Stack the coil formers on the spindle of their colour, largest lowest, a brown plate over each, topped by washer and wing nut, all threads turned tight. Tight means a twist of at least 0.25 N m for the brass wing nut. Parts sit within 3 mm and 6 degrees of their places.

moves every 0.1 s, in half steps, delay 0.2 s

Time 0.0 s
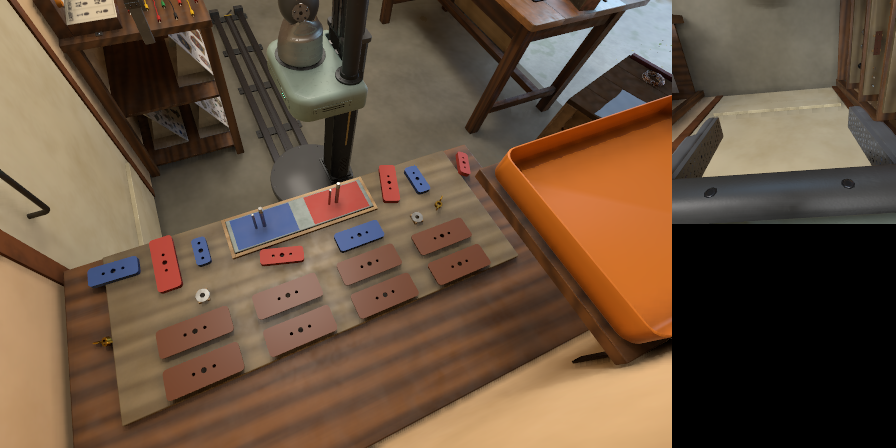C561 R400618434500600500540500408110e462547499

hold
B500500503
B500502510
B500503519
B500505528
B500507538
B501508546
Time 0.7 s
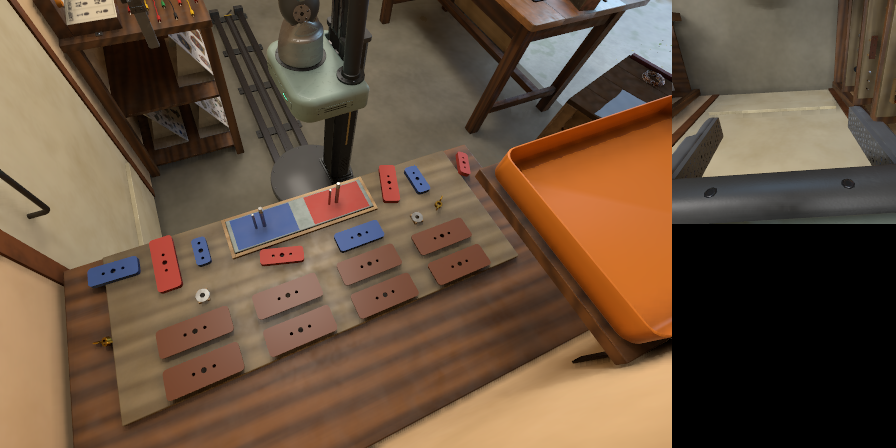C561 R405618428500600500544500410110e463547496

B501509554
B501511561
B502512567
B503513571
B504514575
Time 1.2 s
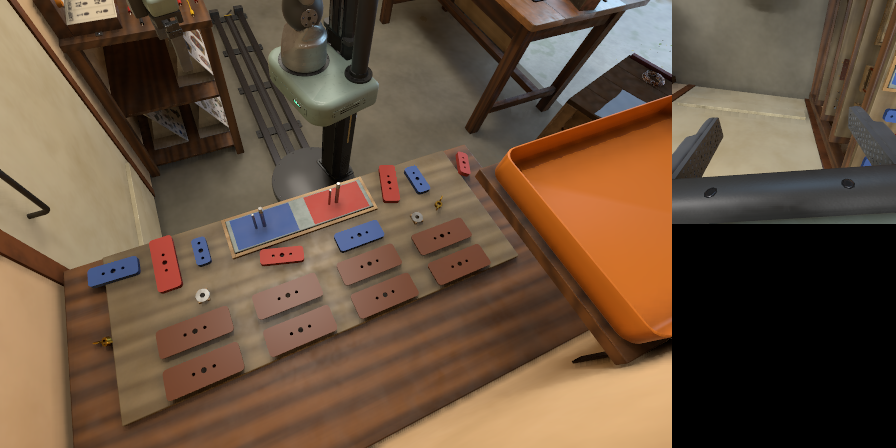C561 R427618407500600500563500422110e469547487

B505514578
B506514580
B506514580
B507513579
B508512577
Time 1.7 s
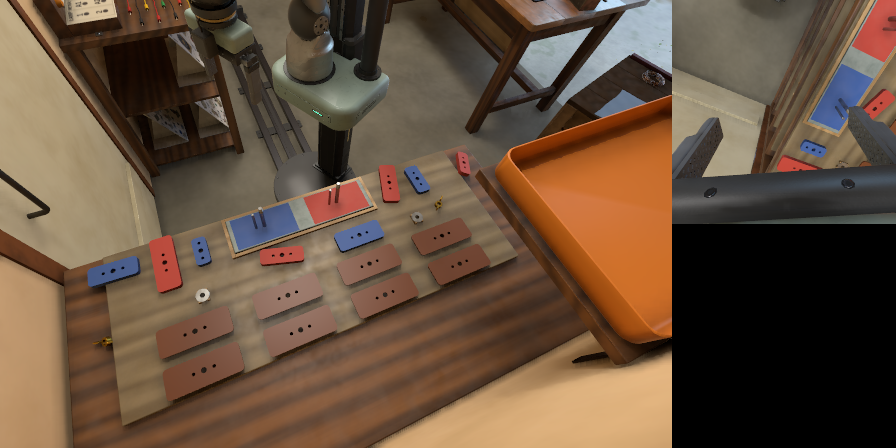C561 R465618384500600500584500446110e478547474

B508511574
B508510570
B508509565
B507507558
B507506551
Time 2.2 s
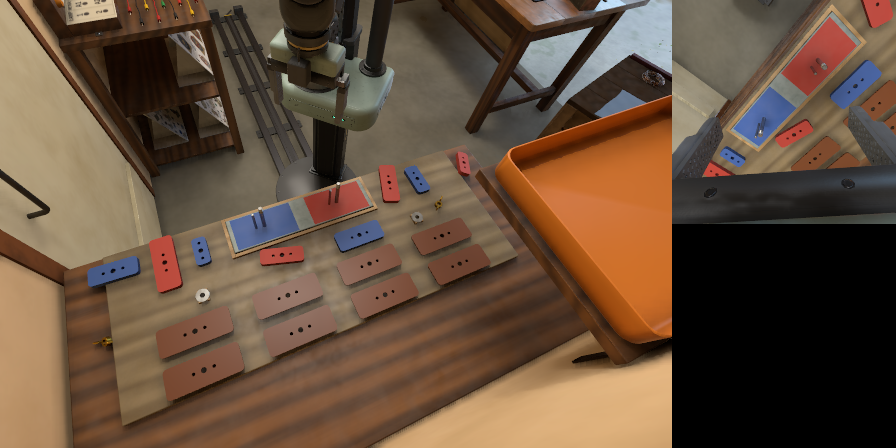C561 R496618375500600500595500469110e488547464

B506504544
B505504535
B503503526
B502501516
B501500507
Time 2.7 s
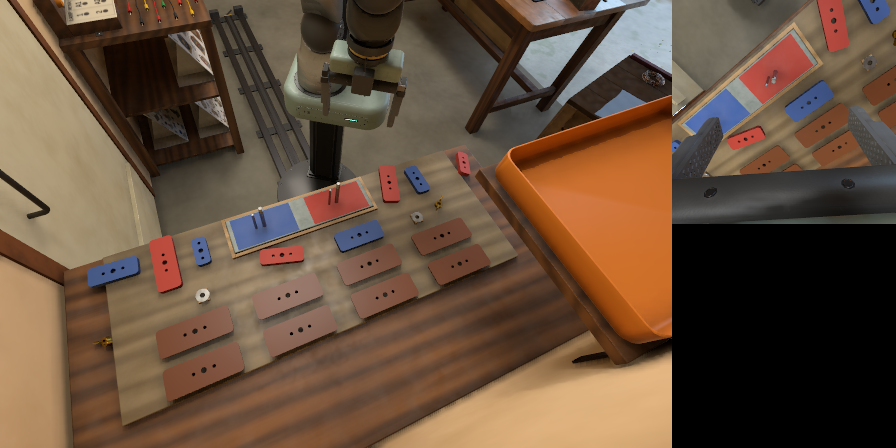C561 R516618373500600500599500484110e494547460

hold
hold
hold
hold
hold
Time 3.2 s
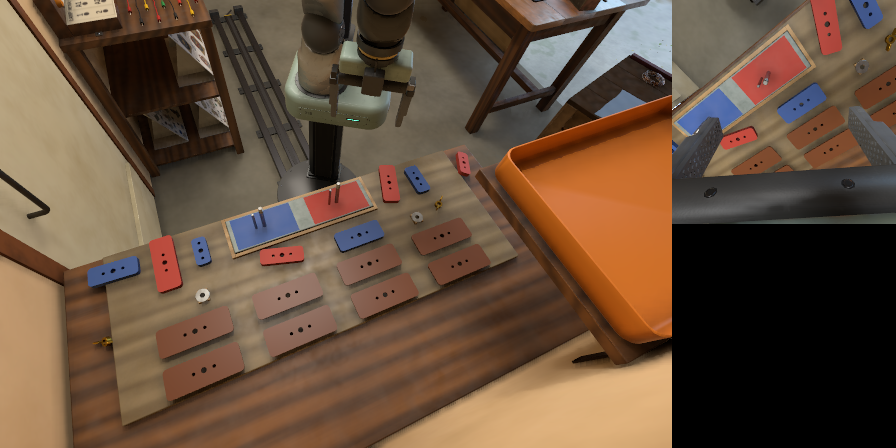C561 R517618373500600500599500485110e494547459

R501514494498490502500
R502528487499478504495
R503534485499470506500
R503536483497466509496
R503536485497464509500
R502538486499464508497
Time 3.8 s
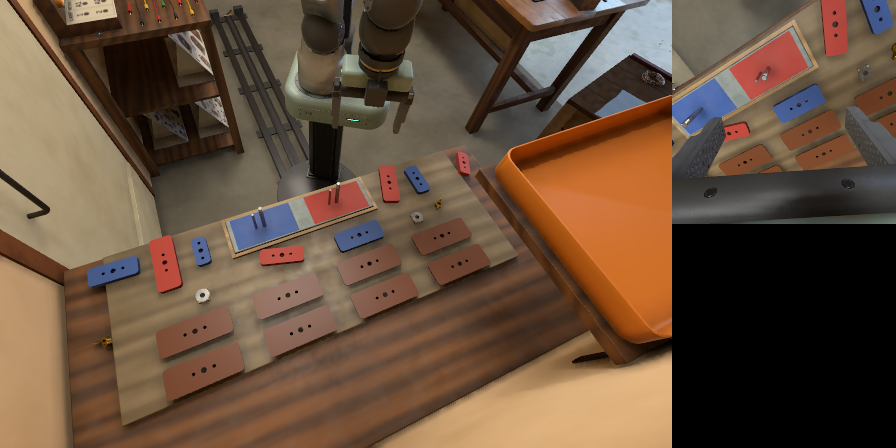C561 R517624370496600499600504503102e494548455

R501536484499464508500
R503536483499464508497
R503536483499464508500
R503536485502464510497
R503534485502464510500
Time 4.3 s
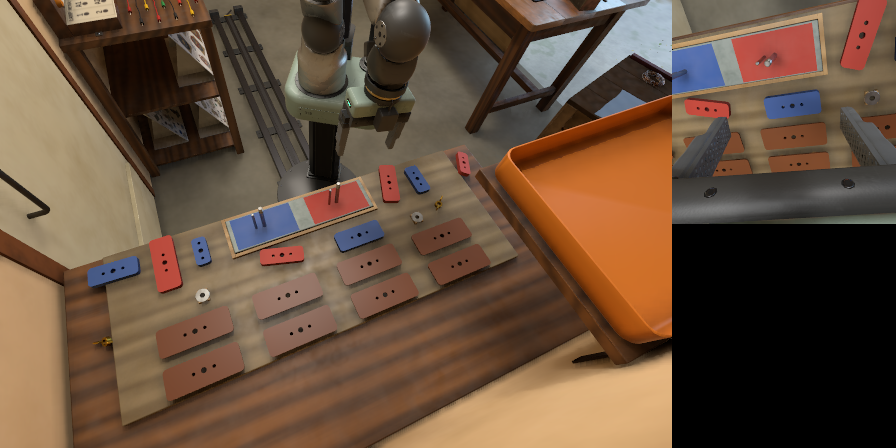C561 R518635366489599496592511536096e492550448

R503534485502464510497
R502536486502464510500
R501536484502464510497
R503536483504464510500
R503536485504464510497
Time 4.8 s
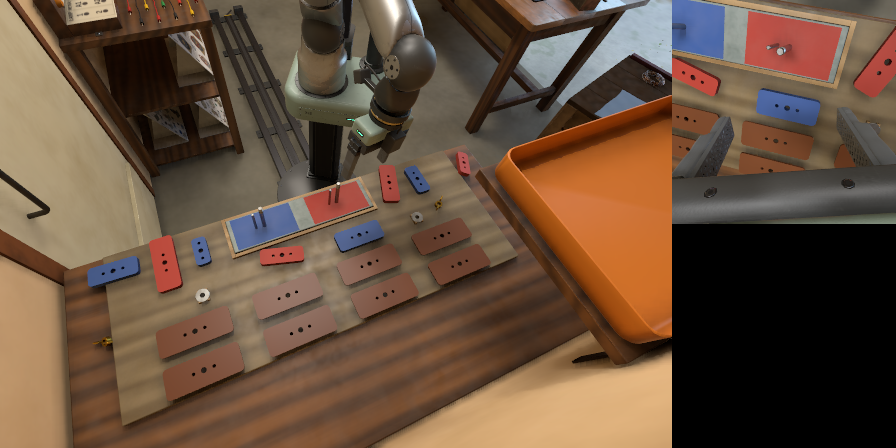C561 R519644362482598493573518566087e491553440

R502536486504466511500
R502534486504466511497
R503534483504466511500
R503536485506466511497
R503536485506464511500e496522464
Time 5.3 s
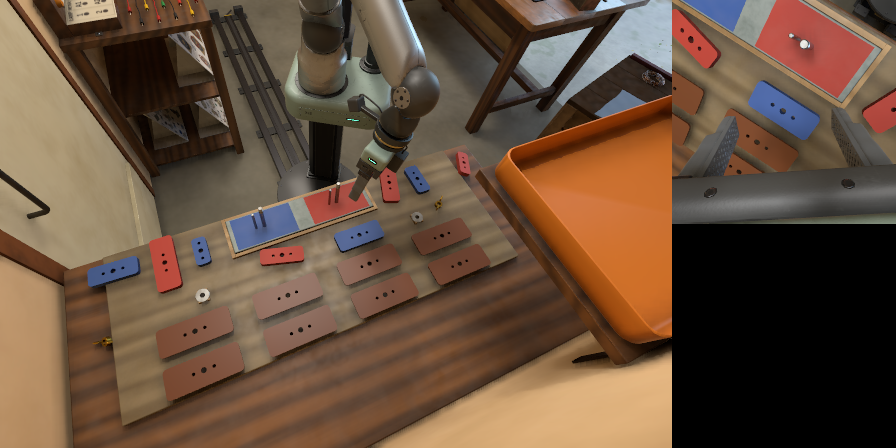C561 R520654357475596490545521587081e492557431

R501534484506464511497
R501534484508466513500
R503536485508466513497
R503538485508466513500
R503536485508466513497
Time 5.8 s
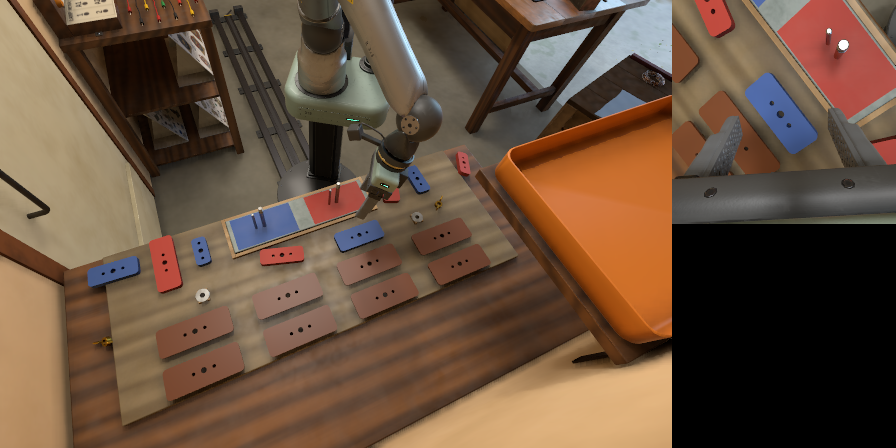C561 R520664353468594487511517598072e492563421

R503536483508468513500
R502538486510468512497
R502540486510468512500
R503540485510468512500
R504538487508474511500
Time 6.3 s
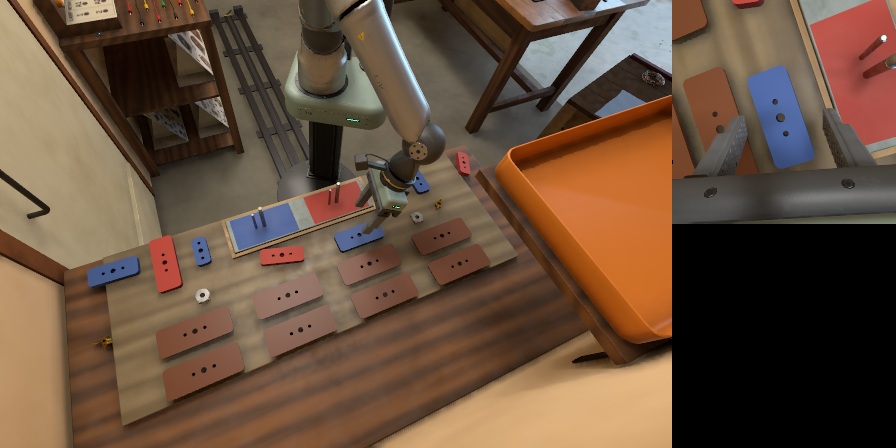C561 R521674349462591484478508597066e494570412

R501534492505482507500
R499520496503490504500
R500506500500496502497
R500500500500500500497
R500498500
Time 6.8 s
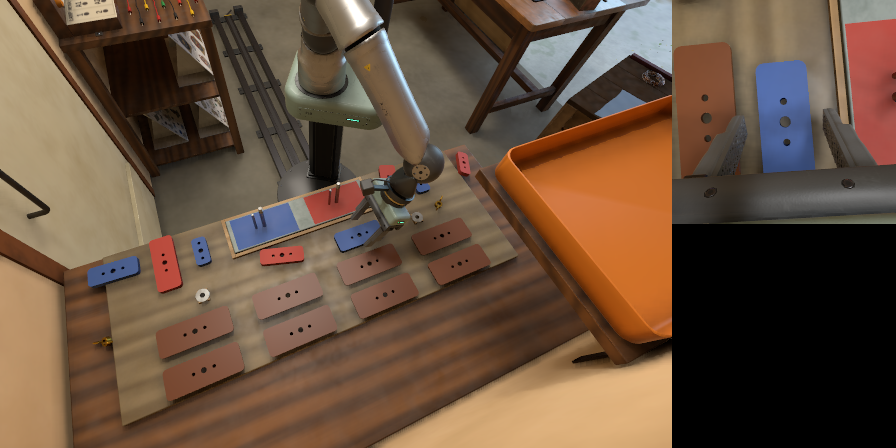C561 R521683346458589482460500592066e496575408

hold
hold
hold
R500514500
R500526500
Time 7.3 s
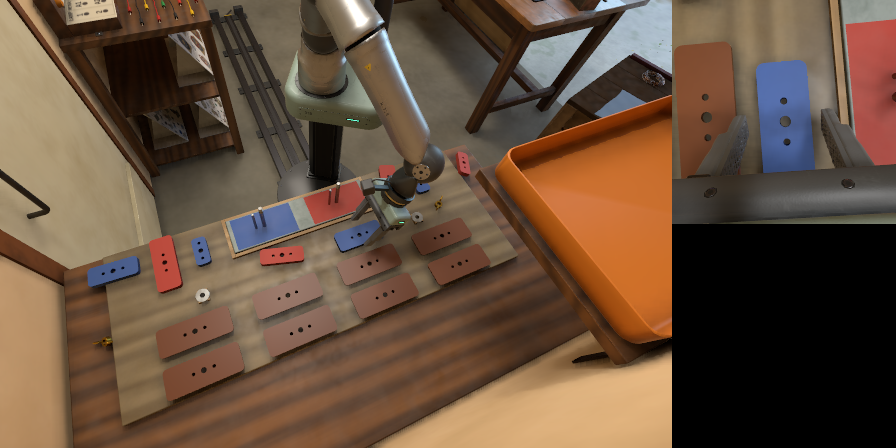C561 R522682346458589482461500592063e496575408

R500528500
R500522500
R500512500
hold
hold
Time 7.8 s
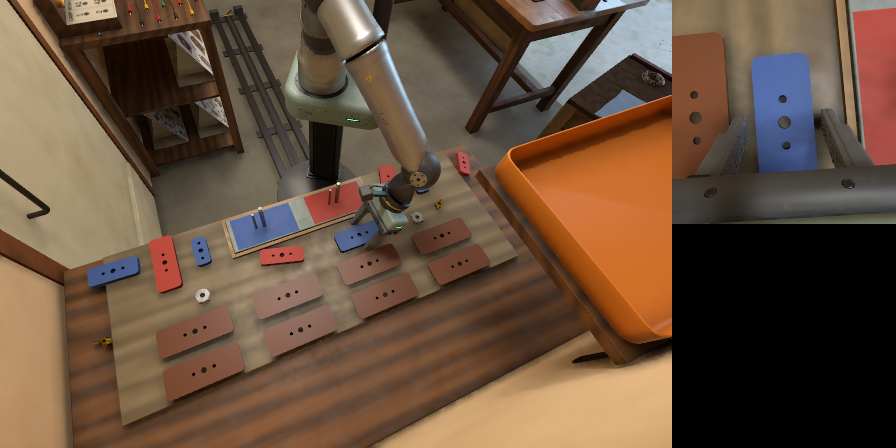C561 R521688346458589482461500592063e496577405

R500502502500500500477
hold
R500500500
hold
R492486499
R480462502
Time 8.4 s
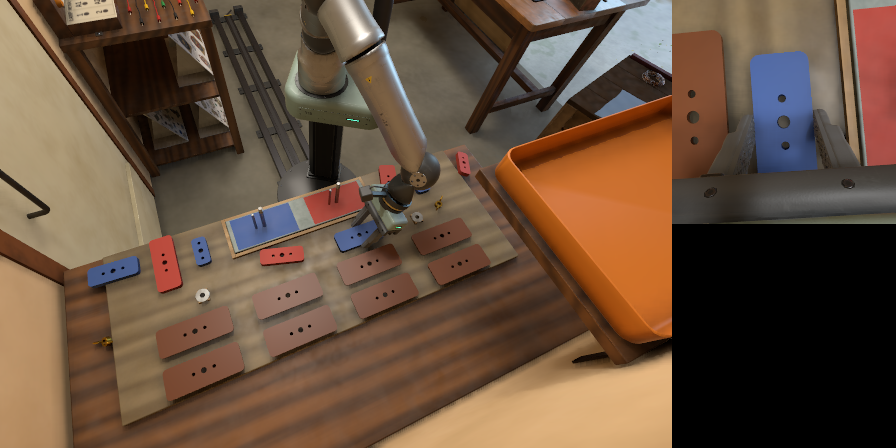C561 R522688346458589482461500592049e496577405

R460442505e469464534
R440432506e459458546
R426432505e459456554
R422436506e463458555
R416442507e467462555
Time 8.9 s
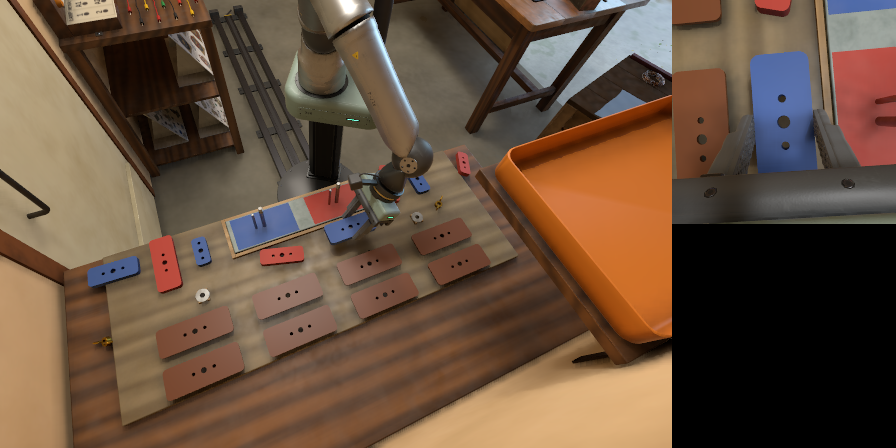C561 R511675347459589482460500592049e488568416

R412450507e469466552
R408460508e470472548
R402474509e471480542
R400488508e472486535
R400500508e470492526
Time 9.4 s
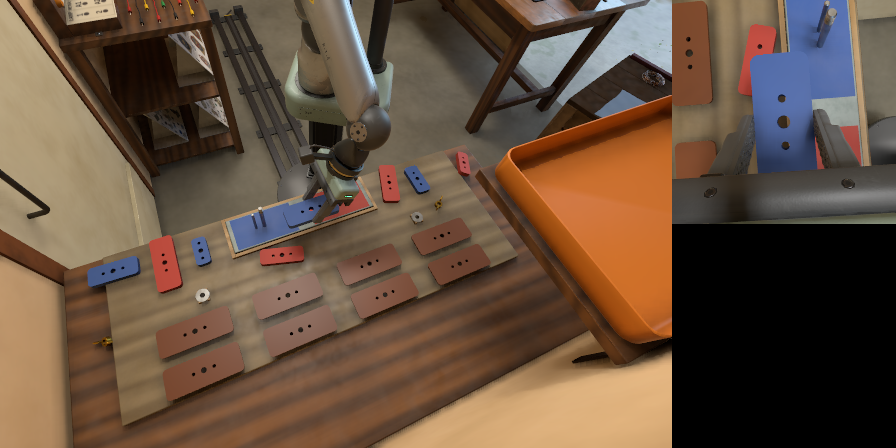C561 R484661349459589482460500592049e479559430

R414510507e473498517
R436518505e479504506
R464516504e488504500
R486508502
hold
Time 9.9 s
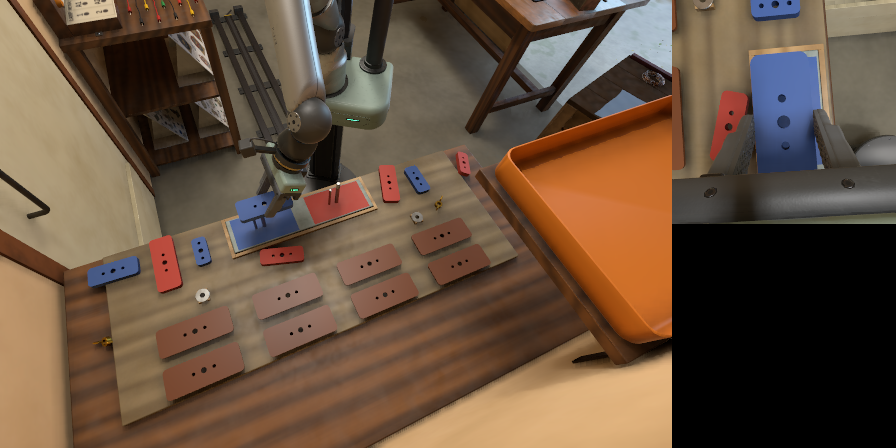C561 R465664351459589482461500592049e473559433

R500500500
hold
R500504500
R500514500
R500526500
R502536500
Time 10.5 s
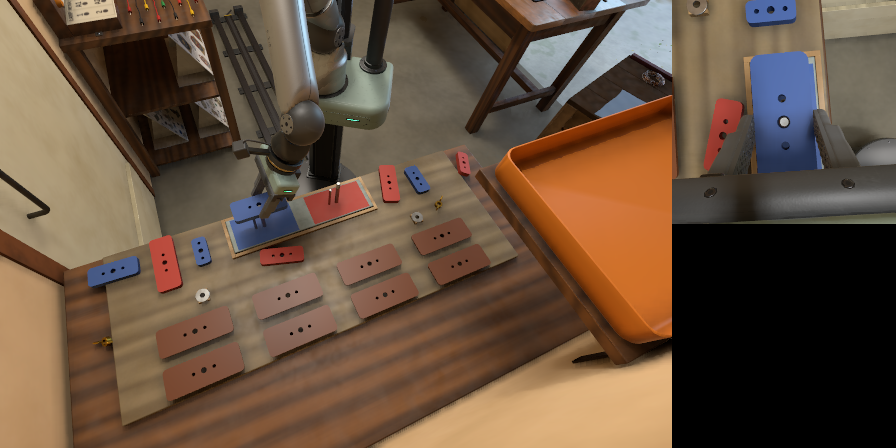C561 R464665351458589482461500592049e472559433

R502548498
R500562498
R500566500
R500560500
R500542500
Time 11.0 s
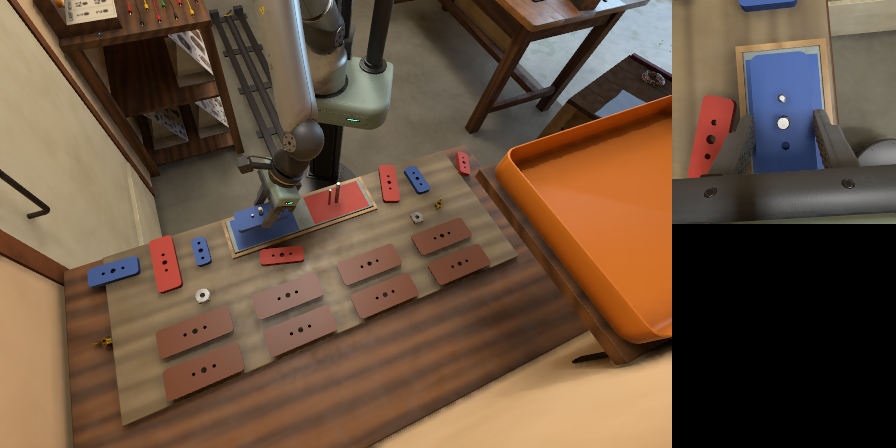C561 R464678351458589482461500592049e471565424

R500518500
hold
hold
R500500500500500500515
hold
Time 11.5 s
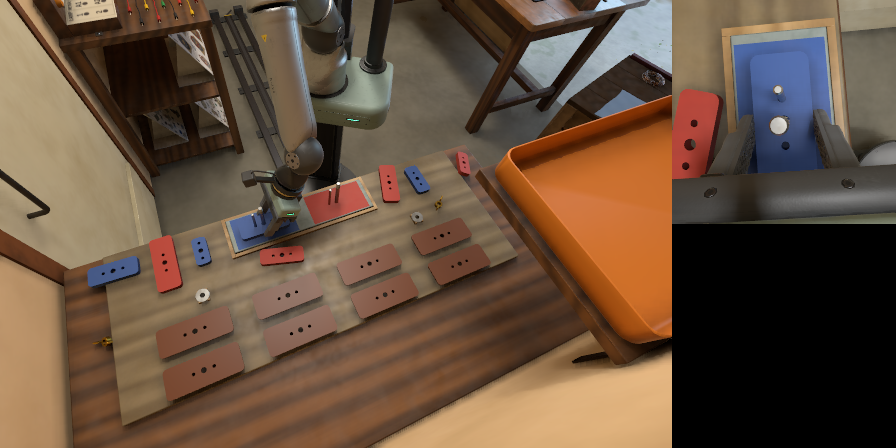C561 R464685351458589482461500592049e471567421

hold
hold
R500496500
R500472500
R500444500
R502420498e503470542
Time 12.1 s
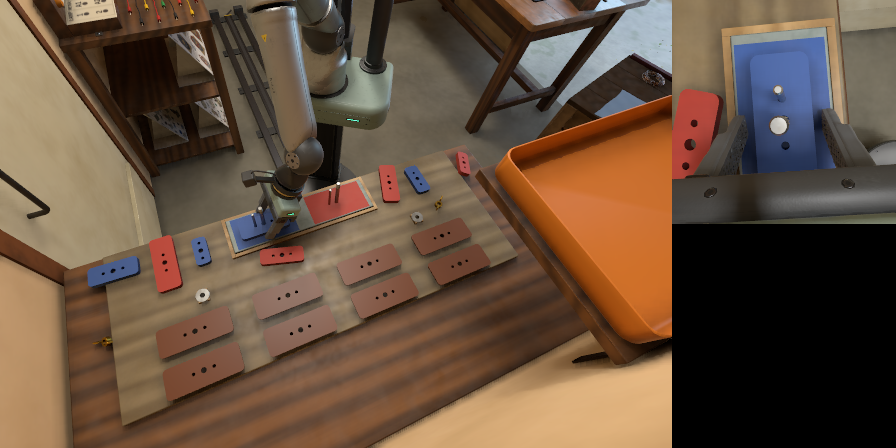C561 R464684351458589482461500592064e471566423

R503410491e506470544
R508410478e509478531
R515420461500500500503e508492509
R524460439e501518471
R530502419
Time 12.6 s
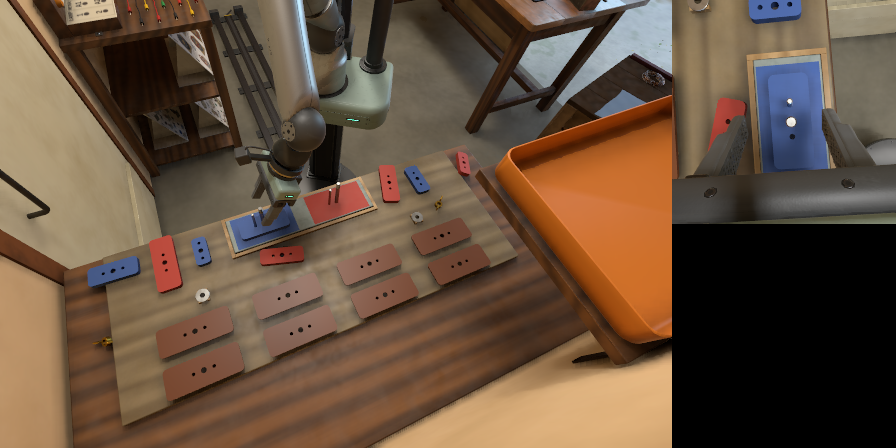C561 R465662347458589482460500592065e473560431

R531532413
R530546419
R531552421
R531556421
R530560426
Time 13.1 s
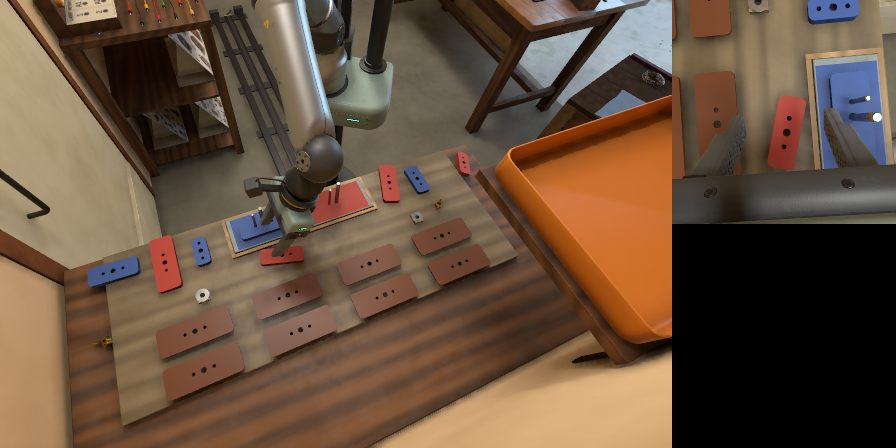C561 R473666326459589483461500592067e474574412

R527560432
R519552448
R513540467
R505522485
hold
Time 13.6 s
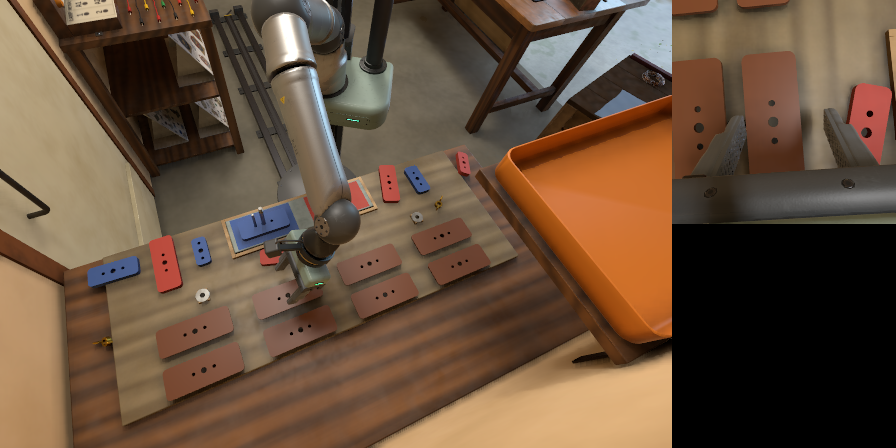C561 R480681309458589483461500592067e479591397

hold
hold
R500514500
R500526500
R500528500
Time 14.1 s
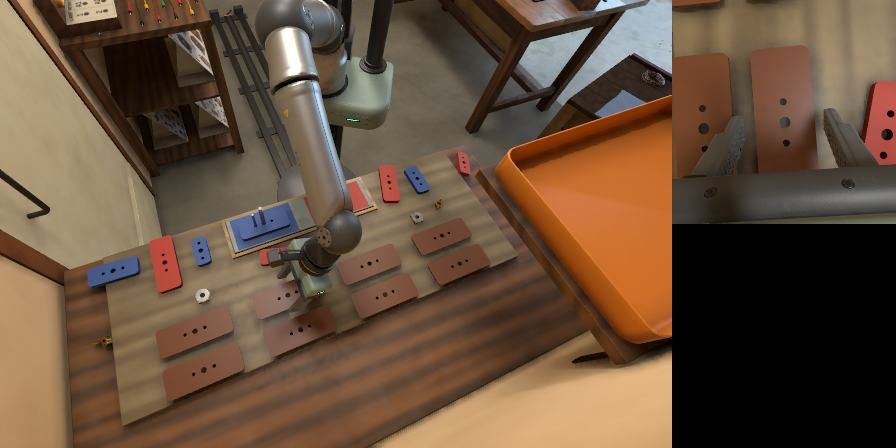C561 R481683308458589482460500592067e479592396

R500522500e497514492
R502512500e495510495
hold
R500500500
R500500500500500500481
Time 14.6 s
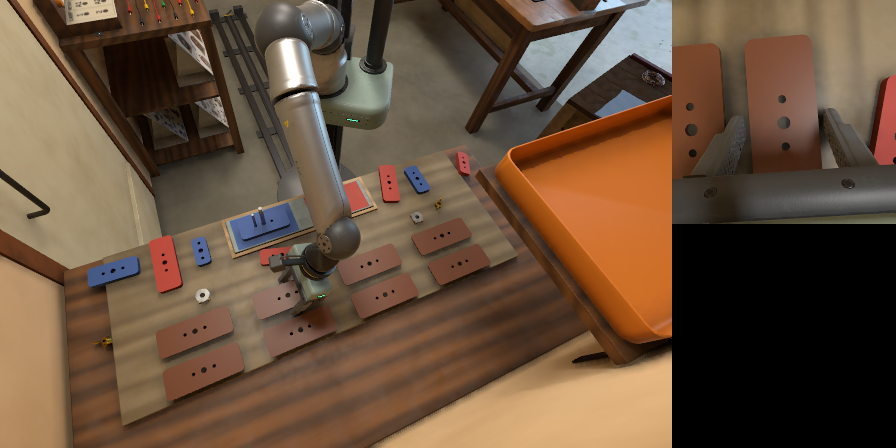C561 R481688308458589482460500592067e479595395

hold
R500500500
hold
R498496502
R495476515
R487452531
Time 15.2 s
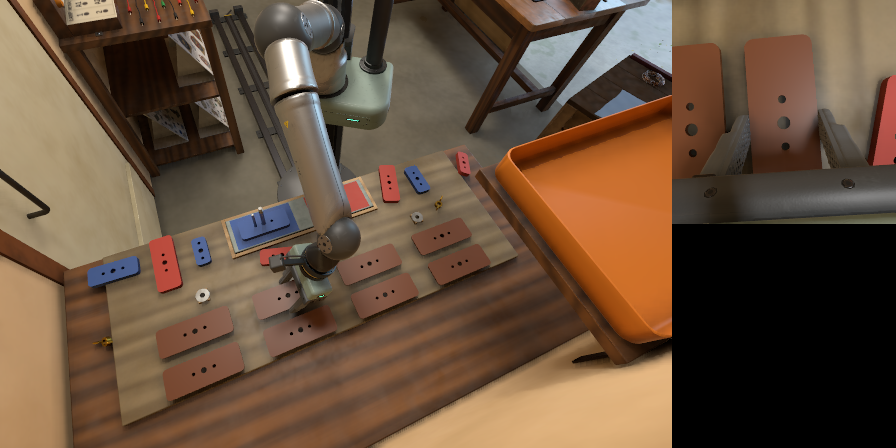C561 R481688308458589482460500592057e479595395

R479438552
R474438570
R471438578
R470442581
R466446583
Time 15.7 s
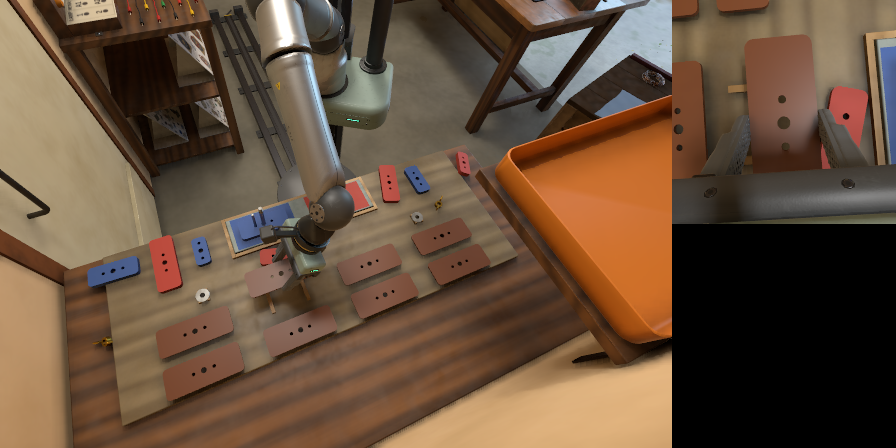C561 R476674321458589481460501592057e474577409

R466450585
R465464589e494444580
R467484587e496454572
R476512561e499476541
R489530532e497496509
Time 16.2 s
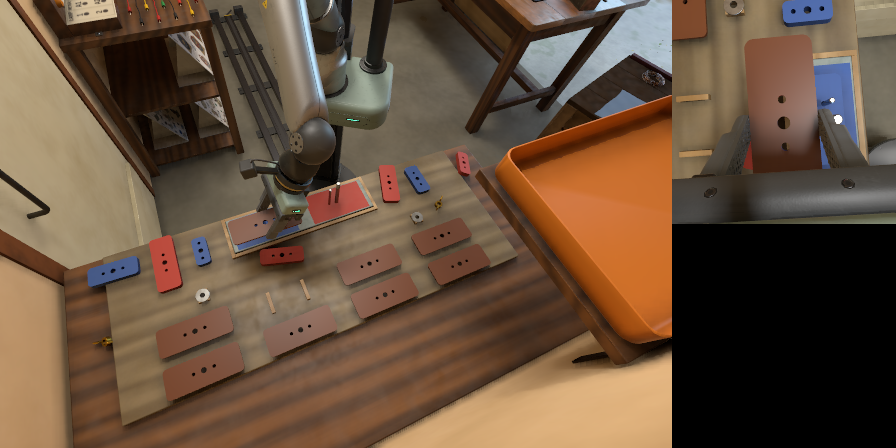C561 R466662344458589481460501592057e473560431

R494526511
hold
hold
hold
R500508500
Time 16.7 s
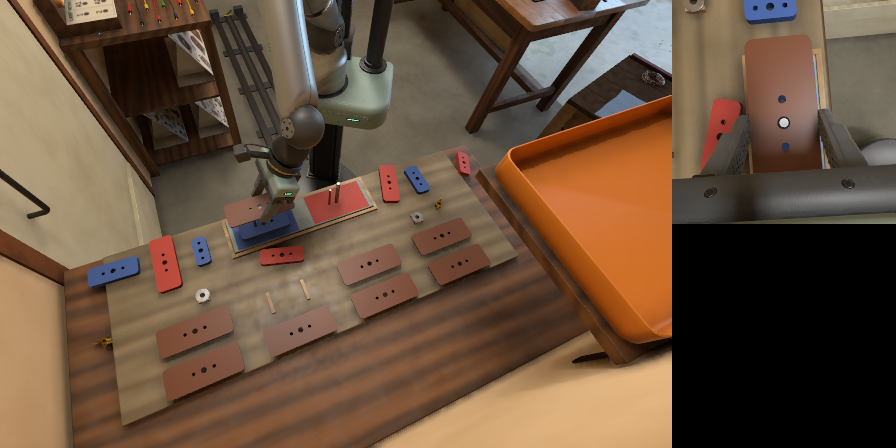C561 R464666351458589482461500592057e472559432

R500518500
R500528500
R500536500
R500548498
R500558500
R500554500
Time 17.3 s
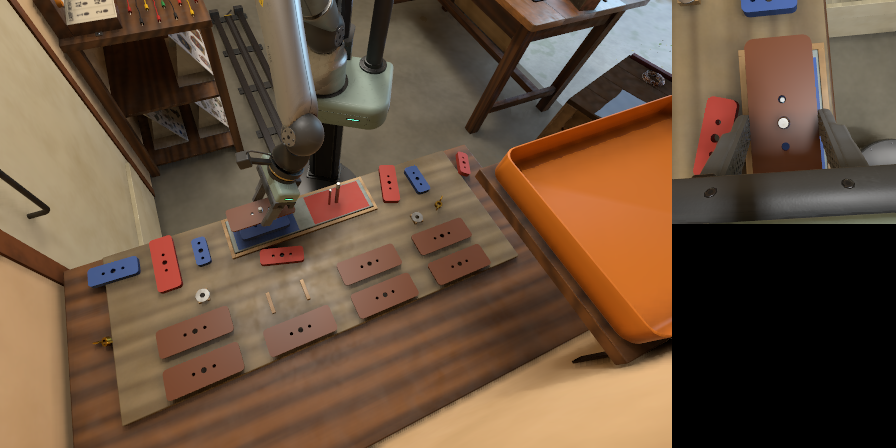C561 R464674351458589482461500592057e471563427

R500542500
R500524500
R500508500
hold
hold
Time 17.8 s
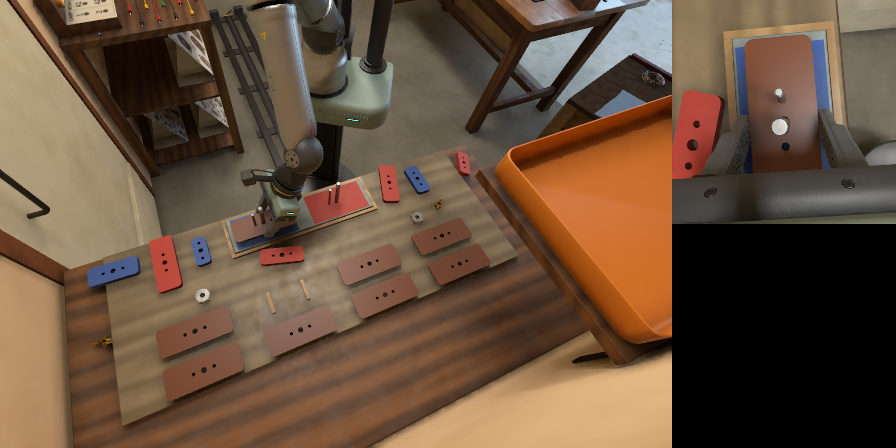C561 R464684351458589482460500592057e470567422

R500502500500500500512
hold
hold
hold
R496484499
R487460494
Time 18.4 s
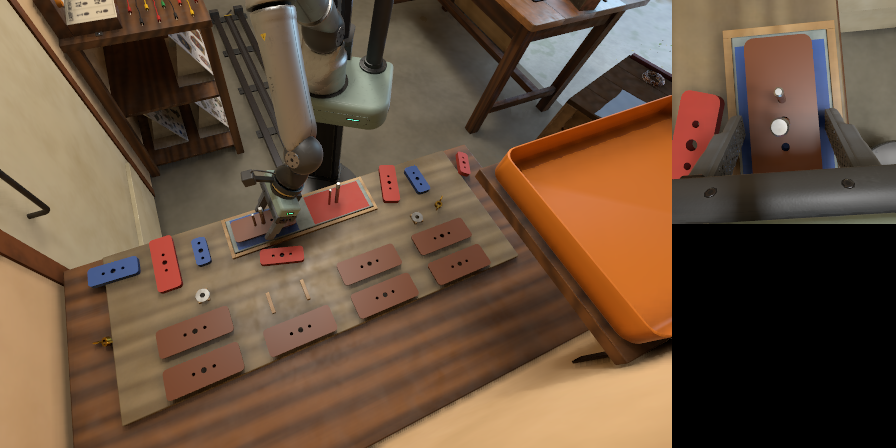C561 R464685351458589482460500592069e470567422

R463450486500502500497
R433458475
R413476467e460512505
R407492466e454524494
R404504464e453530488
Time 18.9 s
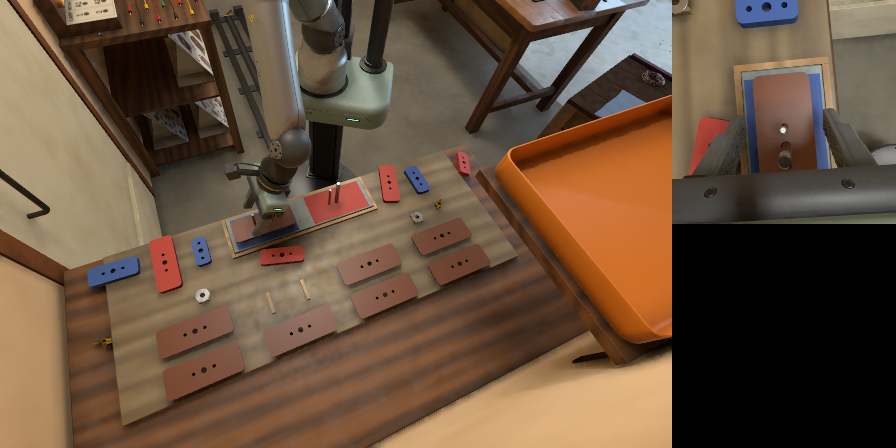C561 R453675347458589482461500592066e465566426

R404506464498502502500e455534486
R404508464498502502497e456536483
R406508464
R404506462
R404506462500502500500
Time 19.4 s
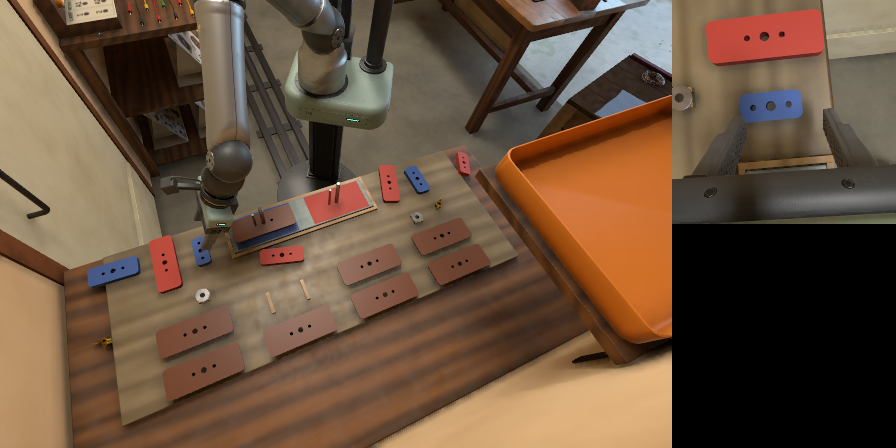C561 R427676337458589483462500593063e453575422

R404506464500502500497
R406508464
R406508464
R406512464498502500500
R419516470
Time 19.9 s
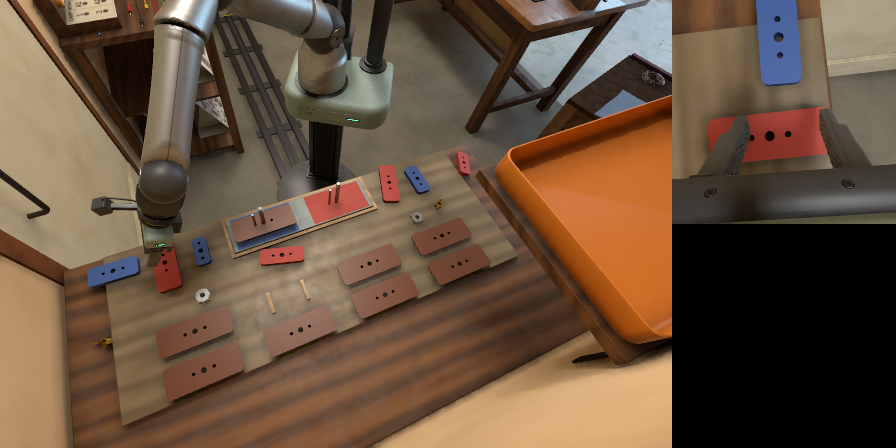C561 R401678326458589484463499593060e442590416

R441520478
R467516486498500502497
R487508494
R498500498
hold
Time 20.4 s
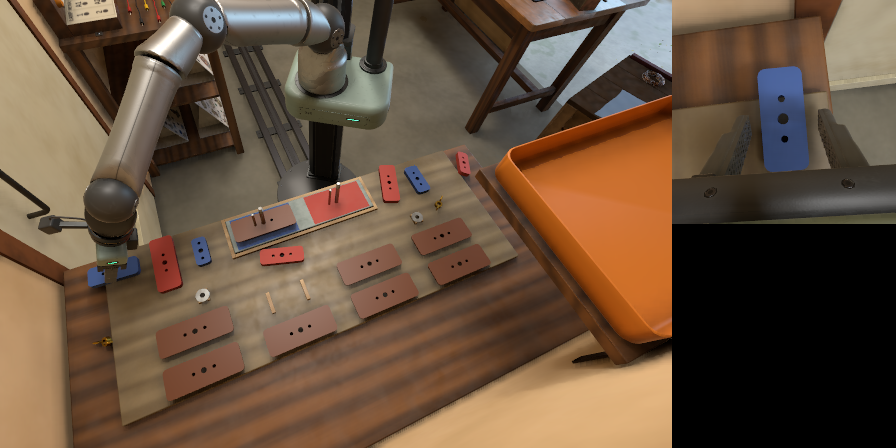C561 R384682320458589484464500593057e437603411

hold
hold
hold
R502512500
R502524498
R502530498
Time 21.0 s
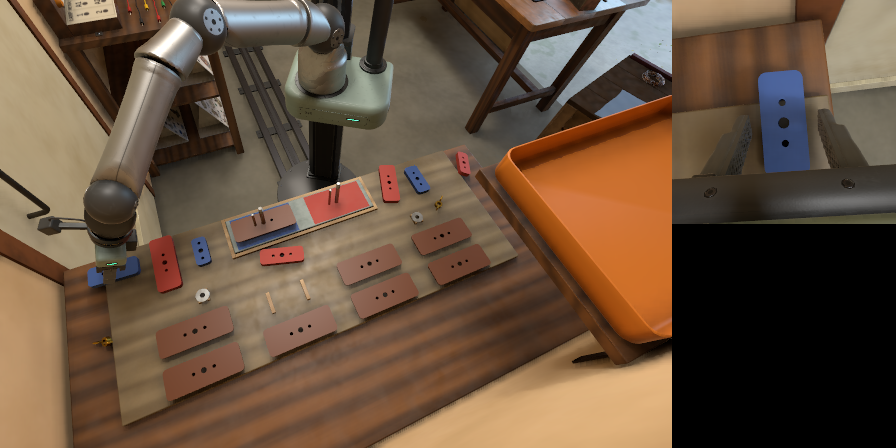C561 R384683320457589483464500593057e437603411

R500524500
R500512500
R500504500
hold
hold
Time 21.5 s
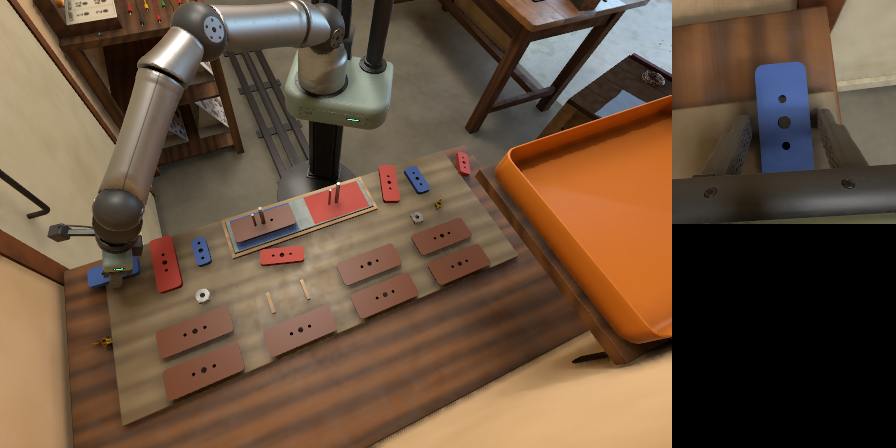C561 R385688320457589483464500593057e437605410

R498500500500500500477
hold
hold
hold
R504496501e495500505
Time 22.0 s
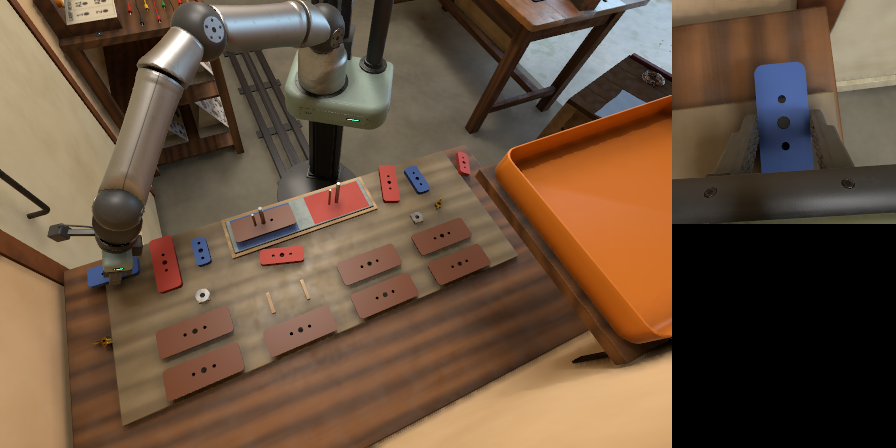C561 R384688320457589483464500593043e437605410

R517478507
R535458514
R561450524
R581456530502498498500
R589460535
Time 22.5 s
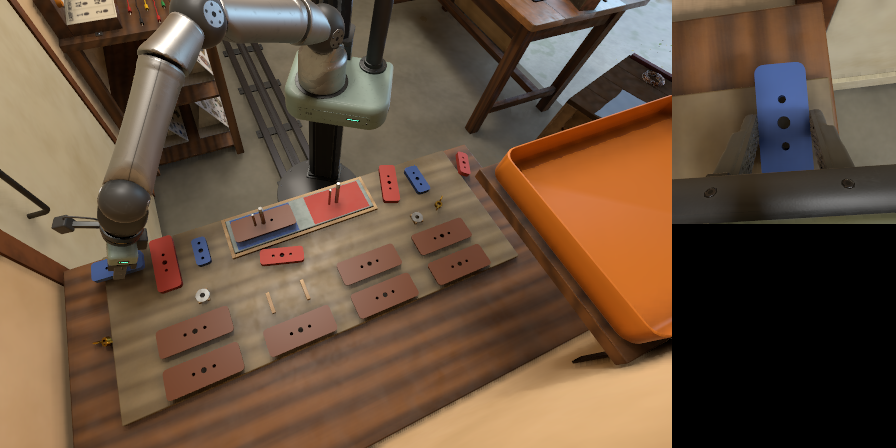C561 R392681323457589483464500593043e439596414

R591464535
R591466535500500500500
R591466535
R594464536502498500500
R593466534e540450530
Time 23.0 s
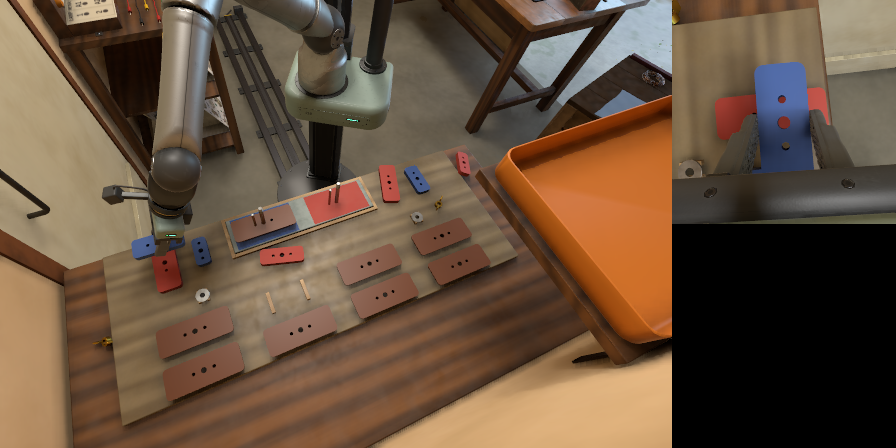C561 R417671333457589482463501593043e451576422

R593468534e538456530
R591470535
R596474536
R596480536500498500500
R596492536
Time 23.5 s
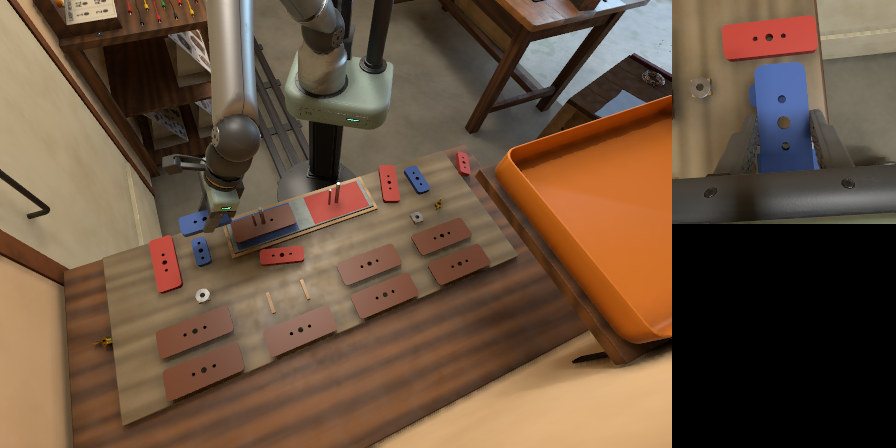C561 R442662343457589482462500592043e463564431

R591502535
R570514526
R546520516
R522516508
R507506503
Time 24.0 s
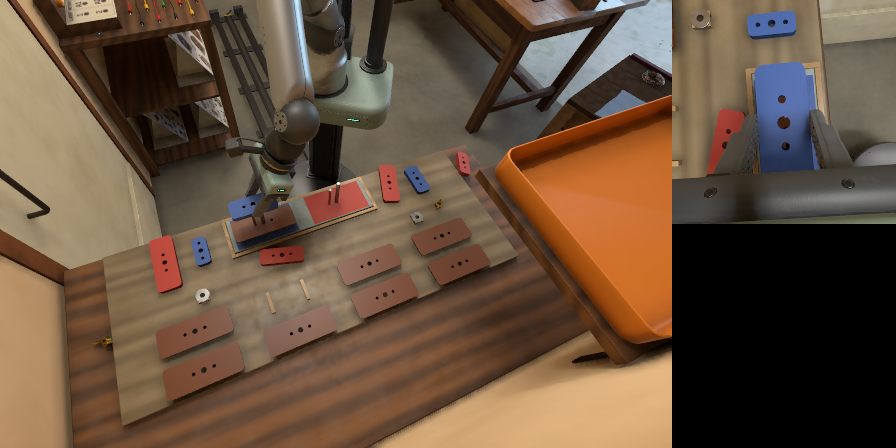C561 R463663351457589482461500592043e473559433

hold
R500500500
R500502500
R500508500
R500516500
R500526500
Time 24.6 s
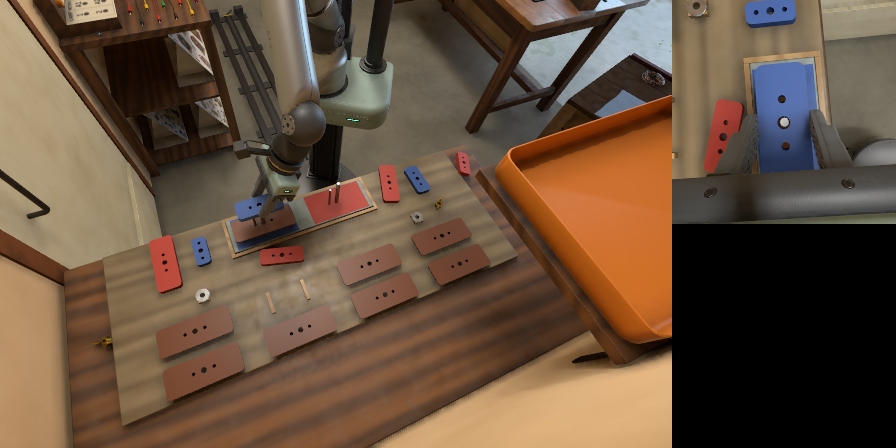C561 R464665351458589482461500592043e473559433

R500534500
R500544498
R500552498
R500550500e485522472
R500540500e486520478
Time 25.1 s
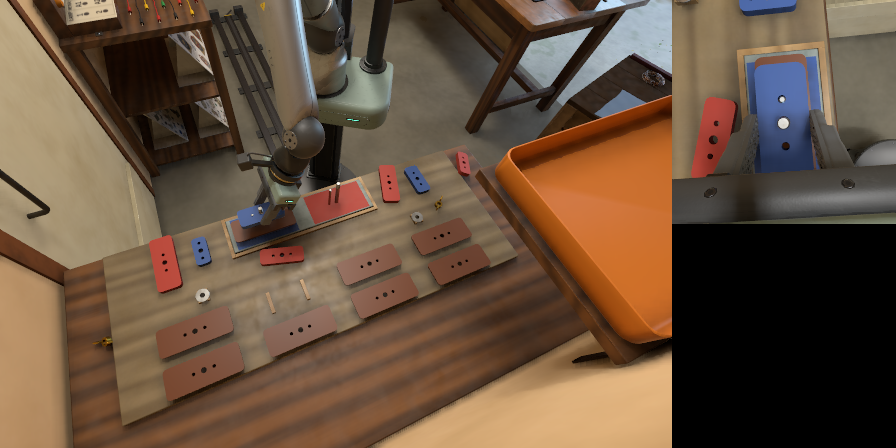C561 R464676351458589482461500592043e472563427

R500524500e496510489
hold
hold
hold
R500502500500500500515
hold
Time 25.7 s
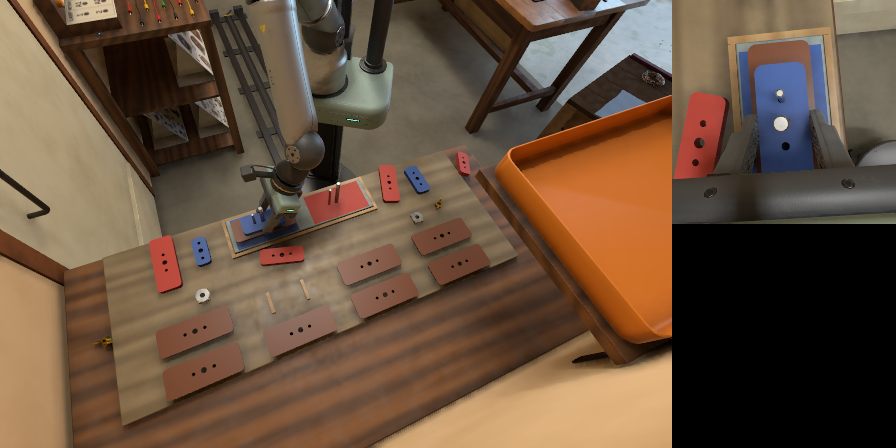C561 R464681351458589482461500592043e470566424

R500500500
hold
R500482500
R500452500
R503422491498500502503
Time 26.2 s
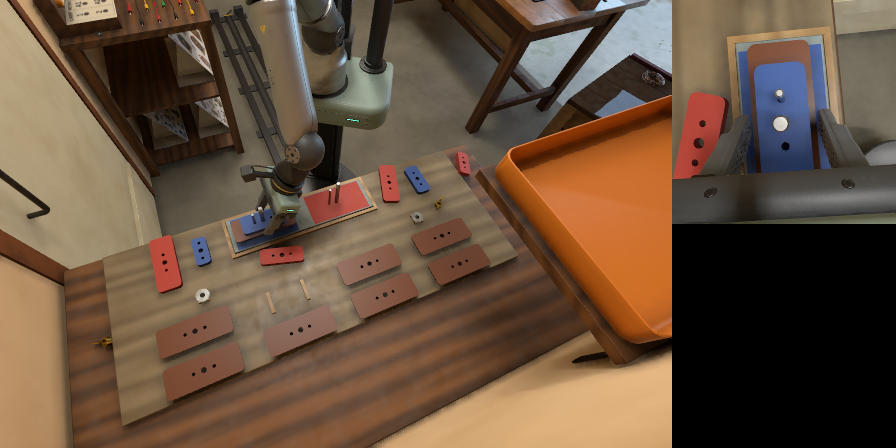C561 R464681351458589482461500592058e470565424

R508406478497500507500
R518424454497500509500
R531462423497500509500
R538498404497500509500
R541520399495500509500
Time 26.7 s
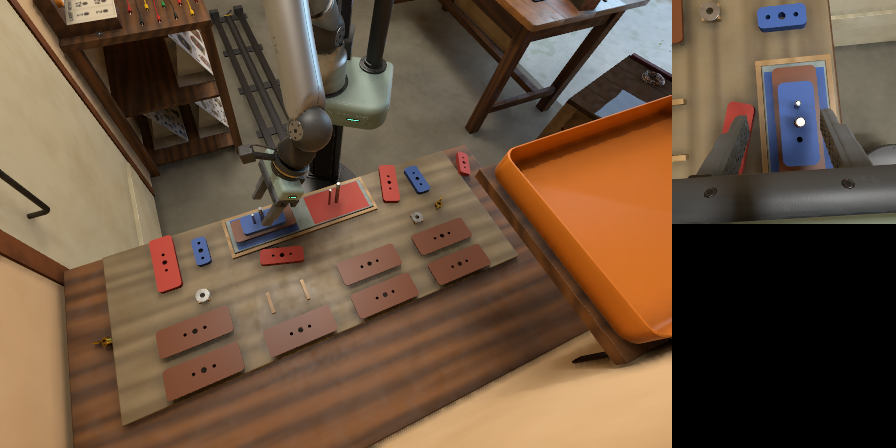C561 R467661344454586480461500592061e475562426

R540530402495500509504
R540538402495500509500e524576415
R540540402495498509500
R540540404495498509500
R540542404495500509503
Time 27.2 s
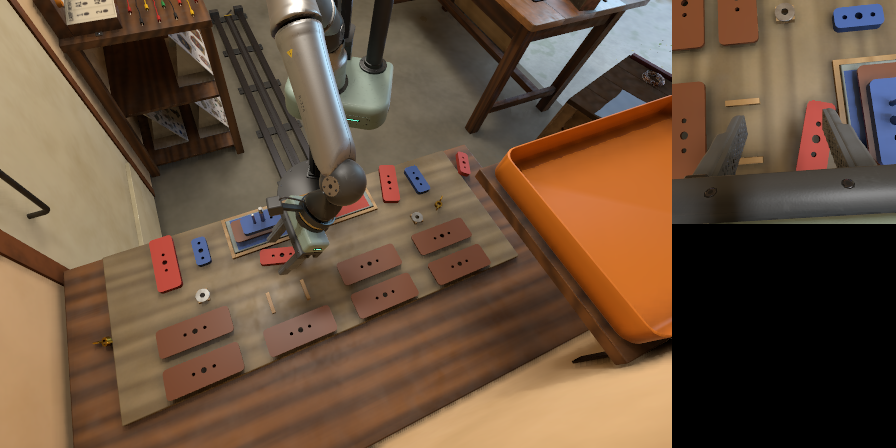C561 R478668317447582478461500592065e481582403

R538544404495500507500
R532544417495498507500
R522542441495498507500
R514530465
R505514485
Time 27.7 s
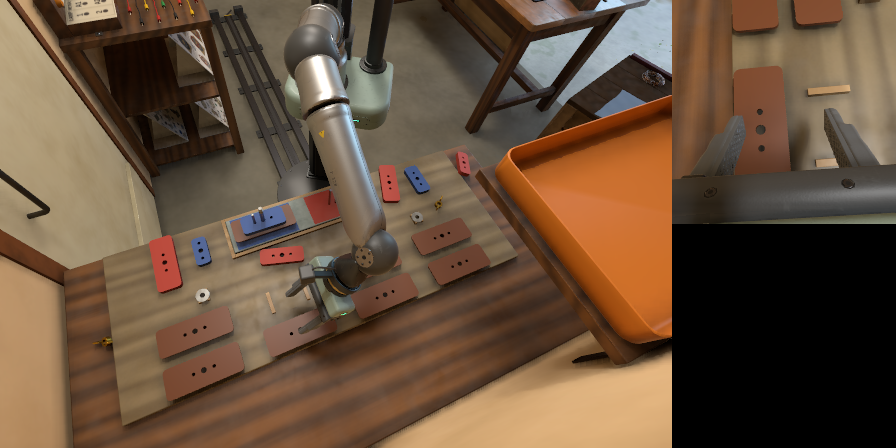C561 R488679293442578476461500592068e495607388

R499504496
hold
hold
hold
R500512500
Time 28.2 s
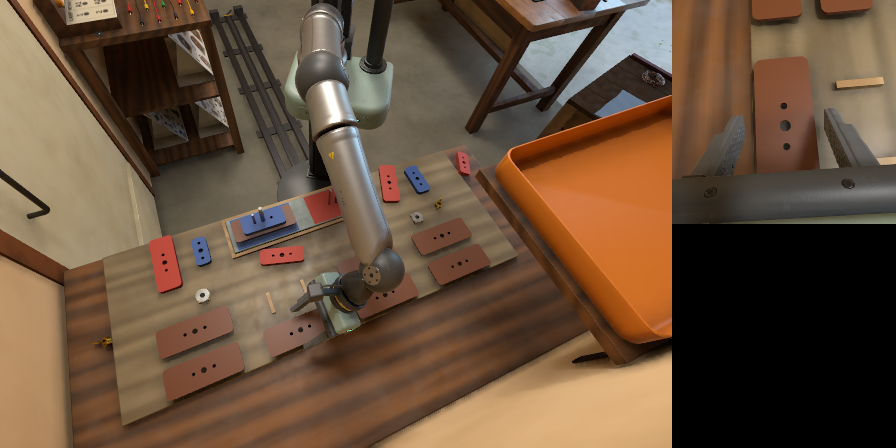C561 R489682290441577475461500592068e496610387

R500524500
R500528500
R500522500
R502514500
hold
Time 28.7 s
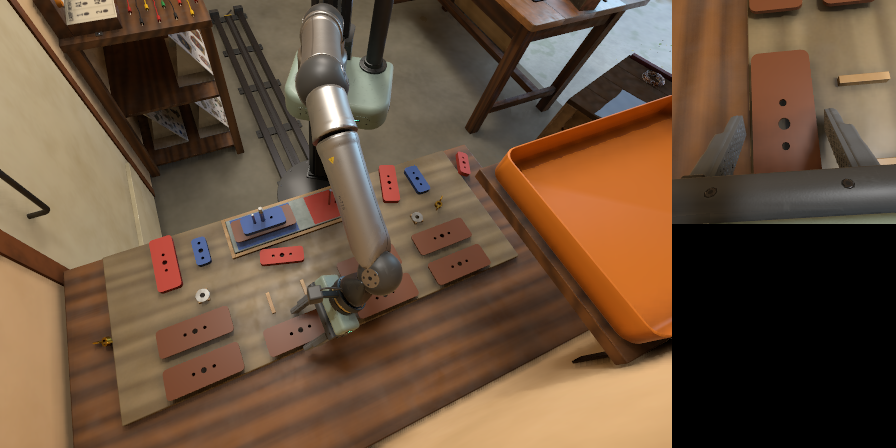C561 R489687290441577474461500592068e496612386

R500500500
R500500500500500500480
hold
R500500500
hold
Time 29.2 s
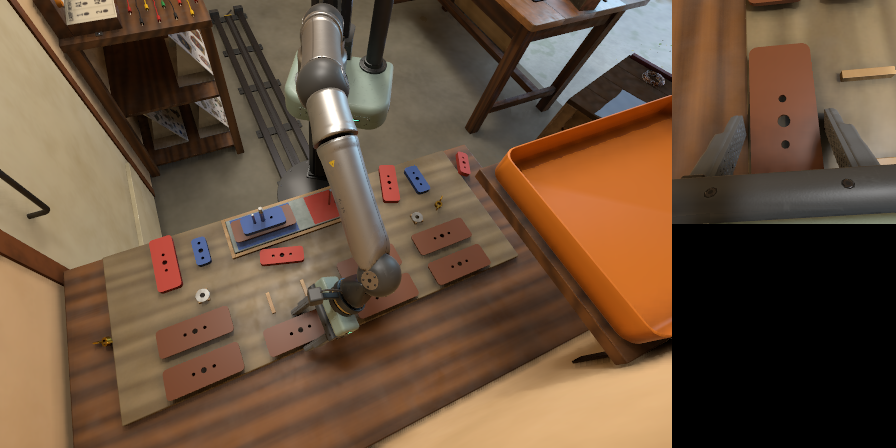C561 R489688290441577474460500592057e497613386

R498496502
R491476518
R485452539e468434524
R475442563
R468448581
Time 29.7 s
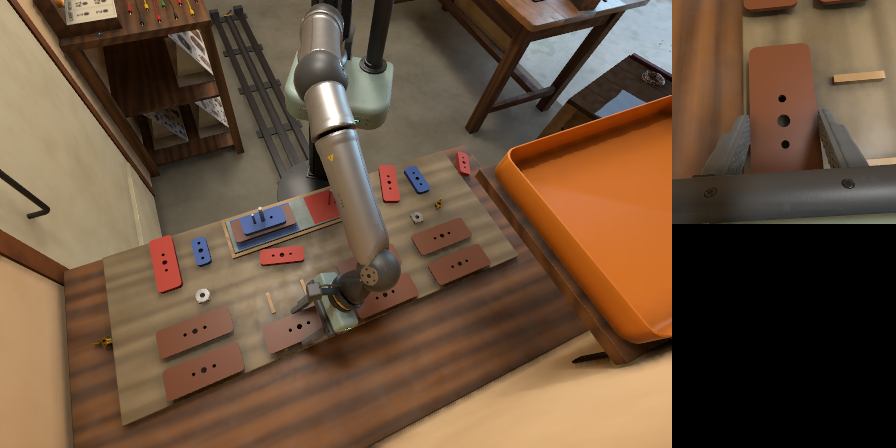C561 R487683294441576474460500592057e493605388

R463450592
R462452596
R464454596502502500500
R464456594
R462460596e477428575
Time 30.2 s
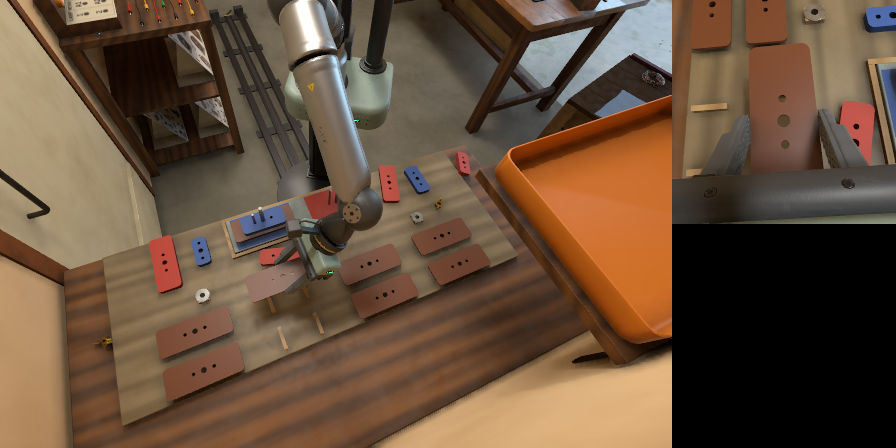C561 R477669318441576474460501592057e484578406

R460468598
R460482598
R462498596
R468516575
R480526548
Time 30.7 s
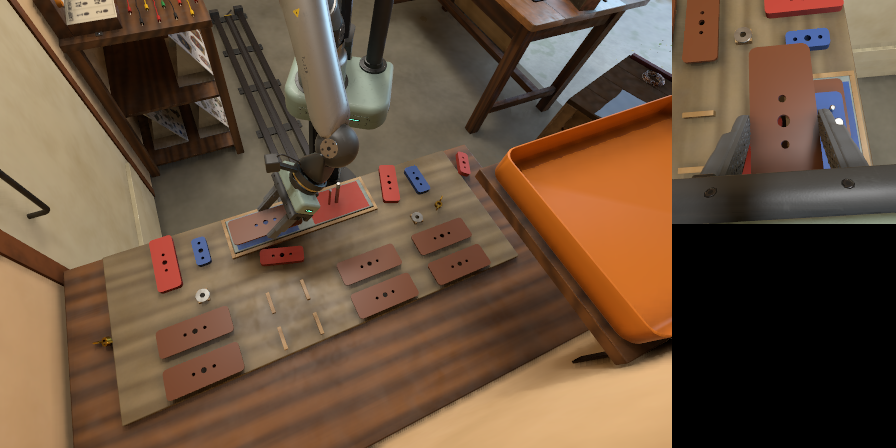C561 R467662344441576474461501592057e480561427

R492518524
R497504509
hold
hold
R500510500
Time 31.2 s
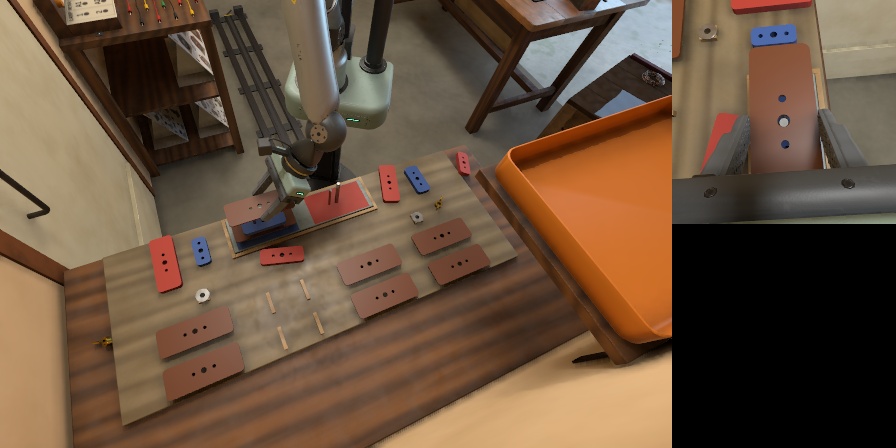C561 R464666351441577475461500592057e480559430

R500520500
R500528498
R502530500
R502536500
R500540500
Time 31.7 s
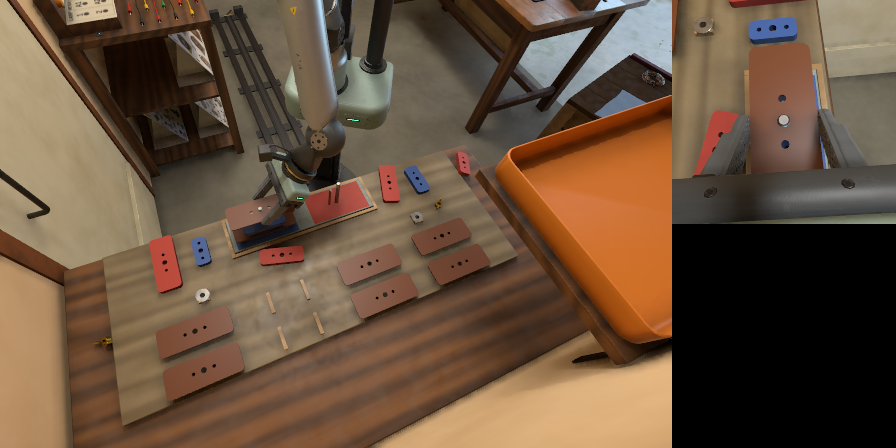C561 R464671351441577475461500592057e479561426

R498540500
R500532500
R500518500
hold
hold
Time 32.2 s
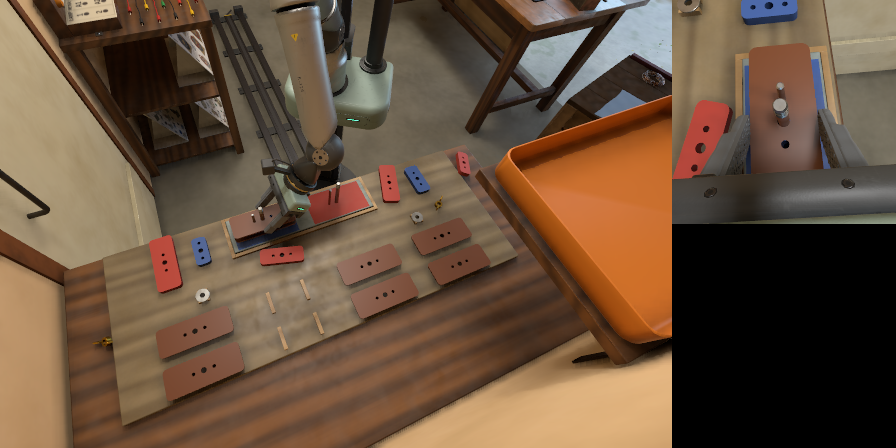C561 R464680351441577475461500592057e479565420

R500502500500500500512
hold
hold
hold
R511490504500506500500e498498502
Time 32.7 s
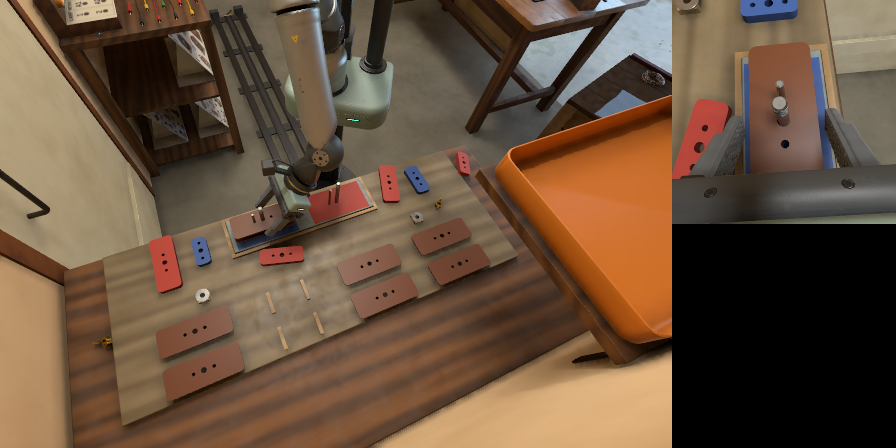C561 R464680351441577475461500592069e479565420

R531472513502514500500
R552462521502524498497
R572464526501532496500
R581468530501536494500
R583472532501536494500
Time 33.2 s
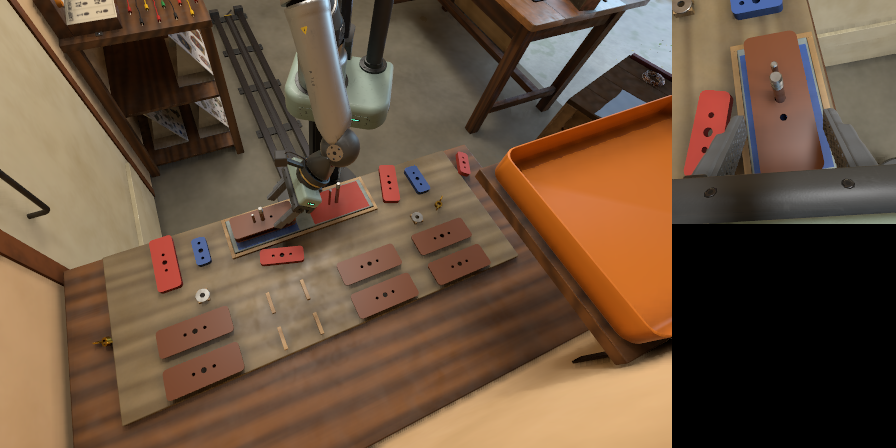C561 R474673355439578485477500597066e483564422

R581474532501538496497
R581476532501538496500
R583476532501538494500
R583478534501538494500
R583484532499538494497e520510486
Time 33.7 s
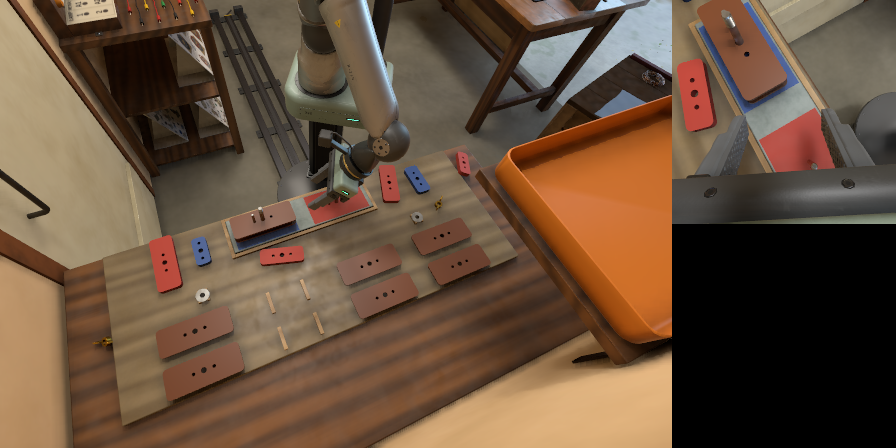C561 R497666364442581506512501599063e491563421

R581492532499536494500
R579500531499536494500
R581508532499538494500
R581516532499538496497
R581522530497538496500
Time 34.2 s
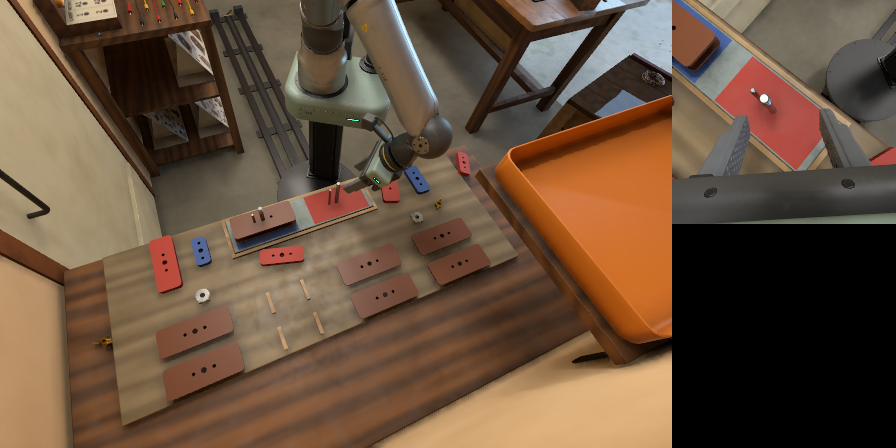C561 R522665374453584526549500587057e498566417

R581528530497536494500
R581530530497536494500
R581532532497538494497
R581530532495538495500
R579532531495536495500
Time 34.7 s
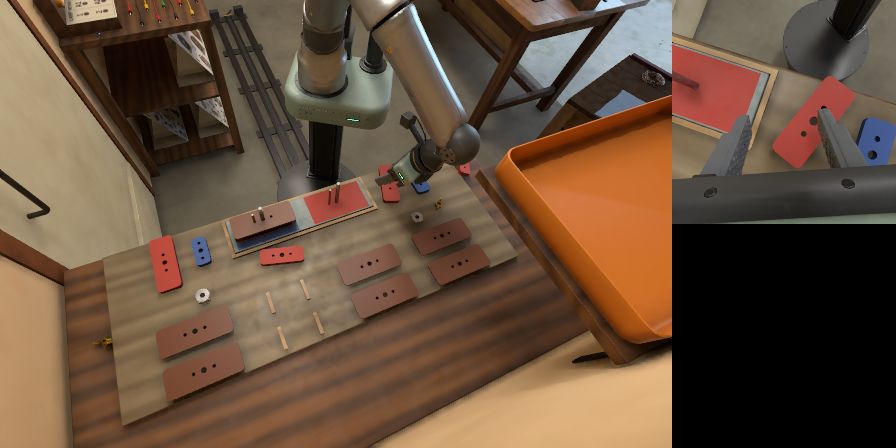C561 R542672382466587537574500567054e506571412

R581534530495536497500
R570536526495532497500
R551536522497524496500
R529526513500514498497
R513512504500506498500
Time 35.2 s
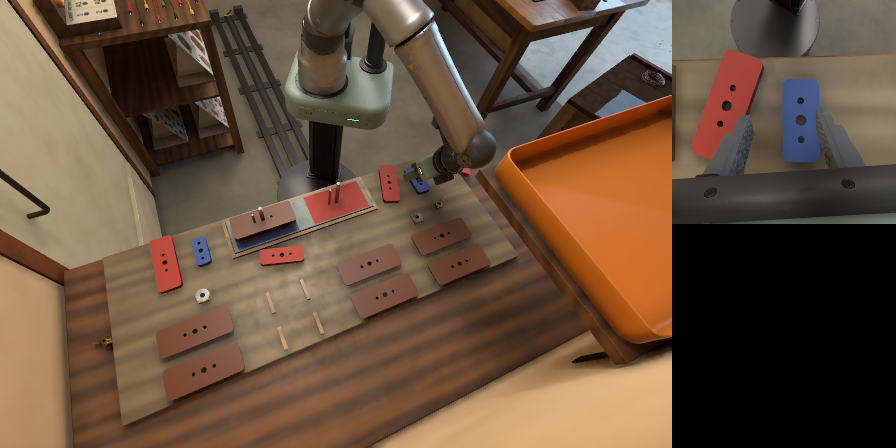C561 R561681390481589541591500542054e514576409

Re495502497
hold
hold
hold
hold
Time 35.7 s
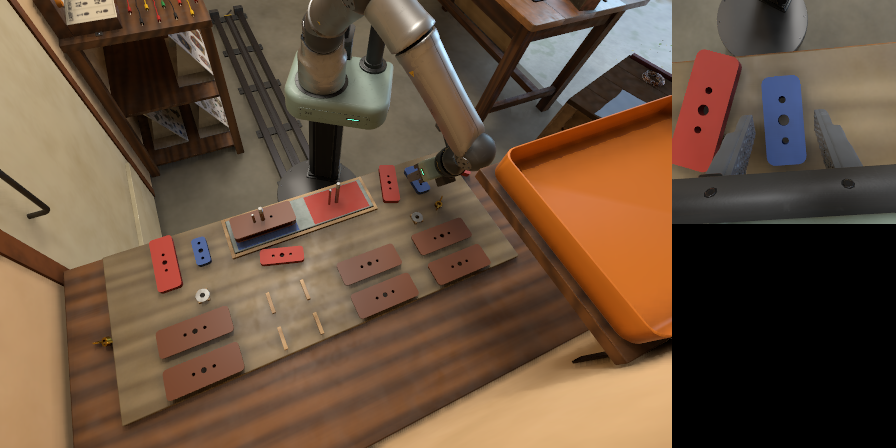C561 R563683390482589542592500539051e514577408

R500512500
R498524500
R498528500
R500522500
R500512502
hold
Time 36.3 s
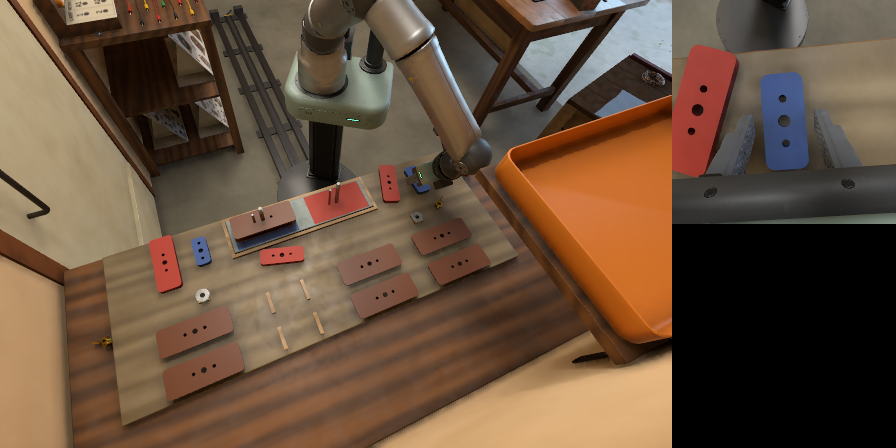C561 R562687391482589542592500539051e515579406

R500500500
R500500498500500500477
hold
R500500500
hold
hold
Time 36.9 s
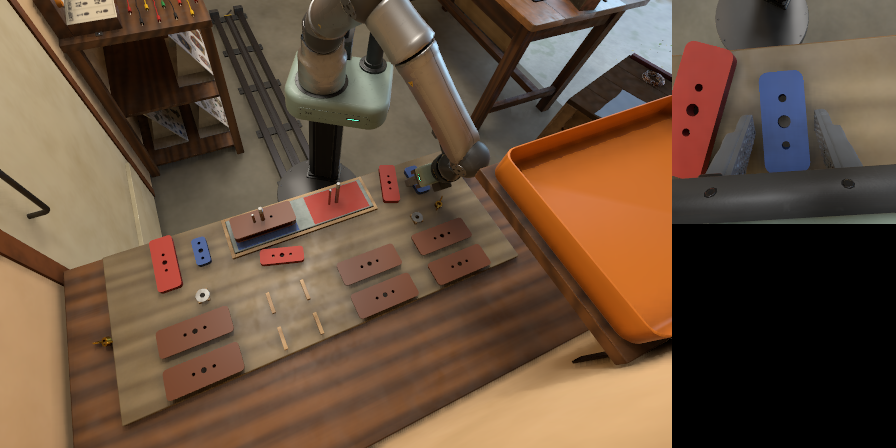C561 R562688391482589542592500539051e515579406

hold
R498496500
R487472494500492500500
R472448489500484500500
R454434482500474500500
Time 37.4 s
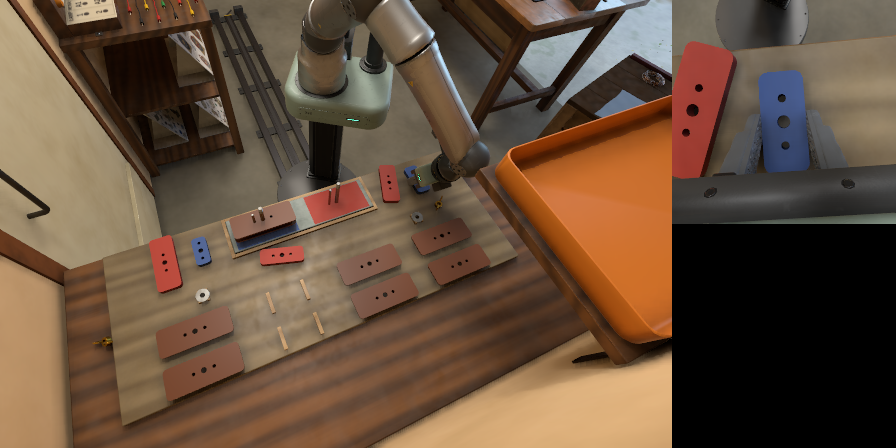C561 R562687391482589542592500540037e514578407

R439430476500466502500
R432434473500464502500
R430442474500464502500
R428452472500462502500e464474525
R426460470500462500500
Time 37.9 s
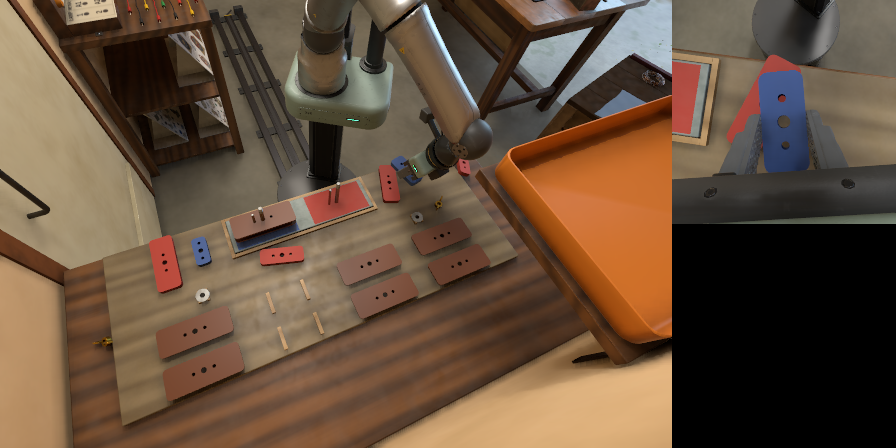C561 R547670384471589535577500564037e506568416

R421470469500462500500
R419478470500462502500
R417488468500464502500
R414496464500464500500
R413500465498462500500
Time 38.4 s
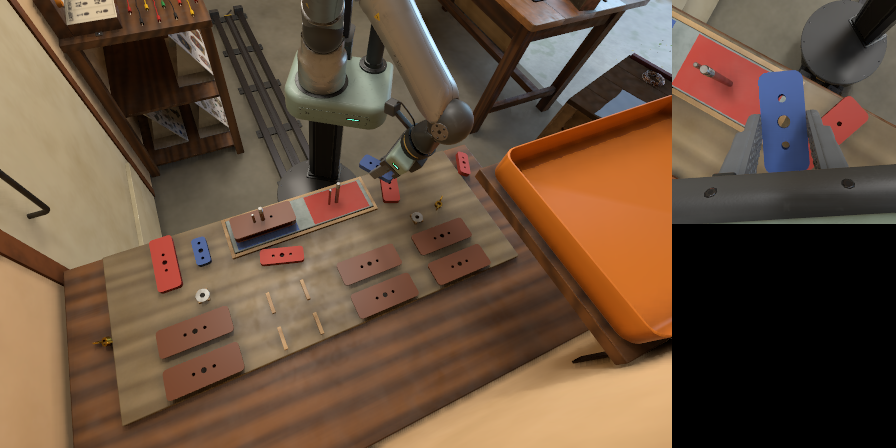C561 R526661376460589522549500587037e496562422

R411500465498462500500
R413500465500462500500
R413500465500462502500
R413500465498464502500
R411500465498464500500
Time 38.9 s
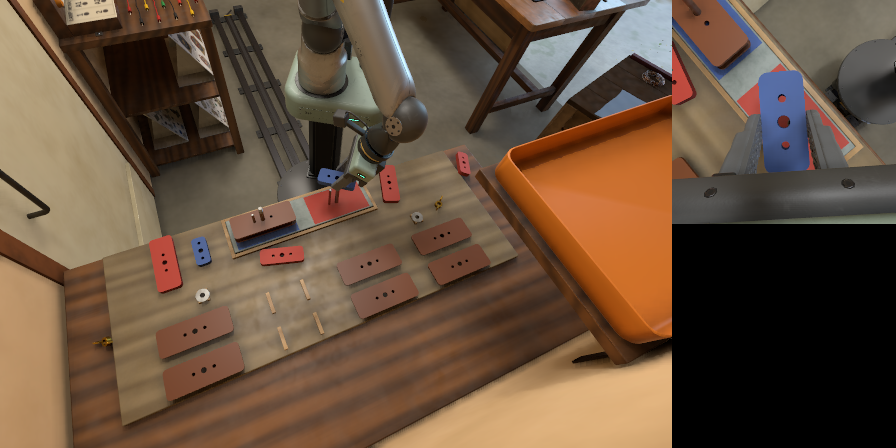C561 R502661366455589507515500599037e488559428

R411500465500462500500e461496521
R411502467500462500500
R413504465500464500500
R417506466500464500500
R432512473498472500500
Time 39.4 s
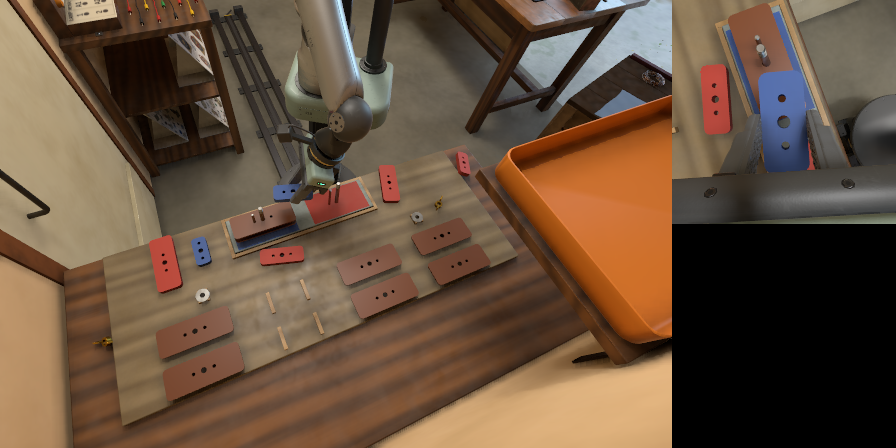C561 R477661356456589491480500598037e478558433

R454516482498480500500
R478512492
hold
R500500500
hold
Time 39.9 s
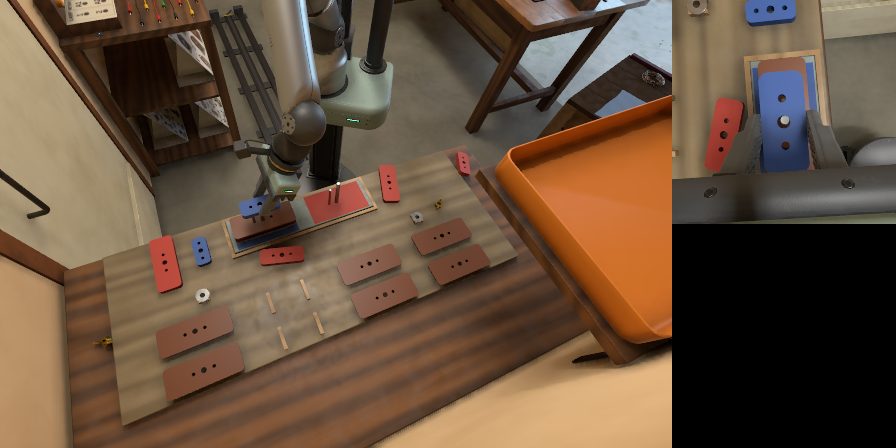C561 R464664351458589482461500592037e473559433

R500502500
R500510500500498500500
R500520500
R500532500
R502540500
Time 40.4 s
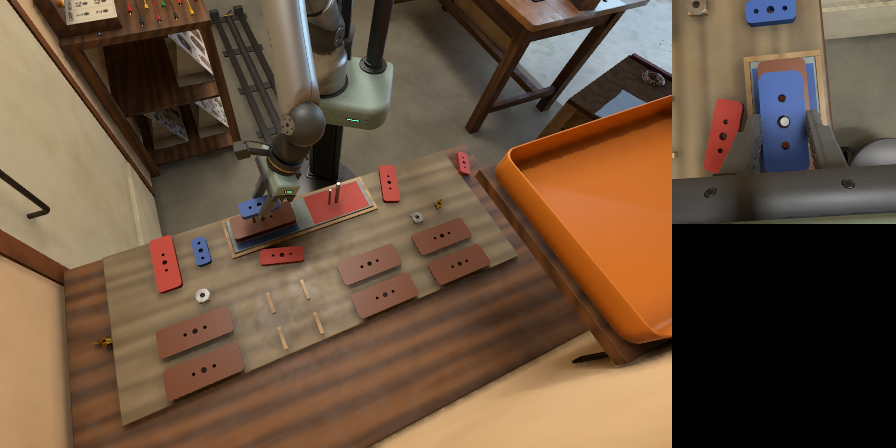C561 R464666351458589482460500592037e473559432

R500548500
R500548500
R500530500
hold
hold
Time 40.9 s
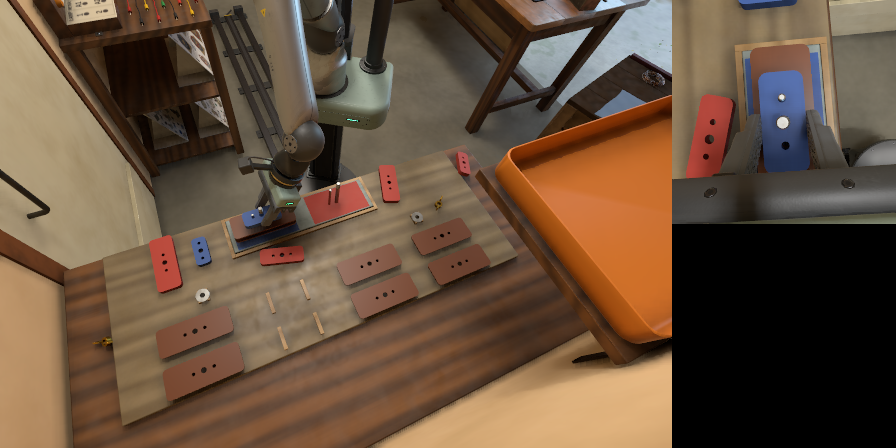C561 R464677351458589482461500592037e472564426

R500502500500500500515
hold
hold
hold
R500494500
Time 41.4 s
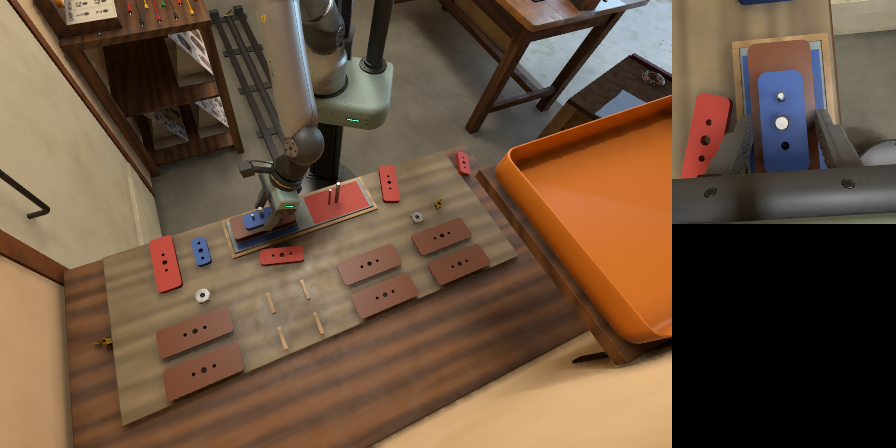C561 R464678351458589482461500592052e472564426

R500466500
R499438494498500502504
R490422475497500507500e504484524
R477428451497500509500
R465460427497500509500
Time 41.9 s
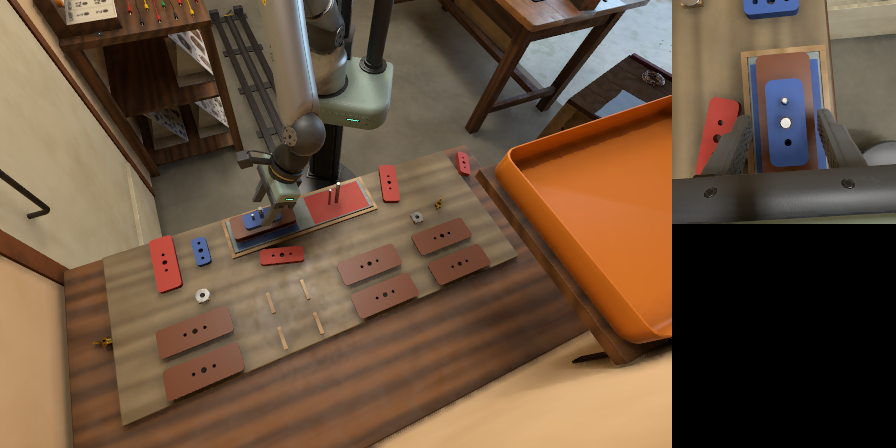C561 R463666349456588481460500592056e473560431

R458496410497500509504
R454520402495500509500
R454530402495500509503
R455534404495500509500
R455538404495500509500
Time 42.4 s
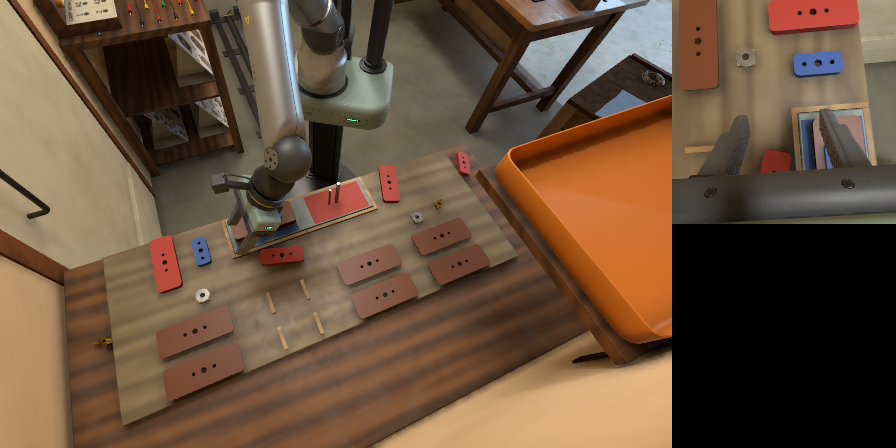C561 R452664325450584479461499592063e469572416

R457538406495500509500e490582433
R457538406495500509505
R455542406495500507500
R460542410495498507500
R467542431495498507500
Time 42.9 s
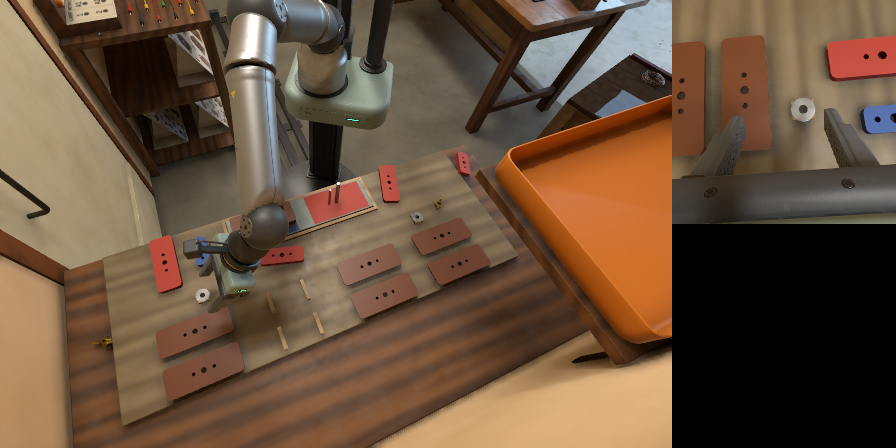C561 R440675299444580477461499592068e468596397

R479536453495498507500
R490520475
hold
hold
hold
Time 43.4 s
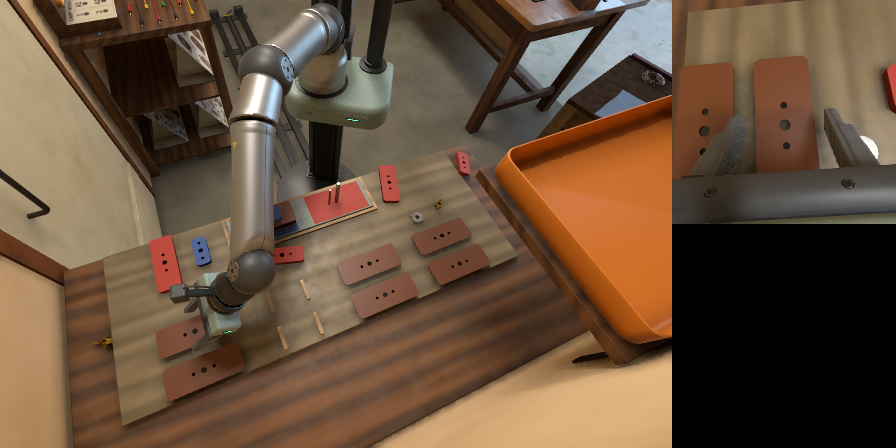C561 R435682288441577475460500592068e470611390

R500514500
R500524500
R500528500
R500524500
R500514500
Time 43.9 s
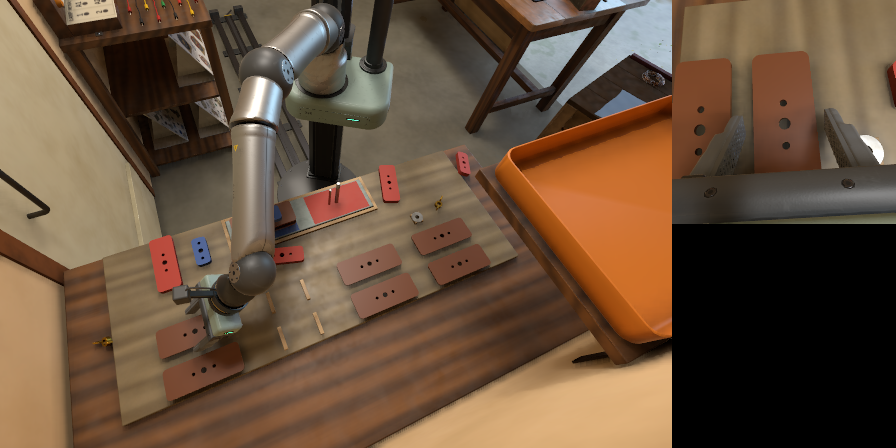C561 R435686288441576474460500592068e470612389

hold
hold
R500500500500500500480
hold
hold
hold
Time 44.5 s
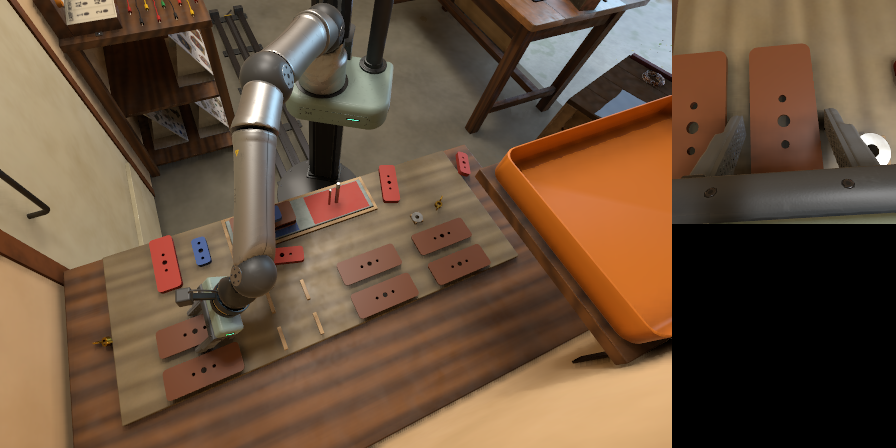C561 R435688288441576474460500592057e470613389

R503488508
R510468523
R519452541e491428530
R529450562e491412542
R536454577
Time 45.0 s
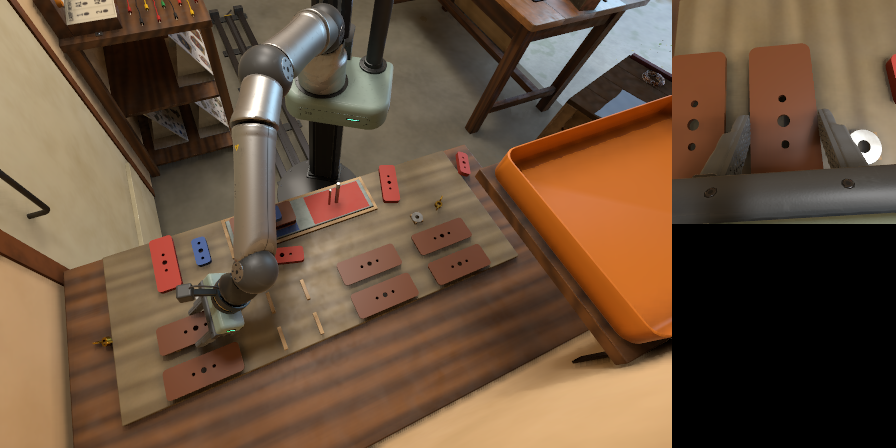C561 R437683292441576474460500592057e469604393

R537456583
R539460584502502500500
R539462584
R539462582
R539462582
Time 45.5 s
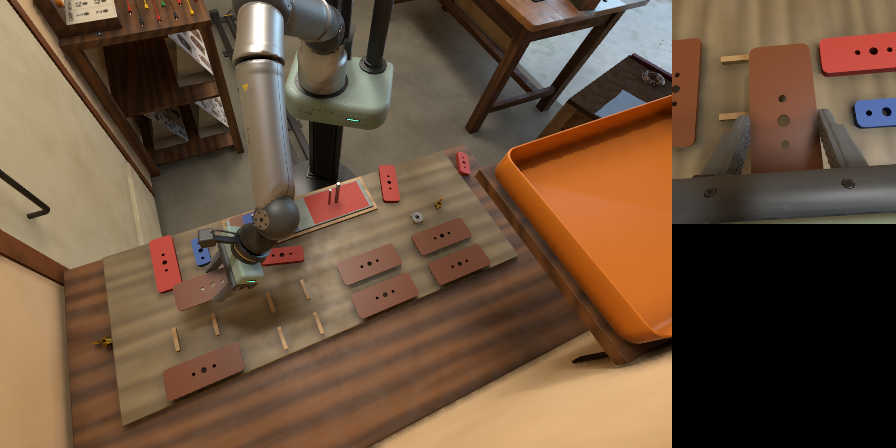C561 R446671313441576474460500592057e471579408

R539466584e515440560
R540472588
R542484588
R542498588
R535512573
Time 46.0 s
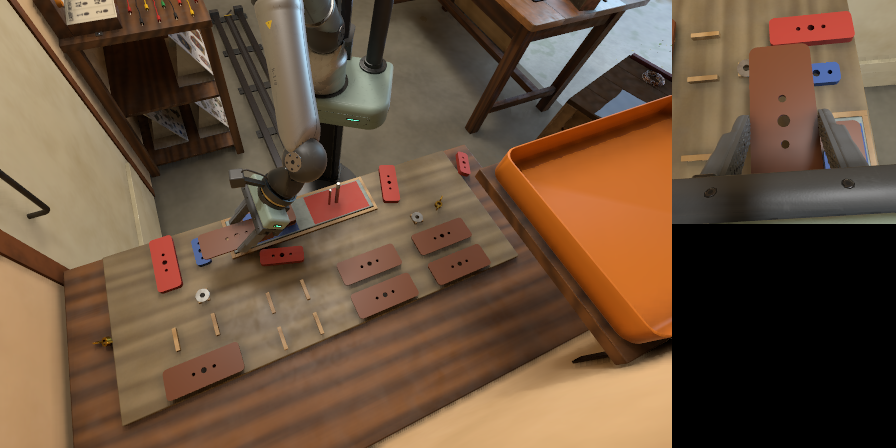C561 R457662336441576474460500592057e477563425

R525524550
R515524528
R506512511
hold
hold
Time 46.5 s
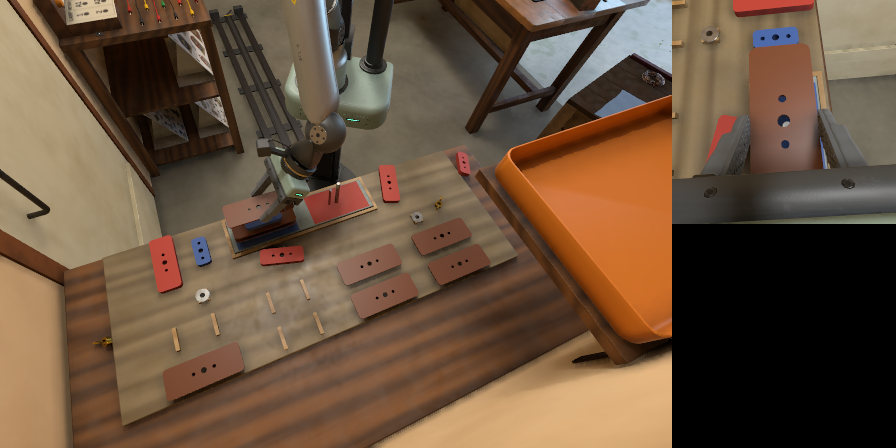C561 R464666351441576475461500592057e481559429

R500508500
R502518500
R502528500
R500532500
R500536500
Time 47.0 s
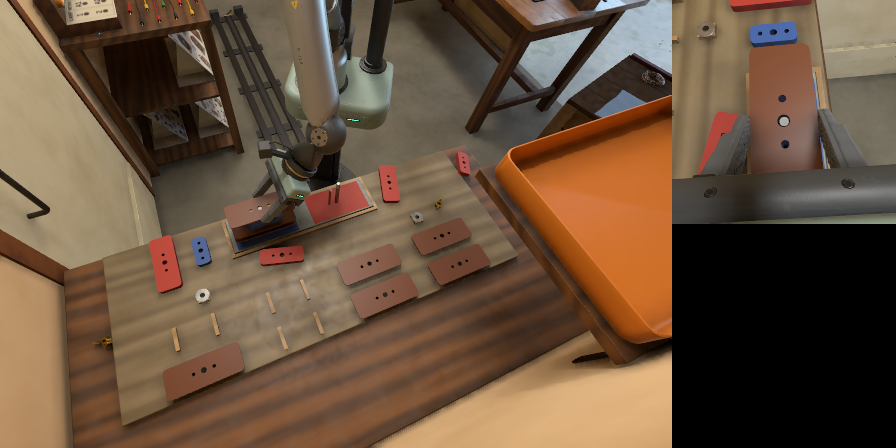C561 R464669351441577475461500592057e480561427

R500534500
R500520500
hold
hold
hold
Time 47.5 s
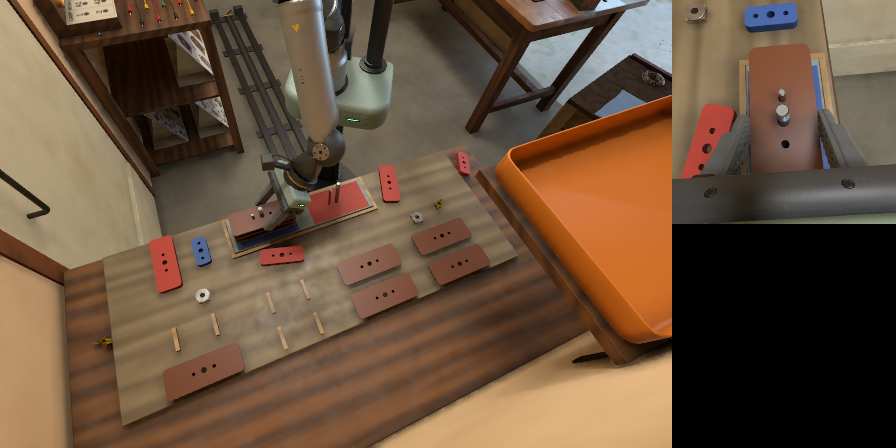C561 R464676351441576475461500592057e480563423

R500502500500500500512
hold
R498498500
R491482495500510498500
R482468491501520496497
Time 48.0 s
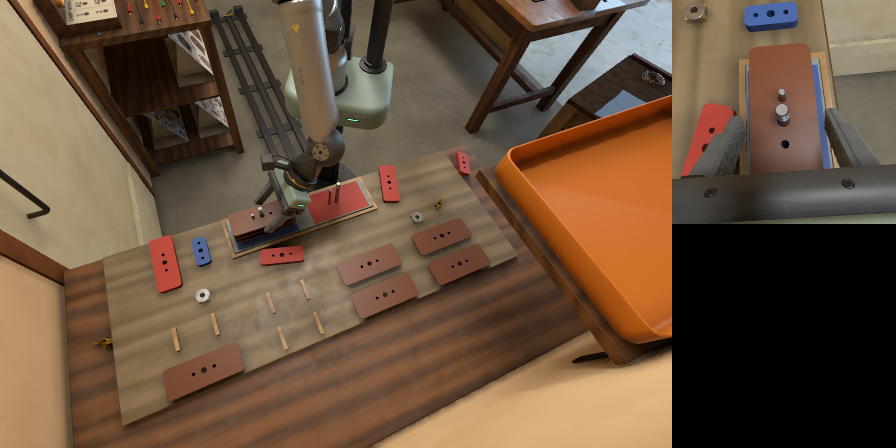C561 R464676351441577475461500592069e480563423

R476466488501528496500
R471472487501534496496e483512487
R469476485501536496500e480518481
R469478483501538496500
R471480483501538496500
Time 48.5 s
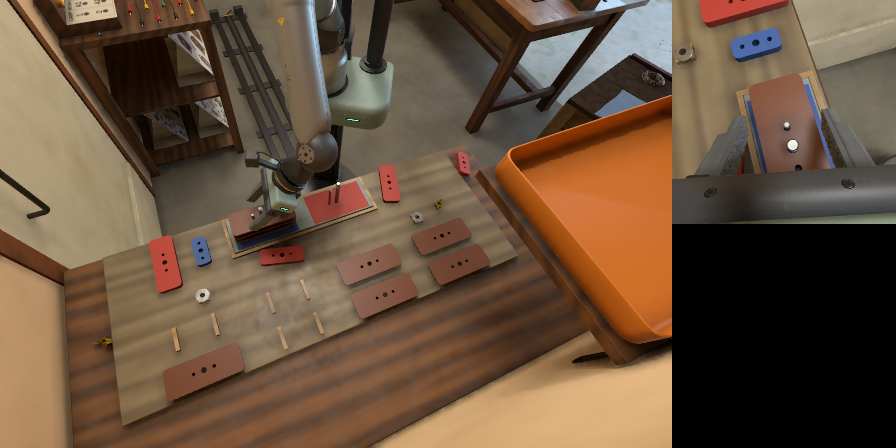C561 R457668348439579492487500599063e476565421

R471486485499536494496
R469492485499536494500
R469494487499536496500
R471502485499536496500
R471504485497536494496
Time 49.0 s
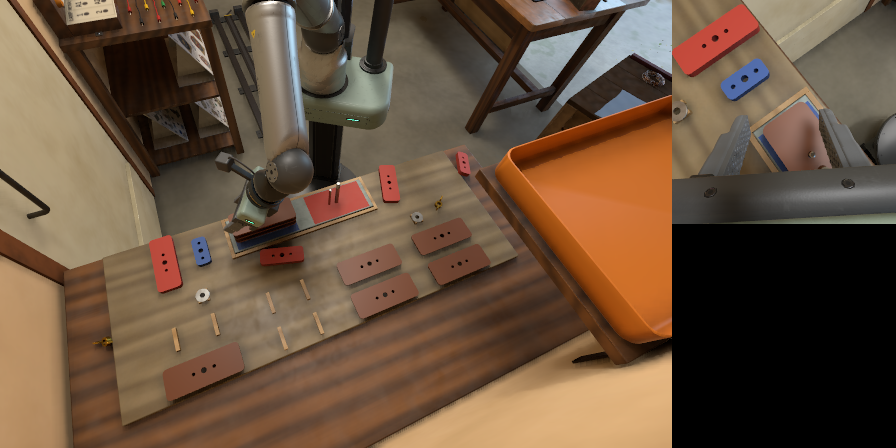C561 R449664343444582513522500597059e473572415

R471510485497536494500
R471514487497538496500
R473518486497538496500
R473520486497536494496
R473524486497536494500
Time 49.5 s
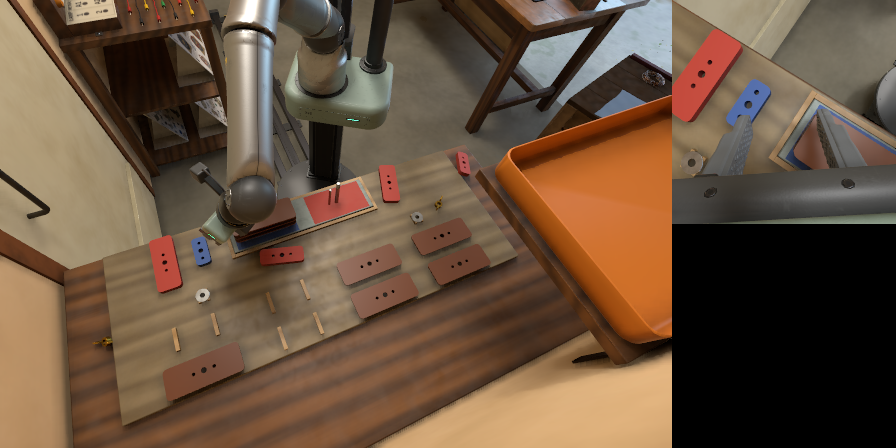C561 R441667339456585529555500583055e468583406

R473526486497536496500
R473528486495536497500
R474530488495536497495
R474534488495536497500
R475536486496534499500
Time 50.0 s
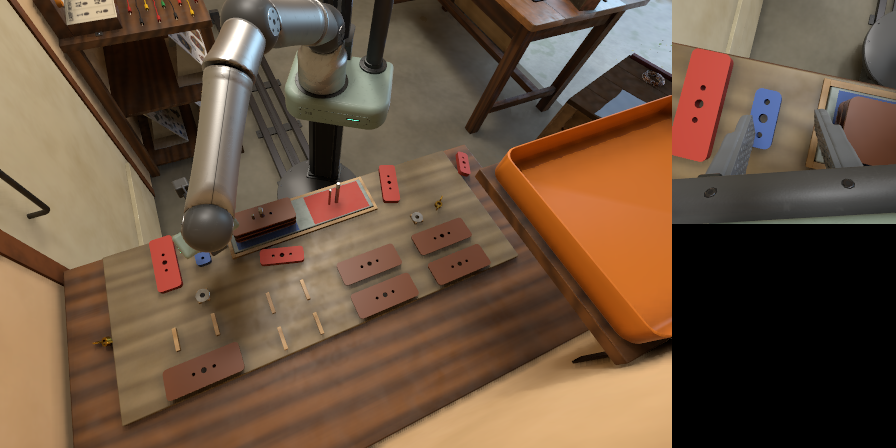C561 R433676335473588539582500557046e463597399

R480534489496528499500
R487530494498520498500
R493516497
R498506498500502500500
hold
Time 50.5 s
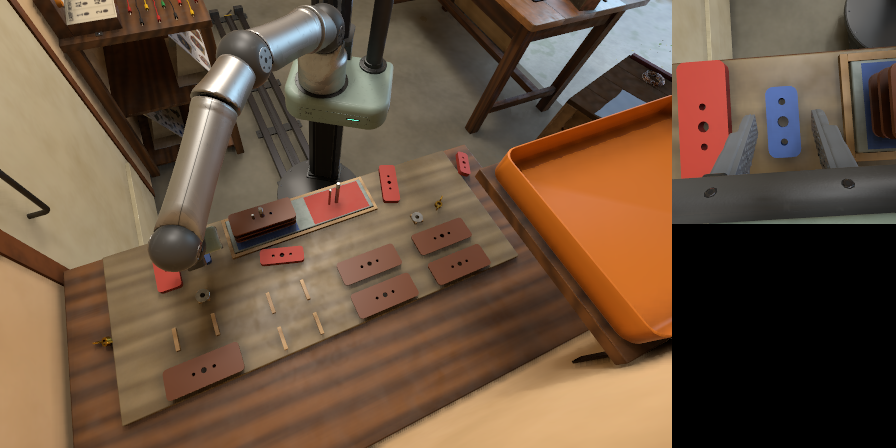C561 R429683333482589542592500540046e460608395

hold
R500512500
R500524500
R500528500
R500524500
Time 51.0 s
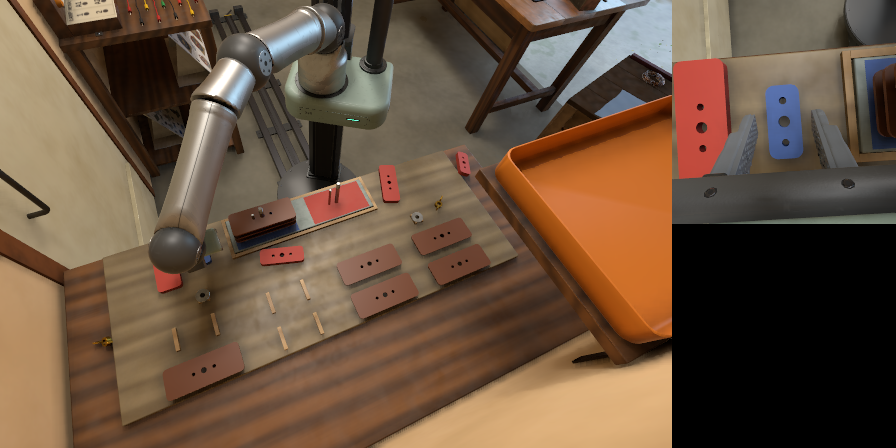C561 R429685333482589542592500540046e460610394

hold
R500504500
R500500500498502500476
hold
R500498500500500500500
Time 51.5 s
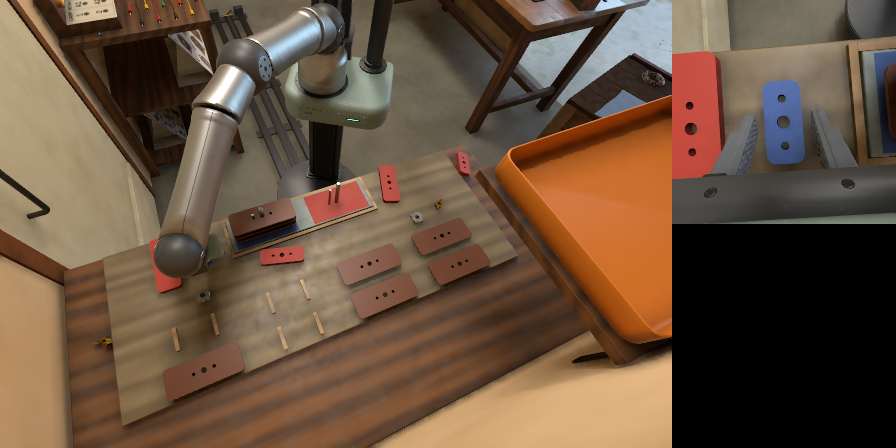C561 R429688333482589542592500539046e459611394

hold
R502496500500498500500
R507480503500490500500e498478511
R511462506500480500500
R516456509500472500500
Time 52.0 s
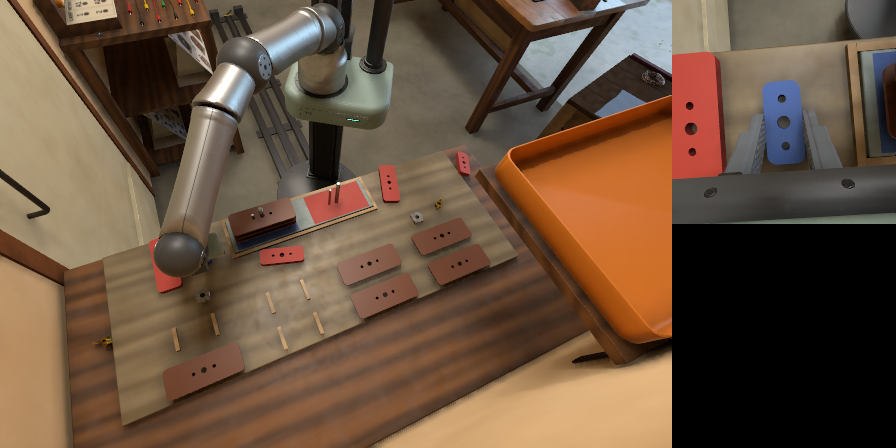C561 R430686334481589541591500542031e459609395

R522458510500468500500
R524460512500464500500
R522462512500464500500
R522466512500464500500
R524468512500464500500
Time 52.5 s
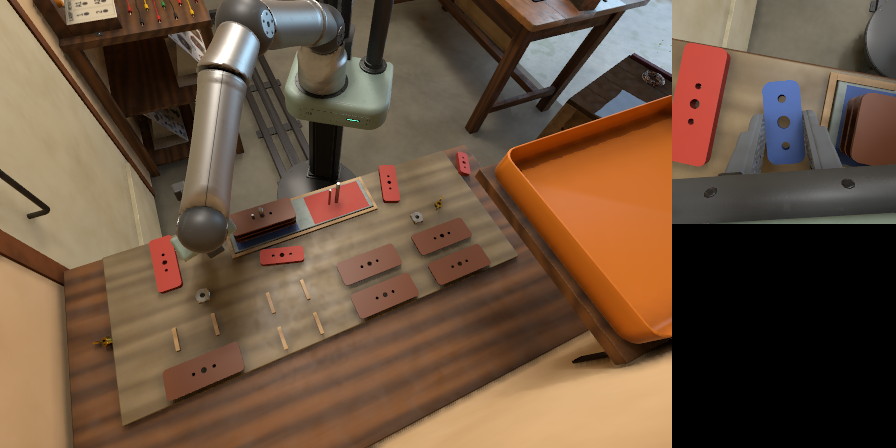C561 R435675337469589533573500568031e462592402

R524470512502462500500
R524472512502462500500
R524472512500464500500
R527474514500464500500
R527476514500464500500
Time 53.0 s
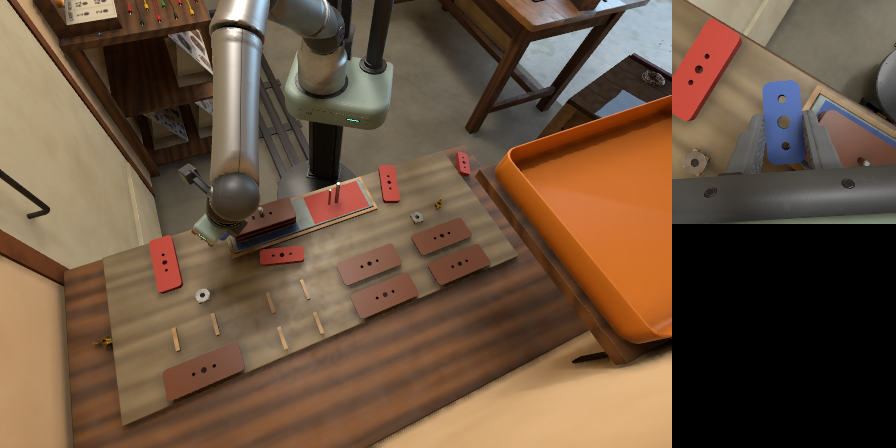C561 R442667340459589520545500589031e466578411

R527480514500464500500
R527482514500464500500e505464538
R531486515500464500500e505466538
R531490515500464500500
R533492516500464500500
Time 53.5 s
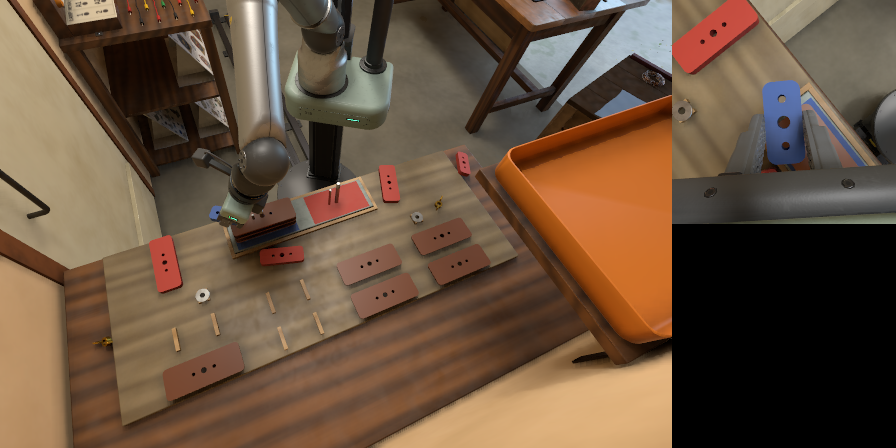C561 R450662344455589505511500599031e469568421

R535498516500464500500
R536502518500464500500
R536506518500464498500
R534508518500464498500
R529512513500472500500
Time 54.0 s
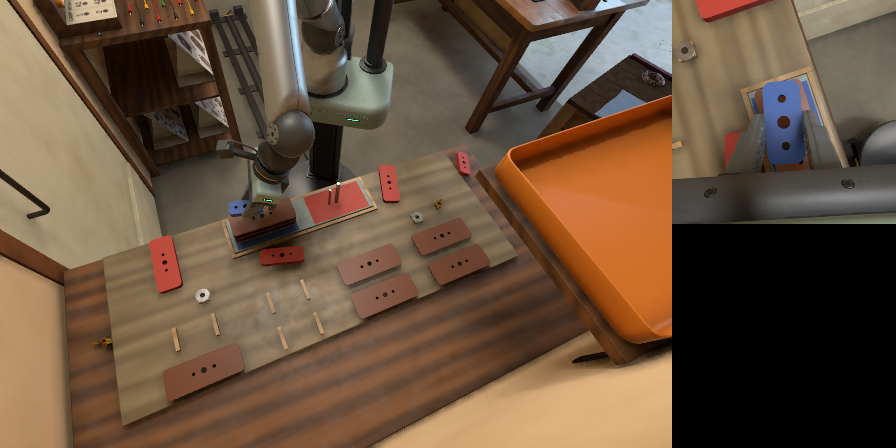C561 R459662349456589489476500597031e472560430

R520516509500480500500
R511512504
hold
hold
hold
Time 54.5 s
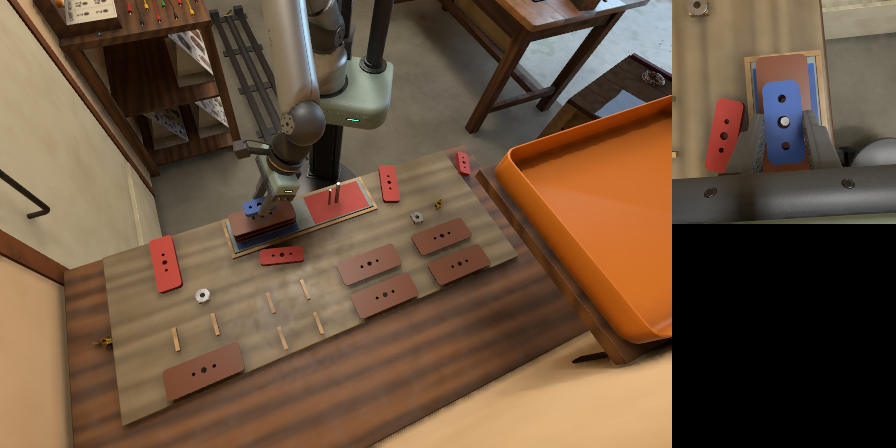C561 R464664351458589482461501592031e474558433

R498502500
R498504500
R498510500
R500516500
R500526500
R500532500
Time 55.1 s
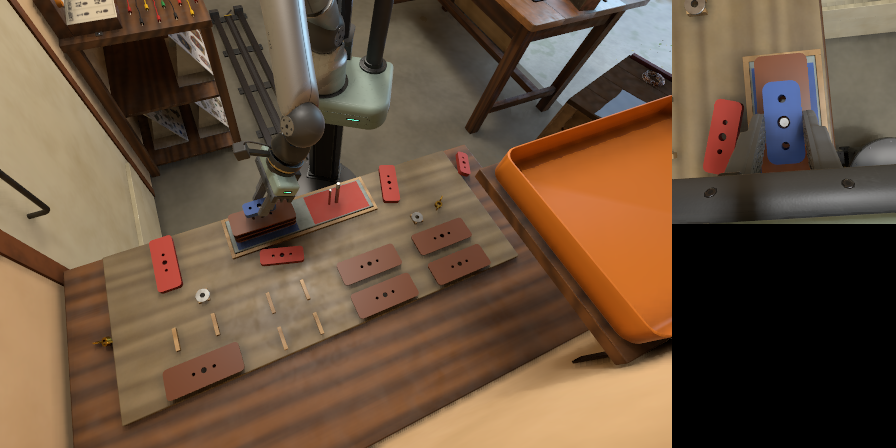C561 R464666351458589482461501592031e473559432

R500532500
R502526500
R500514500
hold
R500502500
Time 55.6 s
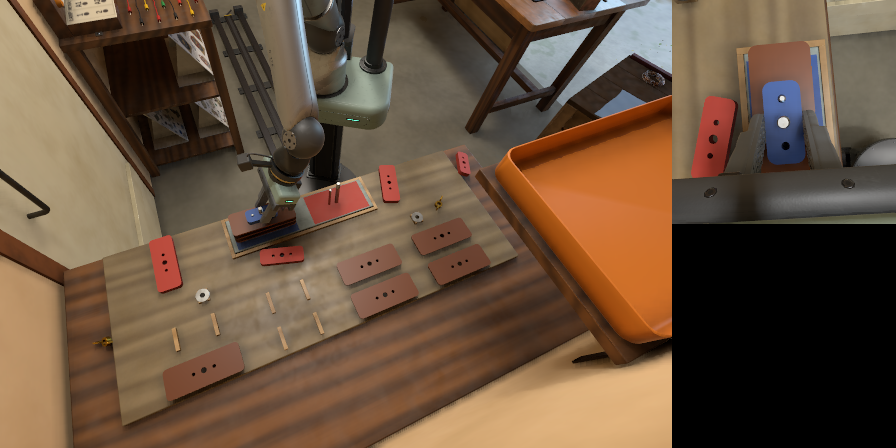C561 R464673351458589482461501592031e472562428

R500502500
R500502500500500502515
hold
hold
hold
R500494500
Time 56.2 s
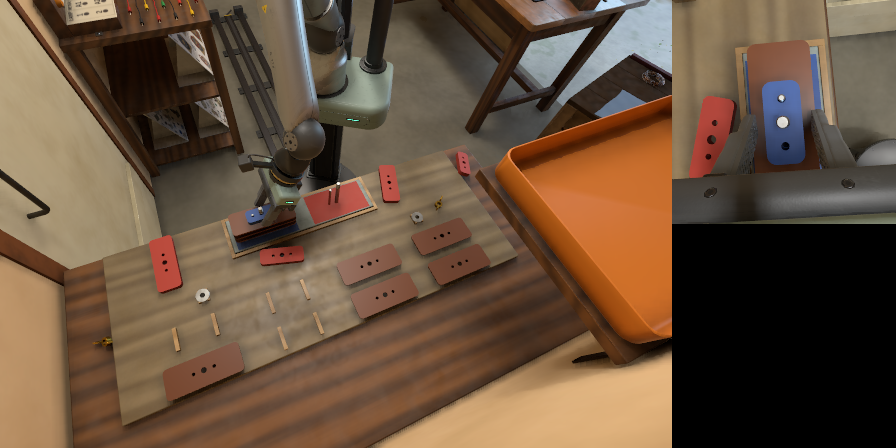C561 R464674351458589482461500592046e473562428

R499472496
R498446488
R493436463497500507503e501496508
R491444437496500513506e499512482
R487474415495500515500
R485498403491500518503
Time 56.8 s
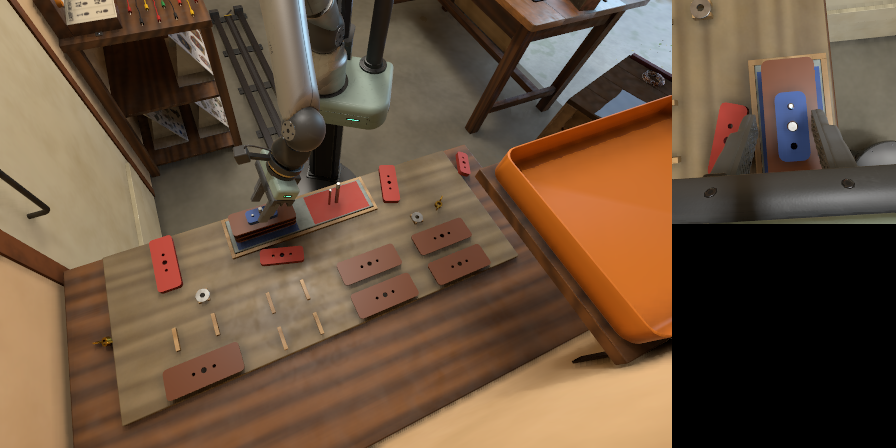C561 R463662345455587481461500592052e473561429

R482516400491500520500
R485524401491500520503
R485528403491498520500
R485530403491498520503
R485532403489500520500
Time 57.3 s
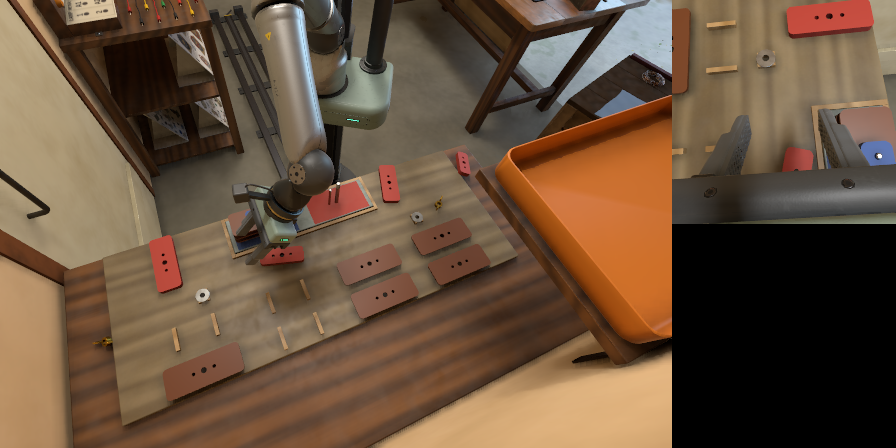C561 R459664319441577476461500592058e476577409

R485532403489500520503e522590431
R487532403491498520500
R485534403491498520503
R485534405491498520500
R486536409491498518500
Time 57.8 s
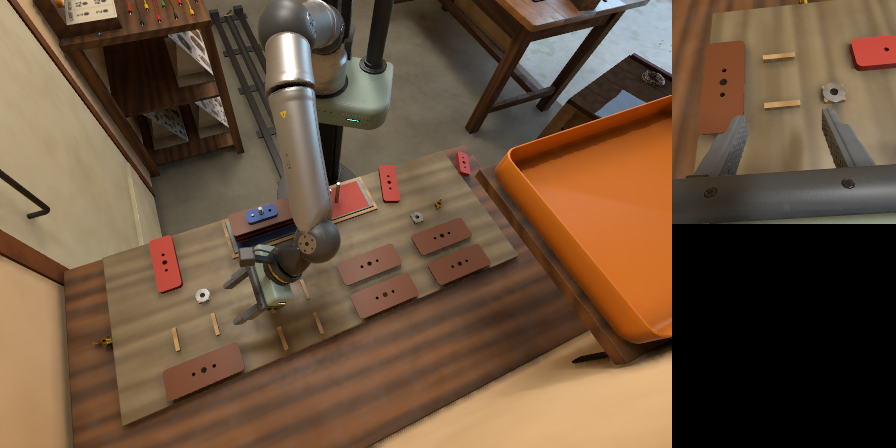C561 R455672293429563470461500592067e483602390

R489536429493498516500
R494532452494498511500
R496518476
hold
R500500498498500502500
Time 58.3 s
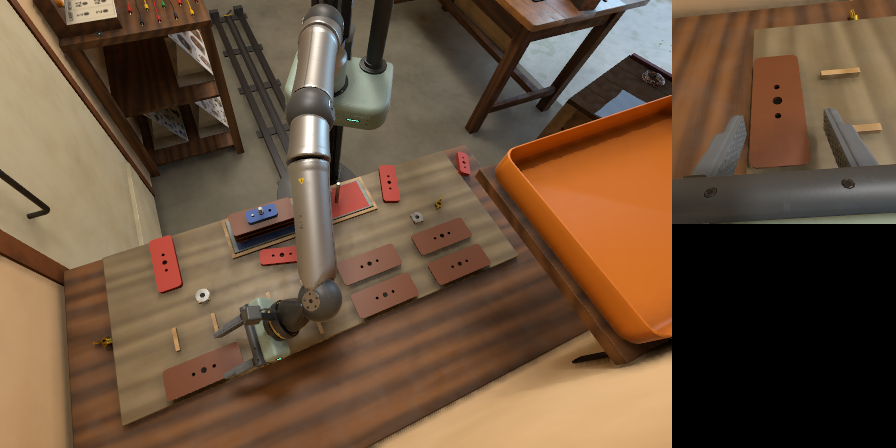C561 R452681274422552467461500592067e492631382

hold
hold
R500512500
R500526500
R502530498
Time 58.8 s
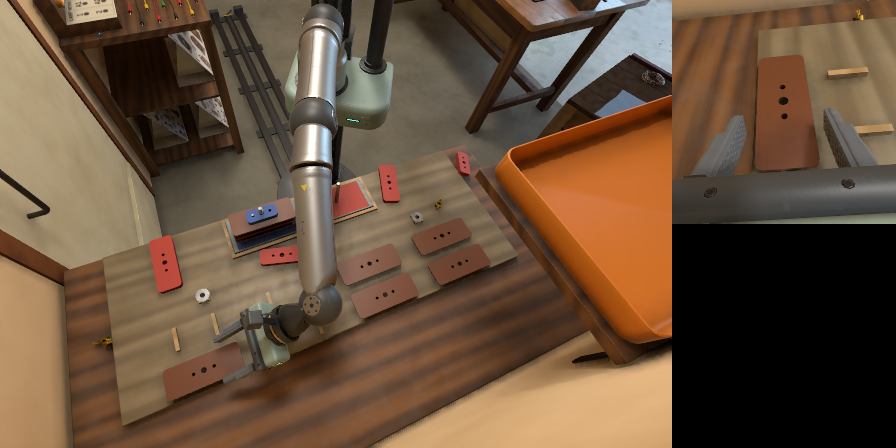C561 R452681274421551466461500592067e492633382

R502524498
R500514500
hold
hold
hold
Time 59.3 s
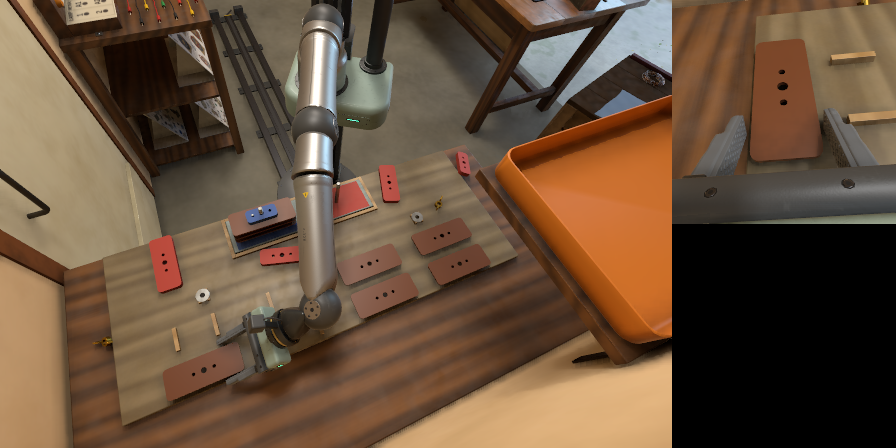C561 R452687274421551466461500592067e493637382

R500500500500500500481
hold
hold
hold
R503488508
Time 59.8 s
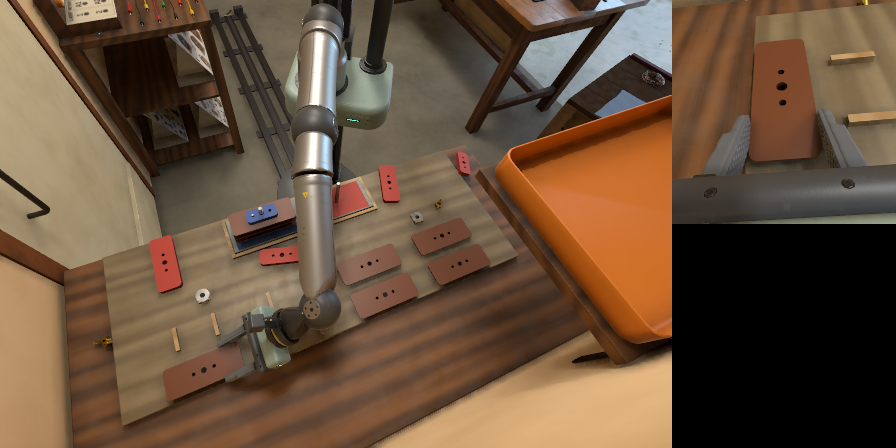C561 R452687274421551466461500592057e493637382

R508468525
R513454549e475376521
R516456570e477368530
R521460584e485374539
R524462591e492386546
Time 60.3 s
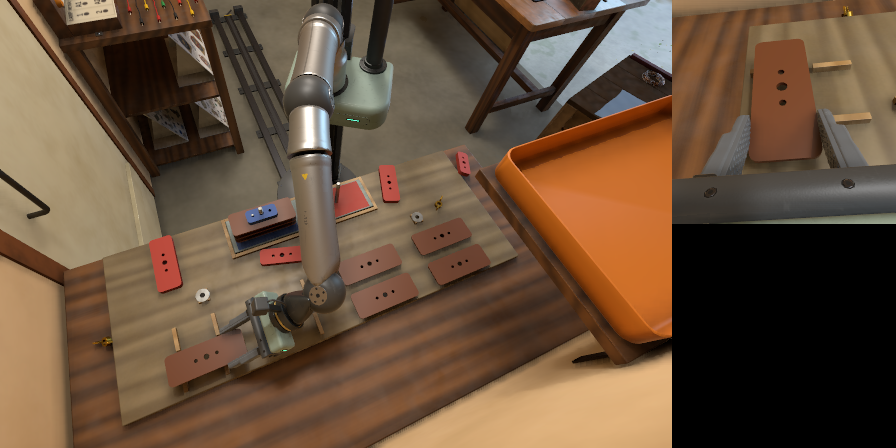C561 R455679283421551466460501592057e489613386

R525464593
R525466595
R525466593
R525466593
R525466593e504430556
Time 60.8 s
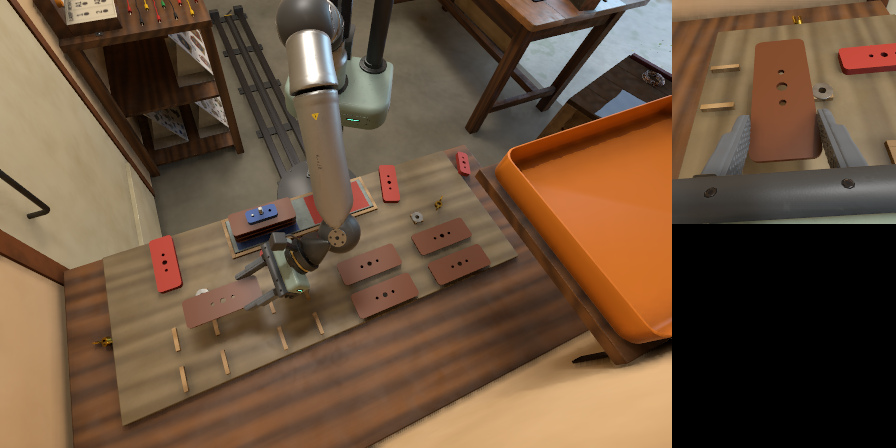C561 R461669309421551465460501592057e489585399

R527468593e502436557
R525474595
R525480597
R527490597
R527502595
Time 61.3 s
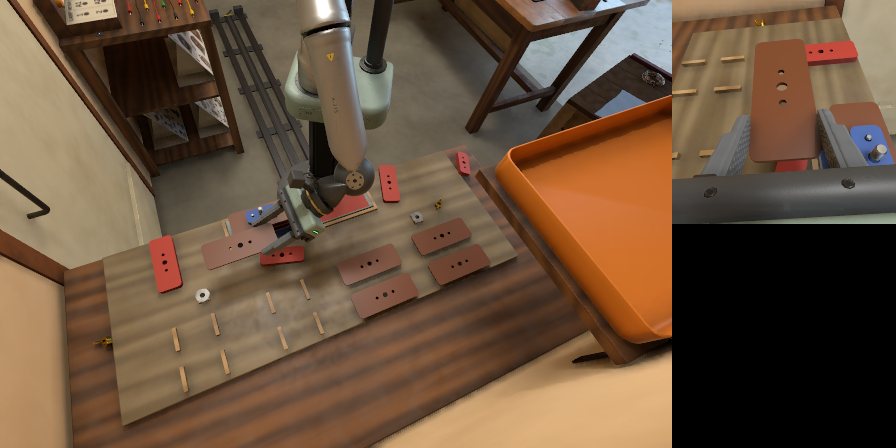C561 R468662335421551466460501592057e491568415

R525514583
R519522560
R510522533
R504514513
hold
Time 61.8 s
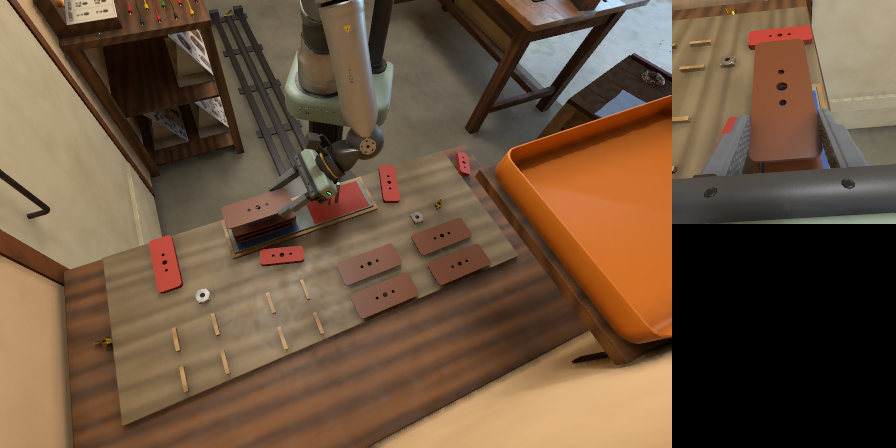C561 R473665354421551466461500592057e494562422

hold
hold
R500508498
R500516498
R500512498
R500504500
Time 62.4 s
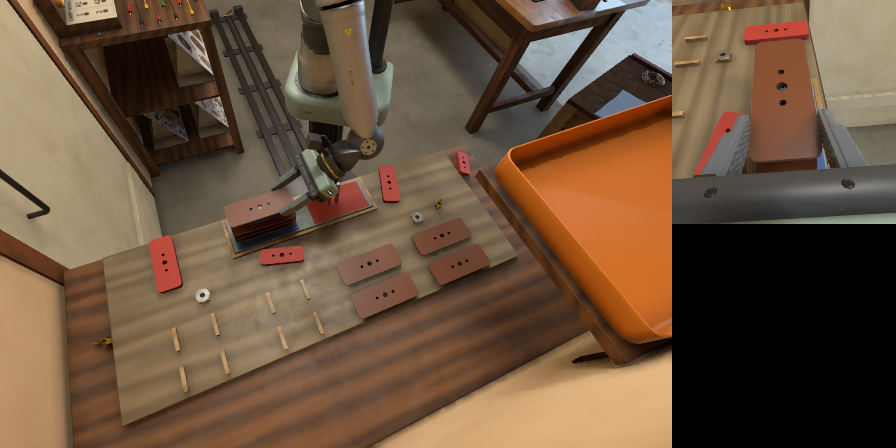C561 R473667355421551466461500592057e494563421

hold
hold
R500514500
R500528500
R500522500
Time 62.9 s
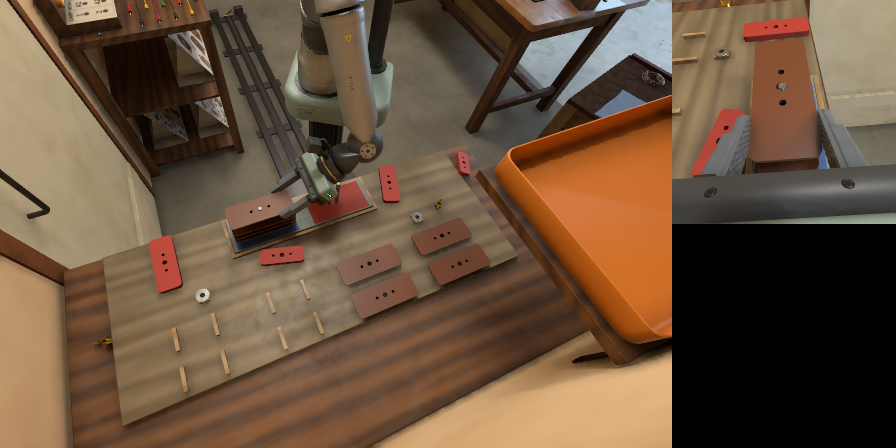C561 R473669355421551466461500592057e494564419

hold
hold
hold
R500502500502500498512
hold
R500500500500500500500
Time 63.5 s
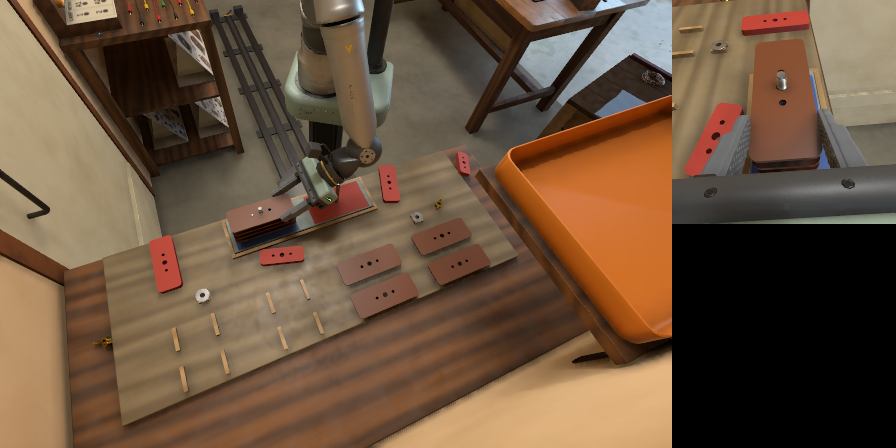C561 R473672355421551467461500592068e494566417

hold
R498484498
R495458493502500498500
R484442480505500491497
R467442461507500483500
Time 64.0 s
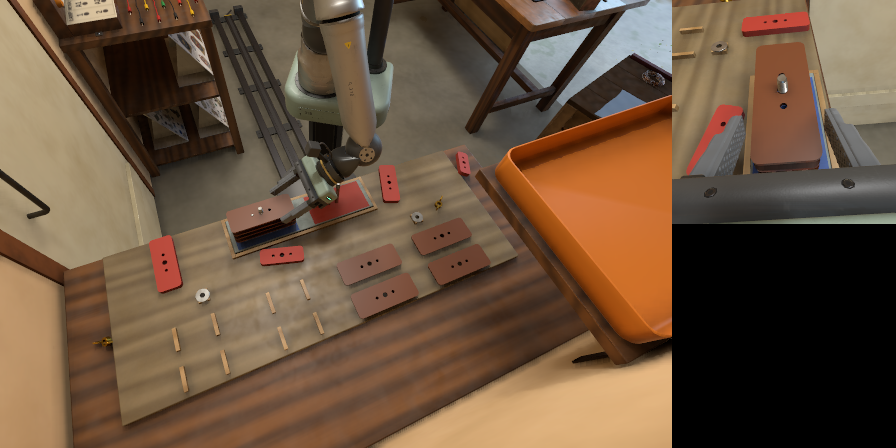C561 R472668354421552467461500592069e494563421

R451460442510500474496e454486526
R443488433513500469500
R440512427513500467495
R442528427513498467500
R443538431513498467497
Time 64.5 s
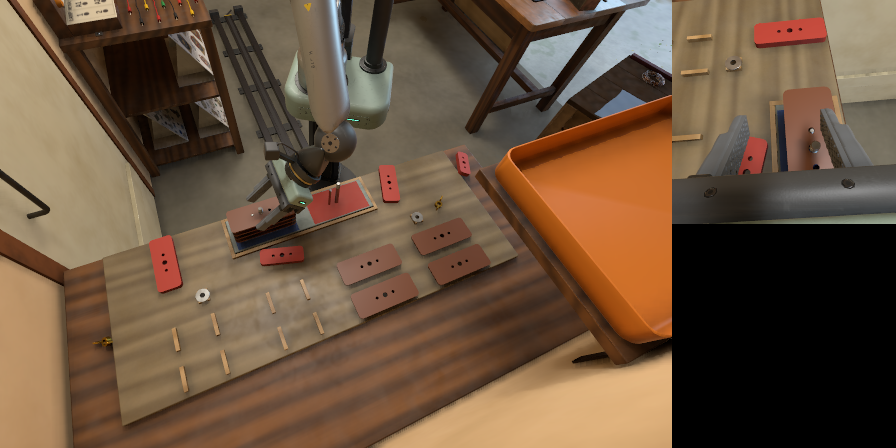C561 R460660339436572474461500592057e482562424

R443544433513500469500
R443546431513500469495
R445546432513498467500
R446546434511500470497
R448548434511500470500
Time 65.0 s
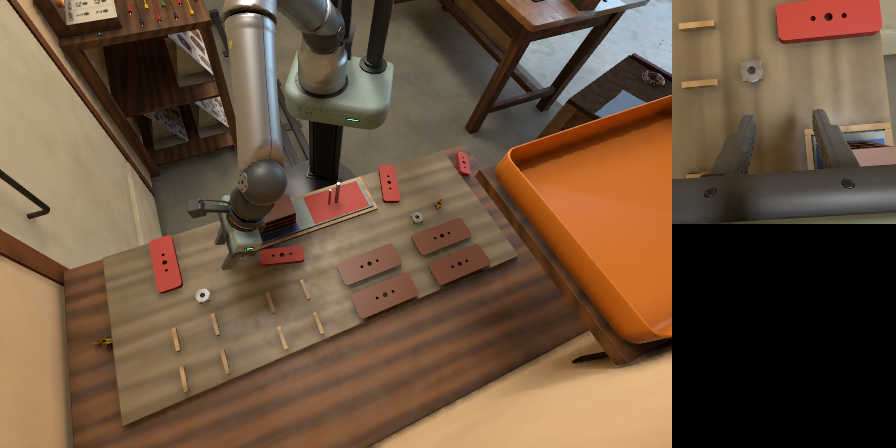C561 R444672320461591484461499592049e464579411

R458548445510498474500
R467544463507500483500
R484530478505500491500
R494514491
hold
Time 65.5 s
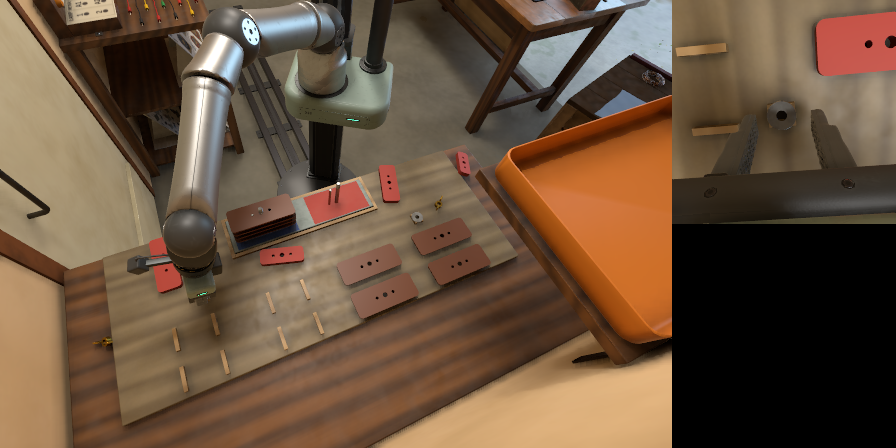C561 R434683307481598492461500592046e454604399

R500498500498500500500
R500500500
hold
R500508500
R500526500
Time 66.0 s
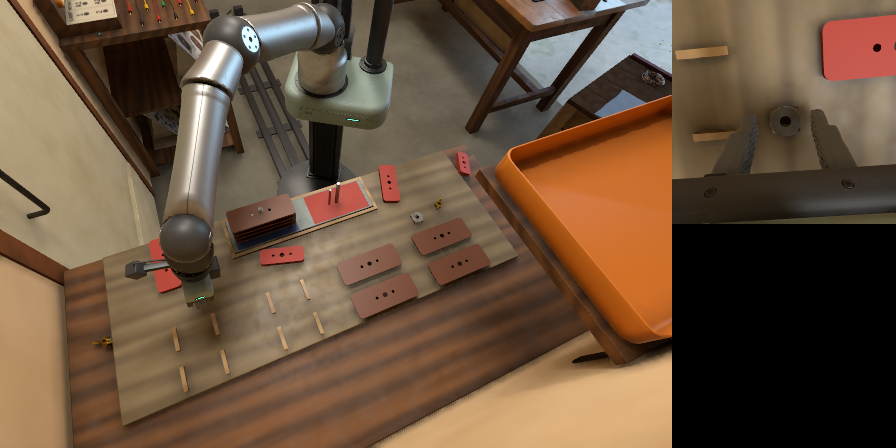C561 R434683307481598492461500592046e454604399

R500530500
R500516500
hold
hold
R500500500500500500474
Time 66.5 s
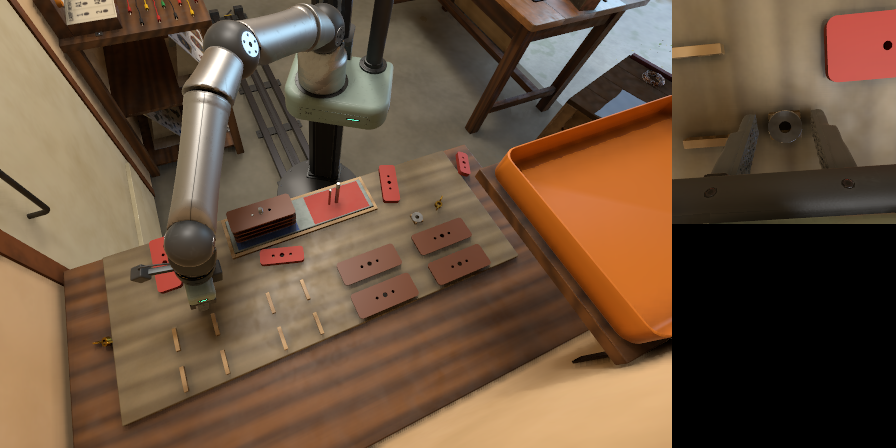C561 R434688307481598492461500592046e454606398

hold
hold
hold
R505484507e494488509
R514458520
R525436538
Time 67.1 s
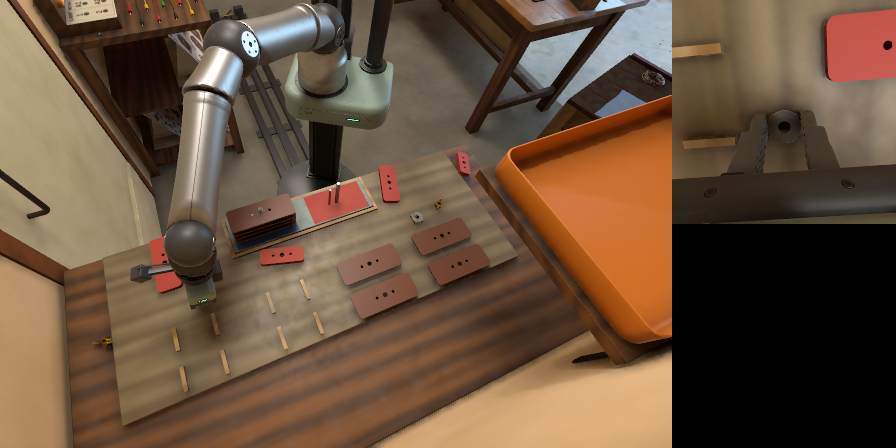C561 R434688307481598492461500592029e453605399

R538428554
R544428567
R550432574
R553444580
R555460584
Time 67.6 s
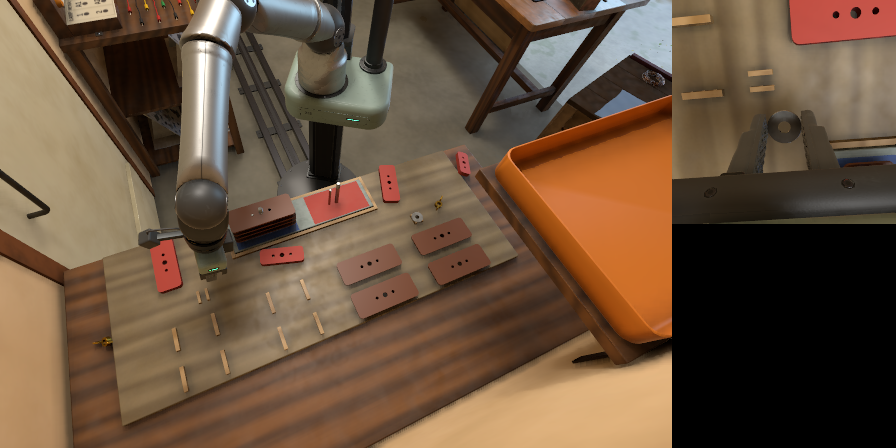C561 R443670321480598491461501592029e455581414

R560476589
R563494590
R555508580
R539520560e513476530
R524520534
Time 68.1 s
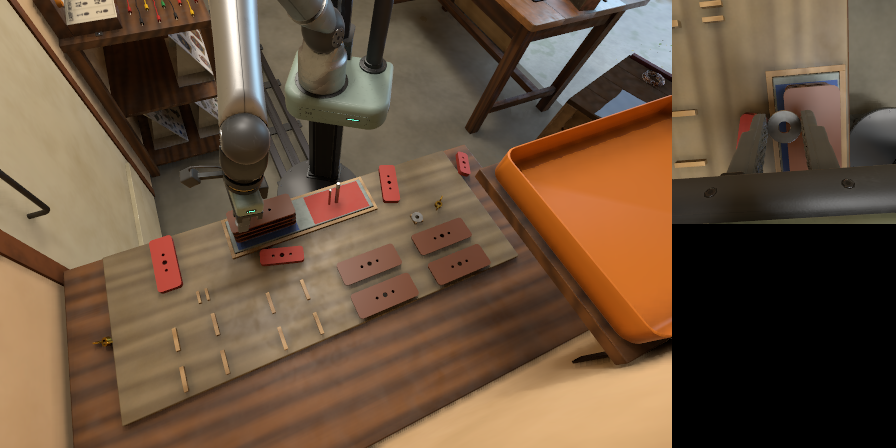C561 R460663346480598491461500592029e463563431

R509510515
hold
hold
hold
R502510498
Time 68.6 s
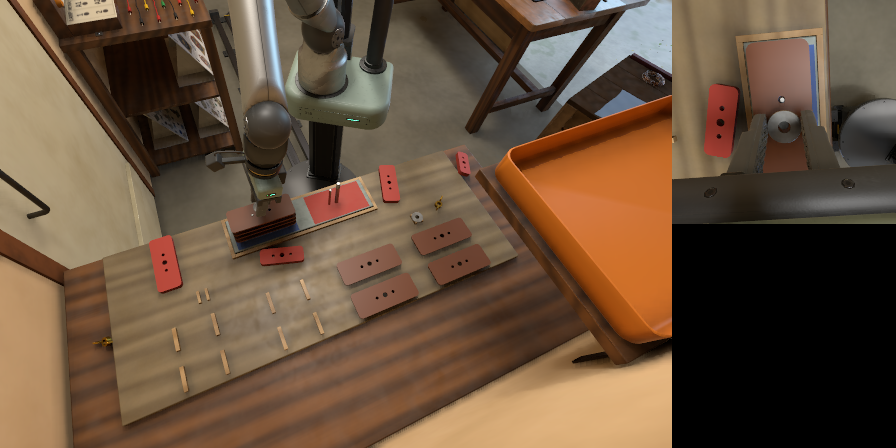C561 R463666351481598492461500592029e464562433

R502520498
R500522500
R500518500
R500512500
hold
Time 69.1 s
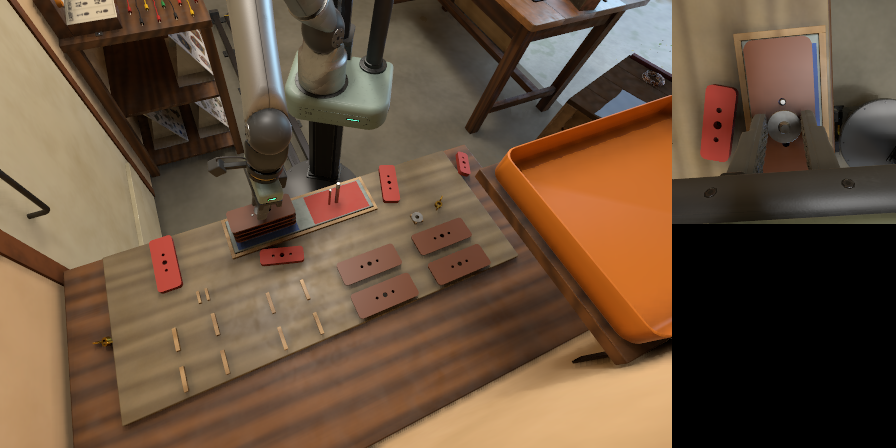C561 R463670351481598492461500592029e463563431

hold
R500500500500500500515
hold
hold
hold
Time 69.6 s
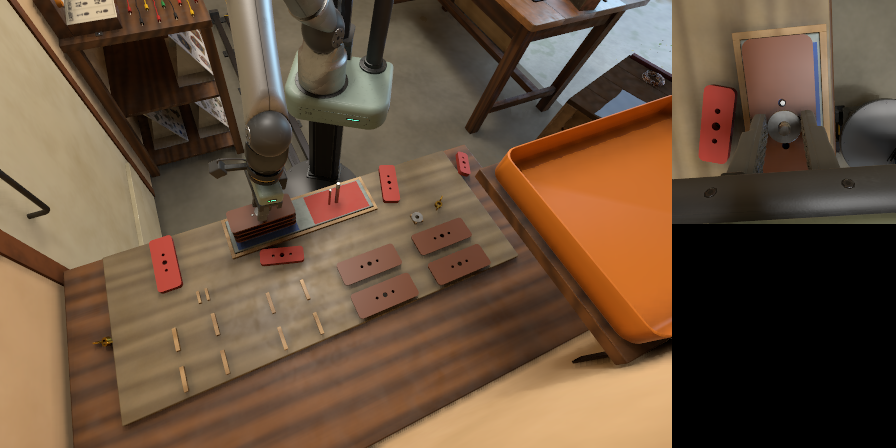C561 R463670351481598492461500592044e463564431

R490492492498500502500
R476474478497500507500
R459462461497498515496
R443462443494498521500
R431474433492498524500
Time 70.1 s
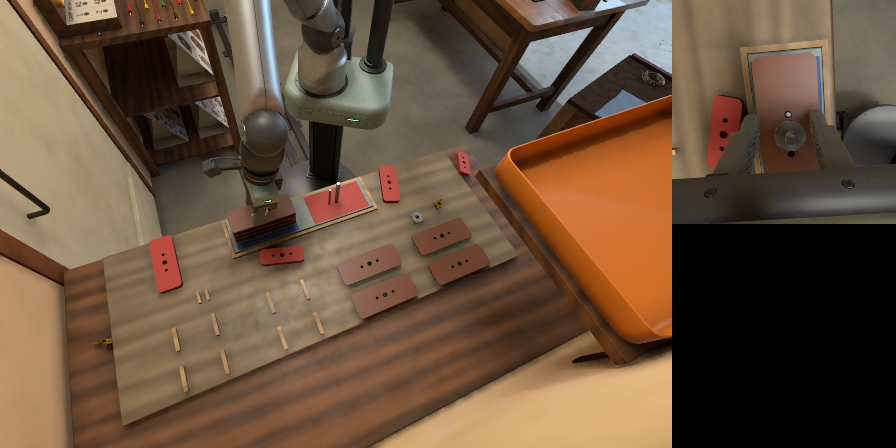C561 R458665346475596490460499592039e464564430

R427484430490498524500
R426496428490498526495
R426506426490496526500
R426516428490496526500
R425520430490496526500
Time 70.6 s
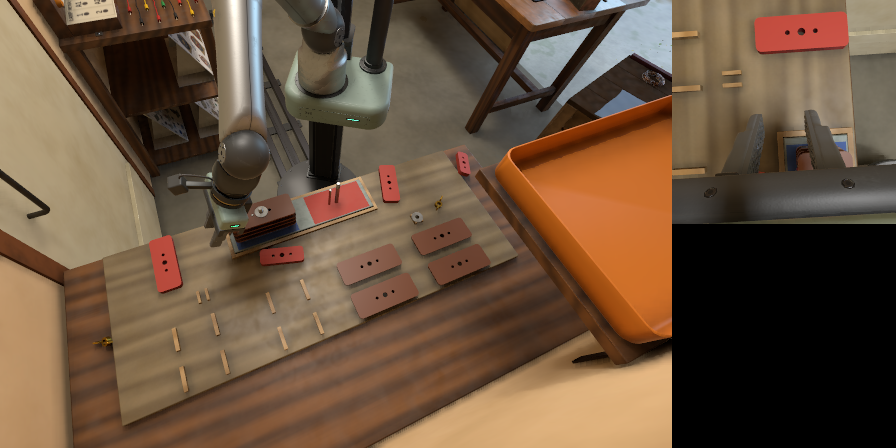C561 R439662327455587482458497591035e464572419

R428524427490496524495e491556449
R428526427488498524500e491562449
R427526430488498524500
R427524430490496526500
R427524430490496526496
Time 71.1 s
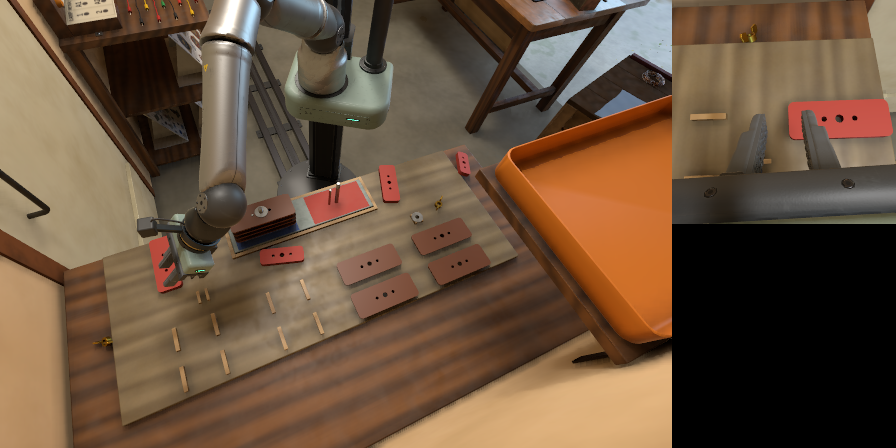C561 R419668307437573473457496590030e462588405

R428526427488494524500
R429528429488494524497
R429530429490496524500
R439532440492496522500
R456532457493496516500
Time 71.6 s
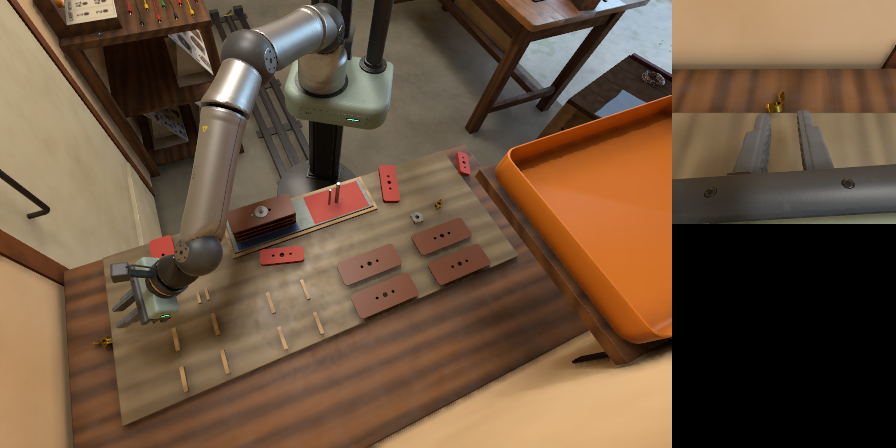C561 R399675288424555465455494589023e462614392

R475522474494498509500
R490512488
hold
R500500500500500502500
hold
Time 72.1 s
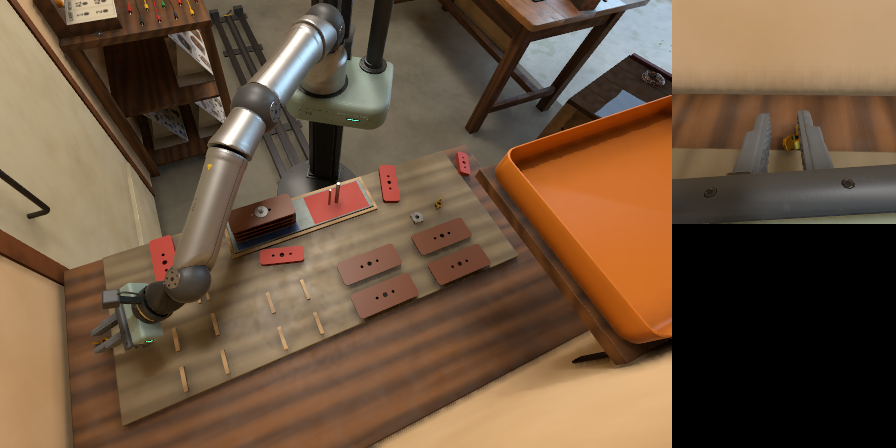C561 R392680281420547462454494589023e463630388

hold
R498514502
R498530502
R498536502
R500530502
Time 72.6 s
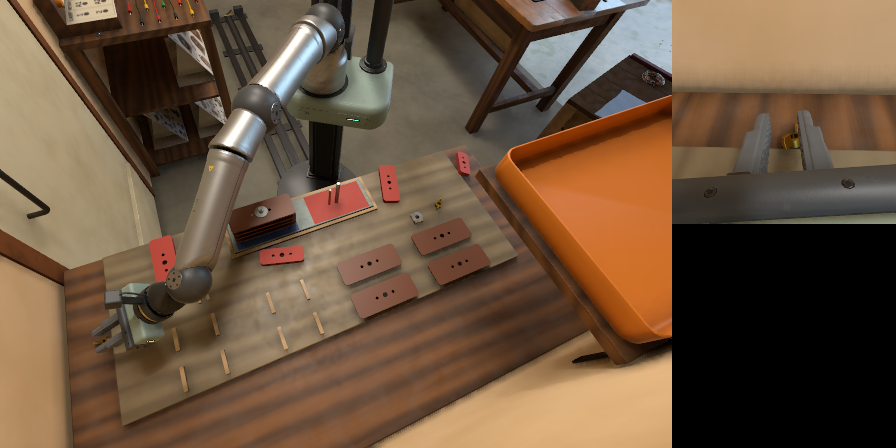C561 R392684282420547463454493589023e463632388

R500518502
R500506500
hold
hold
R500500500500500500477
hold
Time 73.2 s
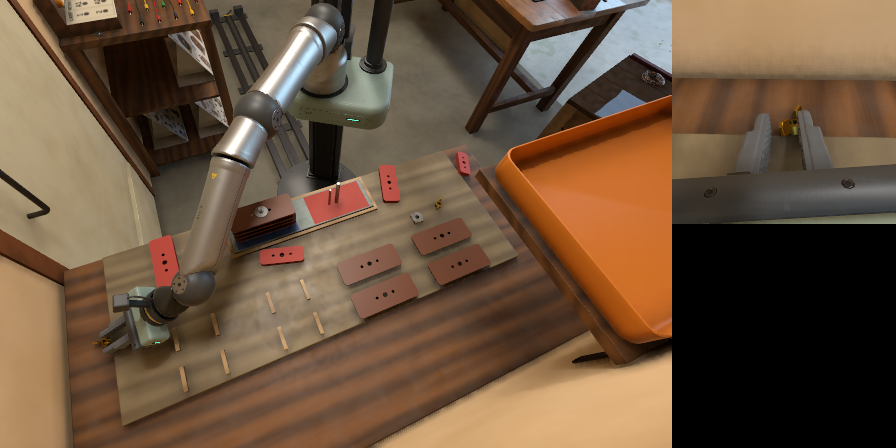C561 R392688282420547463454493589023e463635387

hold
hold
R500496500
R505474503
R514448508
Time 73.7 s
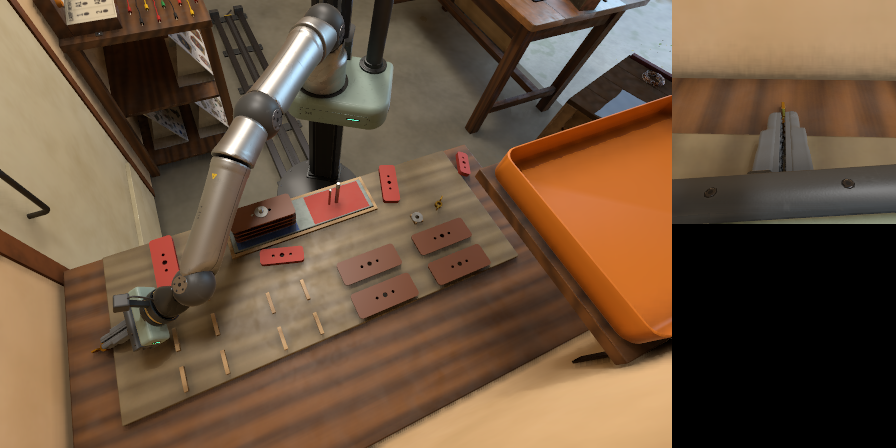C561 R392688282420547463454493589002e463634387

R536440520498504498500e506410511
R559448532498508498500
R577466543500510498500
R586488548500512498500
R586502550498512498500
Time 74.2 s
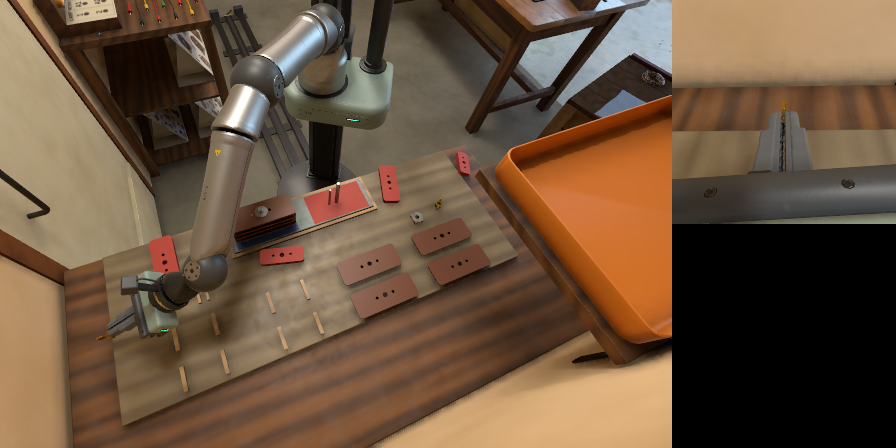C561 R404675289419547465458495591002e467611391

R586506550498512498500
R588506549498512498500e538462506
R588506548498512498500
R588506548498512498500
R588508548498514500500
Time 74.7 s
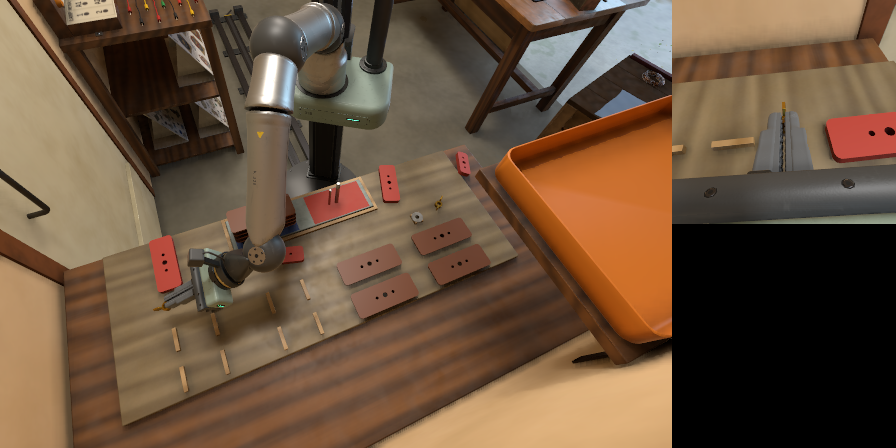C561 R430675303416547473469498595002e479597394

R586510548498512500500
R581512547498512500500
R563518538500510498500
R545522523500506498500
R520514511500504500500
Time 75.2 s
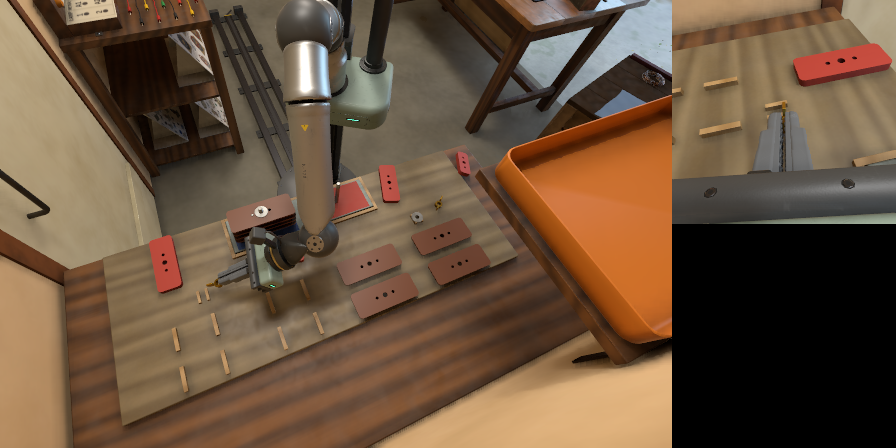C561 R449678314414547480477500597002e490592395

R509506503
R500502500
hold
R500502500
R500512500
R500522500e493514493
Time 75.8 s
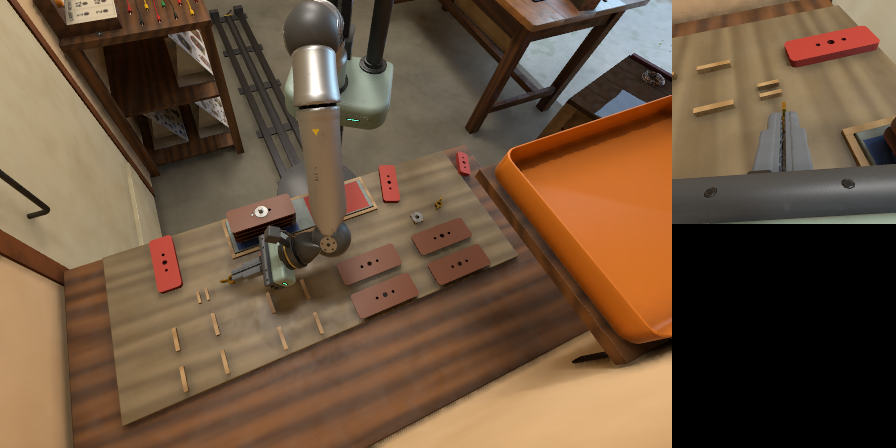C561 R452680316414547481479500598002e491593394

R502524500
R504520501
R511516502
R513520502
R511518502
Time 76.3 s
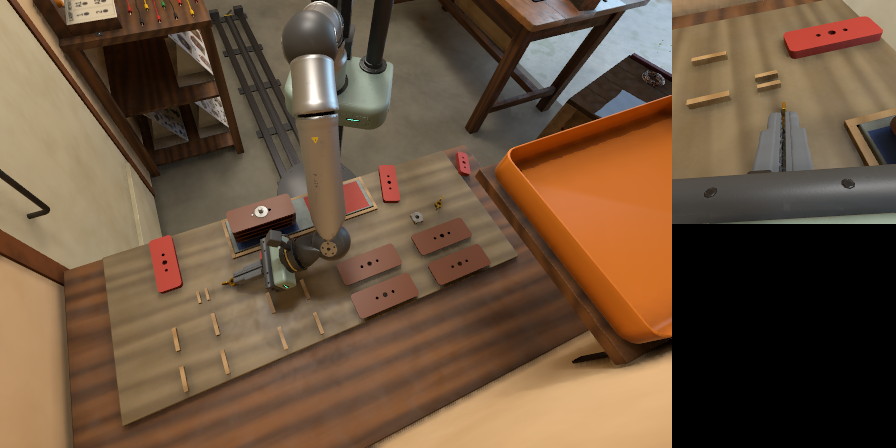C561 R452684316413545481479500598002e491596392

R506512501501500496523
hold
hold
hold
R500498500
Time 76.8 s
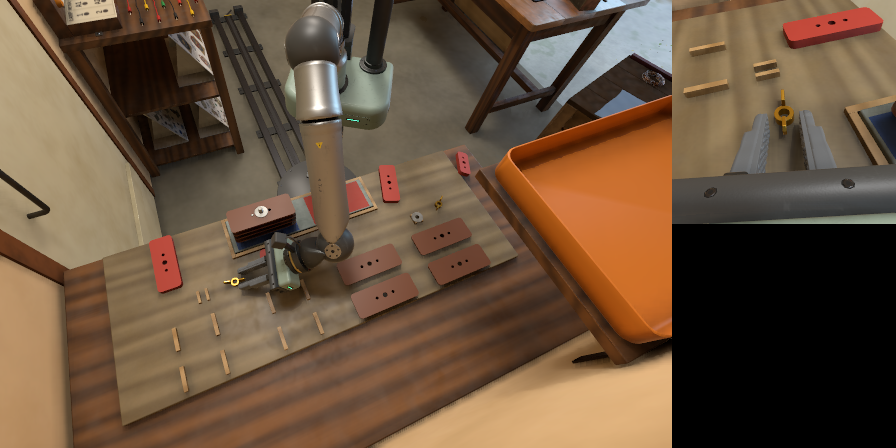C561 R454687316413546481479500598025e492597392

R500486500501508494500
R498476500502516487505
R496476499503524483500
R498484500502530479506
R498490500500532478500
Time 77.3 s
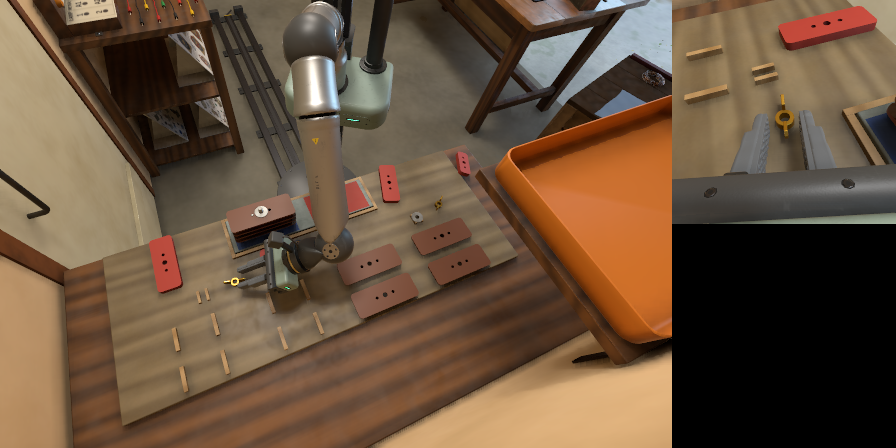C561 R454683316415552489487500599030e489597392

R498492500498532478503
R498496498498530478500
R498496498498530478503
R496498501497532480500
R498500500495532481503
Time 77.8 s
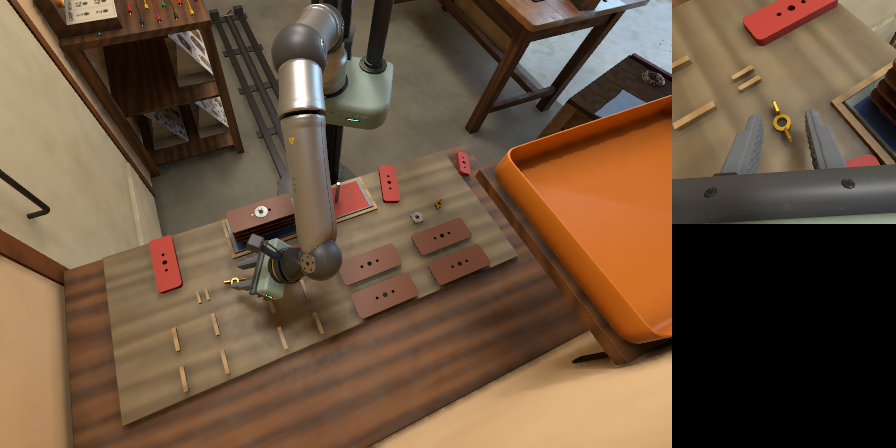C561 R453681316428569512517500599039e484603390

R498500500492530479500
R496498499490530479503
R498500500491532481500
R498500500491532481503
R498500500489530482500
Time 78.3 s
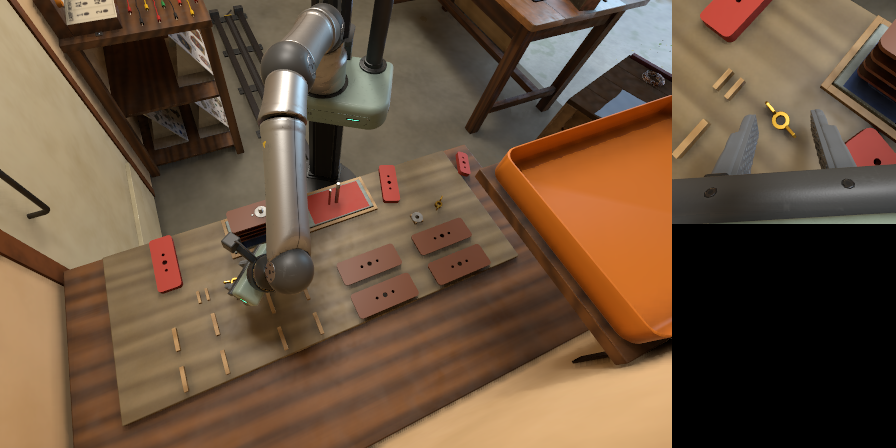C561 R453680316449582526545500589045e479609388

R496502499487530482503
R498502498487530484500
R498502500485532484503
R498502500485532484500
R496500501483530487500
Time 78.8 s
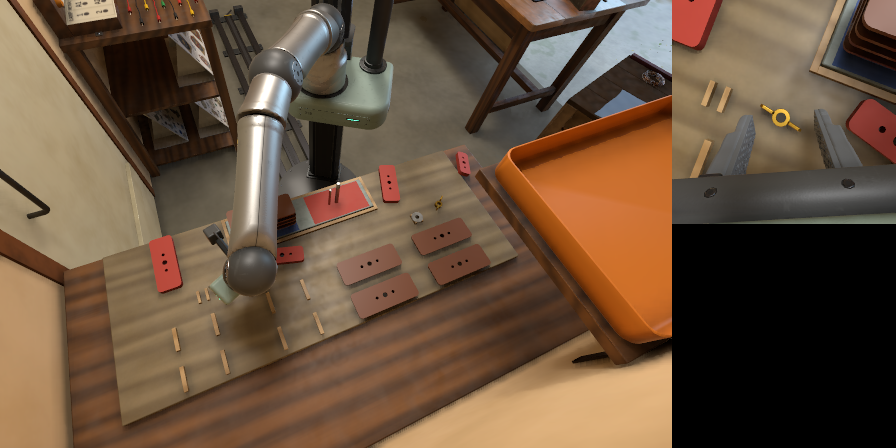C561 R452681316471592527569500572054e472611389

R500502498481530487500
R500502500481532487505e461476523
R498504500482532489500
R496504501482530489503
R498502498480530491500
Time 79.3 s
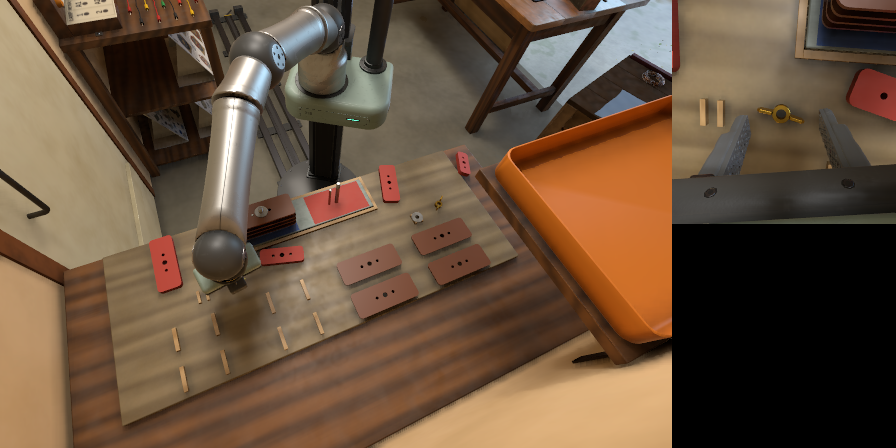C561 R452681316490598517588500548059e463605395

R496506499481530493500
R500510500483524495500
R498512500487518496500
hold
R498502500498502498503
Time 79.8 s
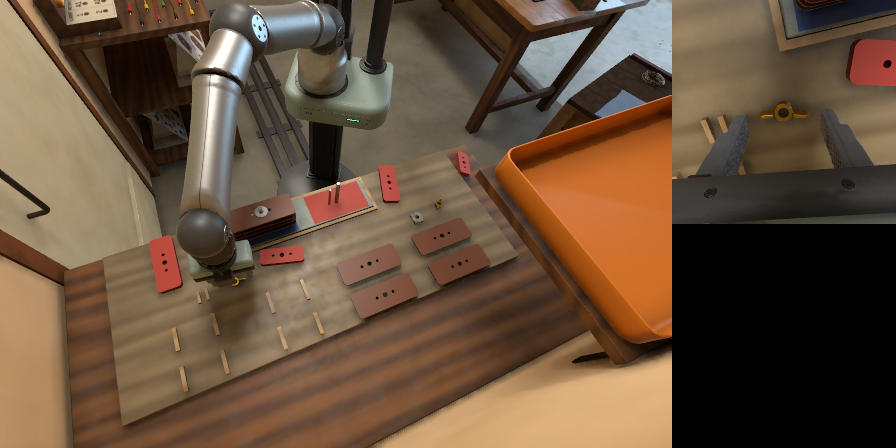C561 R451683316499600502597500524062e457597401

hold
hold
hold
hold
R500512500
R500522500
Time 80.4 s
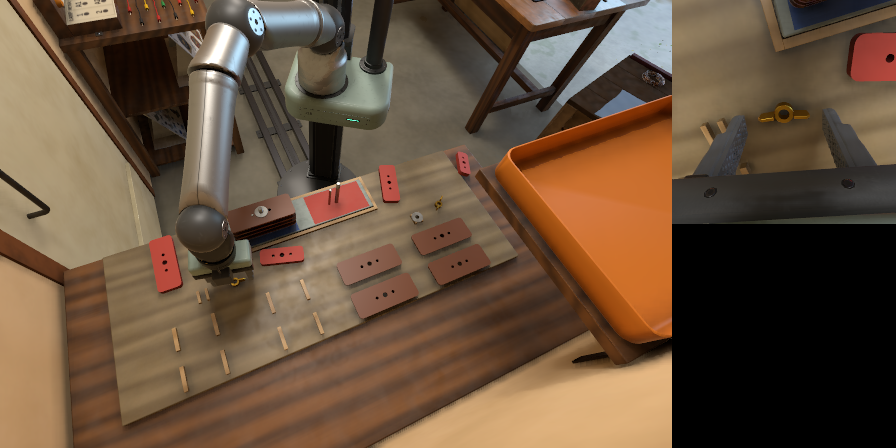C561 R451684316500600500598500521065e457597402

R500526500
R500522498
R502514500
R500504500
R500498500
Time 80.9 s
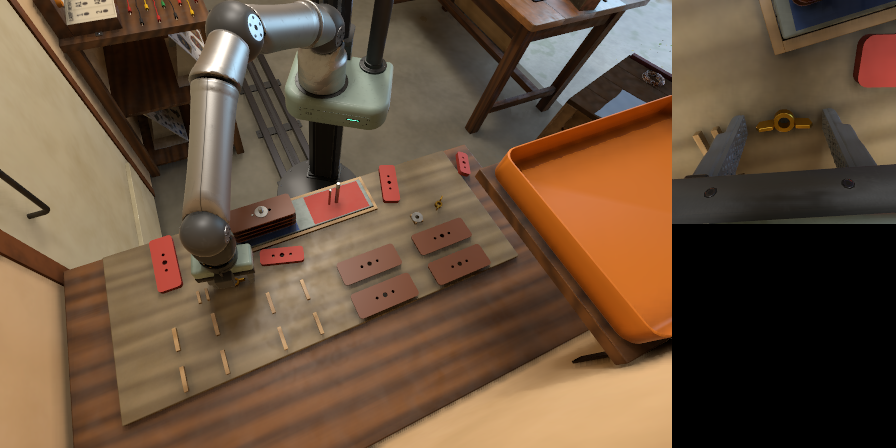C561 R451689315500600500598500521065e457599400

R500500500500502500473
hold
hold
hold
R500494502500498500500
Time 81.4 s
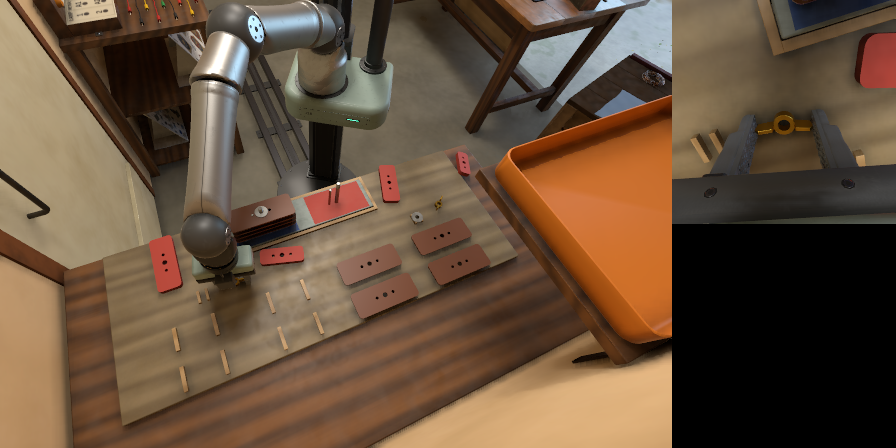C561 R451689315500600500598500521046e457599400

R505472515500494500500
R511446530500488500500
R519430551500480500500
R524428569502474500500
R528428578502470500500e496420572
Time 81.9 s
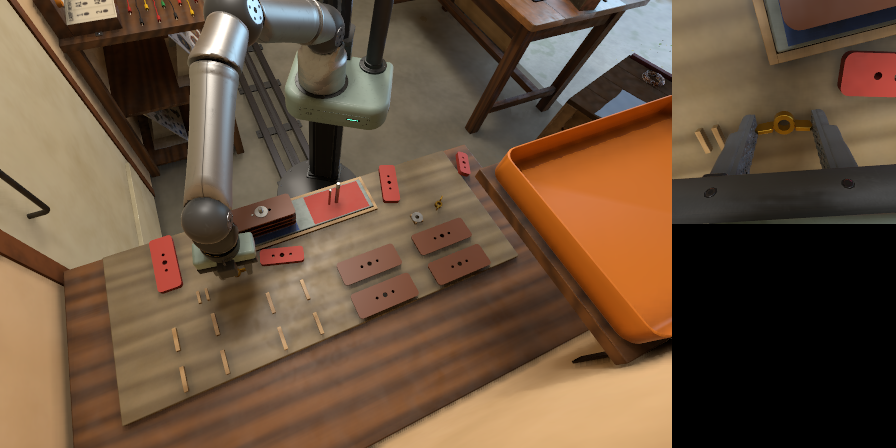C561 R453679322500600499596500530046e457588407

R529434582502468500500
R531444586502468500500
R533458586502468500500
R527488570502476500500
R517514548502486500500
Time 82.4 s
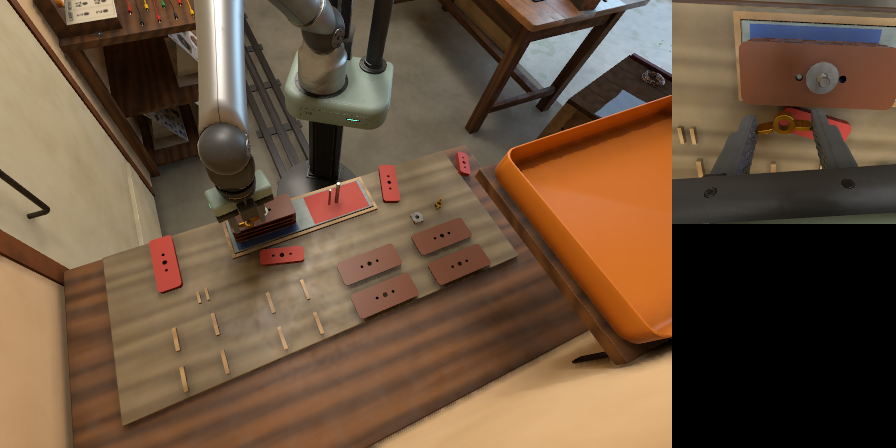C561 R462663344500600500583501556046e458568428

R508518523500492498500
hold
R500500502500500500500
hold
hold
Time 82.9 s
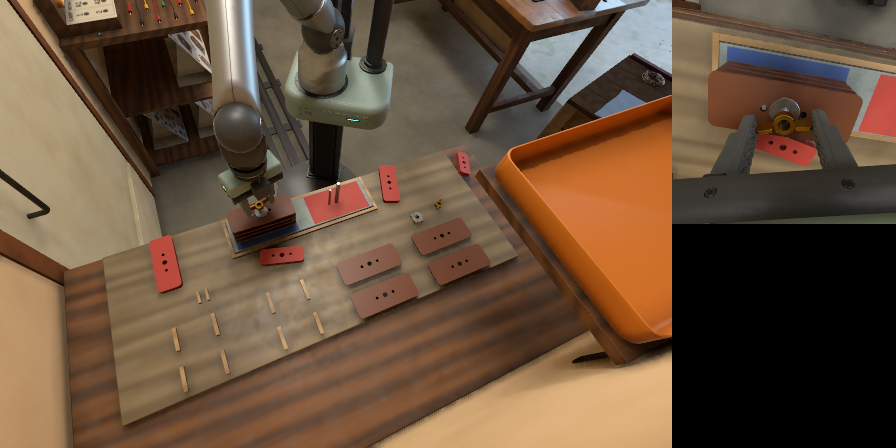C561 R464665351500600500579500562046e459565432

R500502498502500502500
R500504498505500503500
R500508500
R500510500
R500512500
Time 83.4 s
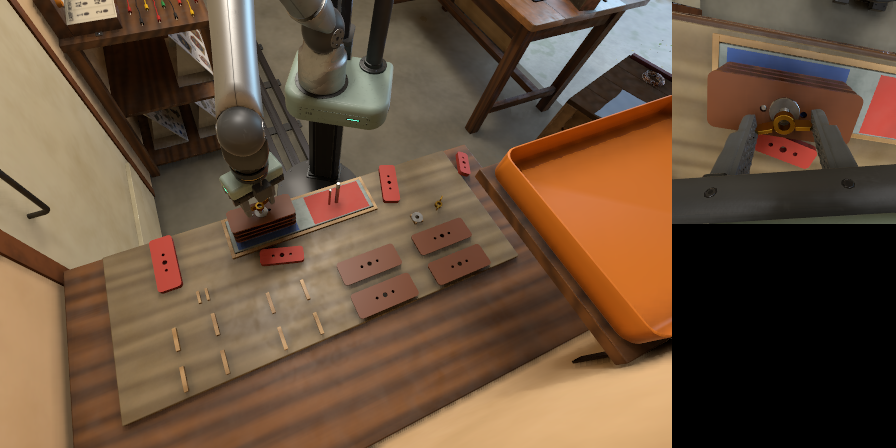C561 R464666351498600502579500562046e459566430

R500512500
R500508500
R500502500
hold
hold
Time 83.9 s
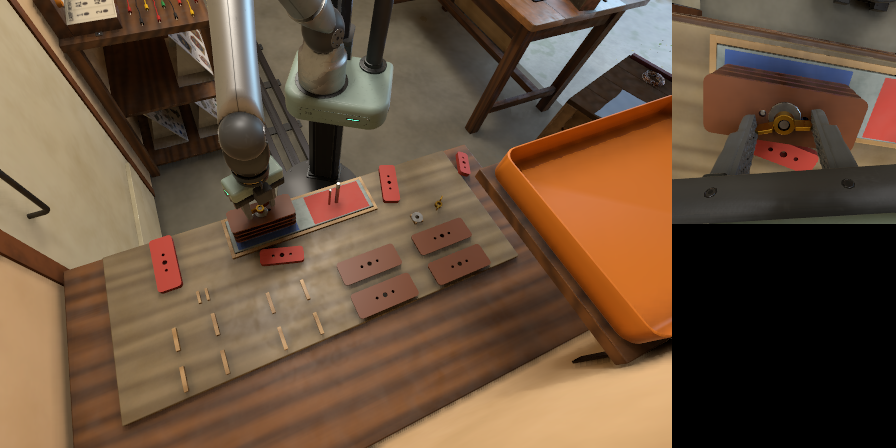C561 R464668351498600502579500562046e459566429

R500502500500512500500
R500502500500524500500
R500502500500528500500
R500502500500528500500
R500502500500530500500
R500502500500530500500
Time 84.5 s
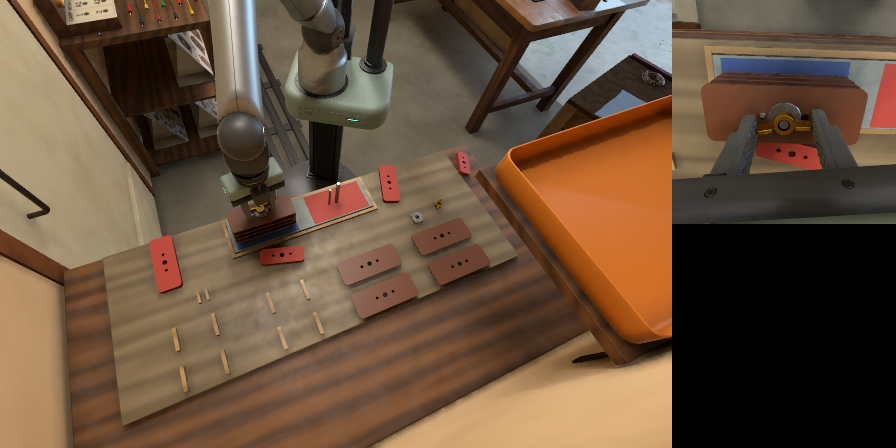C561 R464668351499600502589500546046e461566429

R500502500500528500500
R500502500500526500500
R500502500500518500500
R500502500500506500516e494502499
hold
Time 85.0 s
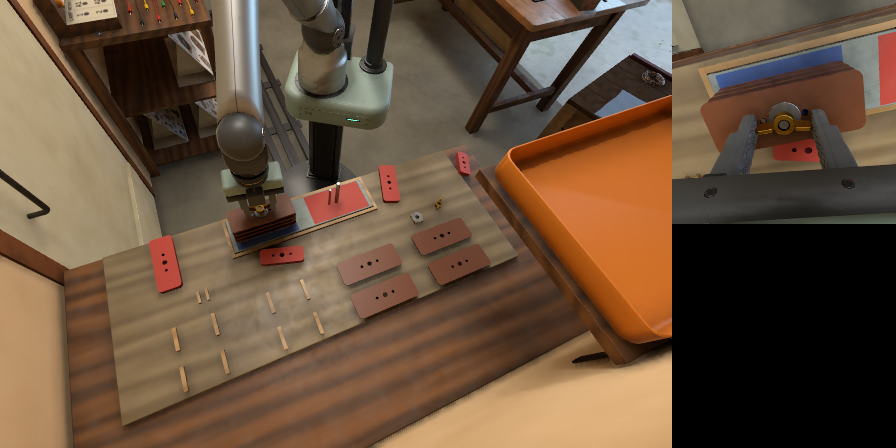C561 R464668351499600502597500523046e463565429

hold
hold
hold
R500502500498500498500
R500502500496500499500
R500502500
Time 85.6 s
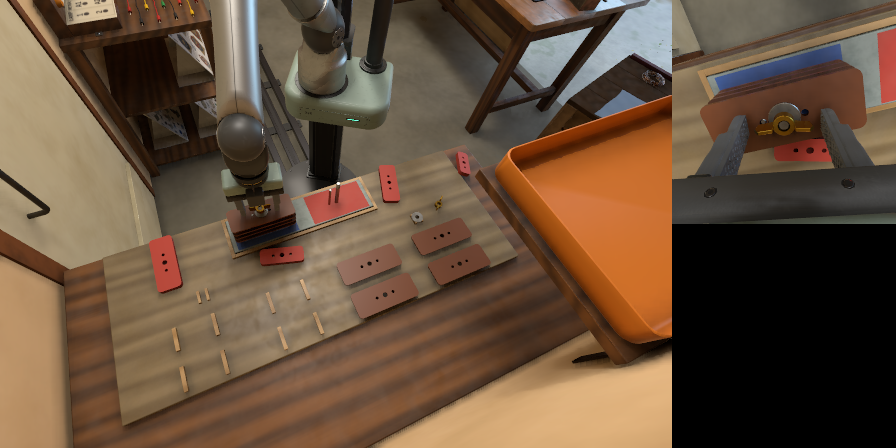C561 R464669351500600501597500523062e462565429

hold
hold
hold
R498500514
R499500529
R510498535
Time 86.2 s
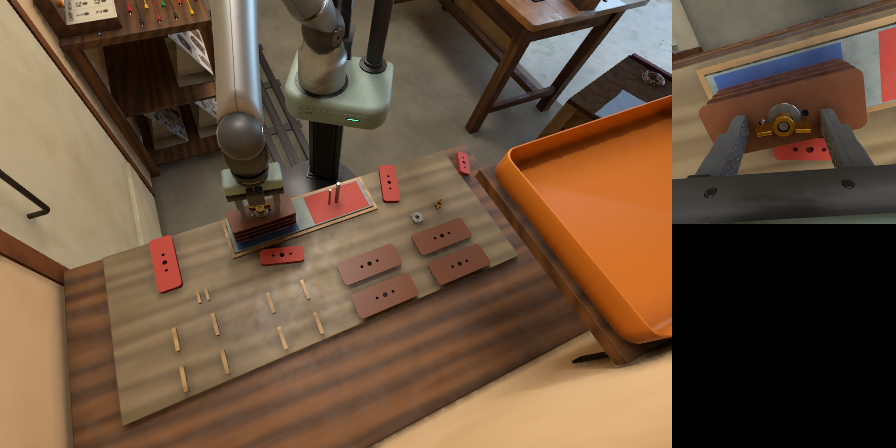C561 R464669352500600500597500523062e462564430

R524500532
R539500524
R547500512
R548500496
R543500480
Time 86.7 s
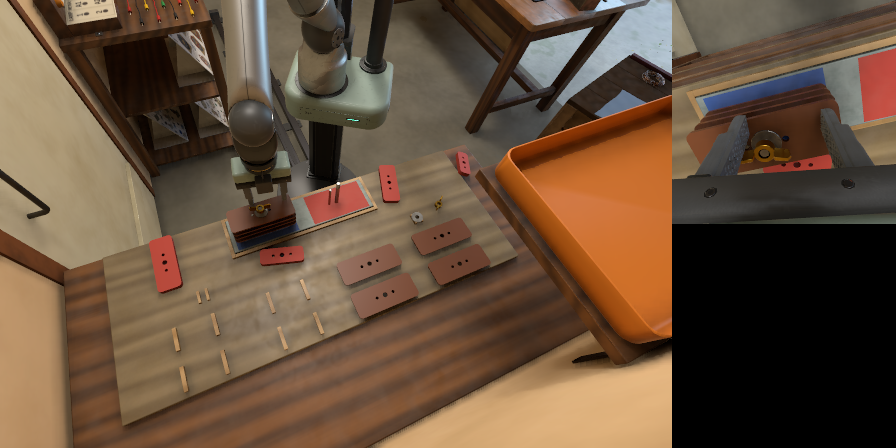C561 R470669359500600500597500523062e466560434

R529500468
R515500459
R500500453
R482500454
R463500472
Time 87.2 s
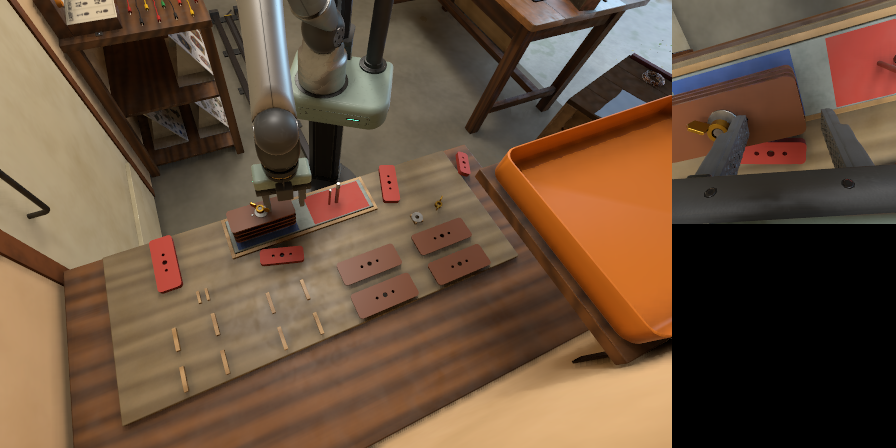C561 R478669351500600500597500523062e468564427

R452500492
R458500516
R470500536
R484500546e494480536
R495500550
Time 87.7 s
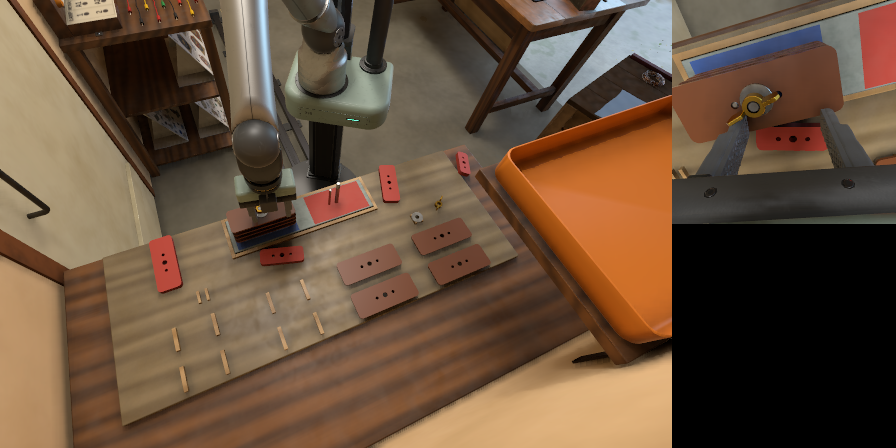C561 R468669350500600500597500523062e464564429

R516500542
R539500526
R547500504
R546500484
R533500468
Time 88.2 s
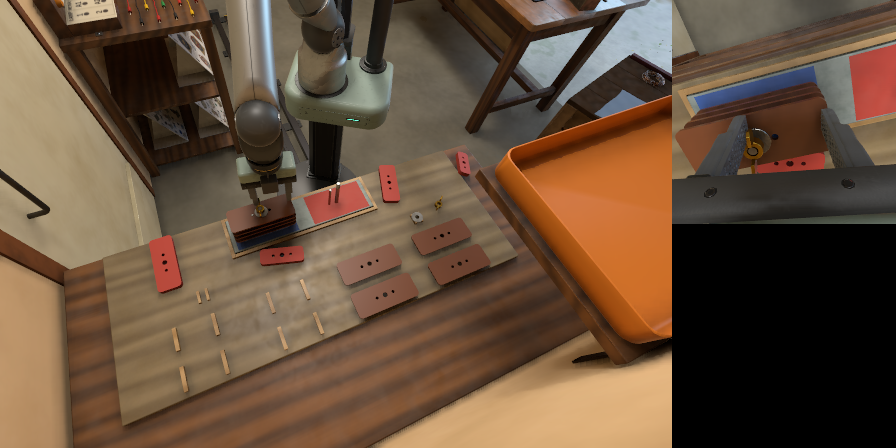C561 R472669359500600500597500523063e467560434

R517500458
R498500454
R482500454
R465500472
R452500492
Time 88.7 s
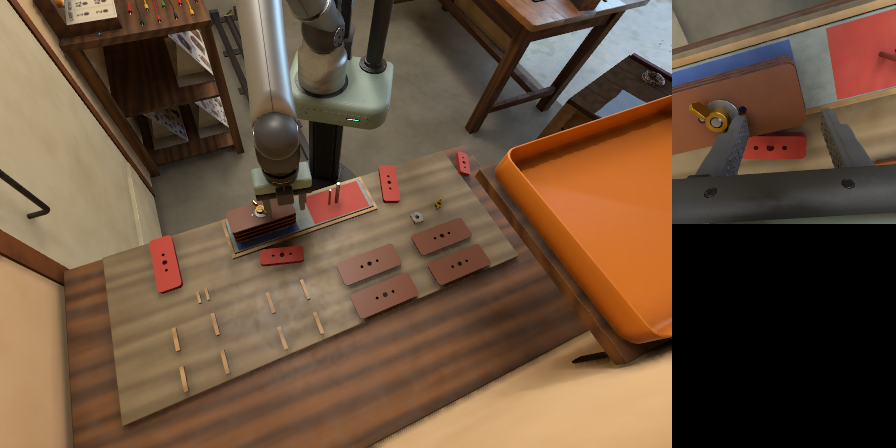C561 R477669349500600501597500523062e467565426

R456500516
R469500534
R484500548
R495500550
R516500542e507482529
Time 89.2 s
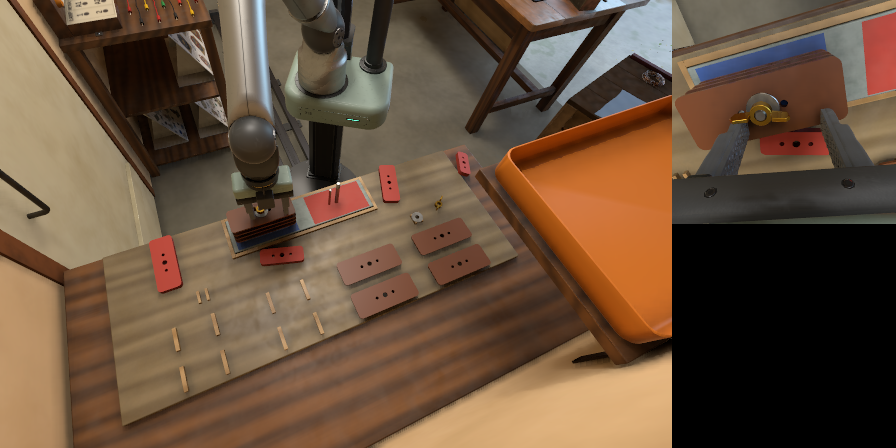C561 R468669352500600500597500523062e464563430

R537500526
R545500504
R546498484
R533500466
R517500456
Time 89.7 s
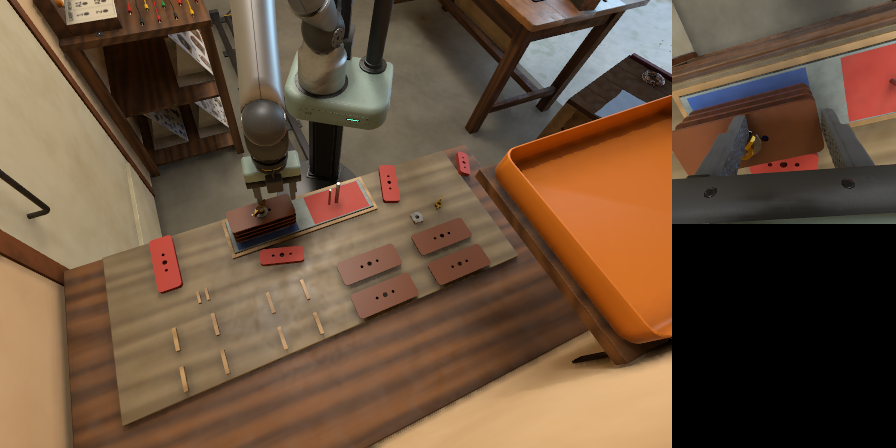C561 R475669358500600500597500523063e467561433

R498500454
R482500456
R465500472
R452500492
R456500516
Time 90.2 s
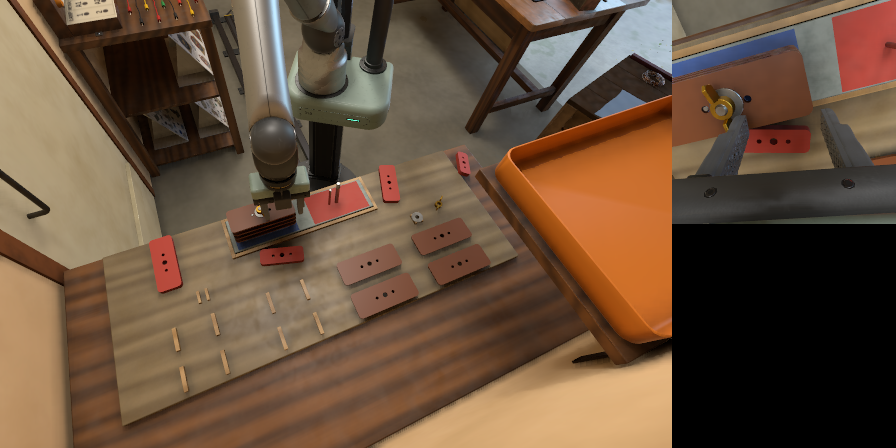C561 R475669348500600501597500523062e465566426

R470500536
R484500548
R495500550
R517500542
R539500526
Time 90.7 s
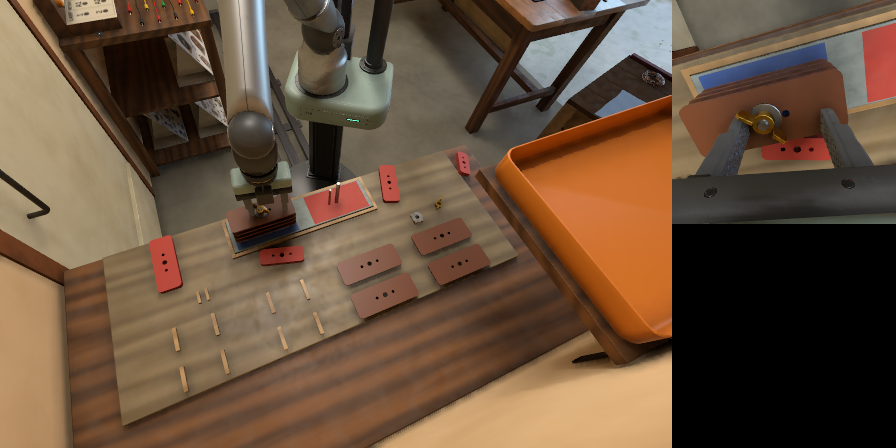C561 R468669356500600500597500523062e464562432

R547500504
R544500482
R533500466
R517500456e491520469
R498500454
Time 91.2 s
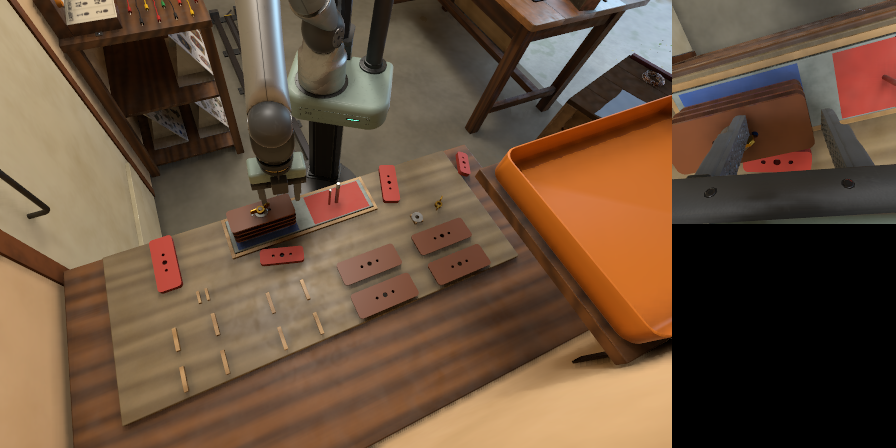C561 R477669357500600500597500523063e468561431

R480500455
R463500472
R454500492
R458500516
R469500534
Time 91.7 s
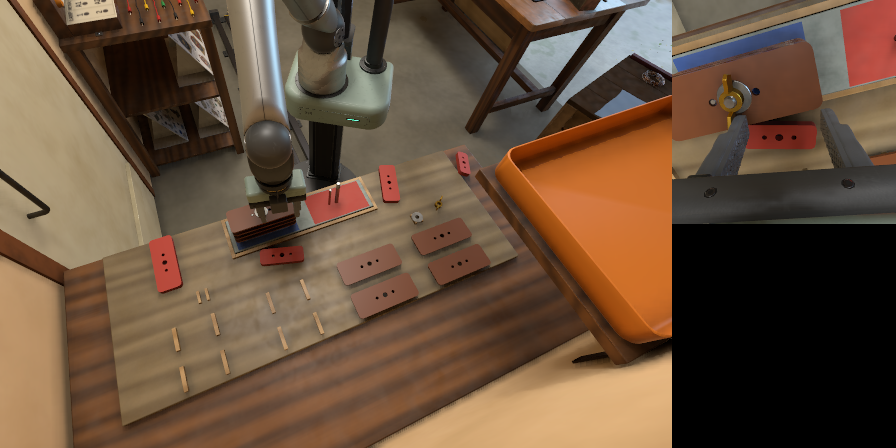C561 R473669347500600501597500523062e464566426

R478498526
R479500510500500500483
R482500499
R485500497
R489500498
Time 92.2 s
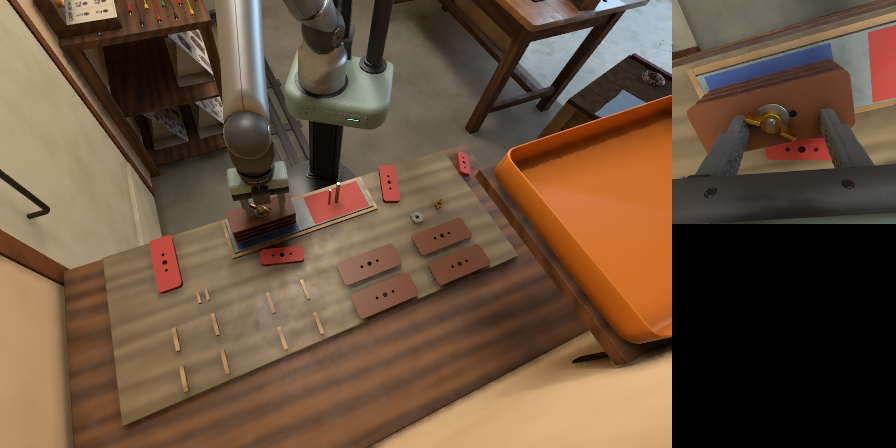C561 R465669351500600500597500523045e462565430

hold
R500500500
R502500500500500500483
hold
R500500500
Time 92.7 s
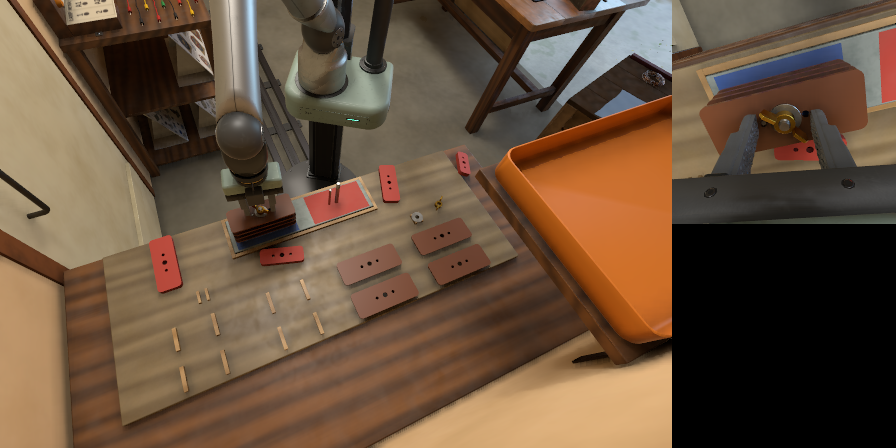C561 R464669351500600500597500523044e462565429

hold
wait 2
R500500500500540500500
R500500500500578500500
R500500500500592500500
R500500500500592500500e522494496
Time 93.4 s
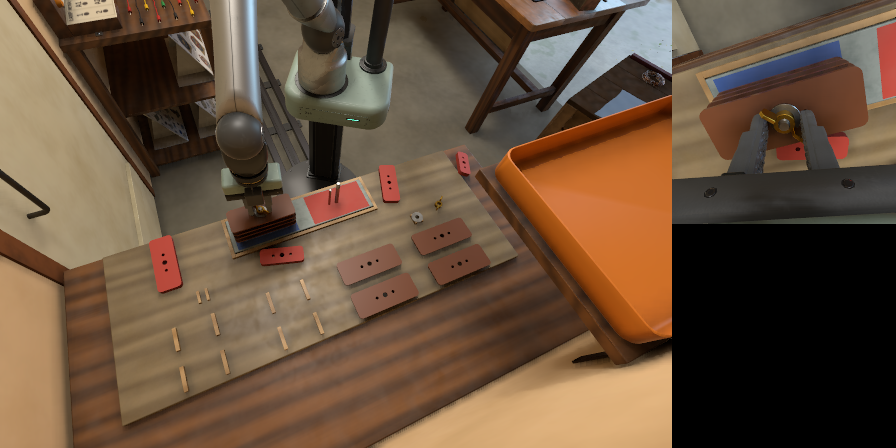C561 R464669351500600500600500503028e464564429

R500500500500592500500
R500502498500592500500
R500502498500592500497
R500500500500592500490
R500500500500594500500
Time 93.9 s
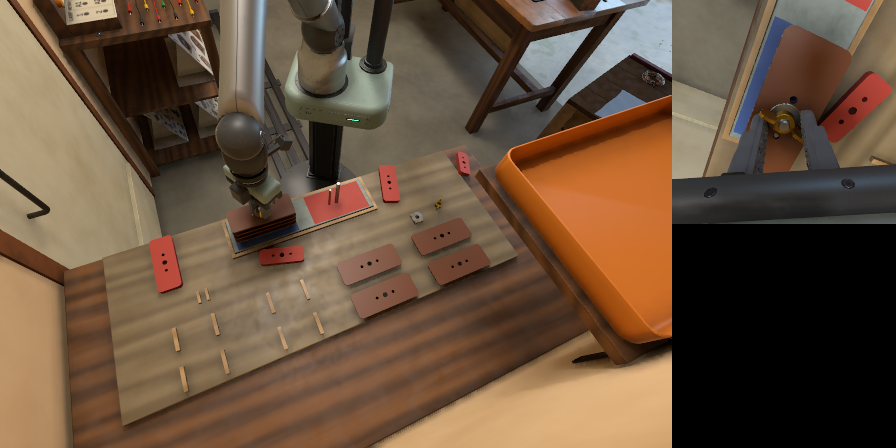C561 R464669351500600500566500425028e471563427

R500500500500592500509
R500500500500592500500e518498497
R500500500500592500500
R500502500500592500500
R500502500500590502500
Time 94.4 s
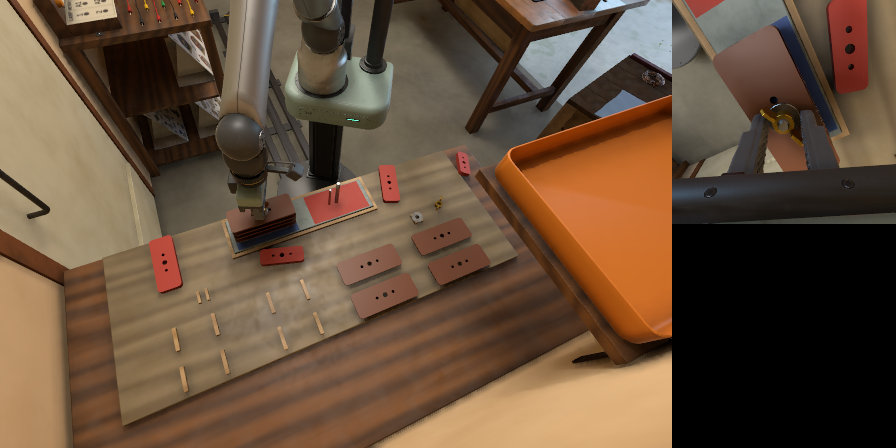C561 R464669351500600500484500401028e477562426

R500502500500576500500
R502502500500560500500
R502500500500548500500
R500500500500540500500
R500500500500534500500
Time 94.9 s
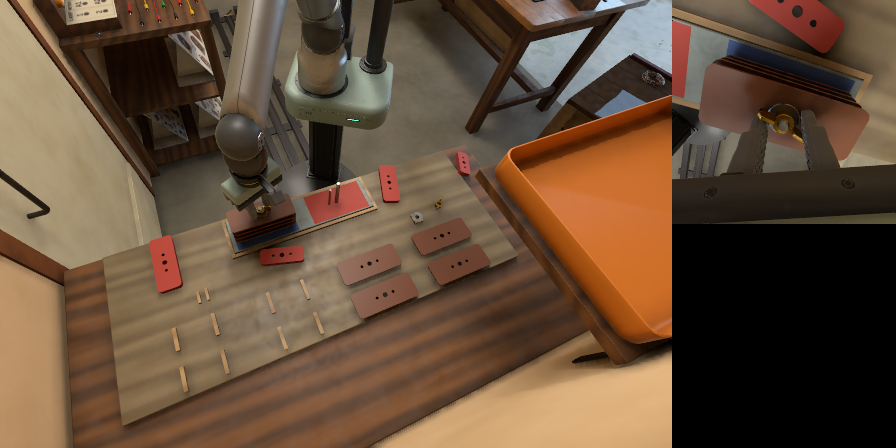C561 R464669351500600500422500437029e482562425

R500500500500528500500
R502500500500520500500
R500500500500516500500
hold
hold
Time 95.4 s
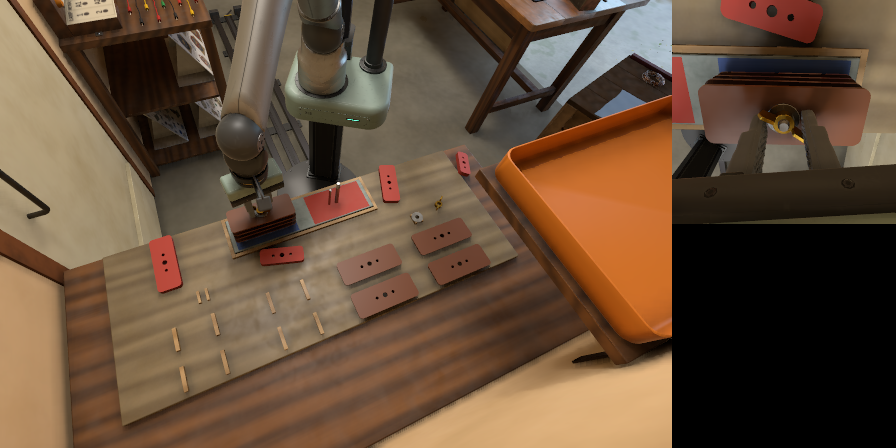C561 R464669351500600500412500452030e484562424

R500500500500508500532
hold
hold
hold
R502496500
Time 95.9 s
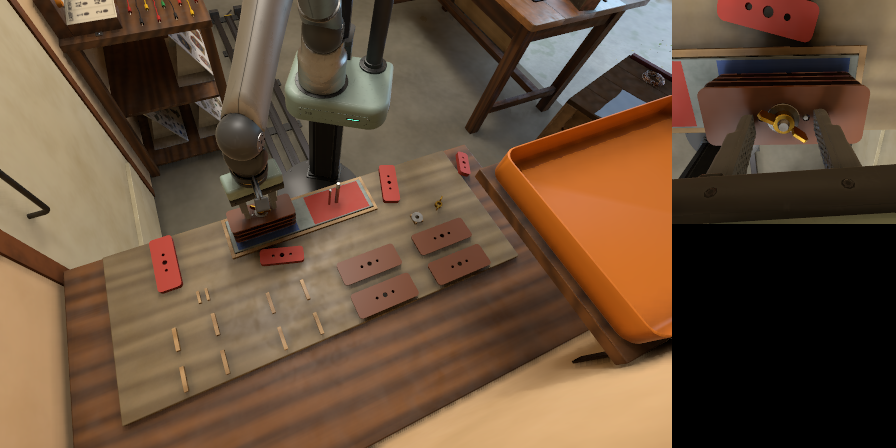C561 R464669351500600500411500455062e484562424

R500470500498500500500
R496442499496500499500
R483424493489502494500
R464424482480502491500
R440462470478502490500e462498517
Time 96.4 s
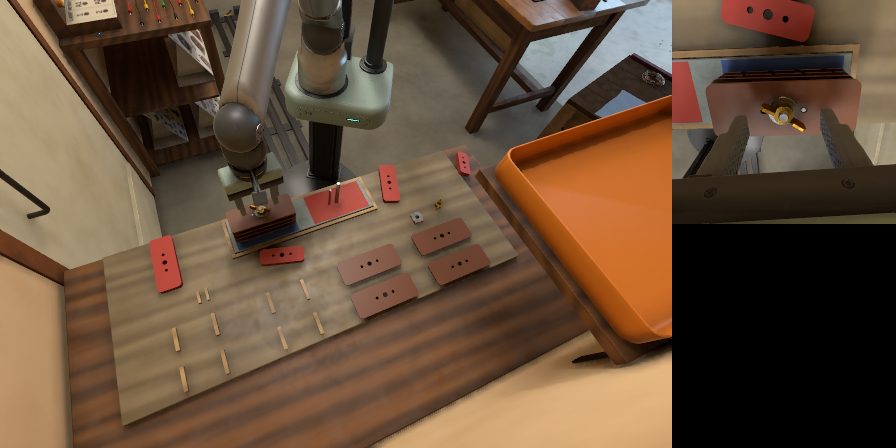C561 R463661351501600497410500456062e484558430

R420508463480502489500e445518487
R411538459482502491500
R418548460484502493500
R420552461485502495500
R416554462485502495500
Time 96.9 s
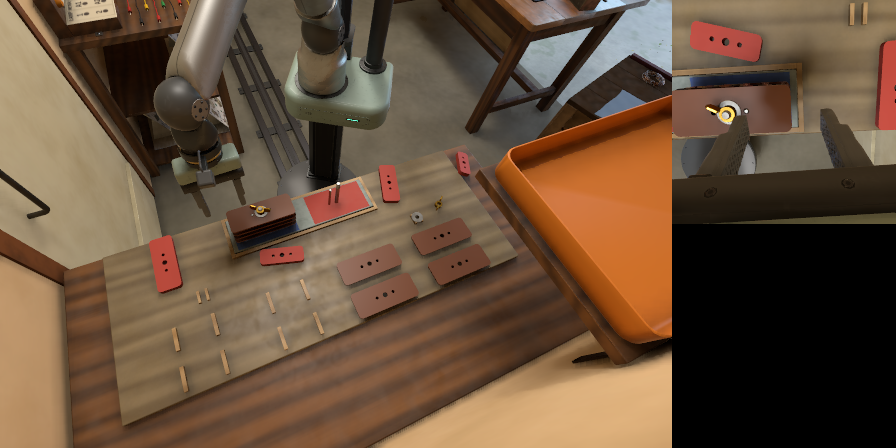C561 R444658342510597479409500458062e471563427

R416552462484502493500
R418554462484502493503
R420556461483502495500
R427554464485502495500
R443550474489502496500
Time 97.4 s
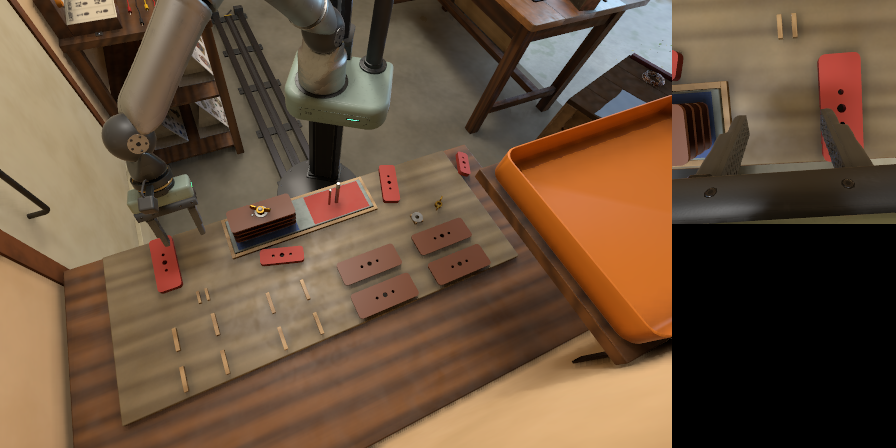C561 R422673331515593466408501460065e453578419

R462542482491500497500
R484524491494500499500
hold
hold
hold
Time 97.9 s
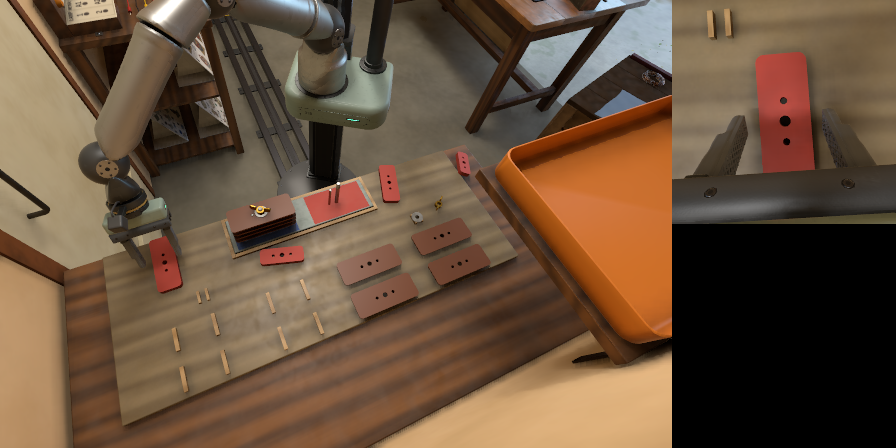C561 R410683325518589458408500460065e444587417

R500500500
R500506500
R500518500
R500526500
R500526500
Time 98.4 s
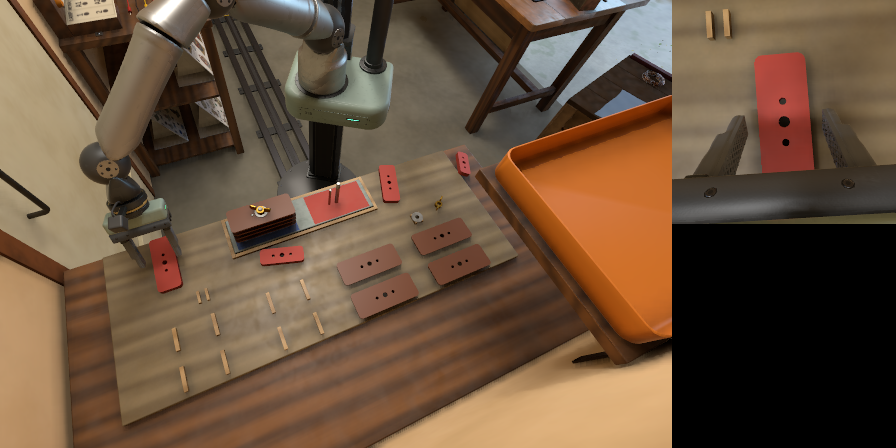C561 R411684325518589458408500460065e444588416

R500520500
hold
hold
R500500502500500500475
hold
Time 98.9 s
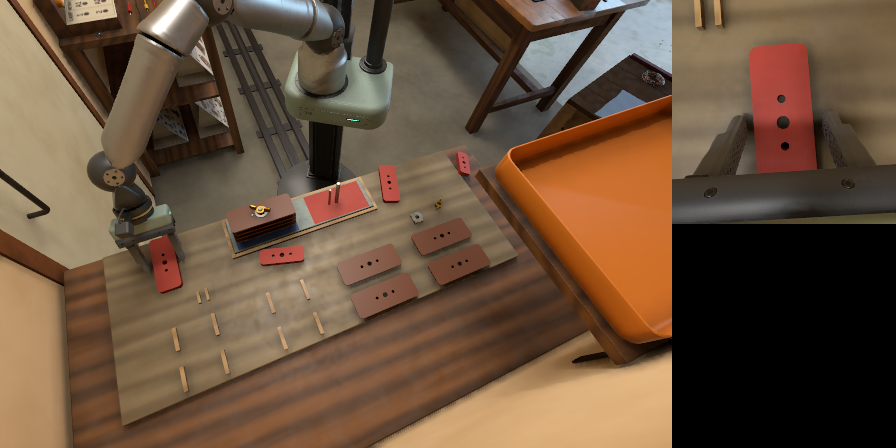C561 R411688325518589458408500460065e443590415

hold
hold
R502494500
R513472504500492500500e502482514
R528446511500484500500e508466523
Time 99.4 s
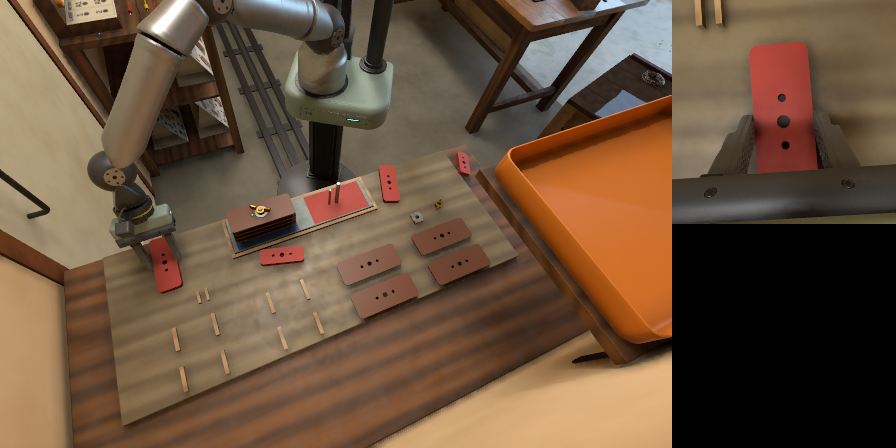C561 R411688326518589458408500460049e443590416

R545432523500474500500
R560430528500466500500
R566434529500464500500
R568442531502462500500
R570452530502462500500
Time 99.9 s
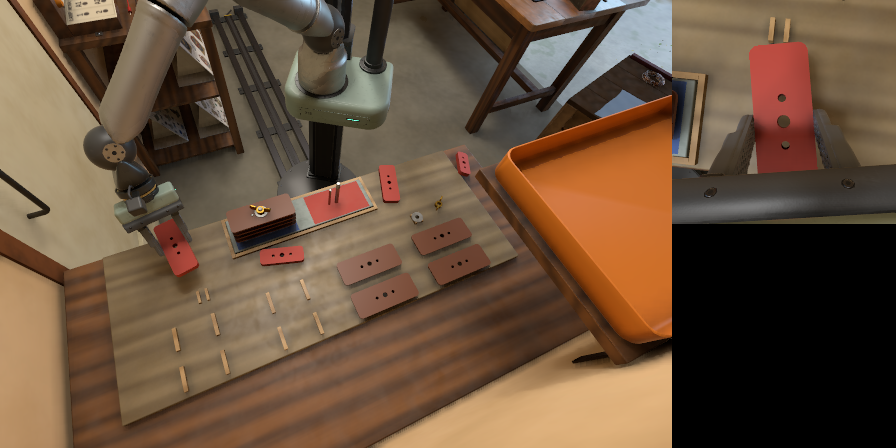C561 R424671332527589464421499439049e448578423

R573460532502462498500
R577470535500462498500
R580478537500462500500
R584488536500462500500
R584496538502462500500
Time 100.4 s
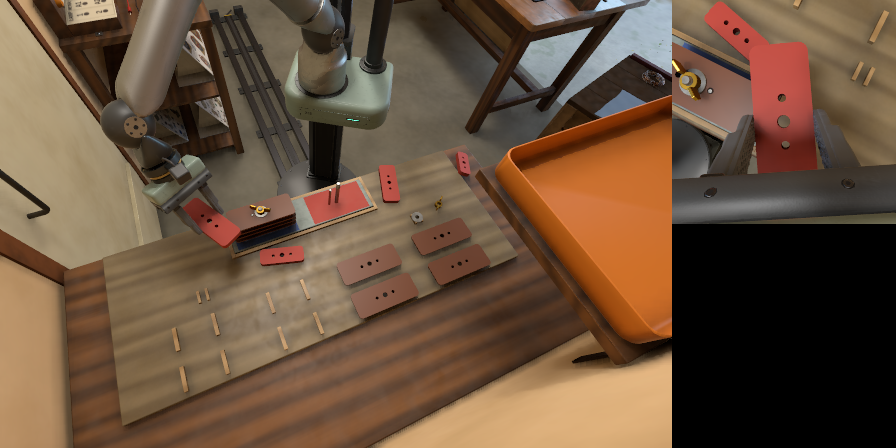C561 R444661341538589476448499415049e454569430

R586500540502462500500
R588500539500462500500e519484513
R588500537500462498500
R584500538502464498500
R586502540502464500500
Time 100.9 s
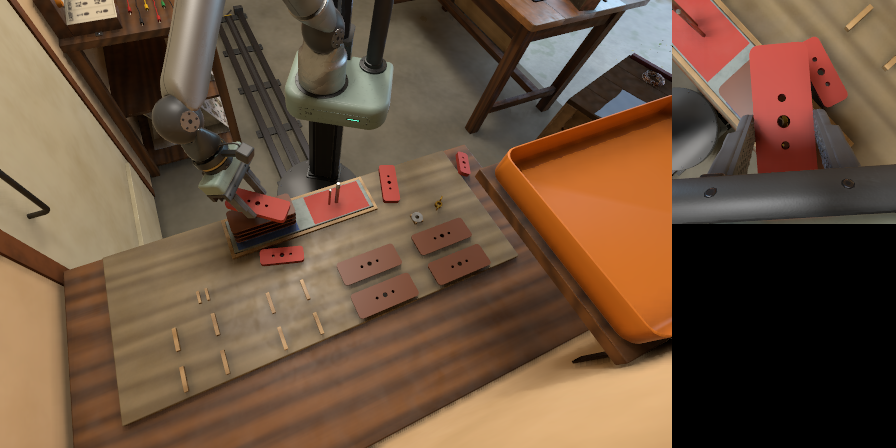C561 R468661352544589491482499402049e460563433

R588502539500462500500
R586500540500462500500
R586500540502462500500
R586504540502464500500
R582508536500464500500
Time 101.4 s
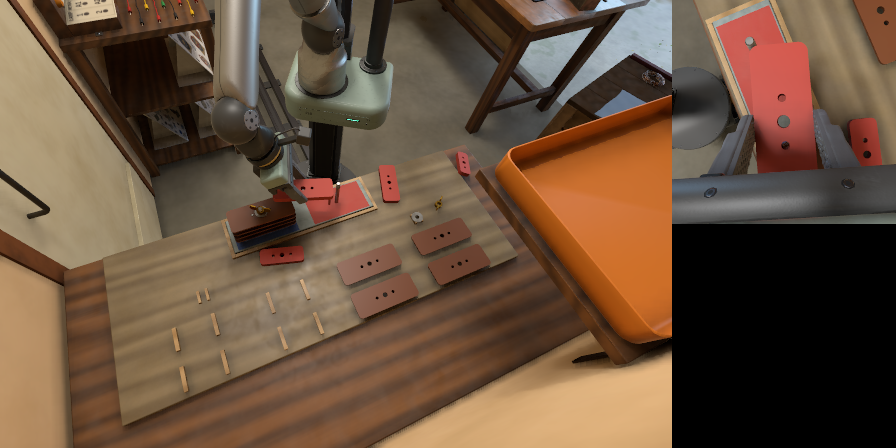C561 R492661363545589508517500401049e468560434

R566512529500470500500
R546516520500480500500
R524512510
hold
hold
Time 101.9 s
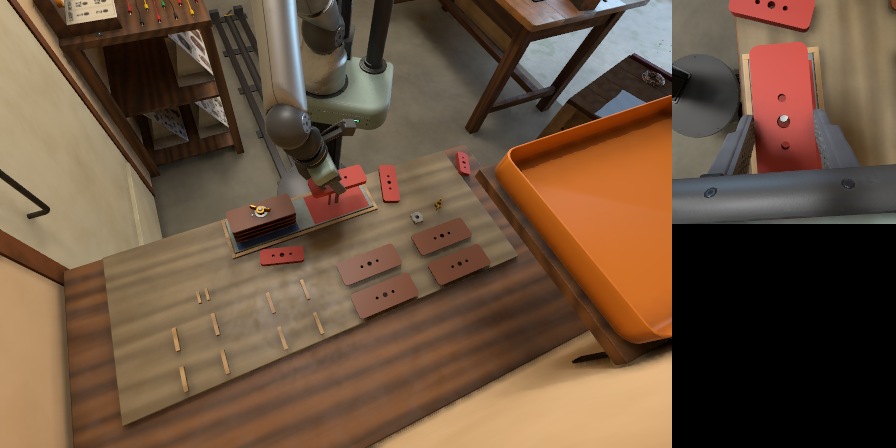C561 R507664370541589518539500408049e473559432

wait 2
R498502500500498500500
R498504502
R500510502e489506494
R500518500
R498530498
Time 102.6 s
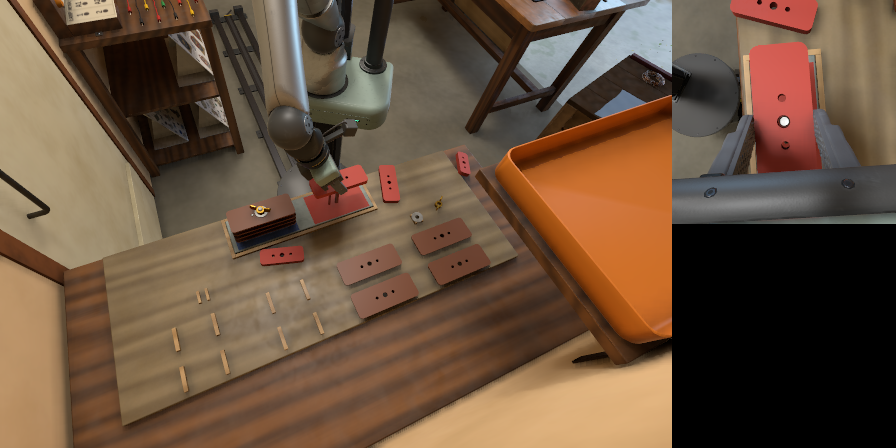C561 R508666370541589518540500408049e472560432

R500540500
R500554500
R500568500
R500566500
R500552500
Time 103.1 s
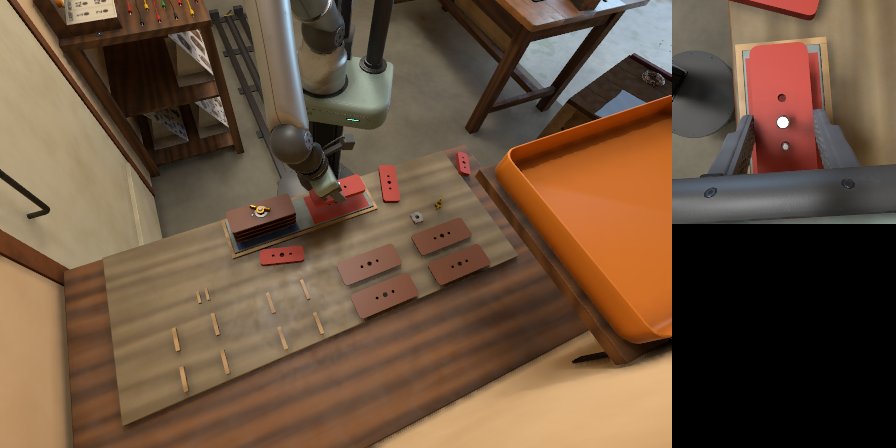C561 R507679370541589518540500408049e469565425

R500528500500500500500
hold
R500502500
hold
R500502500500500500515
hold
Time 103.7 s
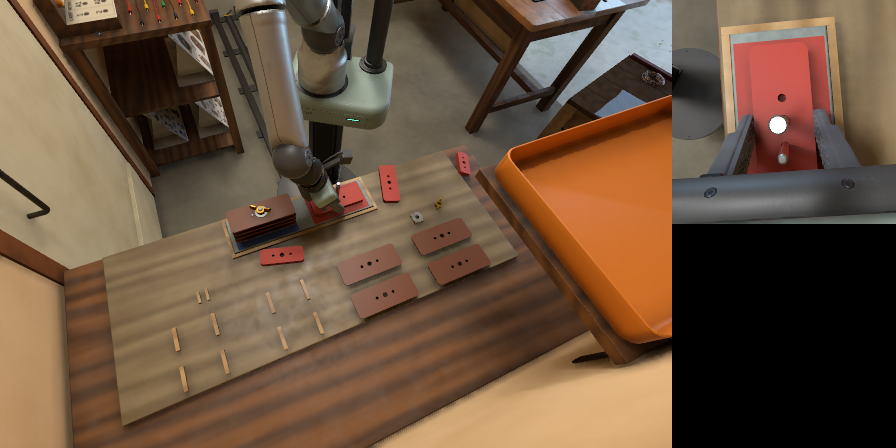C561 R507685370542589518540500408049e467569421

hold
hold
R500496500
R500472500
R502440500500500498500
R513418496501500496500
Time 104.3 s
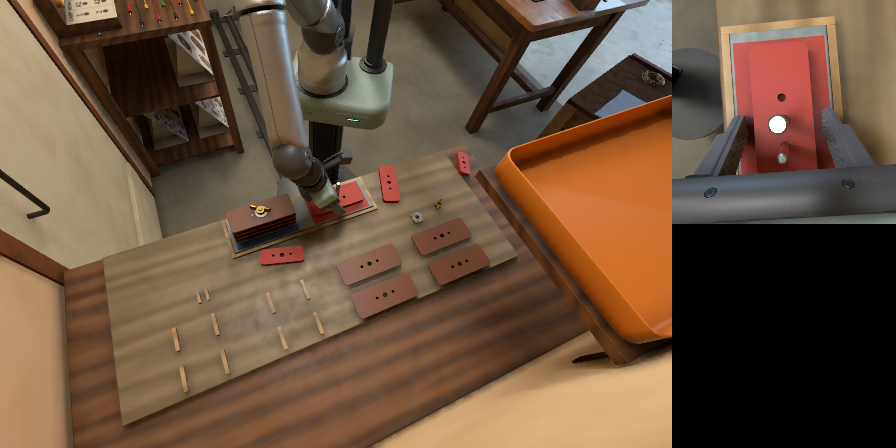C561 R507685370542589518540500408064e468567422

R527410491503500493500
R550416483505500493500
R569432478505500493503e518494501
R584460471505500491500
R592488468503500491500
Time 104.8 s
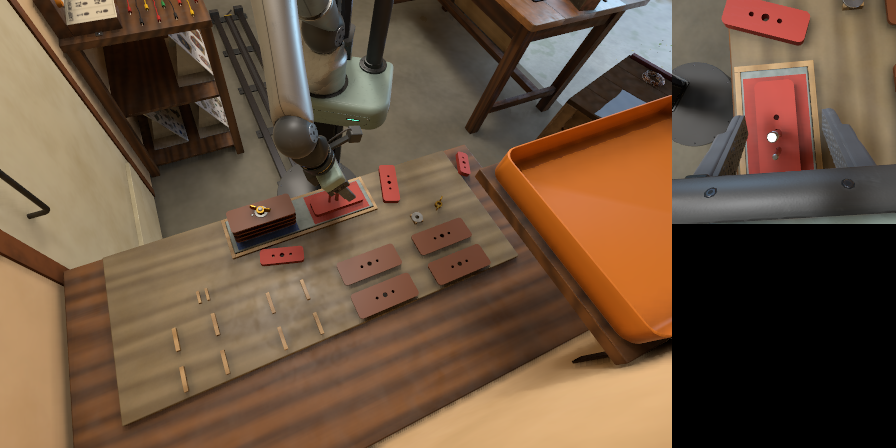C561 R515663367546587520540500408065e473561428

R596512467503500491500
R596528467503500491500
R592538468503500491500
R592544468503500493500
R590544468503502493500
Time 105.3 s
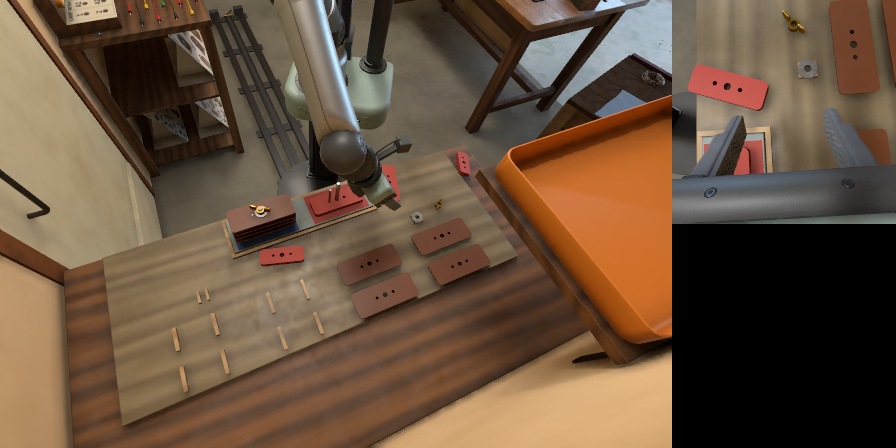C561 R543665358552582523540500408067e480570415

R590544468503502491500
R586546471501500492500e531560446
R582548471501500494500e534560449
R563544477501502496500
R542536484499502496500
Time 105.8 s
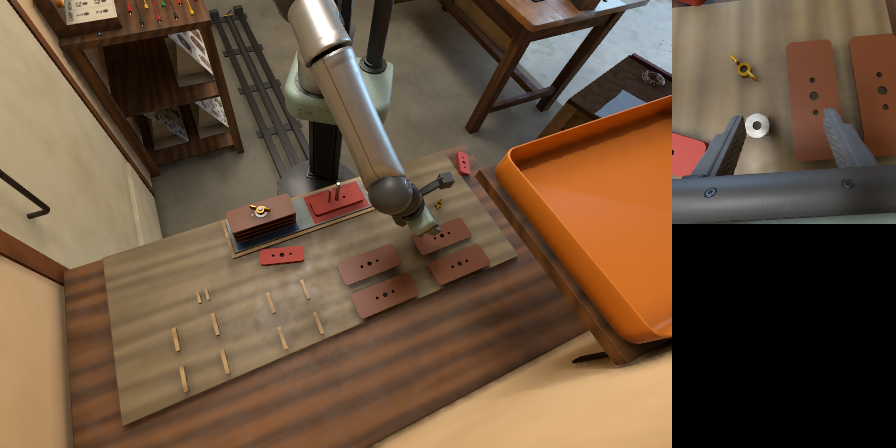C561 R567677350557578526540501408067e489586399

R519520493
hold
R498500500500500500500
hold
hold
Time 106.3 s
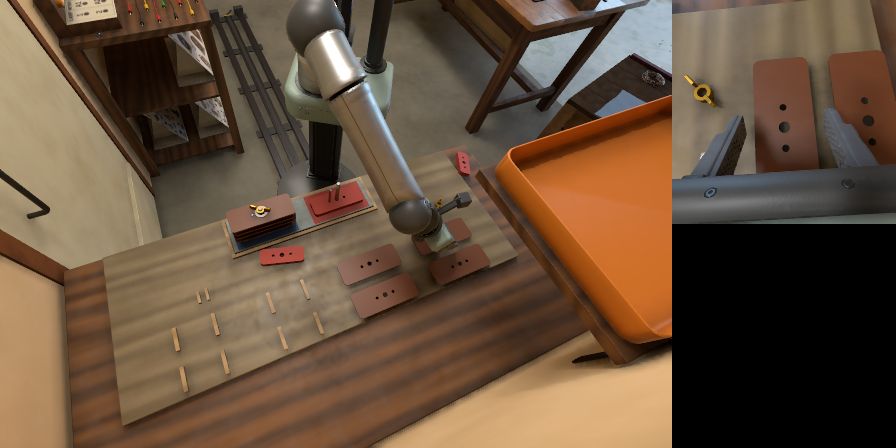C561 R573682348559577525539500408067e493591396

R500512500
R500524500
R500526500
R498522500
R498512500
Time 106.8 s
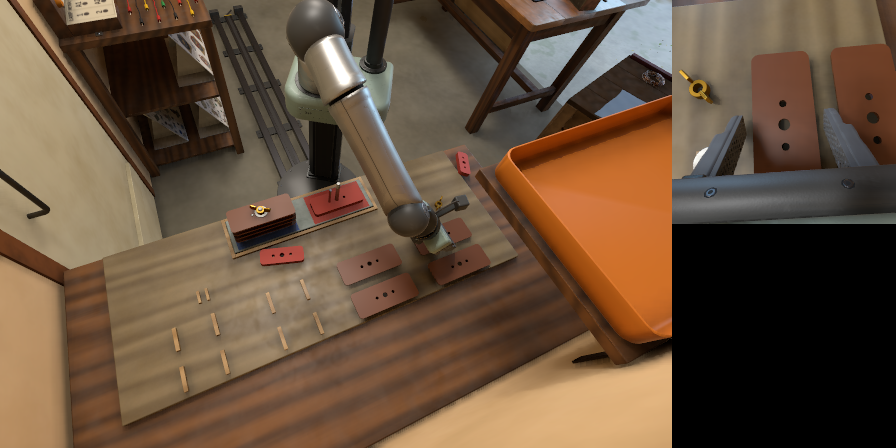C561 R573686348559577525540500408067e493593394

R500504500
R500500500500500500481
hold
R500500500
hold
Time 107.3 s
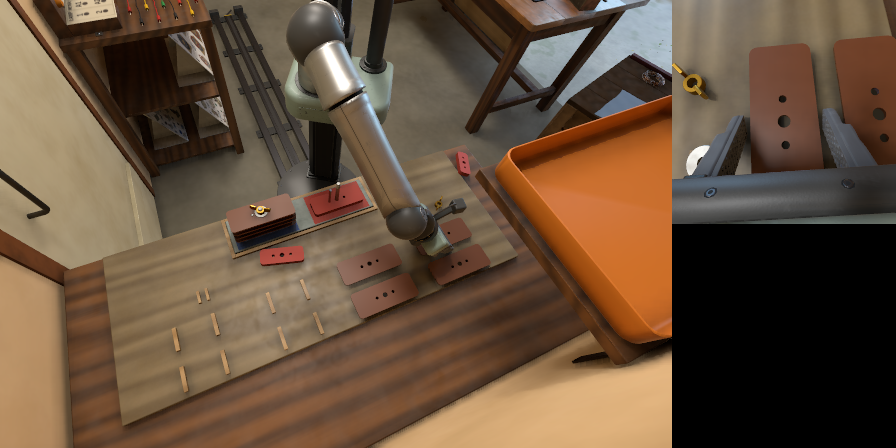C561 R573688348559577526540500408057e493594394

R498496502
R485478505
R467460510
R445450520
R428452527
R416454529
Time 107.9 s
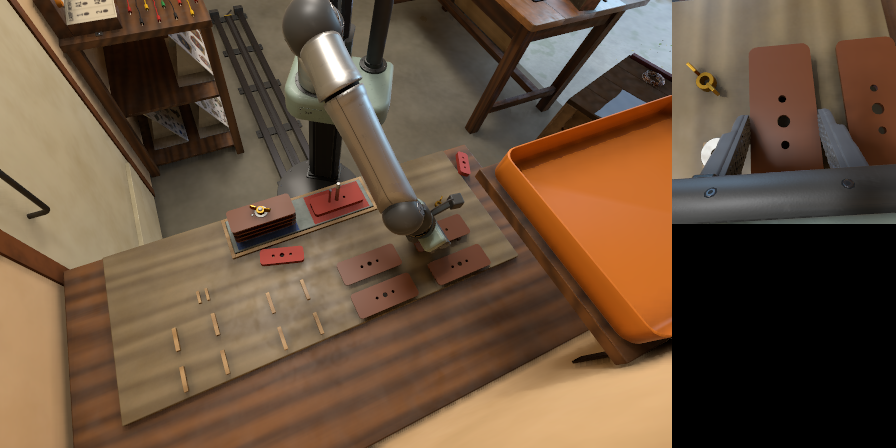C561 R568682349559577525539500408057e488587398

R414458529e445458544
R414460529
R414462529
R414462531
R414464531
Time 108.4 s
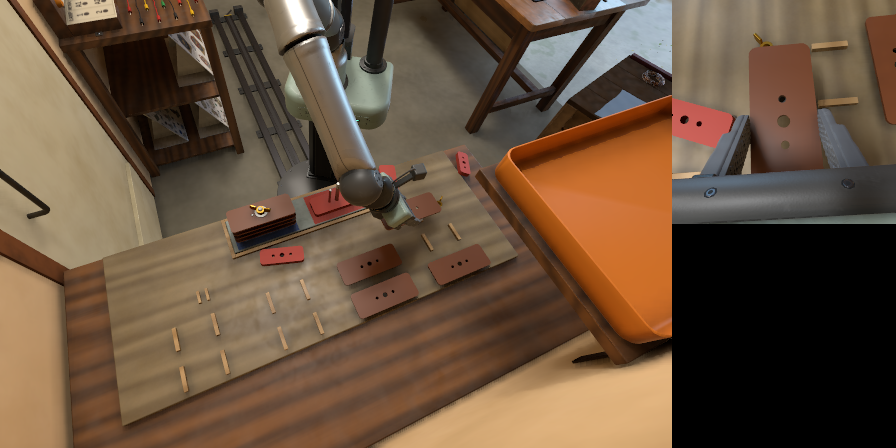C561 R545670357559577525539500408057e474574411

R412470530
R410478530
R408490530
R414504531e465494531
R435518524
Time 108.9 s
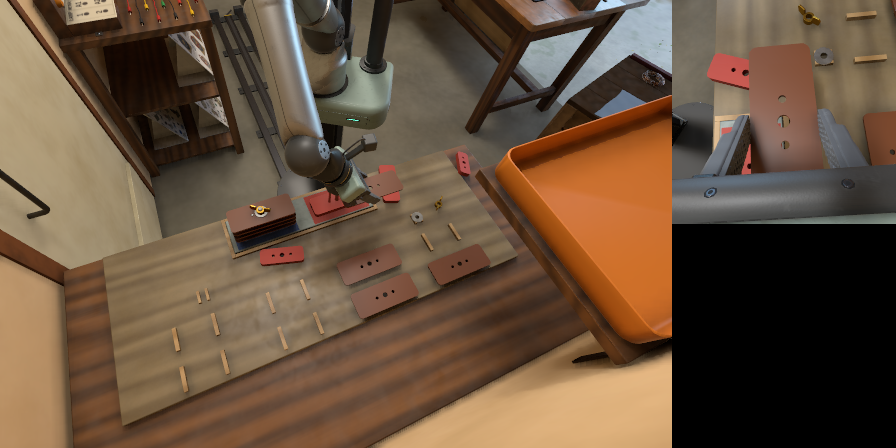C561 R520662366559577525539500408057e466566425

R458524514
R483518505
R494508501
hold
hold
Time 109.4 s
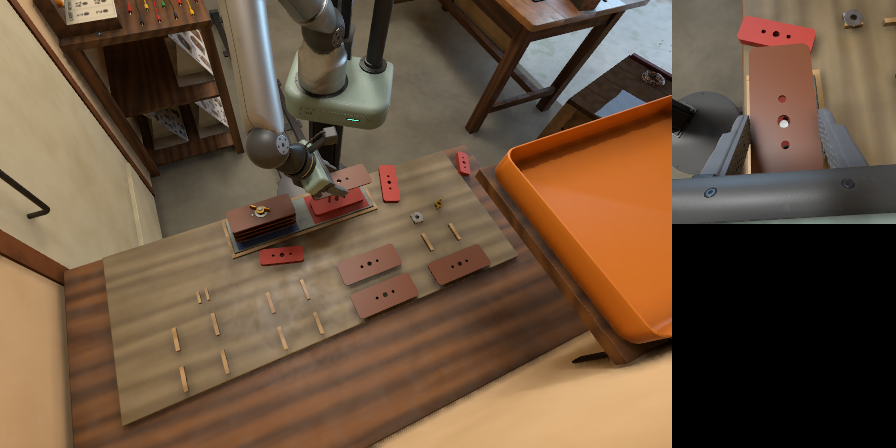C561 R507666370559577525539500408057e461567427

R500508500
R500518500
R500528500
R500536500
R500548500
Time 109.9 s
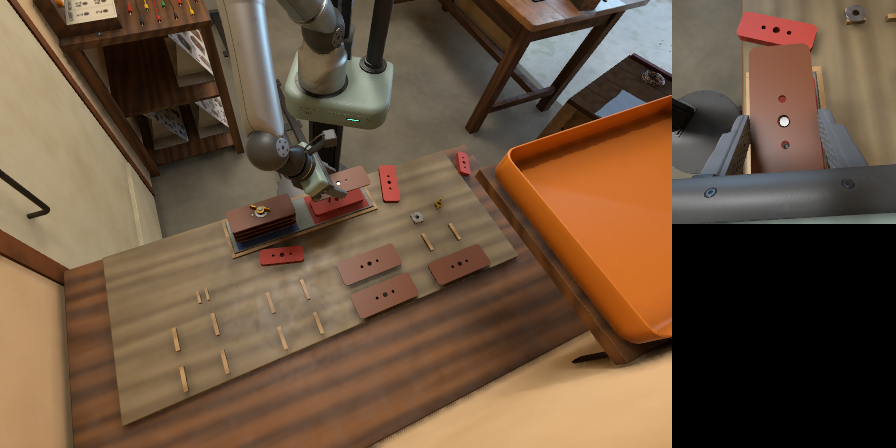C561 R507669370559577526540500408057e460569425

R500556500
R500554500
R500544500
R500524500
R500508500
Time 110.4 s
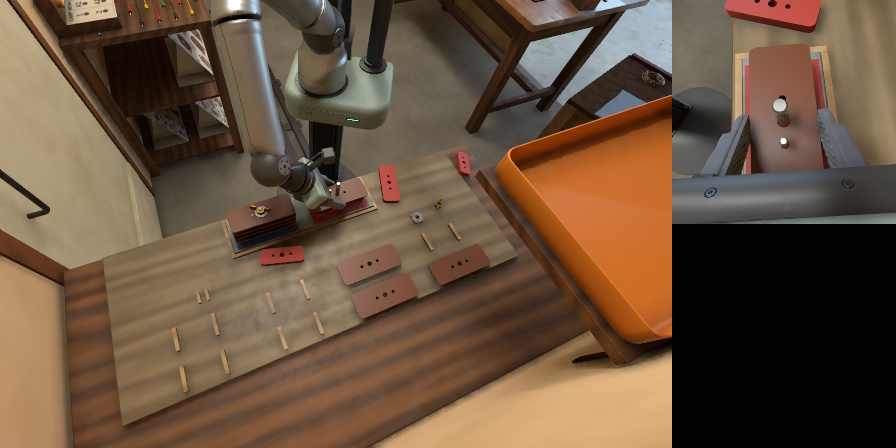C561 R507683370559577526540500408057e457576418

hold
hold
R500502500500500500512
hold
hold
hold
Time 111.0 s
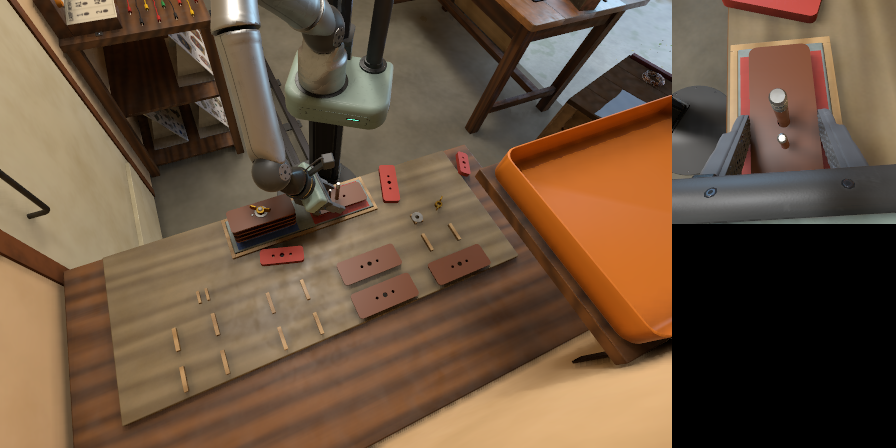C561 R507684370559577525540500408069e457576418

R504486501500496502500
R511462504498488502500
R522452510498480502497
R529462515497472505500
R535476516497466507500e528492495
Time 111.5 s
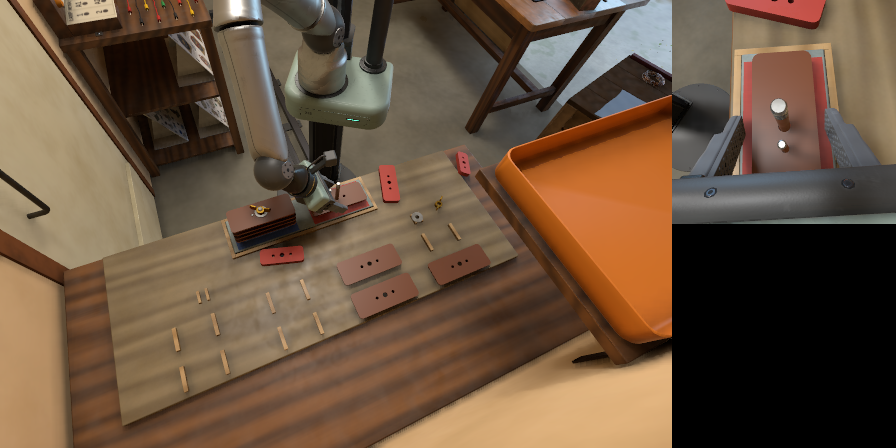C561 R509679371557577528545500411069e460573420

R537484516497464505500
R535490516497462505500
R538494518497462505500
R538498518495464505497
R535500516494466503500
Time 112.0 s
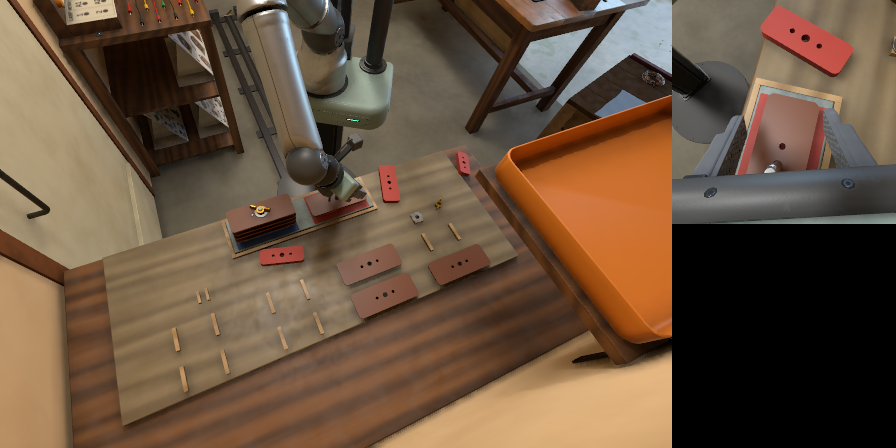C561 R519674375541581542572500430066e469571417

R537500516494464503500
R538500518494464503500
R536502518494464503500
R536504518494464503500
R537506516494464503497
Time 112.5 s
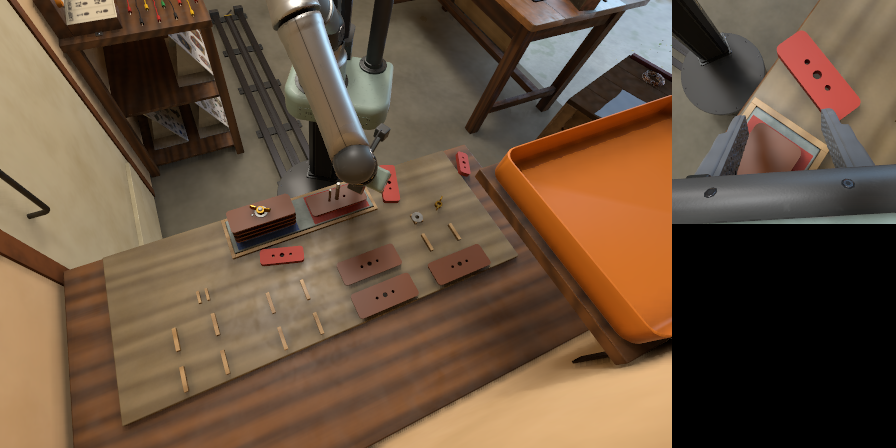C561 R529673380522585548591500459063e478571414

R537508516492464503500
R535512516492466501500
R536520518494466499500e525512483
R531528515496470501500e523516480
R522536510496478501500e521518478
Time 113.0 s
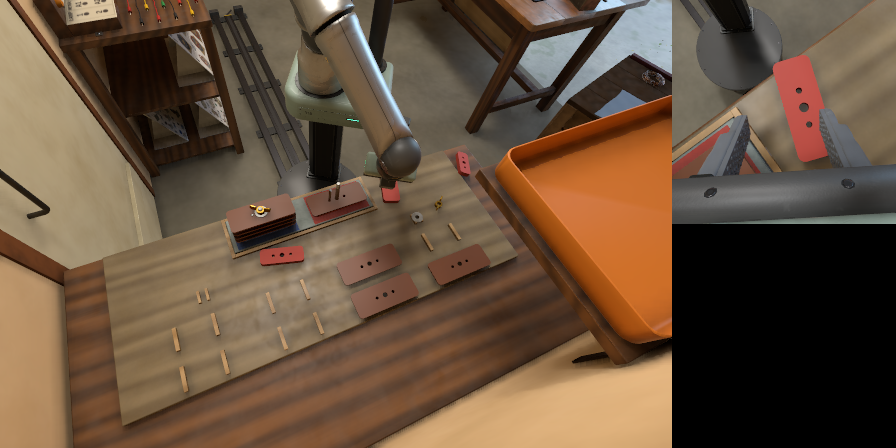C561 R539676385504588547600500491060e487573410

R511530506496488501497
R504516501
hold
hold
hold
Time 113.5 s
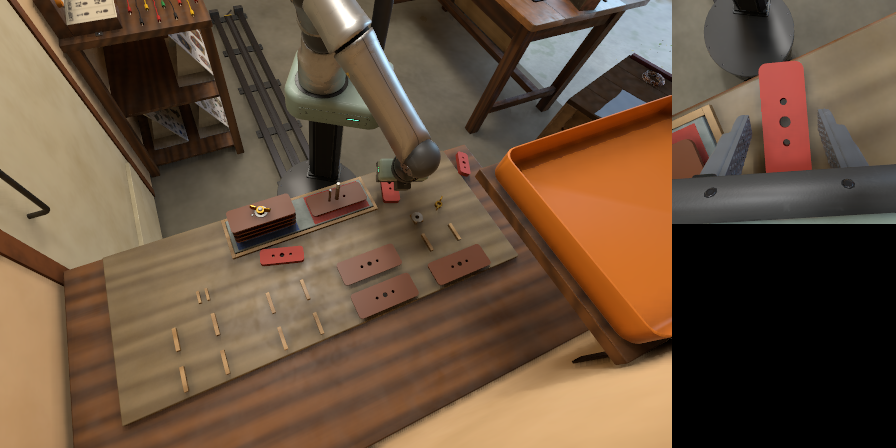C561 R543683387497589545600500506057e490576407

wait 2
R498512500
R498522502
R500526502
R500522500
R500512500
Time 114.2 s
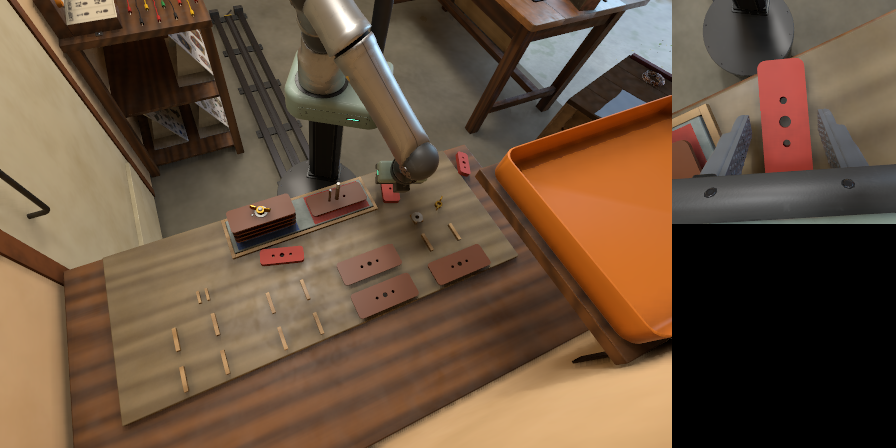C561 R543686387497589545600500506057e490577405

R500504500
hold
R500500500500500500477
hold
hold
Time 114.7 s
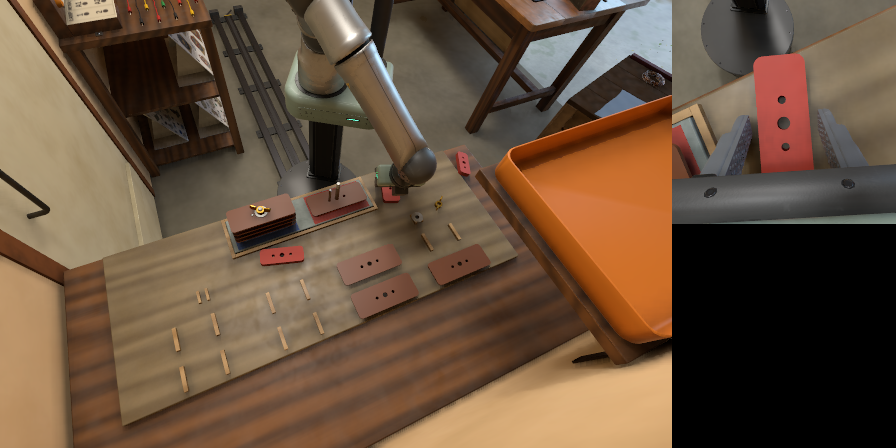C561 R543688387497589545600500505055e490578405

hold
R498496498500498498500
R493482497497490496500
R489466496495482497500
R487462494493474495500
R484464491491468495500
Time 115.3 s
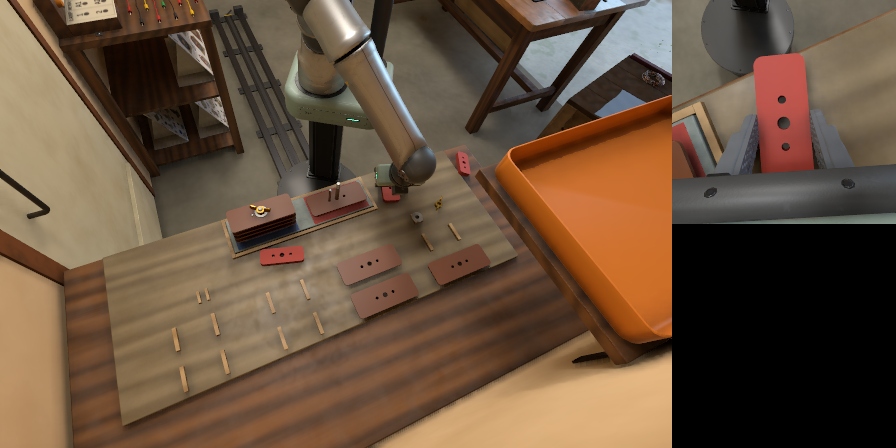C561 R542685386496590544599499511043e489576407

R480468491491466495500
R480470491493464495500
R480472491493464495500
R482474491493466495500e487486519
R482476491493466497500e487488519
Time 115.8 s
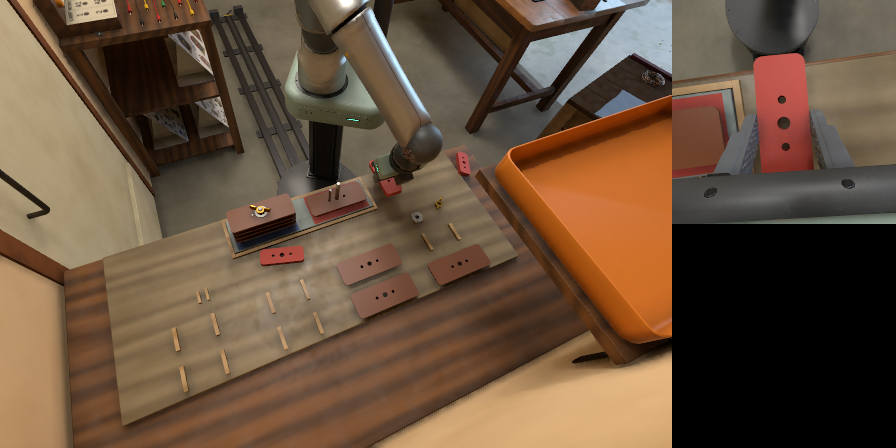C561 R537676384489593534591496541043e487569414

R482476491494464499500e491486520
R483476493494464499500
R480476491494464499500
R478478490496464501500
R480480489496464503500
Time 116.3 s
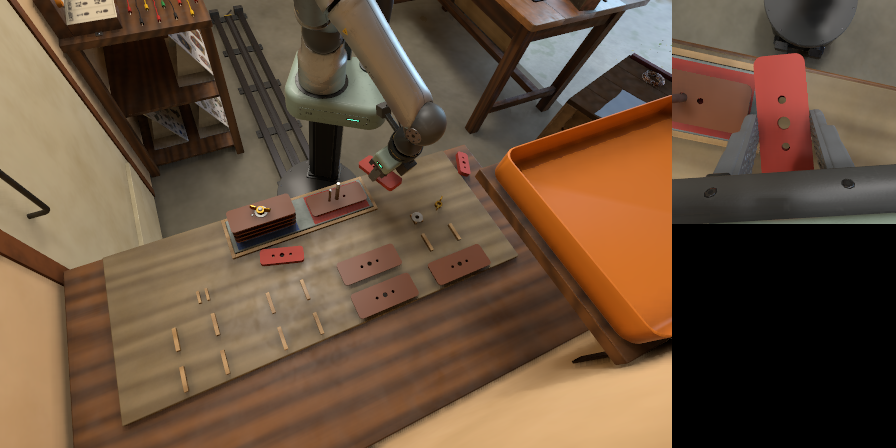C561 R532669382482596523572497569043e484565419

R480480489496464501500
R478480492496464503500
R478482490496464503500
R478486490497464505500
R476488488497466505500e488494512
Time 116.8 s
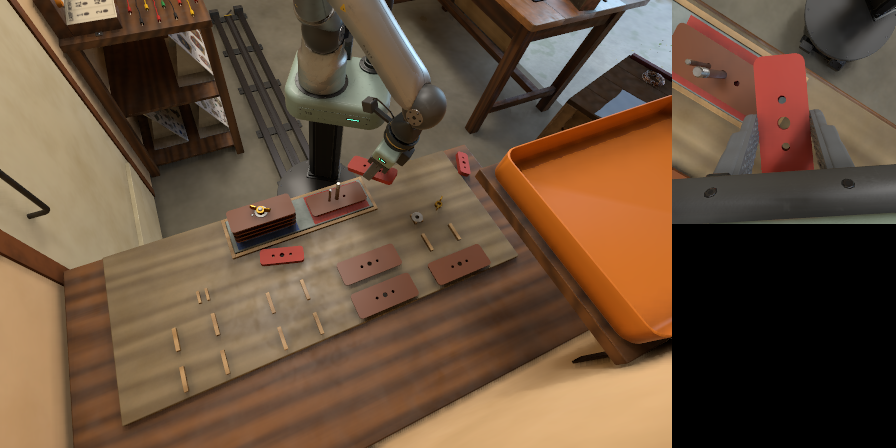C561 R526664379474596512544501590043e483562425

R478488488499466504500
R476490488499464506500
R474492488499464508500
R474496488499464508500
R471498487499464508500
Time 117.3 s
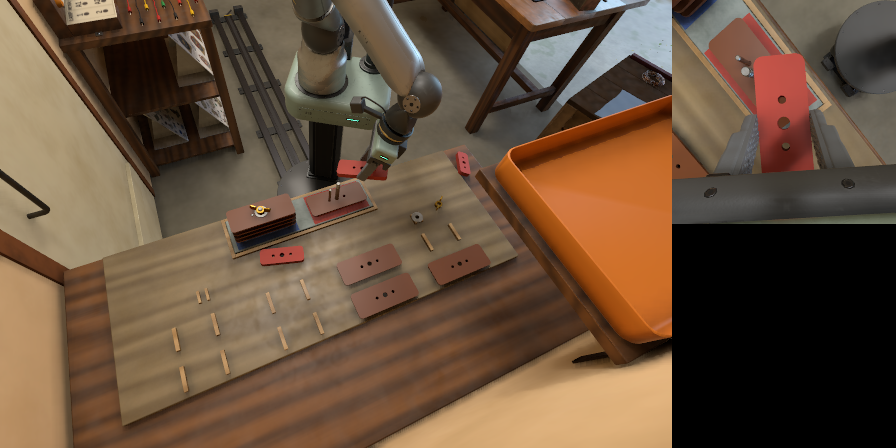C561 R520661376467595500511504599043e480560428

R471500487500466510500
R471502485500466510500
R471506487502466510500
R474508488502468510500
R478516490502474510500e489506494
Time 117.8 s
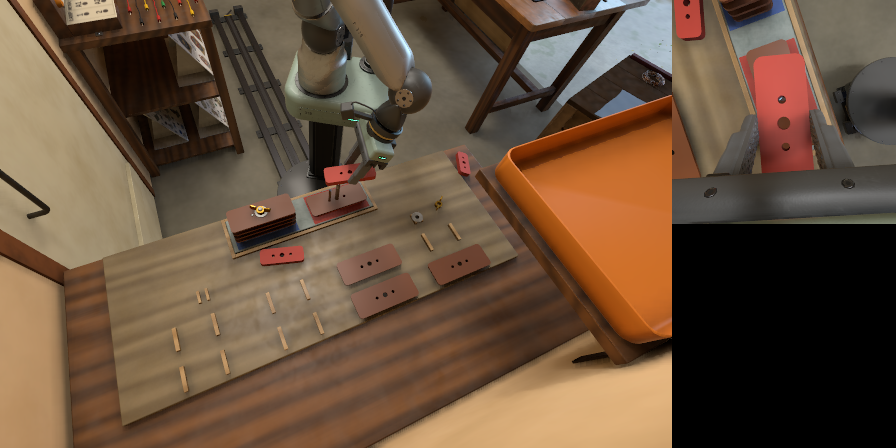C561 R512661372461591488477503597043e479558431

R484520493501482508500e490510488
hold
R498504500500498500500
R500500500
hold
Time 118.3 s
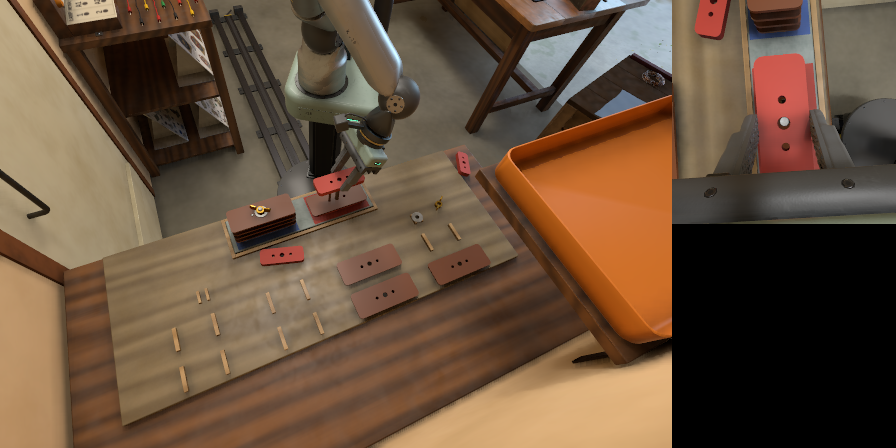C561 R508664370458589482460500592043e477560430

hold
R498500500
R498502498
R498510498
R500514500
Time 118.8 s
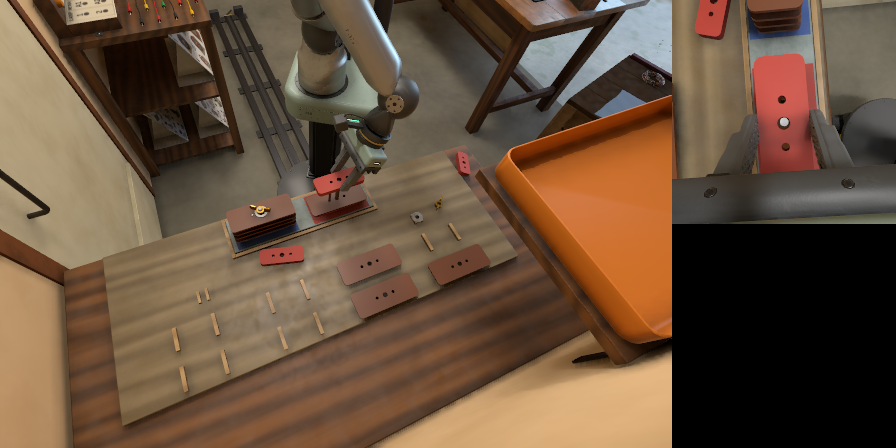C561 R507665370459589482460500592043e477560430

R500510500
hold
hold
hold
R500514500
R500532500
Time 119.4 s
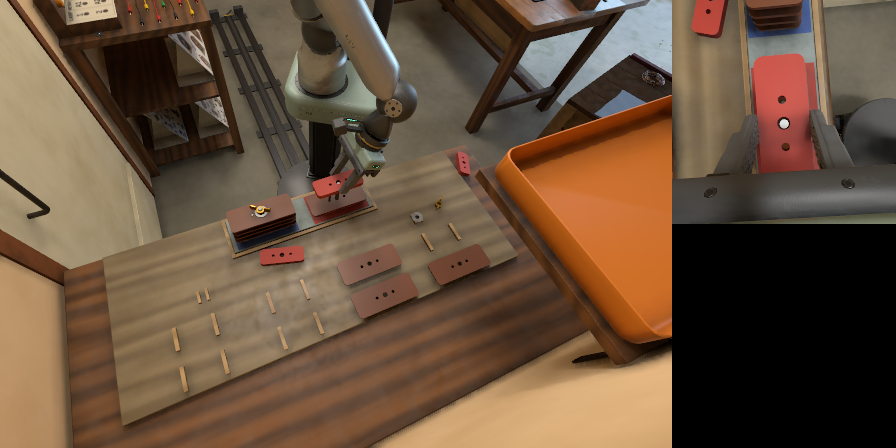C561 R507667370459589482460500592043e477561428

R500546500
R500554500
R500550500
R500540500
R500522500
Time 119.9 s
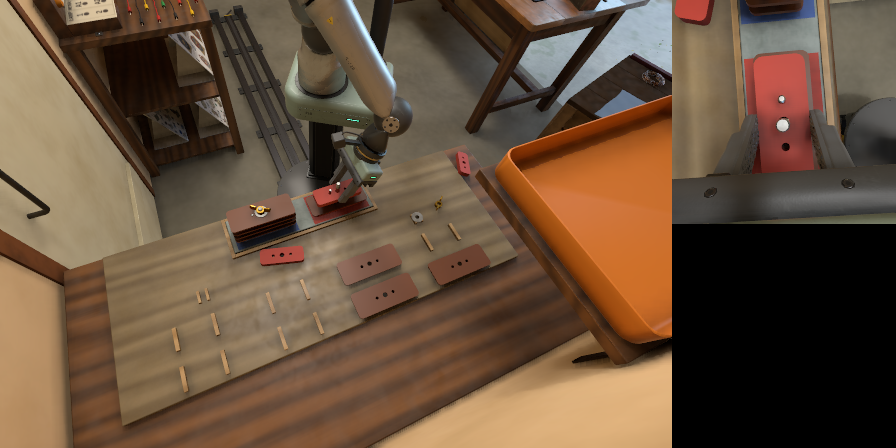C561 R507679370458589482460500592043e477566420

hold
R500502500
Re495504495
hold
hold
R500502500500500500515
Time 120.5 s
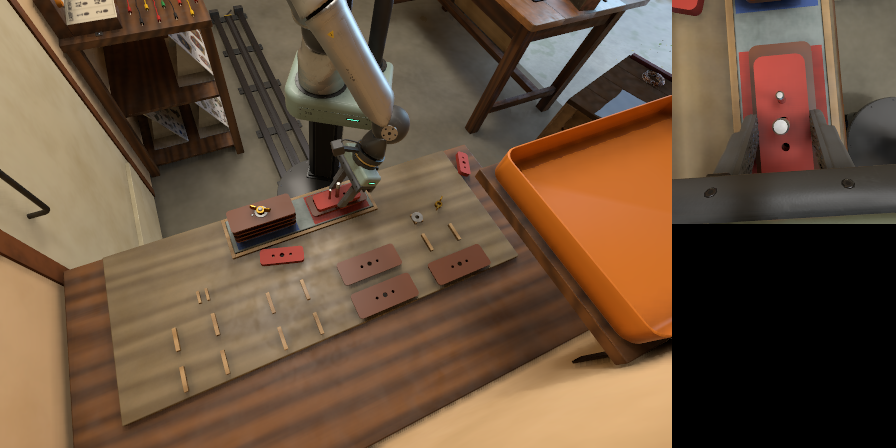C561 R507681370459589482460500592043e476568418

hold
hold
hold
R500494500500500502500
R500470500
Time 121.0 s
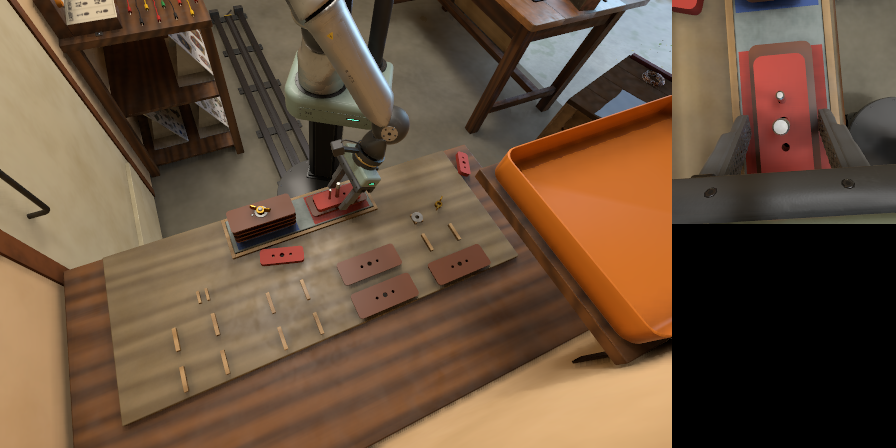C561 R507682370459589482460500592058e476568418

R502440500499500504500
R503416493495500509503
R509412480494500513504e518474535
R522440453495500515500e522504488
R534478427495500515500e530534442
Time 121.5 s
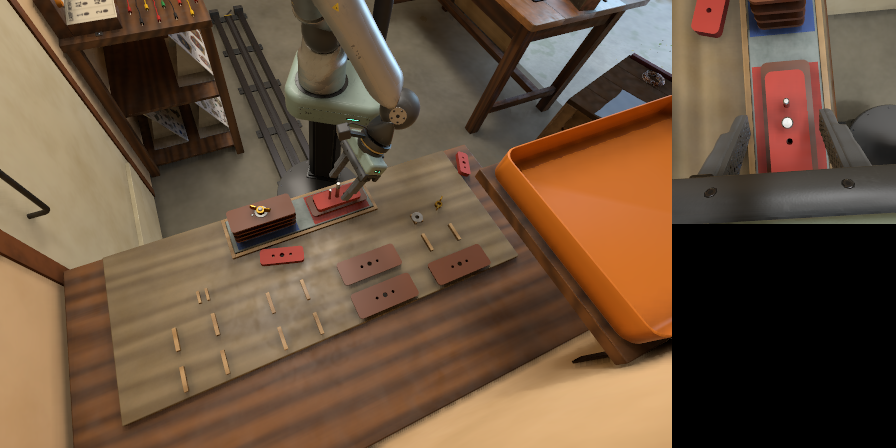C561 R508665368453586479460500592062e480561427

R539514412493500516500e538556416
R540536414493500516504e544568413
R540546416494500513500
R540550416494500513500
R536552418492500514500
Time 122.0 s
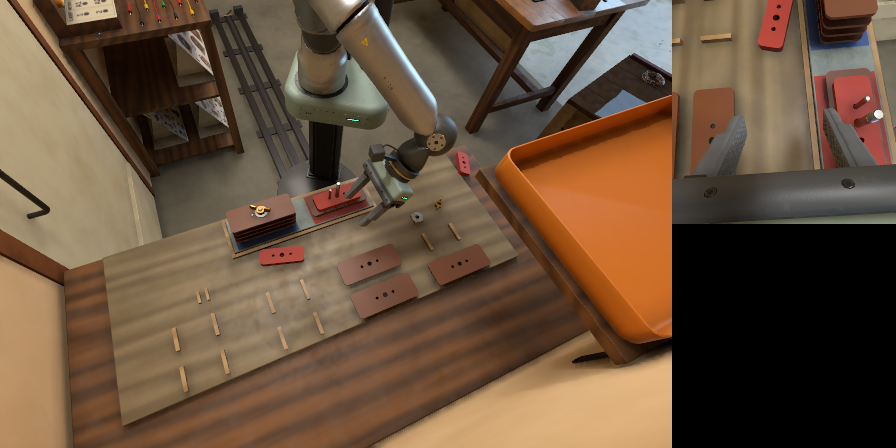C561 R518668346442578476461499592066e490576407

R535554423492500514503
R528550442494498511500
R518542462495498507500
R509524480e511530484
hold
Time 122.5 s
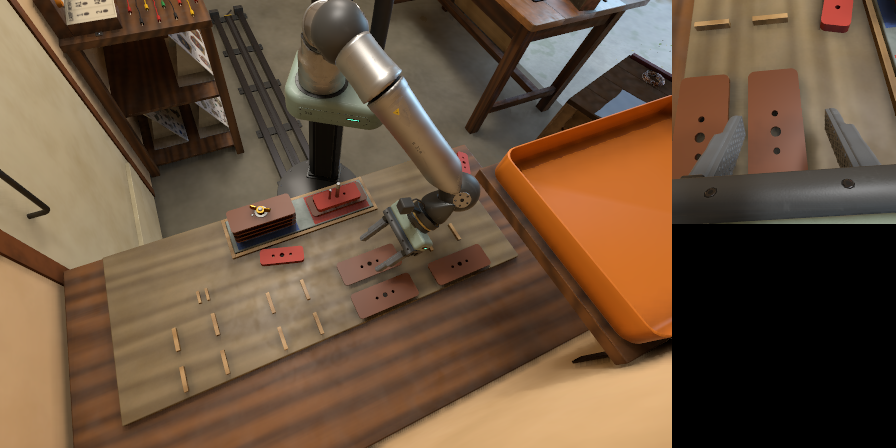C561 R527681329434570472461500592069e504594394

hold
hold
R500512500
R498524500
R500528500
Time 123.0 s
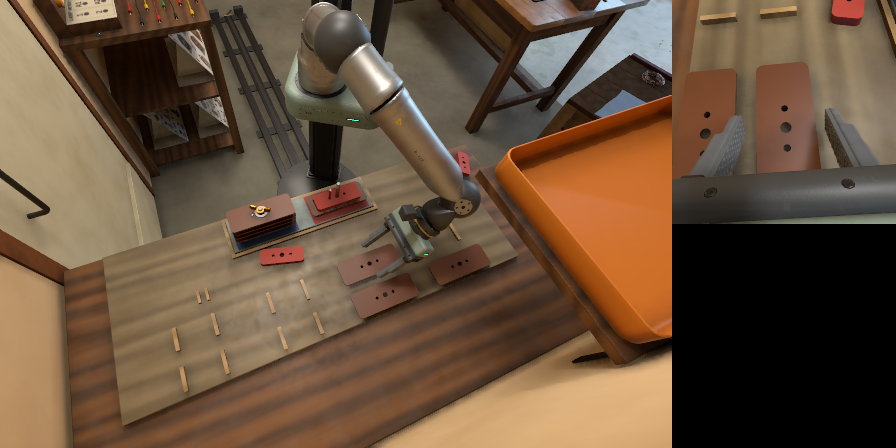C561 R527683328434570471461500592069e504596393

R500524500
R500514500
hold
hold
R500498500500500500479
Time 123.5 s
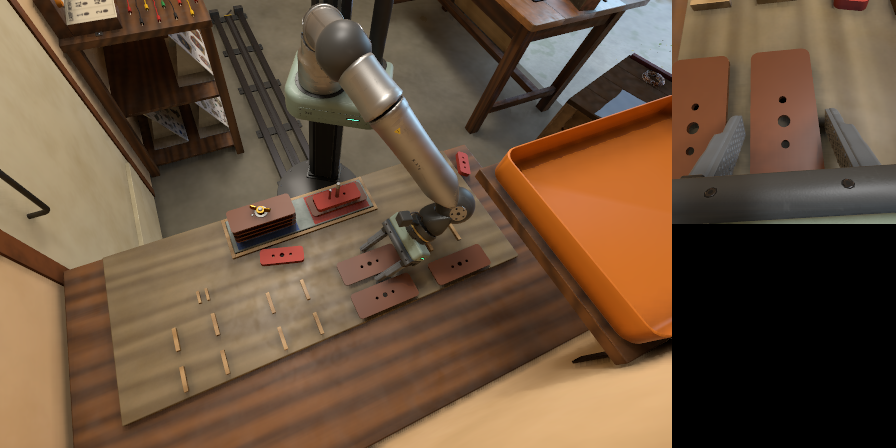C561 R527688328434570471460500592069e505598392

hold
R500500500
hold
R498496502
R494476513
R487452531
R477440553e467438534
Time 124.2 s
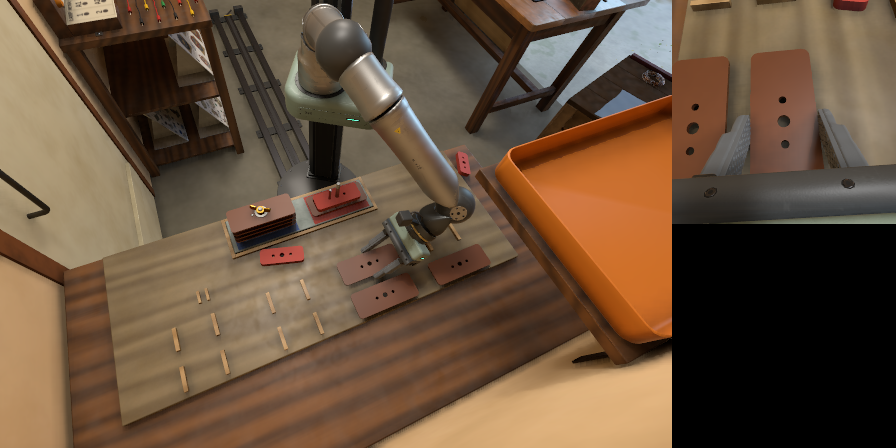C561 R526685329434570471460500592057e504596393

R467438569e461430543
R463440576e463426553
R463442580e468426559
R464444582e471430564
R462450584
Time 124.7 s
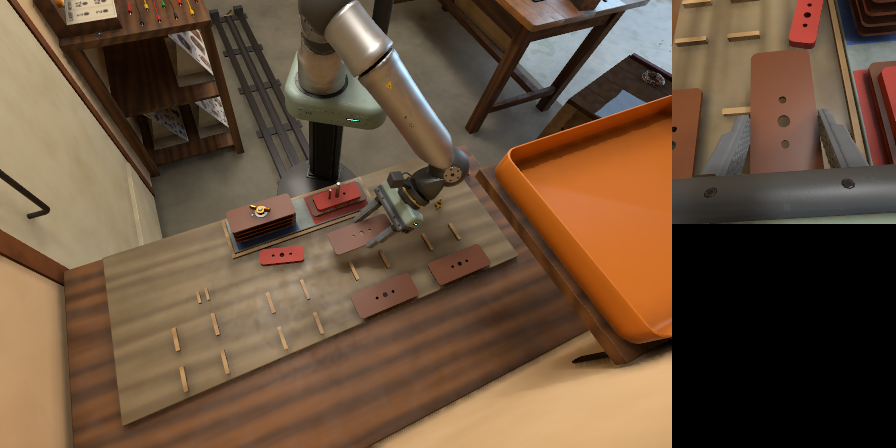C561 R519671345434570471460501592057e495577406

R460466586
R462484584
R474510561
R486530533
R494526511
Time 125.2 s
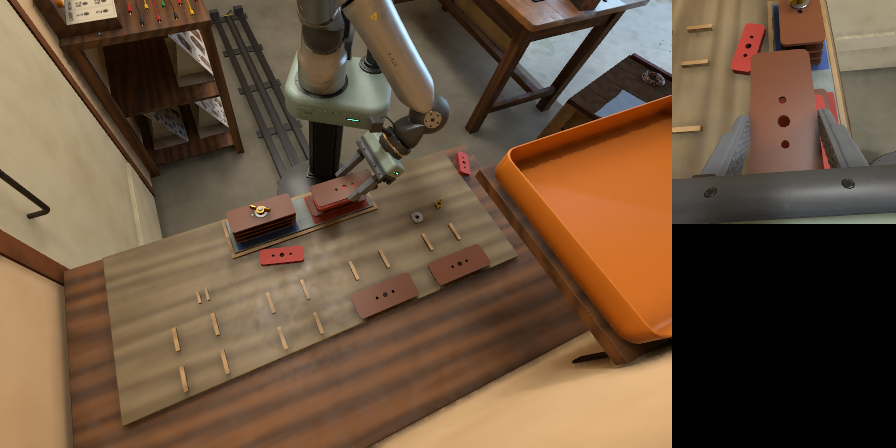C561 R508662368434569471460501592057e490562423

R499510504
hold
hold
R500508498
R500518500
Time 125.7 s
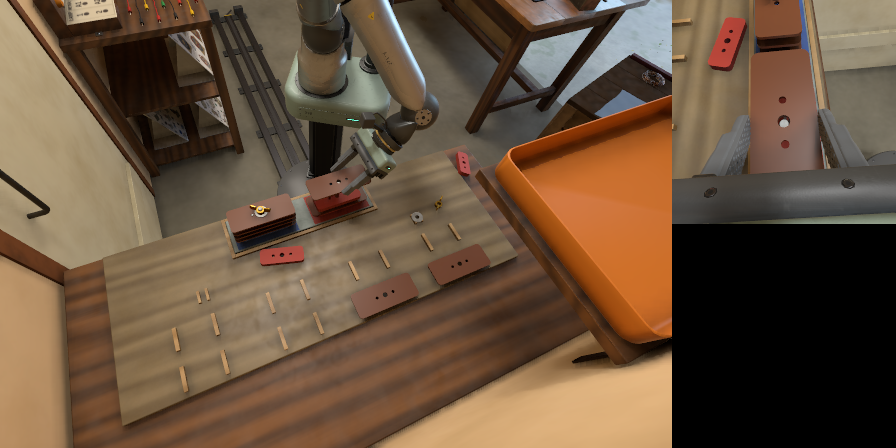C561 R507666370434570471460500592057e490563422

R500526500e498518476
R500530500
R500536500
R500540500
R500540500
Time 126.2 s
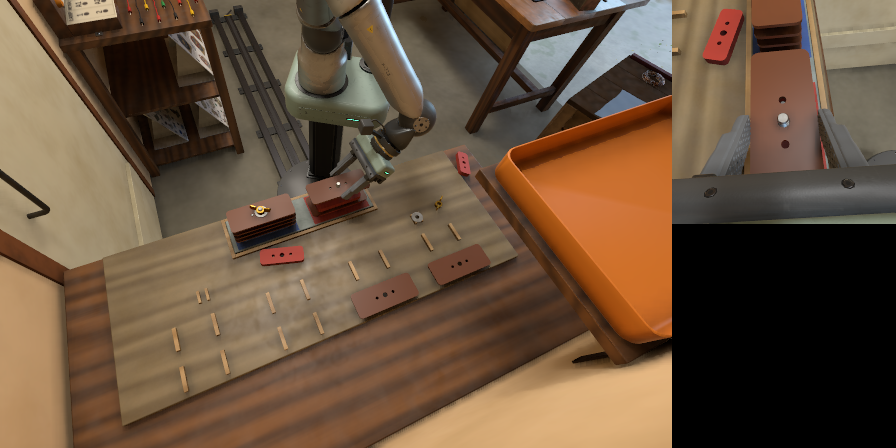C561 R507673370434570471460500592057e490567416

R500532500500498500500
R500518500
hold
hold
R500502500500500500512
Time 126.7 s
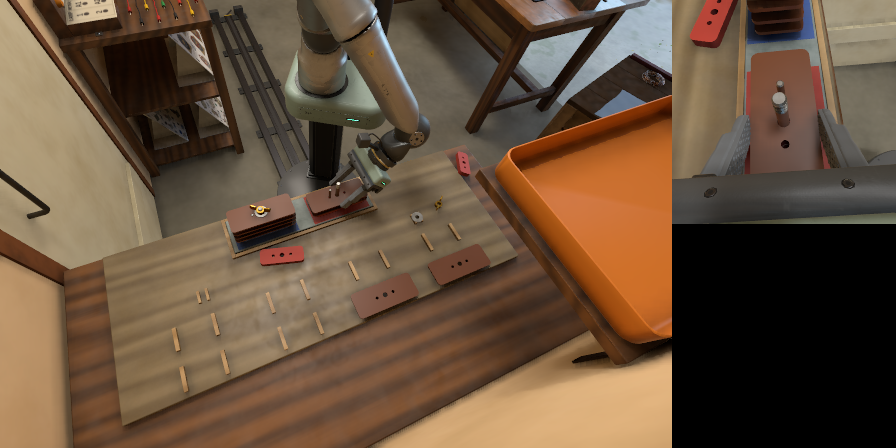C561 R507680370434570471460500592057e491571411

hold
hold
hold
R497484496500502500500
R492460491
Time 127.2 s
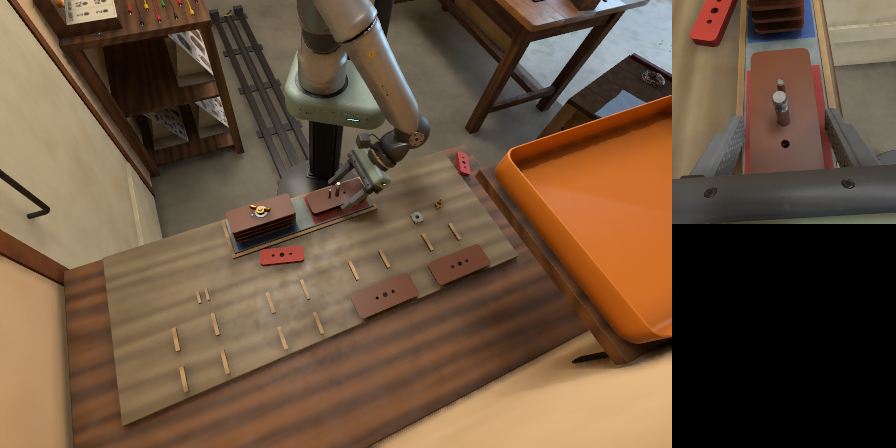C561 R507680370434570471460500591069e491571411

R484446478501504496497e476472535
R470442459505508491500
R455450441506510489500
R449462432506512487497
R447478428503512485493
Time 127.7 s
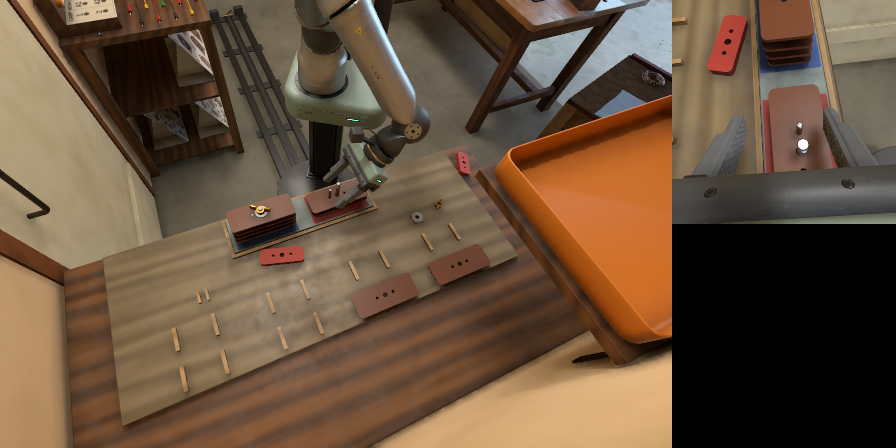C561 R501667361437574477465500594066e484565419

R444490425503512485500e456524483
R447506428503514483497
R449528430503514483500
R455548441503514483497
R465568451503512483500
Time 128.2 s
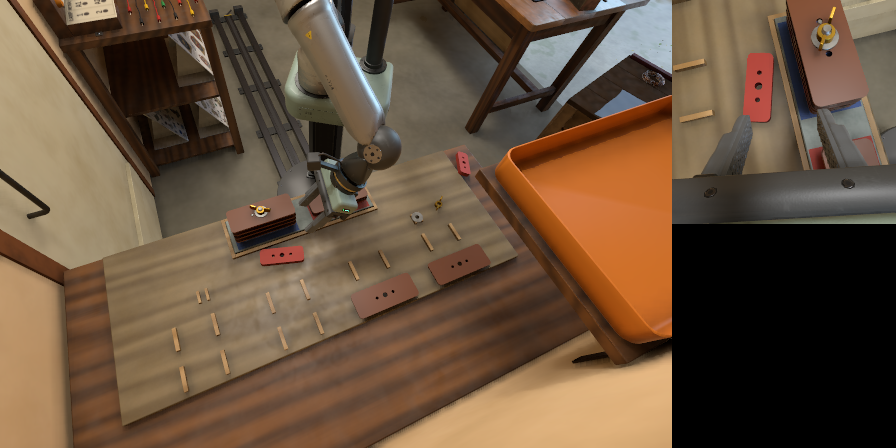C561 R486666341447584488478500597056e473573413

R474570466502510487500
R486560478501506492500e481542471
R494538489499504496500e487526484
R497516496
hold
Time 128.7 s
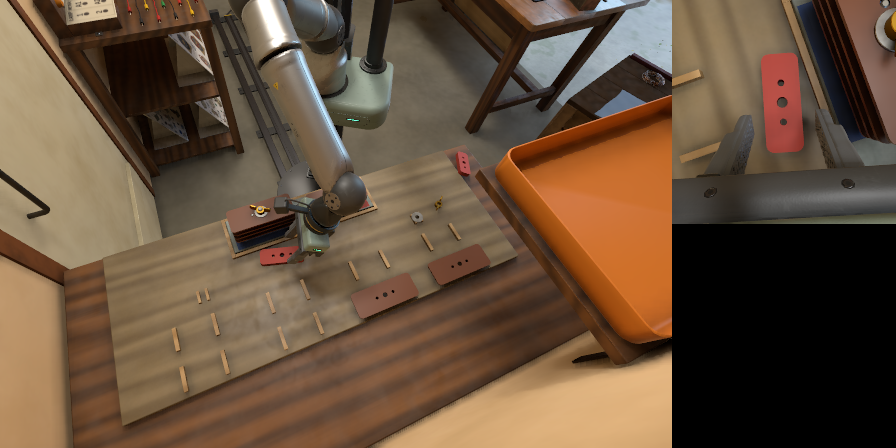C561 R480682333455589494486499599053e468585404

hold
hold
R500512500
R500524500
R500528500
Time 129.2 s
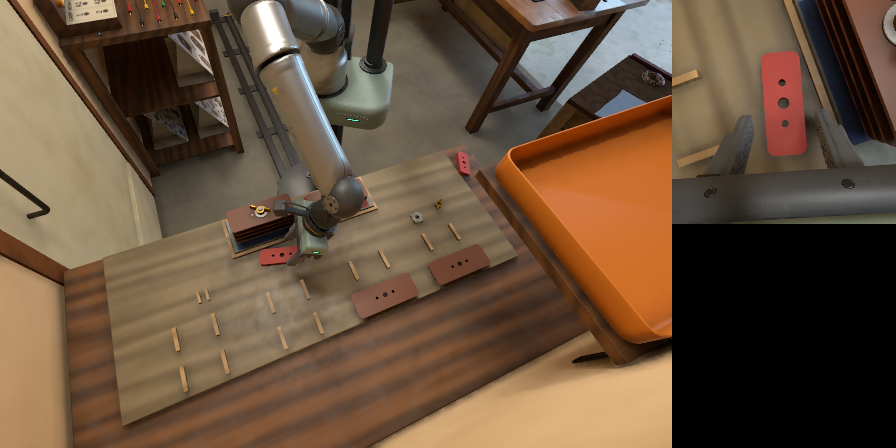C561 R480683333455589494486500599053e468586404

R500522500
R500512500
R500504500
hold
R500500500500500500475
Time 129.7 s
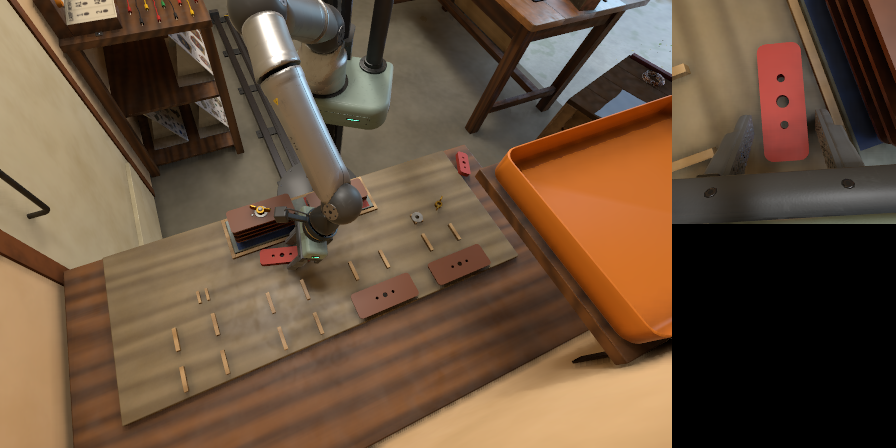C561 R480688333455589494486500599053e468588402

hold
hold
hold
R500494500
R500470500500498500500
R502440502
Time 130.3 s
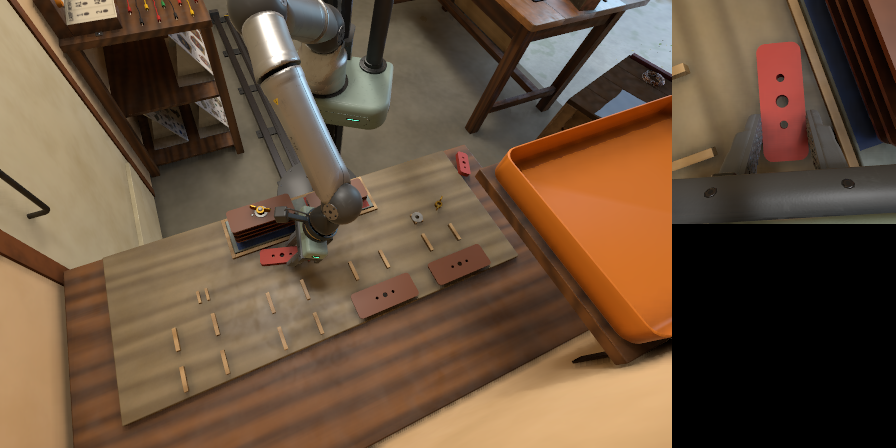C561 R480688333455589494486500599037e468588402

R505416507500494500500e496458535
R511406514500490500500
R526416534500488500500
R544434555500486500500
R557458569502488500500
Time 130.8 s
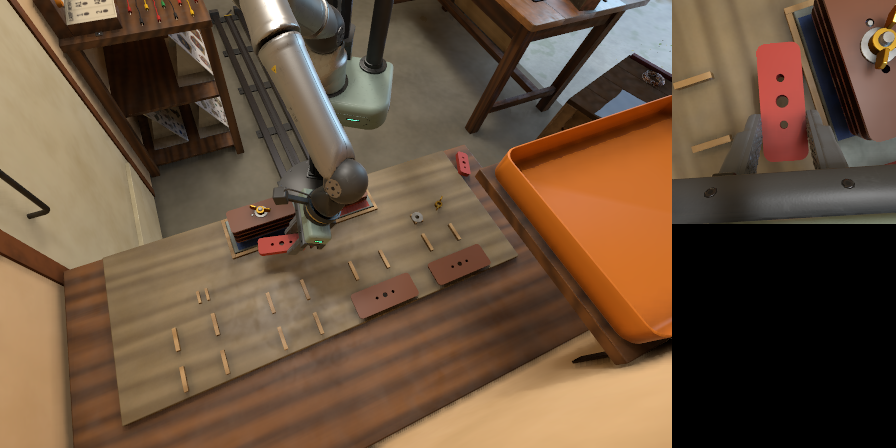C561 R483667336456589490479500598037e468575413

R560478577502488500500e520458543
R565492580500488500500e519464539
R565500582500488500500
R567506580502488500500
R564510576502490500500
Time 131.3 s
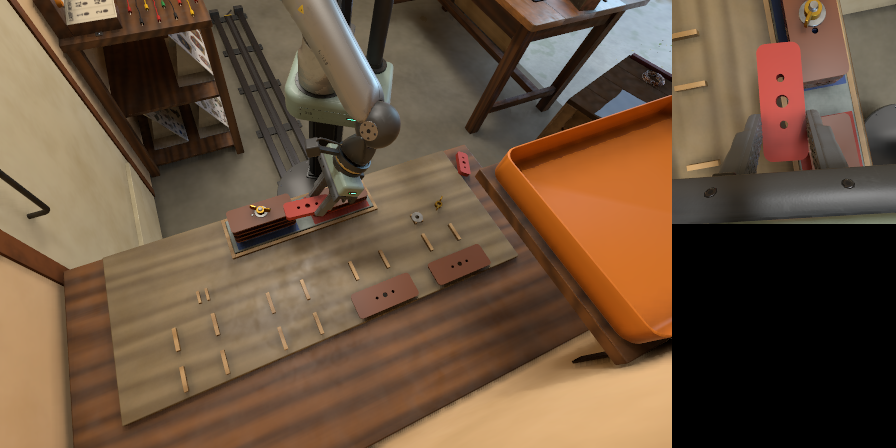C561 R498661355457589485468501595037e474563426

R549514560502492500500
R534518541502494500500
R516514520
hold
hold
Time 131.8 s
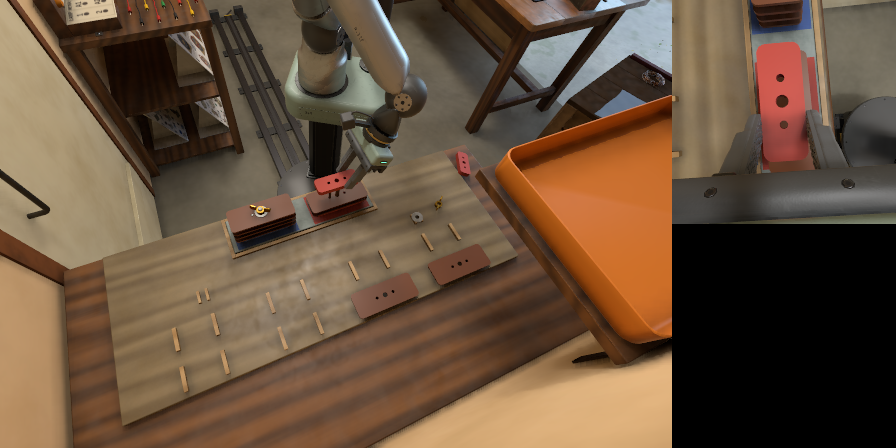C561 R512664371458589482460500592037e480559429

hold
R500508500
R500518500498498500500
R500532500
R502542500
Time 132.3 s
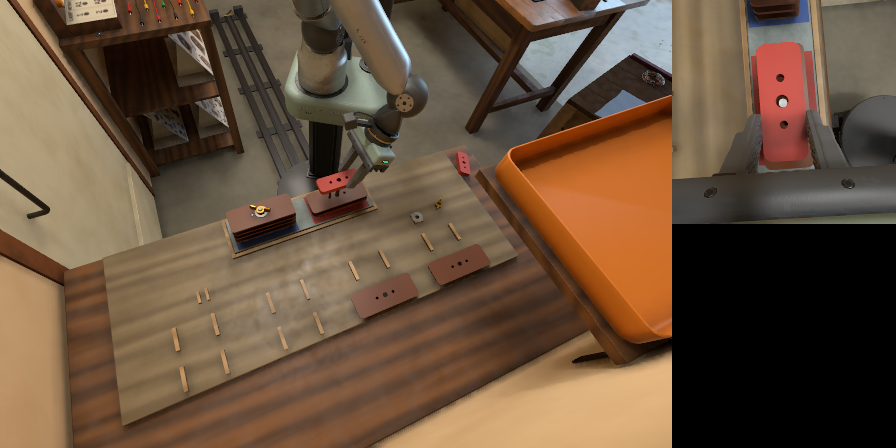C561 R511666372458589482461500592037e480560428

R500548500e494526465
R500546500
R500530500
hold
hold
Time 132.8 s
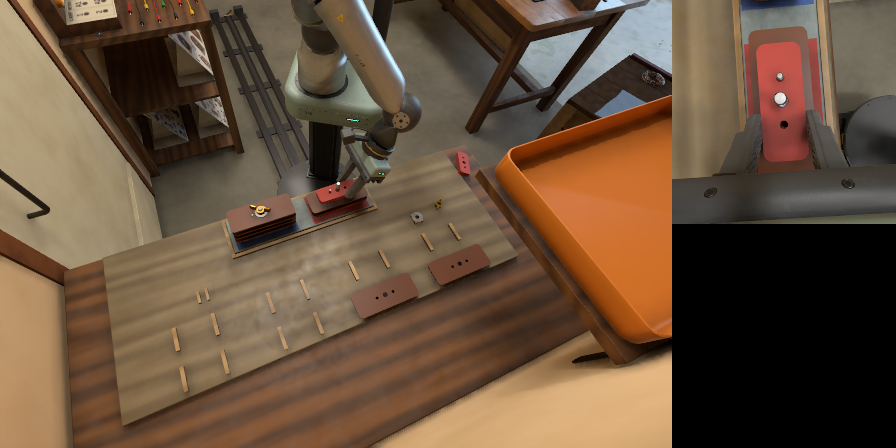C561 R511677372458589482460500592037e480565420

hold
R500502500500500500515
hold
hold
hold
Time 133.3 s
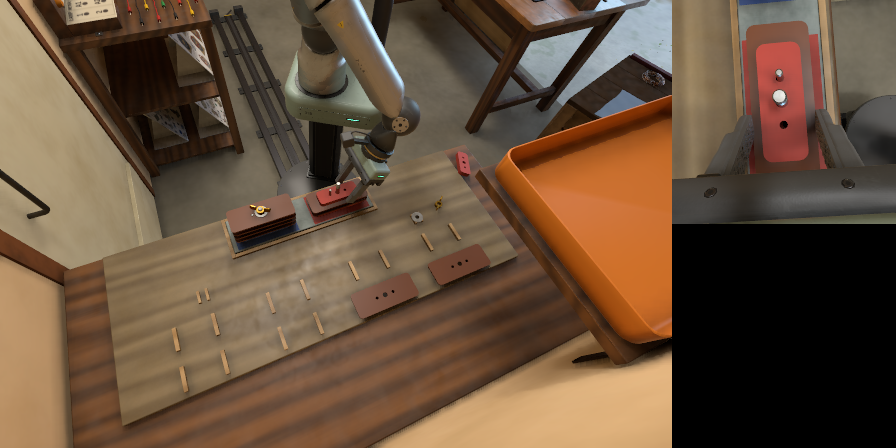C561 R511678372458589482460500592052e480565420

R500486500500502498500
R500464500499506496500
R502454500497514492500
R502462498494522487500
R505472495493528483500
R507476495495532481500
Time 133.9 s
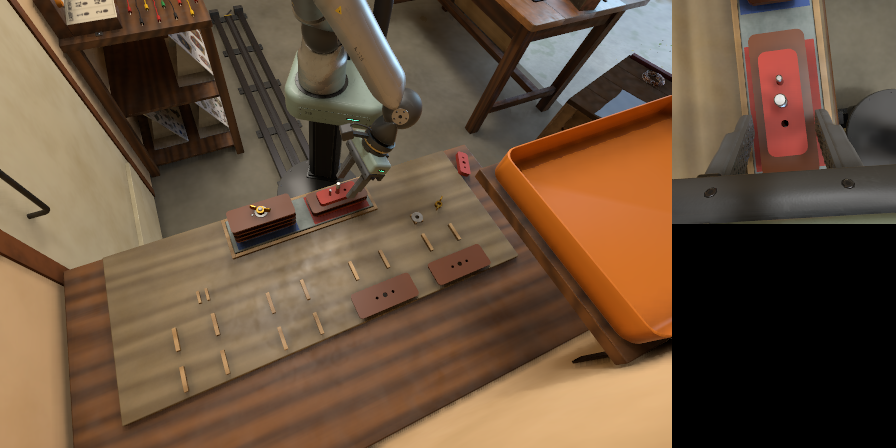C561 R512669371462591483469505595052e479561427

R511480494495532481503
R513484492495532483500
R516488489495534485500e491502497
R518490489497534484500
R520492488497532482500
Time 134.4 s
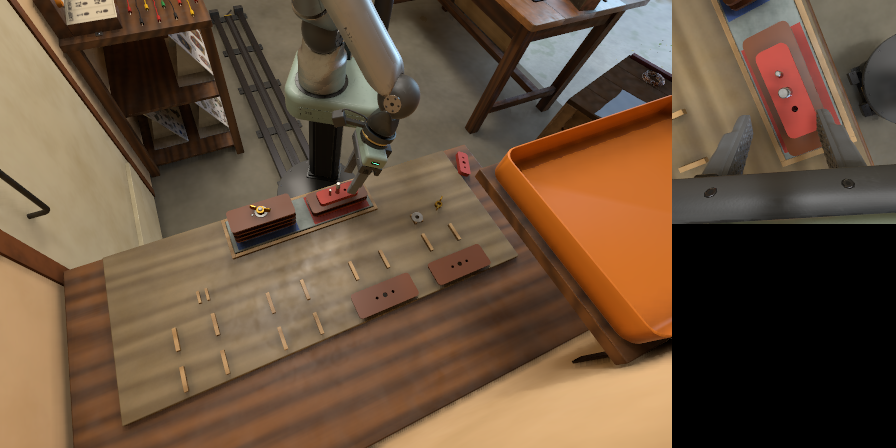C561 R515664370472595488498512599055e477559430

R522496486497532484500
R524500484499534484500
R525502483501534484500
R526502485502534486503
R527504483502534486500
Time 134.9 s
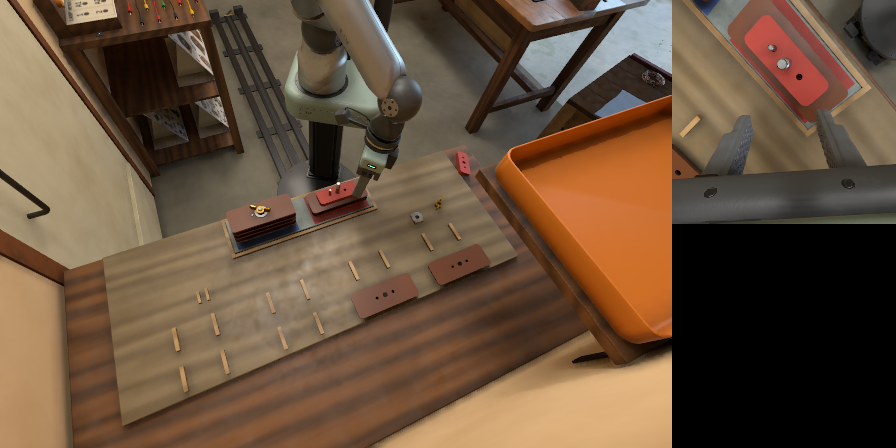C561 R521663366484599493532512594055e477561427

R529506483502534486500
R529508483502534486500
R531508480503534485500
R531510480506534487500e497522472
R531508480506534487500
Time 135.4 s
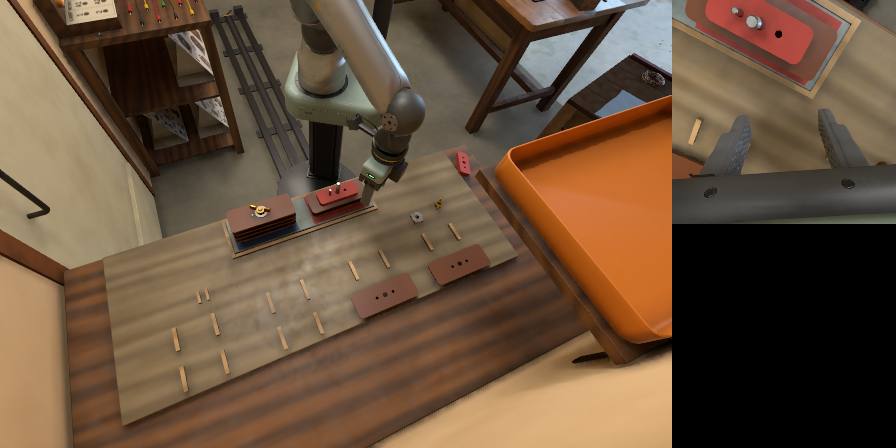C561 R529665361496600498561504579058e478565422

R531508482506534487500
R531508480506534489503
R529510481508534488500
R531508480508534488500
R529508481508534488500
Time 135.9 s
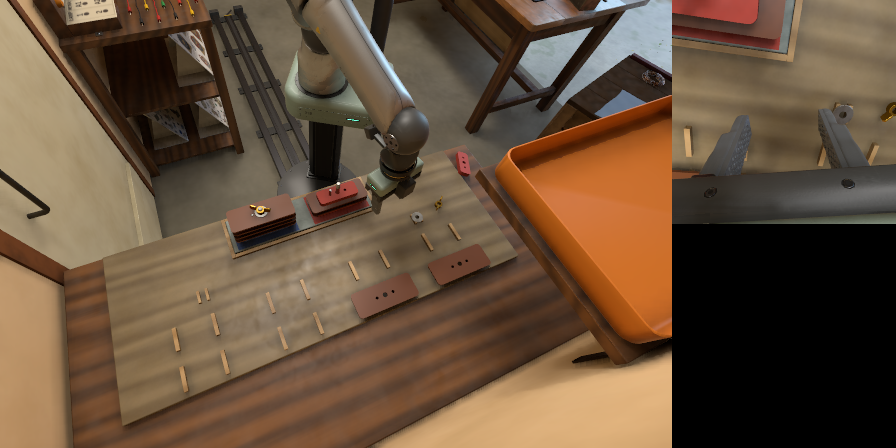C561 R537667356509600504583491554061e479570415

R531508482510532488500
R529508483512532490500
R531508480512534490500
R531508482512534490500
R529508483513534492500
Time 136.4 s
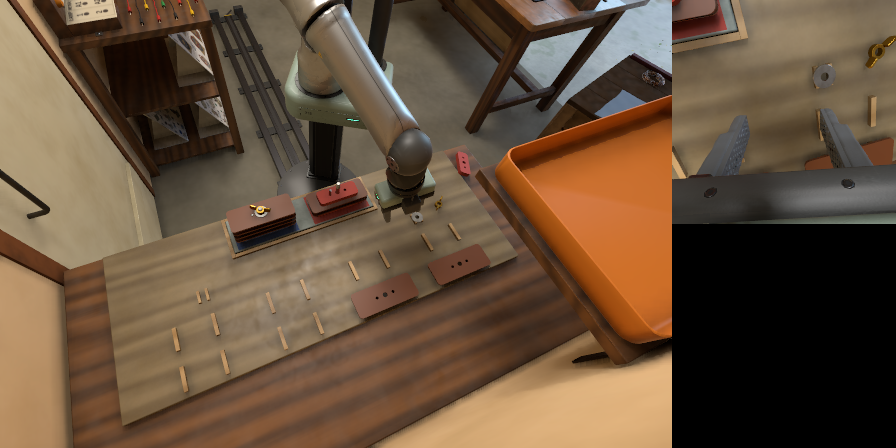C561 R546669351521597509595478524061e481576408

R531508480515532491500e504528475
R531508480515532491503
R529510481517532491500
R531508482517532491500
R529508481517532491500
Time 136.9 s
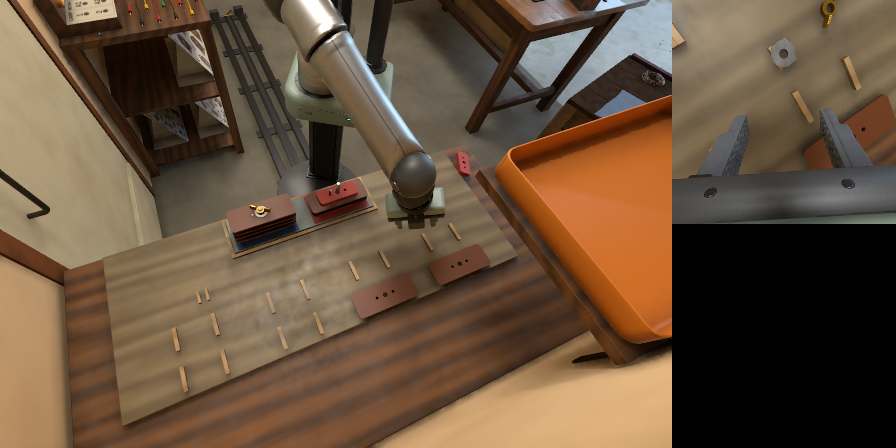C561 R554672346532594514595469489064e483583402

R531508480517530493500
R531508480519530493500
R531510482521530492500
R529508481521530494500
R531508480521530494503
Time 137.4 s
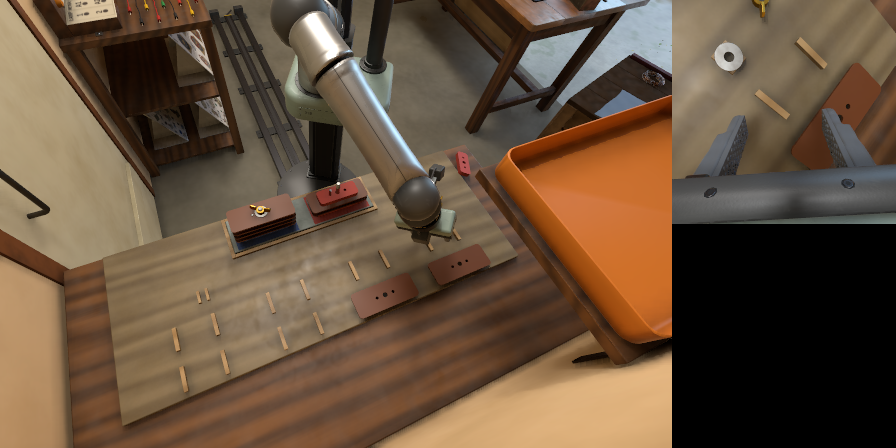C561 R563674340544588519584468456064e487590396

R531508482521530494500
R529510481521528494500
R531510482523528494500
R529510481525528494500
R529510481526526495500
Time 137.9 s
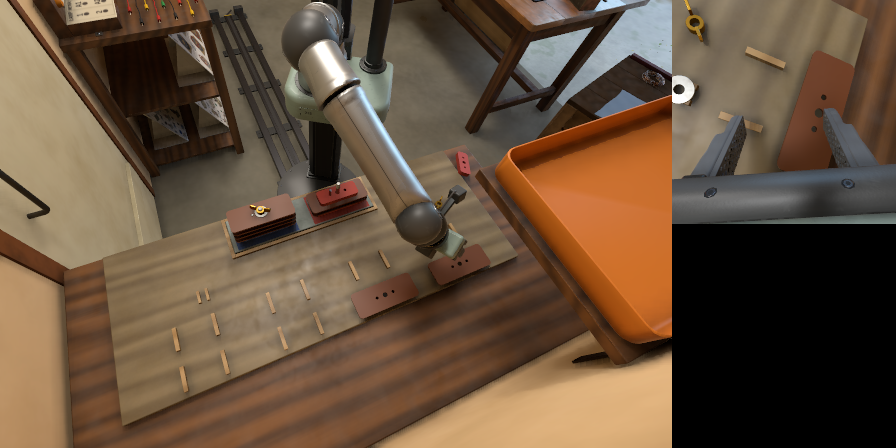C561 R571676335554581523566476429067e492599391

R529514483526526495500
R530514485524526496500
R524514486522522496500
R516516489518516497500
R509514492512510498500
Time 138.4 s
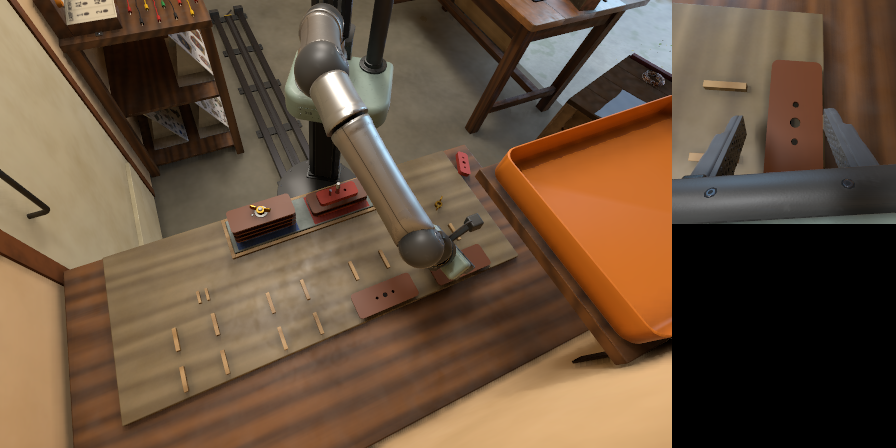C561 R579680330563572527546493411067e497609387

R503506495506506499500
hold
hold
R500512502
R500524502
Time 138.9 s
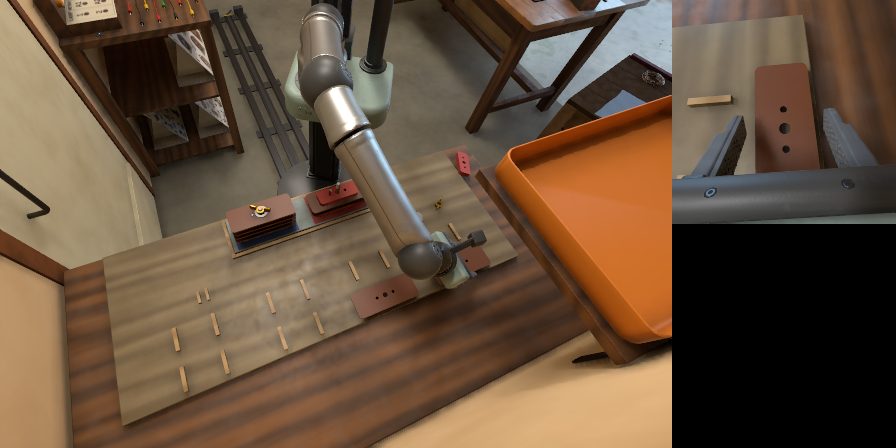C561 R581682329566569528539500408067e498612386

R500528500
R500522500
R500512500
hold
R500500500
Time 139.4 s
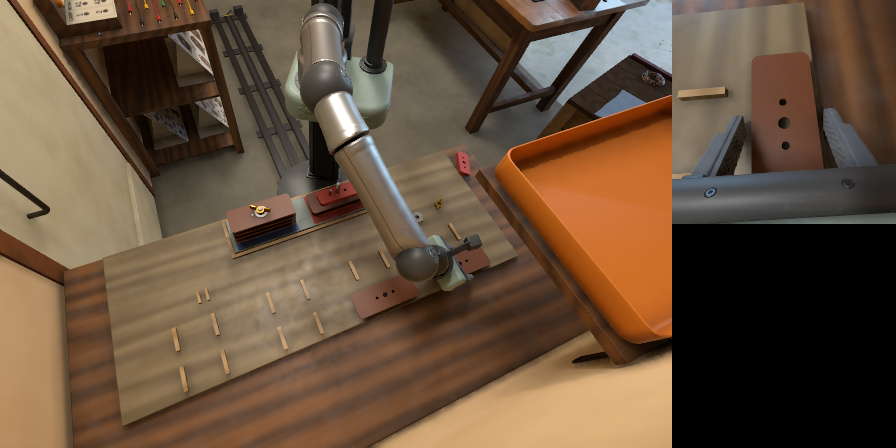C561 R581688329566569528539500408067e498614385

R500500500500500500481e496504499
Re496504499
hold
hold
R496496503
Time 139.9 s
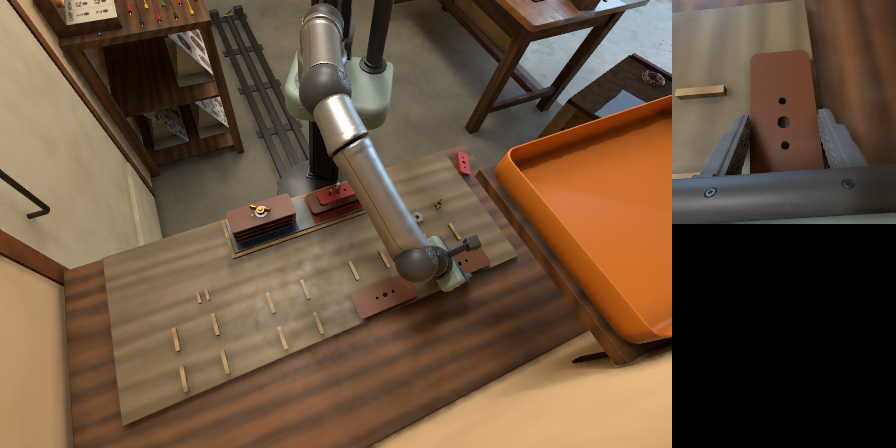C561 R581688329566569528539500408057e498615385

R483478509
R467460518
R444454530
R428456541
R417460547500498500500
R415464547e428442541
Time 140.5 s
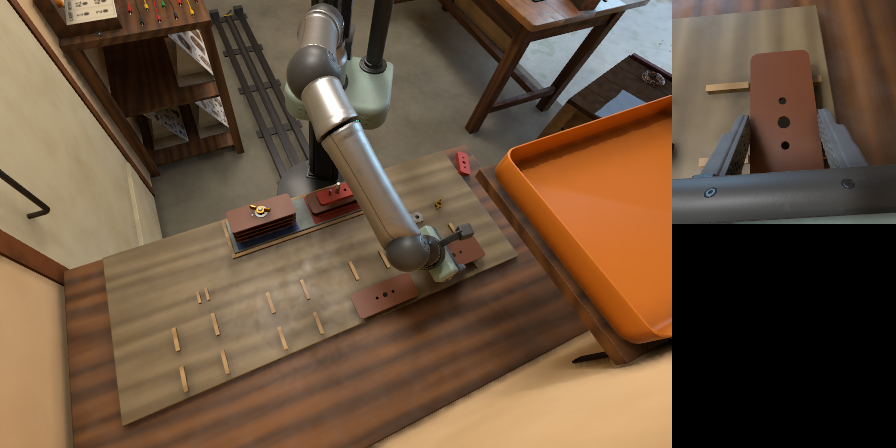C561 R572679334566569528539500408057e486602390

R417464547e430448543
R415464547e437450548
R415466547e444452551
R417466547e449454554
R417468547e453456555
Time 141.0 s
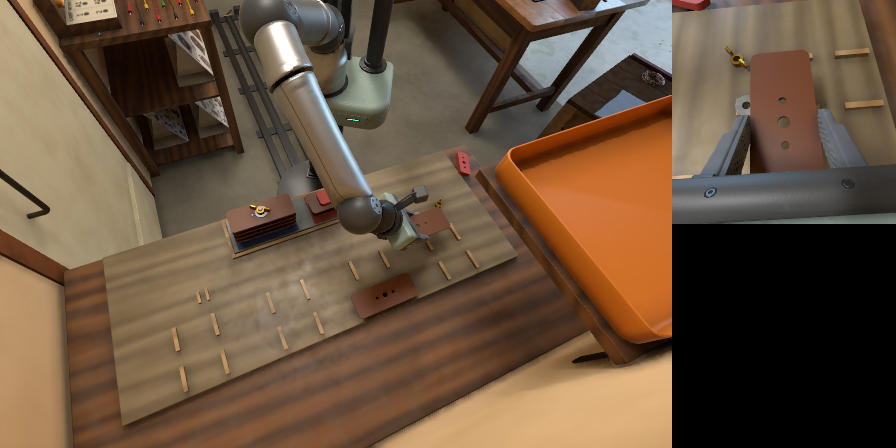C561 R548669347566570528539499408057e468587403

R415470547e455460557
R413476548e457466556
R411486548e461470556
R413498548e462478551
R417508545e465486545
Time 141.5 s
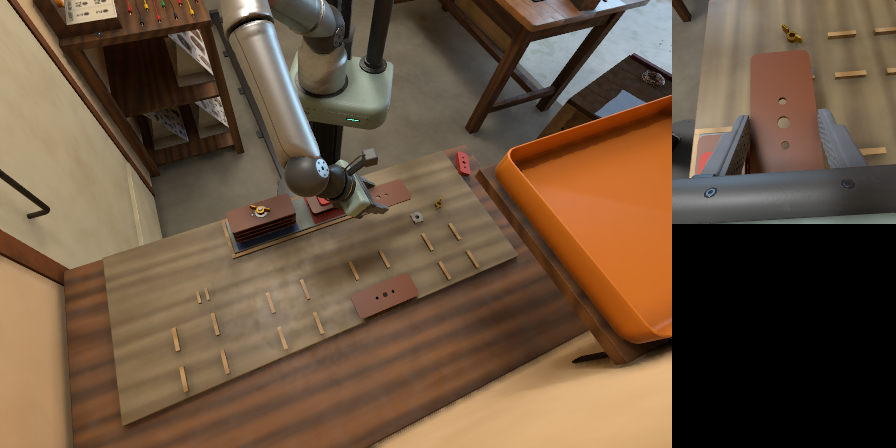C561 R525662360566570528540499408057e456576419

R435518536e473496529
R459524523e480504514
R482518511
R492506503
hold
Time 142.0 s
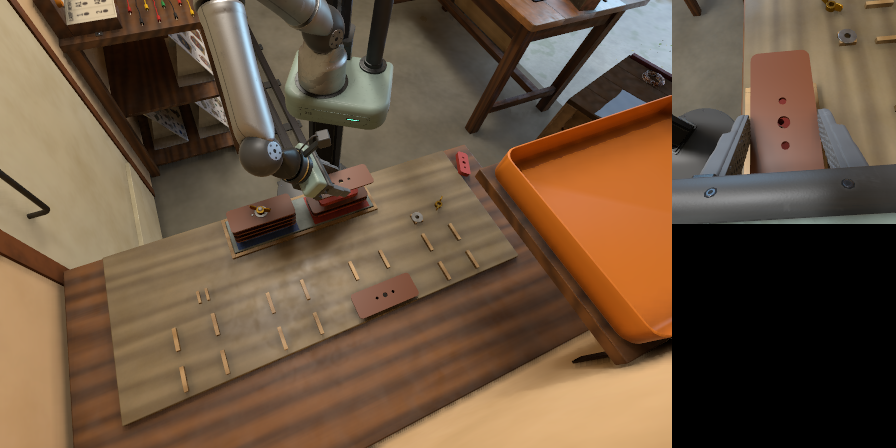C561 R508665370566569528540499408057e449575426

hold
R502502500
R504504501
R502510502
R500516500
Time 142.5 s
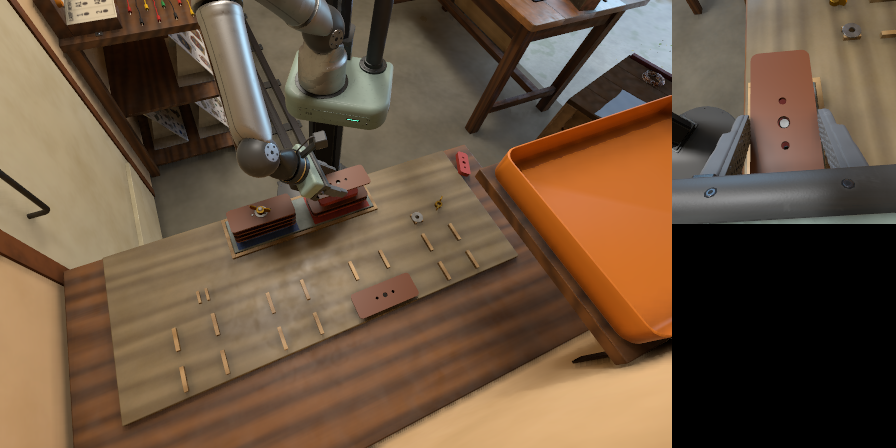C561 R508666370566569528540500408057e449575426

R500524498
R500532500
R500536500
R500534500
R500520500
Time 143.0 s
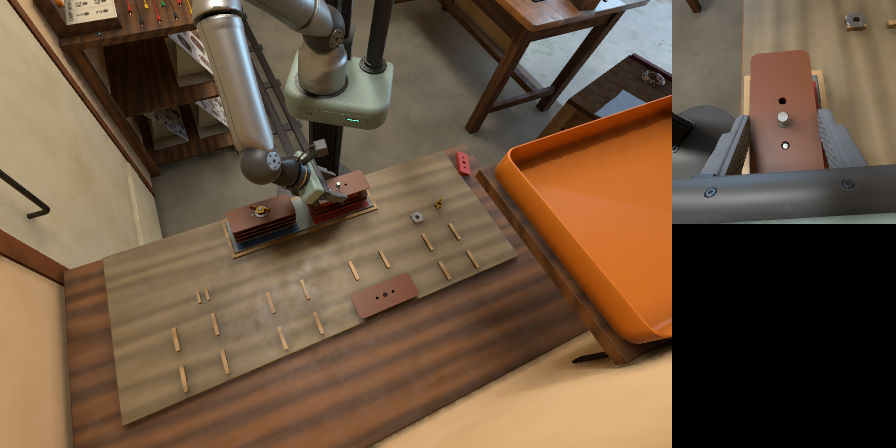C561 R508673370566569529540500408057e448578423

hold
hold
R498502500500500502512
hold
hold
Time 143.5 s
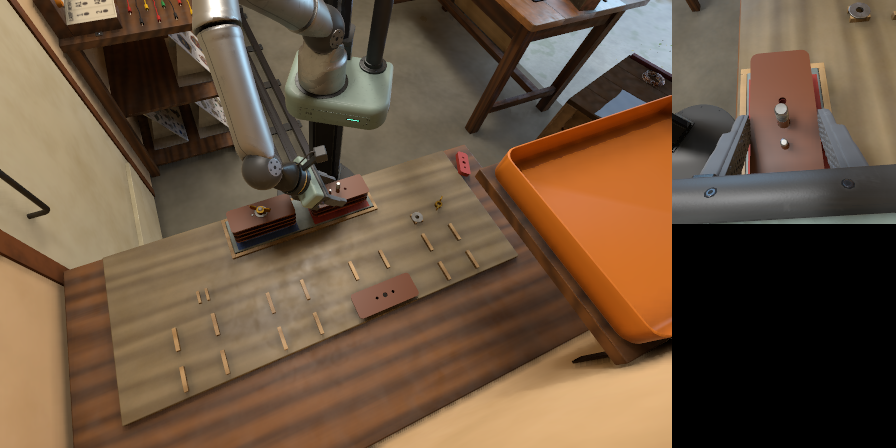C561 R508676370566569529540500408059e448580421

R500500500
R513490504500496502500
R535472512501490504500
R559462524499482508496
R581464532498474513500e556468494
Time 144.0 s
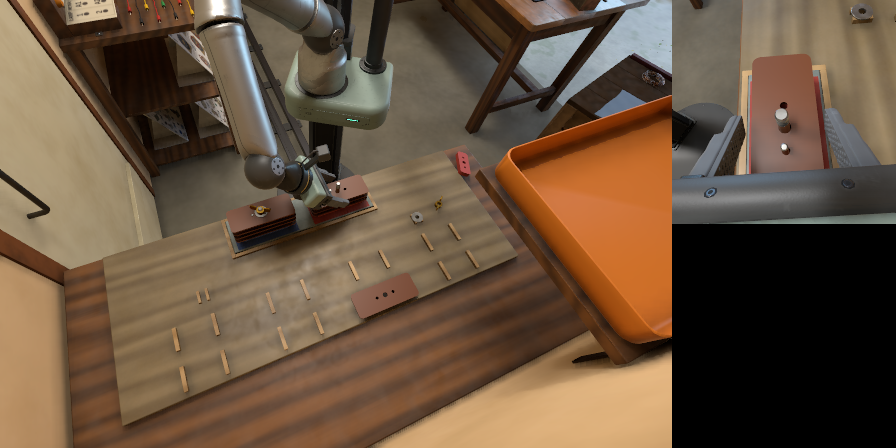C561 R513672372563571532545501410067e450577422

R594470536498470514497
R596472536498470514500
R596474538497470515500
R594476538497470515500
R596480538496468513495
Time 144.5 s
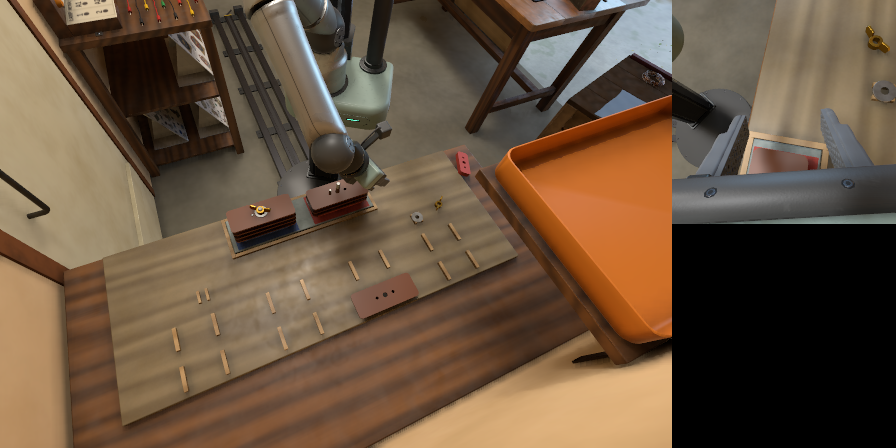C561 R535665381543579544565506424062e469569419

R596488538494468513500e570500480
R598498538494468513500
R596508538494468513500
R596516538492468512495
R594524538490470512500
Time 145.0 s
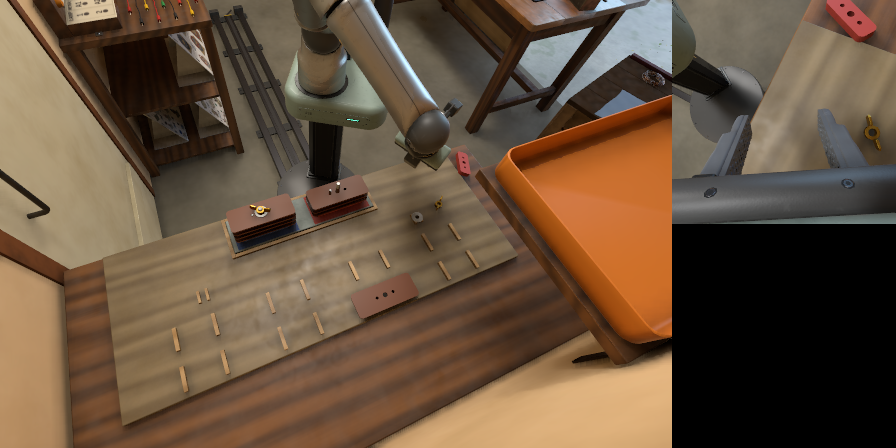C561 R562663392518585550584513447057e490570413

R594528536490470512497
R594530536490468510500e592534478
R592532537489468508500
R591534535489470508500
R581534530491474508497
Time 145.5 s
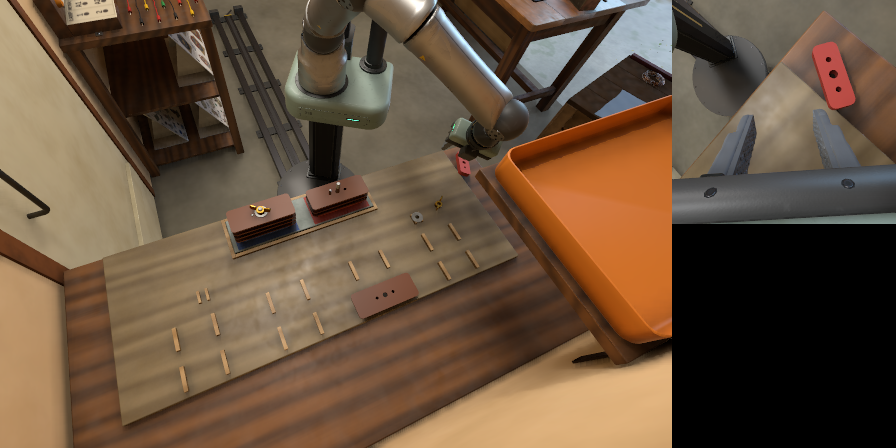C561 R588670402495590543594519473049e516578408

R557534522493480505500
R533526513494488503500
R513512506
R502502502
R500500500500500498500
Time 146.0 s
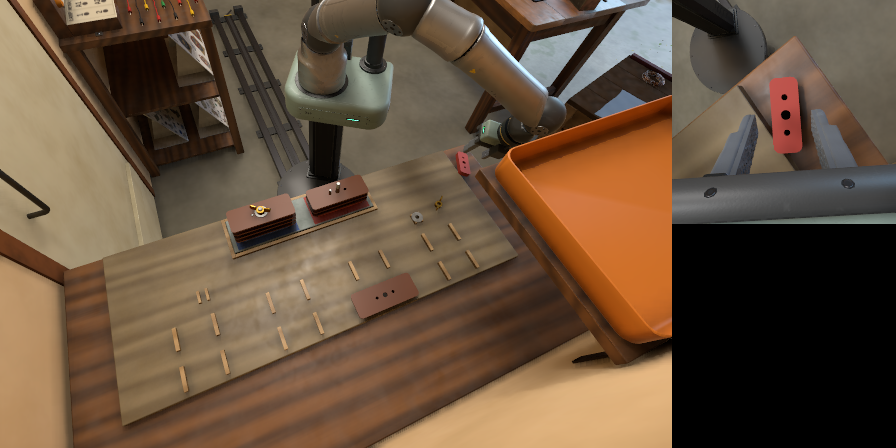C561 R601678407484592536597523487046e532585408

R500500500
hold
R498508500
R494526501
R490538500
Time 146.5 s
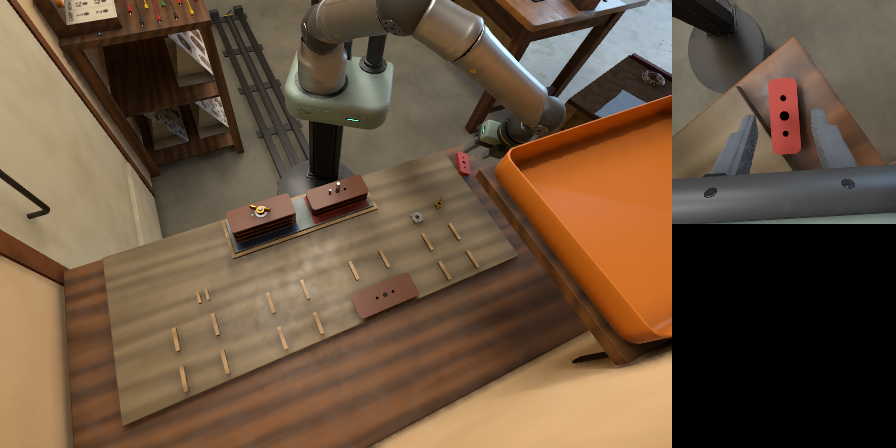C561 R601678407484592536597522487046e532585408

R490540500500500498500
R492540501e494514487
R490536502e496514489
R494526501e497510492
R498512500498500498500
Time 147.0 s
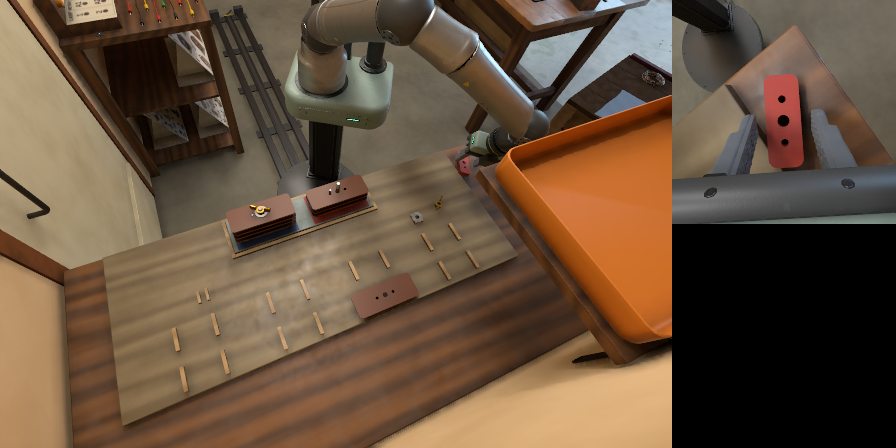C561 R599689408485592536597521487046e531589405

hold
R500498500500500500500
hold
R500500500500500500476
hold
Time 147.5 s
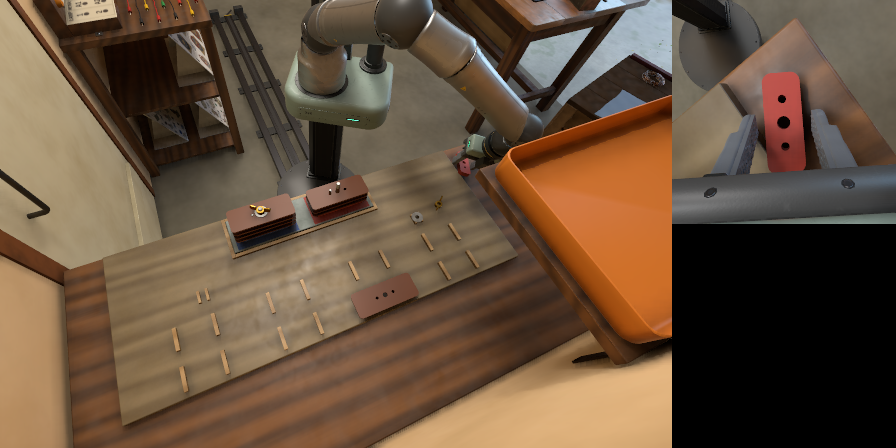C561 R598690408486592536597520487046e531589405

hold
hold
R493490497500496498500
R480472491500486498500
R465462486497476496500
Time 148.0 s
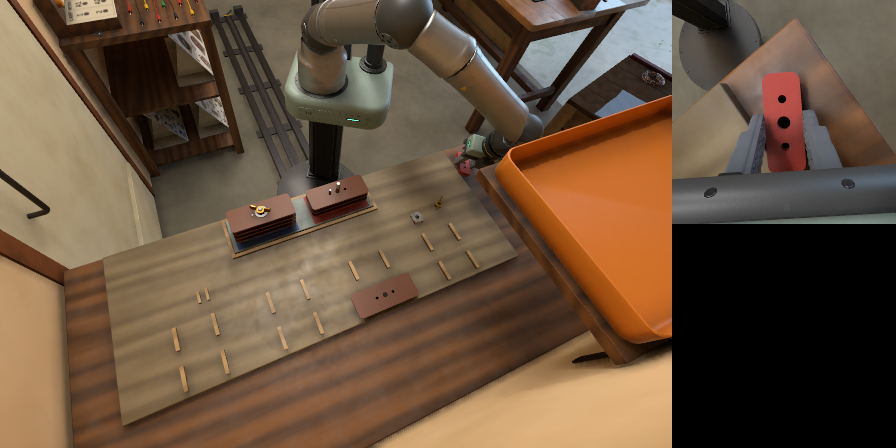C561 R598690407486592535597520488031e531589405

R454466482497470494500
R446472479497466494500
R445476477499464494500
R445476477499462496500
R445478477497462496500e458482503
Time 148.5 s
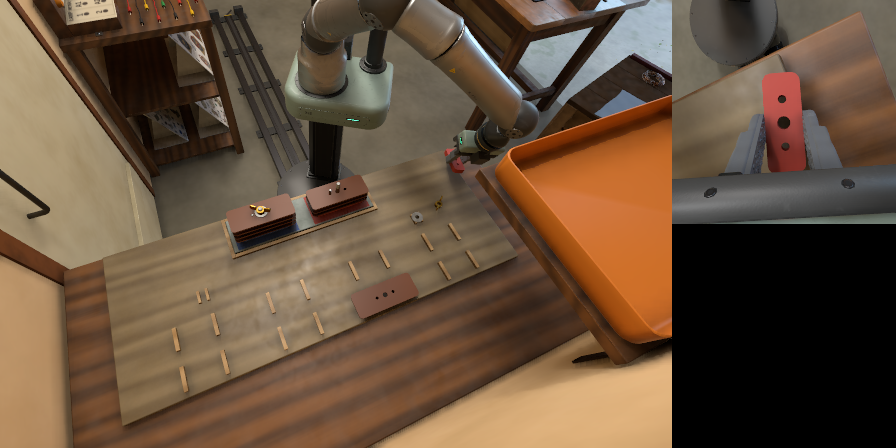C561 R585681402482594528598514516031e521580407

R448480479497464496500e458482505
R446482479500464498500
R445480477500464498500
R445480477500464498500
R445480477500462500500
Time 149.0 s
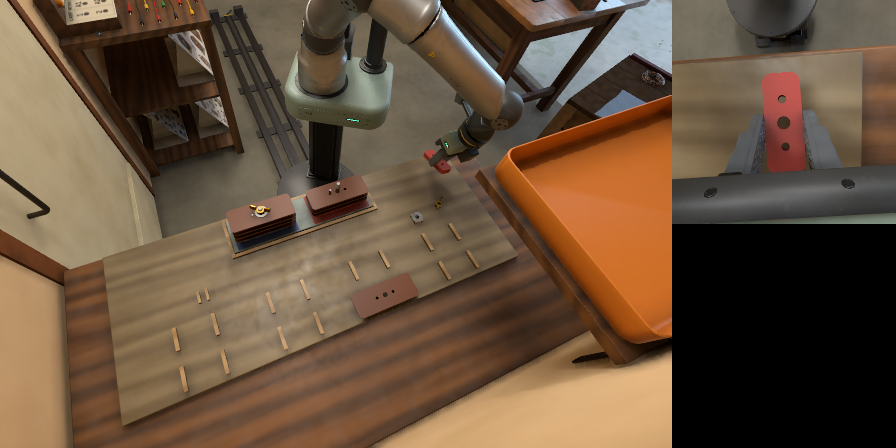C561 R570675396476595520587511549031e509575409

R448480479500462500500
R447480477500464500500
R445480477500464502500e461486511
R448480479502464502500
R448480479502464502500
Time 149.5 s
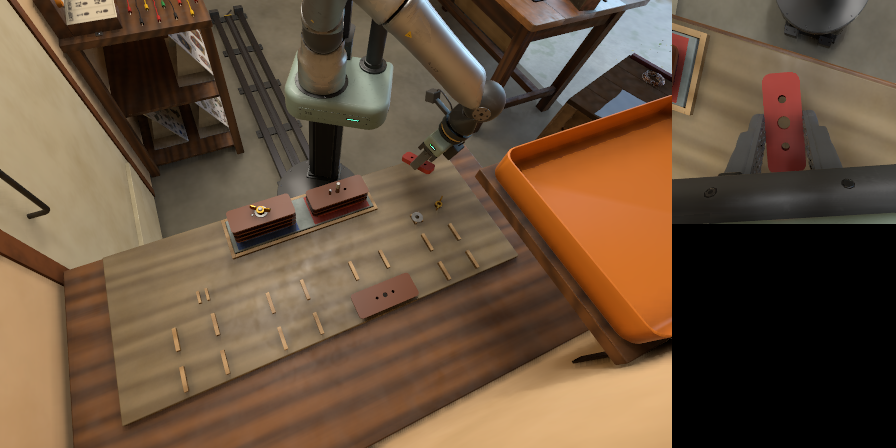C561 R555670390471595510564511576031e499570413

R445480477503462504500
R445482477503462504500
R445482477503464504500
R445482477501464506500
R445484477501464506500e467490518
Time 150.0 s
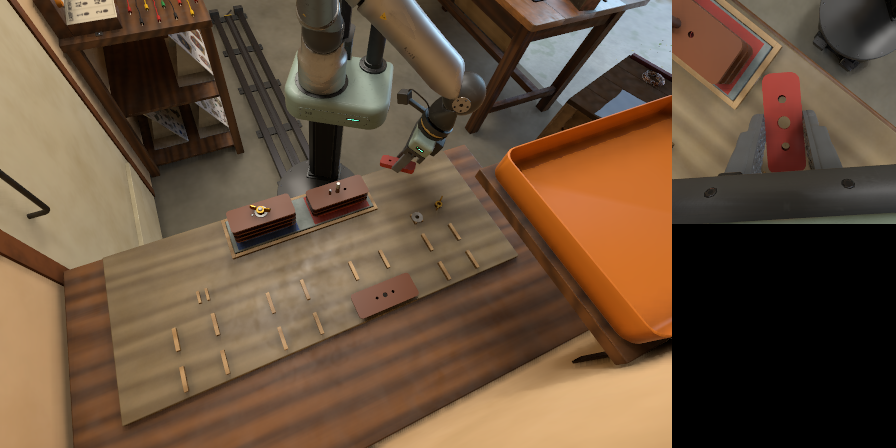C561 R540664383467594502533510594031e489565418

R445488477503464506500
R445490477505464507500
R445492477503464508500
R445496477503464508500
R443498478504466510500
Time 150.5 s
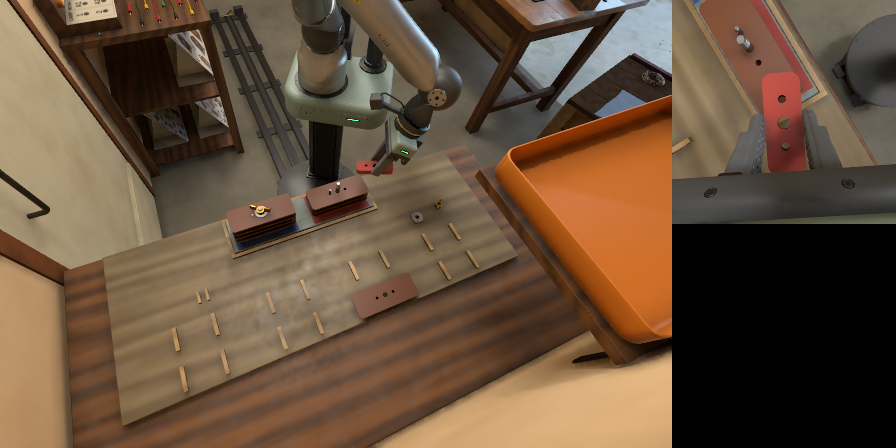C561 R525661377463592492498508600031e480563424

R443502478506466509500e470502511
R443506478506464509500e467504510
R449510478504470510500e474504505
R463516484503478508500
R478516492503486506500
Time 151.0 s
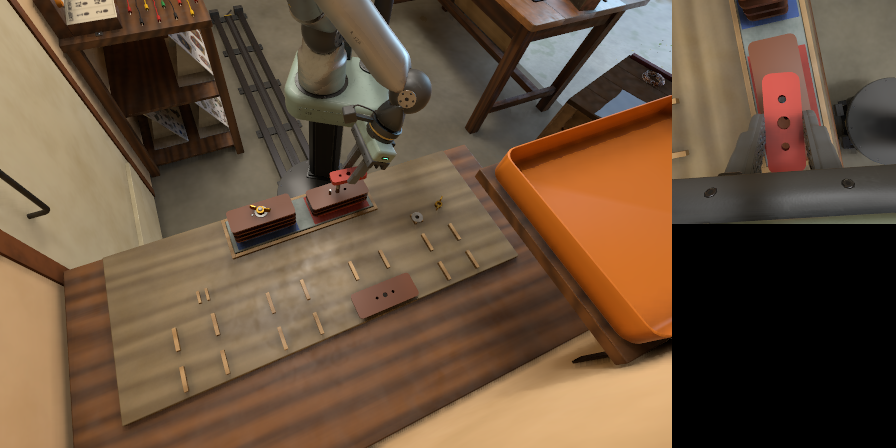C561 R510662371459590484466502594031e472563427

R491508497500494502500
hold
R500500500
hold
R500506500
R500514500
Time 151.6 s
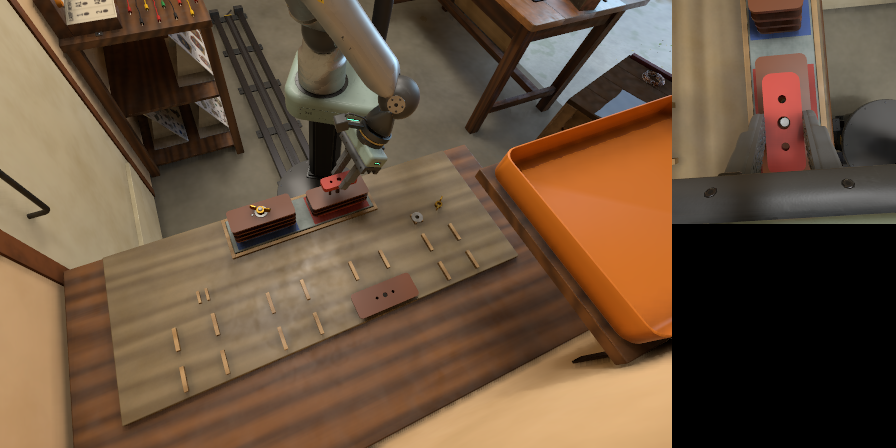C561 R507664370458589482460500592031e471563426

R500524498500498500500
R500530500
R500532500
R500530500
R500522500
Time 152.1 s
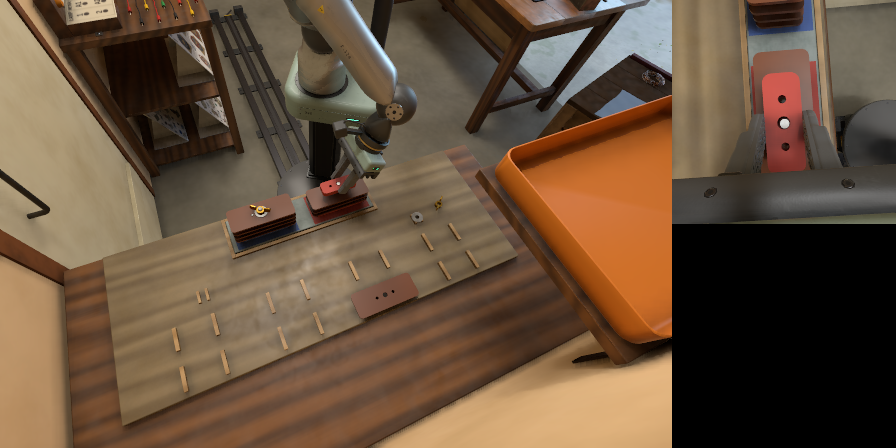C561 R507670370458589482460500591031e471566422

hold
hold
R500502500500500500515
hold
hold
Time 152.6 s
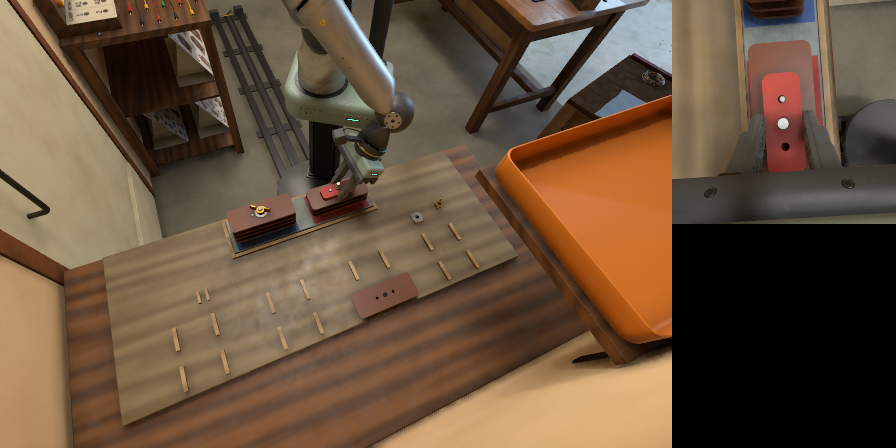C561 R507673370458589482460500591032e471567421

hold
R500496498
R501472496
R504446487502500498503e494484525
R516434465503500491500e490494512
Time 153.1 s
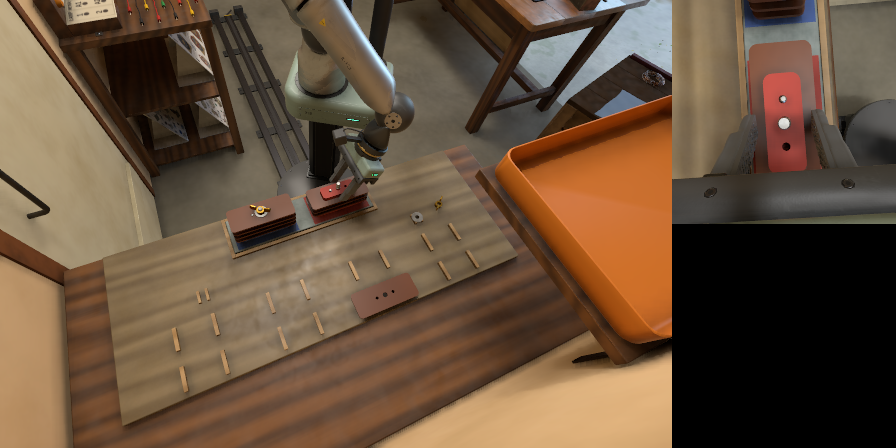C561 R507671369458589482460500591046e471566422

R526440439506502487505e492512489
R537468420507500484500e495534458
R541498411507500483504e499554435
R541522408507500483500e505566426
R541534410507500483504e510572427
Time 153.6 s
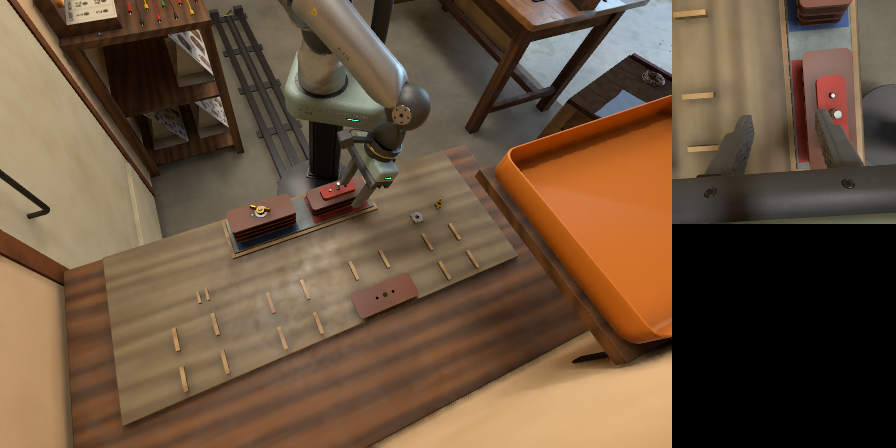C561 R515660352470594487460500592057e469572416

R539542412507500481500
R538546414507500481503
R540546414507500483500
R540546414505500483504
R538550414505500483500
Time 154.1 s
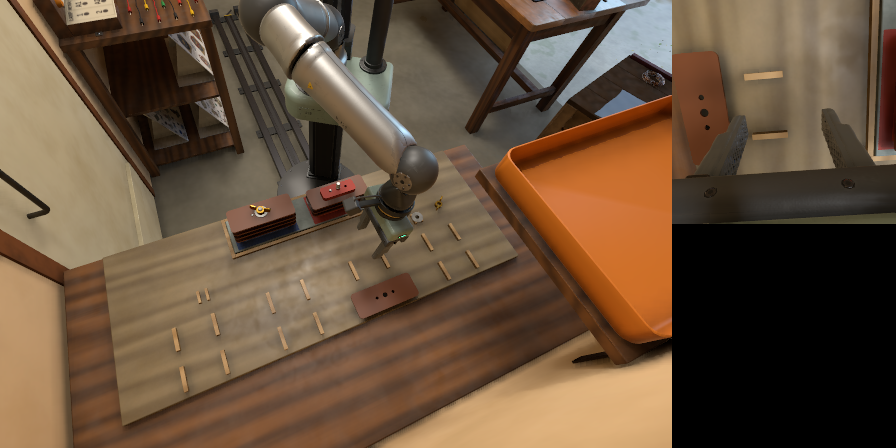C561 R527672326488599496460499592068e475593397

R537550420505500483500
R530546440504500487500
R517538460501500492500
R509522480499500496500
R503508493
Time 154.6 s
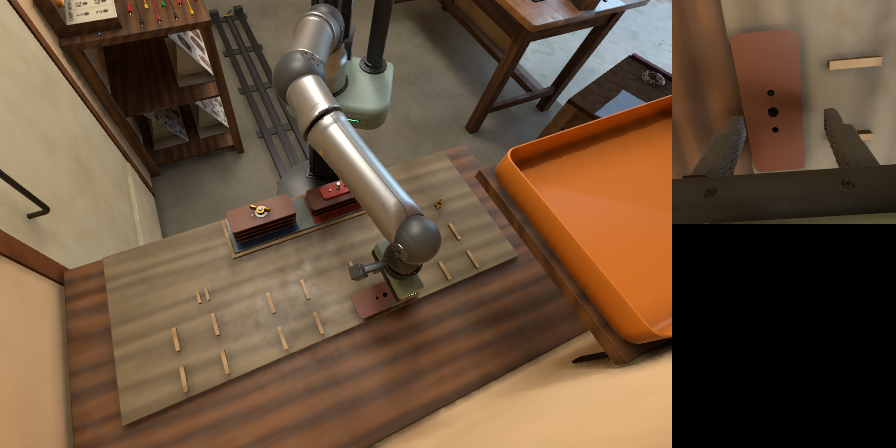C561 R534683310499600500460500592068e487613386

hold
hold
R502518500e493514497
R502534500
R500528500
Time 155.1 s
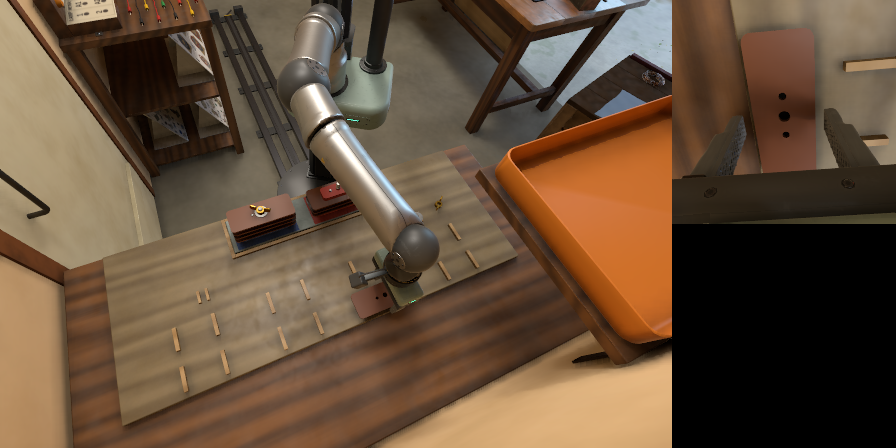C561 R535685309500600500460500592068e487615385

hold
hold
R500500500500500500480
R500500500
hold
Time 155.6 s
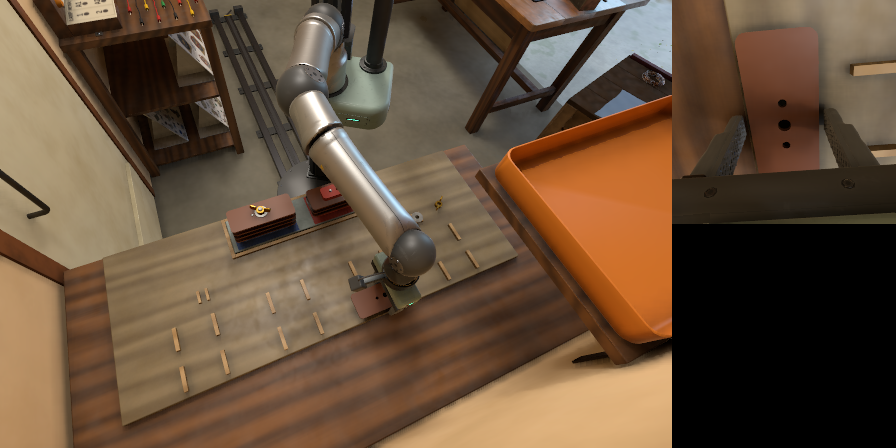C561 R535688309500600500460500592063e487616385

hold
R498496502
R491476518
R482454538
R472444562
R466448581
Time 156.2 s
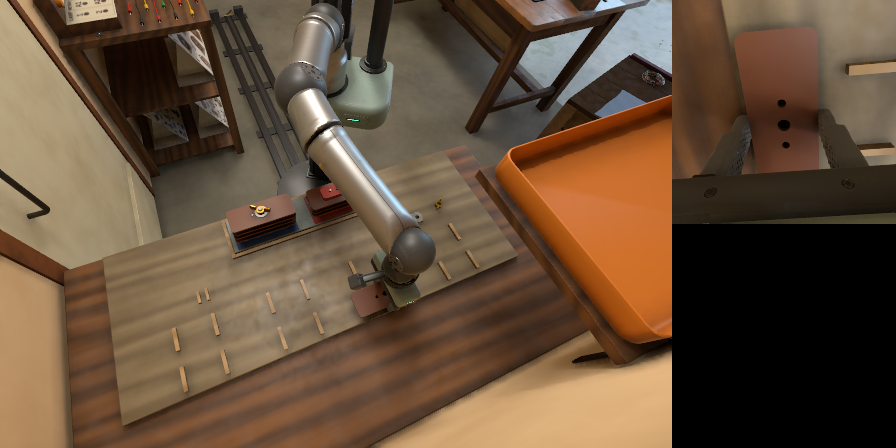C561 R534685312500600500460500592057e482611387

R459452590e422430554
R457454593e427436558
R459456592e436436562
R459456592e443436569
R458462595e446442574
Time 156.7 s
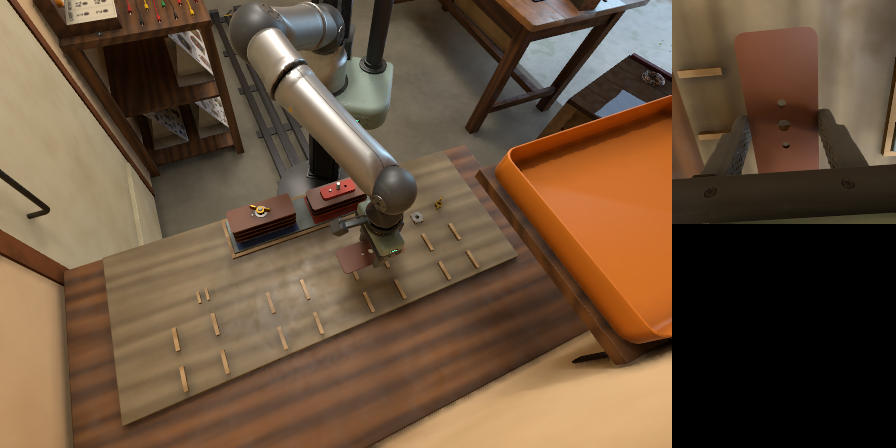C561 R523672335500600499460501592057e462591402

R458468595e449446578
R456480597e453452579
R458494595e457460577
R467510575
R478520549
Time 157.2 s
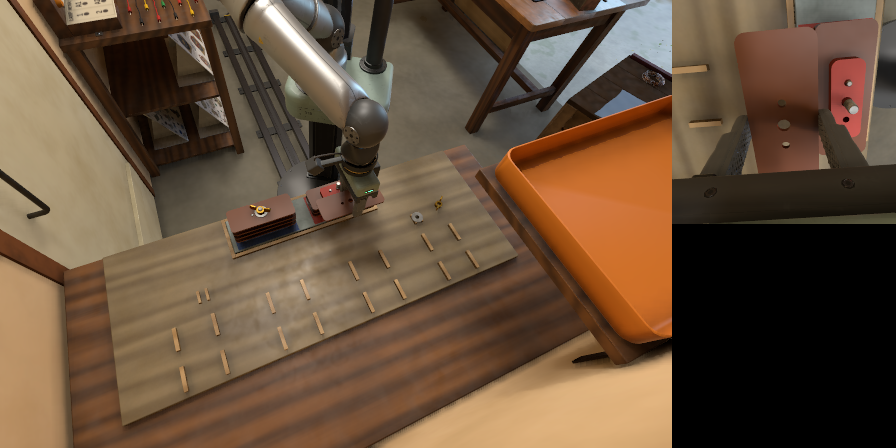C561 R511664361500600499461501592057e449577424

R490516522
R497506507
hold
hold
R500508500
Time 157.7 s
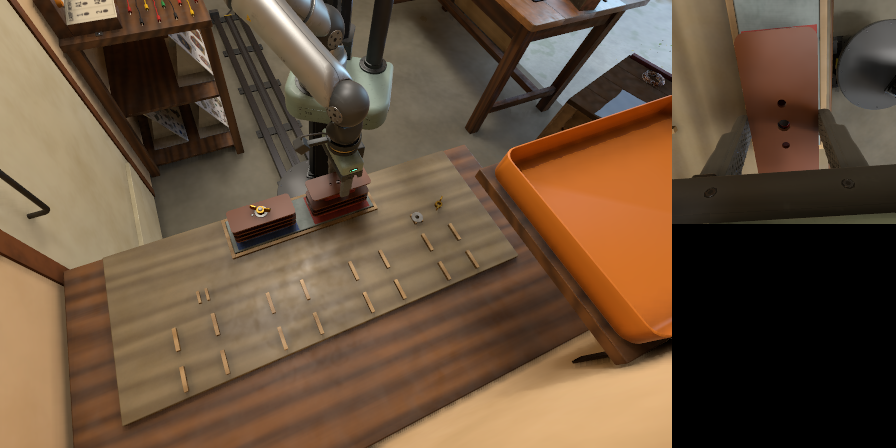C561 R507667370500600500460500592057e446575428

R500518500
R502528500
R502530500
R500520500
hold
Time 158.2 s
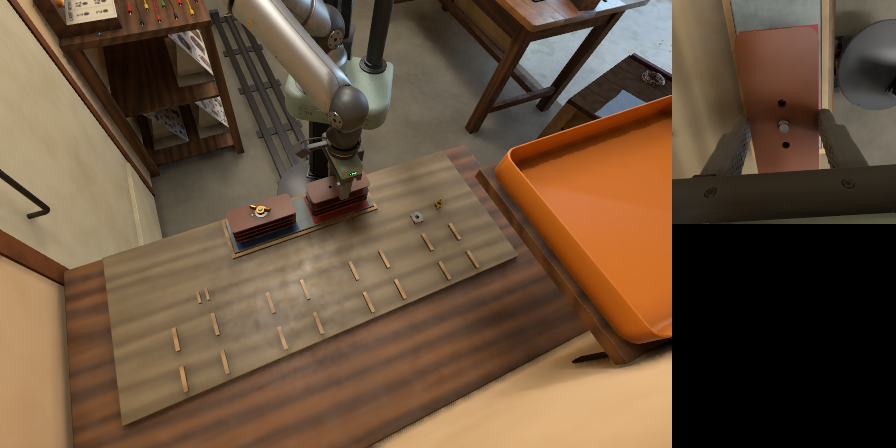C561 R508671370500600500460500592057e447577425

hold
R500502500500500500512
hold
hold
hold
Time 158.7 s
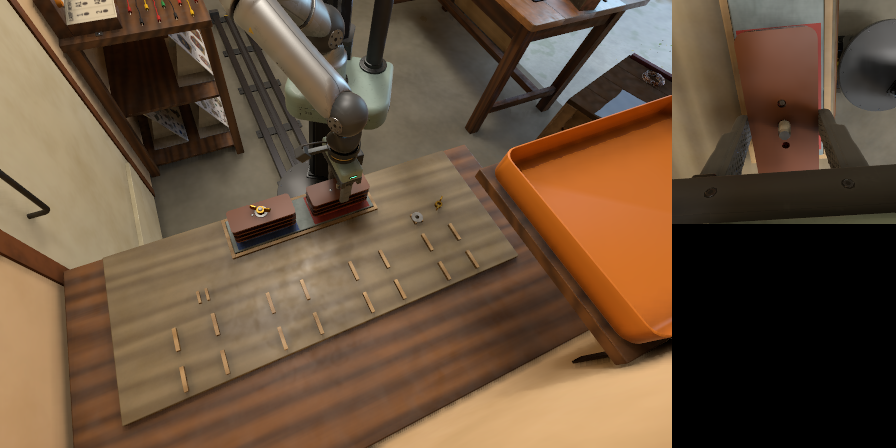C561 R508673370500600500460500592069e447577425

R502486500
R504460499
R524448496500500500495
R555456490e529492481
R578480484500500500496e543504458
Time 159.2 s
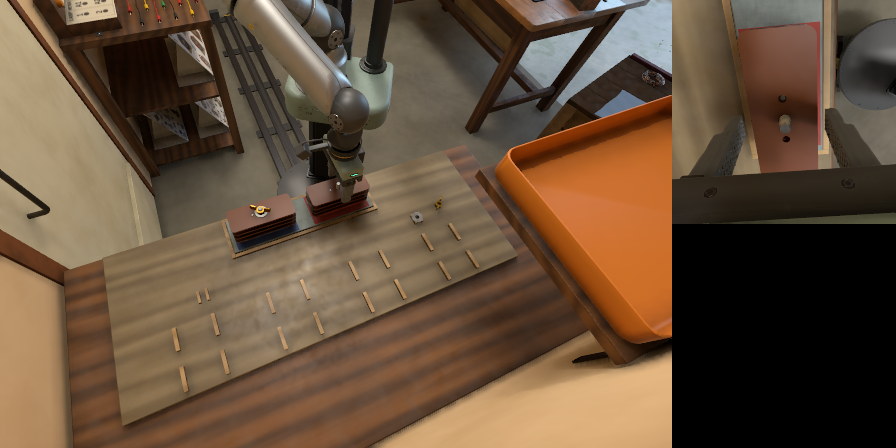C561 R509667370500600500461500592069e448574427

R586508483e553512444
R591528484500500500495e558520439
R591538484e562526438
R587540485500500500495e563530440
R587540485
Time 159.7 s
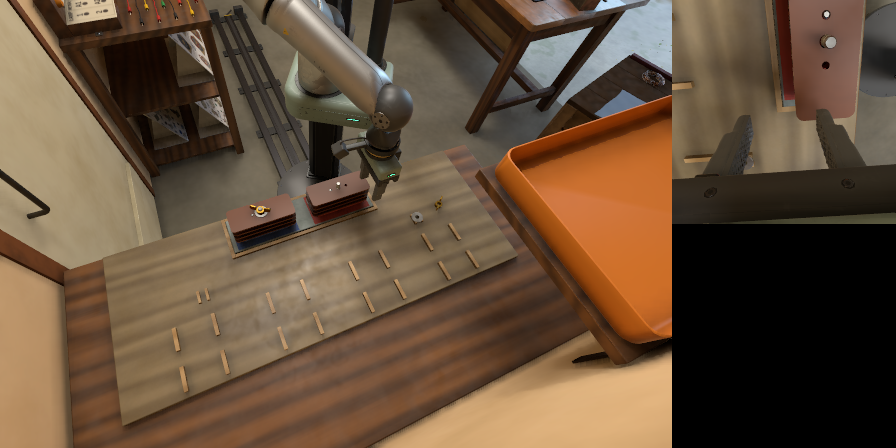C561 R531667366500600500460500592055e463578412

R585542485500500498496
R582546483
R569544486
R549538491498500500500e541532470
R528526495
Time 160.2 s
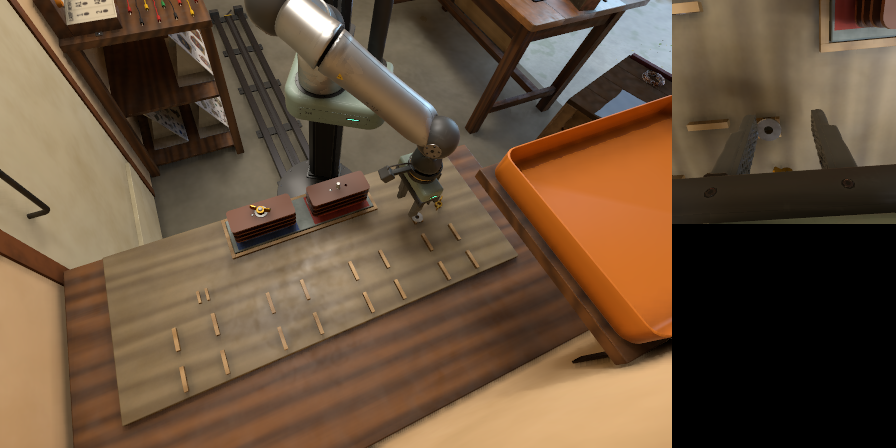C561 R554679361500600501460500592046e480588399

hold
R502502500500500500497
R500500500500500500497
R500500500
hold
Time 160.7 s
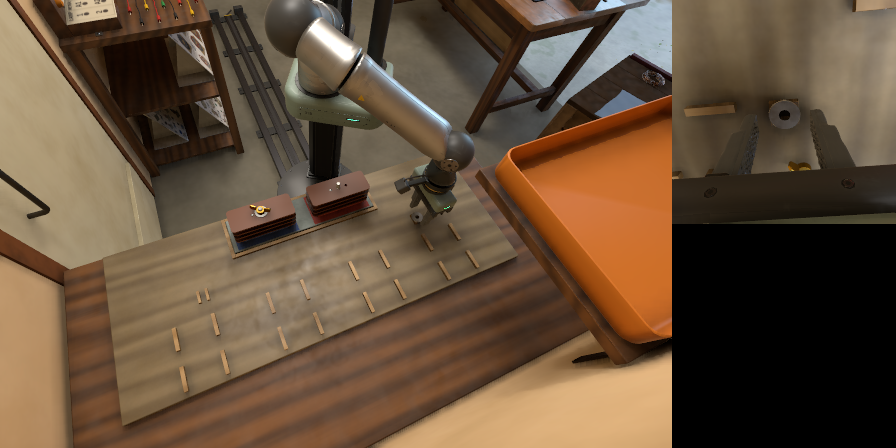C561 R559684361500600500461500592043e484591396

hold
hold
R500516500
R500530500
R500524500
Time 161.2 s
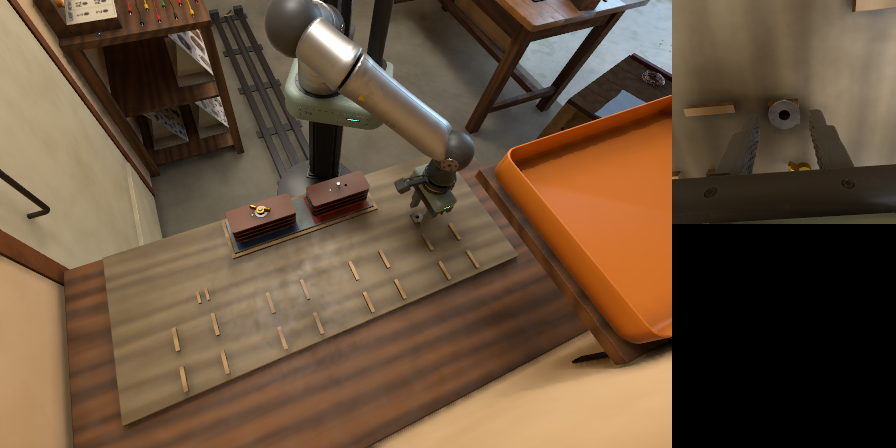C561 R559685361500600500461500592043e484591396

hold
R500500500
R500500500500500500477
hold
R500500500
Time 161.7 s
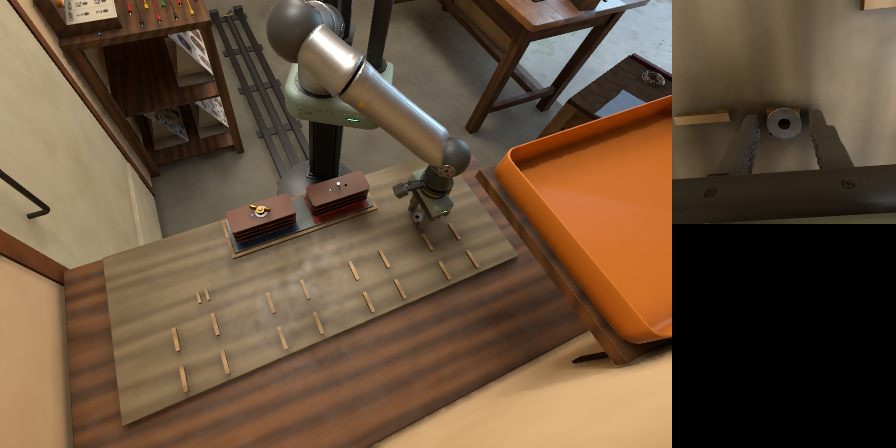C561 R559688361500600500461500592035e484592395

hold
R498496500
R482476503500504500500
R463452507500512500500
R437442513500520500500
R420442516500524500500e434450552
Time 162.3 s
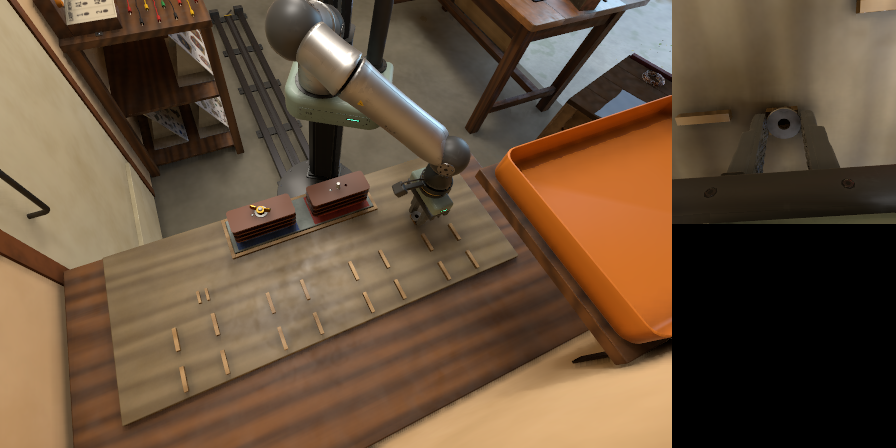C561 R556685361500600500463500593029e481588399

R407444516502526500500
R405448517502528500500
R405452517500528500500
R403456517500528500500e448460574
R400468518502528500500e450470572
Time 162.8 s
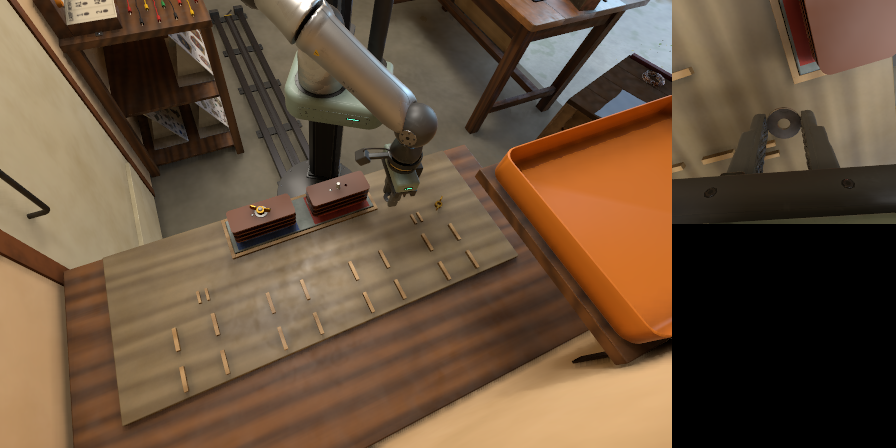C561 R533669365500600499486501599029e464574416

R402482517502528502500e457476567
R423502514500522502500e469486544
R451520509500514500500
R476518504
hold
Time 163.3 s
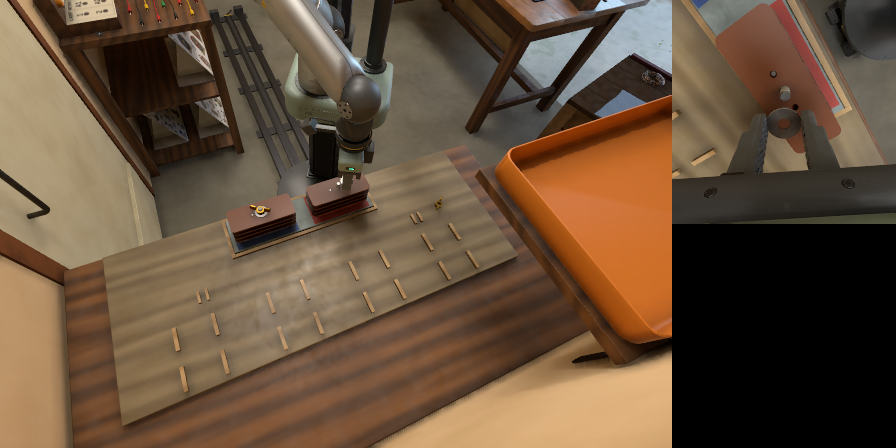C561 R509665369500600500510500600029e453569431

hold
hold
R500510500
R500520500
R500524500
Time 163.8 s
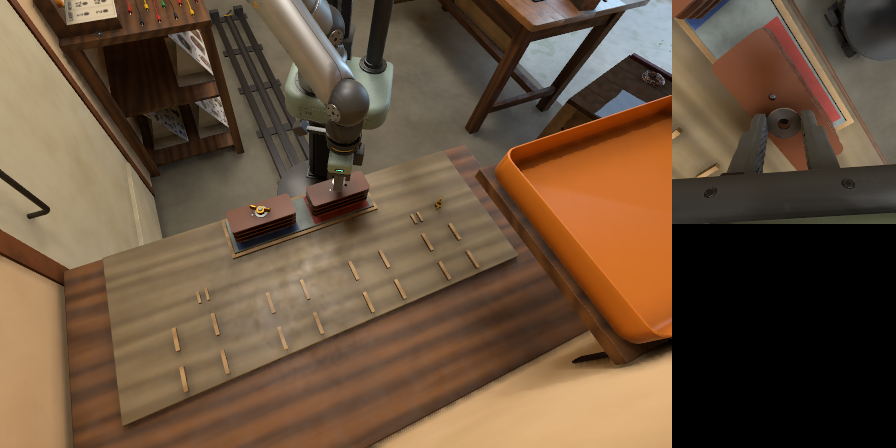C561 R507667370500600500511500599029e453569430

R500520500
hold
R500504500
hold
hold
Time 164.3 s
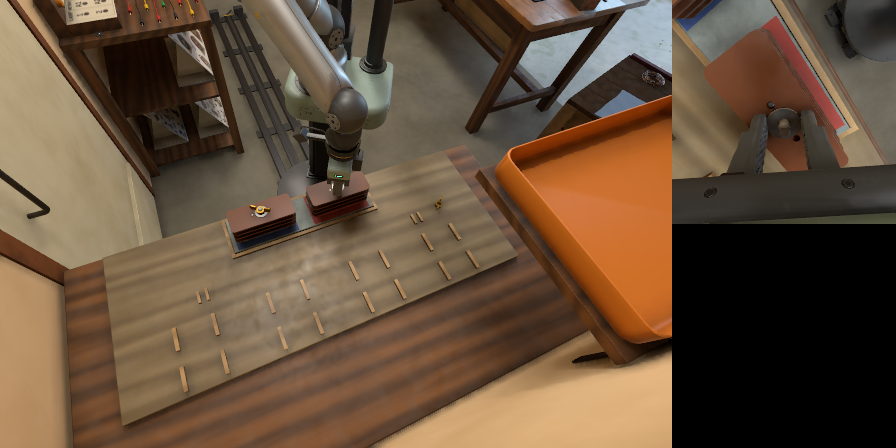C561 R507671370500600500511500599029e453570429

R500502500500500500515
hold
hold
hold
R512490500500502500500
R533470500500504500500
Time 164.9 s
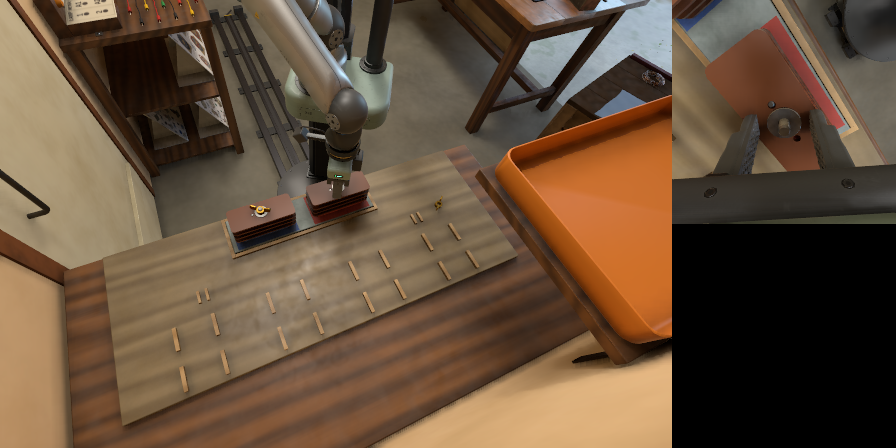C561 R507671370500600500511500599044e453570429

R561462501500508500505
R587474501500512500500e550490475
R604492500500516500507e560500459
R606510504500516500500e565508452
R606524504500516500504e568514449
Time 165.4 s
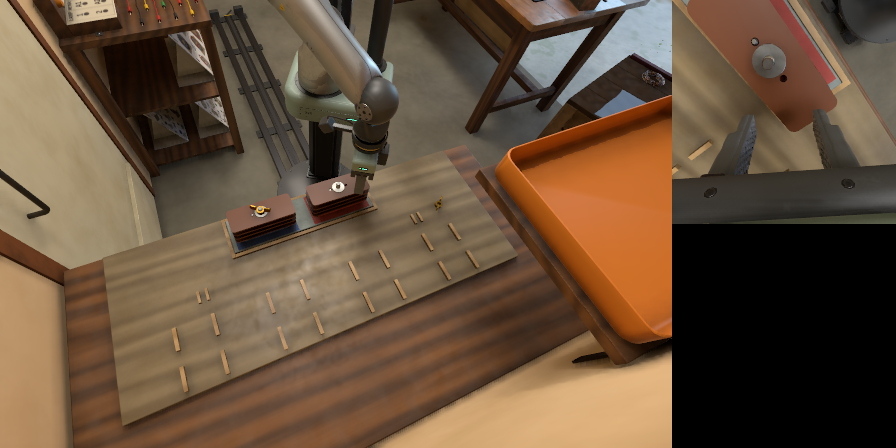C561 R526665370500600500520500598052e464568424

R604534502500516500500e570520447
R604536500500514500503e572526449
R602536502500514498500e575528452
R600538503500516498503e576530456
R600540503498514500500e578536460
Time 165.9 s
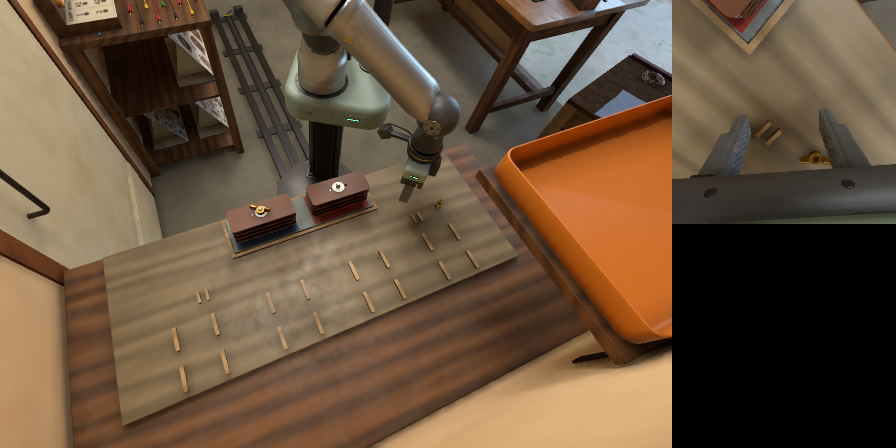C561 R555673371500600500534500594059e484574410

R586542501498512500500
R563540501500510500500
R535528502
hold
R502500500
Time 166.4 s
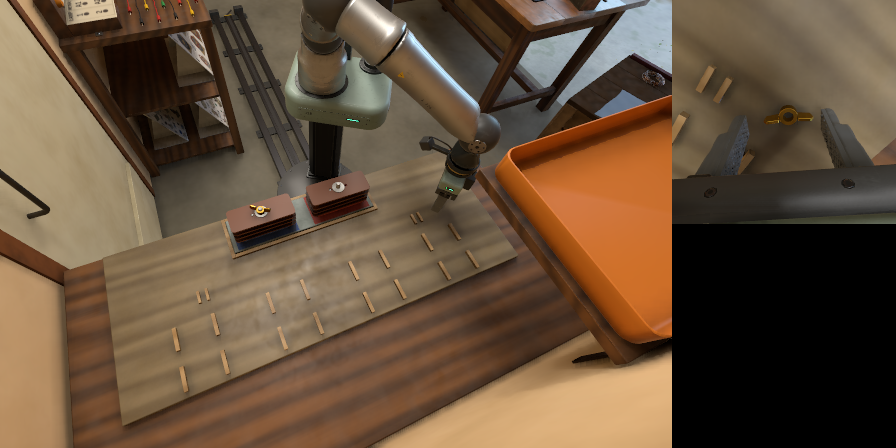C561 R574684372499600500544500590062e501582401

R500500498500500498500
hold
hold
R500510500
R500522500
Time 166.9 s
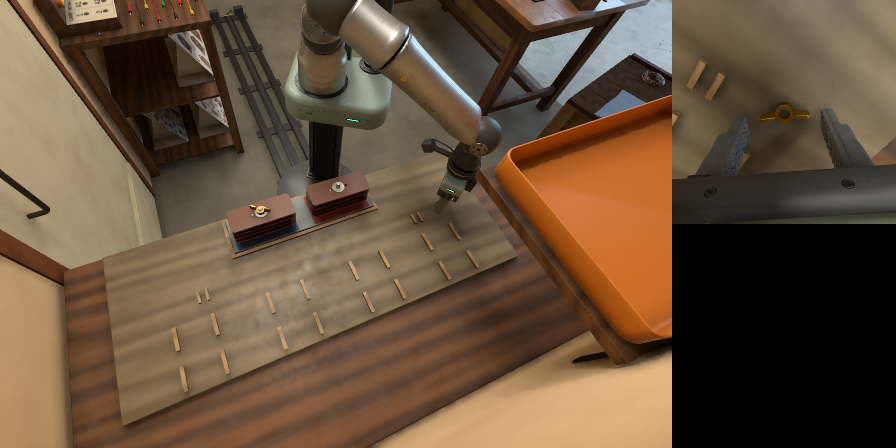C561 R575684371500600500544500590062e501583401

R500526500
R498520500
R500512500
R500504500
hold
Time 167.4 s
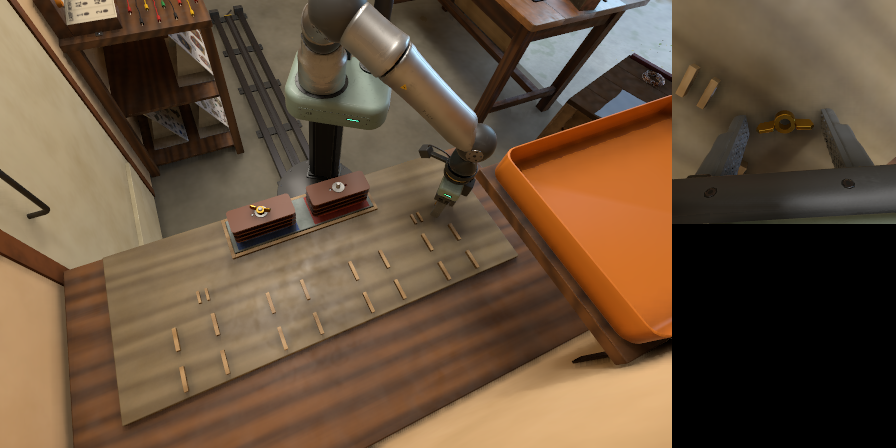C561 R575689371500600500544500590062e502585400

R498498500500498500475
R500500500
hold
hold
R498496500
R484478501
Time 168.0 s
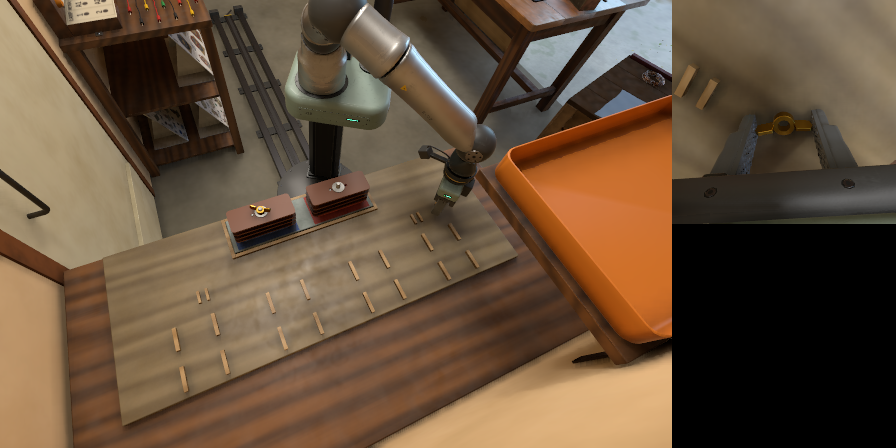C561 R575689371500600500543500590046e502585400

R467460500
R443450498
R424452497500498500500e435462532
R414454499500496500500e429464537
R413458499e432466542
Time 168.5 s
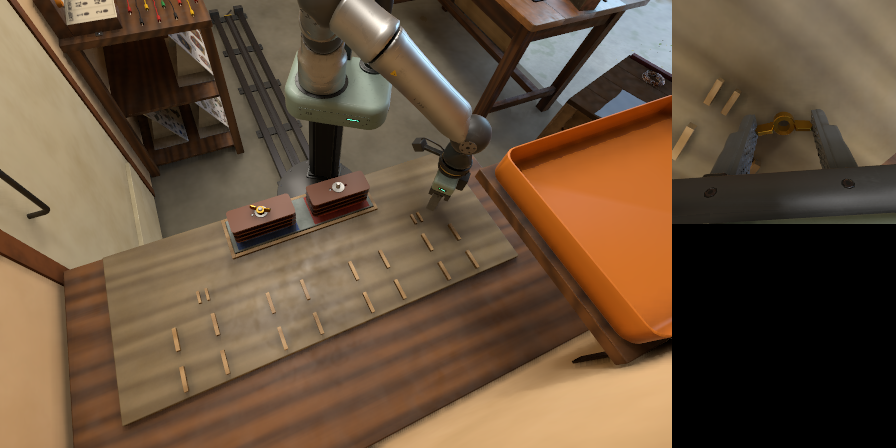C561 R565680371500600500543500590046e491577406

R413460499500498502500e437468546
R411460500
R411460500502496500500
R410462498
R408468498500498500500e446480550
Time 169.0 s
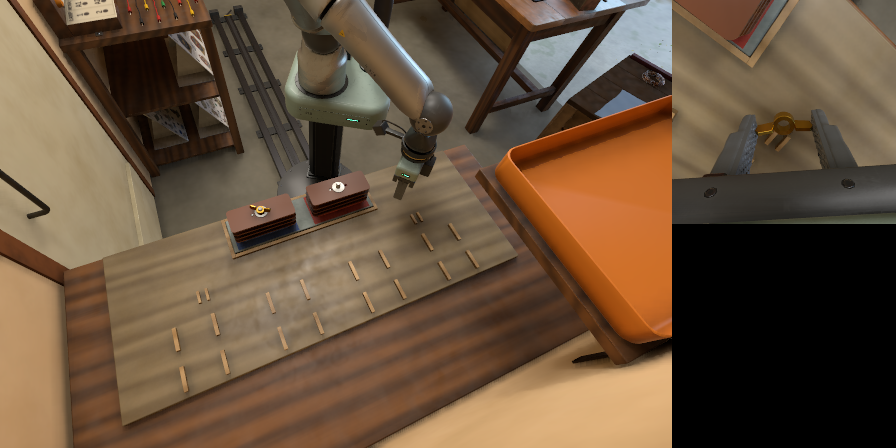C561 R541669371500600499541500591046e474568419

R408474498500498502500e449486548
R406486498500496502500e453490543
R410498498e456496538
R431512498
R457520499
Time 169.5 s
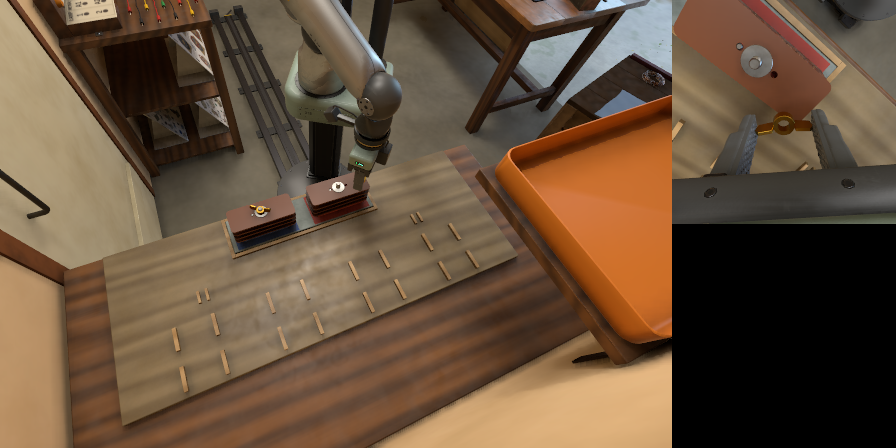C561 R516662370500600500537500593046e460564432

R482514499
R494506499500498500500
hold
R500500500
hold
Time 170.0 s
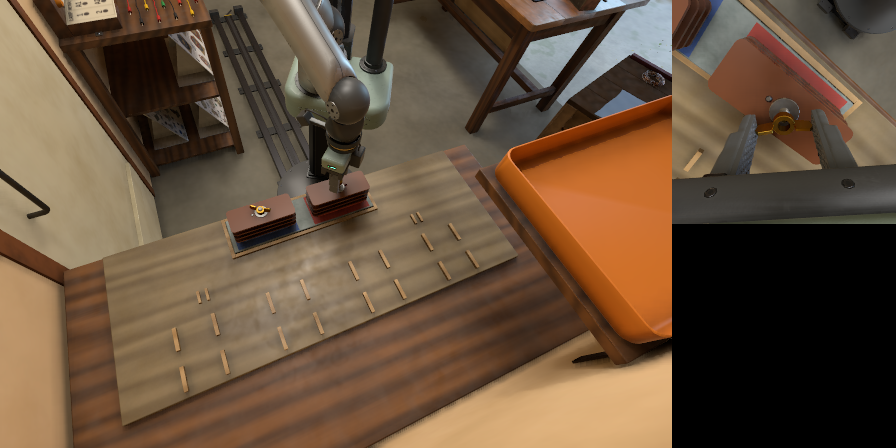C561 R507665370500600500537500593046e457565433

R500500500502500500500
R500502502
R500506502502500500500
R500510500
R500514498
R500512500
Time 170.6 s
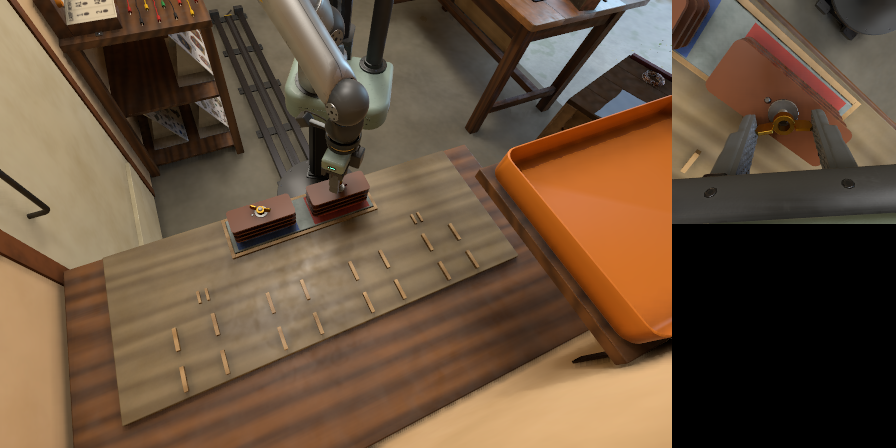C561 R507666370500600501536499593046e457566432

R500506500
R500502500
hold
hold
R500502500500546500500
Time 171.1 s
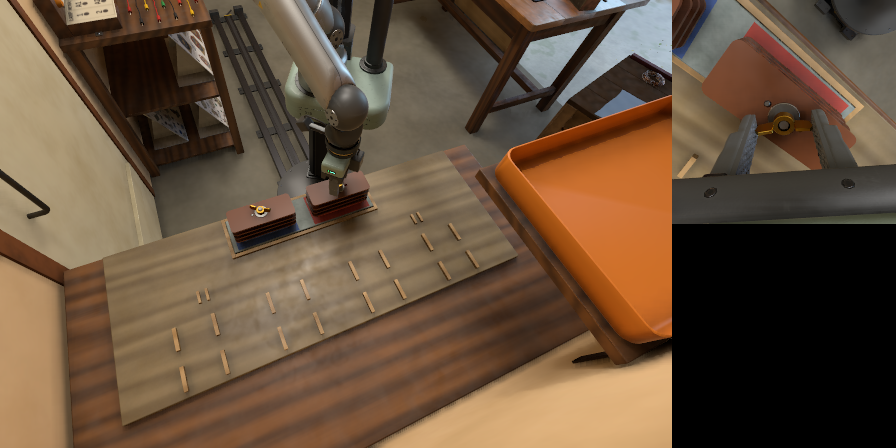C561 R507668370500600501537498593046e457567431

R500502500500590500500e537474512
R500502500500606500500
R500500500500606500500
R500500500500608500500e543478513
R500500500500600500500
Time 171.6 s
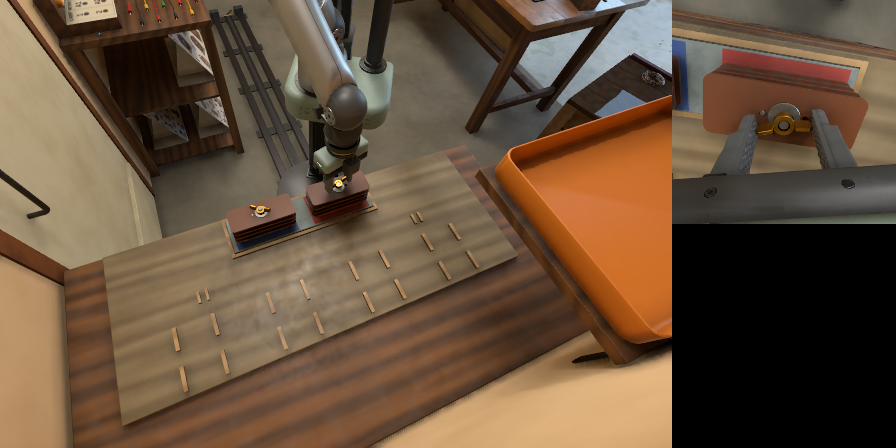C561 R507668370501600501590498544046e466560434

R500500500500562500500
R500500500500520500516
hold
hold
R500500500500500500500
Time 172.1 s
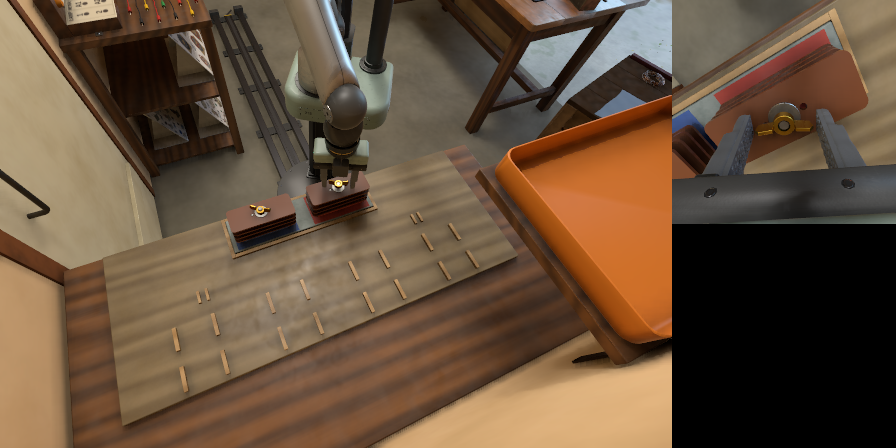C561 R507668370502600500600498497062e471558435

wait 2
R502502514500500502500
R507504527
R519504529498500502500
R531502525
R543500515
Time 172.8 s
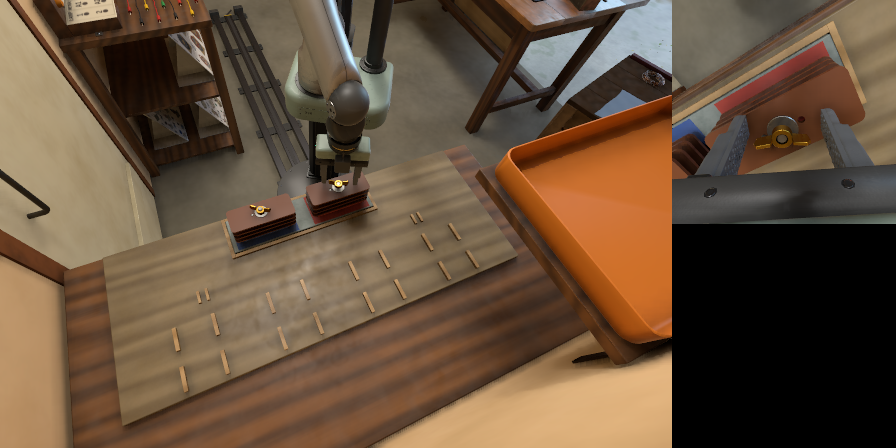C561 R509669374500600500600500497062e474556438

R547500500
R544500482
R538500471
R522500462
R505500457e487522464
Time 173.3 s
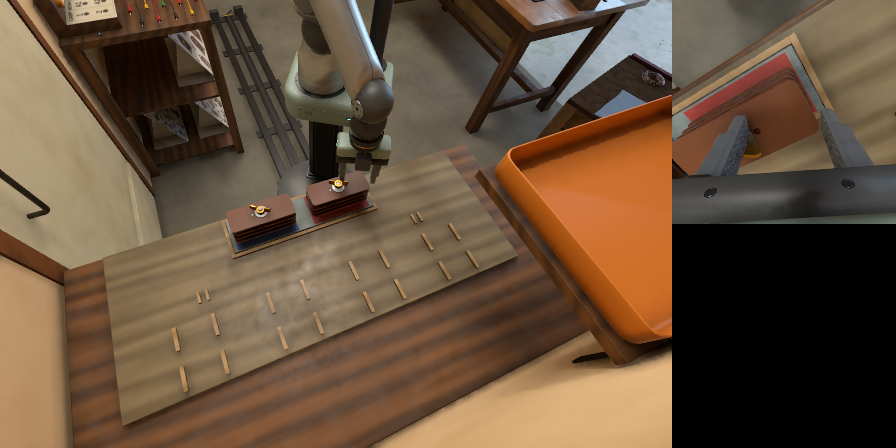C561 R521669373500600500600500497062e478557433

R486500456e481522473
R471500460e483516483
R458500481
R452500502
R462500525
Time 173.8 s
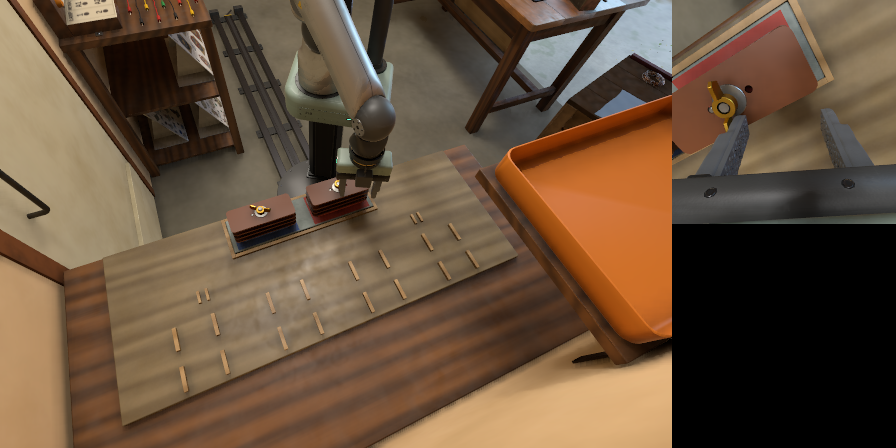C561 R517669364500600500600500497062e474562427

R479500542
R497500551
R507500550
R527500536
R544500517
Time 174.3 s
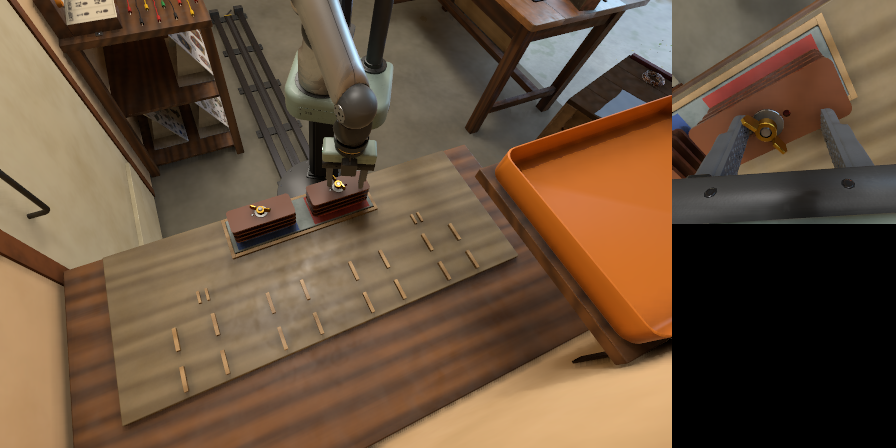C561 R512669374500600499600500497062e475556437

R548500494
R540500473
R523500459e495524460
R504500455
R486500456
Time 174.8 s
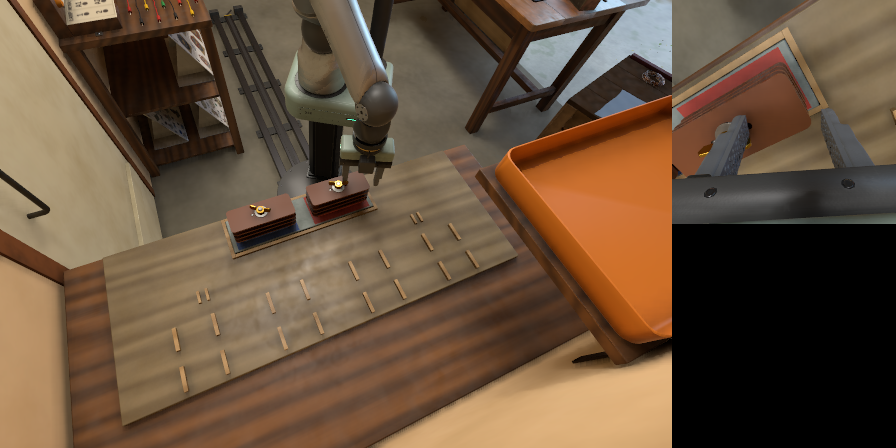C561 R521669371500600500600500497063e477559431

R471500460
R456500481
R452500502
R464500525
R481500542
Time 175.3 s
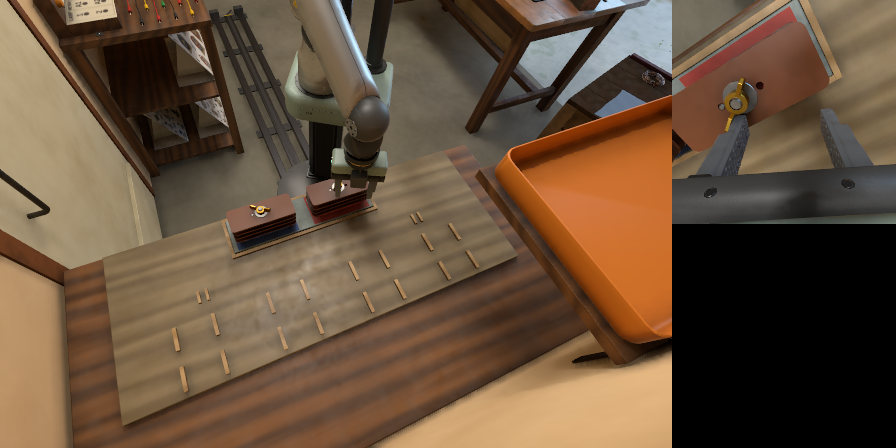C561 R514669364500600500600500497062e473561429

R497500549
R507500550
R527500536e511490514
R544500517
R545500492
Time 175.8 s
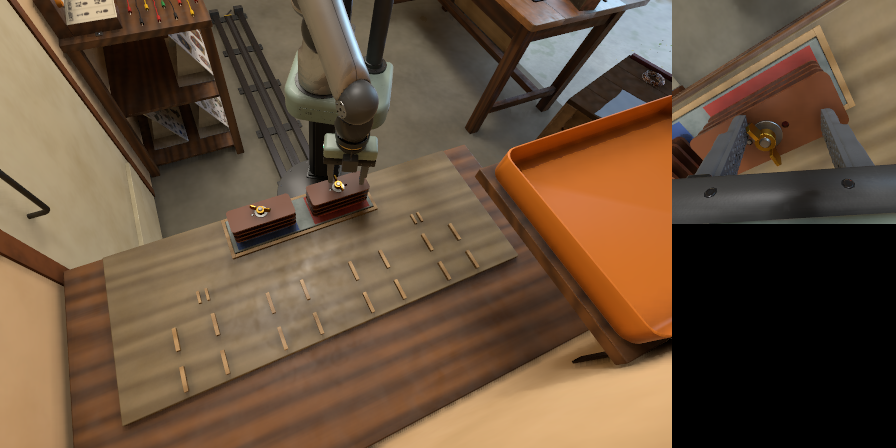C561 R514669375500600499600500497063e475556437

R540500473
R523500459
R506500454
R486498456
R469500461
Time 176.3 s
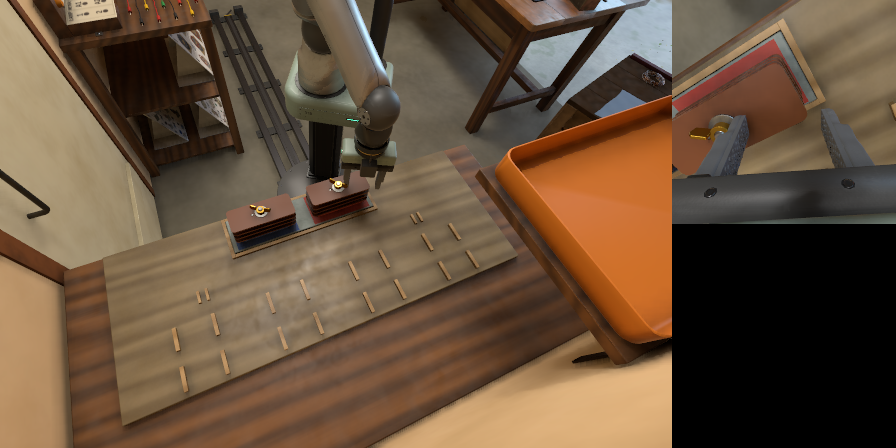C561 R522669368500600500600500497062e477560429

R456500483
R452500504
R464500527
R481500542e494482534
R497500549
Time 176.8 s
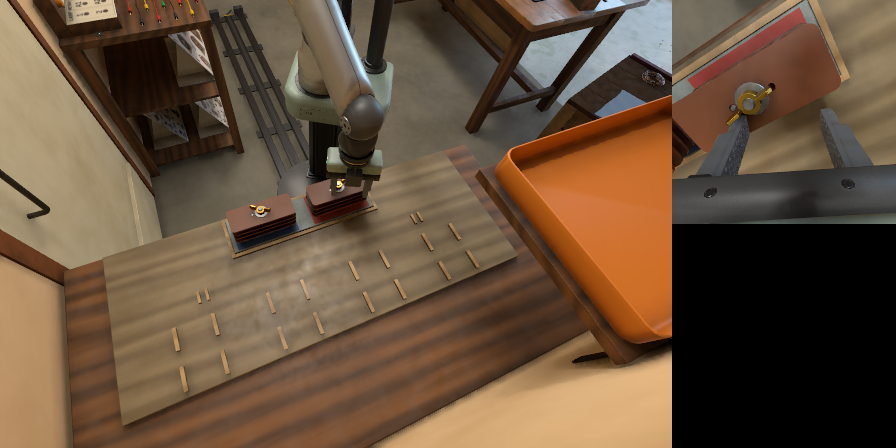C561 R512669366500600500600500497062e473560431

R507500550
R529500536
R543500515
R545500490
R538500473
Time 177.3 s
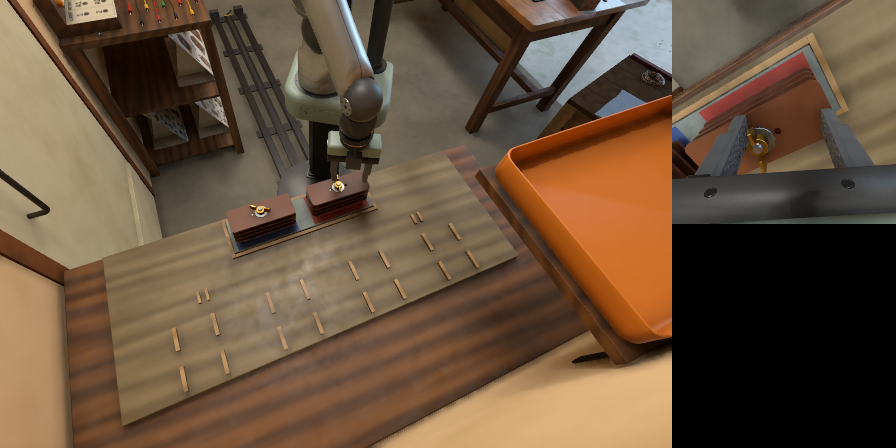C561 R516669375500600499600500497063e476556436

R521500460
R506500454
R486500456
R469500461
R456500483
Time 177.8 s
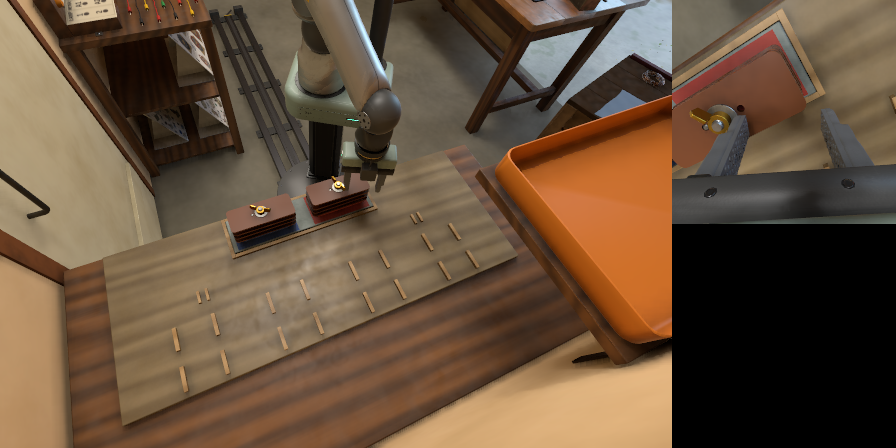C561 R521669366500600500600500497062e477561428

R452500504e476496516
R464500527
R478500538
R487500531
R484500513502500502483
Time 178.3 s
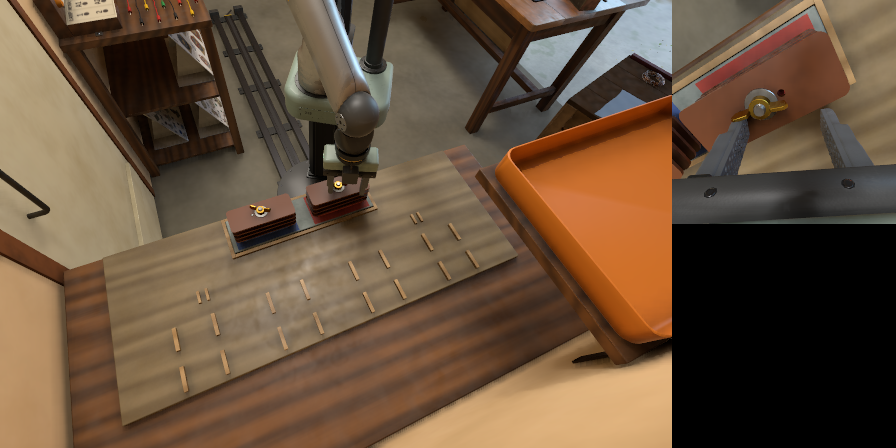C561 R511669368500600499600500497062e473559433

R482500501
R484500501500500500500
R490500502
R496500501
hold
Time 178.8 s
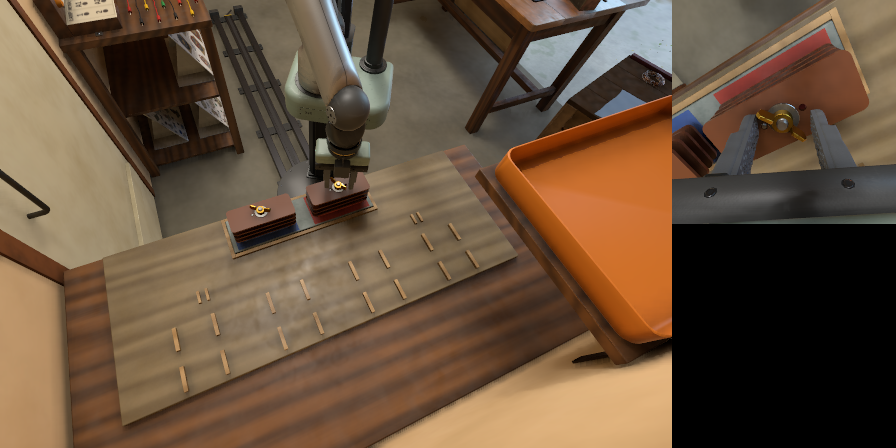C561 R507669370500600500600500497045e472558435

R500500500500500500483
hold
hold
hold
hold
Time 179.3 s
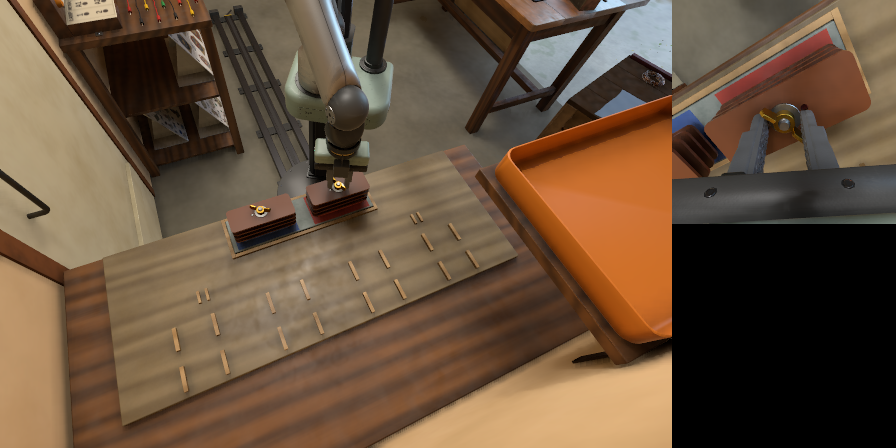C561 R507669370500600500600500497028e472558435

hold
R500500500500536500500
R500500500500574500500
R500500500500586500500e525492506
R500502500500588500500
R500502498500588500500
R500500498500588500500
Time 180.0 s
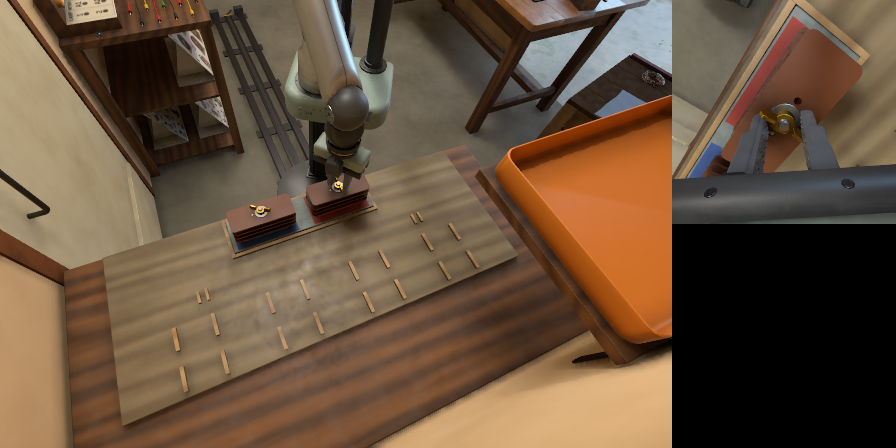C561 R507669370500600500581500441028e477556436

R500500500498586500500
R500500500498586500500
R500502500500588500500e514496502
R500502500500586500500
R500502500500572500500
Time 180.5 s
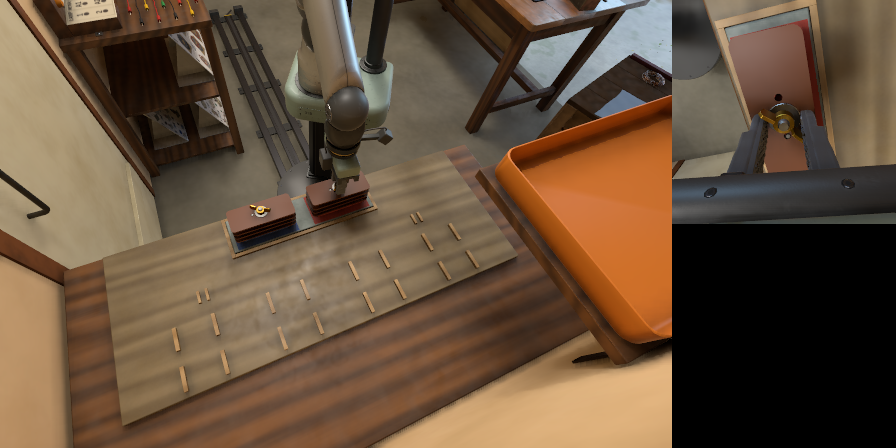C561 R507669370500600500511500401029e484554437

R500502500500558500500
R500502500500548500500
R500502500500540500500
R500500500500532500500
R500500500500526500500
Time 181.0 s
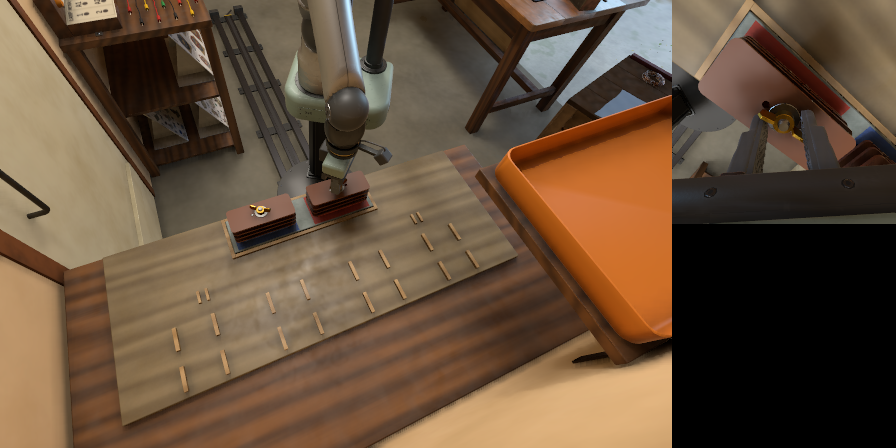C561 R507669370500600500459500409029e488554438

R500500500500520500500
R500500500500514500500
hold
hold
R500500500500504500533
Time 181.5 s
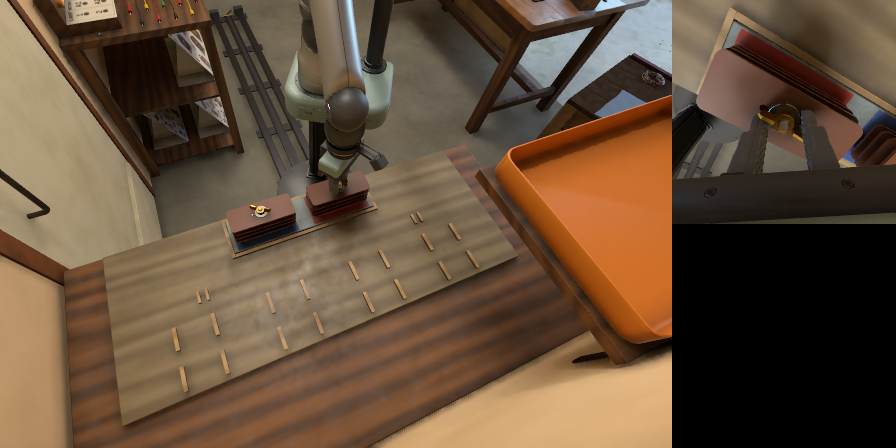C561 R507669370500600500447500415029e489554438

hold
hold
hold
R500496500
R500478500
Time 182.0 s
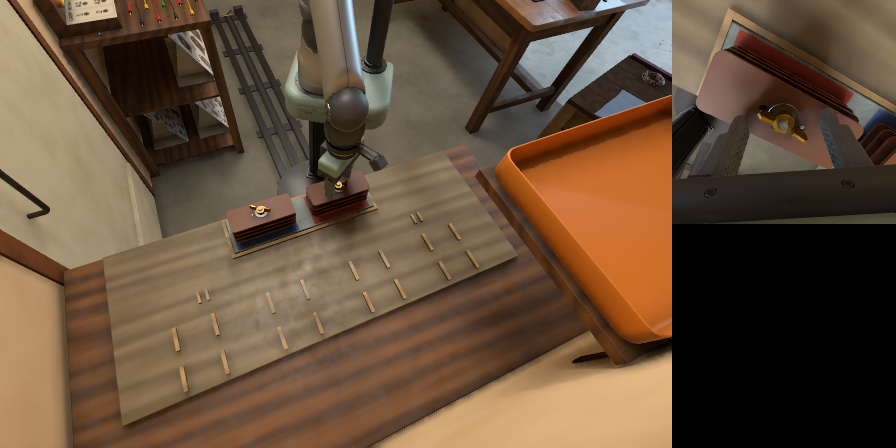C561 R507669370500600500445500416062e489554438

R499456504
R498436514
R498424525
R497426539
R497436549
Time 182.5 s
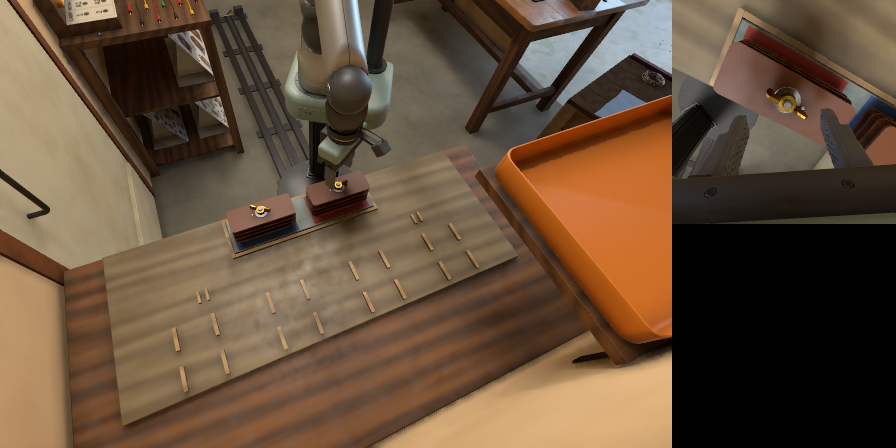C561 R507654374500600500445500416062e491549448

R497452543
R497468531
R497486515
R499496506
hold
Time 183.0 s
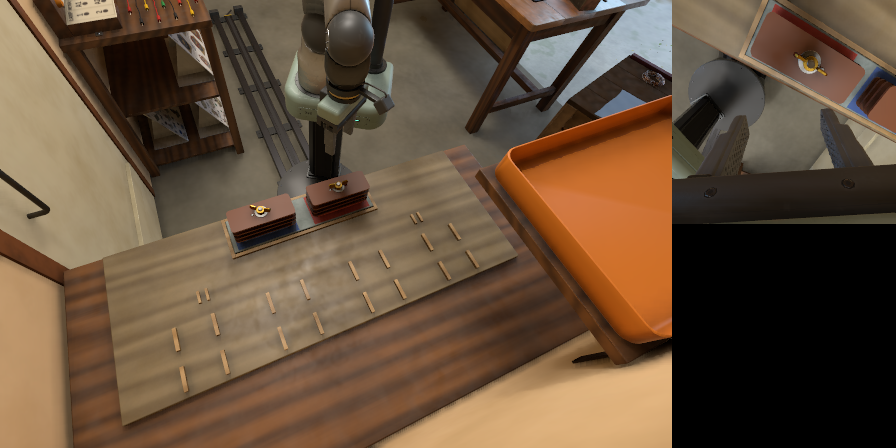C561 R506644382500600500445500416062e495546463

hold
hold
hold
hold
hold
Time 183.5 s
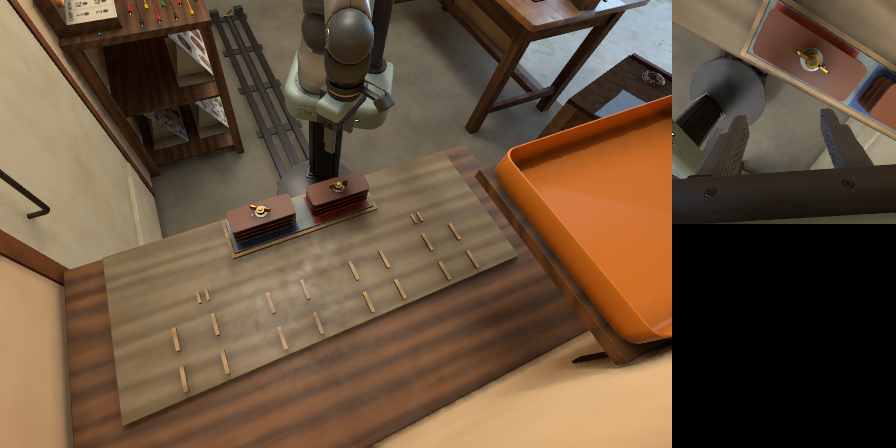C561 R506644382500600500445500416062e495546463

hold
hold
hold
hold
hold
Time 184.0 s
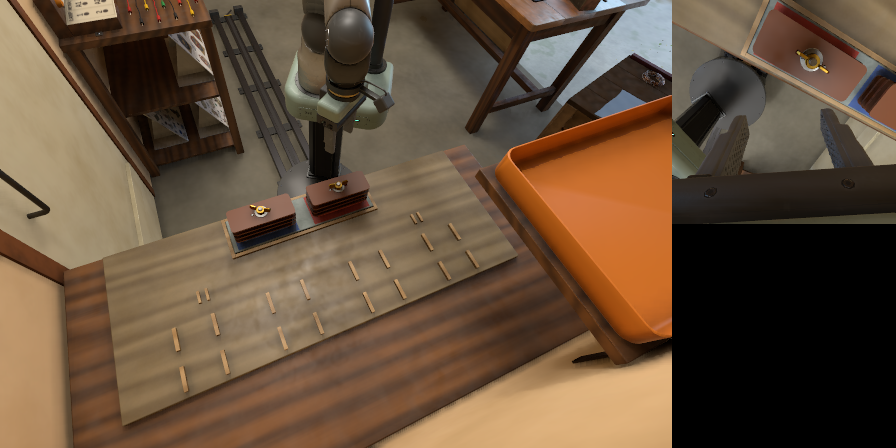C561 R506644382500600500445500416062e495546463

done
